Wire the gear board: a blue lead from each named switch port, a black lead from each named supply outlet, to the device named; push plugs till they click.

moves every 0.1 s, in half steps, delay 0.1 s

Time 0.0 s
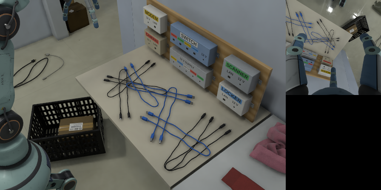C545 R440643507500600500442500582142t500418647i571541647m429541647e390607441

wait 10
B504499500
B513495501
B525489502
B536485502
B546481502
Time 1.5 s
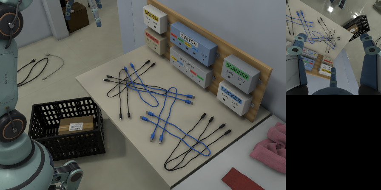C545 R442642508500600500442500581142t500418647i571541647m429541647e396607442

B553478503
B556477503
B556478503
B554479503
B547481503
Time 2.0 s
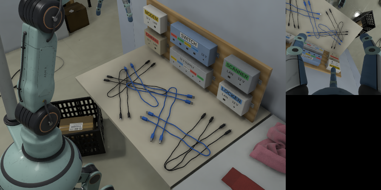C545 R475643516500600500441500581142t500418647i571541647m429541647e426607449

B539484502
B530488502
B518492501
hold
hold
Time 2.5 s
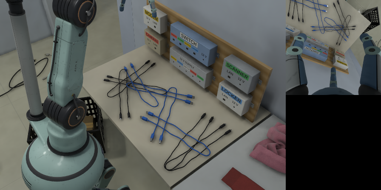C545 R495643522499600500440500580142t500418647i571541647m429541647e446607455

hold
hold
hold
hold
hold
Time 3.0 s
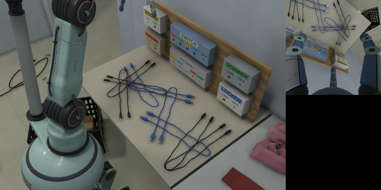C545 R494643522500600500440500580142t500418647i571541647m429541647e446607454

hold
hold
R510514490499506503500t500508500i493496500m507496500
R521530479499510507500t500512500i490494500m510494500
R529542470500516509500t500511500i490494500m510494500
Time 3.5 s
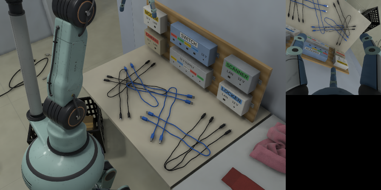C545 R495644521499600500442499581142t500420647i569540647m431540647e446607454

R533548465501520511500t500509499i491495499m509495499
R536552462502522512500t500506500i491495500m509495500
R537552463505524513500t500505500i490495500m510495500
R535550464507526512500t500505500i490494500m510494500
R533548465509526511500t500507500i490494500m510494500
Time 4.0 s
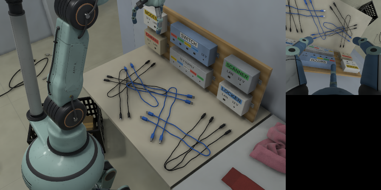C545 R504657512488599504459492591110t500435647i554531647m446531647e449606451

R532546466510528510500t500508500i490494500m510494500
R530544467509528509500t500508500i490494499m510494499
R528542468509528509500t500508500i490494495m510494495
R526540469509528509500t500508500i490494491m510494491
R526538472511526508500t500509500i488493487m512493487
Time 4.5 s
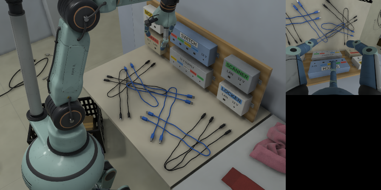C545 R513670503480597517485480597080t500446647i539522646m461522646e451606448

R526538472511526508500t500511496i490494490m510494490
R524538473510528506500t500512492i490494494m510494494
R522536474510528506500t500512489i491495498m509495498
R522536474510528506500t500512489i495497499m505497499
R524536473510528506500t500510493i495498500m505498500
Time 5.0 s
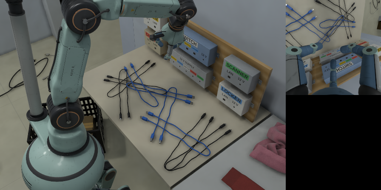C545 R520680496480592532512470595044t500463640i523513633m477513633e453606445

R522534474509528504500t500508496i496498500m504498500
R522534474507528505500t500506499i496498500m504498500
R520534475507528505500t500505500
R521534477509528504500t500505500
R520534475509528504500t500503499i498499499m502499499
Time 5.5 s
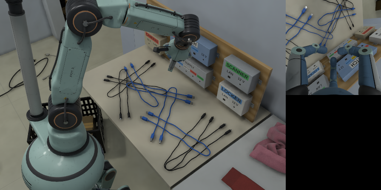C545 R526690490485588545539463585027t500475633i517510632m483510633e455607443

R520534475507528505500t500508496i491495494m509495494
R521536477507528505500t500502499i497498498m503498498
R520536475507530505500t500507497i492495495m508495495
R520534475506530503500t500499503i505503504m495503504
R522534474506530503500
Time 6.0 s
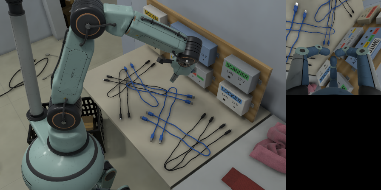C545 R532698484493584554559460570014t500482630i511507629m489507629e459608441

R522536474506530503500
R523538476505530504500
R525538475505530504500
R524538473505528504500
R524538473505528504500
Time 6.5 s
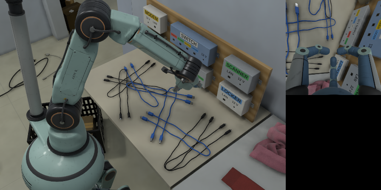C545 R539709477508580560580459545022t500481633i516510633m484510633e463610439

R524540473502530503500
R526542472502530503500
R526544469502530503500
R528548468501530506500
R530550467501530506500
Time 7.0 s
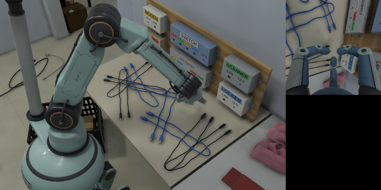C545 R547721469521579558590462519022t500481633i516510633m484510633e470613437

R533554468500530504500
R534558467498530505500
R534562470498528505500
R531566474498526505500
R525566484497520506500
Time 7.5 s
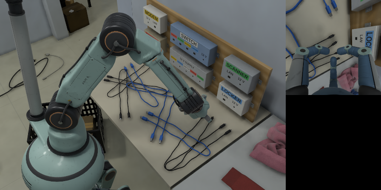C545 R557736460531580551594468493022t500481633i516510633m484510633e481621435

R519562494497514506500
R514552501
R506538503500502500500
R502520503
hold
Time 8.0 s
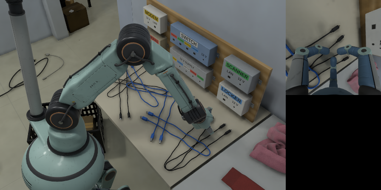C545 R562752458533582547594472483022t500481633i516510633m484510633e491630435

R500500500
hold
R501500502
R512504514
R522510527500498500500
R528516535500496500500
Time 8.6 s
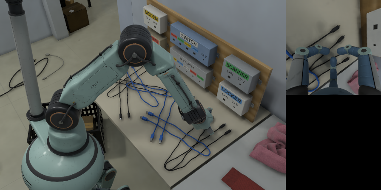C545 R563753459533582547594471483022t500481633i516510633m484510633e492631436

R529520536500496500500
R523522529
R516524521
R509520511
R503518505
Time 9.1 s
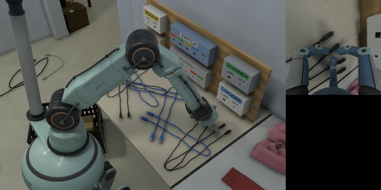C545 R569759467532582547595472485022t500481633i516510633m484510633e497638440

R501514502
R500514500
R500510500
Rm499499500
hold
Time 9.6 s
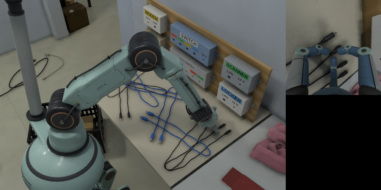C545 R570761468532582547595472485021t500482632i516510633m484510633e499640440

hold
Rt500505501i495497500m504496500
hold
hold
Rt500504500i495497499m504496500
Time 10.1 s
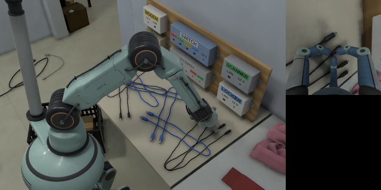C545 R569762468532582547595472485015t500485633i513508633m487509633e499640440

R503508501t500504500i500499500m504497500
Rt500504500m504497500
Rt500505500m500499500
Rt500500499i498499499m501499499
Rt500503498i495497498m504497497
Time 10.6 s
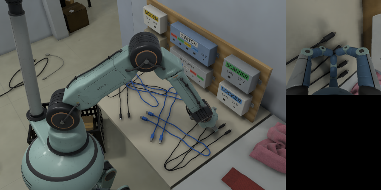C545 R570762468532582547595471485008t500490633i513508632m491506633e499640440

Rt500503497i494496497m505496496
hold
hold
hold
hold
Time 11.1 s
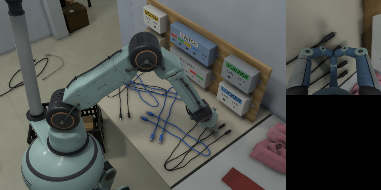C545 R570762468532582547595471485005t500490632i510506630m491506633e499640440

hold
hold
hold
R501496502t500505497i497498499m507494495
R501488502t500506496i496497498m509493493
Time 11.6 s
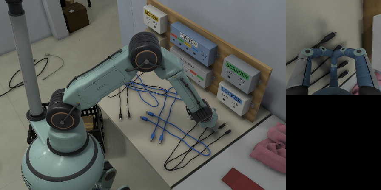C545 R570762468532582547595471485002t500491632i507504629m492507632e499640440

R500482500
R499478498i497498499m508494494
R500474500t500506496
R500472500
R500476500
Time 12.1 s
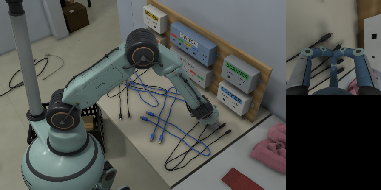C545 R570756468532582547595471485002t500491632i506503629m492506633e496637440

R500482500
R500492500
hold
hold
R500480500500502500500
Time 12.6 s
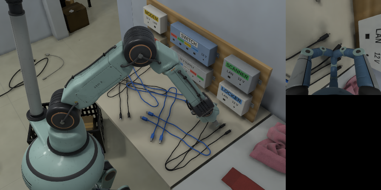C545 R570753468532582547595471485001t500491632i506503629m492506633e495634440

R502458499502506499500
R504442495503514496500
R506436490503524496500
R511440478503530496500
R517454472503532496500
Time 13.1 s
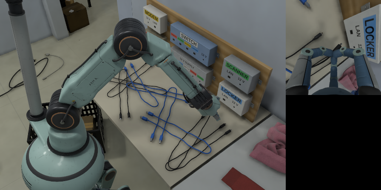C545 R571741467539581545592470475001t500491633i506503629m492506633e488627440

R523492471503530496500
R526526476503526498500
R530538492502520499500
R533532509499514498500
R529524518t500507496i496498498m509493493
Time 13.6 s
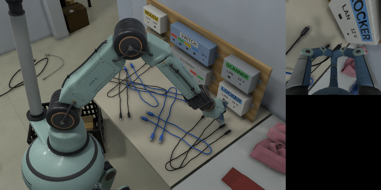C545 R579741461551579535581469450001t500491633i506503629m492506633e488627440

R523518517502502499500t500506496i497498498m508493494
R514510508
Rt500507496
hold
hold
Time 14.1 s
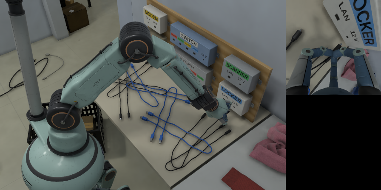C545 R583745464552578534580469449001t500491633i506503629m492506633e492631442

R508498507
R515494515
R517492518
R517494518500502500500
R513498511
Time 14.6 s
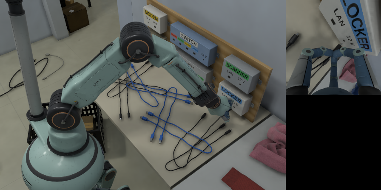C545 R586743467552578534580469449001t500491633i506504630m492507633e492632443

R509502504
R508504502
R505504502
R505502502
R506502503
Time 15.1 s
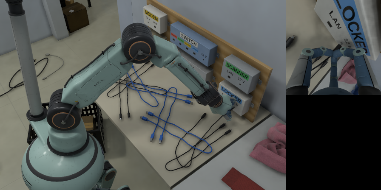C545 R588744468552578534580469448001t500491633i506504630m492507633e493634443

R507500505
R511500508t500508495i495497497m510492492
Rt500508494i494497496m511492491
R507500505t500509493i493496495m512491490
hold
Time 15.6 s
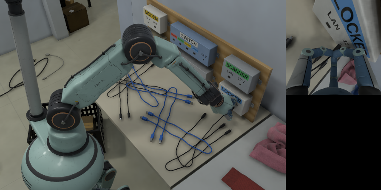C545 R589744469552578534580469448001t500491633i506503630m492506633e494635444

Rt500509494
hold
R508500507501500497500
R514500508503500496500
R516500512503500496500
R518500513503500494500
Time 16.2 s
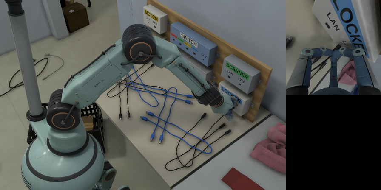C545 R589744469553577535579469448001t500491633i505503629m492506634e494635444

R516502512503500494500
R518502513504500495500
hold
hold
R507500505
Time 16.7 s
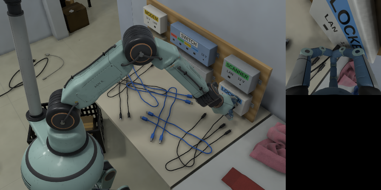C545 R590744470556575537578467447001t500490632i505502629m492505633e495636444

R497500499500500500500i495498496
R496500497t500506496i498500498m508495493
R495500496t500497498i506503501m499500497
R493500495t500491500i510506503m492503499
R490498494t500490500i510506503m490503499
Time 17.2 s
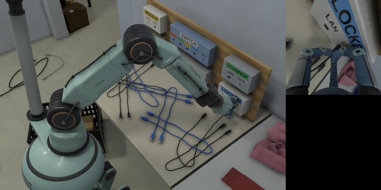C545 R590744470556575537579467448002t500490632i506503629m492506633e494635443

R490496494m491504501
R492492493t500497500m496502501
R492484493
R490478494
R487474493
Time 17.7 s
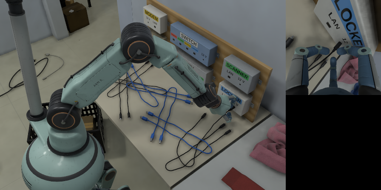C545 R587742468556575537578467447022t500481632i516509632m483510633e492632443

R486474492
R485478490
R485482490
R490490494
hold
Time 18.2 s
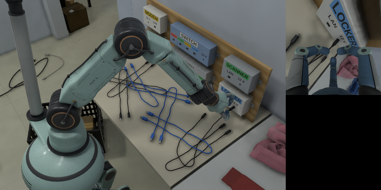C545 R583736466556575536578467447023t500481632i516509632m483510633e487627441

hold
R478500498498496501500
R451500495497492504500
R428502494496486505500
R414506493492480507500
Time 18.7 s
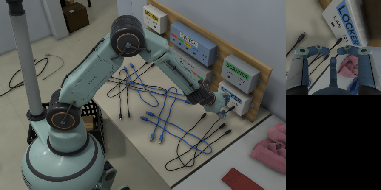C545 R578735465554576537580468450023t500481632i516509632m483510633e485624441

R406514491491476509500
R405528493494474510500
R428550499496478509500
R459566505497484506500
R484562509497490504500
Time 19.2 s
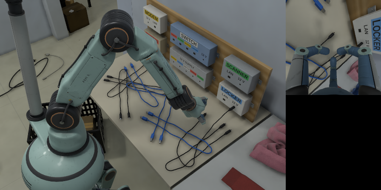C545 R554742463541581542590470469023t500481632i516509632m483510633e479620440

R498546508
R500526504
hold
hold
hold
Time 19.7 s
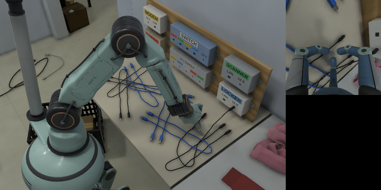C545 R552752465538582543592471474023t500481632i516509632m483510633e486625440

R514506513
R528510526
R534516532500498500500
R533518534500496500500
R527520528
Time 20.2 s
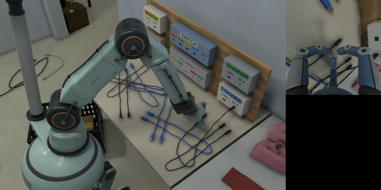C545 R558755470537582543592472475023t500481632i516509632m483510633e489629443

R518520520
R510520510
R505518504
R502516503
R502514503
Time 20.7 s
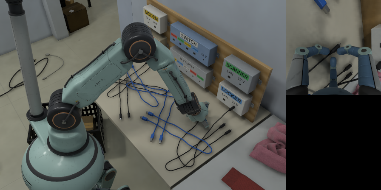C545 R562760474537582544593472475023t500481632i516509632m483510633e493634445

hold
R500504500
hold
Rt500500501m500499500
Rt500505501i496498500m504497500
R502506499
Rt500505500i496498500m504497500
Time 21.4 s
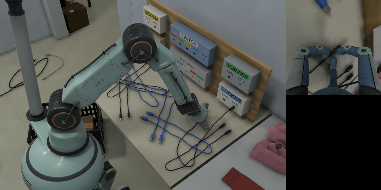C545 R562761475537582544593472475018t500483633i515509633m485509633e494635445

Rt500504500i496497500m504497500
Rt500504500i496497500m504497500
Rt500504500i500499500m504497500
Rt500499500i500501500m504497500
Rm505497500
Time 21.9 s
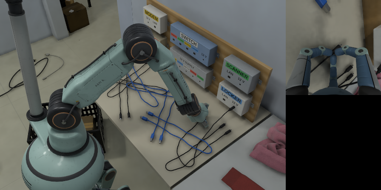C545 R562762475537582544593471475008t500489633i512506632m491505633e494636445

Rt500501499i499500500m501500499
Rt500504498i496498498m503499497
Rt500505498i495497497m503498496
R500504500
R500504500i497498499
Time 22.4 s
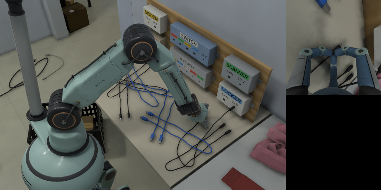C545 R562762475537582544593471475006t500489632i510506630m492505633e495636445

Ri497499500
hold
hold
R500496500t500505496i496498498m507495494
R500488500t500506496i496498498m508494493
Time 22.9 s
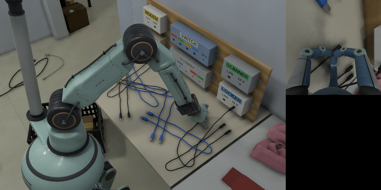C545 R562762475537582544593472475003t500490632i507504629m492506633e495636445

R500482500t500507496i496497498m509493493
R500478500t500506497i498499499m507494494
R502474499i498499499
R502472499i497499499m508494494
R500476500
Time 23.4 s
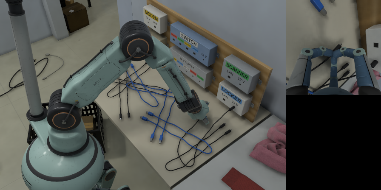C545 R562756475537582544593471475002t500491632i506503629m492506633e492632445

R500482500
hold
R500498500
hold
hold
R499478503502500499500
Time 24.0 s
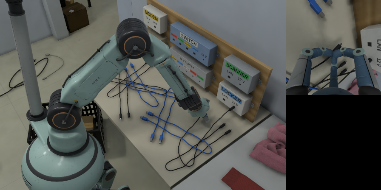C545 R562753475537582544593472475001t500491633i506503629m493506633e490630445

R495454507503500501500
R483440523506504503500
R470434544512506505500
R461438561515508506500
R456444568517508509500
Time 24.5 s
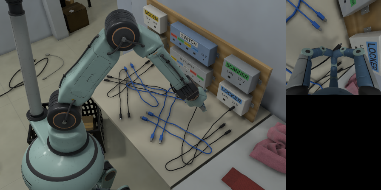C545 R557739482536580548592476470001t500491633i506503629m493506633e481622445

R452452575517510511500
R450460578519510510500t500507496i496498498m509493493
R445472581520510512500t500506496i497498498m508493493
R445486581519512514500t500507496i496498498m509493493
R445502583519512514500
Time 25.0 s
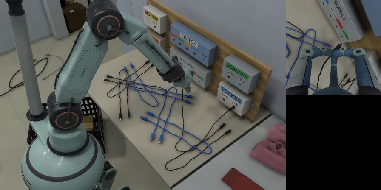C545 R543728503534574558590491458001t500491633i506503629m493506633e469615450

R446516580517510514500
R448528579517510514500
R452538575514510513500
R461542574511508512500
R469544572510506510500
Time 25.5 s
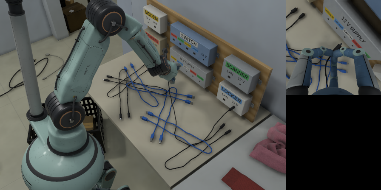C545 R528734525531570565585510449001t500491633i506504630m493507634e468617458

R486540561508504507500
R502532545505502504500t500507495i495497497m510492492
R515524531504502503500i496498498m509492493
R521518521
R513510511
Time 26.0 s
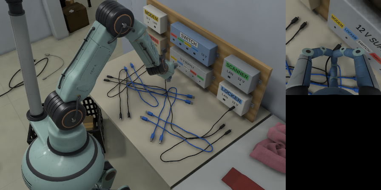C545 R527743539529568568583517447001t500491633i506504630m493507634e474626468

hold
R500500500
hold
hold
hold
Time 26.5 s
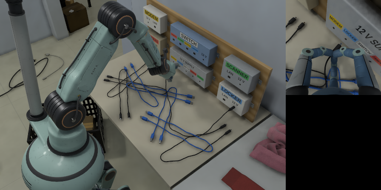C545 R529744540529567568583517447001t500491633i506504630m493507634e475627470

R506498503500502500500
R511496508
R512494509498504501500
R512496509
R508500507500502500500
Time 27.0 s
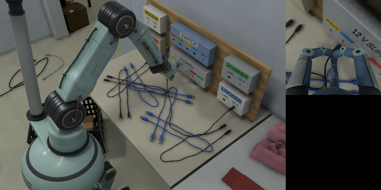C545 R531743542531568566582517445001t500491633i506503630m493507634e475628470

R507502505
R506504503
R505504504
R505502504
R506502503
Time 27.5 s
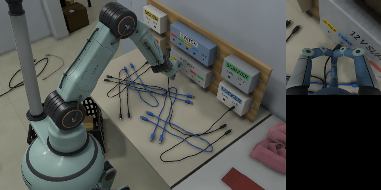C545 R533744543531568566581517444001t500491633i506503630m493507634e476629471

R507502505
R510500506i495497497m510492492
R508500507t500508494i494497496m511491491
Rt500509494m512491490
Ri493496495m513491489
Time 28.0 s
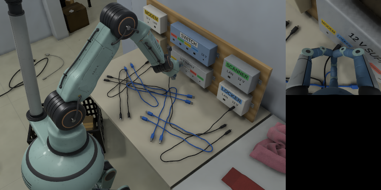C545 R534744544531568566581517445001t500491633i506503630m493506634e477630471

hold
hold
R508500507
R512500509501502497500
R515500510
R515502510502502499500
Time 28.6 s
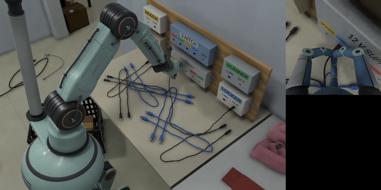C545 R534744544532568566581516444001t500491633i505503630m492506634e477630472

R515500510503502498500
R518502513
hold
hold
R505500504
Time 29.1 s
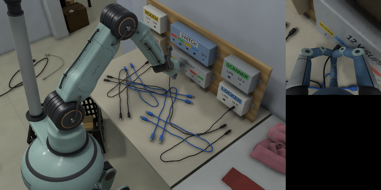C545 R535744545533566567581516444001t500490633i505502629m492506634e477631472

R495500498500500500500i494497496m513492490
R492500498500498500500t500506496i498499498m508494493
R491500496t500497498i505503501m498499496
R492500493t500491499i510506502m491502498
R491500491t500489500i510506503m490503499
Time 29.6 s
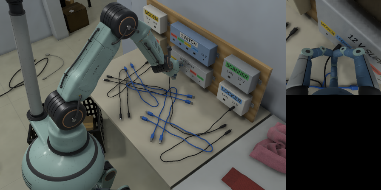C545 R534744544533566567582516445003t500490632i507504630m492506632e477630472

R492498493t500492501m491504501
R492494490m496502501
R495486487
R498478485
R495478482t500501500
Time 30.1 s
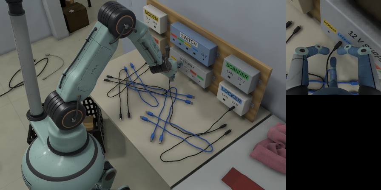C545 R532741541533566568582516444022t500480633i516509633m483509633e475627470

R492478482
R492480482
R492484482
R496490489
hold
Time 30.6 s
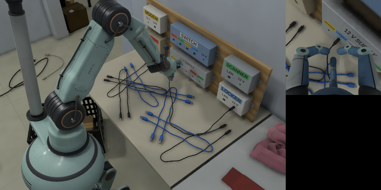C545 R530736536533566567582516444022t500481633i516509633m483509633e472622465

hold
hold
R482494487
R466486476499498498500
R469486476496486493500
R480492484491474489500
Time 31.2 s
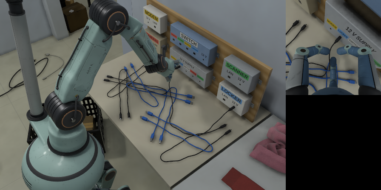C545 R526734533533566567582516445022t500481633i516509633m483509633e469620463

R488494486489470488500
R489494488489468488500
R490494490489466485500
R491494489489466485500
R494496490489468485500
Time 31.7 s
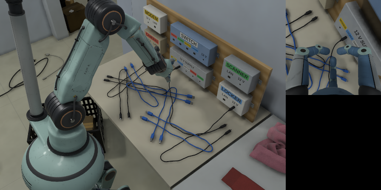C545 R522733530522569569595500469022t500481633i516509633m483509633e467617460

R494498490489468485500
R494498490488468486500
R494496490488468486500
R497498490489468485500
R497500490489468485500
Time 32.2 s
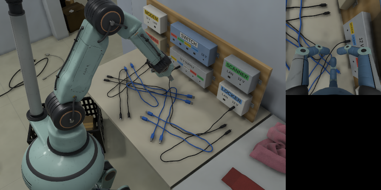C545 R520732526512574566599484500022t500481633i516509633m483509633e467616458

R497500490488468486500
R500498491488468486500
R500498491487468484500
R500500491487470484500
R502500492488470486500
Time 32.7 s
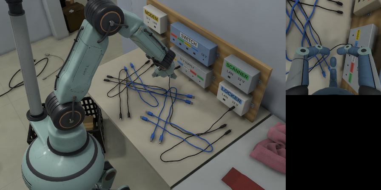C545 R519732523503580559590472533022t500481633i516509633m483509633e467616457

R502500492488468486500
R502502492486468487500
R502502492485470485500
R503500494485470485500
R503500494486468487500
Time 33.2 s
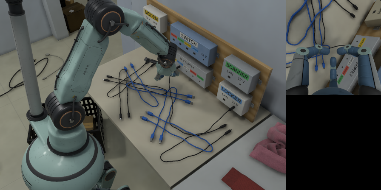C545 R519732521499587549572467561022t500481633i516509633m483509633e467616458

R502502492486468487500
R501502493485470485500
R502500495485470485500
R501500493486468487500
R501502493484468488500
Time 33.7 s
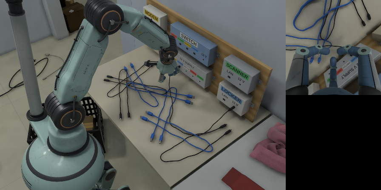C545 R520733518499593536546469583022t500481633i516509633m483509633e467617459

R502500495483470486500
R501500493483470486500
R501500493483468486500
R501502493484470488500
R501502493484470488500
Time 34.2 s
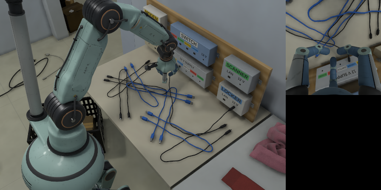C545 R520733516502598521515479597022t500481633i516509633m483509633e466617461

R502502495483468486500
R502500495482468487500
R501502493482470487500
R500502491483470489500
R500502491483470489500
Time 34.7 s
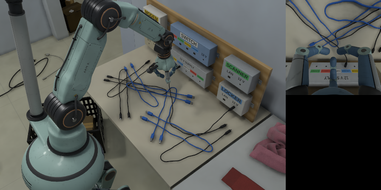C545 R521734513510599507484495599022t500481633i516509633m483509633e464617464

R501502493483470489500
R501502493480470488500
R502502492480470488500
R503504494483470489500
R503504494483470489500
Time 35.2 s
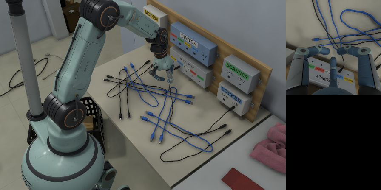C545 R521734510521598494457515589022t500481633i516509633m483509633e463617466

R504504495480470488500
R507506496480472488500
R509508500481470490500
R510506501481470490500
R509506504481470490500
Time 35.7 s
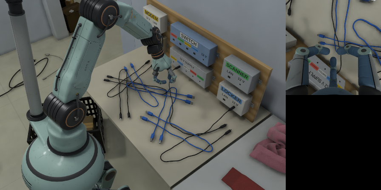C545 R524735509534593484436535569022t500481633i516509633m483509633e462619469

R509506504483470489500
R510506506483470489500
R511508508481470490500
R518512513483474489500
R527520519486478492500
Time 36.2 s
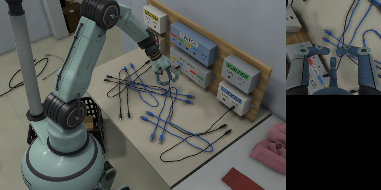C545 R527737510548586480425552540022t500481633i516509633m483509633e462621474

R537542521493486495500
R541564516
R530562509
R516546500
R505524497
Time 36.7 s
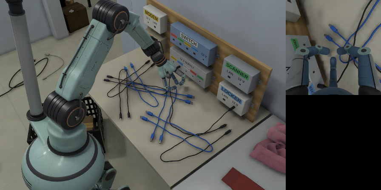C545 R536749515553582479423557529022t500481633i516509633m483509633e469632482

hold
hold
R500500500
R502502499
R518508492
R537514484
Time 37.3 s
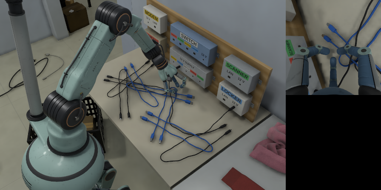C545 R537752514554582480423557529022t500481633i516509633m483509633e471634483

R544522480500498500500
R541526479
R527524487
R513522495
R505520497
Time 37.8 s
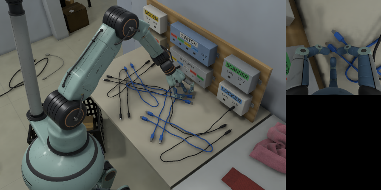C545 R547758510554582480423557528022t500481633i516509633m483509633e477639482

R502518499
R500512500500500500500
hold
Ri501503501
hold
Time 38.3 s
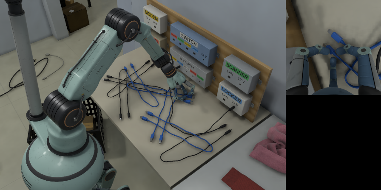C545 R547761510553582480423557528021t500481633i516507632m483509633e478641483

Rt500505500i496500501m505498500
hold
R503506501t500505500
Rt500502500i495499500m505497500
Rt500499500i495499500m504497500
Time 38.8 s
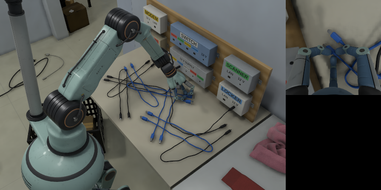C545 R547761510553582480423557528013t500486633i514506633m487507633e478641483

R503508501t500498500i495499500m504497500
Ri495499500m505497499
Ri495500500m500500499
Ri498502500m502500499
Rt500503499i495500497m504498497
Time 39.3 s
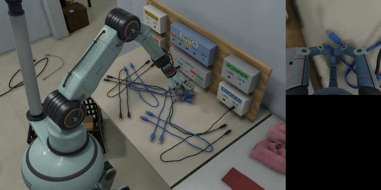C545 R547761510553582480423557528009t500484632i511503633m491505633e479641483

Rt500504498i495500496m506497496
Rm505497497
hold
hold
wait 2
R502500499t500504498i491498495m508496494
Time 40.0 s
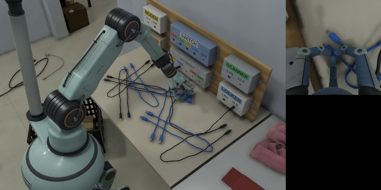C545 R547761510554582480423557528007t500486631i511503632m491504633e479641483

R502492499t500506497i489497493m510495492
R503484501i489496493m511495492
R501478502t500505498i488496492m512494491
R500474500
R500472500
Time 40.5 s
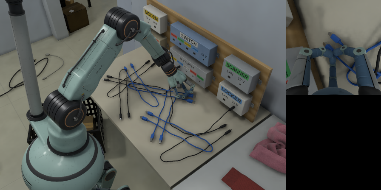C545 R548758510554582480423557528002t500491628i510502632m492502632e478639482

R500476500i488496493
R500482500t500503500
R500492500i488496492
Rt500503499m513495491
hold
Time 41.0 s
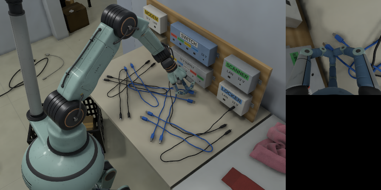C545 R548753510554582480423557528002t500492629i509502633m491502633e476636480

hold
R500480500497498499500
R499462498494494497500
R502456495487486493500
R507458487479482491500
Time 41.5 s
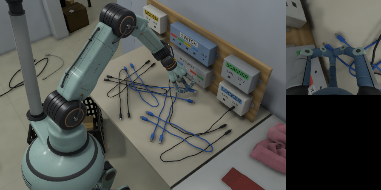C545 R548749509555581480423559526002t500492629i509502633m492502633e474633479

R509462483475480489500t500504499i487496491m513495491
R510466481473480488500
R509470479472482491500
R508474482472482491500t500504498m514494490
R508476482471482489500
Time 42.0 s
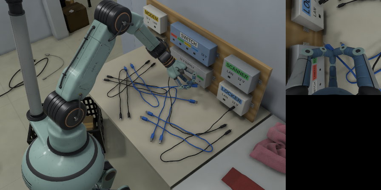C545 R550738505567570473427568497001t500492630i509502633m492502633e471630478

R509478479469482490500
R509480479470482491500
R511480478470484491500
R511482478470484491500
R511484478469484490500
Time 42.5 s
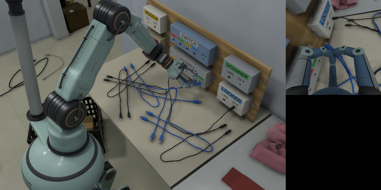C545 R553731499577555468437569466001t500492630i509502633m492502633e470629478

R511486478469484490500
R510490476470484491500
R510494474470486491500
R512496473468486492500
R514498472468486492500
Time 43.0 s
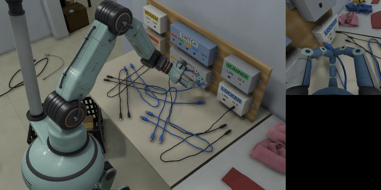C545 R556728492586538466449560438001t500492630i509502633m492502633e472631478

R513502470468488492500
R514508472468488495500
R514512472468488495500
R513516470468486495500
R513520470468486495500
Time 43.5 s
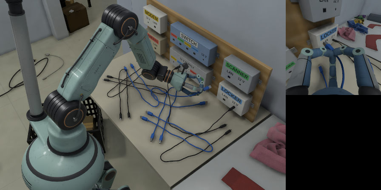C545 R560728484592522468461540417001t500492630i509502633m492502633e477635478

R515524469468486495500
R517528470468486495500
R522532469469488494500
R526536472472488495500
R530536483478490494500
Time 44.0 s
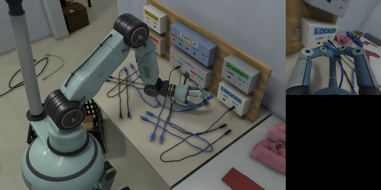C545 R565735476596509475474513404001t500492630i509502633m492502633e487646478

R532534496484492493500
R529528507491494496500
R526520513
R515510510
hold
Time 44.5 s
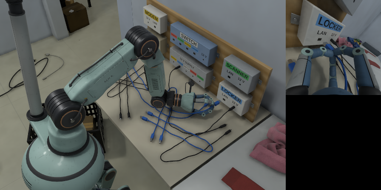C545 R573743476598501480480501402001t500492630i509502633m492502633e495657477

hold
hold
hold
hold
hold
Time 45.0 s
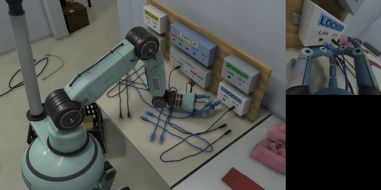C545 R574743477598502480480501402001t500492630i509502633m492502633e495658477

R505500504502502503500
R509498509504502507500
R509498511504502507500
R509500511503502505500
R508502507502502503500
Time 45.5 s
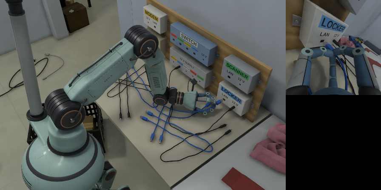C545 R575743478598506479479503402001t500492630i509502633m492502633e494656477

R509502504
R508502502
R507502501
R506502499
R505502502
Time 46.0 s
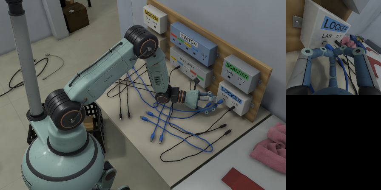C545 R578744479597507478478503403001t500492630i509502633m492502633e494657478

R507502505
R507500505
R507500505
Ri486495490
hold
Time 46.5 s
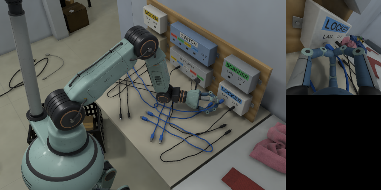C545 R579744480597507478478503403001t500492630i509503633m492503634e494657478

hold
hold
R507500505
R511500508
R514500508
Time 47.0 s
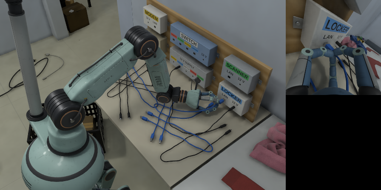C545 R579744480597507478478503402001t500492630i509503633m492503634e494657478

R515500510
R516500512
R518500513
R521500513
R517500511
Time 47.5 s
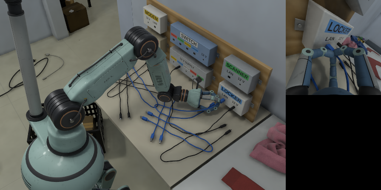C545 R581744481597508478478503403001t500493629i509504633m492504633e495658478

R517500511
hold
hold
hold
R506498503
R497498499
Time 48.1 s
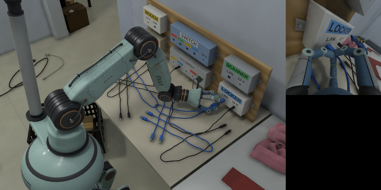C545 R581744482597507478478503403001t500494629i509505633m492505633e495658478

R495498496t500499500i491496493m509495493
R494498497t500493502i500502497m499502497
R492498498t500489503i507506499m493506499
R490500494t500490503i508507500m492508499
R488500495m492507500
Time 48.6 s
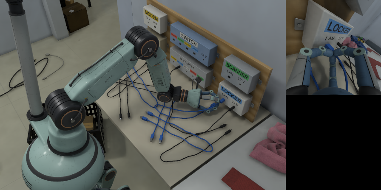C545 R580744481597507479478503402007t500487631i509505631m490504632e494657478

R487500498m496503500
R483498507t500499500
R477498513
R473498513
R472496511
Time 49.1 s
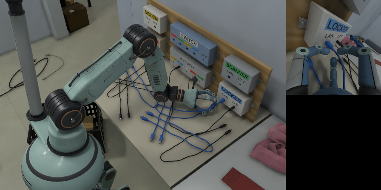C545 R576744481597507479478503402023t500481633i517510633m483510632e493656479

R473496508
R475498505
R485498502
hold
hold
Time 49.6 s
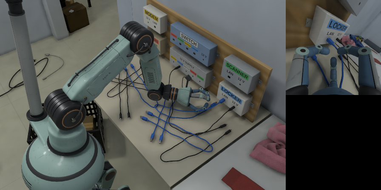C545 R569743483597507479478503402023t500481633i517510633m483510632e490654482

hold
R491480496
R482456487500502500500
R473440476504506500500
R470438471509512500500
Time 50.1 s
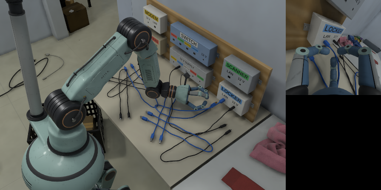C545 R566736481597508478477504403023t500481633i517510633m483510632e488650480

R473448472516520500500
R475464472521526500500
R479474475523528501500
R482478476525530500500
R485482477525530500500
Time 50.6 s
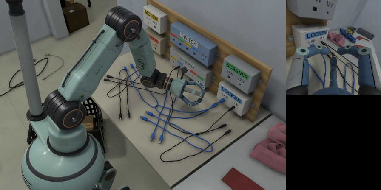C545 R558725473591514460458521412023t500481633i517510633m483510632e480636477

R486486478525528500500
R487488480525528500500
R487488480526528497500
R488490482526528497500
R489492481527528499500
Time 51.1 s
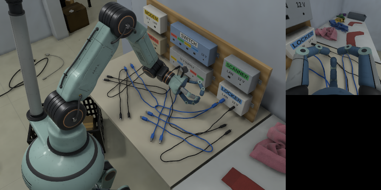C545 R554722466578525442437541434023t500481633i517510633m483510632e475630474

R489492481527528499500
R490492483526526497500
R492494482525526495500
R492494482526528497500
R490494483526528497500
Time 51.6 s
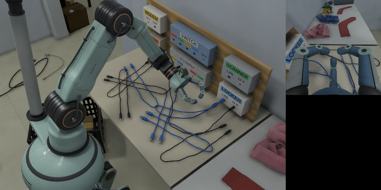C545 R551721461562540433425556464023t500481633i517510633m483510632e473626470

R491494484526526497500
R493494483526526497500
R492496482525528495500
R493496483525528495500
R491496484525528495500
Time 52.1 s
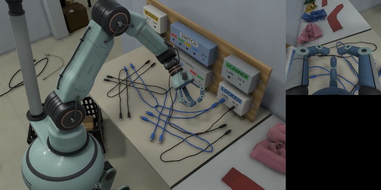C545 R548720456546555431423563499023t500481633i517510633m483510632e471622465

R493496483525528495500
R493496483525528495500
R493496483525528495500
R493496483525528495500
R493496483523528496500
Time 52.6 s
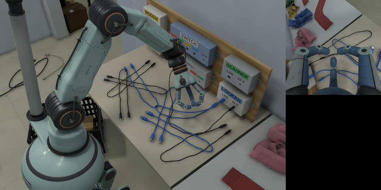C545 R546719452531570435430563534023t500481633i517510633m483510632e470619459

R493496483522530495500
R495496482524530494500
R495498482522528495500
R496498480522530495500
R496500481522530495500
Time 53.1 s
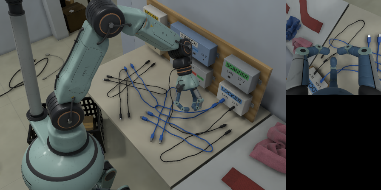C545 R543719447518582445447555564023t500481633i517510633m483510632e468616454

R496500481522530495500
R496500481522530495500
R499500482521530493500
R501502481519532494500
R502504483520532496500
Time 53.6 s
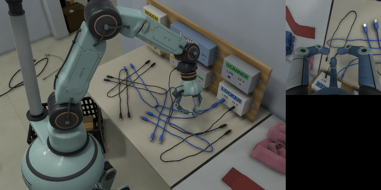C545 R543719442510591460472541587023t500481633i517510633m483510632e467614448

R505504484519530494500
R506504483519530494500
R507506484519532494500
R511508487519532494500
R512510489519530494500
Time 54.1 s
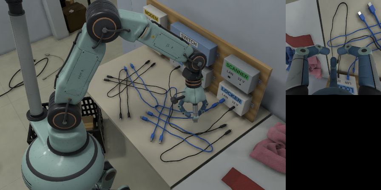C545 R544721439505597475502524597023t500481633i517510633m483510632e468613444

R513510490519532494500
R513510490519532494500
R514510492519532494500
R515510494519532494500
R516510496519532494500
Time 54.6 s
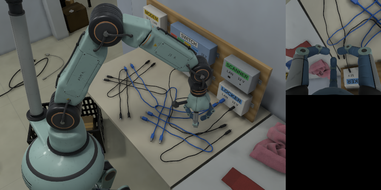C545 R548724437506600492533505594023t500481633i517510633m483510632e471614440

R516510496519530494500
R516510496519530494500
R517512497519532494500
R516512500520532496500
R518512499519532496500
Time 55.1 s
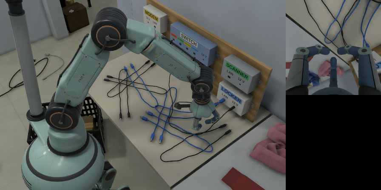C545 R553727436511599509559486580023t500481633i517510633m483510632e474616437

R518510499518532495500
R518512499519532496500
R518512499519532496500
R519512501519532496500
R517512502519532496500
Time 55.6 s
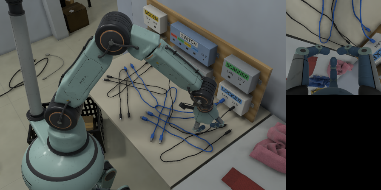C545 R558730437519596522579472554023t500481633i517510633m483510632e477618434

R517514502519532496500
R519516501517534497500
R521516500518534499500
R521516500518534499500
R521516500517532497500
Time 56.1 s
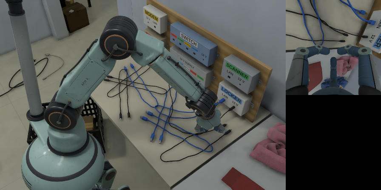C545 R564734438529591530591464521023t500481633i517510633m483510632e481620432

R520516503518532499500
R521520504518534499500
R523522503516534500500
R524524503516532500500
R525526504517534502500
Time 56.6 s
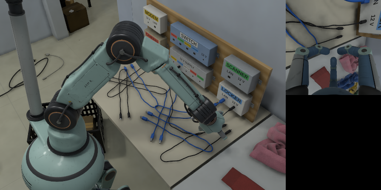C545 R569738438538586534592464489023t500481633i517510633m483510632e485624430

R524528505515534503500
R521534504515532503500
R519538505513528502500
R515540506508516502500
R510540506
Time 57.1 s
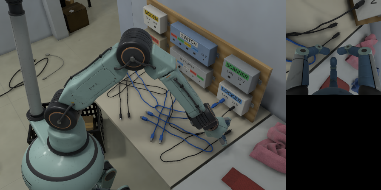C545 R576747440546582534585470457023t500481633i517510633m483510632e491630430

R505526504
hold
hold
hold
hold
R511510517499506498500
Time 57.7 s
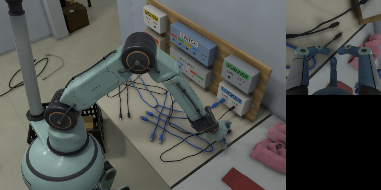C545 R577752441546582534584471455023t500481633i517510633m483510632e495634430

R522520536501512497500
R521522550502514499500
R513518557500516500500
R501512559500518500500
R493510557498514501500
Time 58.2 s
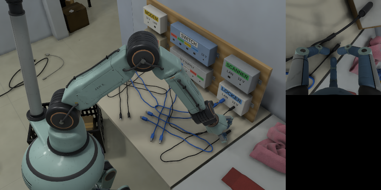C545 R582757452550582528578471444023t500481633i517510633m483510632e497637437

R494512538498508501500
R496516518
R500518504
R503518501
hold
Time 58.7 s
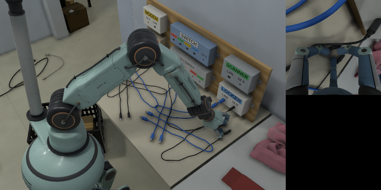C545 R581761459551582525575471441022t500481632i517510633m483510632e497639443

R500506500m500499501
hold
Rt500497502
hold
hold
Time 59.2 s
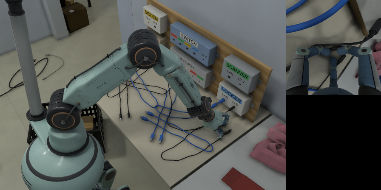C545 R580761459551582525575471441021t500483631i517510633m484510633e498639443

Rt500496503m500499500
R502502499
R499496498t500495503
R498490497t500495503
R496484497
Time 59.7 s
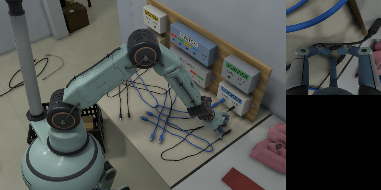C545 R580761459551582525575471440022t500481633i517510633m484509633e498639443

R497486499
R499492498t500501500
Rt500502499
Rt500503498
hold
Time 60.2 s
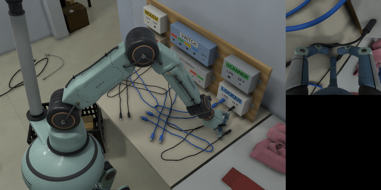C545 R580758459551582525575471441023t500479634i517510633m484509633e496637442

hold
R500500500500498500500
R500500500497492499500
R501500502492486498500
R501500502486478499500
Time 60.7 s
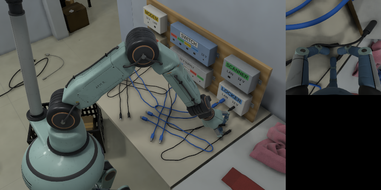C545 R580758459551582526577470444022t500481633i517510633m484509633e496637442

R501500502484474500500
R503498501483470498500
R502500499481468499500
R501500502481468499500
R499500503481468499500i500499500
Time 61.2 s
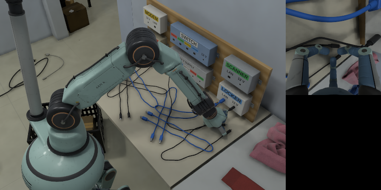C545 R580758459545586525588462472023t500481633i517511633m484509633e497637442

R501500502481468499500
R501500502481468499500i500498499
R499500503483468498500
R502498503482468496500
R501498502480468497500i501498500
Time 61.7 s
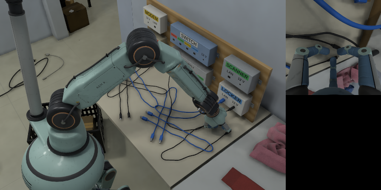C545 R580758459539589523591458507022t500481632i516510632m484509633e497638443

R501500502481468499500
R501500502481468499500
R499500503483468498500i501500501
R499500503483466498500
R501500502483466498500i501500501
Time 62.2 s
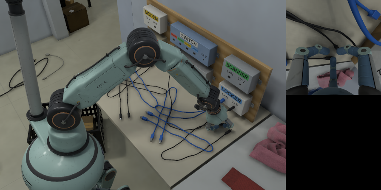C545 R580758460535592518582461541021t500481632i516508632m484509633e497638444

R501500502480468497500i501500501
R501500502480468497500
R501498502483468498500i501501500
R501500502483468498500i501501500
R499500503483468498500
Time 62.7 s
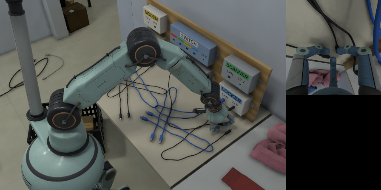C545 R580758460532594513563469571022t500481632i517509633m484509633e497639445

R499500503483468498500
R501500502483468498500
R500500500484468500500
R500500500483468498500
R501500502483468498500
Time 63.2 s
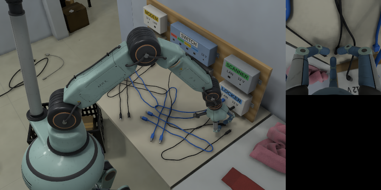C545 R580758460531595507537481591022t500481632i517510633m484509633e497640447

R499500503483466498500i499500500
R499500503483466498500
R498500501483468498500
R500500500483468498500
R501500502484468500500
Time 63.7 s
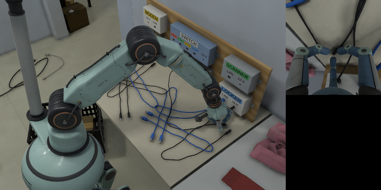C545 R580758460531595501506497600022t500481632i516510633m483509633e497640449

R499500503484468500500m501501500
R497502504483466498500m501503500
R497504506481464499500
R494504510479464500500
R492506514477462499500m505511501
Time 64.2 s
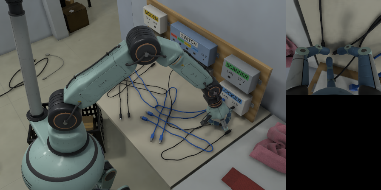C545 R581757458533595498477510597024t500481632i516510633m479498631e497640449

R490508515476460497500m506516502
R486510517474460498500m506520503
R485512518472458499500m507525504
R482516521470456499500m506529504
R480518525470456499500m505532505
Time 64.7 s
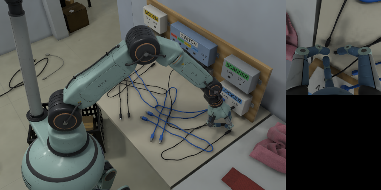C545 R582755457536593496450523584024t500481632i516510633m481489628e496639449

R492518523471460498500m501527503
R502504503474460498500m499515501
R501500497478466498500
R498500501486478499500m500503500
Rm499498501
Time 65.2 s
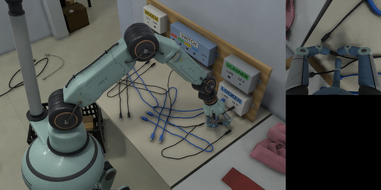C545 R580758461539591490427537557028t500481632i516510633m486525633e495639453

Rm499495501
Rm499494500
Rm499493500
Rm500494499
R500500500495490498500m499493500
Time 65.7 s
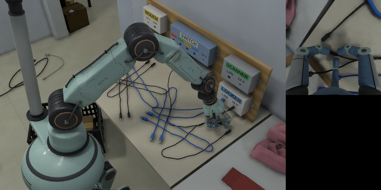C545 R580758461539591490426538555025t500481632i516510633m485518633e495639453

R500500500488476500500m499493500
R500500500484468500500m499494500
R500500500484468500500
R499500503484468500500m500498499
R499500503483466498500
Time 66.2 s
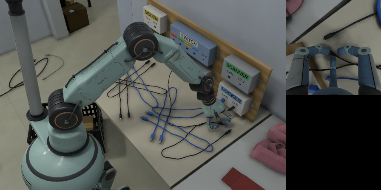C545 R580758460542590489416544531022t500481632i516510633m484508633e495639453

R500500500483466498500
R498500501484468500500m500501500
R498500501482468501500
R500500500481466499500
R500502500484466500500m500501501
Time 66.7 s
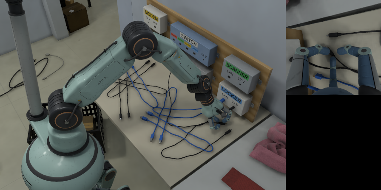C545 R580758461547588488412546495021t500481632i516510633m484508632e494638454

R498502501484468500500
R500500500484468500500
R500500500484468500500
R498500501484466500500
R498500505484466500500
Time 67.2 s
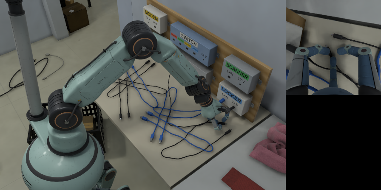C545 R580758460550586490418543462022t500481632i516510633m484509633e494638454

R499500507481466499500
R499502507481466499500
R498502508479464500500
R496502509479464500500
R498502508479464500500t500499501
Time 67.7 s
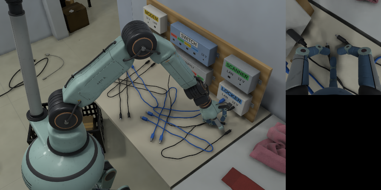C545 R580758460554584493435535432021t500482632i516510633m484509633e494637453

R500502504479466500500t500498501
R501502502479466500500
R500502500481466499500
R497500499481468499500
R497500499481468499500
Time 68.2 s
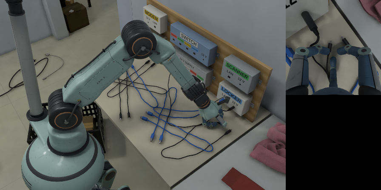C545 R580758461556583495462521410022t500481633i516510633m484509633e493637453

R500500500482468501500
R500502500484468500500
R500502500484468500500
R498500501482466501500
R498500501481466499500
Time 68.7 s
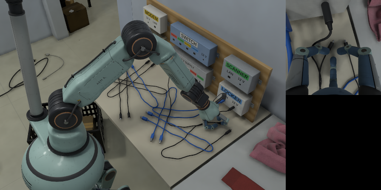C545 R580758461557582499491505401022t500481633i516510633m484509633e493637452

R500500500481466499500
R500500500483468498500
R500500500483468498500
R500500500482468501500
R500500500482468501500
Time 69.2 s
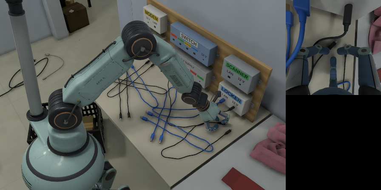C545 R580758462558582503523487403022t500480633i516510633m484509633e494636451

R500500500483470498500
R500500500483470498500t500501500
R499500503486474499500
R500500504491482500500
R501504506496490500500
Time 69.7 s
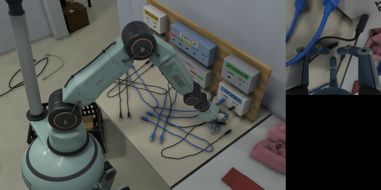C545 R580758462557582506547473416022t500481633i516510633m484509633e494636450

R500512504
R500518504
R501518502
R500514500
R500508500
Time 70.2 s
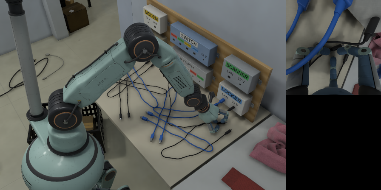C545 R580761463557582506549472418021t500483632i516510633m484509633e495638451

Rt500498501
hold
Rt500497502
R500504500m499500500
R500500500497500499500t500494502i502501500m497501499
R500496500t500492502i503502500m495502499
R502496503t500492502m497502500
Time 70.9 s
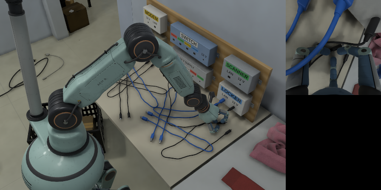C545 R580761463557582506549471418022t500482632i517510633m483509633e495638451

R501498506499500498500t500494502
R503502510497498499500
R502506508t500497501
R500510504t500498501
R499512503
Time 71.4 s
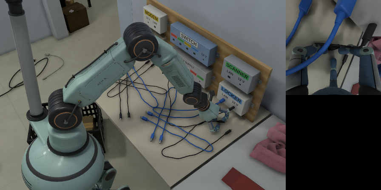C545 R581760465558582505550470419030t500476632i519511633m480511633e495638452

R500514500
R500514500
hold
Rt500496504
hold
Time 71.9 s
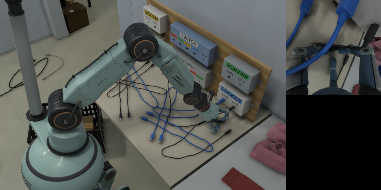C545 R580761465557582506550471418029t500478631i519512633m480511633e495639452

Ri500499499
hold
R500512496497502499500t500495504
R497512490496502500500
R492512486496502500500t500495504
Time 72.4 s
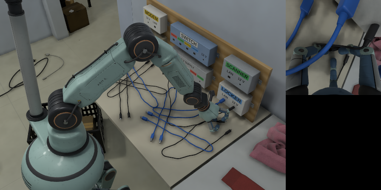C545 R580761465557582505550471418029t500478632i519511632m480511633e495639452

R489512481496502500500i500500501
R486514478494502501500
R486514478494502501500
R487514480494502501500
R489514483
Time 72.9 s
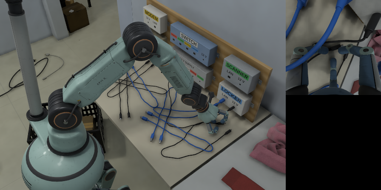C545 R578761461557582502548469418029t500477633i520511633m480511633e494638451

R492508486496500500500
R495500491
R497492495496500497500
R499488498498500497500
R500488500
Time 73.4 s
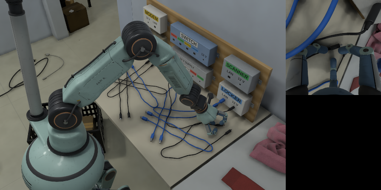C545 R577760459556583500547468418031t500475635i520511633m480511633e493636451

Rt500501500
Rt500503498
Rt500504497
hold
hold
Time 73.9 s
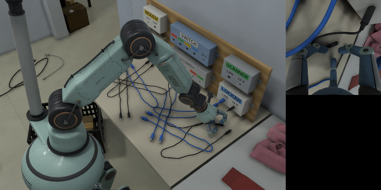C545 R577758459557582500547467418030t500476634i520511633m480511633e493635451

hold
hold
R500496500t500501499i498499499m502499499
R500494500t500504498i494497497m505497497
R503496505502500499500t500501499i497499499m502499499
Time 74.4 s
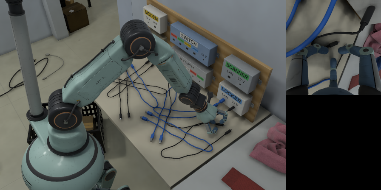C545 R577758459557582500547467418029t500478633i519511633m480511633e492635451

R504500511504500500500t500504498i494497497m505497497
R505500513t500500501i500500501m500500501
R505500513503502501500t500503499i496497498m504498498
R505502513504502500500t500500501i501500501m500500501
R505502513504500500500t500499501i503502502m498501502
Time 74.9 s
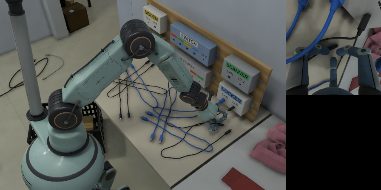C545 R578757461557582501546469417020t500481631i514508631m485509631e493635451

R505508509
R502514503t500499501
R500516500
R500514500
R500512500
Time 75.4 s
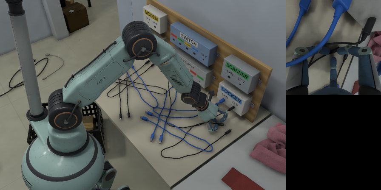C545 R579760463557582503546471416023t500480632i517510633m483510632e494637452

R500512500
R499512498t500499501
R499512498t500498502
hold
Rt500497502
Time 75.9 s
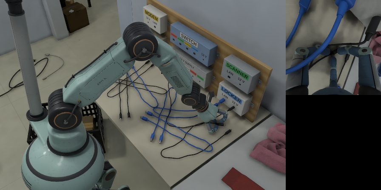C545 R579761464557582504546472416023t500482631i517510633m483510632e495638452

Rt500497502
hold
Rt500503502i495497500m504497500
R499512498t500504501
Rt500505501m504497500
Rt500505500i495497500m504497500
Rt500504500i495497500m504497500
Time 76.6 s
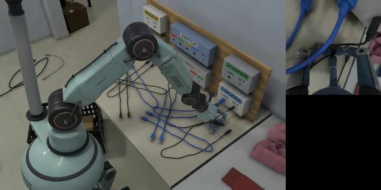C545 R579761464557582504546472416013t500486632i513507633m487508633e495638452

Rt500504500i500499500m504497500
Rt500504500m505498500
R501512497t500501500i498498499m502499499
Rt500502498i493496497m505497496
Rt500503498
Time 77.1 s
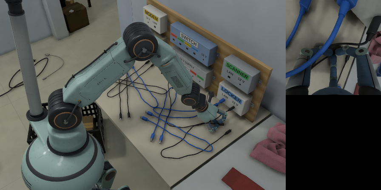C545 R579761464558582504546471416008t500489633i512507633m490506633e495638452

hold
hold
R499512498
hold
R501510497
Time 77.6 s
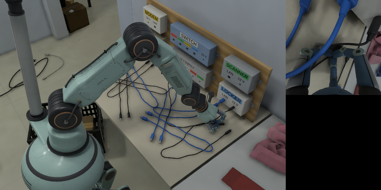C545 R579762464557582504546471416002t500490632i506503629m491506632e495638452

hold
hold
R497502495t500505497i496498498m507495495
R495496491i495497498m508494494
R491492489497502499500t500506496i494497497m509494493
R486488487496502500500t500507495i494496496m510493492
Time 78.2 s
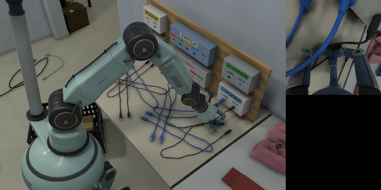C545 R578761463557582504546471416002t500490632i505503629m491506633e494638452

R483484486t500506497i496498498m508495494
R483482486498502501500
R484482488
R487480489498502501500
R491480491
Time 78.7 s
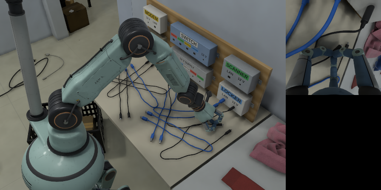C545 R574757459557582501545470416001t500491632i505503630m492506633e491633451

R494484494499502498500
R498492497
hold
hold
hold
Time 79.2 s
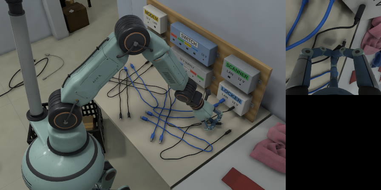C545 R573753458557582499543469415001t500491633i505503630m492506633e488630450

R496480497501500497500
R491456496500498496500
R480434502499496494500
R473424513498490492500
R462434535496482493500
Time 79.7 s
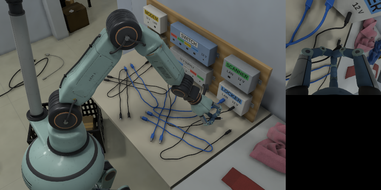C545 R570742458561579500544467417001t500491633i505503630m492506633e482624449

R454446558494476494500
R451464573493470495500i495497497m509494493
R452480579492468498500
R456494582493468499500
R457504583493466499500
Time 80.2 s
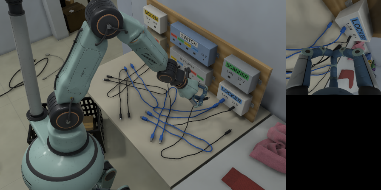C545 R557731476563577511562459433001t500491633i505503630m492506633e468615451

R460516584493466499500
R462524588494468501500
R473530588495472503500t500507495i494497496m509493492
R487532580497478502500t500506496i495497497m509493493
R503532563498486501500t500507495i494496496m510493492
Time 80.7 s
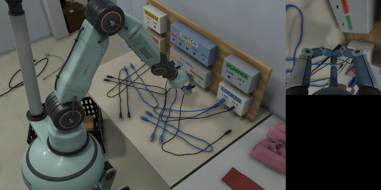C545 R548737500558578524578456456001t500491633i505503630m492506633e468617458

R516528549500492500500t500506496i495497497m509493493
R522522531
R523518521
R513510511502500499500
hold
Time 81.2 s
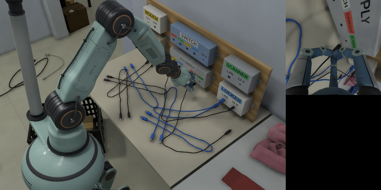C545 R552744510556578526580456460001t500490633i505503630m492506634e474624465

hold
hold
hold
R504498503501502497500
R506498503504504495500
R506498503504506495500
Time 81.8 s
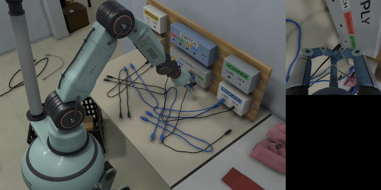C545 R552744511557578527580455460001t500490633i505503630m492506634e475625465

R505498504503506494500
R505496504503506494500
R506498503504504495500
R506500503
R508502502
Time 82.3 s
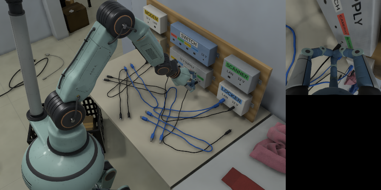C545 R554743512562573527575453454001t500490633i505503630m492506634e475625466

R507504501
R507504501
R505502502
R506502503
R507500505
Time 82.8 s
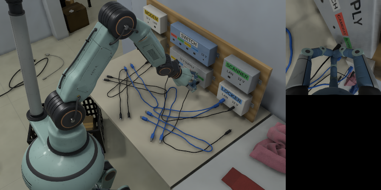C545 R556744512563573527575453454001t500490633i505503630m492506634e476626467

R511500508
Rt500508495i493496496m510493492
Rt500509494i493496495m512493491
R505498504i492496494m512492490
hold
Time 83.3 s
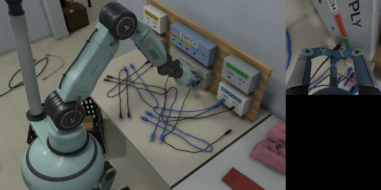C545 R557744513562573527575453454001t500490633i504502630m491505634e477627467

hold
hold
hold
hold
R507500505
R511500508
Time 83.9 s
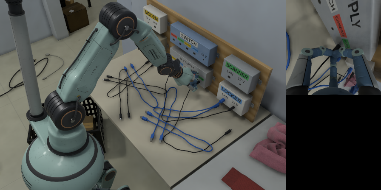C545 R557744513562573527575453454001t500490633i504502630m491505634e477627467

R515498510
R516498512502502499500
R515502510
R517500511502500499500
hold
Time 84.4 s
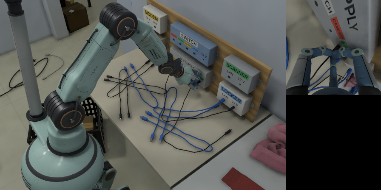C545 R558744514562573527575453453001t500490633i504502629m491505633e477628468

hold
hold
R506500503
R496498497500500500500i494497496
R494500497t500506496i498499498m508496493
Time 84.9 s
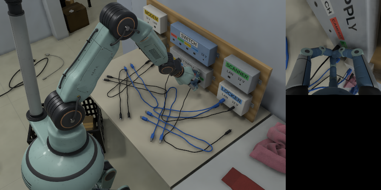C545 R558743514562573527575453453001t500489633i504502629m491505634e477628468

R493500495t500497498i506504501m500501497
R492500493t500492500i512507503m493504499
R490498494t500490500m491504500
R490496494t500493501m492504501
R490494494
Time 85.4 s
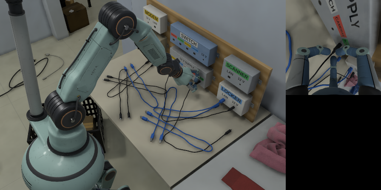C545 R556743513562573527575454453018t500482633i514508632m485508632e476627467

R490486494m499501500
R489478497
R486474496
R483474494501500502500
R483478494
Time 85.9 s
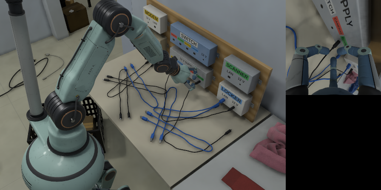C545 R552738511562574527575454453023t500480633i516509633m483510633e472623465

R484482493
R491490496
hold
hold
R486500512506504503500
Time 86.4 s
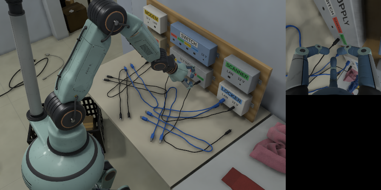C545 R550735510562574528576454453023t500480633i516509633m483510633e469619462

R469500526514508508500
R460500536517514511500
R455500539521518513500
R455500539522520515500
R459500537523522517500
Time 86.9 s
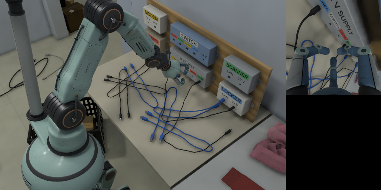C545 R540735519558575532573470439023t500480633i516509633m483510633e466618464

R464500534523524517500
R466500533523524517500
R466500530522522515500
R467500527522524515500
R468500529521524518500
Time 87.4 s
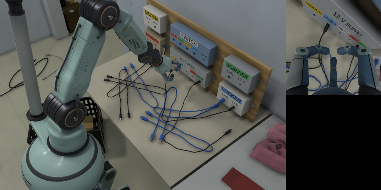C545 R530735528554576536560496420023t500480633i516509633m483510633e462617466

R470502528520524516500
R470502528520524516500
R471502525519524517500
R471500525520524519500
R472502527520524519500
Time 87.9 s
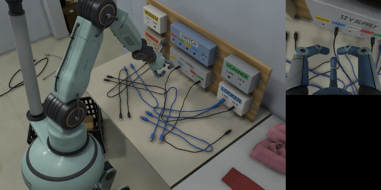C545 R522736534550577539540519410023t500480633i516509633m483510633e460617469

R472502527519526517500
R471502525519526517500
R469502526520524519500
R471504525517524518500
R470504528517524518500
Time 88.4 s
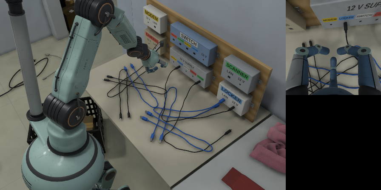C545 R513736542546578542510542410023t500480633i516509633m483510633e458618471

R468504529517524518500
R468504529518526520500
R469506531518526520500
R466508533516524521500
R464512534516524521500
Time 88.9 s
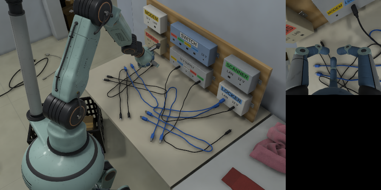C545 R505738550542579544483555418023t500480633i516509633m483510633e456619475

R463518537516524521500
R463526541513524520500
R473540538511522519500
R484548529507518517500
R496544518503512510500
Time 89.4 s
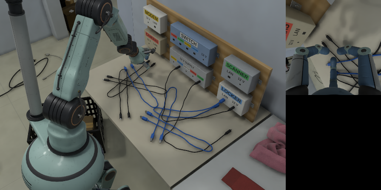C545 R495744560537581546455559433023t500480633i516509633m483510633e455624483

R502532508
R501518502
R501504502
hold
hold
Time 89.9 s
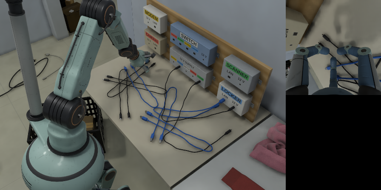C545 R495752563536582545449558436023t500480633i516509633m483510633e457629488

R509504511
R517510523
R525514532
R529516536499502498500
R528520535
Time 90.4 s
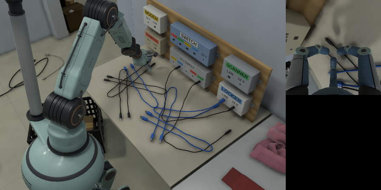C545 R498754567536582545449558436023t500480633i516509633m483510633e459632491

R523522529
R514520517501500502500
R507518508
R503518505500500500500
R502516503
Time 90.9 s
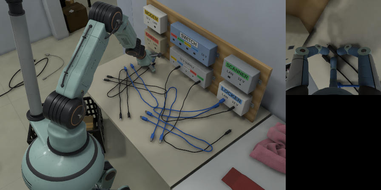C545 R503760573536582544448557436023t500480633i516509633m483510633e462640495

R501510502
hold
hold
Rt500506500i496498500m504499501
R501506502
Ri495498500m504499500
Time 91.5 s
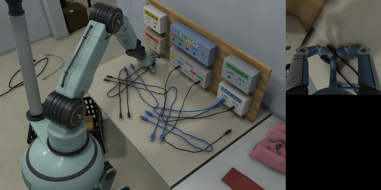C545 R503761573536582544448557436021t500481633i516508633m483509632e462641496

Rt500505500i495498500m505498500
Rt500499500i495498500m505498500
R501506502i495498500m505498500
Ri500500499m505498499
Rm505498499
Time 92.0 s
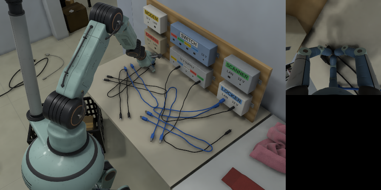C545 R504761573536582544448557436009t500485632i510505633m489505633e462641496

Rt500502499i496499497m503499498
Rt500504499i493498497m504498497
Rt500504498
Ri494498497m504499497
R501506502
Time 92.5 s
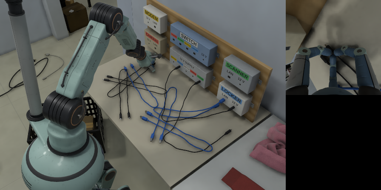C545 R503762573536582544448557436008t500486632i510504632m491504633e462641496

Rt500500501
hold
hold
hold
R499496503i494499496m506500496
R499488503
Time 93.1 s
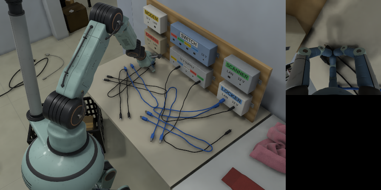C545 R504762573536582544448557436006t500487630i509504632m491504632e462641496

R501482502t500501501i493498495m507499496
R500478500t500503499i492497496m506497496
R500474500t500504498i492497495m507497495
R501470502t500504498i491496495m508496495
R500476500i491496494
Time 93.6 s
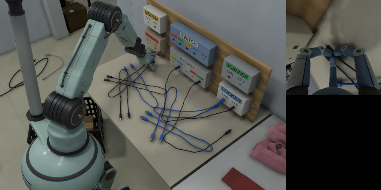C545 R503757573536582544448557436005t500489631i509504633m491504633e461638494

R500484500m509496494
R500490500t500502500i490497494
hold
hold
Rm510497494
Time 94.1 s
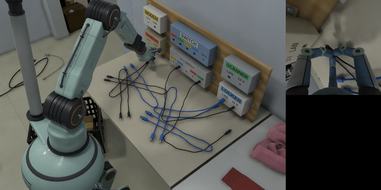C545 R504753573536582544448557436002t500491629i509502633m491503633e460636493

R500498500
R500490500
R500478500i490497493
R502462487499502498500
R505450472497506495500
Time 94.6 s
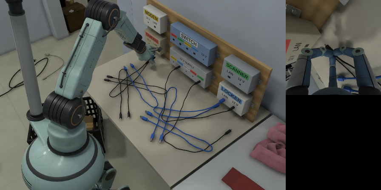C545 R503750573536582544448557436002t500492630i509502633m491503633e460634492

R508448448493508492500
R511452425492510490500t500502499i489496493m511497493
R517462411492512490500
R522474408491514489500t500503499i488496492m512496492
R533484411490516487500t500504498i487495490m513495491
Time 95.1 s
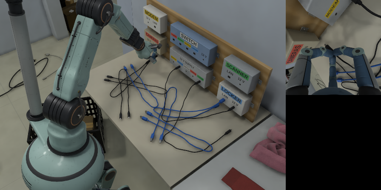C545 R507737557545581537447558438002t500492630i508502634m491503633e456622480

R544494414490514487500t500505498i486495490m513495490
R556504420492514486500
R566514429495512487500t500502500i489496493m510497493
R570522440496510489500
R570526457497508490500t500502499
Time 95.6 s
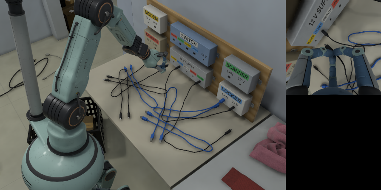C545 R520736534559577526447560441001t500492630i508503634m491503634e458619473

R561526478496506493500i489496492m511496493
R548524496498504497500
R536522507t500503499i488496492m511496492
R526518513
R513508511
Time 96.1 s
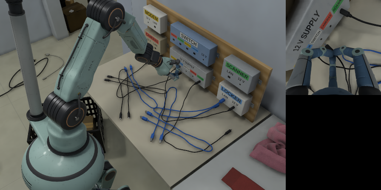C545 R536743529564574521447562442001t500492630i508503634m491503634e466625476

R505502504m511496492
hold
hold
hold
hold
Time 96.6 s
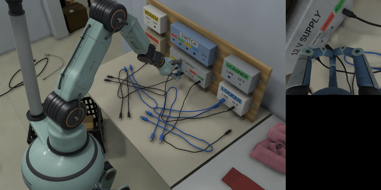C545 R538744530564574521447562442001t500492630i508503634m491503634e467627477

hold
hold
hold
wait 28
R505496502497498502500
R512494505494498506500
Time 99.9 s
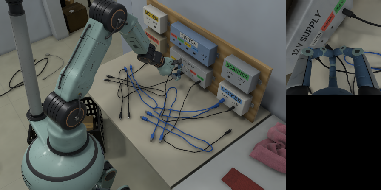C545 R538744530564574521447562442001t500492630i508503634m491503634e467627477

R511496508
R507502508499498503500
R504504507
R505504504
R505504504
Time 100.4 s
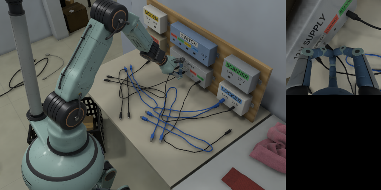C545 R540744532561577520446559440001t500492630i508503634m491503634e468627477

R505502504
R506500506
R509500509i488495491
R508500507t500504498i487494491m513495491
Rt500504497i486493489m514494489
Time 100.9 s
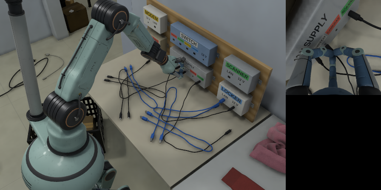C545 R541744533561577520446559440001t500493630i508503634m491503634e469629478

R505500504t500505497i485493489m515494489
hold
R505500504502500499500
R508500507503500496500
R512500509503498496500
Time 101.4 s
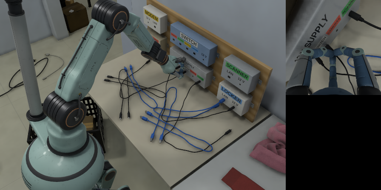C545 R541744533562576520446560440001t500494630i508504634m491503635e469629478

R513502511504498495500
R515502510504498495500
R516502512503498494500
R517502514503498494500
R517502514
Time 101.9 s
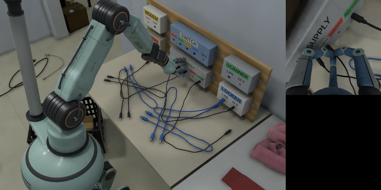C545 R543744534565572523450564441001t500495630i508505634m491505634e470629479

hold
hold
R507502505
R497500499
R494502497t500499499i490494492m510495492
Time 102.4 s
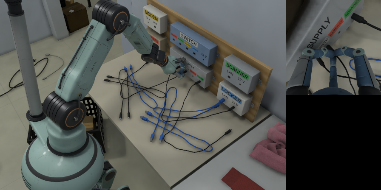C545 R543744534565572524451564442001t500494630i508505634m491504634e470629479

R494500497t500493501i500501496m500501496
R493500495t500488502i507506498m493506498
R490498494i509507499m492508499
R490496494i509506501m492507501
R490494494i504502501m496503501
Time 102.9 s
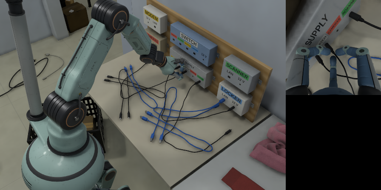C545 R541744533565572524451565442018t500482632i514508632m486508632e469628478

R489486497
R487478498
R485474497
R482476496
R483478494
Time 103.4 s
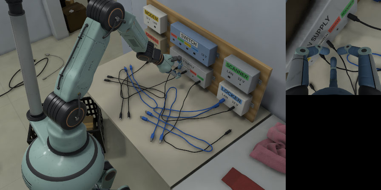C545 R537739532565572524451565442023t500481632i517509633m483510633e466624476

R483482494
R489490497
hold
hold
R487500493503508501500
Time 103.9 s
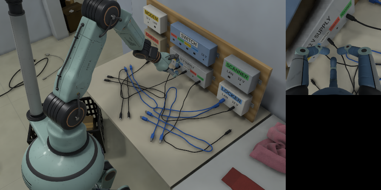C545 R534735531565572524451565442023t500481632i517509633m483510633e463621473

R469498485506518503500
R459498479509524504500
R454500480512528505500
R454500480513532507500
R457500480513534507500
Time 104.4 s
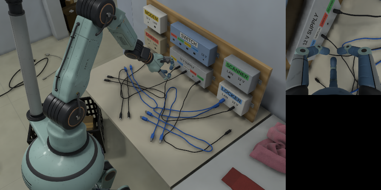C545 R524735526567572517438567458022t500481632i517509633m483510633e459619473

R460500481513534507500
R460500481513536507500
R463500484510536506500
R464500485510536506500
R467500486510534506500
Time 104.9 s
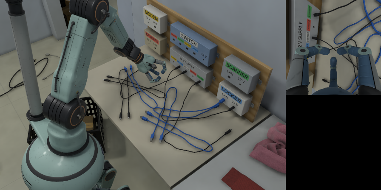C545 R513735521566575504426566490022t500481632i517509633m483510633e454617473

R466500484510534506500
R468500484509536504500
R469500485507536505500
R470502487507536505500
R470500487507536505500
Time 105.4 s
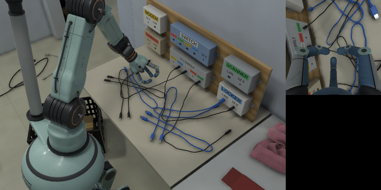C545 R504735516561578490424562521022t500481632i517509633m483510633e450616474

R470500487507536505500
R470502487506536506500
R469502485505538504500
R470502487505538504500
R469502485503536505500
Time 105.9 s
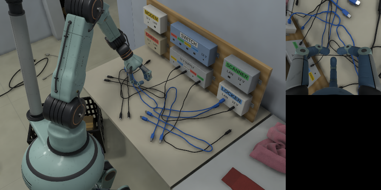C545 R495736512551582475435556551022t500481632i517509633m483510633e449616475

R469502485503536505500
R467504486502538503500
R466504484500538504500
R468504484500536504500
R468504484500538504500
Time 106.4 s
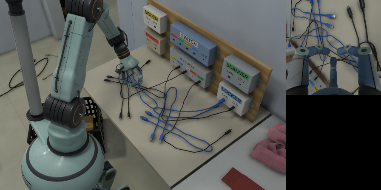C545 R486737508538584462452553570022t500481632i517509633m483510633e449617477

R465504483497536504500
R465506483497536504500
R464508481497536504500
R461512478496538505500
R458516478494538506500
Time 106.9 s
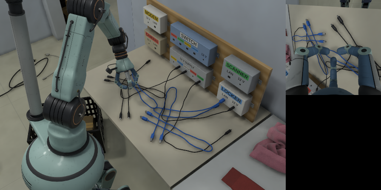C545 R475739502518585450480553582022t500481632i517509633m483510633e449619479

R460522477494536506500
R463534475494534506500
R470544475493528504500
R482546480497518502500
R492542486
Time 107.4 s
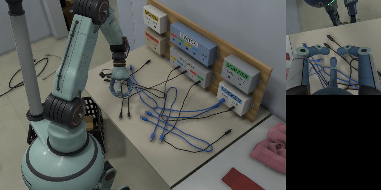C545 R464748495498582442503558582022t500481632i517509633m483510633e452623484

R499524494
hold
R500500500
hold
R500502496
R500508479498498501500
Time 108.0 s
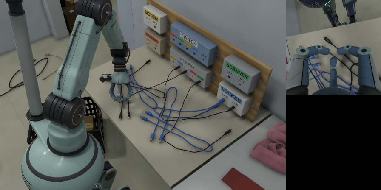C545 R464752494497582443504557582022t500481632i517509633m483510633e454626486

R500516463498496501500
R499522457500496500500
R498526460500496500500
R499524473
R498522488
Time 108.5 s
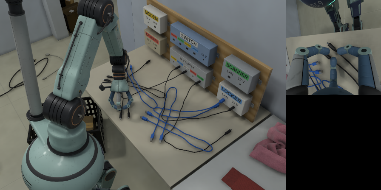C545 R464758484499581442501558581022t500481632i517509633m483510633e456627486

R500518496
R501516497
R500510500
R500504500m501500500
hold
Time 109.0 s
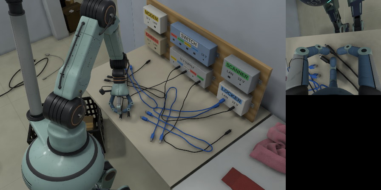C545 R464761483499582442501558582022t500481632i517509633m483509632e457630488

hold
R499506498
R499508498
hold
Ri500501500m501502501
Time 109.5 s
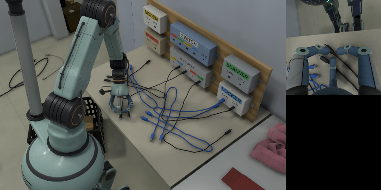C545 R464762483499582443502557582021t500481632i516508632m483508632e457630489

Rm501503501
hold
Rt500505500i496499500m505500500
hold
Rm505499500
R498506497t500504500i496498500m505499500
Rt500504500i496498500m505499500
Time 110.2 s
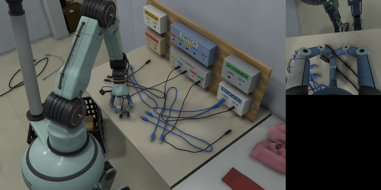C545 R464762483499582443502557582014t500486632i513507632m486506632e457630489

Rt500504500i496498500m505499500
Rt500499500i496498500m505499500
Ri496498500m505499500
Ri496498500m501502500
Ri496498500
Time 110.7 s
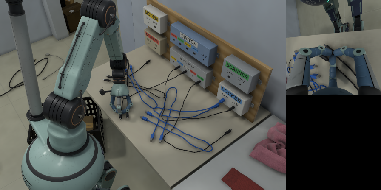C545 R464762483499582442502558582007t500487632i508504633m489503633e457630489

Rt500502500i498499498m504501498
R499504498t500503499i496498496m507499497
hold
R499506498501500502500
hold
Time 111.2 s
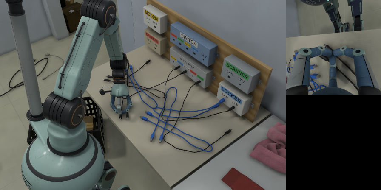C545 R464762483499582442502558582006t500488631i508504633m489503633e457630489

hold
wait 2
R499498498t500504498i493497494m509498494
R499490498t500506497i489495492m513496492
R499482498t500506497i489495491m513495491
R500478500t500502500i492497495m509498495
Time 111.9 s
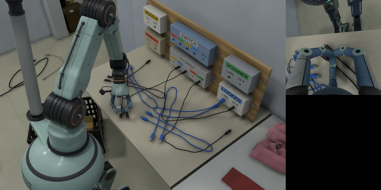C545 R464761483499582443501557582003t500491629i508503632m490503632e457629488

R500474500
R500472500i491497494
R500478500t500502500m509497494
R500484500
R500490500
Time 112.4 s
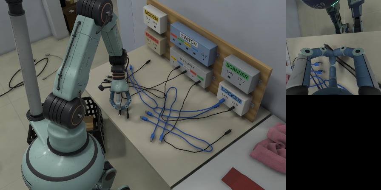C545 R464755483499582443501557582002t500492630i508503633m491503633e455624484

hold
hold
hold
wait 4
R503478501500496500500
R506454503502492499500
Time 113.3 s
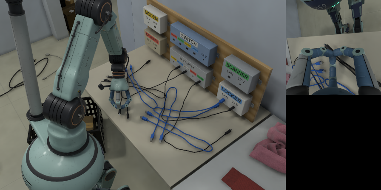C545 R464753483499582443501557582002t500492630i508503633m491503633e455624483

R518440508505482497500
R533436514506472499500
R540438519506466499500
R542444518505464497500t500502499i490496493m510497493
R541452516505466497500t500503498i489495492m511496492
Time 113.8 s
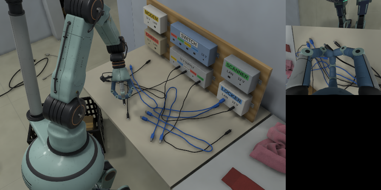C545 R471738486511585448485553583002t500492630i508503633m491503633e449614471

R539458517505466497500t500502500i491496494m510497494
R539462517503464496500
R537464516503464496500
R537464516503464496500t500502499i490496493
R536466515501462497500
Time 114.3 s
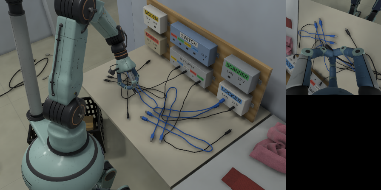C545 R482726491529586458459551576001t500492630i508503633m491503633e445609461

R536470515501464497500
R536472515501464497500
R536476515498464497500
R538480515498464497500
R539486517498466497500
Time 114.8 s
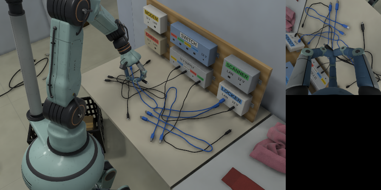C545 R492718495543585471437552557001t500492630i508503633m491503633e442606454

R541490516497464495500
R541496516495464496500
R541502516495466496500t500503498i489495492m511496492
R539508517495466496500t500502499i490496493m510497493
R539512517494464497500t500503499m511496493
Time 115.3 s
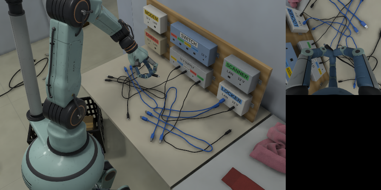C545 R504716500554583484423556532001t500492630i508503633m491503633e443605452

R538516515494466497500i488495492m512496492
R540522514493464495500t500504498i487494491m513495491
R537526514493466495500t500505497i487494490m514495490
R536528515493466495500
R537530516491466496500
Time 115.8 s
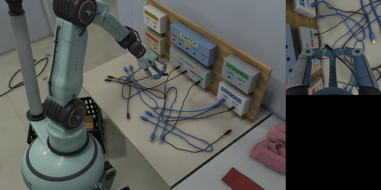C545 R515721505560580497420560501001t500492630i508503634m491503634e447607456

R536532515491466496500i486494489
R537534514490466494500
R540534514488466495500
R542536518488466495500
R545536519488466495500
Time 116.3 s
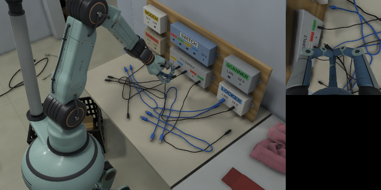C545 R526730510562578509427561469001t500492630i508503634m491503634e455612462

R547538522488468495500
R547540522490472494500
R544536521491476496500
R539528522494482497500
R534522520496490497500
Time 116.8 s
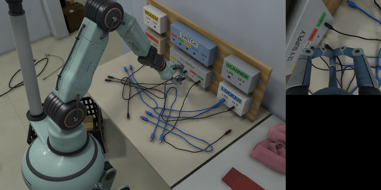C545 R539741516562577518443559443001t500492630i508503634m491503634e466621469

R527518519
R514510513
hold
hold
hold
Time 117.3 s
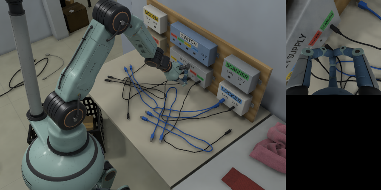C545 R545745520562576519446559440001t500492630i508503634m491503634e471626472

hold
R502500499
R505494502503500496500
R511490503506500494500
R509494504
R507502505
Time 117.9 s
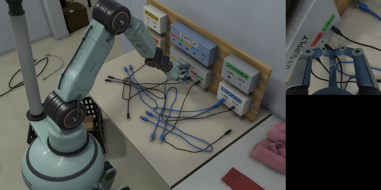C545 R546743521563575521447561441001t500492630i508503634m491503634e471626472

R506504506
R505504504
R505502504
R505502504
R507500505
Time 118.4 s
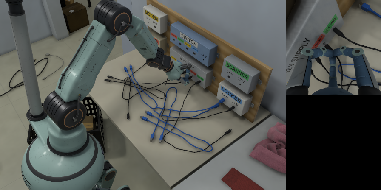C545 R547744522563574521447562442001t500492630i508503634m491503634e472627473

R510500506
hold
R505500504
hold
Rm514494489
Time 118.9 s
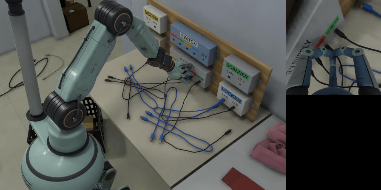C545 R549744523563574521447562442001t500493630i508504634m491503634e472627473

hold
R507500505501500497500
R513500507503500496500
R515500510503500496500
R517500511503500496500
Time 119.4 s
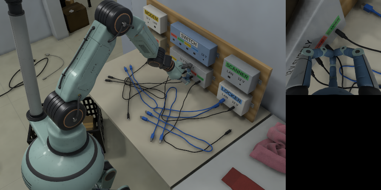C545 R549744523564573522448563442001t500493630i508504634m491504634e473628474

R517500511503498496500
R517498511503498496500
hold
R516500512501500497500i486491490m514492490
hold
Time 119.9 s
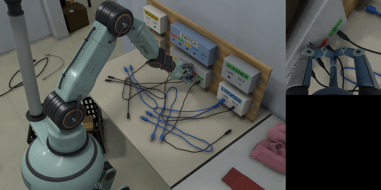C545 R550744524565572523450565443001t500495629i508506633m491505633e473629474

hold
R506502503
R499502498500500500500
R496502497t500499500i492494493m509495493
R495502496t500493502i501501497m500501497
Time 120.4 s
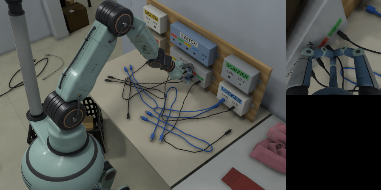C545 R550744524566572523450565443001t500494630i508504634m491504634e473628474

R493502495t500489503i508505499m493506499
R493500495t500489502i509507499m492507499
R490496494t500493501m492506501
R490494494m496503500
R489486497m499501500
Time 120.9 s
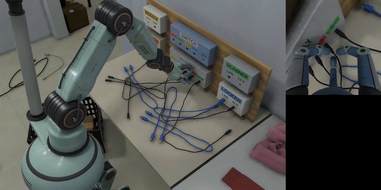C545 R548744523566572523450565443020t500482632i515509632m484509632e472627473

R488478500
R483474498
R482476496i499500500
R483478494
R483482494
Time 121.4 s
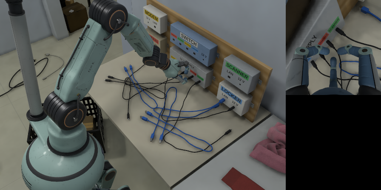C545 R544738522566572523450565443023t500481632i517510632m483510632e468623471

R489490497
hold
hold
R481498506502506503500
R457498513507512508500
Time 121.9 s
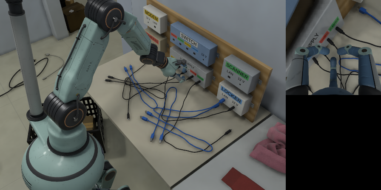C545 R542736521566572523450565443023t500481632i516510632m483510632e466621469

R441498517510520510500
R436500517511526512500
R439498518512528514500
R442498519512530514500
R450500517511532515500
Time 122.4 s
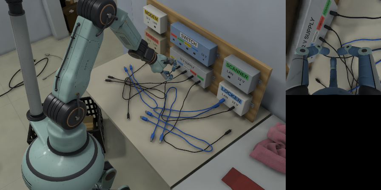C545 R527735525562576518434563461023t500481632i516510632m483510632e459618471

R454500516511532517500
R458500514511532517500
R458500512511532515500
R461500512511532515500
R463500511510530517500
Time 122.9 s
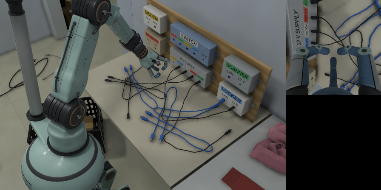C545 R513736529555583508417555490023t500481632i516510632m483510632e455617473

R465500511510530517500
R467500511510532517500
R469502510508530518500
R469502510509530520500
R468502509509530520500
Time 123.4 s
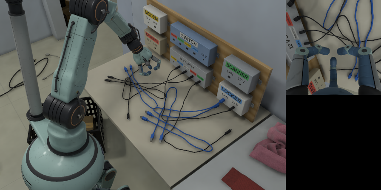C545 R503736531542591502411541520023t500481632i516510632m483510632e453617474

R471500509509530520500
R471500509507530521500
R471502509507530521500
R473504508507528521500
R472502507508528523500
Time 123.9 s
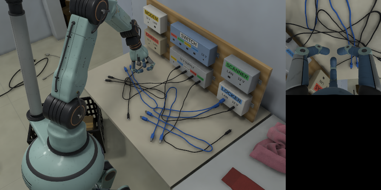C545 R494736534524597500415521548023t500481632i516510632m483510632e453618475

R473502508506528524500
R473502508506528524500
R473504508506528524500
R473502508506528524500
R470504508505528525500
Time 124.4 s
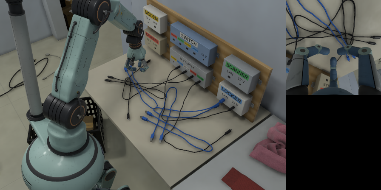C545 R485737536502600503429500570023t500481632i516510632m483510632e455618475

R470504508505526525500
R470506508505526525500
R470506508503526526500
R467508507504526528500
R468510509503526526500
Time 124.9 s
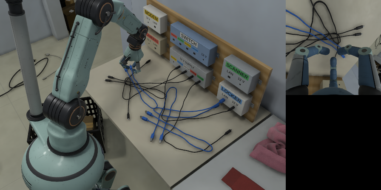C545 R476738539480598509451482586023t500481632i516510632m483510632e457620476

R466512510501524527500
R464514509502524529500
R465518508500524530500
R466524510499524528500
R469532510498522526500
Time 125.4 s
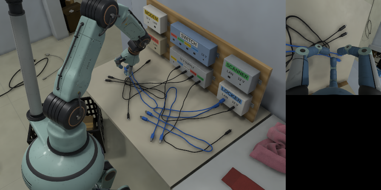C545 R466742541459589518479472594023t500481632i516510632m483510632e461624478

R474534507497520523500
R482538505496512514500
R488538502498504505500
R494526501
hold
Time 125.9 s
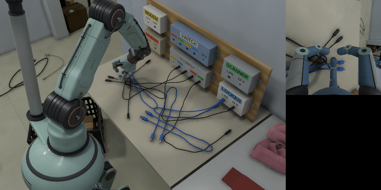C545 R459751544447582522497472596023t500481632i516510632m483510632e466631484

hold
hold
R483496510
R462494519502500499500
R454500524
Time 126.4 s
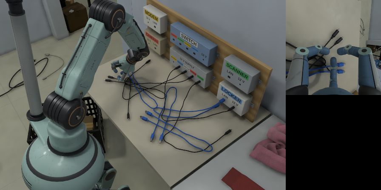C545 R456752545447582523497472596023t500481632i516510632m483510632e465631485

R454510524
R469526515
R488538507
R499532503
R500524500
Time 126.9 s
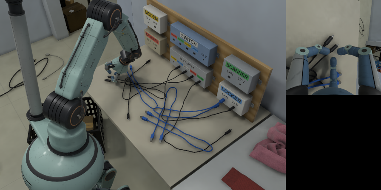C545 R448758549447582523497471596023t500481632i516510632m483510632e462634490

R500518500
R499516498
R500510500
R500504500
Rt500499502
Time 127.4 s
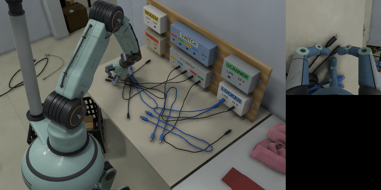C545 R448761549448582523497471596022t500482631i516510632m484510632e463637492

Rm500499501
hold
Rt500498502m500498501
Rt500504501i497497501m504496500
R498506501
Rt500504500i496497500m505497499
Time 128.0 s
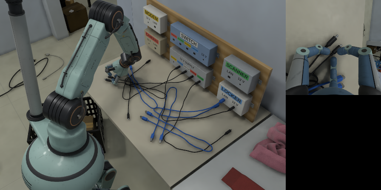C545 R448761549448582523497472596020t500482632i516510632m484510633e463637492

Rt500504500i495497500m504497500
Rt500504500i495498499m504497500
Ri499500500m504497500
Rt500504501m499500500
R500504500500498500500t500504501
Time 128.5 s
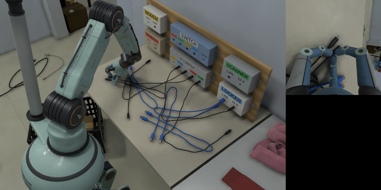C545 R448762549448582523497471596008t500489632i512506633m490506633e463637492

Rt500500499i497499499m502498499
R498504501t500502498i494497497m506496497
Rt500502497m507495496
Ri494497497
R500506500m506496496
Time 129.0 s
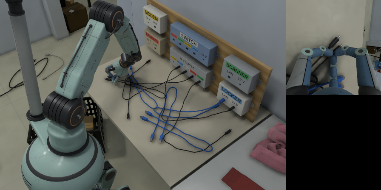C545 R448762549448582523497471596006t500490632i510506631m491506633e463637492

hold
hold
hold
hold
R498496501
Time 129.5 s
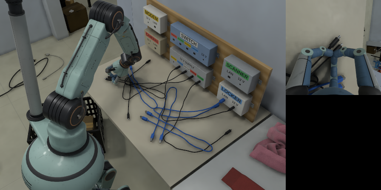C545 R448762549448582523497471596002t500491632i507504629m492507633e463637492

R498488501t500505497i497498499m507494494
R500482500t500506496i495497497m509493493
R500478500t500505497i497498498m507494494
R500474500
R500472500i497498499m508493494
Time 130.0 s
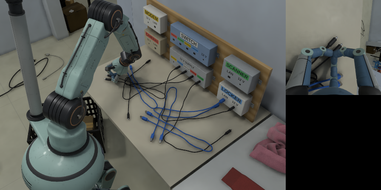C545 R448758549448582523496471596002t500491632i506503629m492507633e462635491

R500476500
R500482500
R500490500
hold
hold
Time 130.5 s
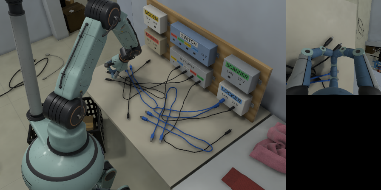C545 R448753549448582523496471596001t500490632i506503629m493506633e461631488

R500482500501504502500
R504462500501510502500
R514456497502520503500
R524460494501528506500
R530468492500532509500
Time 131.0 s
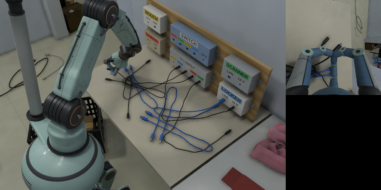C545 R450746549448581528505470595001t500490633i506503630m493506633e460627483

R532474491500534512500
R533478493498536513500
R531482494497534511500
R530486492499534510500
R530486492500534512500
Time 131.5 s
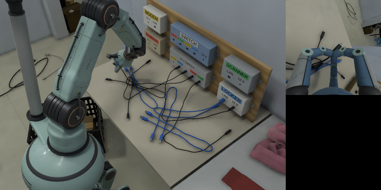C545 R458739548452576543538474589001t500490633i506503630m493506633e461622476

R530488492498534513500
R528488493498534513500
R530488492500534512500
R528490493501534513500
R528488493499534514500
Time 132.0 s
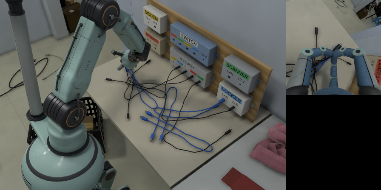C545 R467735546460572557567481572001t500490633i506503630m493506633e462619470

R528488493499534514500
R528488493501534513500
R527490494501534513500
R528490493501532513500
R528488493501532513500
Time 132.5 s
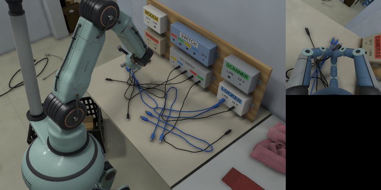C545 R475732545471567568589492546001t500490633i506503630m493506633e462617466

R529488495501534513500
R531488494502534515500
R528488493503532514500
R530486492503534514500
R531486494503534514500
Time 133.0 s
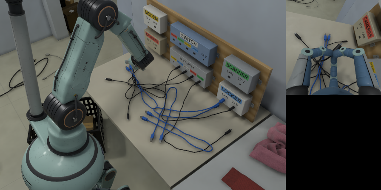C545 R484728543484562577599505516001t500490633i506503630m493506633e462615463

R533488493503534514500
R533488493506532515500
R536486494506532515500
R538488495505534513500
R540490494505534513500
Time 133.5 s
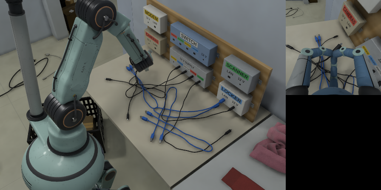C545 R494724542500558582597520485001t500490633i506503630m493506633e461614460

R544494496506532515500
R547504499506532515500
R549522505506530515500
R548542512504526516500
R548562521501516511500
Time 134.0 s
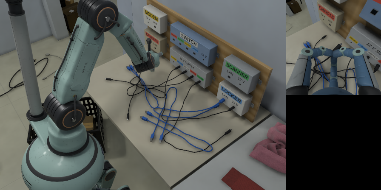C545 R507725541517555582584535459001t500490633i506503630m493506633e463616462

R544572526t500507496i496498498m509493493
R538564527500502500500t500508495i495497497m510493492
R534546524i494497496m511492491
R530528520t500509494i493496495m512491490
R526520518t500508495i494497496m510492491
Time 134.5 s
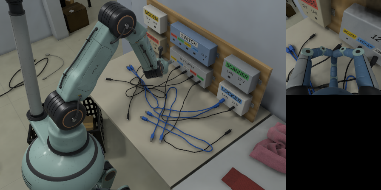C545 R519741548520555581579540453001t500491633i506503630m493506634e476629472

R515510510t500507496i496498498m509493493
hold
R500500500
hold
hold
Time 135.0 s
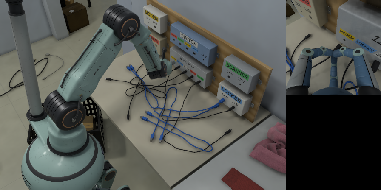C545 R522744551521555581579540453001t500491633i506503630m493506634e479633474

hold
hold
hold
hold
R506494506499498503500
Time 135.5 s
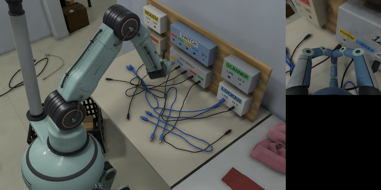C545 R522744551521555581579540453001t500491633i506503630m493507634e479633474

R512492509497498504500
R511496508
R507502505
R506504506
R505502504
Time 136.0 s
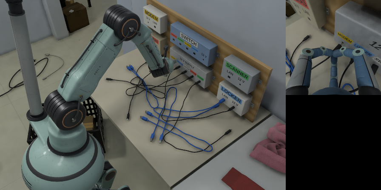C545 R524743552519556580579540453001t500491633i506503630m493507634e479633474

R505502504
R505504504
R507502505
R510500506t500507495i495497497m510492492
R510500506t500508494i494497496m511492491
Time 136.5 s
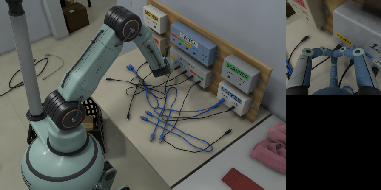C545 R525744553519556580579540453001t500491633i506503630m493506634e480634474

Rt500509494i493496495m512491490
Rt500510493m513491489
R505498504
hold
R508500507
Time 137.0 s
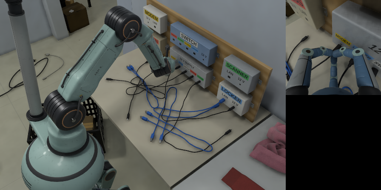C545 R526744554519557580579540453001t500491633i506503630m492506634e480635474

R512500509502502499500
R515500510503504496500
R517500514503504496500
R517500514503504496500
R518500513503504496500
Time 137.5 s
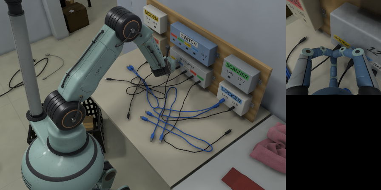C545 R527744555521555581579540453001t500491633i505503629m492506634e480635475

R518500513503504498500
hold
hold
hold
R505502504
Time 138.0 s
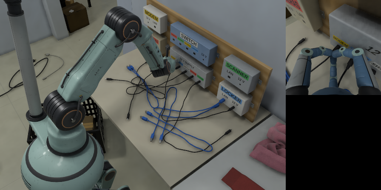C545 R528744555523554581578539452001t500490633i505502629m492505634e480636475

R498502497m513492490
R494502494t500506496i498499498m508495493
R493502495t500497498i505504501m499500497
R492500493t500491499i510507502m492503498
R491500491t500490500i510506503m490504499
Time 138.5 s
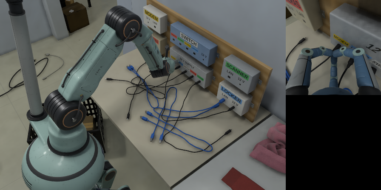C545 R527744554524553581578539451003t500489632i507504630m492506632e480635475

R492496493m491504501
R492494490i504502501m496502501
R494486481
R498476471
R501464470
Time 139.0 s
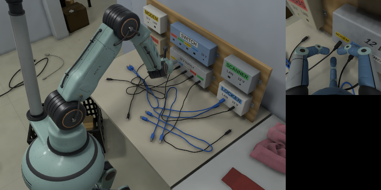C545 R525741550524553581578539451023t500480633i516509633m483510633e478632473

R505452472t500501500
R510436474501496502500
R515420473504492503500
R519416476503488501500
R520418482500486500500
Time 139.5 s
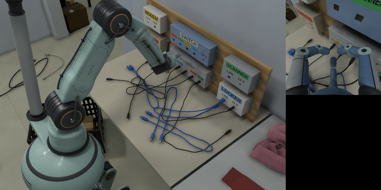C545 R527724542520552583580541455022t500481633i517509633m483510633e473622463

R520422487497486499500
R521428488495486498500
R519432489490486499500
R517436489487488498500
R514436488484490495500
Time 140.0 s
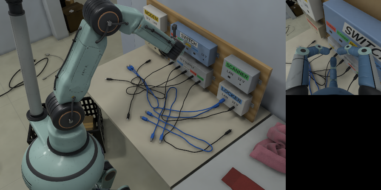C545 R532704538509557581585537464022t500481633i517510633m483510633e466615455

R511438487480490493500
R510438485477492492500
R508438482476496490500
R504440479474500490500
R502440478474502490500
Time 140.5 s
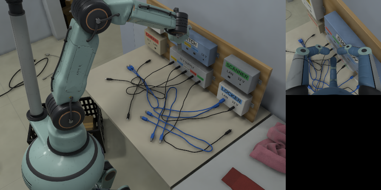C545 R535687533510572569590523463022t500481633i517510633m483510633e459610451

R499440478474504487500
R497442474473506485500
R494442469475510484500
R491440464474514482500
R487440459476516481500
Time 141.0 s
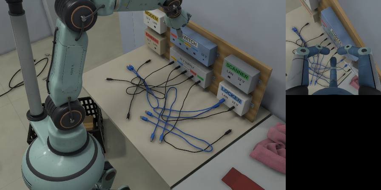C545 R534671525524584548589501454022t500481633i517510633m483510633e449606447

R485440456479516479500
R485438453481518478500
R485438453486518478500
R488450461490514483500
R490464469493508488500
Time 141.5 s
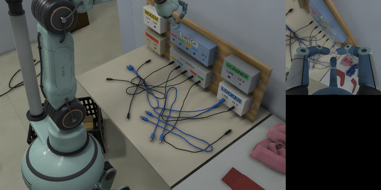C545 R531654511547583528578476442022t500481633i517510633m483510633e436602439

R494482485497504495500
hold
hold
hold
hold
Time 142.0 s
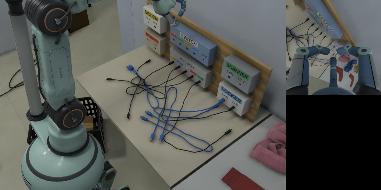C545 R530651508551582525575472440022t500481633i517510633m483510633e432601436

R500504500
R500512500e500510500
R500522500e500522500
R499530498e500532500
R499538498e500538500
R500546500e500540500
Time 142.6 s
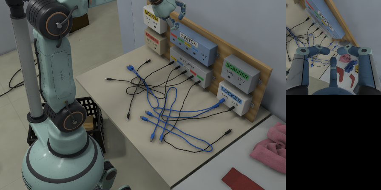C545 R530656508551582525575472440022t500481633i517510633m483510633e432605436

R501550502e500540500
R501546502e500538500
R500538500e500538500
R500540500e500538500
R502540499e500538500
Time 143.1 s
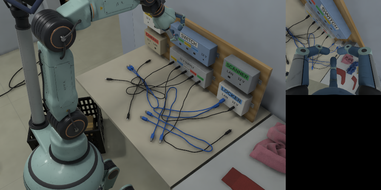C545 R530668509551582525575472440022t500481633i517510633m483510633e432616436

R503540501e500538500
R501540502e503540501
R500542500e502542499
R500542500e502542499
R501540502e502542499
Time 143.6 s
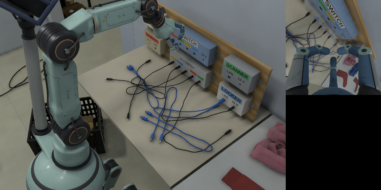C545 R530680509551582525575472440022t500481633i517510633m483510633e432627436

R501538502e502542499
R500538500e502542499
R500538500e502542499
R500538500e502542499
R500538500e502542499
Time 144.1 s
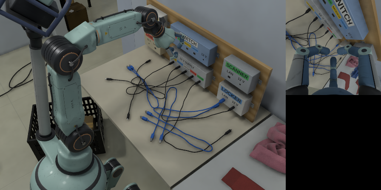C545 R530690509551582525575472440022t500481633i517510633m483510633e433639436

R500538500e501542497
R499536498e501540497
R497534499e499540498
R497526499e498538497
R497518499e499528498
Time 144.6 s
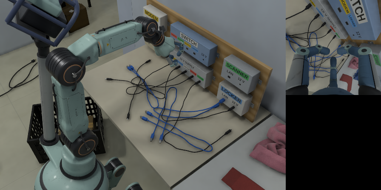C545 R530701509551582525575472440022t500481633i517510633m483510633e433650435

hold
R500502500
hold
hold
hold
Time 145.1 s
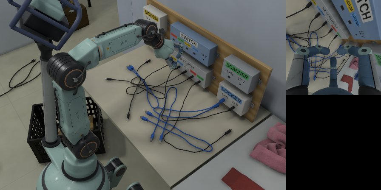C545 R530703508551582525575472440022t500481633i517510633m483510633e433654435

R513512482500502500500
R525524463497504499500
R538536445
R546544431499502498500
R551548423501502497500
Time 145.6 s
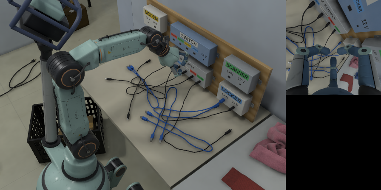C545 R536709499552582524574471439022t500481633i517510633m483510633e432654436

R552554425502502495500
R553568443501500497500
R551580469498496501500
R546592497
R540598514498498501500
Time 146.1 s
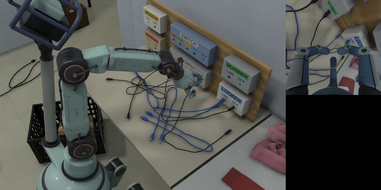C545 R551728485552581525574471440022t500481633i517510633m483510633e436654443

R530592520
R525586516
R517570511
R511548508
R505524504
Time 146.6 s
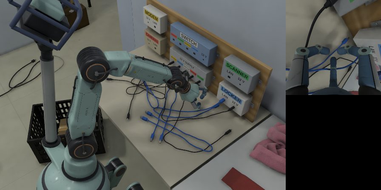C545 R558750489552582525575471440022t500481633i517510633m483510633e452658448

hold
hold
R513510499501496502500
R530520500499494503500
R539524496501490502500
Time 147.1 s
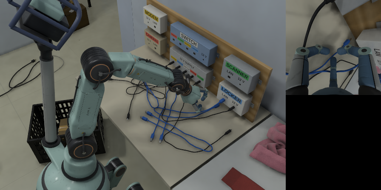C545 R561754490551582526576471442022t500481633i517510633m483510633e456660449

R540520494500488500500
R536514487500490500500
R530508483502492499500
R520510487
R512518493
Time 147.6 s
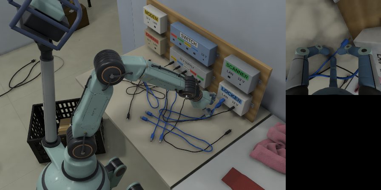C545 R570758487548582531581472449022t500481633i517510633m483509633e466664451

R506520499
R503520501
hold
R500508500
Rt500499500m497499502
hold
Rt500505500i496498500m501497502
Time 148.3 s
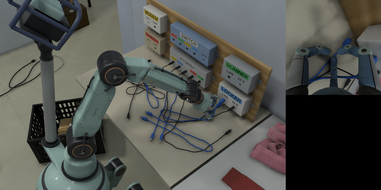C545 R571761487548582531581472449021t500482633i517510633m486510631e468665451

Rm502497501
Ri496498500m502497501
Rt500504500i496497500m502497501
Rt500504500i496497500m502497501
Rt500504500i496497500m502497501
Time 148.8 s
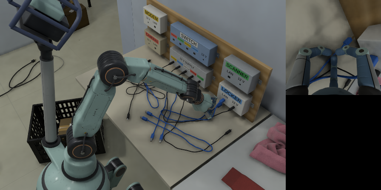C545 R571762486548582531581472449010t500488632i512507633m490508631e469665451

R501504502t500504500i495498500m502497501
Rt500504500i495498500m502497501
Rt500504500i495498500m502497501
Rt500505500i495497499m502497501
Rt500505500i494497499m503496501
Rt500506499i494496498
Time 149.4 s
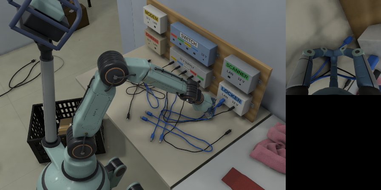C545 R571762486548582531581472449000t500494634i507504635m494505633e469665451

Rt500506499i493496498m504496500
Rt500506498m505495499
hold
Rt500505496i494496495m502497497
Rt500507494i491495492m505495495
Rt500510493i488493490m508493493
Rt500510493i487492490m509493493
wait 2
R494504501
R482504496
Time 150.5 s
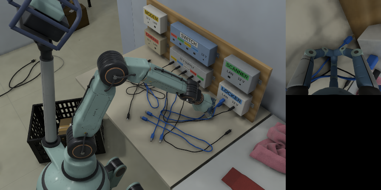C545 R571762486548582531581472449000t500495635i506504636m495505634e468665451

R473504492m509492493
R469504490
R469504490
R467502491
R476502493t500507494i490494491m506493494
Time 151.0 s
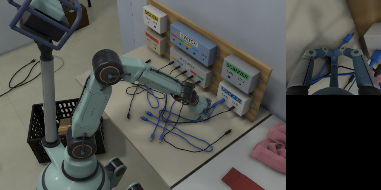C545 R565762484549582531581471449000t500495635i507504636m495506634e464663450

R489502497t500498496i498499494m498498496
Rt500488499i507504497m491502499
Rt500486500i510505498m488504500
Rt500489500m488505501
Rt500493499m489504501
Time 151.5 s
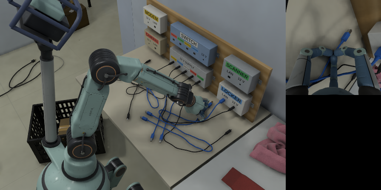C545 R562762484548582531581472449009t500487633i511506632m491507631e461662450

Rt500495500m490503502
Rm491502503
Rt500496501
Rt500497501m492500504
Rm492500504
R499498498
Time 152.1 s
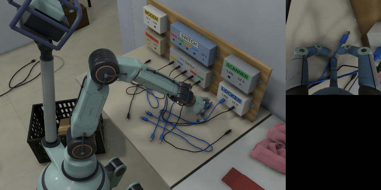C545 R562761484548582531581472449023t500480632i517509633m484511630e461662449

R499492498m492500504
R500486500t500501500m492500504
R500482500t500502500m495500503
R500486500
Rt500502500m501499500
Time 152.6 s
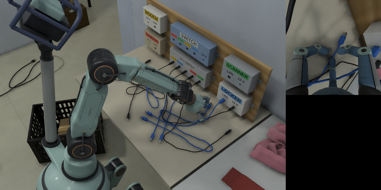C545 R562758483548582531581472449027t500479633i517509633m477510635e460661449

Rm505499498
Rm506499498
Rm506500498
hold
hold
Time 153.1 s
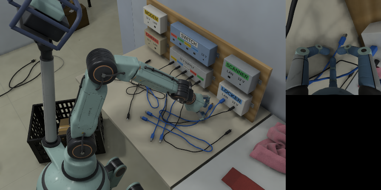C545 R562758483548582531581472449023t500481633i517509633m482509634e459661449

hold
R506500503498492501500
R515498506497482504500
R520498507499474503500
R520498507499470503500
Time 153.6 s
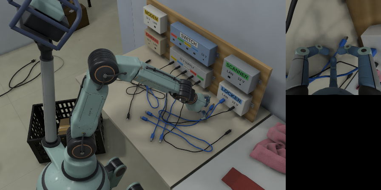C545 R563757484545583533584472454022t500481633i517509633m484510633e461662449

R520500507500466500500
R520500507502466499500
R518502508502470499500
R517504506503476496500
R514510508m500500499
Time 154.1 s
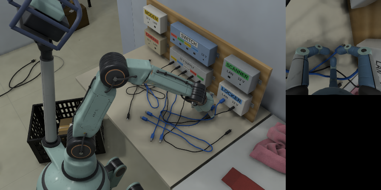C545 R568757486535583544594472479022t500481633i517509633m483509633e471666449

R511518508500496500500
R506520506
R502518503
R501512502
Rm498500502
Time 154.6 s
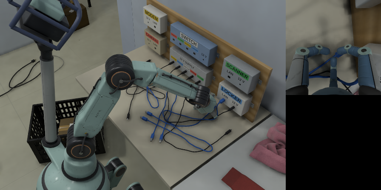C545 R571761488532582547595471487021t500481633i517509633m485509631e475668449

Rm497500503
hold
Rm496500504
R497508502503508501500t500499500
R491508500503514501500m495500504
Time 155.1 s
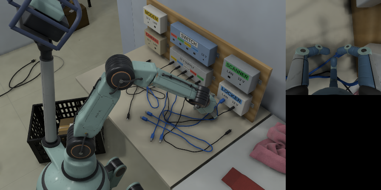C545 R571761488532582547595471486020t500481632i517509633m486509631e475669449

R487508501501518502500m494500504
R484506500500520500500
R483506498500520500500m493498504
R485506497501518502500m493497503
R490498499501510502500t500499501
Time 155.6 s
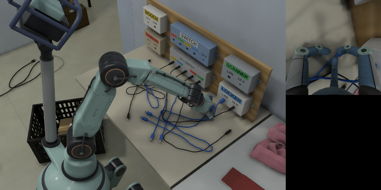C545 R568761488540582541591471470022t500481632i517509633m486513633e469666450

R495488498t500499501m492496503
R497484499m492495502
R500484500t500501500
R500490500
R500496500m503500499
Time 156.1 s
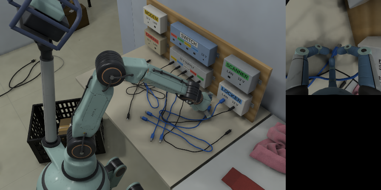C545 R567758487541582540590471467025t500481633i517509633m478507635e467664450

Rm505502498
Rm505502498
hold
hold
hold
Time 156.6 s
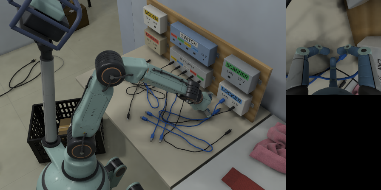C545 R567758487541582540590471467022t500481633i517509633m483509633e466664450

hold
hold
hold
hold
hold
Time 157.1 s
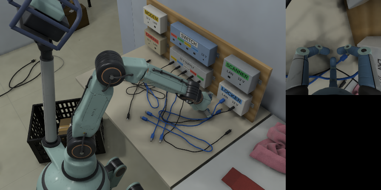C545 R567758487541582540590471467022t500481633i517509633m483509633e466664450

hold
hold
hold
hold
hold
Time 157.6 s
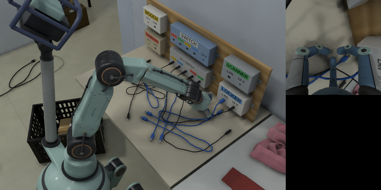C545 R567758487541582540590471467022t500481633i517509633m483509633e466664450

hold
hold
hold
hold
hold
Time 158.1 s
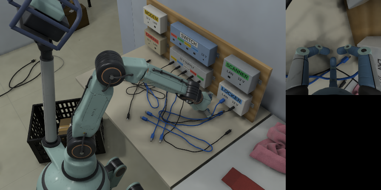C545 R567758487541582540590471467022t500481633i517509633m483509633e466664450

hold
hold
hold
hold
hold
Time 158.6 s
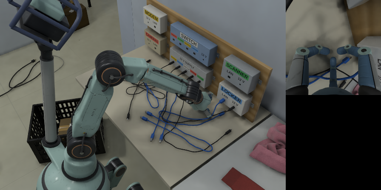C545 R567758487541582540590471467022t500481633i517509633m483509633e466664450

hold
hold
hold
hold
hold
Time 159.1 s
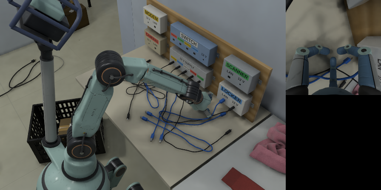C545 R567758487541582540590471467022t500481633i517509633m483509633e466664450

hold
hold
hold
hold
hold
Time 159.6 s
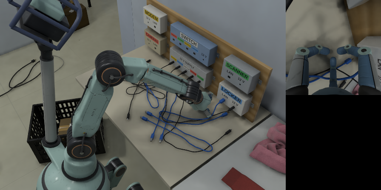C545 R567758487541582540590471467022t500481633i517509633m483509633e466664450

hold
hold
hold
hold
hold
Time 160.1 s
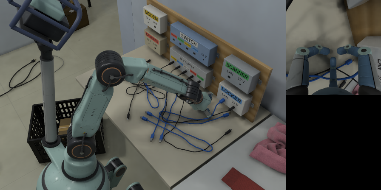C545 R567758487541582540590471467022t500481633i517509633m483509633e466664450

hold
hold
R485482494
R471460489
R462436480
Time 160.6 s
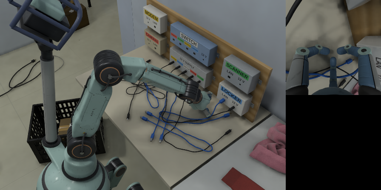C545 R565755486541582540590471467022t500481633i517509633m483509633e465663449

R460422477
R464422477498506505500
R467432473498514513500
R472456465494520517500
R475478459493526520500
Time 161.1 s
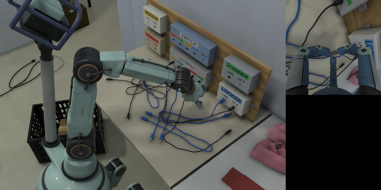C545 R555737480540584538589475463022t500481633i517509633m483510633e449657446

R480500456492530518500
R482518455489532517500
R484532459488532516500
R487540464489530513500
R495552475490530510500
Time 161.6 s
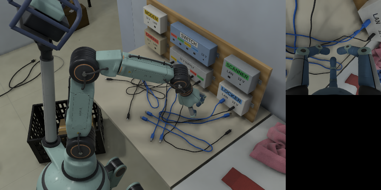C545 R549740467532593518577485438022t500481633i517509633m483510633e446656446

R504560486490526508500
R509558495493516504500
R509544500
R504524500
hold
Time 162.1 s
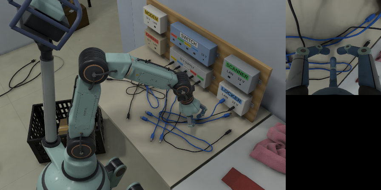C545 R550754464530595507568484428022t500481633i517509633m483510633e453658447

hold
hold
R514504501500508500500
R526510502500514500500
R532514500500518500500
R531514499500522500500
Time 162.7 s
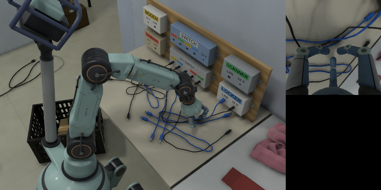C545 R553755464530595506564484424022t500481633i517509633m483510633e456659448

R528518501502518499500
R523520501502512499500
R513520499
R507518501
R503516501
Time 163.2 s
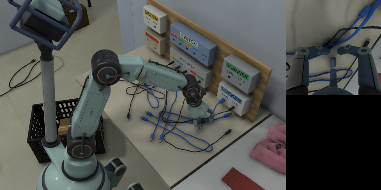C545 R560760464531595502553485416022t500481633i517509633m483510633e463663449

R503516501
hold
Rt500499500
Rm501500500
hold
Rt500504501i495498500m505497500
hold
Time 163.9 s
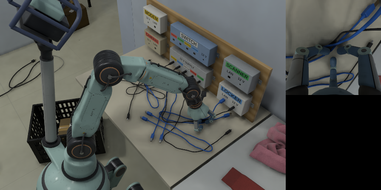C545 R560762464531595503553485416022t500481632i517509633m483510633e465663449

R502504499i495498500m505497500
Rt500504500i495497499m505497499
Rt500504500i495497499m505497499
Rt500504500i495497500m505497500
Rt500504500i496497500m504498500
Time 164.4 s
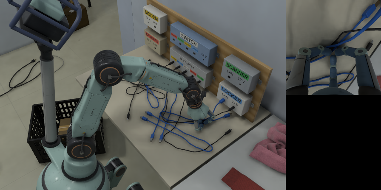C545 R560762464531595503553485416008t500487632i510506633m490505633e465663449

Rt500504500i496497500m504498500
Rt500505500i495497500m505497500
Rt500505500i495498499
Rt500500499i498500499m506497499
Rt500503498i495498496m505498496
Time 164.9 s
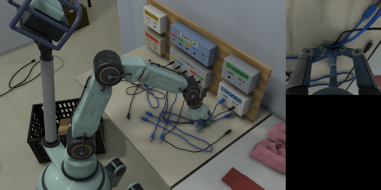C545 R560762464531595503553485416000t500491634i507503635m494503634e465663449

Rt500505496i493496494m508496494
Rt500508496i490495493m510495492
Ri490495493
Rt500507496
hold
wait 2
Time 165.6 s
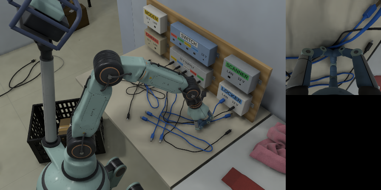C545 R560762464531595503553485416000t500491633i505502633m494504634e465663449

hold
R498504497
R490500490
R479498479
R475496475
R476494477
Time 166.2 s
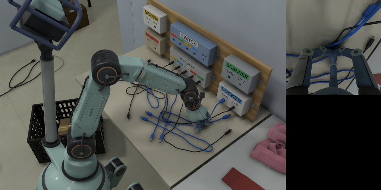C545 R558762462531595502553485416000t500491633i505502634m494504634e463662449

R485496485
hold
hold
hold
R497498499
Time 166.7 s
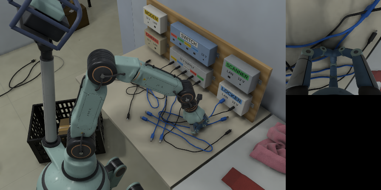C545 R555762458531595502553485416000t500491633i505502634m494504634e460661448

R490494490498496501500
R480492481498490501500
R470492475499484503500
R466494471499482503500
R464494472501478502500
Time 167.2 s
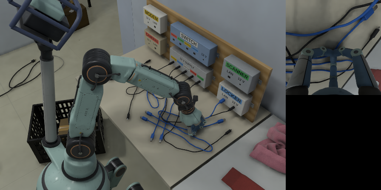C545 R551760455530595504559485420000t500491633i505502634m494504634e456659447

R464498472501476502500
R465500474500478500500
R467500477499482498500
R470500480499488498500
R478500485500492500500
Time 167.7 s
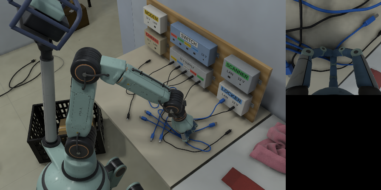C545 R541759447529595510574485435000t500491633i505502634m494504634e448657446

R488500491
hold
R500500500
hold
R501502502
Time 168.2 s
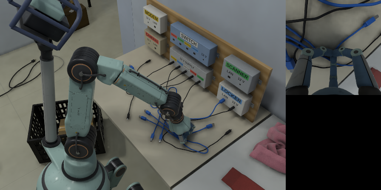C545 R538759446529595511576485436000t500491633i505502634m494504634e446656446

R505508502
R511514503
R508510502t500503497i496498495m505497494
Rt500495499i505503498m496502497
Rt500490500i511507499m491505498
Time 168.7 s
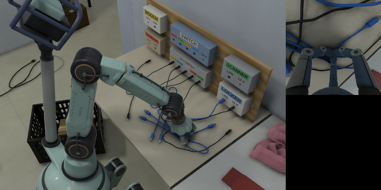C545 R540762446528595511576485436000t500491633i505502633m494504634e448657446

Rt500489501i511507500m490506500
Rt500493500i508505501
Rt500498500m496502501
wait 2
R500498500
R500496500
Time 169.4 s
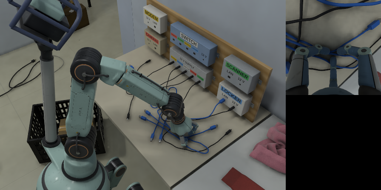C545 R540761446529595511576485436022t500481633i516509633m484509633e448657446

R500494500
R500492500
R500486500
R502478499
R510470501
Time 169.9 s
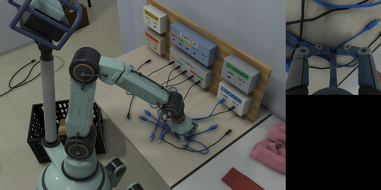C545 R540759446528595511576485436022t500481633i516509633m484509633e447656446

R515466503
R511478503
R503492501
hold
R500500500
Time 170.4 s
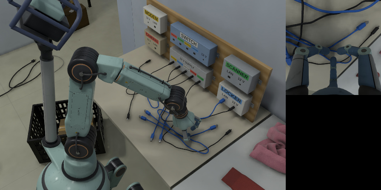C545 R542753447528595511576485436022t500481633i516509633m484509633e446656446

R503500501501498497500
R514500504503496494500
R524500507509496491500
R531500510512494484500
R534500511511494478500
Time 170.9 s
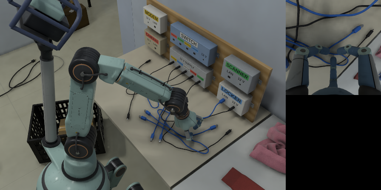C545 R546753448533593516577483438022t500481633i516509633m484509633e447657446

R534500511510496476500
R535500510508498477500
R533500509505500481500
R528500509503500485500
R516500505
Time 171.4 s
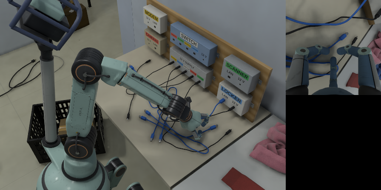C545 R556752451550583524574473438022t500481633i516509633m484509633e449657445

hold
hold
hold
R520506512
R539514522
R548522524
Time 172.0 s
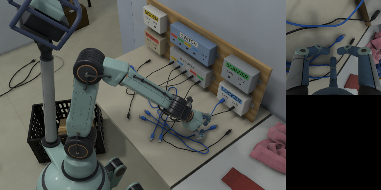C545 R559753453552582524573472438022t500481633i516509633m484509633e452658445

R544526521499498498500
R528524514
R513524507
R505520502
R504518503
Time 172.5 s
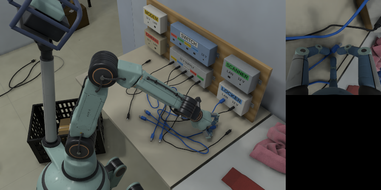C545 R568760457552582524574471439022t500481633i516509633m484509633e462661446

R503510501
R500506500
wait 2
Rt500505501i495498500m505497500
hold
R502506499t500505500i495497500
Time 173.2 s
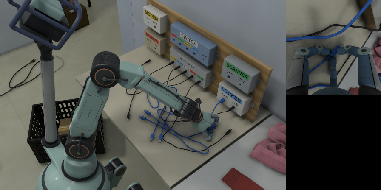C545 R568761458552582525574471439020t500482632i516509633m484509633e464662446

Rt500505500i500499500m505497500
Rt500504500m505497500
Rt500504500m505497500
Rt500500499i498500499m502499498
Rt500503497i494497497m505497496
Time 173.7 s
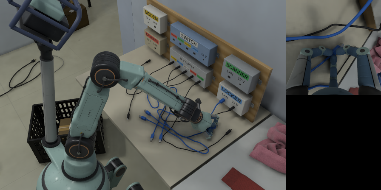C545 R568761457552582524574471439010t500489633i515508633m490506634e464662446

Rt500504497i493497497m506496495
hold
hold
hold
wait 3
R500506500
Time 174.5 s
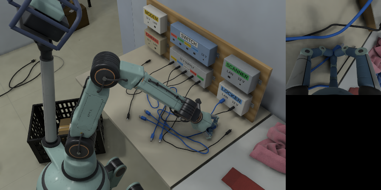C545 R568761457553582524574471439006t500490633i510506630m491506633e464662446

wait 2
R500498500
R500490500
R500482500
R500476500t500505497i497498499m506495495
R500474500i496498498m507495495
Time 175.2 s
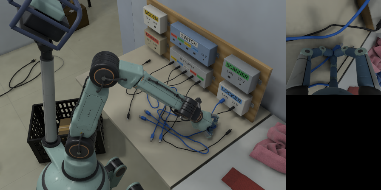C545 R568760457552582524574471439005t500490633i510505630m491506633e463661446

R500474500t500506496i495497497m508494494
R500476500
R500482500
hold
R501498502
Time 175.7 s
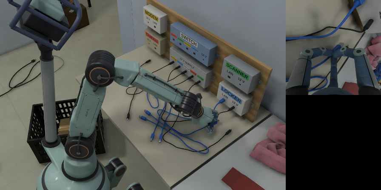C545 R568753457552582524574471439002t500490633i506504629m492506633e459660446

R501498502
hold
R500496500
R498478501503502498500
R495456503506502499500
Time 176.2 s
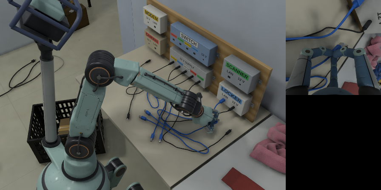C545 R568752458552582524574471439002t500490633i506504629m492506633e459660446

R480438513516506500500
R468430525526508502500
R462434530530508504500
R462440530533508507500t500507496i497498499m509493493
R462446530534508508500t500507495i496498498m510492492
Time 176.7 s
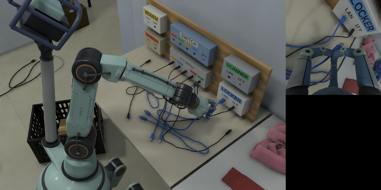C545 R563738462554578533571481432002t500490633i506504629m492506633e448657446

R464452529534506508500t500508494i495497497m511492491
R464456529535506510500t500506496i497499499m508493493
R468460529534504511500
R471464530534502511500t500507495i496498498m509492492
R470466533535502513500t500506496i497499499m508493493
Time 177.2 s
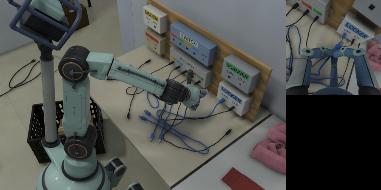C545 R552722471550567556566513426001t500491633i506503629m493507633e438655446

R471468534535500513500
R477470536534498511500
R479474537535496513500
R478476539533494514500t500507496i497498498
R482478542531492515500
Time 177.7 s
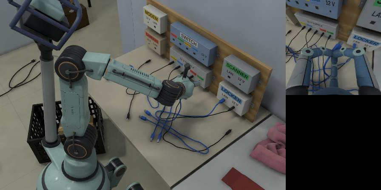C545 R544713481542551575563543435001t500491633i506503629m493507633e436655447

R486480544531492515500
R489484545531490515500i496498498m509492492
R487488546532488516500m508492493
R491490549530488517500m509492492
R491492551529486516500i497498498m508492493
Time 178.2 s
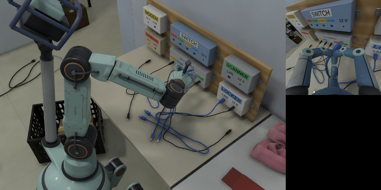C545 R539707494529532590559569457001t500491633i506503629m493507634e441655446

R493494554529484516500
R497496557528484517500t500507495m509492492
R501496559527482515500t500508495i495497497m510491492
R504498560524482514500t500507495i496498497m509492492
R511506553518486513500t500508495i495497497m510491492
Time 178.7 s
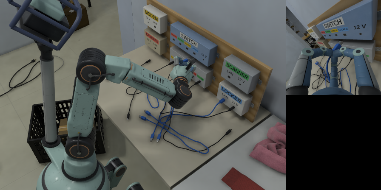C545 R537705508513512598552584483001t500491633i506503629m493507634e454658446

R517512543514490508500t500507495i496498497m509491492
R522514531507494505500i496498498m508492493
R523516521503498501500
R513512511
hold
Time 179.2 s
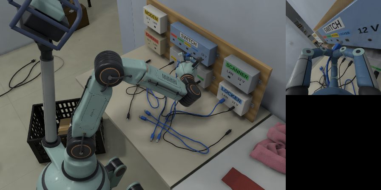C545 R542708520502500600546589499001t500491633i506503630m493507634e466664449

hold
hold
hold
R503500501500502504500
R504500500500504512500
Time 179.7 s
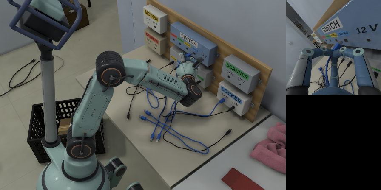C545 R542708521502500600546589499001t500491633i506503630m493507634e467664449

R506500499499506514500
R506500499500506512500
R505500502500506512500
R505500502500504512500
R504500503499502507500
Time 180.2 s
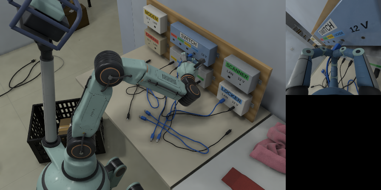C545 R544708521507501600534594497001t500491633i506503630m493507634e466663449

R504502507
R502502508
R503502505
R503502505
R504502507
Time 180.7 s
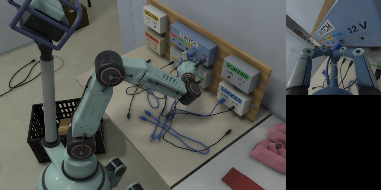C545 R545709522508501600532595496001t500491633i506503630m493507634e466664449

R506500506
R507500505
Ri496498497m509491492
R504500503t500508494i495497496m510491491
Rt500509494i494497496m511490490
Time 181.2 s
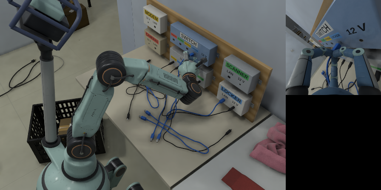C545 R546709523508501600532595496001t500491633i506503630m493507634e467664449

Ri493496495
R502498503
R505498504
R508500507
R511500508
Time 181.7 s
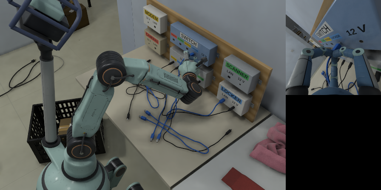C545 R547709524508501600532595496001t500491633i506503630m493507634e467664450

R512500509
R513500511
R514502513
R516502512
R518502515
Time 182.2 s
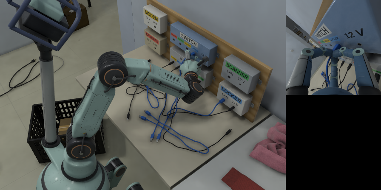C545 R548708524507501600533594496001t500491633i506503629m493507634e469665450

hold
hold
R507500505
R499498498500500500500i494497496
R495498496t500505496i498499498m507493493
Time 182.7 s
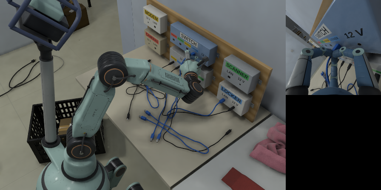C545 R548709524508501600533594496001t500491633i506503629m493507634e469665450

R493498495t500496498i505503501m497498496
R492498493t500490500i510506503m491502499
R491498491t500489501i510506503m489503499
R492498490t500492501m489503500
R494500490t500497500m492502500
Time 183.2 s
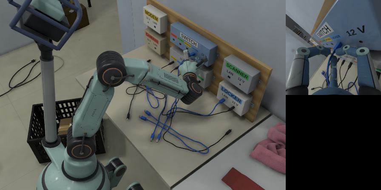C545 R546708523507501600533594497018t500482633i515508632m486509632e467664449

R501500481m494501500
R505500472
R503500469m498500501
R501500470m500499501
R500498470m501499501
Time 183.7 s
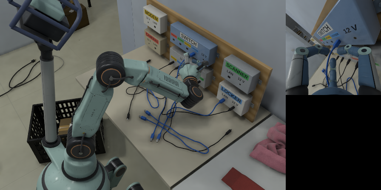C545 R546708516507501600533594496025t500480633i517509633m480511632e467664448

R497500474m502499500
R497500486m503499500
hold
Rm502500500
hold
R498500497
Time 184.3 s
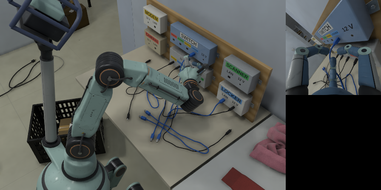C545 R546708512507501600533594496023t500480633i517509633m483509633e467664447

R485504481496496500500
R471508464488492500500
R459512447481486499500
R452516442474482498500
R452518442470482499500
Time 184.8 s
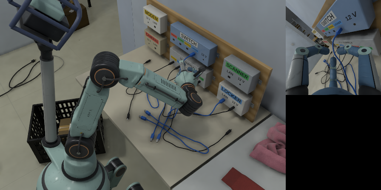C545 R539711503500512599534593489023t500480633i517509633m483510633e463662445

R455520445468480500500
R460524449468478500500
R463526454468478500500
R463528459468480500500
R463530459468480500500
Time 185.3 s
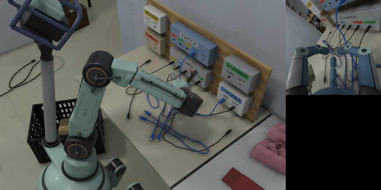C545 R527718489483541590539586468023t500480633i517509633m483510633e458660444

R467534461468480500500
R470536462465480499500
R468540463465480499500
R466546464466482501500
R466554464468482500500
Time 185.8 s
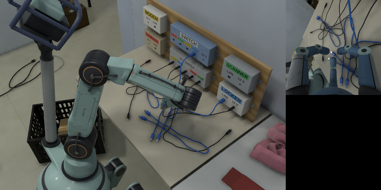C545 R518728478471564571546575452023t500480633i517509633m483510633e456659444

R465560467468482500500
R467568473469484501500
R470574483473486501500
R481564495484492500500
R489548504
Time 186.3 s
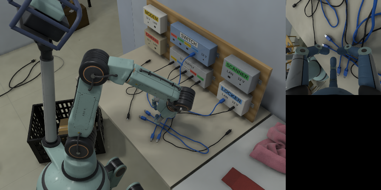C545 R508748469461581544555559440023t500480633i517509633m483510633e455659445

R495526503
hold
R500500500
hold
R497498504
R486496517
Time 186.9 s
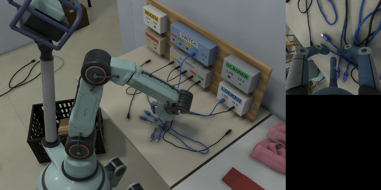C545 R507753470461582543555558440023t500480633i517509633m483510633e456659446

R472494532499502498500
R463498541499506498500
R463504541500508500500
R474522528500506500500
R487538514500504500500
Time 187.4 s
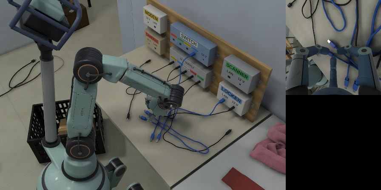C545 R500752478463582544553557437023t500480633i517509633m483510633e449657446

R496534505
R498524501
R500520500
R500518500
R498514501
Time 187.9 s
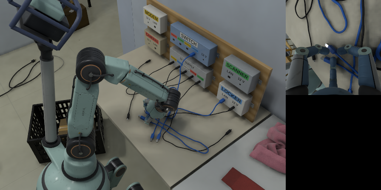C545 R499760480464582544552557436021t500480633i517509633m484508631e451658447

hold
Rm498505504
Rm497505504
Rt500505500i495498500m501502504
Rm502501503
Rt500505500
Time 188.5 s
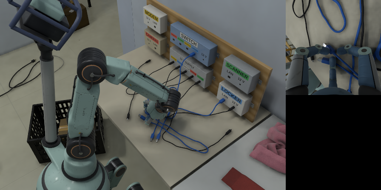C545 R499761480464582543552557436019t500481633i516509633m486506630e452658447

Rt500499500i496497500m503500502
Rt500498500i496497500m503501502
Ri496497500m503500502
Ri495498500m504500501
Ri498499500m502502501
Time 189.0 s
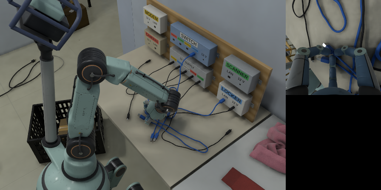C545 R499761480464582544552557436010t500483632i510505633m490503632e452658447

Rt500503499i497499498m503501499
Rt500505498i495498496m505500497
hold
hold
R499506503
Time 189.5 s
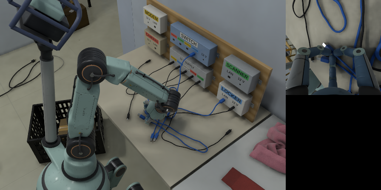C545 R499761480464582544552557436007t500485631i508504633m490503632e452658447

hold
hold
hold
R499498503t500504499i492496494m508498495
R499490503t500506497i489494491m511496492
R498484501t500506497m512496492
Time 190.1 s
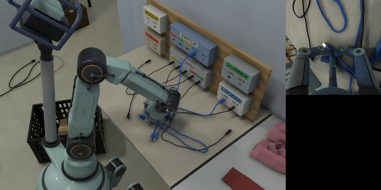C545 R499761480464582544552557436006t500487631i508504633m490503632e452658447

R500478500
R500474500t500503499i488496492
R500472500
R500476500m512497492
R500484500t500503499
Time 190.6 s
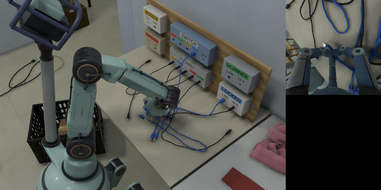C545 R498755480464582544552557436002t500491629i508502632m490502632e448657446

R500492500
hold
Rt500503499m513496492
Ri487495491
R500496500
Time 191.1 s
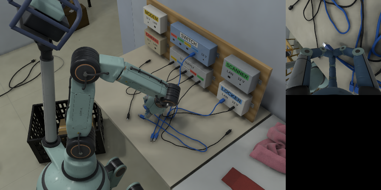C545 R498753480464582544552557436002t500491629i508502633m490502632e447657446

R503480501501504502500t500504498
R506462499502510503500m513496491
R514454497502518508500
R525456495502524512500
R535462497503530517500
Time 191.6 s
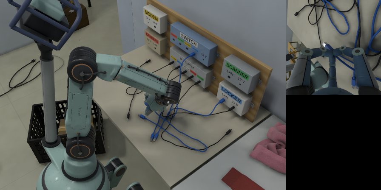C545 R500746480465581548545559433002t500491630i508502633m491502633e444656446

R538468495504530519500
R538472495506530519500
R536476494506530519500
R536478494505532518500
R534480495505530518500
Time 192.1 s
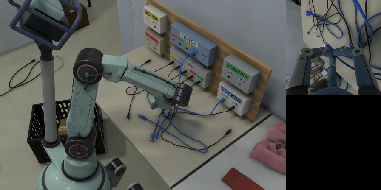C545 R510736479467572560514567427002t500491630i508502633m491502633e451657446

R532480496506530519500
R534482495507528521500
R531484494507528521500
R531484494508528523500
R531482494508528523500
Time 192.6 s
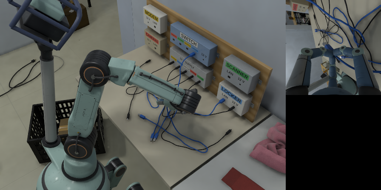C545 R519731478472563573481570432002t500491630i508502633m491502633e457659444

R532482496508526523500
R532484496510526522500
R529484495510526522500
R529484495511524524500
R532484496511524524500
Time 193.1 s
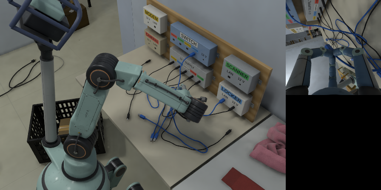C545 R528725477479551584449567446002t500491630i508502633m491502633e462661442

R534484495512524525500
R529482495512522525500
R532482496512522525500
R534482495514522524500
R534482495515520526500
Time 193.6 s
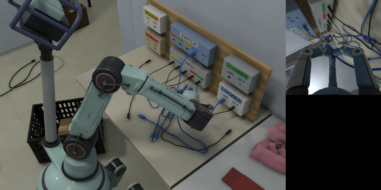C545 R537720476488538592425556466002t500491630i508502633m491502633e468663440

R534482495515520526500
R537482496516520525500
R537482496517518527500
R538480495517516527500
R540478494517516527500
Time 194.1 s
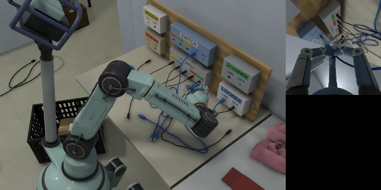C545 R547715474497522597408538489002t500491630i508502633m491502633e473666437

R544478496519514526500
R549478498520514528500
R556480498520514528500
R556484501520512523500
R552490508517508518500
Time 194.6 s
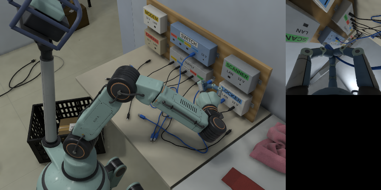C545 R561708474506505600401512506002t500491630i508502633m491502633e480670435

R550498511512506514500
R540510514507504508500
R528514517
R516510512
hold
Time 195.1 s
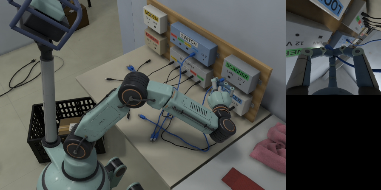C545 R573708477510497599401501510002t500491630i508502633m491502633e488677434

hold
hold
hold
R510502501496498497500
R519506501492494498500
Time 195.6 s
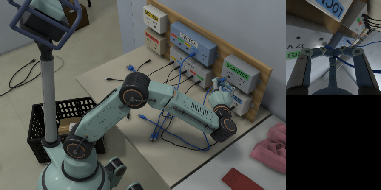C545 R573709477510497599401501510002t500491630i508502633m491502633e489677434

R515504503
R508500507
R502496508
R503498505
R503498505
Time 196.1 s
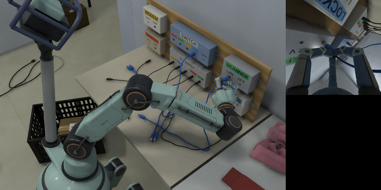C545 R576709479508501600400502508002t500491630i508502633m491502633e492679434

R503498505
R506498506
R509500504
R506500503
hold
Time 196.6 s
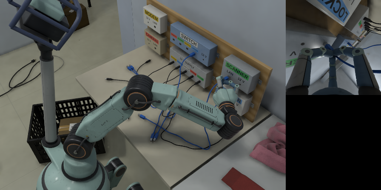C545 R577709480508501600400502508002t500492629i508502633m491502633e492680434

Rt500504498
hold
R504502503
R506502506i486494490
R509500509
R511500508
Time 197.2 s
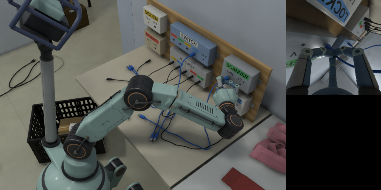C545 R578709480508501600400502508001t500492630i508503633m491502633e493680434

R512500509m514495490
R514502513
R515502515
R515500515
R515500515
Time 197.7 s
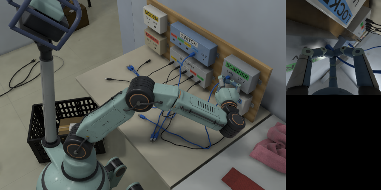C545 R580709481508501600400502508001t500493629i508504633m491504633e494682434

hold
hold
R506500506
R499498498m513492491
R495498496t500498500i491495493m508496493
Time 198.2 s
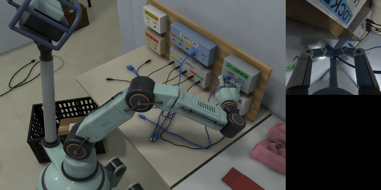C545 R580709481508501600400502508001t500494629i508505633m491504633e494682434

R494498494t500492502i501501497m499502497
R494498494t500489503i507506499m493506499
R493498492t500490503i508507500m492507500
R492498490i508507501
R495500487i504503501
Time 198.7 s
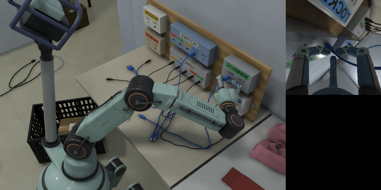C545 R578709480508501600400502508018t500482632i514508632m486508632e493681434

R500500479i501501500
R504500475
R504500470
R501500470
R498500471
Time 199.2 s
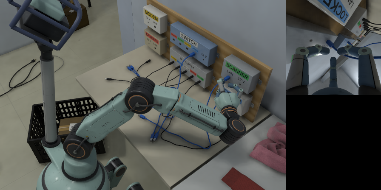C545 R578709474508501600400502508023t500481633i517510633m483510633e493681431

R498500476
R498500485
hold
hold
R486484492t500494500i505502500m495503500
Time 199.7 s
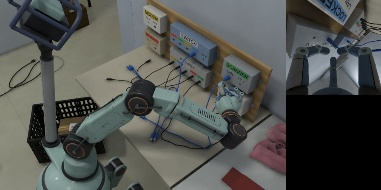C545 R578708469508501600400502508023t500481633i517510633m483510633e494682429

R470464480t500491500i508504500m493504500
R455444468
R443436463
R429436471499498494500
R418442484496496489500m499501500
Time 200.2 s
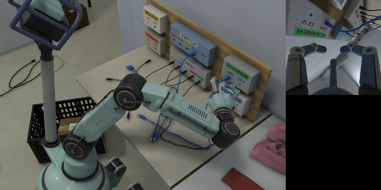C545 R567696462508501600400503508039t500472633i524514633m477513633e485674429

R421464505491492480500
R424486524487488473500
R435502536487484468500
R449512540487484468500
R458518539489484467500
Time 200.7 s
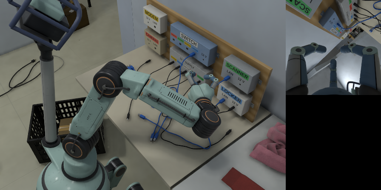C545 R547691466501509600404526498040t500472633i524514633m476514633e470664435

R461520538489484467500
R465520536489484467500
R467520535490484469500
R468518534491482468500
R472516532491482468500
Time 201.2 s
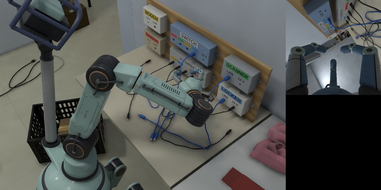C545 R536696476491519598417553481040t500472633i524514633m476514633e463661440

R474514531491482468500
R473516529493482467500
R473516526494482469500
R474514528494480469500
R474514528494480469500
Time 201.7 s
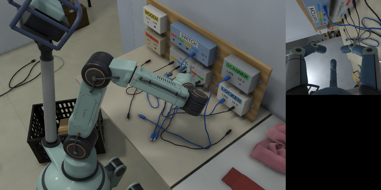C545 R528701484482530594442574465040t500472633i524514633m476514633e458660443

R475514525497480470500
R475512525497480470500
R476512527497480470500
R477514524498478471500
R479514523500478470500
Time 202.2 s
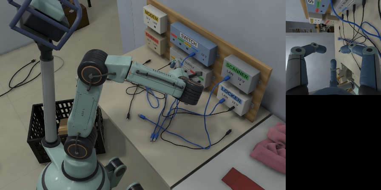C545 R521705491474539589474585455040t500472633i524514633m476514633e454658445

R477512524500478470500
R477512524500478470500
R479512523501478472500
R479512523501478472500
R479512523501476472500
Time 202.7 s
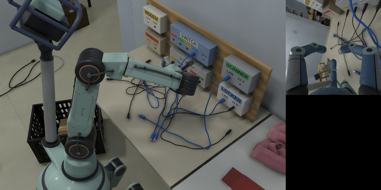C545 R515709498468546582508588454040t500472633i524514633m476514633e452658446

R479512523502476471500
R479512523502476471500
R479512523503476473500
R479510523503476473500
R479512521503476473500
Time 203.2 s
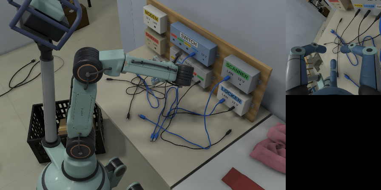C545 R509712504463554576541583462040t500472633i524514633m476514633e449657446

R478512522503474473500
R480512522504476475500
R480510522504476475500
R479512521504474475500
R479512523504474475500
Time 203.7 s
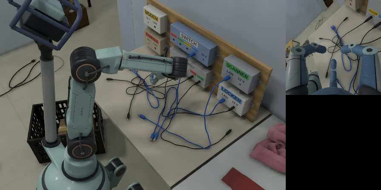C545 R503716510460561569568570478040t500472633i524514633m476514633e446656446

R479512523507474476500
R478510522507474476500
R479512521507474476500
R479512523507472476500
R479512523505474476500
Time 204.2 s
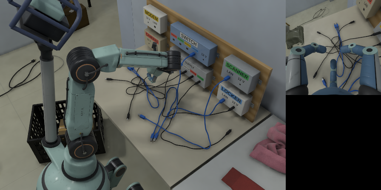C545 R497719516459566563586551502040t500472633i524514633m476514633e445656446

R479510523507474476500
R479512523508472477500
R477512524508472477500
R477512524508472477500
R477512524508472477500
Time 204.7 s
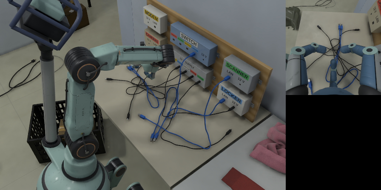C545 R490723523459571557591530528040t500472633i524514633m476514633e444656445

R477514524508472477500
R475514525508472477500
R475514525509472479500
R475514525509472479500
R474516528509472479500
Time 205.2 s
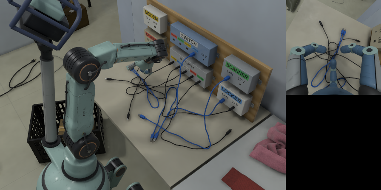C545 R484727529460576552584508554040t500472633i524514633m476514633e444656445

R474514528509472479500
R475516530509472479500
R475518532509472479500
R477520536509470479500
R478522539509470479500
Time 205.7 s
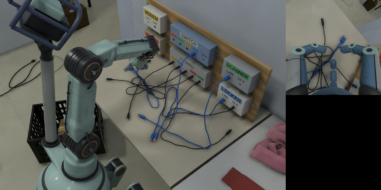C545 R477732538462580547566487574040t500472633i524514633m476514633e445656446

R486524544510472481500
R506528547509476483500
R525534550508480486500
R530552545504488491500
R525566536
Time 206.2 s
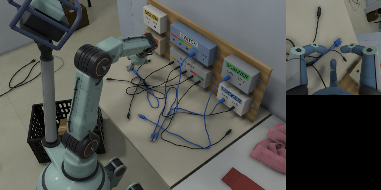C545 R478740551464582545543472586040t500472633i524514633m476514633e451659454

R513562523
R501548511
R496526505
hold
R499500498500500500500
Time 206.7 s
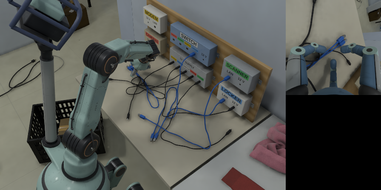C545 R480753555465582545543471586040t500472633i524514633m476514633e457664463

hold
R498500501t500496501i505503502m495503502
R489494509490498499500t500492506i508505507m491505507
R479490516479496496500t500491507
R473490522475496496500t500494505
R472488520475496496500
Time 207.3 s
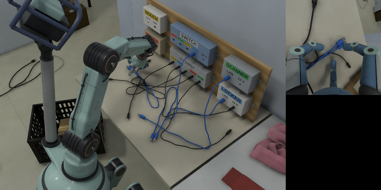C545 R476751557466587536540479589058t500464639i532519639m468519639e457664465

R474488519475496496500
R474488519475496496500
R474490519475496496500
R476492518477496497500
R484504513486498499500
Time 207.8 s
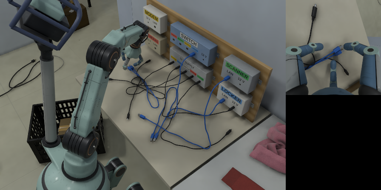C545 R469748562469594512537500593060t500463640i533519640m467519640e457669475

R494518506
R499526498
R499524498
R500516500
R502512499
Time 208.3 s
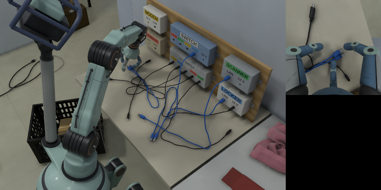C545 R468753563469595508536504593060t500463639i533519640m467519640e457672479

R502510499
R500508500
R497506499
R496506497
R495506496
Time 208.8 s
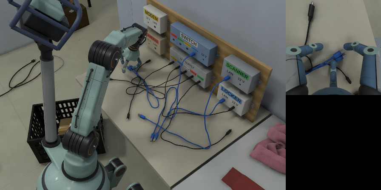C545 R468756562469595508536504593060t500463639i533519640m467519640e457672479

R494506494
R493504495
R494502497
R493500495
R491500491
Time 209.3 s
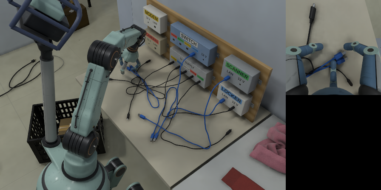C545 R466757561469595508536504593060t500463639i533519640m467519640e457671478

R486500487
R482500485
R482500485
R482500485
R481500486
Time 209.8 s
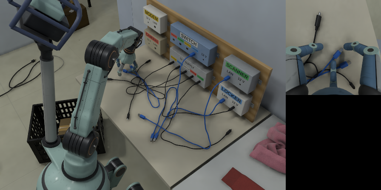C545 R462757557469595508536504593060t500463639i533519640m467519640e455669475

R482498485
R492494493
R501486502
R502470503
R501458502
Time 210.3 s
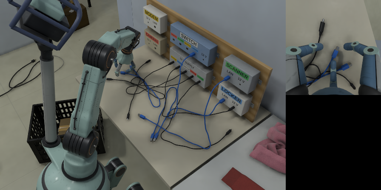C545 R459754556469595508536504593060t500463639i533519640m467519640e454667472

R500470500
R500490500
hold
R500500500
hold
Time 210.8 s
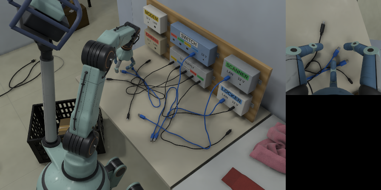C545 R459749555469595508536504593060t500463639i533519640m467519640e453666471

hold
hold
hold
hold
hold
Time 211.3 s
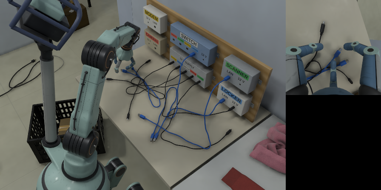C545 R459749555469595508536504593060t500463639i533519640m467519640e453666471

hold
hold
hold
hold
hold
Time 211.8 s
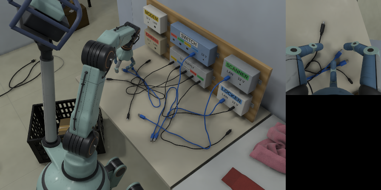C545 R459749555469595508536504593060t500463639i533519640m467519640e453666471

hold
hold
hold
hold
R513484502502492503500t500501499i496498495m504497495
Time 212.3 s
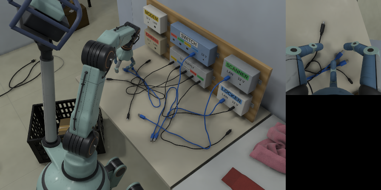C545 R459749555469595508536504593060t500463639i533519640m467519640e453666471

R526470502505484504500t500511493i490494493m511494493
R533464502508478507500i490494494
R536464503510474510500t500509495i491495497m509495497
R541466504513472511500i494496499m506497499
R541472504516470512500t500502499i495497499m505497499
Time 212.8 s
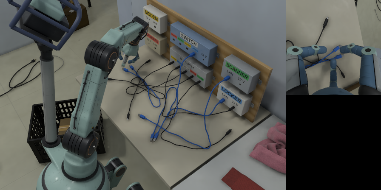C545 R467741556461592508518499598036t500473633i522513633m478513633e456668472

R543484503516472512500t500502500i495497500m505497500
R543496503517472511500t500503500i497498500
R541514504519472510500t500506500
R535530506521474509500t500504499i497498498m502498498
R523546503521476509500t500509496i490495493m509495493
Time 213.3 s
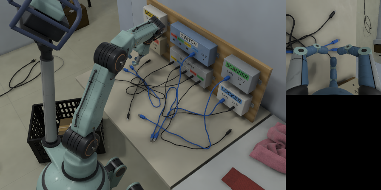C545 R478740557449586511492482598024t500478633i517510633m483510633e463673477

R508554502517480506500t500501499i497499498m503498498
R497552504511488503500t500504498i494496496m507496496
R493542504t500498503i506503504m495503504
R493524499t500499502
R497508499
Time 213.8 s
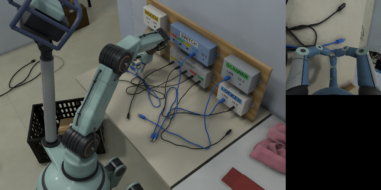C545 R479752558444582514481471594015t500482631i512507630m488507630e467678480

hold
hold
R490502503500508500500
R481506504500516500500
R475508505500524500500
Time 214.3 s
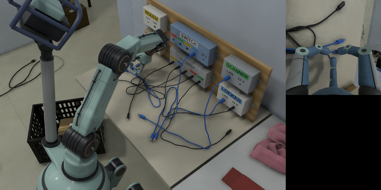C545 R478753559445582516485471595022t500481632i517509633m484509633e467677480

R473508506500530500500
R473510506500532500500
R475512505500532500500
R480514504500526500500
R481516506500520500500
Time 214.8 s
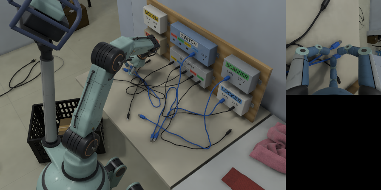C545 R471756561451582531512471595022t500481633i517509633m484509633e462670473

R487518505
R493518504
R497520502
R498520501
R498516501
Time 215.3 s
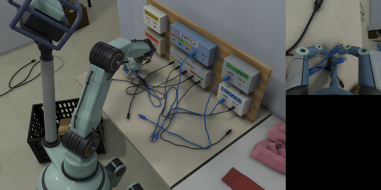C545 R468760562454582534518471594020t500481633i517509633m486509631e460669473

R498510501498500501500m495500503
hold
Rm493500504
hold
Rm492501504
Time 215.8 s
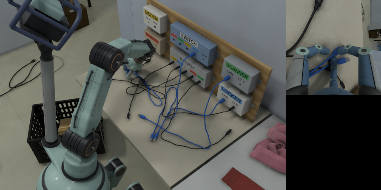C545 R468761562454582534518471594020t500481632i517509633m487509631e460670473

Rm492501504
Rm492501505
Rt500505500i496498500m500498503
R499508503m501498502
Rt500505500i495498500m502498501
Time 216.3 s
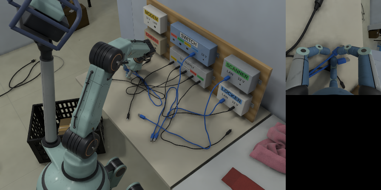C545 R468761562454582534518471594018t500483633i515509633m487509632e460669473

Rt500504500i495497500m503497501
Rt500504500i499500500
Rt500504500m498500501
Rt500504500i501501500
Rt500502500
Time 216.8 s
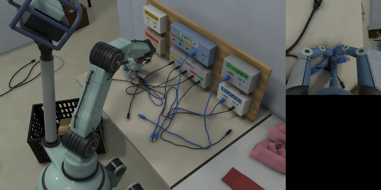C545 R469761562454582534518471594009t500490633i512507632m490508632e460670473

Rt500501499i497498499m502497500
Rt500502497i495496497m504495498
hold
hold
hold
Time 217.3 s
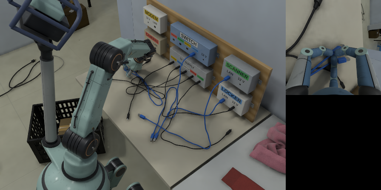C545 R469761562454582534518471594006t500490633i510505630m491507631e460670473

hold
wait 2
R497500499t500504497i497499499m504495497
R497492499t500507496i494497497m508493495
R497484499t500507495i493497496m509493494
R500478500i495498498
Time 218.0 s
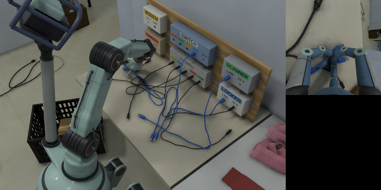C545 R468760562454582534518471594004t500490632i507504629m491507631e460670473

R500474500t500506496i498499499m506494495
R500472500
R501476502
R500482500
hold
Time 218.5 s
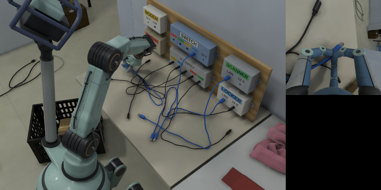C545 R468754562454582533518472594002t500490633i505503628m492507632e459668471

hold
hold
R503476501500500496500
R507452496497502490500
R518442488491506484500
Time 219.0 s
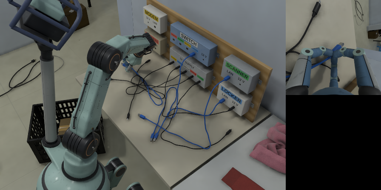C545 R468751562455583533517472594002t500490633i505503628m492507632e458667470

R529446482486510478500
R536452478482514476500
R536462478481516474500t500507496i497498499m507493495
R536468478480518472500t500506496i498499499
R532472480481518474500
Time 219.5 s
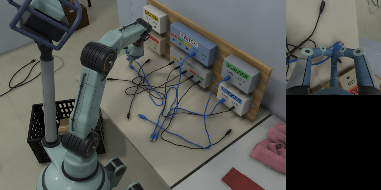C545 R477737557475594525523480595002t500490633i505503629m492507632e454663464

R530474481484518475500t500508495i496498498m508493494
R529478482484520472500t500507495i497498498m507493494
R527480483484520472500t500507496i497498499
R525480484487520473500
R525482484487522473500
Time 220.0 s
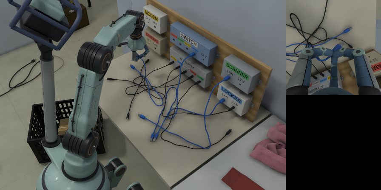C545 R486731551504599512536487592002t500491633i505503629m492507633e451662463

R525482484489522472500
R523484485491520471500
R523484485492520470500
R523484485492520470500
R523484485494520469500
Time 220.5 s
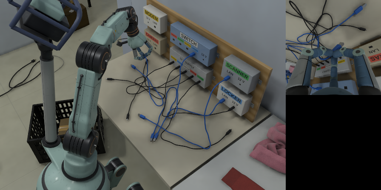C545 R493726546529596501550485585001t500491633i505504629m492507633e450662463

R521486484497518470500
R522486486497518470500
R522484486499518469500
R522486486499516466500
R521486484499514466500
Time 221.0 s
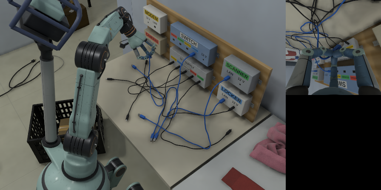C545 R501721542556582489559470575001t500491633i505504629m492507633e448662464

R523486485499514466500
R522486486502512467500
R523486485502512467500
R523486485503510464500
R523486485503510464500
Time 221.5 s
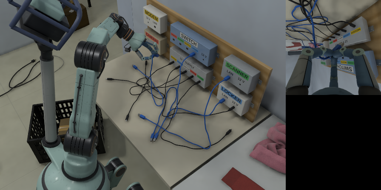C545 R508716537577560481556450566001t500491633i505504630m492507633e448662465

R525486484506508465500t500507495m508493494
R527486483506506465500
R529484482506506465500i497497498
R530484481506504465500
R533484482507504464500t500508495i496497497m509493493
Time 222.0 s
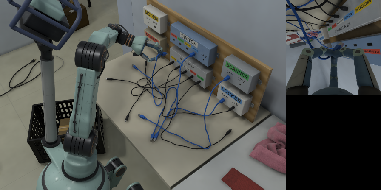C545 R516711532592533477540430560001t500491633i505504630m492507633e448662466

R536486482508504466500t500507495m508493493
R540488485508502466500
R542488486507502467500i496497498
R544494492506502474500
R541502500505502481500
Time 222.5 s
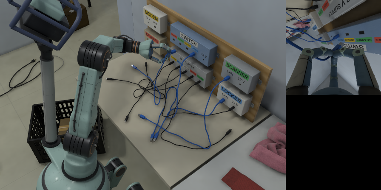C545 R527706528597502475516417553001t500491633i505503630m492507633e451664468

R535510510502502487500
R528514514
R515510510
hold
R500500500
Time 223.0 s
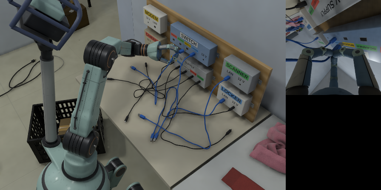C545 R535708530596493473508414551001t500491633i505503630m492507633e454668474

hold
hold
R501502502497496499500
R503504505495494498500
R503506505495492498500
R503506505495492498500
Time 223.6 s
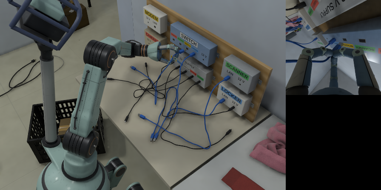C545 R535709530597492476506415553001t500491633i505503630m492507633e454668474

R505504504495492498500
R505504504495492498500
R505502502
R508498502
R508498502
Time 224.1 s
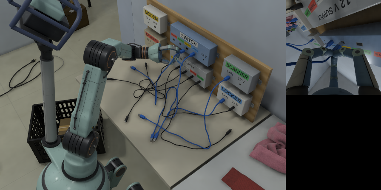C545 R537710531598490483501418557001t500491633i505503630m492507633e455667473

R505498502
R505498502
R505498502
R506500503
R509500504
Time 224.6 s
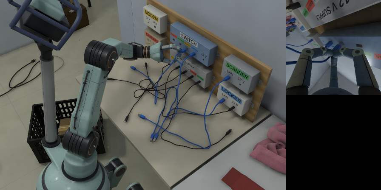C545 R538709532598490483502417556001t500491633i505503630m492507633e455668474

R507500505t500508494i495497496m510492492
Rt500509493m511492491
Rt500510493i493496494m512491490
hold
hold
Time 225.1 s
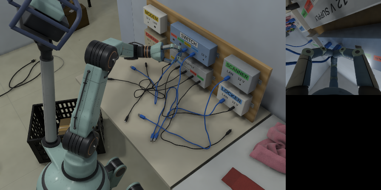C545 R539709533598490483502418557001t500491633i505503630m492507633e455668474

R506498503
R510498506
R513500507
R514500508
R517500509
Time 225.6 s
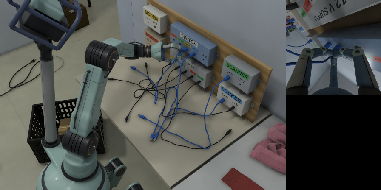C545 R540709533598490483502418556001t500491633i504503629m492506633e456669475

R517500511
R517500511
R520500512
hold
hold
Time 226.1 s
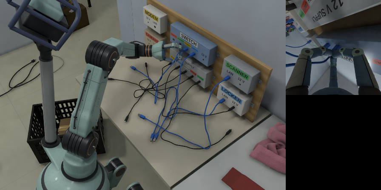C545 R541709534598490482502417556001t500490633i504502629m491505633e456670476

R508500502
R499500498500500500500i494497496m512493491
R496500497t500506496i498499499m507495494
R495498496t500497498i506503501m499500497
R493498495t500491500i511506503m493503499
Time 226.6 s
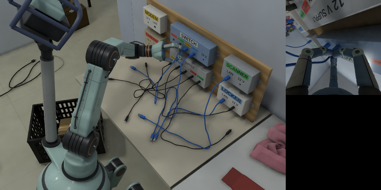C545 R541709534598490482502418557001t500491633i505503630m492506633e456669475

R490498494t500490500i511506503m491504500
R488500495t500492500
R487502498t500497500m496502501
R482502505
R477502513
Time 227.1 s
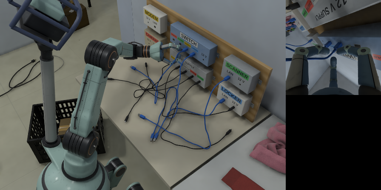C545 R538709533598490482502418557021t500481632i516509633m484510633e455668474

R473504513
R472504511
R473502508
R475502505
R485502502
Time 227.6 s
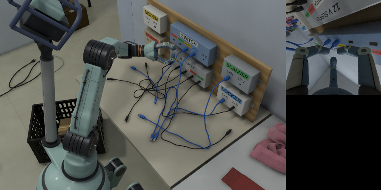C545 R531710536598490482502418557022t500481633i516509633m483510633e453668476

hold
hold
R484496500499500507500
R467490498498500517500
R455484493496500525500
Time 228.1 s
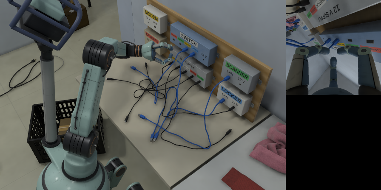C545 R527710536598492482504418557022t500481633i516509633m483510633e452668475

R452484492494500531500
R451484495494500535500
R454484496495500537500
R460484495497498536500
R462486494498496538500
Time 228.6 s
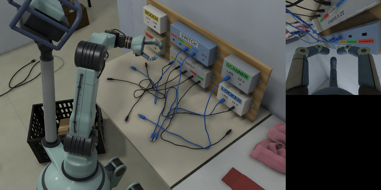C545 R515706534596520483527425561022t500481633i516509633m483510633e447662465

R465488494498494538500
R466490496497492536500
R467492498497490536500
R468494500499488535500
R468498500499486535500
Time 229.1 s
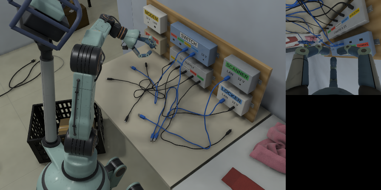C545 R504704533585552488546440565022t500481633i516509633m483510633e446658455

R470502500497484536500
R472504504496484534500
R474508507498484533500
R476514511498484533500
R481518511497484531500
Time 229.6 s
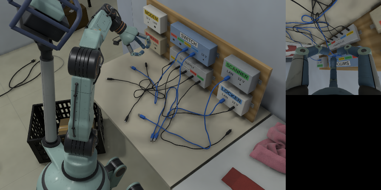C545 R495706534564577498552458574022t500481633i516509633m483510633e445657449

R484522513497482531500
R488526516498482533500
R492528518501482534500
R495532519501482534500
R499534519502482533500
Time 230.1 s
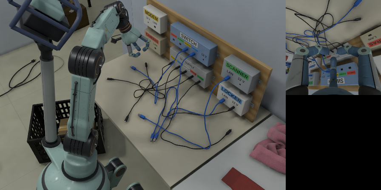C545 R490713539538593505549475583022t500481633i516509633m483510633e446657451

R502534520506482531500
R504536519509482532500
R504538520511484533500
R505540522515484531500
R503542521516484528500
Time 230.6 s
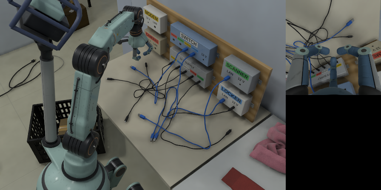C545 R489723545506599514540484590022t500481633i516509633m483510633e450659457

R503544521518484529500
R504548523520486528500
R502554524520488528500
R500558525523490529500
R499564523522492527500
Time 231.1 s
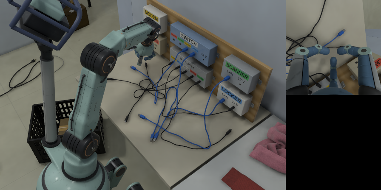C545 R489735552477593530532478592022t500481633i516509633m483510633e456663462

R497568520520494523500
R493560516513496516500
R494546510
R496526505
R498508501
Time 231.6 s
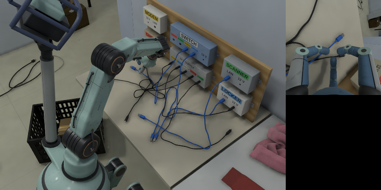C545 R488751557459582540532471590022t500481633i516509633m483510633e463668468

hold
hold
R484508516
R467516532501498502500
R461522538499496503500
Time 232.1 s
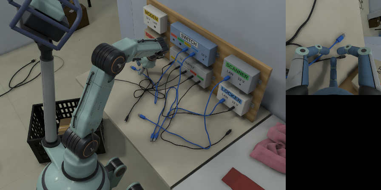C545 R486753558460582541532471590022t500481633i516509633m483510633e463669469

R466524533500494500500
R478524522
R489522509500500500500
R495522503
R497520504
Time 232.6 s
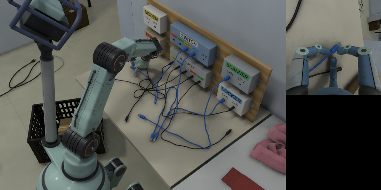C545 R479759565458582539529471591022t500481633i516509633m483510633e463672474

hold
hold
R498506501t500505500i495497500m504497500
hold
Rt500505500
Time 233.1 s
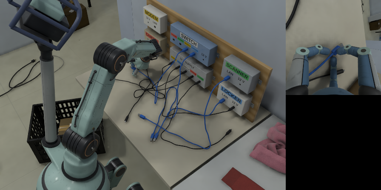C545 R479761566458582539529472591018t500483632i515508633m485510633e464672475

R500506500t500504500i495497499m504497500
R500506500t500504500i499500499m504497500
Rt500504500i499500500m504497500
Rt500504501m500499500
Rt500501499i496498499m502498498
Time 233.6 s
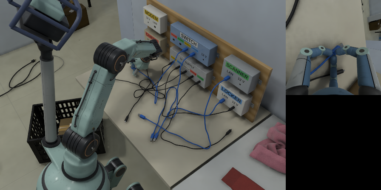C545 R479761566458582539529471591010t500489633i514507633m490507633e464672475

Rt500502498i494496497m504496496
Rt500502497i494496497
hold
Rm504497497
R498506501i497499499
Ri498499500
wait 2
R498498501
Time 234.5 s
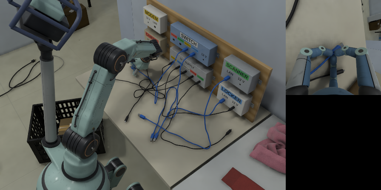C545 R479761566458582539529471591007t500489632i511506630m490506632e464672475

R498490501i499500501
R498482501m504497497
R500478500t500503498i496498498m505497497
R502474499t500504498i495497497m506496496
R500472500i495497497
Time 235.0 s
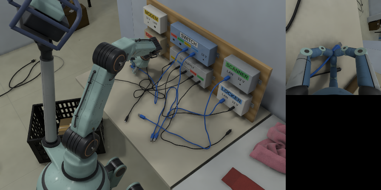C545 R478757566458582539529471591006t500489632i509505631m491506632e463671474

R500476500t500505497i495497497m507495495
R500482500t500505497m507495495
R500490500i497499499
hold
hold
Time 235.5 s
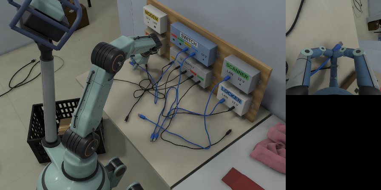C545 R478753566458582539529471591002t500490632i506503629m492506632e462670473

hold
R500482500497504499500
R501462502494508497500
R502454503490516494500
R503454505486524492500
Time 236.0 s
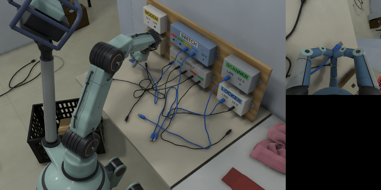C545 R479747566461584538533474591002t500490632i506503629m492506632e461669472

R503456505485528490500
R504460507485532490500
R507466508485534490500
R507468508487534489500
R505468509490534490500
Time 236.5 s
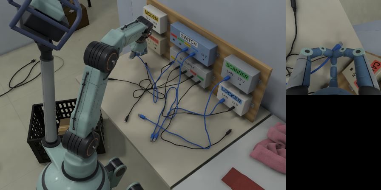C545 R481737567480592534556482581002t500490632i506503629m492506632e456666469

R505470509492536490500
R507474508494536490500
R507474508497536490500
R504474507498536492500
R504476507500536491500
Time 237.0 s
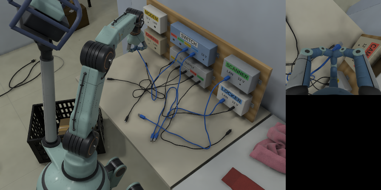C545 R483729570500595532579480558002t500490632i506503629m492506632e453664468

R504476507501536490500
R506476506503534489500
R506476506504536491500
R504476507507536492500
R504476507509534491500
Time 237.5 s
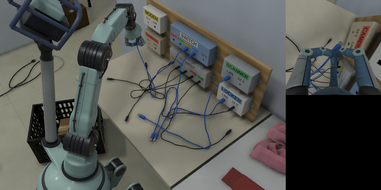C545 R485722571519593531592472528002t500490632i506503629m492506632e450664468

R504474507510534490500
R507476508513536490500
R507476508516534491500
R507474508516532491500
R505474509516532491500
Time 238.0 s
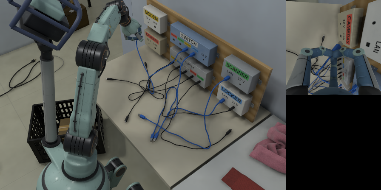C545 R487715573537587533593463493002t500490632i506503629m492506632e448663467

R508476510518532492500
R510476510521530493500
R514476513521530493500
R516480516521528493500
R521490518517524493500
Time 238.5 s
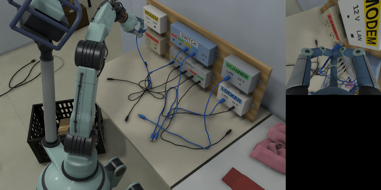C545 R490708576553578534583461460002t500490632i506503629m492506632e447663468

R523498517512518493500
R527510519507510496500
R526514518502504499500
R516512512
hold
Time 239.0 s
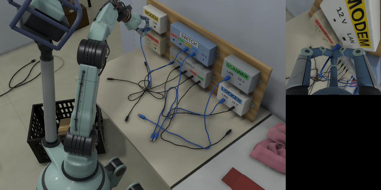C545 R497709581559573533576462447002t500490632i506503629m492506632e447666474

hold
hold
R504498503504502503500
R507496505506504506500
R509496504507504508500
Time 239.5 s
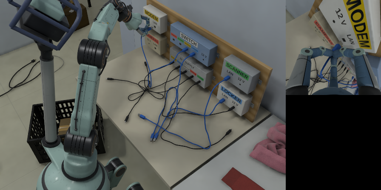C545 R498709582559573534576464446002t500490632i506503629m492506632e448666474

R509498504506504506500
R506500503505504504500
R506504503
R508504502500500500500
R505502502
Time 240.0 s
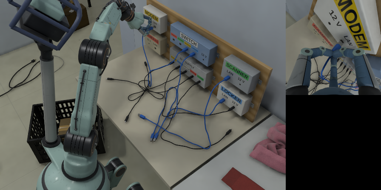C545 R500709583557574535576469443002t500490632i506503629m492506632e448667475

R505502502
R505502502
R507502505
R508500507
Rt500506496i497498498m508494494
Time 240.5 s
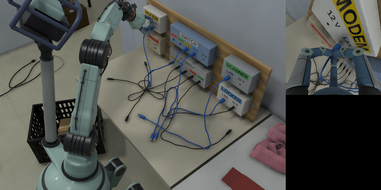C545 R501710584557574535576469443002t500490632i505503629m492506632e449667476

Rt500507496i496498497m509493493
Ri495497497m510493493
Rt500508495m510493492
hold
R509500504i494497496
R513500507
R512502509
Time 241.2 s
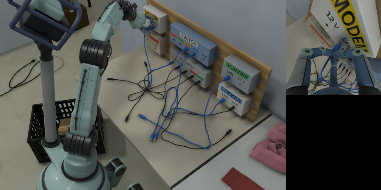C545 R502709584557574535576469443001t500490632i505503629m492506632e449668477

R515500510
R517502511
R518502513
R518502513
R521502513
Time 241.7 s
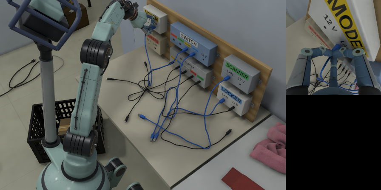C545 R503709585556575535576469443001t500490632i505503628m492506632e450669479

hold
hold
R509502504
R499502498500500500500i495497497
R495502496t500504497i499500499m506496495
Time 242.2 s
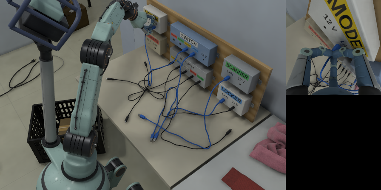C545 R503709585557574536576469443001t500490632i505503628m492506632e450669479

R495502496t500497499i506504502m498500498
R494502494t500492500i510506503m492503500
R492500493t500491501i510506504m490504501
R490496494t500493502m491504502
R490492494t500497501m496502501
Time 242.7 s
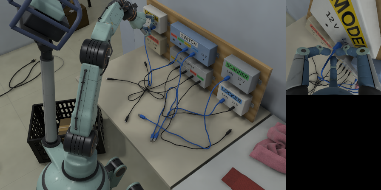C545 R502709584556575535576469443018t500482632i514508632m485509632e449668477

R490484494m499500500
R490476494
R489474492
R486474492
R483478491
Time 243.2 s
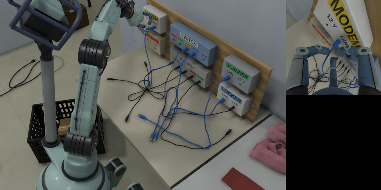C545 R499705582556575535576469443022t500481633i516509633m483510633e448666475

R486482492
R492488493
hold
hold
hold
R476498493i501501500
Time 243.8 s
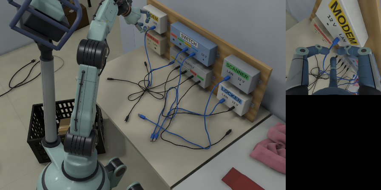C545 R496701580556575535576469443022t500481633i516509633m483510633e447665473

R453498485498498501500
R438502479495490503500
R436508476488480507500
R444520474484472509500
R458532473485468511500
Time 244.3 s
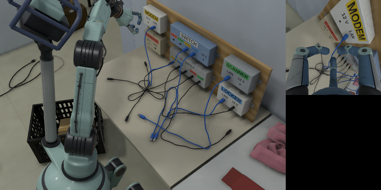C545 R484701576552577536581468451023t500481633i517510633m483509633e445662467

R475542475486466512500
R486550478488466511500
R494554481490466510500
R496554481492466511500
R499558482497466511500
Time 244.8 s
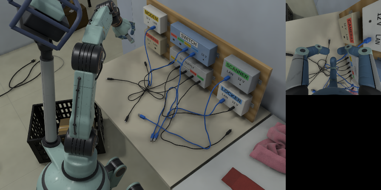C545 R476713570532586540595472483023t500481633i517510633m483509633e446659459

R501560481499466510500
R503562480501466506500
R505562481505470504500
R513564482508474502500
R521566484509478500500
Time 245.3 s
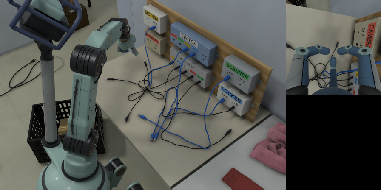C545 R476730565513587547597479514023t500481633i517510633m483509633e447658453

R532564487509482495500
R540562489508486493500
R546554493506492494500
R549546493505494493500
R545534495
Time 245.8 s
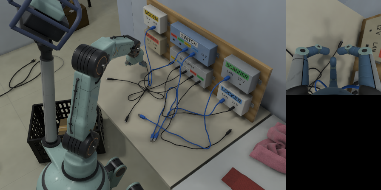C545 R485747563507583555593474526023t500481633i517510633m483509633e449659455

R539520496
R524510498
hold
hold
hold
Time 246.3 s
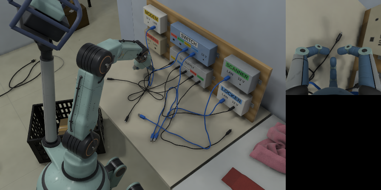C545 R493752562508582557592472528023t500481633i517510633m483509633e452661459

hold
R503508521500496500500
R507518542500494500500
R509526550500494500500
R506526544502494499500
R503522530
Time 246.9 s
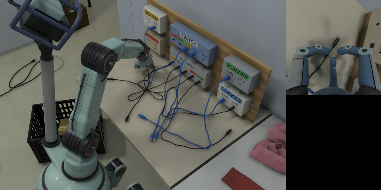C545 R494756569506582557591472531023t500481633i517510633m483509633e455664465

R503520517
R502518508
R500516504
R499510503
hold
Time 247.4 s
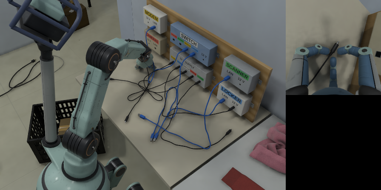C545 R495761574506582557590471532023t500481632i517510633m483509633e458667470

hold
Rt500505500i496497500m504498500
R501506502
Ri496497500m504498500
Rt500504501i495497500m504497500
Ri495498500m504497500
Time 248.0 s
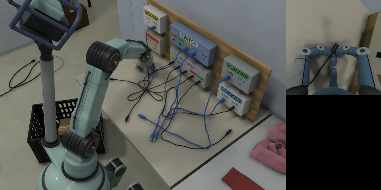C545 R495761574506582557590471532015t500485632i514508633m486508632e458667471

Rt500504501i495498500m504497500
Rt500500499i499499499m501500499
Rt500503498i495497497m504498497
Rt500504497i493496496m505497496
Ri494497497
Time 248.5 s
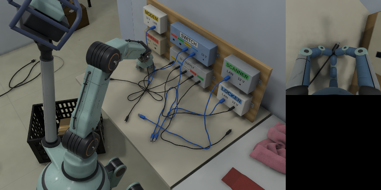C545 R495761574506582558590471532009t500488633i511506632m490507632e458667471

hold
R500506500
hold
Ri500500501m503497498
Rt500503499
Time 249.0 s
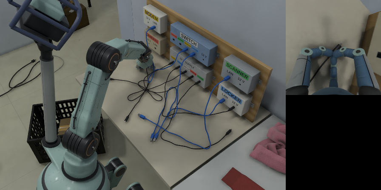C545 R495762574506582557590471532002t500490632i506503629m491506632e458668471

hold
Ri499499500m504497497
hold
hold
R501494497t500505497i496498498m507495495
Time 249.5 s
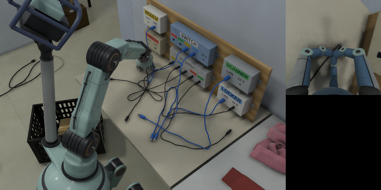C545 R495762574506582557590471532002t500490632i506503629m492506632e458668471

R501488493t500507495i493496495m510493492
R498486488t500507496i494497497m509494494
R497486483t500506497i496498498m507495495
R498484480
R498482480t500506496i495497497m508494494
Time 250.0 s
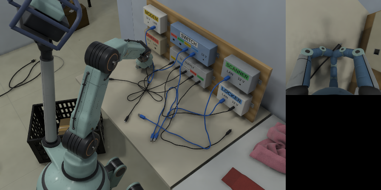C545 R495759572506582557590471532001t500490633i505503630m492506633e457666468

R498482480
R498478485
R499480489
R499484494
hold
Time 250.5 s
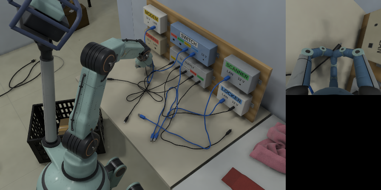C545 R494754567506582558590471532001t500491633i505503630m492506633e454663463

R500498500
hold
hold
R479490491
R455478481
R440462470
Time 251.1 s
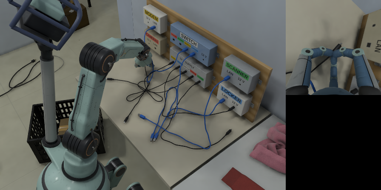C545 R492752566506582557590471532001t500491633i505503630m492506633e453662461

R434452459
R453438444498502501500t500507495
R487428436498506501500i494496496m510493492
R523428435501514502500t500508494i493495495m511492491
R553432439501522502500t500509494i492495495
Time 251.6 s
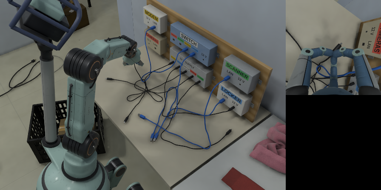C545 R480737553507582557591471530001t500491633i505503630m492506633e444655443

R567440444500528500500
R576442447502532499500i492495494
R579444445502534499500
R581448444501534497500
R581456444501534497500
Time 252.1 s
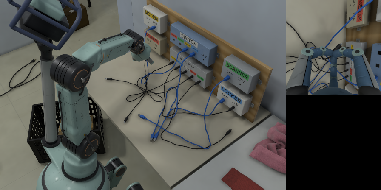C545 R498720537522581555596471504001t500491633i505503630m492506633e436654433

R584458442503536496500
R585464439503538496500
R585472439503536496500
R589476439503534496500
R589480441502532495500
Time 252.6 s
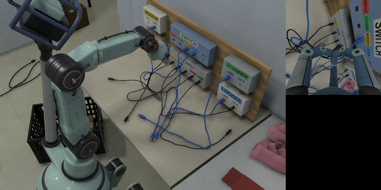C545 R522710521540579547591470472001t500491633i505503630m492506633e432653434

R590484443502528495500
R586490452503522496500
R578500468501518497500
R562508488501512497500
R546514504
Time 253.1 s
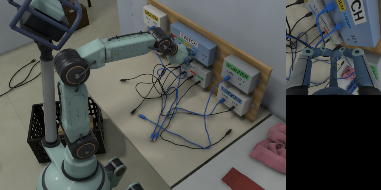C545 R545706507552577538582468451001t500491633i505503630m492506633e437654441

R532516512
R517510511
R505504504499500498500
hold
hold
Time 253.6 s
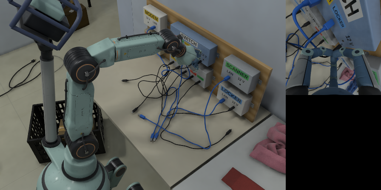C545 R553709509554576536580467449001t500491633i505503630m492506633e443656445

hold
R503498505496496505500
R505496509493494508500
R507498508497496506500
R506500503499498503500
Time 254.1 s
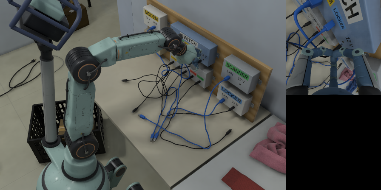C545 R553709510551578535582468452001t500491633i505503630m492506633e445656446

R507502501t500507495i495497497m509494493
R507504501
R505504502
R506502503
R507500505
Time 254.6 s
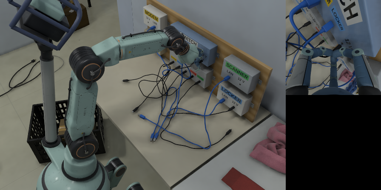C545 R555709511550579536583469453001t500491633i505503631m492506633e447657447

R511500508i494497496
Rt500509494i494496495m511493491
Ri493496495m512493491
Rt500510493i492495494m512493490
hold
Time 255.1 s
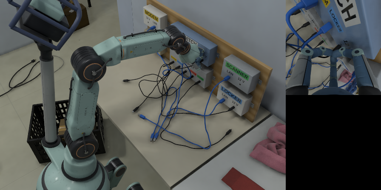C545 R556709511549579536583469453001t500490634i504503630m491505634e449657448

hold
R507500505502500499500
R511500508503500496500
R514500508503500496500
R515500510503500496500
R517502511504500495500
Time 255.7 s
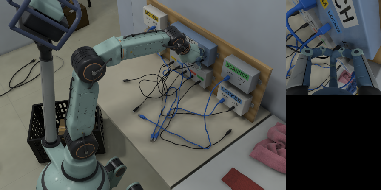C545 R557709512551578537582469453001t500489634i503502630m490505634e449657448

R517504511504500495500
R517502511503500494500
R518504513
R518504513
hold
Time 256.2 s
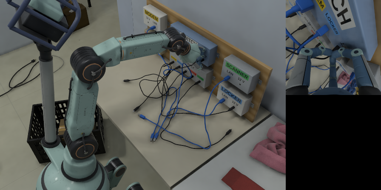C545 R558709513553575539581467452001t500489633i503501629m489504633e449657448

hold
R510502506
R501500502500500500500t500509495i496497496m511495493
R497500499t500503499i498499499m504498498
R496500497t500498500i501500500m499500500
R495498496t500496500i502501500m497501500
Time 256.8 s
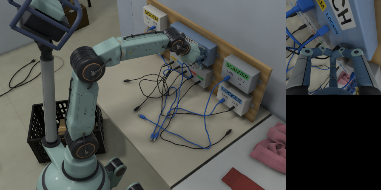C545 R557709513553575539582467453001t500489634i503502630m490505633e448657447

R493498495t500494499i504502499m495502499
R492498493t500493499i511506501m493504499
R492494493i511506502m495504499
R492484493i509505503m497503500
R490476494
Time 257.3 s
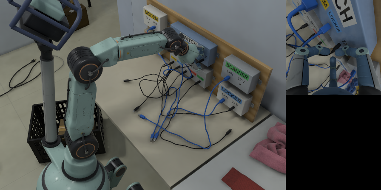C545 R555707511553575539582467453019t500481633i513507631m483509632e446656446

R489474492m500501500
R486476492
R485476490
R485480490
R492490493
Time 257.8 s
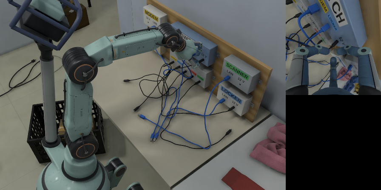C545 R552701509553575539581467452022t500481632i516509632m483510632e442655444

hold
hold
R487510489497500506500
R472522474493500513500
R461532462492502518500
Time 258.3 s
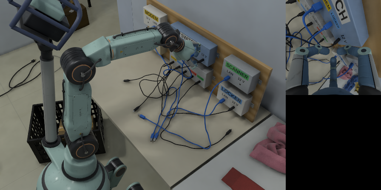C545 R549702506551578537583469453022t500481632i516509632m483510632e440655443

R454540455489502525500
R452542456487502530500
R455540456489502534500
R458538457490502535500
R460536461492502534500
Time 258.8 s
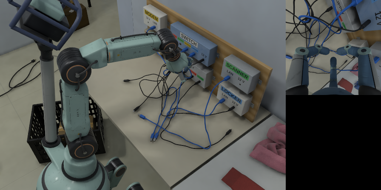C545 R537712495532590529587484454022t500481632i516509632m483510632e437655443

R461536462492502534500
R462536461494504535500
R465534462496502534500
R463534463499502535500
R461536462499502535500
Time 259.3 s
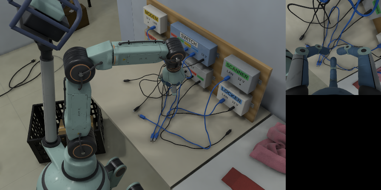C545 R525722483500597524587512453022t500481632i516509632m483510632e441655445

R459538459502502536500
R459540459503504535500
R459544459505504534500
R455550456507502533500
R453558457507502533500
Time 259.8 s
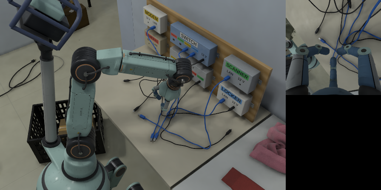C545 R513734472469591527577541451022t500481632i516509632m483510632e447657446

R456566467508504530500
R466570480507504521500
R478558494504502511500
R488542502
R495524503
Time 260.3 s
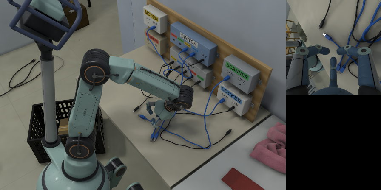C545 R503750466453581534566558452022t500481632i516509632m483510632e455659446

hold
hold
hold
R483506514
R466516530
R458522535499498498500
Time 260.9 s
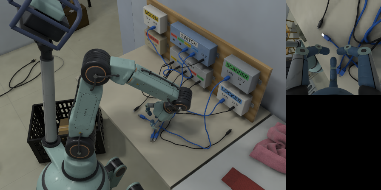C545 R501753468453582533566558452022t500481632i516509632m483510632e455659446

R463526532
R475524521
R487522510
R495520503
R497520502
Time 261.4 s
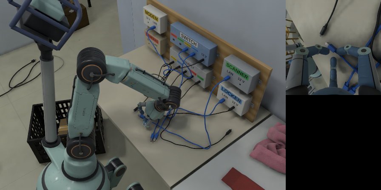C545 R493759475453582532567557453022t500481632i516509632m483510632e452658447

R498512501
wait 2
R500504500i501502501
R500506500
R500506500m501501501
hold
Ri501503501
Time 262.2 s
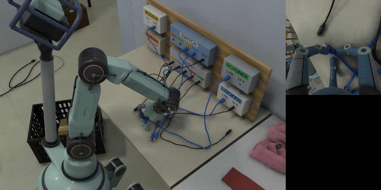C545 R493762475454582532567557453021t500481632i516508632m483509632e453658447

Ri501504501
R501506502t500505500i496500501m504499501
hold
Rt500505500i496499501m505499500
R498508501t500499500i495499500m505498500
Ri495498500m505498500
Ri495498500m505498500
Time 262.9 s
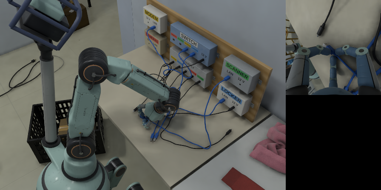C545 R493762475454582533567557453014t500484632i513506633m488506633e453658447

Ri495499500m505498500
Ri499502500m503500500
Rt500502499i496500497m503500497
Rt500504499i494499496m505499496
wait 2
Rt500503499
hold
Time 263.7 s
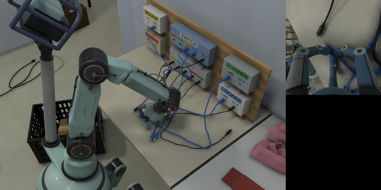C545 R493762475454582533567557453010t500483631i510504632m490504633e453658447

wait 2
R498498501
R498490501
R498482501t500502500m506498497
R500478500t500502499i494498496m507498496
R502474499i493497496m508497496
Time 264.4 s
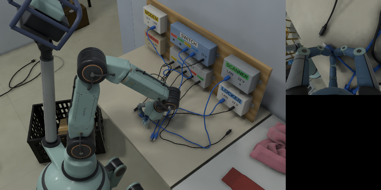C545 R493759475453582533567557453007t500485631i509504632m491504632e452658447

R500472500t500503499i492497495m508497495
R500478500t500503499i491497494m509496494
R500482500
Rt500503499i490497494
hold
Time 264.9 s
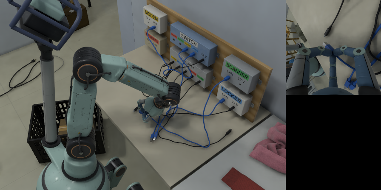C545 R493753475453582533567557453006t500487630i510503633m491503633e448657446

R500500500
Rm510496494
Ri490497494
R497498499t500501501
R488484491498500505500
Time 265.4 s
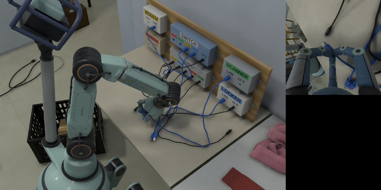C545 R493753475453582533567557453003t500489629i509502633m491502633e448657446

R479470482494500510500m511497493
R471462477489500517500t500502500i489497493
R468456475488500523500
R468454472484500525500i488496492m512496492
R468454475481498527500t500503499i487496491m514496491
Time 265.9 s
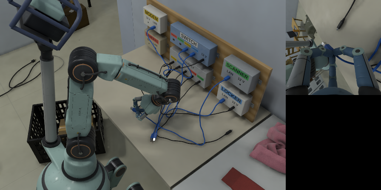C545 R485743469442577526559562447002t500490629i509502634m491502634e445656446

R469454476480498525500t500504498i486495489m515495489
R471454477482500521500
R475460480486500517500i485495489
R481468483491500512500
R489482492
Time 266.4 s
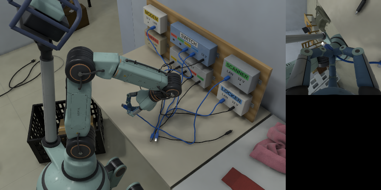C545 R477731462428568514547563438002t500491629i509502634m492501634e443656445

hold
R500500500
hold
hold
hold
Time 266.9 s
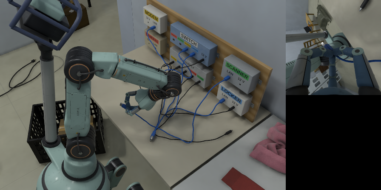C545 R476730461427567514546563437002t500491629i509501634m492501634e442655445

hold
hold
hold
hold
hold
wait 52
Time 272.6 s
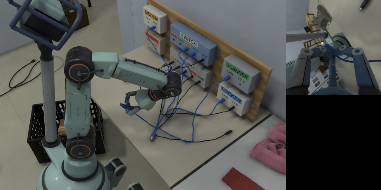C545 R476730461427567514546563437001t500491629i509501634m492501634e442656445

R509518504504500495500
R521536509510502490500
R529546511515502485500
R531552510518502479500
R529554511519504473500t500504498m515495489
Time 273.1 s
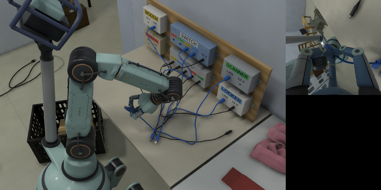C545 R481738464433571520551564442001t500491629i509501634m492501634e445656446

R528558514520504470500
R524560514517504472500
R519562514511504475500
R510552513506502483500
R504542511504502491500
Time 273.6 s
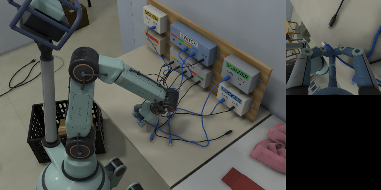C545 R488755468452581534563559450001t500491630i509501634m492501634e446656446

R503532510
R503524505i486495490
R502512503499500498500t500500499i491498492m510498492
Rt500494502i500504497m500504497
Rt500490503i507507499m493508499
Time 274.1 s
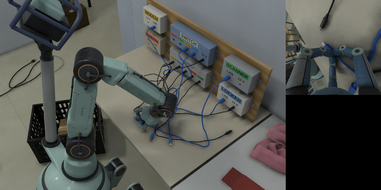C545 R489762470454582535565557450002t500491629i509501634m492501634e449657446

Rt500490503i508508499m491508499
Rt500492502i508507500m491507500
Rt500497501i504503501m496503501
Rt500500501
Rt500501500
Rm501499500
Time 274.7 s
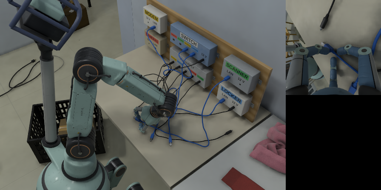C545 R489761470454582535565557450023t500480633i516509632m483510633e449657446

hold
R500494500
R500484500
R509472500
R517462497
R519460496
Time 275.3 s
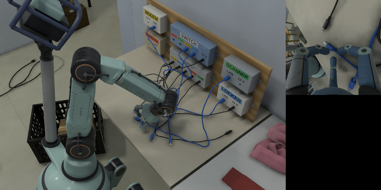C545 R490757470455582535565557450022t500481633i517510633m484509633e447657446

R517462497
R511476499
hold
hold
R508494498499492498500
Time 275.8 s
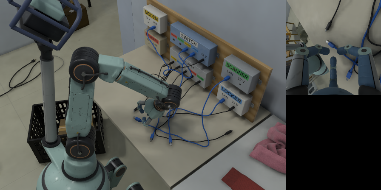C545 R493750469454582535565557450022t500481633i517510633m484509633e446656446

R514486497500484496500
R518482495500476496500
R518482492499468494500
R519482494499466494500
R518482495501464493500
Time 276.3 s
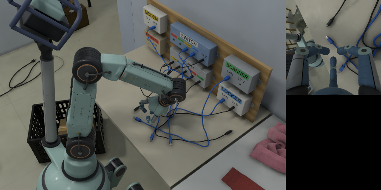C545 R497746467452584524577554465022t500481633i517510633m484509633e448657446

R516484496501464493500
R516484496499464494500
R518486495499464494500
R516488496499464494500
R513488495498464497500
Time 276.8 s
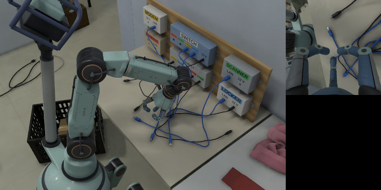C545 R502742466452588507587548493022t500481633i517510633m484509633e451658447

R515488494498464497500
R518490495498462497500
R516490496499464498500
R516492496499464498500
R515492494499464498500
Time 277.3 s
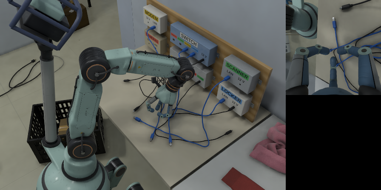C545 R506739464456589490586546523022t500481633i517510633m484509633e454659448

R515494494499462498500
R515496494497464499500
R518496495497464499500
R518498495497464499500
R517500493498462501500
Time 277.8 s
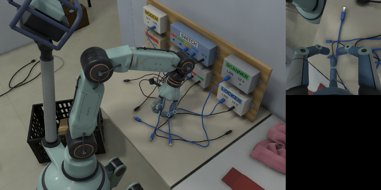C545 R511737461463589474573545551022t500481633i517510633m484509633e455659449

R517502493497462502500
R518504495496464500500
R518506495496464500500
R516508491495464503500
R516510491495464503500
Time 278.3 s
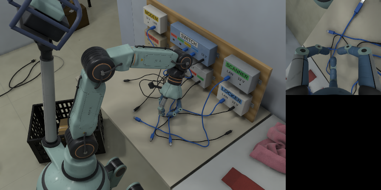C545 R516738459474588459551548571022t500481633i517510633m484509633e456660451

R514514492495464503500
R514516492495464503500
R511520491493464504500
R510524492493464504500
R507528492493466504500
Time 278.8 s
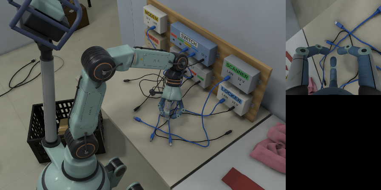C545 R520743457487584448522554581022t500481633i517510633m484509633e456660452

R504532491495470503500
R501538490497482502500
R499538489
R499524494
hold
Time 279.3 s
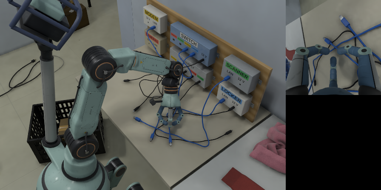C545 R521752454495582443506557582022t500481633i517510633m484509633e457661452

hold
R501496477500498500500
R500494454
R497496442500496500500
R499502441499494498500
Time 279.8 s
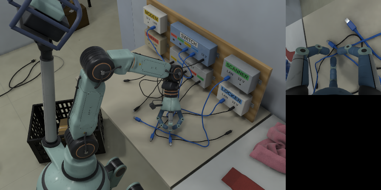C545 R521752447496582443505557582022t500481632i517510633m484509633e455660451

R498522455499494498500
R498538476
R501536490500498500500
R501526497
R497522499
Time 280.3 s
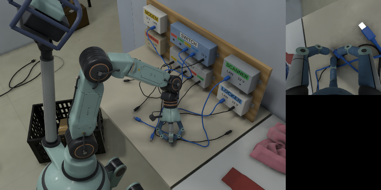C545 R522759439498582443503557582022t500481632i517510633m484509633e454659449

R500518500
R500510500
R500504500m499502500
Rm499503501
hold
Ri499501500m498504502
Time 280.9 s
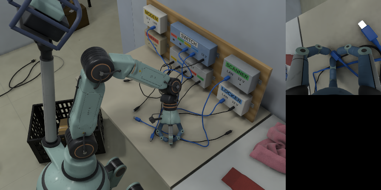C545 R521762439499582443503557582021t500481632i517509633m485507631e456660450

R500504504
R500504512
R501504518m498505502
R501502518i500502500m498506502
R501502518
R501504518m498507502
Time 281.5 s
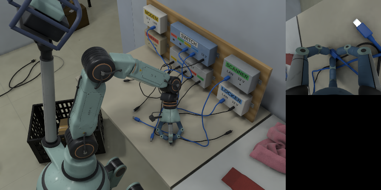C545 R521762441499582443503557582021t500481632i516508632m484507632e456660451

Ri501502500
Rm499507502
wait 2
R500504504i501502501
R501504506m499508502
R501504506m499508503
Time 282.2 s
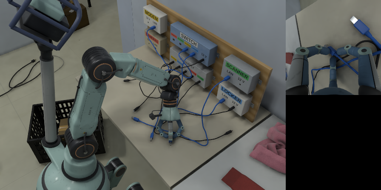C545 R522762444499582443503557582021t500481632i516509632m483508632e457660451

R498504505i501502502
hold
R499504503
Ri502502501
hold
Rt500505500i496499500m505502501
Ri496498500m505499500
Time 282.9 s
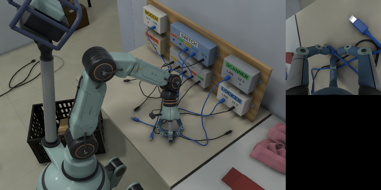C545 R522761444499582443503557582022t500481632i516509633m483509633e457660451

R499506503i495497500m505498500
R498508501i495497499m506498499
Rt500499500i495497499m506498499
Ri499500499m506499499
Rm506499500
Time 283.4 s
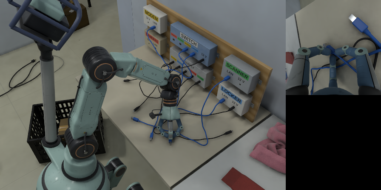C545 R522762445499582443503557582012t500484632i511506633m488505633e457661451

Rm505499500
Rt500499501m503500500
Rt500502500i497499499m503500498
Rt500504498i494498497m505499496
R499504498
R499498498
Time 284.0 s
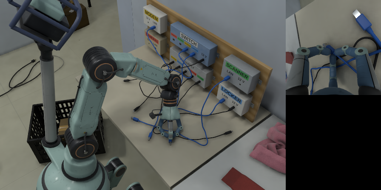C545 R522762445499582443503557582010t500484632i511505632m491504633e458661452

R499490498
R500482500m506498497
R500476500t500502500i495498497m506498496
R500474500i494497497m507497496
R500472500t500502500i493497496m508497495
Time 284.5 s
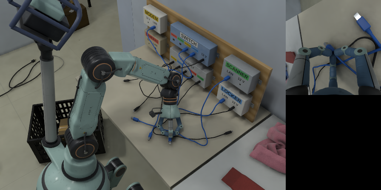C545 R522758445499582443503557582006t500487630i510505632m491503632e456660451

R500476500t500503499i492497495m509496494
R500482500t500504498i491496494m510496493
Ri490496494
Rt500505498i489495493m511495492
R500500500i488495492m512495491
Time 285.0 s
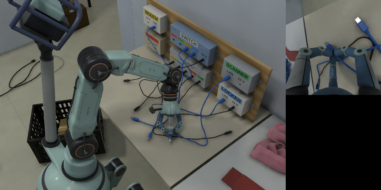C545 R522753445499582443503557582004t500489630i510504632m492503633e453659450

Rt500503499m513495491
R500496500t500503499i488496492
R497476502
R492454507t500504499
R488444523500492500500i487496491m514495490
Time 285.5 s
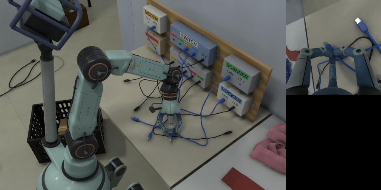C545 R521751445499582443503557582002t500491629i510502632m492502633e452658449

R485442538500482500500t500504498
R482452546500474500500
R483466548498468501500
R486476549497464504500
R488482548496464505500
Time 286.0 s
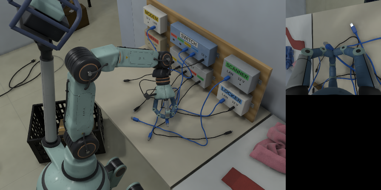C545 R517737455510582443487557581002t500492630i509503633m492502633e444656445

R488484548494464506500
R487486546492466507500
R489490545492466507500
R489490545492466507500
R490490544492466507500
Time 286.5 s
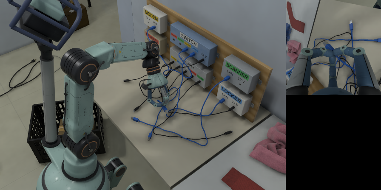C545 R514733468525579444458561568002t500492630i509502633m492502633e442655443

R490492544490466506500
R490492544488466507500
R488490544488466507500
R489490543489466504500
R489490543486466503500
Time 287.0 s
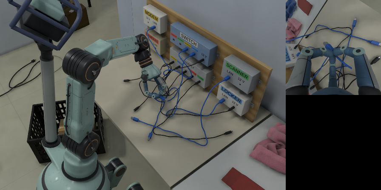C545 R511730480538575446436563543002t500492630i509502633m492502633e444656444

R489492543486468503500
R489492543486468503500
R489492543484468504500
R489492543481468504500
R489494543480468502500
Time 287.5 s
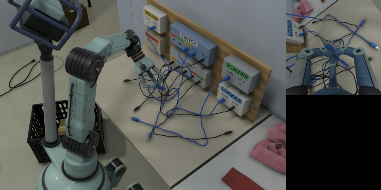C545 R509727491551570450426565515002t500492630i509502633m492502633e446656447

R489496543480470502500
R489496545479470500500
R489498545479472500500
R490498544478472501500
R490500544477472499500
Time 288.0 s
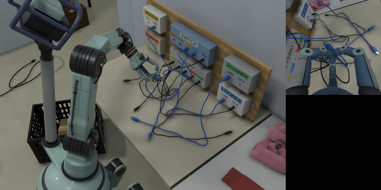C545 R506726505565560454426563477002t500492630i509502633m492502633e447658454

R488502544477474499500
R489504545474474498500
R490504547473474497500
R490506547473476497500
R489508545473476497500
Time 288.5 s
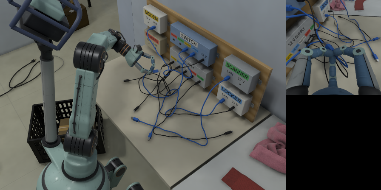C545 R503726517577549459436554445002t500492630i509502633m492502633e447661464

R488510548473476497500
R489510550470478496500
R489512550469480494500
R487514551471480493500
R487514551471480493500
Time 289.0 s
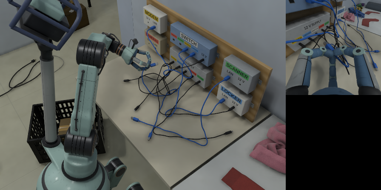C545 R500728531587535465452537420002t500492630i509502633m492502633e446666476

R487516555469480494500
R486518558470482491500
R485518563469482490500
R484520571469482490500
R483524580471484489500
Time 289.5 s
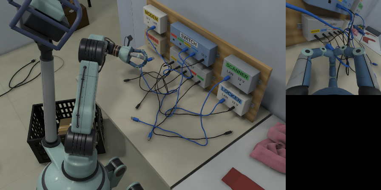C545 R496732547594519473470514406002t500492630i509503633m492502633e443675490

R483526589472486486500
R488528594479490487500
R494532592484494488500
R504530573492498490500
R513524552498500492500
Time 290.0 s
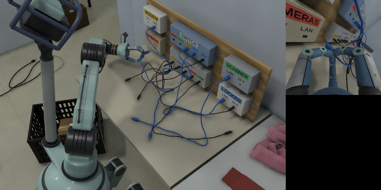C545 R493739571598503479479495402002t500492630i509503633m492502633e439694509

R520520532
R523518521
R516510512
hold
hold
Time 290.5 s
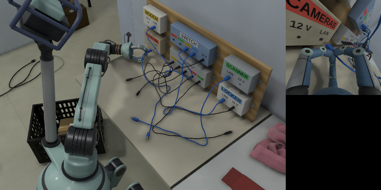C545 R497744580598499479479494402002t500492630i509503633m492502633e439706516

hold
R500498504505498502500
R502498508509498504500
R505498509510498506500
R505498509510498506500
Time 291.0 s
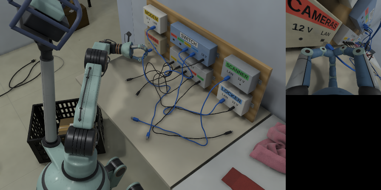C545 R497744581598501480480498402002t500492630i509503633m492502633e439706516

R506500506
R508502502
R508504502
R507502501
R505502502
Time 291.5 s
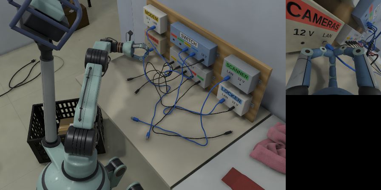C545 R499744583598505481481501402002t500492630i509503633m492502633e440706515

R505502502
R506502503
R507500505
R506500506i487495491
hold
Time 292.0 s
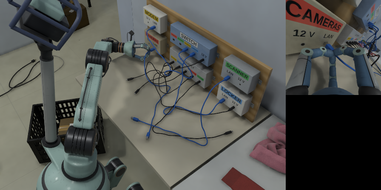C545 R501744583598505481481501402002t500492630i509503633m492502633e441707516

R504500503
Rt500504498
R503500501
R506500503
R510500506
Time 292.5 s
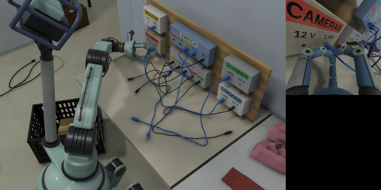C545 R501744584598505481481501402001t500492630i509503633m492502634e441707516

R511500508
R514500508m515494490
R517502509
R517502511
R517500511i487494490
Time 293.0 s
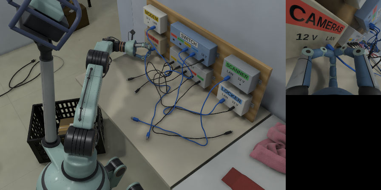C545 R502744585598505481481501402001t500493630i509504633m492503634e441709517

R519500510m515492489
R519500510
hold
hold
R508500502
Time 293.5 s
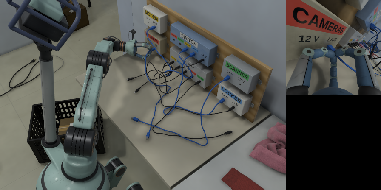C545 R503744586598505481481501402002t500495629i509507633m491506634e441710517

R499500498500500500500i487491491
R496500497t500498500i491494493m510494492
R496500497t500492502i500501497m500501497
R494500497t500488503i507505499m493506499
R491500496i508506500m491507499
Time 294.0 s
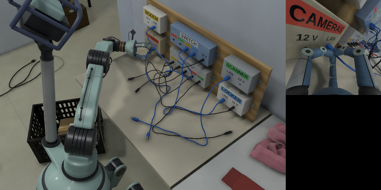C545 R503744585598505481481501402002t500492630i509504633m491503633e441708517

R489500497t500493502i507505501
R487500501m496503501
R481500506t500499500i501501500m499501500
R476500511
R473498513
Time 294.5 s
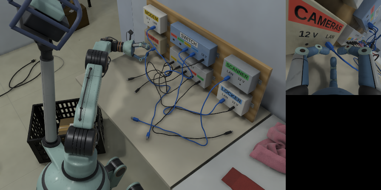C545 R499744585598505481481501402023t500481633i517510633m483510633e439708517

R472498511
R473498508
R476498506
R486498503
hold
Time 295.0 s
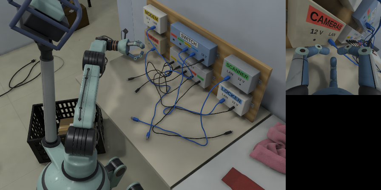C545 R491744588598505481481501402023t500481633i517510633m484510632e435711518

hold
hold
R492478493
R482454485
R475438475506502503500
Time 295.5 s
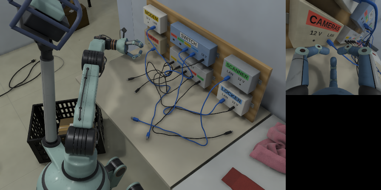C545 R489740587598505481481501402023t500481633i517510633m484510632e435709518

R473436467513502507500
R478450460520504512500
R484466459528508517500
R489480460531510519500
R493490463532512516500
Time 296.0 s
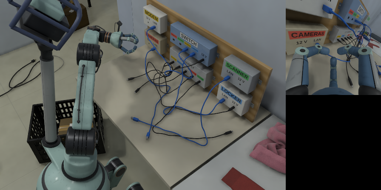C545 R484728577596519480476517404023t500481633i517510633m484510632e434693508

R497496463532512516500
R498500464532514516500
R500504468531516515500
R500506470531516515500
R501506472529516516500
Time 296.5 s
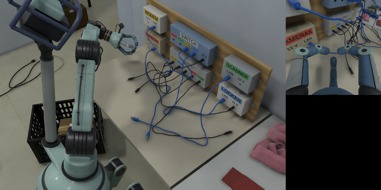C545 R483728567589539477461540417023t500481633i517510633m484510632e437682499

R501504472529516516500
R502504474530518513500
R502506474530520513500
R502506474528520514500
R503504476527520512500
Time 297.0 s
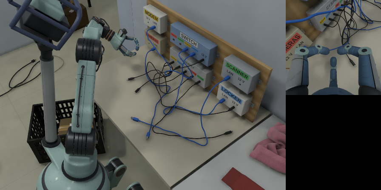C545 R483730560579557477443555439023t500481633i517510633m484510632e440675491

R501504477527522512500
R501506477527522512500
R503504476527522512500
R501504477526524510500
R500506479525524511500
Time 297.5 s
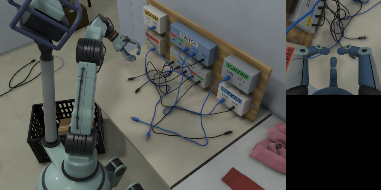C545 R483732553567571479426560469023t500481633i517510633m484510632e443669482

R502506478525524511500
R503504476526526510500
R501504477525526511500
R502504478524526510500
R502504478524526510500
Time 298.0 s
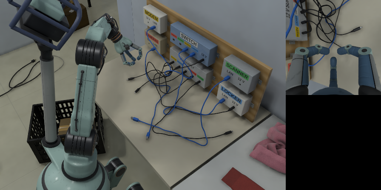C545 R483734548556581482417556499023t500481633i517510633m484510632e445665474

R501506477524528510500
R501506477522528511500
R501506477522528511500
R502506478522528511500
R502504478522528511500
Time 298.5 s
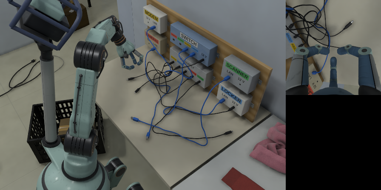C545 R483736541542590489417543536023t500481633i517510633m484510632e447661464

R501504477521528509500
R500506475521528509500
R501506477519530510500
R503508476519530510500
R503510476519530510500
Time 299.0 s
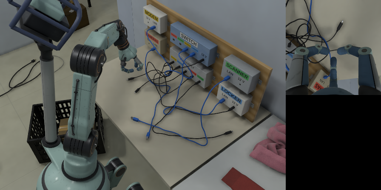C545 R483738535532595497428526565023t500481633i517510633m484510632e447658455

R502510474519530510500
R502510474519530510500
R502512474519530510500
R503516476517530511500
R503520476517532511500
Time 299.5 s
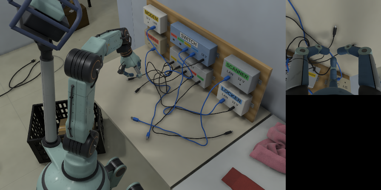C545 R483741528523597507449506586023t500481633i517510633m484510632e445656445

R503524477517530511500
R505530484517528509500
R507534492514526508500
R506538499510516506500
R505538502
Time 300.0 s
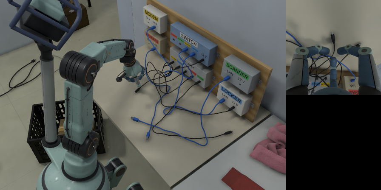C545 R484749524518597516473489596023t500481633i517510633m484510632e442655440

R504526503500500500500
hold
hold
hold
R503506505500494500500
R509512511500488500500
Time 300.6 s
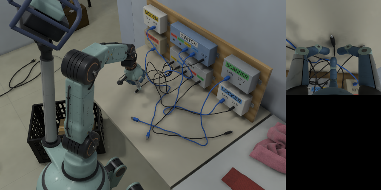C545 R485754525517597517474488596023t500481633i517510633m484510632e443655442

R512514514500482500500
R510516513500480500500
R507520512500484500500
R508522510500490500500
R506518506
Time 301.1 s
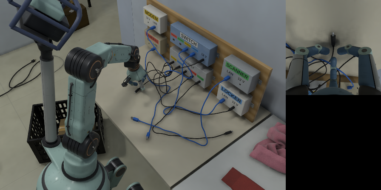C545 R487758528515597519460488591023t500481633i517510633m484510632e445656447

R502516503
R501516502
R501516502
hold
hold
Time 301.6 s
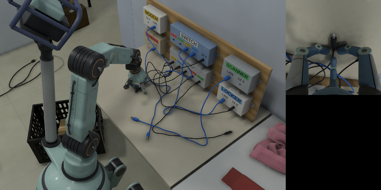C545 R488763529514597519459488590023t500481633i517510633m484510632e447657450

hold
R500504500
R500506500
R500506500
Rt500500501
Ri500500501
hold
Rt500504501i497497501m504497500
hold
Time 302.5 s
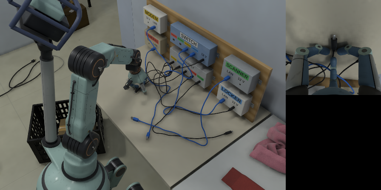C545 R488763529514597519459488590022t500481632i516510632m484510632e447657450

Rt500504501i497497501
Rt500504501i497498501m504498500
Ri496498501m504498500
Rt500504500i496498500m504498500
Rt500504501i496498501m505498500
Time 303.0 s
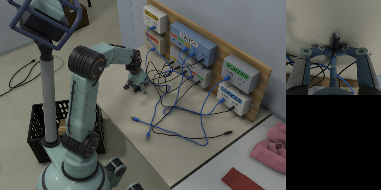C545 R488763529514597519459488590010t500488632i511507632m488507633e447657450

Rt500504501i496497501m505498500
Rt500504501m505497500
Rt500505500i496497500m501500499
Rt500506499i495497499
Rt500503498i497498498m505498497
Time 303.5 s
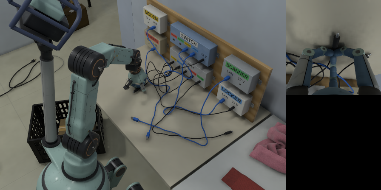C545 R488763529514597520459488590002t500492634i507505634m490505634e447657450

R501506502t500504496i494495495m507496496
Rt500506495i491493493m510494494
Rt500507495
hold
hold
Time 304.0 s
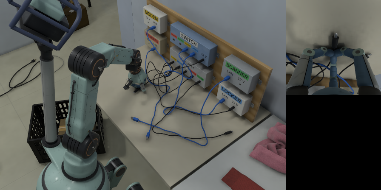C545 R488763529514597520459488590000t500493633i507505633m494504632e447657450

hold
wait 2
R488500486
R475494471
R467494461i491494493
R462496457t500506496i492494494m506496496
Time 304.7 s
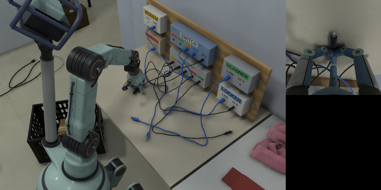C545 R486762526514597520459488590000t500493634i507505634m494504632e445656447

R462498457t500504497i494496496m503498497
R461500455i495496496
R460502456
R462500457
R468500463m503498498
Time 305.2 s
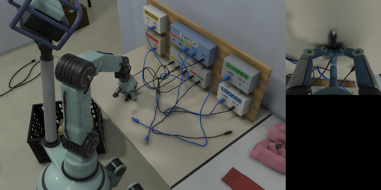C545 R475762514515597520459488590000t500493634i507505634m494504632e439654434

R475500471
R485500485t500500498i498498497m500500499
Rt500493499i505502499m494503500
Rt500489499i509504499m490506500
R500500500t500489500i509505500
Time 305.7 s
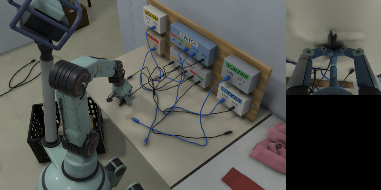C545 R470762508515597520459488590001t500491633i507505633m493504632e437654427

hold
Rt500498500
hold
hold
R500498500m499500500
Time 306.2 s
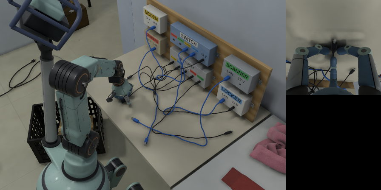C545 R470762508514597519459488590022t500481633i516510633m484510632e437654427

R500494500
R500486500
R501480502
R500468504498508501500
R501460511498516501500
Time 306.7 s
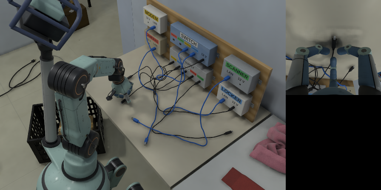C545 R470758508514597519459488591022t500481633i516510633m483509632e436654425

R506468531499522503500
R510482551499530503500
R513496561498534501500
R512502559498536501500
R511502556498536501500
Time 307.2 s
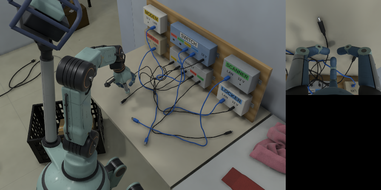C545 R472752519517598513485489598022t500481633i516510633m483509632e441654433

R511502556500534500500
R512504558501534497500
R511504556501536497500
R511502556503534496500
R512502558503528496500
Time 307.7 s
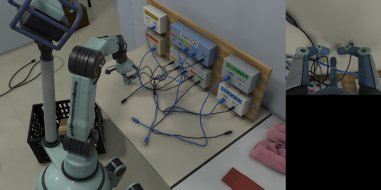C545 R475753535521598506519490598022t500481633i516510633m483509632e446657451

R509502550503522496500
R507502542502516499500
R504502523502508499500
hold
R500498500
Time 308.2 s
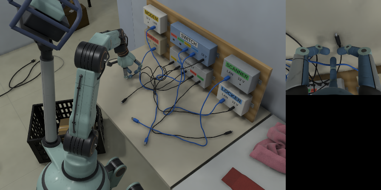C545 R477754545524597504534488593022t500481633i516510633m483509632e448661463

hold
R501500502
R503504505500494500500
R507508512500486500500
R509510516500478500500
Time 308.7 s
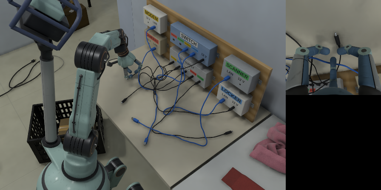C545 R477754546524597505530488595022t500481633i516510633m483509632e448661463

R507510517500474500500
R507512517500472500500
R509514516500474500500
R508516514500480500500
R508518510500486500500
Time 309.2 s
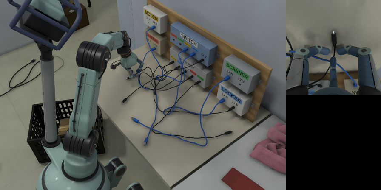C545 R479757551522597510507488599022t500481633i516510633m483509632e449663466

R506518506
R504518503
R503518501
R503516501
hold
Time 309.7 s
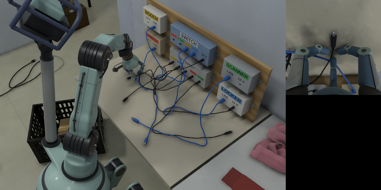C545 R481762552522597511503488599022t500481633i516510633m483510632e451664468

R500504500
hold
hold
Rt500505500i496497500m504498500
hold
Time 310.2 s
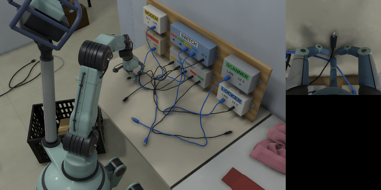C545 R481763552522597511503488599022t500482632i516510632m483510632e451664469

hold
Rt500504500i496497500m504497500
Rt500504500m504497500
Ri496498501m504497500
Rt500504501i496498501m504497500
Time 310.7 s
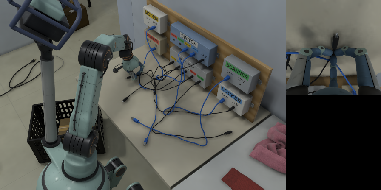C545 R481763552522597511503488599008t500489632i510506632m488507633e451664469

Rt500504500i496498500m505497499
Rt500505500i496497500m505497499
Rt500506499i495497499m505496499
Rt500501499i499499499m505496499
Rt500502498i498498498m503498497
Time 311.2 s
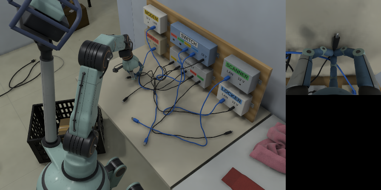C545 R481763552522597511503488599003t500492634i508505634m491506635e451664469

Rt500505497i494496496m506496495
Rt500507495i491494494m509495492
Rt500508495i490494493m510494492
hold
hold
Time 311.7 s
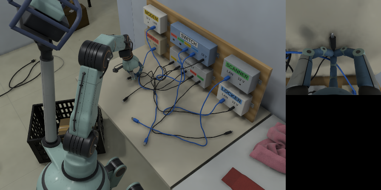C545 R481763552522597511503488599001t500493633i507505633m493504634e451664469

hold
Rm508495493
hold
R500504500
hold
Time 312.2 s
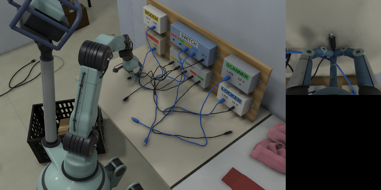C545 R481763552522597511503488599001t500493633i507505633m493504633e451664469

hold
hold
R480498497501506502500
R460494495499514503500
R445492492499524503500t500506496i492494495m507496494
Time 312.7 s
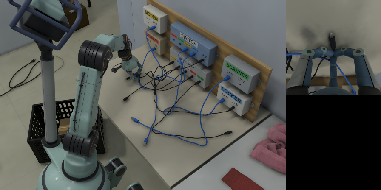C545 R478762552521597510506488599000t500493633i507505633m493504633e450664468

R441496492499532503500t500505497i494496496m505497496
R438498491498534501500t500504497
R438500491500534500500
R441500492500532500500t500505497i494495496
R442500491499530498500t500506496i493495495m506497495
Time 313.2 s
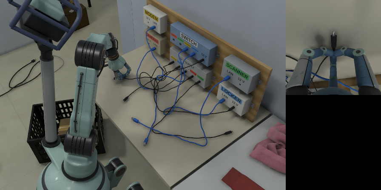C545 R461762549523597504535488593001t500492634i507505633m493504634e447663468

R450502493501522497500t500504498i495496497m504498497
R462500494502514499500t500504497
R479500496500508500500t500500498i498498498m501500498
R493500499t500494499i504502499m495503499
Rt500490499i509504499m491505499
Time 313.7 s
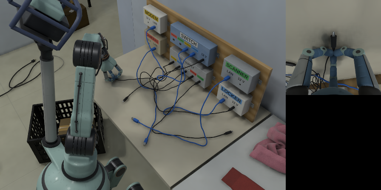C545 R451762547525597500549488586001t500491633i508505633m493504633e444663469

Rt500490500i509505500m491505500
Rt500493500
Rt500497500
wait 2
R500498500
R500494500
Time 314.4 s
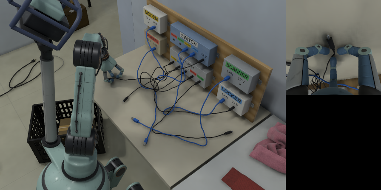C545 R451762547524597500549488586023t500481633i517510633m483510633e444663470

R500486500
R500480500
R500470500
R500464500
R500474500
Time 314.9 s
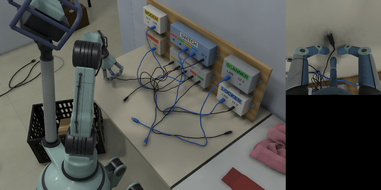C545 R451757547524597500549488586023t500480633i517510633m483510633e444662468

hold
hold
hold
R512484489494502501500
R525468479487506505500
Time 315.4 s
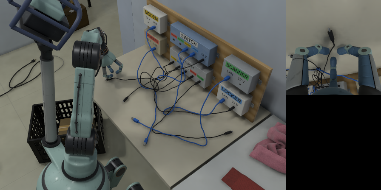C545 R452753547524597499549488586023t500480633i517510633m483510633e444661467

R533460473480508509500
R536458471475510512500
R538460470474512515500
R540464469473512517500
R541470466473510522500
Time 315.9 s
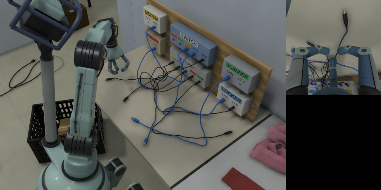C545 R461742538512597478556512582023t500480633i517510633m483510633e446662467

R542476465474510524500
R544486464478510526500
R548496462482508529500
R547510458484508529500
R543526458487508530500
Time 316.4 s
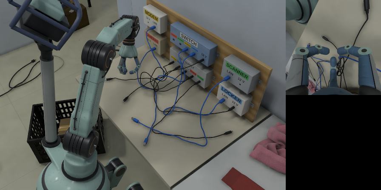C545 R472738527486590458556542572023t500480633i517510633m483510633e453666472

R531546462491506528500
R520560466493506524500
R507556476496504514500
R498544488
R497522495
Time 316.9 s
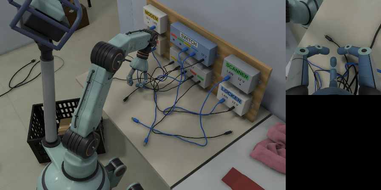C545 R478751519465582454549558565023t500480633i517510633m483510633e461671475

R499506498
hold
hold
R485508485500496500500
R472516470500492500500
R468520463500492500500
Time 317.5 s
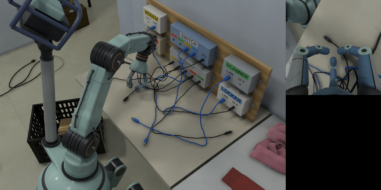C545 R476753517466582453548557566023t500480633i517510633m483510633e460670475

R472526465501492502500
R481524478
R491520489
R497520495
R498518497
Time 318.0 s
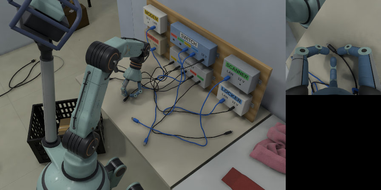C545 R470759510468582452544557569023t500480633i517510633m483510633e457667471

R500510500
hold
hold
R500506500t500506500i495499500m504499500
hold
R499506498t500506500i495499500
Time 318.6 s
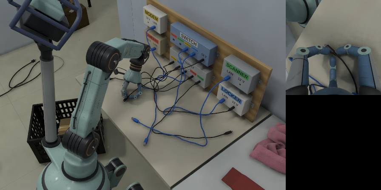C545 R470762510469582452545557569019t500483633i516508632m484507632e458668471

R499506498t500505500i495499500m505499500
Rt500499500i496499501
Rt500499500i496498500m504499500
Ri495498500m504498500
Ri495498500m504499501
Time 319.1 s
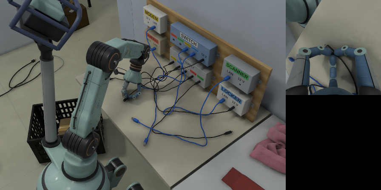C545 R470762510469582452545557569009t500486632i510505633m489505632e458668471

Ri499501500m504499501
Rt500501500i498500499m501501500
Rt500504499i495498497m504499497
R497498499t500504498i494498496m505498496
R499490498t500504498
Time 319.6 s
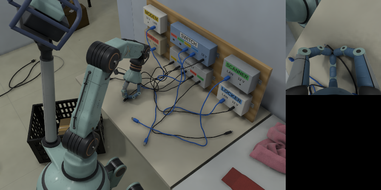C545 R470762510469582452545557569007t500485632i509504633m491504633e458668471

R500482500t500503498i493497495m507497495
R500476500t500503499i492497495
R500474500i491496494m508497494
R500472500t500502499m509497494
R500476500t500502500i490497494
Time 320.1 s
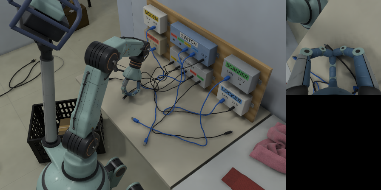C545 R470756510468582452544557569003t500491630i508502633m491503633e457666469

R500484500
R501492502
Rm510497494
Rt500502499i490496493
hold
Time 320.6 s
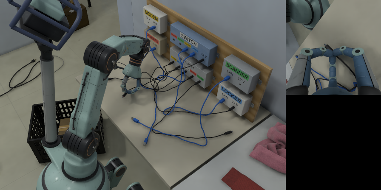C545 R470753510468582452544557569002t500491630i508502633m491503633e456666468

R500496500
R500480500500496500500
R500464504503490501500
R498460517505480502500
R497462527507470501500
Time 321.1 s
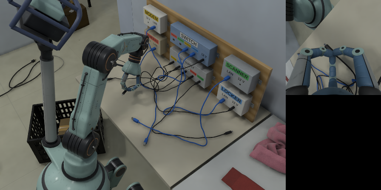C545 R470749510470582452542557571002t500491630i508502633m491502633e455665467

R498470533508466502500
R500476537506466503500
R499480539506464503500
R498484538506464503500
R498488533505464502500
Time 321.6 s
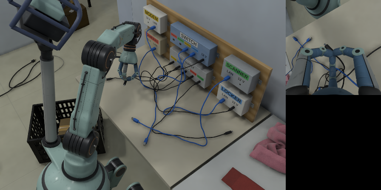C545 R470740520485586450513551585002t500491630i508502633m491502633e453666471

R498490533505464502500
R498490533505464502500
R500490532504464503500
R500490532504464503500
R499492530504464503500
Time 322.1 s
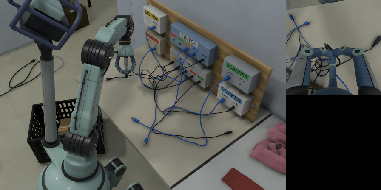C545 R470737529500587452482548586002t500491630i508502633m491502633e451668476

R499494530501464502500
R499494530501464502500
R498494529501464502500
R498494529500464500500
R498496529498464501500
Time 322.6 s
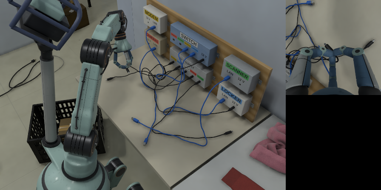C545 R470736537513588455455546577002t500491630i508502633m491502633e449669480

R499496530498462501500
R499496528498462501500
R498496529497464499500
R498496529497464499500
R498498529496464500500
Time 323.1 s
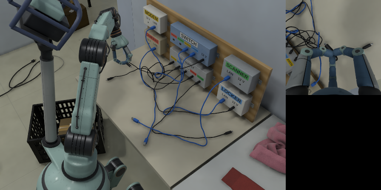C545 R470734546529587461430547553002t500491630i508502633m491502633e446671484

R499498528495464498500
R498498529495464498500
R498498529495464498500
R498500529495464498500
R498500529494464497500
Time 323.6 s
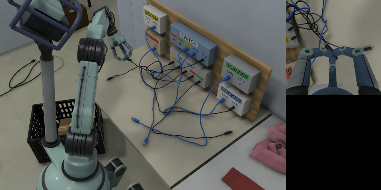C545 R470734554542585469417550524002t500491630i508502633m491502633e443672487

R499500530492464498500
R499500530491464496500
R500502532491464496500
R499502530491466496500
R499502530491466496500
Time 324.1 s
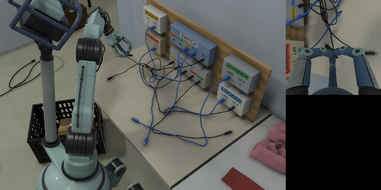C545 R470734562554581478416553490002t500491630i508502633m491502633e441674489

R500502532490466494500
R501504534490466494500t500503499i489496493m511497493
R502504536489466492500i488496492m512496492
R504504537489466492500t500504498i487495490m513496491
R505506538489466492500t500505497i486495489m513495490
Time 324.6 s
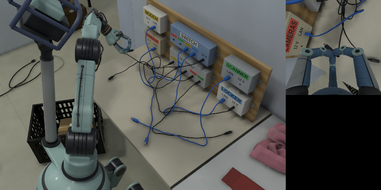C545 R471734572564576489427555459002t500492630i508502634m491502634e438676493

R511506540488466491500
R516508541488466491500m513495490
R522512540488468491500
R538520543491474491500
R551526542493482492500
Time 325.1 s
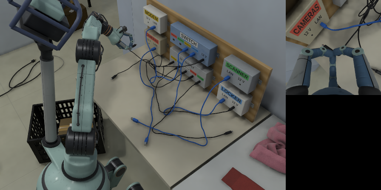C545 R476737584571570502449554433001t500492630i509502634m492503634e438680496

R551526538495490496500
R544526533
R535522526
R529518518
R515512510
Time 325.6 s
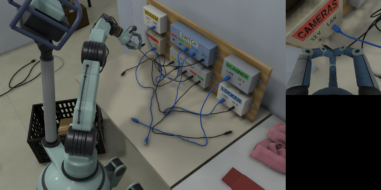C545 R488744593573568504454553428001t500492630i508502634m492503634e441688504

hold
R500500500
hold
hold
hold
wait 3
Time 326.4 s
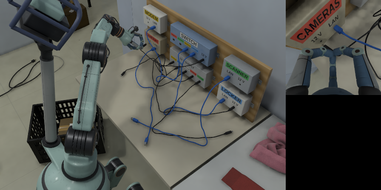C545 R489745593573568504455553428001t500492630i508502634m492503634e442690505

hold
hold
hold
hold
hold
hold
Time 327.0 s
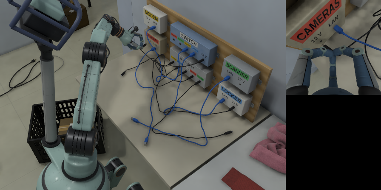C545 R489745593573568504455553428001t500492630i508502634m492503634e442690505

hold
hold
hold
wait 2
R501498502499506503500
R502496503497512504500t500502500i488496493m510496493
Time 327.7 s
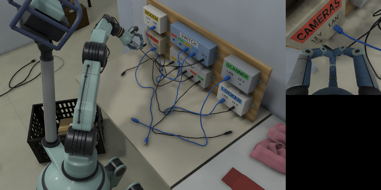C545 R489745593573568504454553429001t500492630i508502634m492503634e442690505

R503496505497512504500
R503496505499514503500t500502499
R503496505497514504500t500503499i488496492
R503498505497512502500t500504498i487496491m511496492
R505502504498508501500
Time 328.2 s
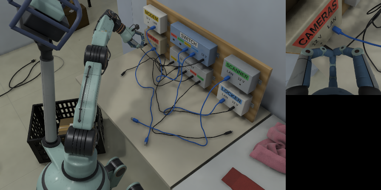C545 R490744594570571493443549434001t500492631i508502634m492503634e441698511

R505504504i486495490m512495491
R505504504
R505502504
R505502504t500505497m513494490
R505504504
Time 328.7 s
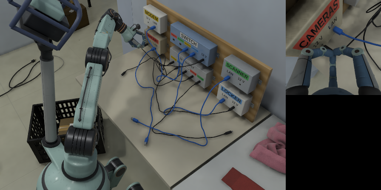C545 R491744595569571491442549435001t500492631i508502635m492503634e441704514

R507502505i485494488m514494489
R511500508t500505497
Rm514493489
hold
Ri484493488
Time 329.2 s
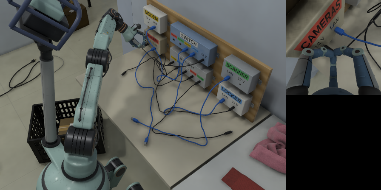C545 R492745596569571491442548435000t500494630i508503635m492504634e441706516

hold
R506500503
R510500506504496495500
R514502508508492489500
R517500509509490488500t500504497i484492488
R517502511509488488500
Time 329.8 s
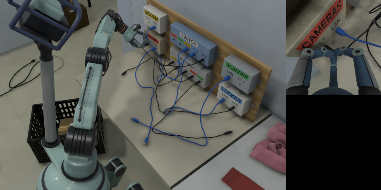C545 R493744597572569494445552435000t500494630i508504635m492505634e441703514

R517500511509490488500
R517502511509490491500
R515502510506492494500
R517502509
hold
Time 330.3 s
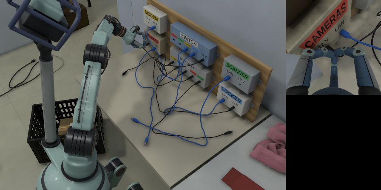C545 R494744598578562505456561434001t500495630i509505635m493507634e442695509

hold
R506502503
R498502497499500498500
R495500496t500499499i489494491m508493492
R495500496500500500500t500493501i500501495m499500496
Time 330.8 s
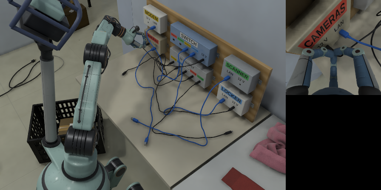C545 R494744597578562505456561434000t500494630i509503635m492505634e442694508

R494500497t500488503i507506498m492505499
R491498496t500489502i508508498m491506499
R488496495i508508500m492505501
R489494497i504503500
R487488501
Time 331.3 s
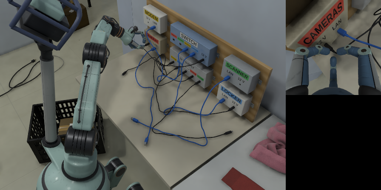C545 R492744596578562505456561434020t500482632i516509632m485509632e441692507

R481482504
R480480504
R479480503
R479482500
R480482497
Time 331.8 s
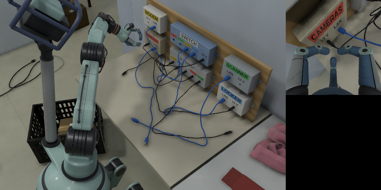C545 R487739597578562505456561434023t500481632i517510632m483510632e439692507

R487490498
hold
hold
hold
R494492490506504503500
R488486479514510508500
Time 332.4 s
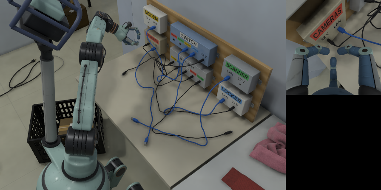C545 R484737596578562505456561434023t500481632i517510632m483510632e438691507

R486480471518514513500
R483480470522518515500
R483482470523522517500
R484484472523522517500
R486486471523522517500
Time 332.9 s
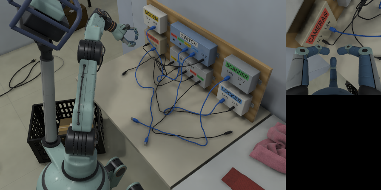C545 R480733589572570506441565453023t500481632i517510632m483510632e439682499

R486488471523524517500
R488490475523526517500
R486492476523526517500
R488494475520526516500
R488496475520526516500
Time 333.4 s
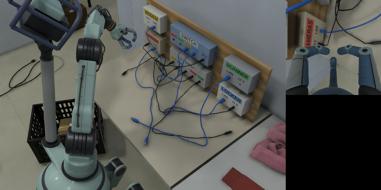C545 R476730583563577508425563480023t500481632i517510632m483510632e441675490

R489498476520526516500
R489500476519526517500
R490502478519528517500
R488502479519528517500
R488504479519528517500
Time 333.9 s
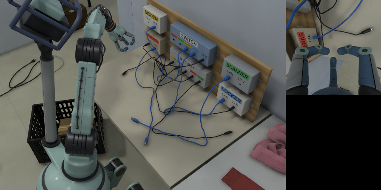C545 R473730575551585509415550515023t500481632i517510632m483510632e442670483

R490506478518528515500
R490510478516530516500
R491510480516530516500
R491512480514530517500
R489514481514530517500
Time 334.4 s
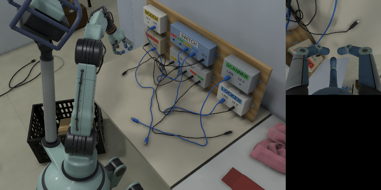C545 R470732570542590511416533543023t500481632i517510632m483510632e444666476

R490516483513530516500
R492514482513530516500
R492516482513530516500
R492518482513530516500
R492522482511532517500
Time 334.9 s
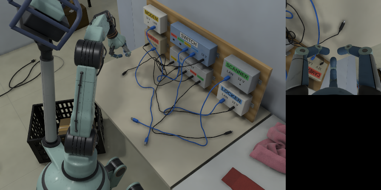C545 R467736565530594514431512571023t500481632i517510632m483510632e445663470

R493524483511532517500
R494528485511532517500
R495532487511530515500
R497536490509530516500
R500538496508526514500
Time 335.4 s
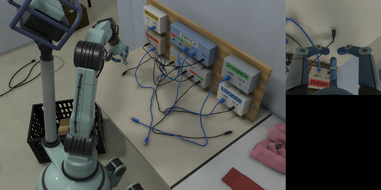C545 R464744560520596517455494589023t500481632i517510632m483510632e446662466

R504540500505516509500
R505538504
R503524505
R501510502
hold
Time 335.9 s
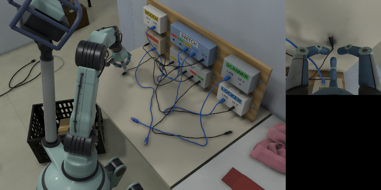C545 R465753561516597518468488594023t500481632i517510632m483510632e447663468

hold
R508508507500492500500
R517518514500486500500
R519524514500484500500
R517526514502486499500
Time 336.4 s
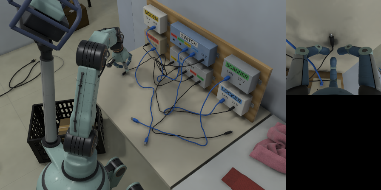C545 R466755561515597519464488593023t500481632i517510632m483510632e448664470

R510524510502492499500
R506520506
R502520503
R501518502
R501510502
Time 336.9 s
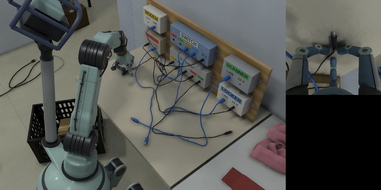C545 R469762564514597520457488589023t500481632i517510632m483510632e449666473

hold
Rt500500501i499500501
hold
Rt500505501i496498501m504498500
hold
R500504500i496497500m504498500
Rt500504500i496497500m504498500
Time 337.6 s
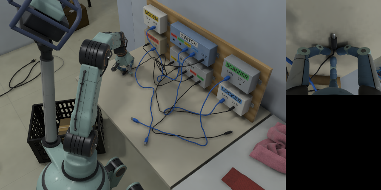C545 R469763565514597520457488589017t500485633i514509633m485509633e450666474

Rt500504500i496497500m504498500
Ri496497500m504497500
Rt500504500i496498500m504497500
Rt500504500i496498500m504497500
Rt500504500i496498500m505497499
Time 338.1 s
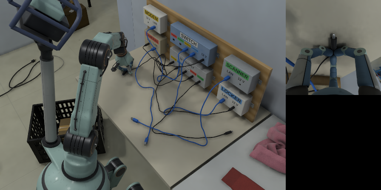C545 R469763565514597520457487589005t500490632i509505632m490505633e450666474

Rt500505500i496497500m506497499
Rt500500499i499499499m503499498
Rt500503498i496497497m506497495
Rt500506496i493495495m509495493
Rt500507496i491495494m511494492
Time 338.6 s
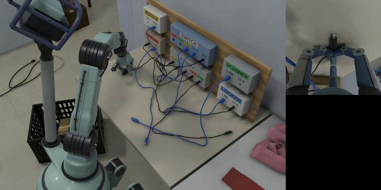C545 R469763565514597520457487589003t500491633i508505633m491505635e450666474

hold
hold
hold
hold
hold
hold
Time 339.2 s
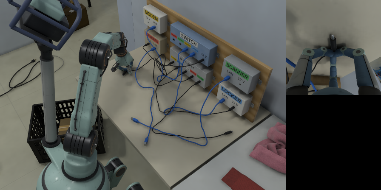C545 R469763565514597520457487589001t500493632i507505632m491504634e450666474

R494498494498508501500
R489496488497516502500
R482494485497524504500
R481494483497530504500t500504498i494496496m508496494
R480496481497534502500t500503499i496497498m506497496
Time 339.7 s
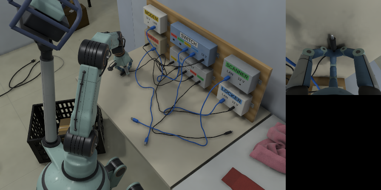C545 R466762562515598517470488595001t500493632i507505633m491504634e449665473

R480500484498536501500
R481500486498538501500i496497497
R482500485498536501500t500503498
R484500484498536501500
R481500483499536498500
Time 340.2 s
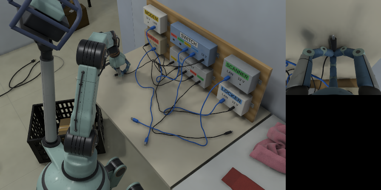C545 R462762557518598509504490599001t500493633i507505633m491504635e447665472

R481500483501536497500
R481500483501536497500
R481500483501534497500
R481500483501532497500
R482500485501524497500
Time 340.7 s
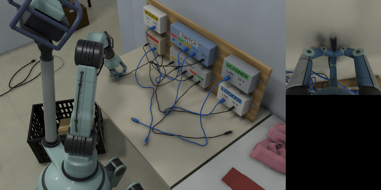C545 R457762552523597503537489592001t500493633i507505633m491505635e445664472

R486500487501516497500
R492500493t500499499i499499498m503499496
R496500497500502500500t500493499i505502499m497502497
Rt500489500i509504500m493505498
Rt500490500i509505500m492505499
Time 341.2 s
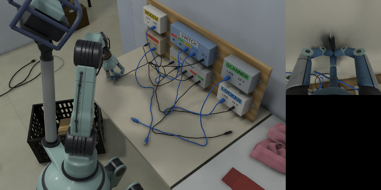C545 R454762550524597501546488588007t500489632i509506632m490506633e444663471

Rt500493500m493504500
Rt500497500i503502500
Rm499500500
Rt500501500
R500498500t500501500m501499500
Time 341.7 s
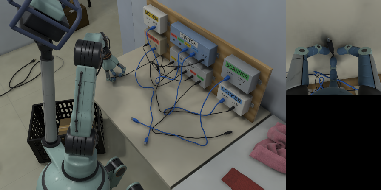C545 R454762550524597501546488588024t500480633i517510633m482510632e444663471

R500494500
R500488500m501499500
R500480500
R500468500
R500462500
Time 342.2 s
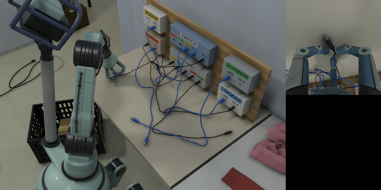C545 R454758550524597501546488588023t500481633i517510633m483510633e444663470

R500476500
hold
hold
R500482500
R501464502
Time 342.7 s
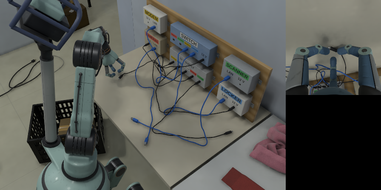C545 R454753549524597501546488588022t500481633i517510633m484509633e444662468

R502454503
R506448506498502501500
R509442509490506506500
R514436513481510511500
R515438515476510518500
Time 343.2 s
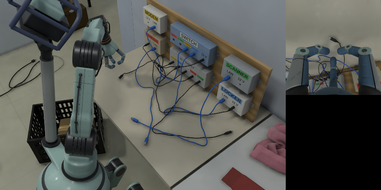C545 R455739551521598495549494587022t500481633i517510633m484509633e444662467

R517440514474506524500
R516446512479502523500
R514452513483500523500
R510462510489500517500
R507472505492500511500
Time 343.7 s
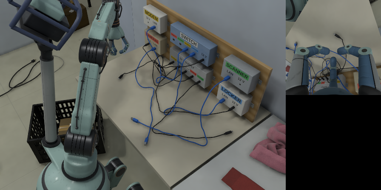C545 R459723554501597476550520584022t500481633i517510633m484509633e447670482

R505484502
hold
hold
hold
R498498501
R497488499e498490501
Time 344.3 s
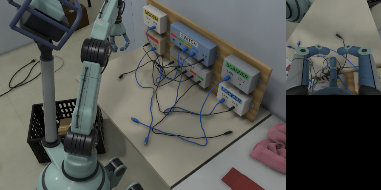C545 R459720554497597474549524584022t500481633i517510633m484509633e448673485

R497472499e496476500
R499456498e494466501
R499448498e493464504
R500452500e492464502
R500456500e492462502
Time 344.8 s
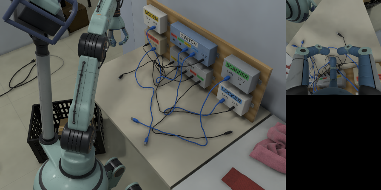C545 R459711554497597474549524584022t500481633i517510633m484509633e446666486

R500460500e492462502
R501462502e494462501
R503464501e494460501
R503460501e494458501
R500460500e495458503
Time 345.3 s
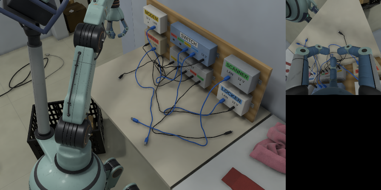C545 R459699554497597474549524584022t500481633i517510633m484509633e444656486

R501462502e497462502
R503466501e497460502
R503480501e497466499
hold
hold
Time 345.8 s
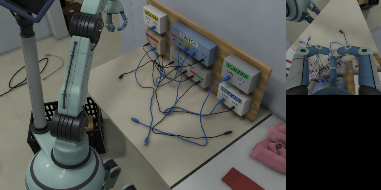C545 R459690554497597474549524584022t500481633i517510633m484509633e443645487

hold
hold
hold
R504520503497500502500
R506544506496500505500
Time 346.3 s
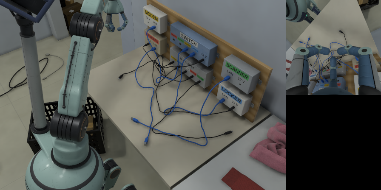C545 R459691554497597474549524584022t500481633i517510633m484509633e443645487

R510568510492502507500
R513582511490502510500
R514592513486502512500
R515598515485504515500
R515600515485506518500
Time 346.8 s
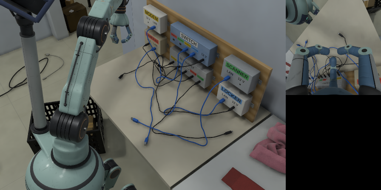C545 R462712557488593464548537580022t500481633i517510633m484509633e447653494

R515598515485506518500
R513598511485506515500
R511600508487506514500
R505592502491504512500
R500582496494504510500
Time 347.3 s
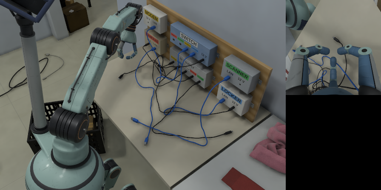C545 R465740560472584453545555571022t500481633i517510633m484509633e455674507

R495562491
R495544491
R497522495
hold
hold
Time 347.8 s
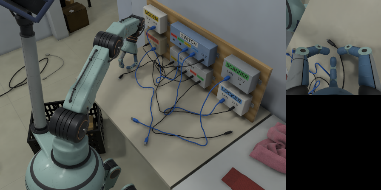C545 R464752558469582452544558569022t500481633i517510633m484509633e457680509

hold
R495496491
R488494482500498500500
R484504475500496500500
R485520477500496500500
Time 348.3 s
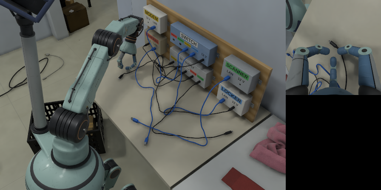C545 R463752555470582452543557570022t500481633i517510633m484509633e456676507

R490530487500496500500
R498532497
R500526500
R500520500
R499516498
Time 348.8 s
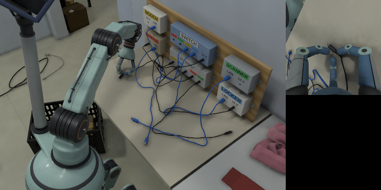C545 R461759553471582451542557570022t500481633i517510633m484509633e456675507

R499514498
R500508500
R500504500
Ri499500500m500501500
hold
Rt500505500i496499500m504499500
R500504500
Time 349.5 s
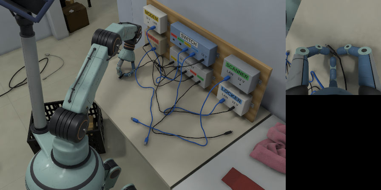C545 R461761553471582451542557571022t500481633i517509632m484509632e456676507

Rt500505500i496498500m504498500
Rt500504500i496498500m504498500
R499504498t500504500i496499500m504498500
Rt500499500i496499500m504498500
R500504500i496498500m504498500
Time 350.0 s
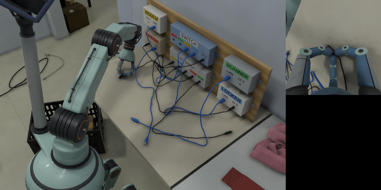C545 R461761553471582451542557571010t500487632i512506632m488506632e456676507

Ri496498500m504498500
Ri501501500m504498500
Rt500502499i498500498m502500498
Rt500504498i496499497m504499496
hold
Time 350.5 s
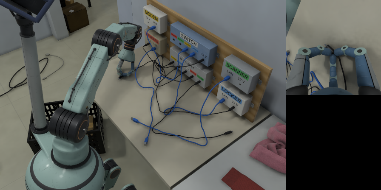C545 R461762553471582451542557571007t500486632i510505632m492504633e456676507

Rt500502499i495498497
hold
R500504500t500500501m505498496
hold
hold
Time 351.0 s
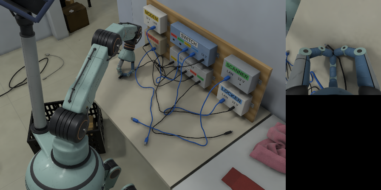C545 R461762553471582451542557571006t500488630i510504632m491504632e456676507

hold
R500496500t500502500i492498494m508497494
R500488500t500504499i489496492m511495491
R500480500t500503499i490497493m510496492
R500476500t500503499i492496495m508497495
R500474500
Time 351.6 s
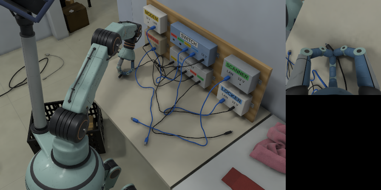C545 R461759553471582451542557571003t500491629i509504632m491503632e456675507

R500472500
R500476500t500502500i492497495m509497495
R500484500i491497495
R500490500
Rm509497494
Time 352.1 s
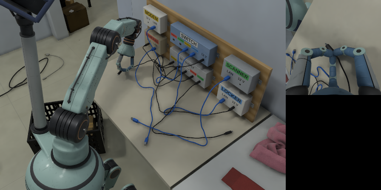C545 R461753553471582451542557571002t500491630i509503632m492503633e455672505

Rt500503499
hold
R500498500
R500482500502496499500
R499466503504490500500
R501460506509482500500
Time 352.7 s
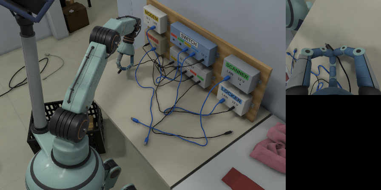C545 R461750553472583451540556572002t500492630i509503633m492503633e455671505

R506460510514474501500
R507464512516470500500
R506468515515468498500
R508470518515468498500
R510474517513468499500
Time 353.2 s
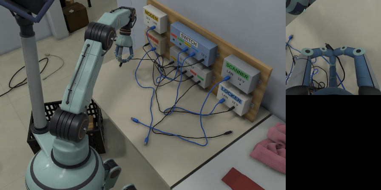C545 R463740556484589457519545587002t500492630i509503633m492503633e451664502

R509476516513466499500
R509480516512466498500
R509480516512466498500
R507480517512466498500
R506482515510466497500
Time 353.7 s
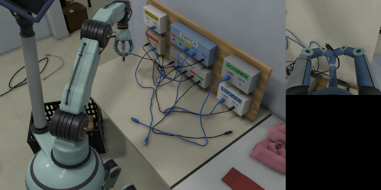C545 R466734561498594466490534594002t500492630i509504633m492503633e448660500

R508482514510466497500
R509484516509466495500
R509484516509464495500
R506484515507464496500
R505482513506466494500
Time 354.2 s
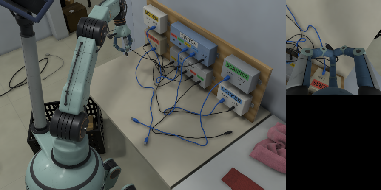C545 R468729566511596476460527588002t500492630i509504633m492503633e446655497

R508484514506466494500
R508484514506464494500
R507484512505464493500
R505484513505464493500
R505484513503466494500
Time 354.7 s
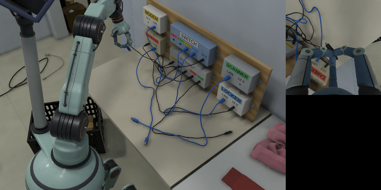C545 R471725570523596487434526571002t500492630i509504633m492503633e443651494

R508486514502466492500
R508484514504466491500
R507484512502464492500
R507484512501464490500
R506484515501466490500i490496493m510496493
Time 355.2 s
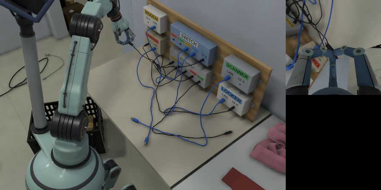C545 R473721574533594498417530546002t500492630i509504633m492503633e442647490

R505486513501466490500t500504498i489495492m511496492
R507486512500466488500i488495491m512495491
R510484513498464488500t500505497i487494490m513495490
R508484514499466489500
R506484515500466488500
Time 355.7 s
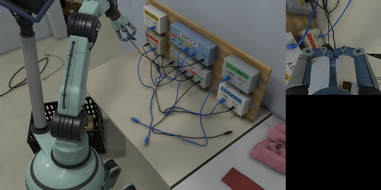C545 R475716578541590511410539517001t500493630i509503633m492503633e441644487

R508482514499466487500
R508484514497468486500
R509484516497468486500
R510482517498468485500
R511484517498468485500
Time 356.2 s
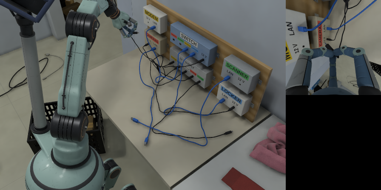C545 R478712583548585523415551487001t500493630i509503633m492503633e440642483

R512486518497468486500
R514486522496468484500
R518486524496468484500
R520490523496470484500
R522496522497476486500
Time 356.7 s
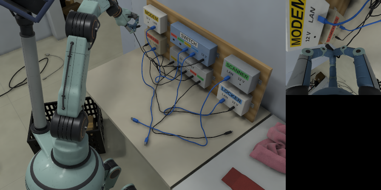C545 R482708589551579535432562461001t500493630i509503633m492503633e441641482

R522502520499482489500
R524510519
R523514517502496499500
R516510512
hold
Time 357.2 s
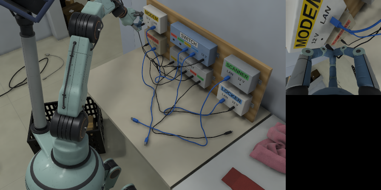C545 R489709594551576540441565453001t500493630i509503633m492503633e443643484

hold
R497500499
R500500500
R508496502497498502500
R514492504494496506500
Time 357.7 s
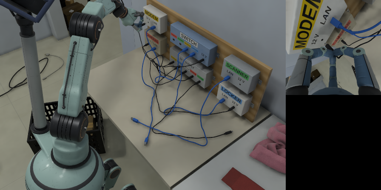C545 R489709594551576541441565453001t500493630i509503633m492503633e443643485

R512496505
R507500505
R504502507
R504504507
R503504505
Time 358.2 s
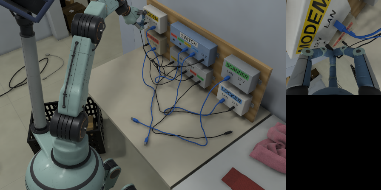C545 R491709596549578539440563450001t500493630i509503633m492503633e445645487

R503502505
R506500506
R510498506
R510498506
hold
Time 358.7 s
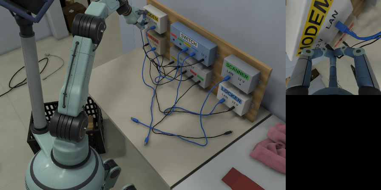C545 R492709597548578539440562450001t500493629i509504633m492504633e445647488

hold
hold
hold
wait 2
R508500507502500499500
R512500509503500496500
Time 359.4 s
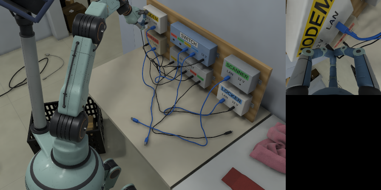C545 R493709597549578539440563450001t500494629i509504633m492504633e445647488

R514502513504500495500
R517502514504500495500i487493491
R519502514504500495500
R520502516503500496500t500502499
R516504512501498497500
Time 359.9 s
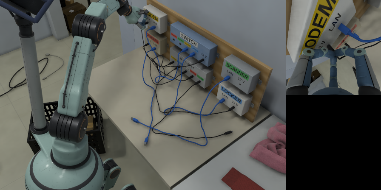C545 R494709598551575541442566452002t500495629i509506633m491505634e445647489

hold
hold
hold
R504504507
R496502500
R495502498498500501500t500498500i492494494m508494493
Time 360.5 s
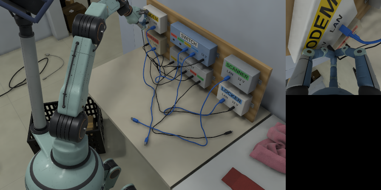C545 R494709598552574542443567453002t500495629i509506633m491506633e445647488

R495500498t500492502i500500497m499501497
R492500498t500488503i507505499m493505499
R491498496t500489503i507507500m492507500
R492496493i508506501
R492494493i504503501m496502501
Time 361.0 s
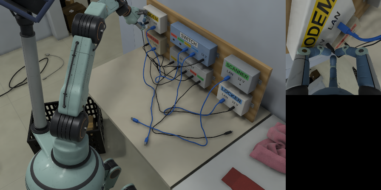C545 R493709598552575541442566452011t500485632i512506632m489506631e445646487

R492486493i501500500
R491478491
R490474490
R487474489
R485476490
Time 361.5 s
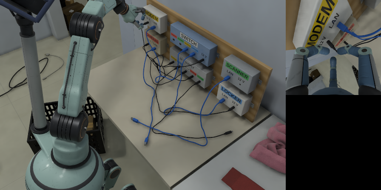C545 R490704595552575542442566452022t500481633i517510632m483509633e443643485

R487480489
R493488492
hold
hold
hold
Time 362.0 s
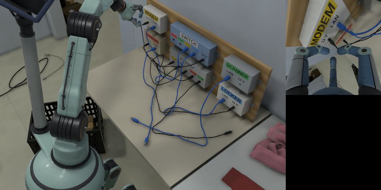C545 R488700593552575541442566452022t500481633i517509632m483509633e442641482

R500506484502506503500
R501510465502514508500
R503512452502522512500
R505516447502528515500
R505516447503530517500
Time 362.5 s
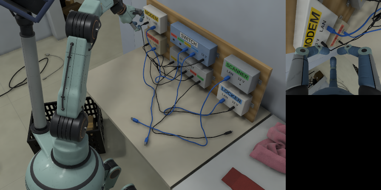C545 R488703585551578536433563461022t500481633i517509632m483509633e442639478

R503514448503532517500
R503512452503532517500
R504514454501532518500
R505514456503534517500
R504512459502534515500
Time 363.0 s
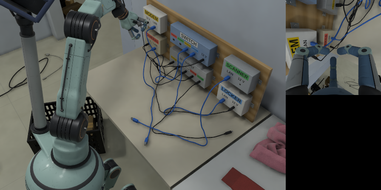C545 R489707572548584525416552483022t500481633i517509632m483509633e443636473

R503512460501532513500
R504512461503534514500
R504510461503534514500
R505510463502534512500
R503510464501534513500
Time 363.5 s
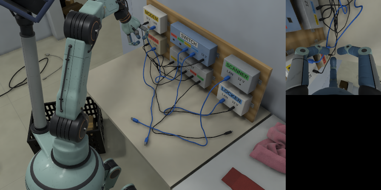C545 R490710561542590513409540513022t500481633i517509632m483509633e444634470

R504510466501534513500
R504510466502534512500
R504510466501536511500
R504510466501536511500
R503510469501534511500
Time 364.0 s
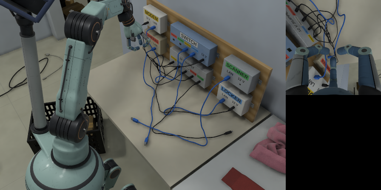C545 R491713550533595502416528547022t500481633i517509632m483509633e445634468

R503508469501534511500
R503508469501534511500
R505510468501536511500
R505510468500536509500
R503508469500536509500
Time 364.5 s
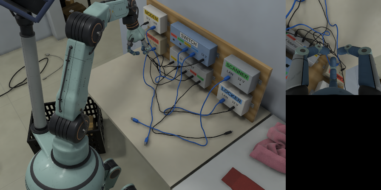C545 R491716542523597495432520570022t500481633i517509632m483509633e447633466

R502508471500536509500
R504510470500534509500
R504510470500534509500
R503508469500536509500
R503508469499536507500
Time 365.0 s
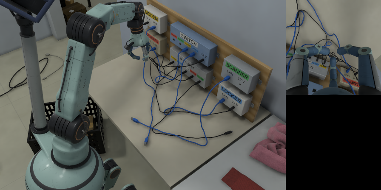C545 R492718532511599489461514591022t500481633i517509632m483509633e449633464

R504510470499536507500
R502510471499534507500
R504508470499534507500
R504508470499536507500
R504508470498536508500
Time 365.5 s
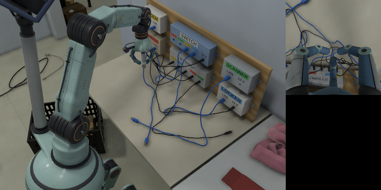C545 R493721524500599487493513599022t500481633i517509632m483509633e450632461

R503508469498536508500
R502510471498534508500
R504510470498534508500
R503510469497536506500
R503508469497536506500
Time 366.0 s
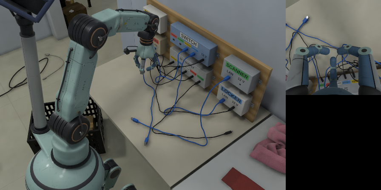C545 R493724515487598487525515596022t500481633i517509632m483509633e452632459

R504508470498536508500
R504508470498534508500
R503508469497534506500
R502510467497536506500
R503510469497536506500
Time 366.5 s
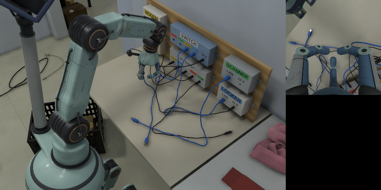C545 R494726507477597491555520581022t500481633i517509632m483509633e453631456

R503510469495534507500
R503510469496534509500
R503510469498536508500
R503510464495536507500
R504508466495534507500
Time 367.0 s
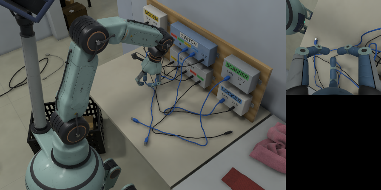C545 R495729498468595498577528558022t500481633i517509632m483509633e453631453

R502510467496534509500
R503510464496536509500
R503510464495536507500
R503510464495534507500
R502512462496534509500
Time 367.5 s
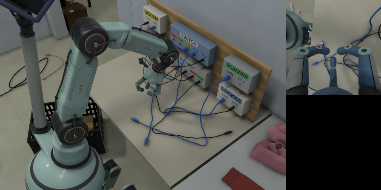C545 R495731489461592506589536528022t500481633i517509632m483509633e454630450

R504512461494534510500
R504512461494534510500
R504512461494534510500
R502514458494534510500
R502516458496534509500
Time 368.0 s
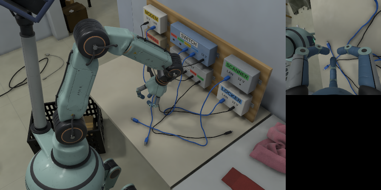C545 R496735478455588516589546496022t500481633i517509632m483509633e456630447

R502518458496534509500
R502520455494534510500
R502526453495534512500
R500532454495534512500
R496540463495530512500
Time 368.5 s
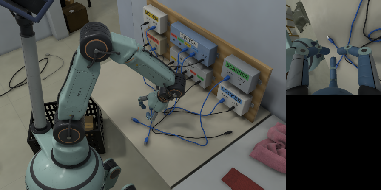C545 R497741466453584528577554466022t500481633i517509632m483509633e460631443

R494546473496526509500
R492546486496518505500
R492542498498506501500
R495524503
hold
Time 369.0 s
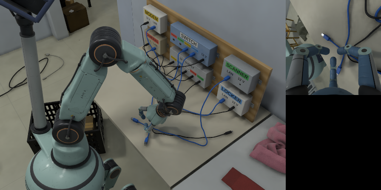C545 R495752462453582533567557453022t500481633i517509632m483509633e467635442

hold
hold
R488504511
R474510524500498500500
R464516529
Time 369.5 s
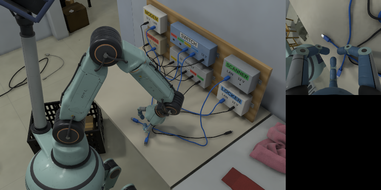C545 R493753463454582533567557453022t500481633i517509632m483509633e467635442

R464518529500498500500
R471520523
R479520516501498502500
R489520509
R495516503
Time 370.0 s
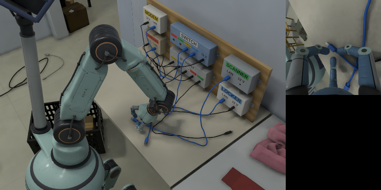C545 R485758470452582532568558454022t500481633i517509632m483509633e467635445

R497516502
R498514501
R500508500
R500504500
Rm500501500
Ri500501501
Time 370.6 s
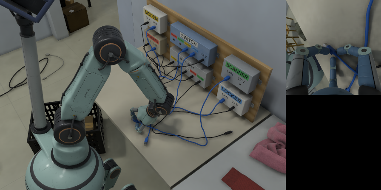C545 R485762470452582532568557454022t500481633i517508632m483509632e469637446

hold
R500504500i500502501
R498508501
Rm501502500
R498506501i500503501
Rm501503501
hold
Rt500505500i496500501m505500501
Ri496499501
R498508501t500505500i495499500m505499500
Rt500499500i495498500m505498500
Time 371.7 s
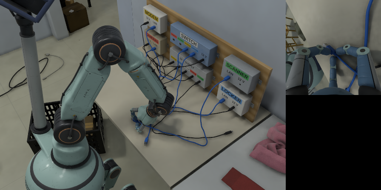C545 R485762470453582532568557454016t500484633i514507633m486507633e469636446

Rt500499500i495498500m505498500
Ri495498500m505498500
Ri495499500m505498500
Ri498501499m502500499
Rt500503499i495500497m504499497
Rt500504498i494499496m505499496
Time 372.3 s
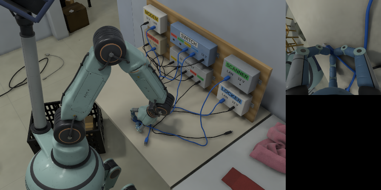C545 R485762470453582532568557454011t500482632i511504633m490504633e470637446

hold
hold
Ri495499497
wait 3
R498498501t500502500
R498490501
R498482501t500502500i494499497m505498497
R500478500i494498497m506498497
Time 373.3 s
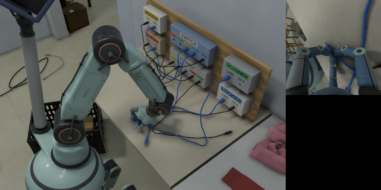C545 R485761470452582532568558454008t500485631i510504632m491504632e469636446

R502474499t500503499i493498496m507497496
R502472499t500503499i492497495m508497495
R500476500t500504498i491497494m509496494
R500484500i490496494m510496494
R500492500t500504498i489496493m511495493
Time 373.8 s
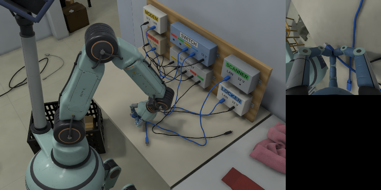C545 R485754470452582532568557454006t500488630i510504633m491504633e464633445

Ri488495492m511495492
Rt500504499i487495491m512495491
Rm513496491
Rt500503499
Rt500501501i490498494m510497494
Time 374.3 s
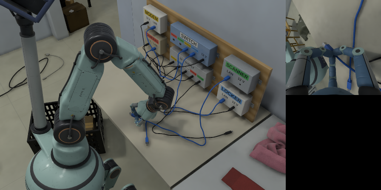C545 R485753470452582532568558454002t500491629i509502633m491502633e463633445

hold
hold
Ri489497493m511497493
hold
hold
hold
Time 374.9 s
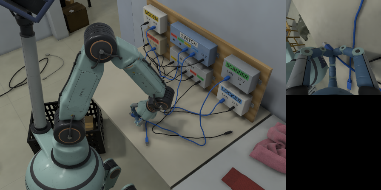C545 R485753470452582532568558454002t500491630i509502634m491502634e463633445

R500482500500496500500
R501466502501490497500t500502499
R504462507501478497500
R509466511502470499500i488496492m512496492
R513468516503466498500t500503499
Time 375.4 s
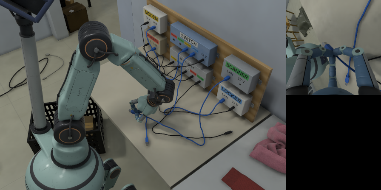C545 R485747471450582527574557463002t500491630i509502634m491502634e459631444

R514470517503464498500
R515474519504462500500i487496491m513496491
R515476519504462500500
R514478517504462500500
R511480517503464501500
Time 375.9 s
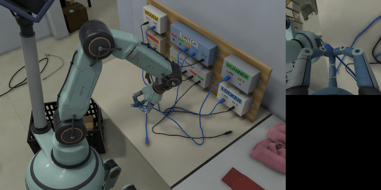C545 R489739475445582511582556493002t500491630i509502634m491502634e460632447

R512480518503464501500t500502499i488497492m512497492
R512482518504464503500
R512482518504462503500
R513484516504464503500
R511484517504464503500
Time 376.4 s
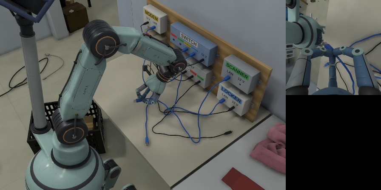C545 R492733479443582493578557524002t500491630i509502634m491502634e463634452

R511484517504462503500
R511484517505462504500
R511484517503464505500
R511486517502464503500
R511486517503464505500
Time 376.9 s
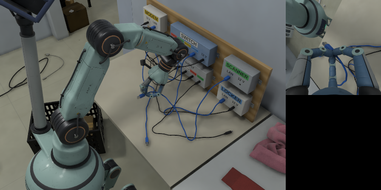C545 R495729483445580477565558549002t500491630i509502634m491502634e465637457

R511486515501464506500
R511486515501462506500
R509486516501462506500
R509486516501464506500
R511488515499464507500
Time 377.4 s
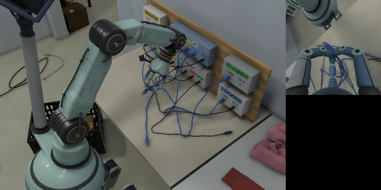C545 R499725487453578458537560571002t500491630i509502634m491502634e466640463

R511488515500464509500
R509486516500464509500
R511486515499464507500
R511486515498464508500
R508486514498464508500
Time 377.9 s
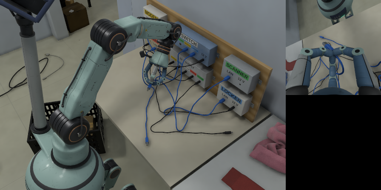C545 R502721491464575444506562578002t500491630i509502634m491502634e467643468

R508488514498464508500
R508488514496464509500
R511486515496464509500
R511486515495464512500
R509488516494464510500
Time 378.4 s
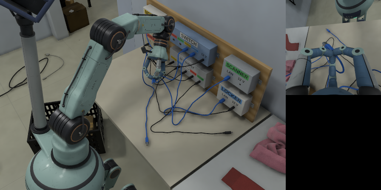C545 R505717494479570432474563573002t500491630i509502634m491502634e465645473

R508488514494466510500
R508486514494464510500
R510486513491464509500
R510486513491466509500
R509486516491466509500
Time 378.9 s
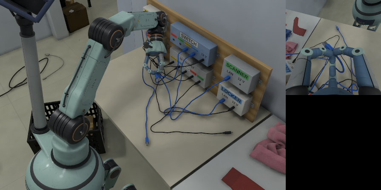C545 R508713498497564423446564555002t500491630i509502634m491502634e463647477

R508486514490464510500
R508486514490464510500
R510486513490466510500
R511486515487466510500
R511486515487466510500
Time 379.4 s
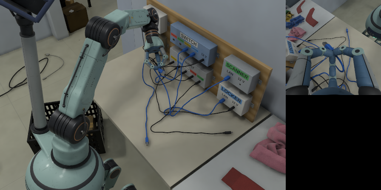C545 R511709502517557420426561528002t500491630i509502634m491502634e460646480

R509488516487466510500
R508486514486466508500
R508486514484468509500
R509486516484468509500
R510486517483468507500
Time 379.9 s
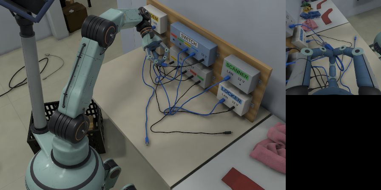C545 R513705506536549421417556497002t500491630i509502634m491502634e456645481

R510486517482468505500
R510486517482468505500
R510486517481468506500
R510488517481468506500
R509488520480468504500
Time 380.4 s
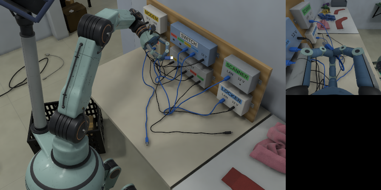C545 R517701511559538429421546460002t500491630i509502634m491502634e453644481

R510488522479470503500
R511490524479470503500
R509492525478470501500
R508494527475470500500
R505498529475472500500
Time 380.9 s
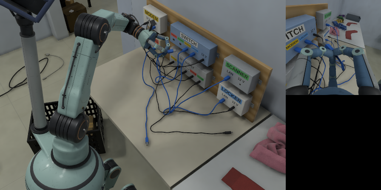C545 R520698518577526442436533430002t500491630i509502634m491502634e450642480

R502506533477472499500
R501512534476472497500
R498518533475472496500
R498522533475472496500
R501526534474474494500
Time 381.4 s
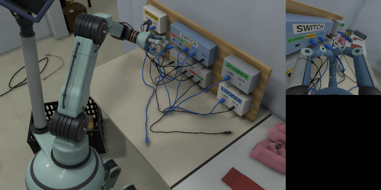C545 R521700528591512459458515410002t500491630i509502634m491502634e449643483

R506528536476476493500
R513526532480480493500
R517524527485486494500
R522522522492492498500
R525520520
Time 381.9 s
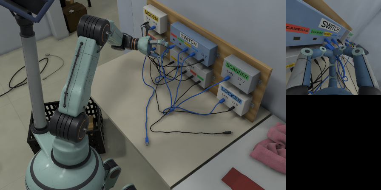C545 R524707537597500475475499403002t500491630i509502634m491502634e450648488

R516510512
hold
hold
hold
R503500505504502503500
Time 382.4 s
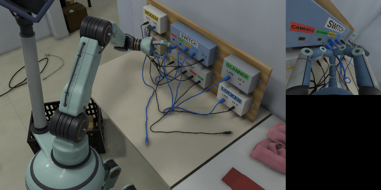C545 R527708539597500476476498403002t500491630i509502634m491502634e452651490

R506500510506502506500
R507500512506502506500
R509500511507504505500
R508502507
R508502502
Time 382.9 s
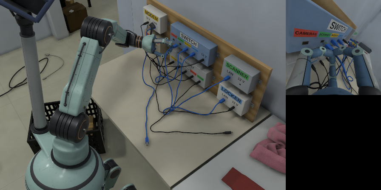C545 R529709541596505473473502404002t500491630i509502634m491502634e452652491

R507502501
R507502501
R505502502
R506502503
R507500505
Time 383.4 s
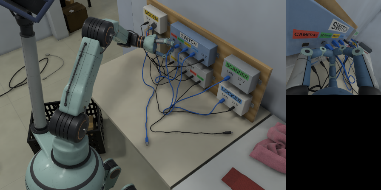C545 R531709542596505473473502404002t500491630i509502634m491502634e453653492

R510500506t500503499i487495491m513495491
R510500506t500503498m514494490
Rt500504498i485493489m515493489
hold
hold
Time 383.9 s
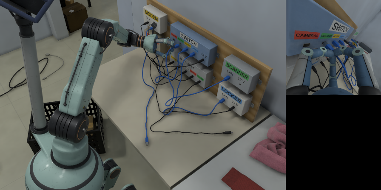C545 R531709542596505473473502404001t500493630i508503634m491503634e453654492

hold
R503502498
R497502495
R496500497
R497498502m516494489
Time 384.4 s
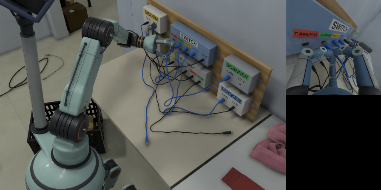C545 R530709541596505473473502404001t500492630i508502634m491502634e453653492

hold
R502500503
R505500504t500505497
R505500504
R507500505t500504498i486495490m514495490
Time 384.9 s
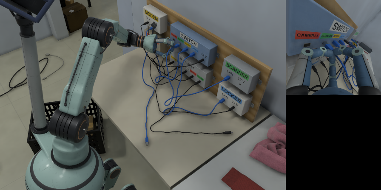C545 R530709542596505473473502404001t500492630i508502634m492502635e453653492

R510500506t500504497i485494489m515494489
Rt500505497m516494488
hold
hold
R507500505500498500500
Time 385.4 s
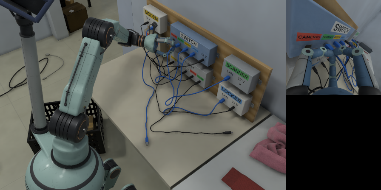C545 R531709543596505473473502404001t500492630i508502634m492502635e453654492

R514500508500494500500
R517500509500494500500i484493488
R517500511500494500500
R520502512500494500500
R520502512500494500500
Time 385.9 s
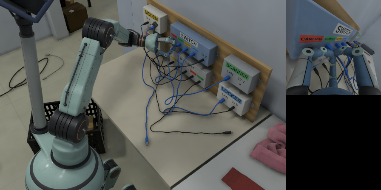C545 R533709544597505477477502403001t500493630i508504635m491503635e453654492

hold
R518502508500496500500
hold
hold
hold
R506500503500500500500
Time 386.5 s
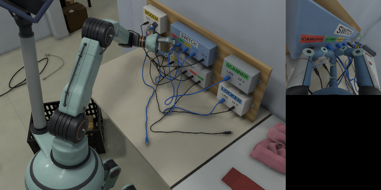C545 R533709545598505480480502402001t500494630i508505634m491505635e454653491

R497500499i485491489
R495500498t500499499i490495492m511495492
R494500497t500493501i500501496m500502496
R492500498t500489502i507506498m493506498
R489500497t500490502i509507498m492508498
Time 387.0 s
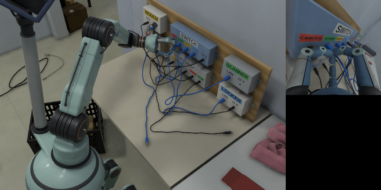C545 R532709544598505480480502402004t500490631i509503633m491503633e453652491

R486500496i508506500m492507500
R487500498m496503500
R482498505
R477498513i500500501
R473498513
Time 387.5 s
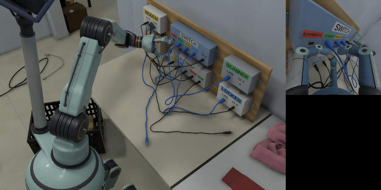C545 R528709544598505480480502402023t500481632i517510632m483510632e452651491

R472498511
R473498508
R475500505
R486500503
hold
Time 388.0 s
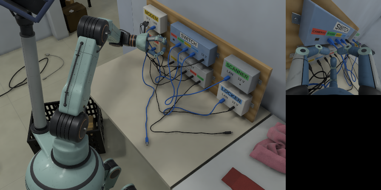C545 R521708547598505480480502402022t500481632i517510633m483510632e448651492

hold
R494496476505504502500
R485490453514510504500
R481484437522514506500
R479482429525518509500
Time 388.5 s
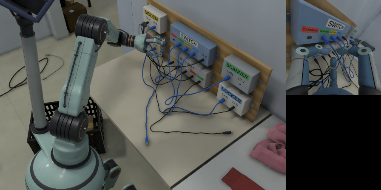C545 R519707540597509476475509404022t500481632i517510633m483510632e448648489

R478482432528520509500
R480484436530522509500
R481486442529524507500
R483490445529524507500
R484492447530526504500
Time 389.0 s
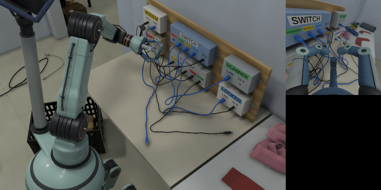C545 R513703522590524463457531415022t500481632i517510633m483510632e445638477

R485494449530526504500
R487498452527526503500
R488502454526528502500
R486506455526528502500
R487508457525528500500
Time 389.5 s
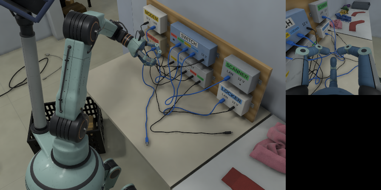C545 R509703507578538451438550440022t500481632i517510633m483510632e444633468

R487512457525528500500
R489514460524528498500
R490516462524530498500
R491518464524530498500
R489520465521530497500
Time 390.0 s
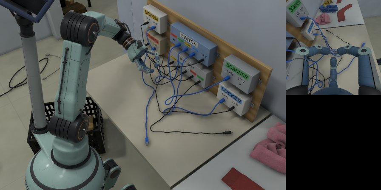C545 R505708496564550442426561472022t500481632i517510633m483510632e444631462

R489522465520530496500
R491524468522530495500
R493524467522532495500
R493526467520532496500
R491528468519532494500
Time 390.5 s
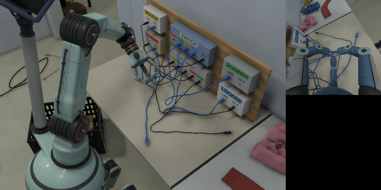C545 R503714486549560437426567507022t500481632i517510633m483510632e445630458

R490528469517532493500
R492528470517532493500
R492526470517532493500
R491528468517532493500
R490530466517534493500
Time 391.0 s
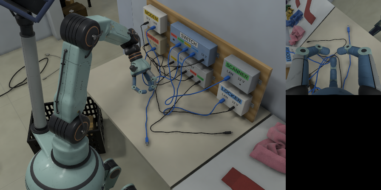C545 R500722478534568435438568540022t500481632i517510633m483510632e446629456

R490530466516534491500
R490532466516534491500
R492532465514534492500
R491534464513534490500
R491538464513534490500
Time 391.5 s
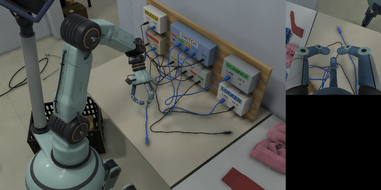C545 R497731468519575437461565566022t500481632i517510633m483510632e447629453

R490544462511534491500
R491546464511532491500
R492552465511532491500
R494554469510530492500
R496552477505518497500
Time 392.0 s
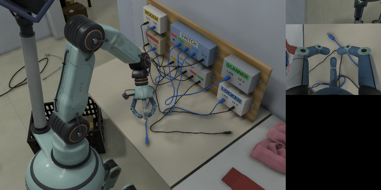C545 R494745458506581442490559580022t500481632i517510633m483510632e450629453

R499544487502506499500
R499524494
R499506498
R500500500
hold
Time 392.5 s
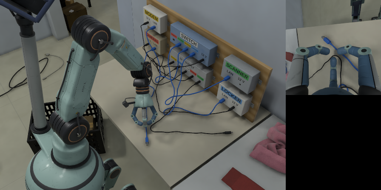C545 R494753456504582443495558582022t500481632i517510633m483510632e454632456

R501498497
R503496480
R505494463500502500500
R506502453
R506514453
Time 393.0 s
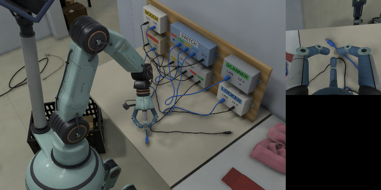C545 R495752450503582443496557582022t500481632i517510633m483510632e454631454

R504528470500500500500
R503536489
R499530498500500500500
R500522500
R499518498
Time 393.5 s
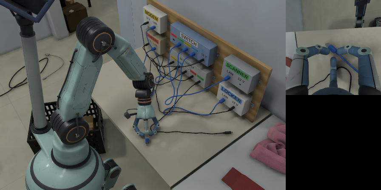C545 R496759445503582443496557582022t500481632i517510633m483510632e458633455

R500516500
R500510500
hold
Ri500501500m500501501
hold
Ri500502500
R501504497m501501501
R501508497m501502501
hold
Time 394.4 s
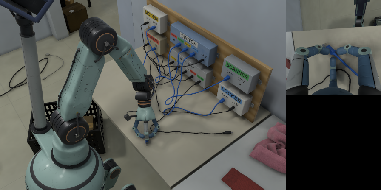C545 R496762445503582443496557582021t500481632i517508632m484508632e460634456

Ri500503501
Rm500503502
Ri499504501
Rt500505500i496501501m505500501
Ri496500500m505499500
Ri495499500
Rt500499500i495499500m505498500
R500508500i496498500m504498500
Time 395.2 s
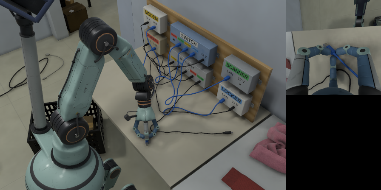C545 R496762445503582443496557582015t500484632i514507632m487507633e460634456

Ri496498500m504498500
Rt500499501i496499501m505499500
Ri496499501m501501500
Ri499501500m501501500
Rt500502499i497500497m504500497
Rt500504498i495499496m506499496
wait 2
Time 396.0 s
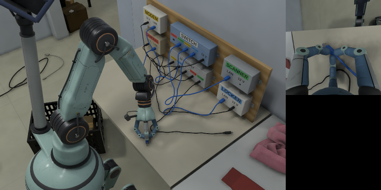C545 R496762445503582443496557582010t500483631i510504632m490504632e460635456

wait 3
R501498497t500502500
R501490497
R499482498t500502500m506498497
R500476500i494498497m507498497
R500474500t500503499i493498496m507497496
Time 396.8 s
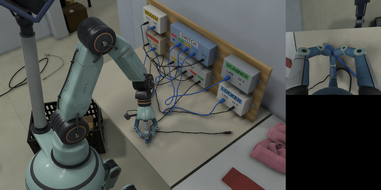C545 R496759444503582443496557582007t500485631i510504632m491504632e459633455

R500474500t500503499i492497495m508497495
R500476500t500504498i491497494m509496494
R500482500i490496493m510496493
R500492500t500504498i489496493
Rm511495493
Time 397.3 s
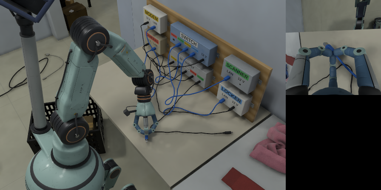C545 R496754444503582443496557582005t500488630i510504632m491503633e454631452

hold
Rt500502500i489497493
R500496500t500501501i490498494m510498494
R499478503498496501500
R502460508497490504500
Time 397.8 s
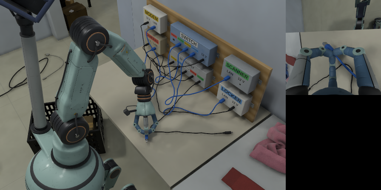C545 R496753445503582443496557582003t500490629i509502633m491502633e454630452

R505452525494482506500t500501500i489497494m511497493
R506454540491472509500
R508462548488468511500t500502500i489497493
R509470550488468511500i488497492m512496492
R508476551488466511500t500503499i487496491m514496491
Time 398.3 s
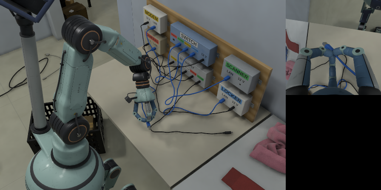C545 R497740454511578438473562574002t500491630i509502633m491502634e448628450

R507478546487466510500t500502499i488497492m512496492
R506482544487468510500i489497493
R507482546485468511500m512497492
R506484544485468511500
R507486542485468511500
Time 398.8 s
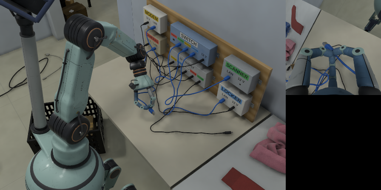C545 R500735467524571434446566552002t500491630i509502634m491501634e449630456

R506484540484468509500
R506484540484468509500
R505486541483468510500
R505486538482468508500
R506486540482468508500
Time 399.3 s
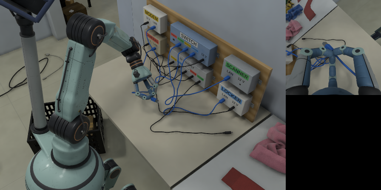C545 R501730478538563432428566522002t500491630i509502634m491501634e449632462

R506486540482470508500
R505486538479470507500
R505486538479468507500
R505486538478470505500
R506486540478470505500
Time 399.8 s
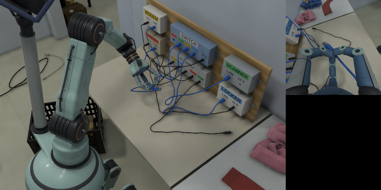C545 R503726489554554435422562487002t500491630i509502634m491501634e449634467

R506486540478472505500
R505484538477472504500
R505484543477470504500i488497492
R505486543476472502500
R505486543475474500500t500503499i487496492
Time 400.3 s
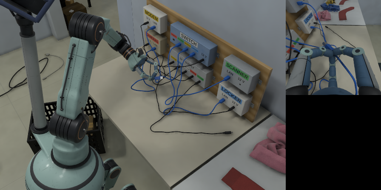C545 R505721501569542441428551453002t500491630i509502634m491501634e448637473

R507484542473474501500m513496491
R507484542473474501500
R507484546472474499500
R507482549471474498500
R508482551471474498500
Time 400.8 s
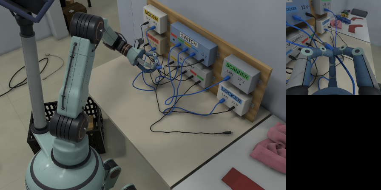C545 R507716513582528450443535426002t500491630i509502634m491501634e446640479

R509480552473476497500
R510480554472476495500
R510480559471478493500t500504498i486495490m515495490
R513478564470478491500t500505497i485495489m516495489
R518478573470480491500
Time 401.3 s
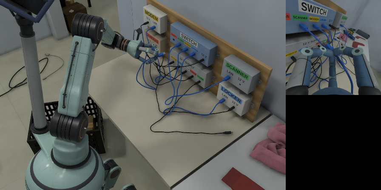C545 R510710529592512464462514409002t500491630i509501634m491501634e445645486

R523482574472482491500
R526492568476486490500
R528502555484490493500
R528510537493492495500
R526516522497496499500
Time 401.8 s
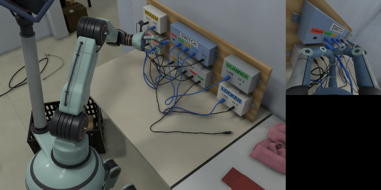C545 R517707547597499474474496404002t500491630i509501634m491501634e447654495

R516512512
hold
hold
hold
hold
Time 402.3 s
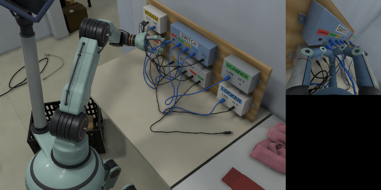C545 R520709549597499475475496403001t500491630i509501634m491501634e448657497

R503498505505498502500
R505498509509498504500
R505500509509500504500
R505500509509500504500
R507500505
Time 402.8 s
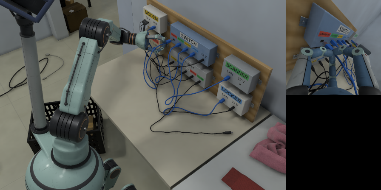C545 R521708551597502476476501403001t500491630i509501634m491501634e448656497

R508502502
R508504502
R508502502
R507500501
R504500500
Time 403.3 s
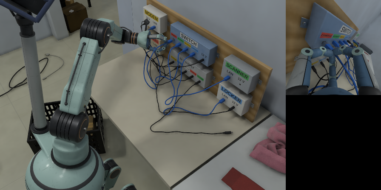C545 R523709552597504476476502403001t500491630i509501634m491501634e449657497

R506500503
R507500505
R506500503
Rm516494488
hold
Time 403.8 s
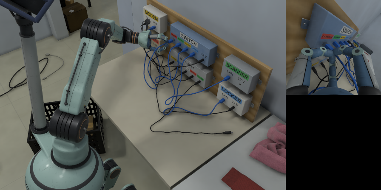C545 R524709552597504476476502403001t500492630i509502634m491501634e450658497

R504500503
hold
R507500505500498500500
R511500508
R514500508500498500500
R515500510500496500500
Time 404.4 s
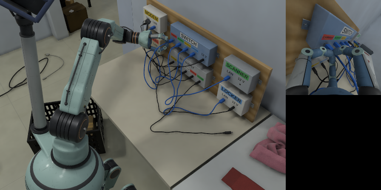C545 R524709553597504477476502403001t500492630i509502634m491502634e450658497

R517502511
R517502511500496500500
R518502513
R518500513
R519500510502498499500
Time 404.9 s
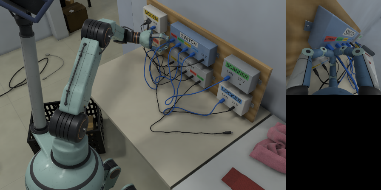C545 R526709554598503479479502402001t500493630i509504634m491503634e450658498

hold
R518502508500498500500
hold
R516500507
R506500503
R499500498500500500500
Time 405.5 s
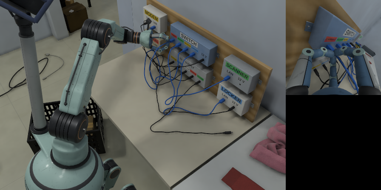C545 R526709554598503480479502402002t500494629i509505634m491504634e450658497

R496500497t500499499i490495492m511495492
R495500498t500493501i500502496m500502496
R492498498t500489502i507507498m493507498
R489498497t500490503i508508499m492508499
R486500496i508506501m492507500
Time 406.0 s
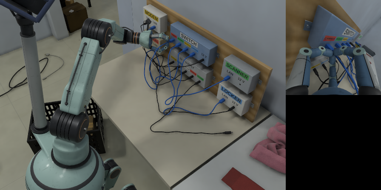C545 R525709554598503479479502402007t500487631i510504631m490504632e450657497

R486500499i504503501m496503501
R478498505i501501500
R469496510
R475482505
R490466494503502501500
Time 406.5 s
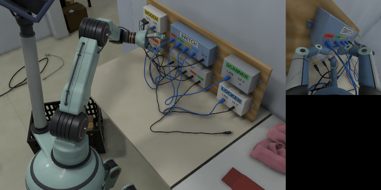C545 R519708554598503480480502402023t500481633i517510632m483510633e447656497

R507462487511506508500
R517466486519508514500
R519474485524510519500
R518476483527512519500
R515480482529512518500
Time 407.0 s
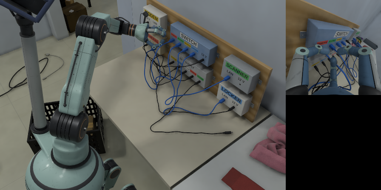C545 R521700551596515475473513404023t500481633i516510632m483510633e447650491

R512484480530512517500m501499500
R508488477530512517500
R505492476528512517500
R503496477529512516500
R502498478529512516500
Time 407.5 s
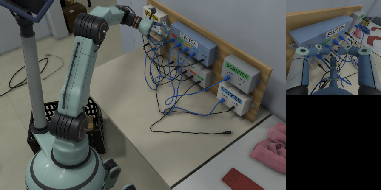C545 R523697545588538472459532415022t500481633i516510632m484509633e448644483

R501498477528514514500
R499500478530514513500
R500502479531514515500
R499502478530514513500
R497502479529514511500
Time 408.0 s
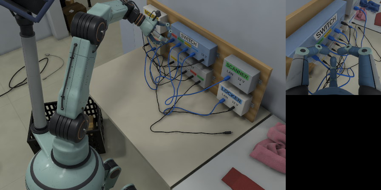C545 R523697539578557476444548432022t500481633i516510632m484509633e448638475

R496504480530514513500
R497504479530514513500
R496506477532516512500
R495506478531516510500
R495506478531514510500
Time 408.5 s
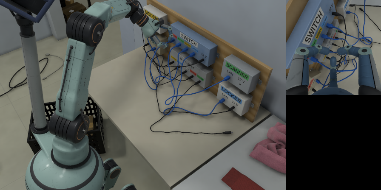C545 R522699534568572485430557457022t500481633i516510632m484509633e447633465

R494508476531516510500
R493508474529516511500
R493508474528514509500
R493508474525514509500
R495508478519510505500
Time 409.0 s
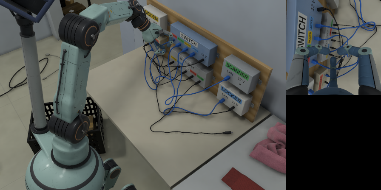C545 R520702528560580498421559484022t500481633i516510632m484509633e445628454

R496506484514506504500
R497504490508504502500
hold
hold
hold
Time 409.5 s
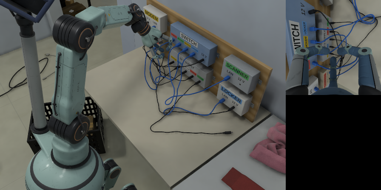C545 R519703524557582504418557496022t500481633i516510632m484509633e442626449

B500499500
B500496500
B500491500
B500486500
B499482500
B499478500
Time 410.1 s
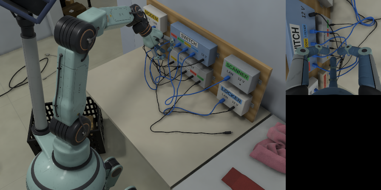C545 R521703521557582503418557496022t500481633i516510632m484509633e445627446

B500474501
B500471501
B500468500
B500466500
B499464500
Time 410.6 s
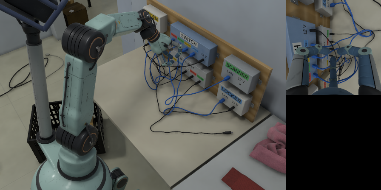C545 R529703509557582503418557496022t500481633i516510632m484509633e453627435

B499464501
B500464501
R499500503 B500464500
B499465500
B499467501
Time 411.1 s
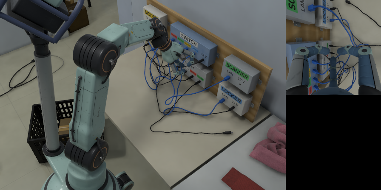C545 R540703495557582504418557495022t500481633i516510632m484509633e465627418

B500468501
B500471500
B500474500
B500478500
B500481500
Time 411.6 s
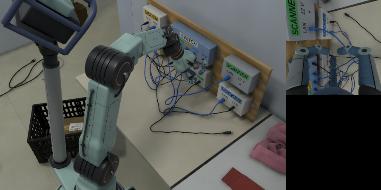C545 R551703479557582504418557495022t500481633i516510632m484509633e475627405

B500486500
B500491500
B500495500
hold
hold
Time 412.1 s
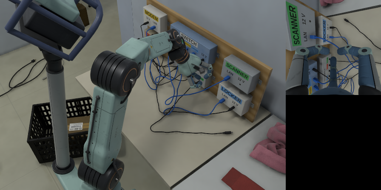C545 R555703474557582504418557495022t500481633i516510632m484509633e479627399

hold
R507512484499500498500
R516524466500502496500
R521540452499504494500
R526554444499504494500
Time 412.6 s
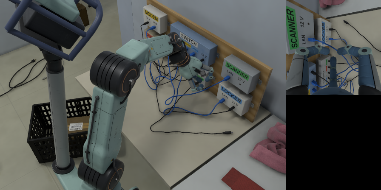C545 R557706471559581503419559496022t500481633i516510632m484509633e479626398

R527566446499502494500
R524576448499500494500
R522584453499500498500
R519586460499498503500
R519590464501498506500
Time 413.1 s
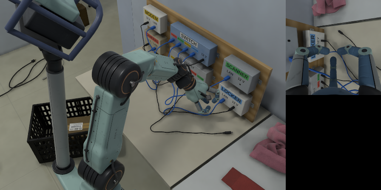C545 R564724456563578502422563496022t500481633i516510632m484509633e481627399

R518588471502498508500
R518584479500498509500
R517574489501498506500
R513554495
R508536498
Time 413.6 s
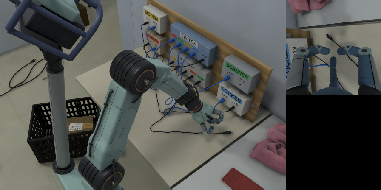C545 R570748450558582504418558495022t500481633i516510632m484509633e492633406

R503518501
hold
hold
hold
R519504501498500501500
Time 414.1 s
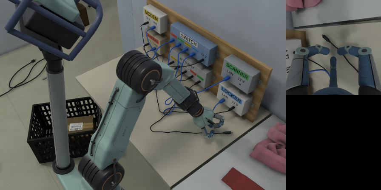C545 R571753450558582504419558495022t500481633i516510632m484509633e495635409

R536510503
R545516502500502500500
R548518503
R539520504500502500500
R526520502
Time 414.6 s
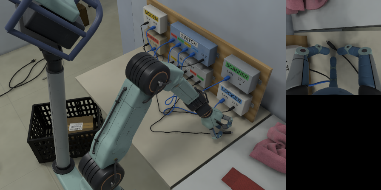C545 R581757450557582503418557496022t500481633i516510632m484509633e501639412

R514518501
R507518501
R503516501
R502514499
R500508500
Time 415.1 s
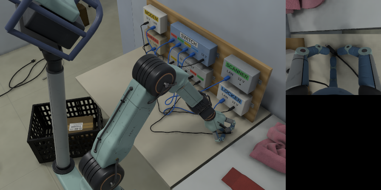C545 R584761451557582502418557496022t500481633i516510632m484509633e505643414

Ri500500501m500502500
hold
hold
R503506501500500500500t500505500i496499501m504500501
hold
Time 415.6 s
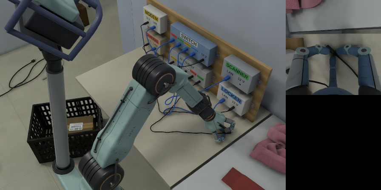C545 R583762450557582502418557496021t500481633i516508632m484507632e505643415

Rt500505500
Ri495499500m505499500
Rt500499500i495499500m505499500
Ri495498500m505498500
Ri495498500m505498500
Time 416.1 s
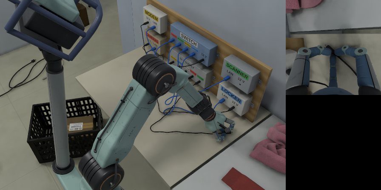C545 R584762451557582503418557496010t500485632i511505633m489505633e505643415

Ri500501500m505498500
Rt500502499i498500498m502500498
Rt500504498i495499496m504499496
hold
R502506499
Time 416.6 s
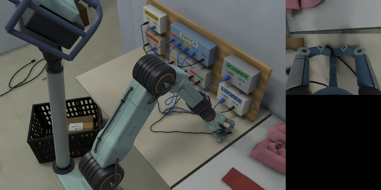C545 R584762451557582502418557496007t500485631i510504632m491504632e505643415

Rt500501500m505499497
hold
hold
hold
R503498501t500503499i492497495m508498494
R503490501t500504499i491496494m509497494
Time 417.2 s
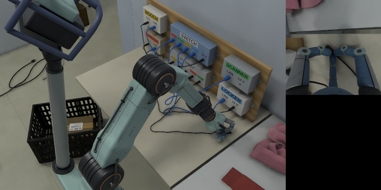C545 R584762451557582502418557496007t500486631i510504632m491503632e505643415

R500482500i490496493m510496492
R500476500t500505498i489495493m511496493
R500474500t500505498i488495492m511495492
R500472500t500503499i490496493m510496493
R500476500t500501501i491498495m509497495
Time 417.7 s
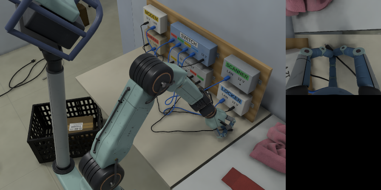C545 R584756450557582502418557496002t500491629i509502632m491502632e503641413

R501484502
R501490502i491497494
R500496500t500502500i490497494m510497494
hold
hold
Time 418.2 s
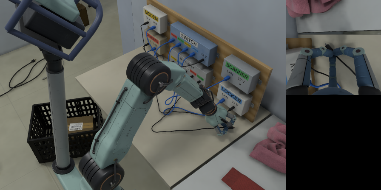C545 R584753451557582502418557496002t500491630i509502633m491502633e501639411

hold
R500482500t500503499i489496493m511496493
R496462497i489496492m511496492
R480446484i488496492m512496492
R462438473499498498500
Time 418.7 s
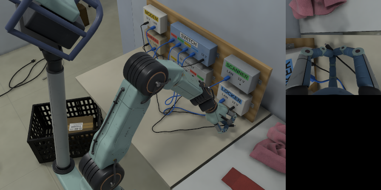C545 R583747450557582502418557496002t500492630i509502634m491502634e499637410

R453436473496488497500t500503498
R453436481494478497500t500504497i487495490m513495490
R473438501492474493500t500505497i486495489m514495489
R496438521489470492500i486495490
R508442530489468492500
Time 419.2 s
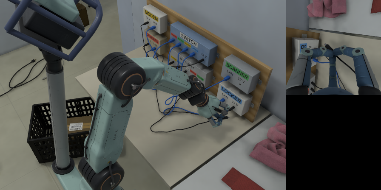C545 R573729446560580508423560479001t500492630i509502634m491502634e483627398

R510444531490468490500
R509444529490470490500
R510444531490470490500
R515444535490470487500
R519448538490472487500
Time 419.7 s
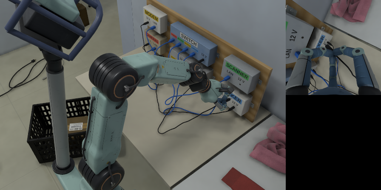C545 R576714455563575518439563452001t500492630i509502634m491502634e479625394

R525466536492478490500
R531488535496486493500
R532506528498494497500
R527514519
R515510510
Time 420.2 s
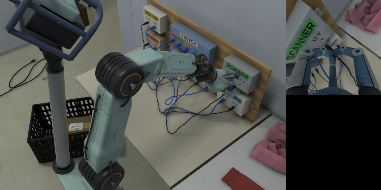C545 R583709465565573524450563441001t500492630i509502634m491502634e482627397

hold
R500500500
hold
hold
hold
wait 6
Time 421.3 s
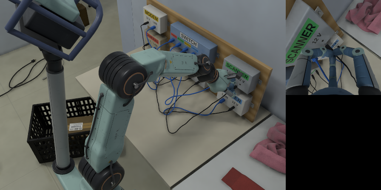C545 R584709465565572524451564441001t500492630i509502634m491502634e484628399

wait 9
R507494501497502504500
R511490503497504506500
R509494504497502504500
R507500505498500501500
R506504506
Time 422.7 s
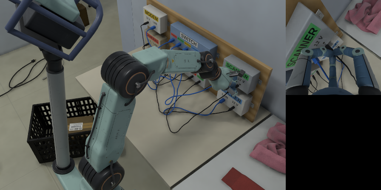C545 R586708466563574522448561441001t500492630i509502634m491502634e486629400

R503506505
R503504505
R505502504
R507500505
R510498506
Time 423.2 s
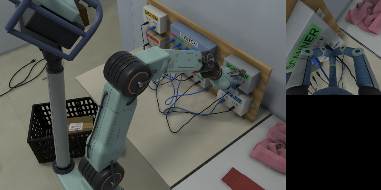C545 R587709467563575521448561440001t500492630i509502634m491502634e487629401

R507500505
hold
hold
hold
R507500505
R511500508501498497500
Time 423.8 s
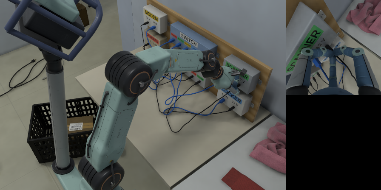C545 R588709468563575521448561440001t500493630i509503634m492503634e488630402

R514502508503498496500
R515502510
R515500510503500496500
R516500512t500503498
R516502512m515492490
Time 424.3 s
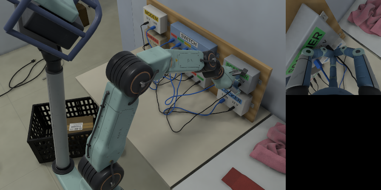C545 R589709469565573523449563441001t500494629i508505634m491505633e489630403

R516502512502498499500i486492490
hold
hold
R506502503
R497502499500500500500
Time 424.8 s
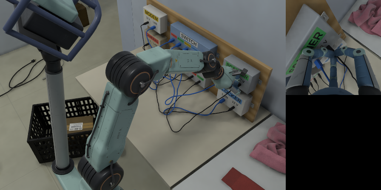C545 R590709469565573523450564441002t500495629i508506633m491506633e489630403

R496500497t500498500i491495493m509495493
R495500496t500493502i501501497m500501497
R493500495t500489503i507506499m493506499
R490498494t500490503i508507499m492507499
R490496494i508506500m492507500
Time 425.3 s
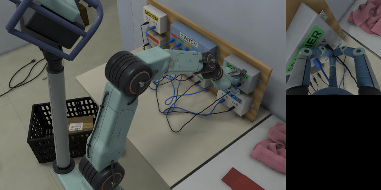C545 R589709468565572523450564441006t500488631i510504632m490504632e487629401

R490494494i504503500m496503500
R485484494t500499500
R478474494i500500501
R472472491
R465474483
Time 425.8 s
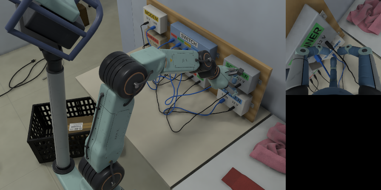C545 R584705467565572523450564441023t500481633i517510632m483510632e484628398

R455478472
R443486463t500494500i505503500m495503501
R434492456t500486501i512507501m488506502
R435498454
R435502454m492504501
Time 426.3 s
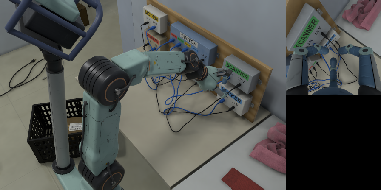C545 R573701459565572524450564441027t500478633i518511633m481511633e471623388

R435502454
R435500454
R442500457
R454500466
R466500476
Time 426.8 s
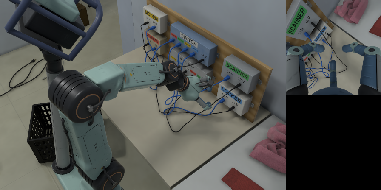C545 R553701445565572524450564441050t500467634i529517634m472516634e457622373

R482502487
hold
hold
hold
hold
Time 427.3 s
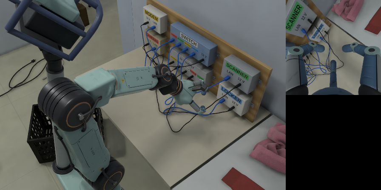C545 R549701442565572523450564441050t500467634i529517634m472516634e453623368

hold
hold
hold
hold
hold
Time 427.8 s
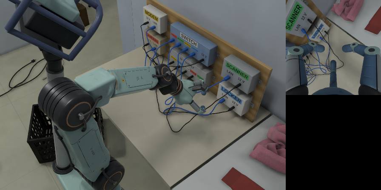C545 R549701442565573523450564441050t500467634i529517634m472516634e453623368

hold
hold
hold
hold
hold
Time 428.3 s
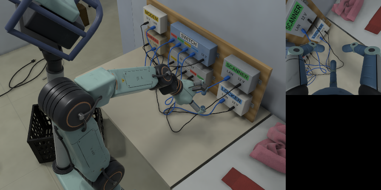C545 R549701442565573523450564441050t500467634i529517634m472516634e453623368

done
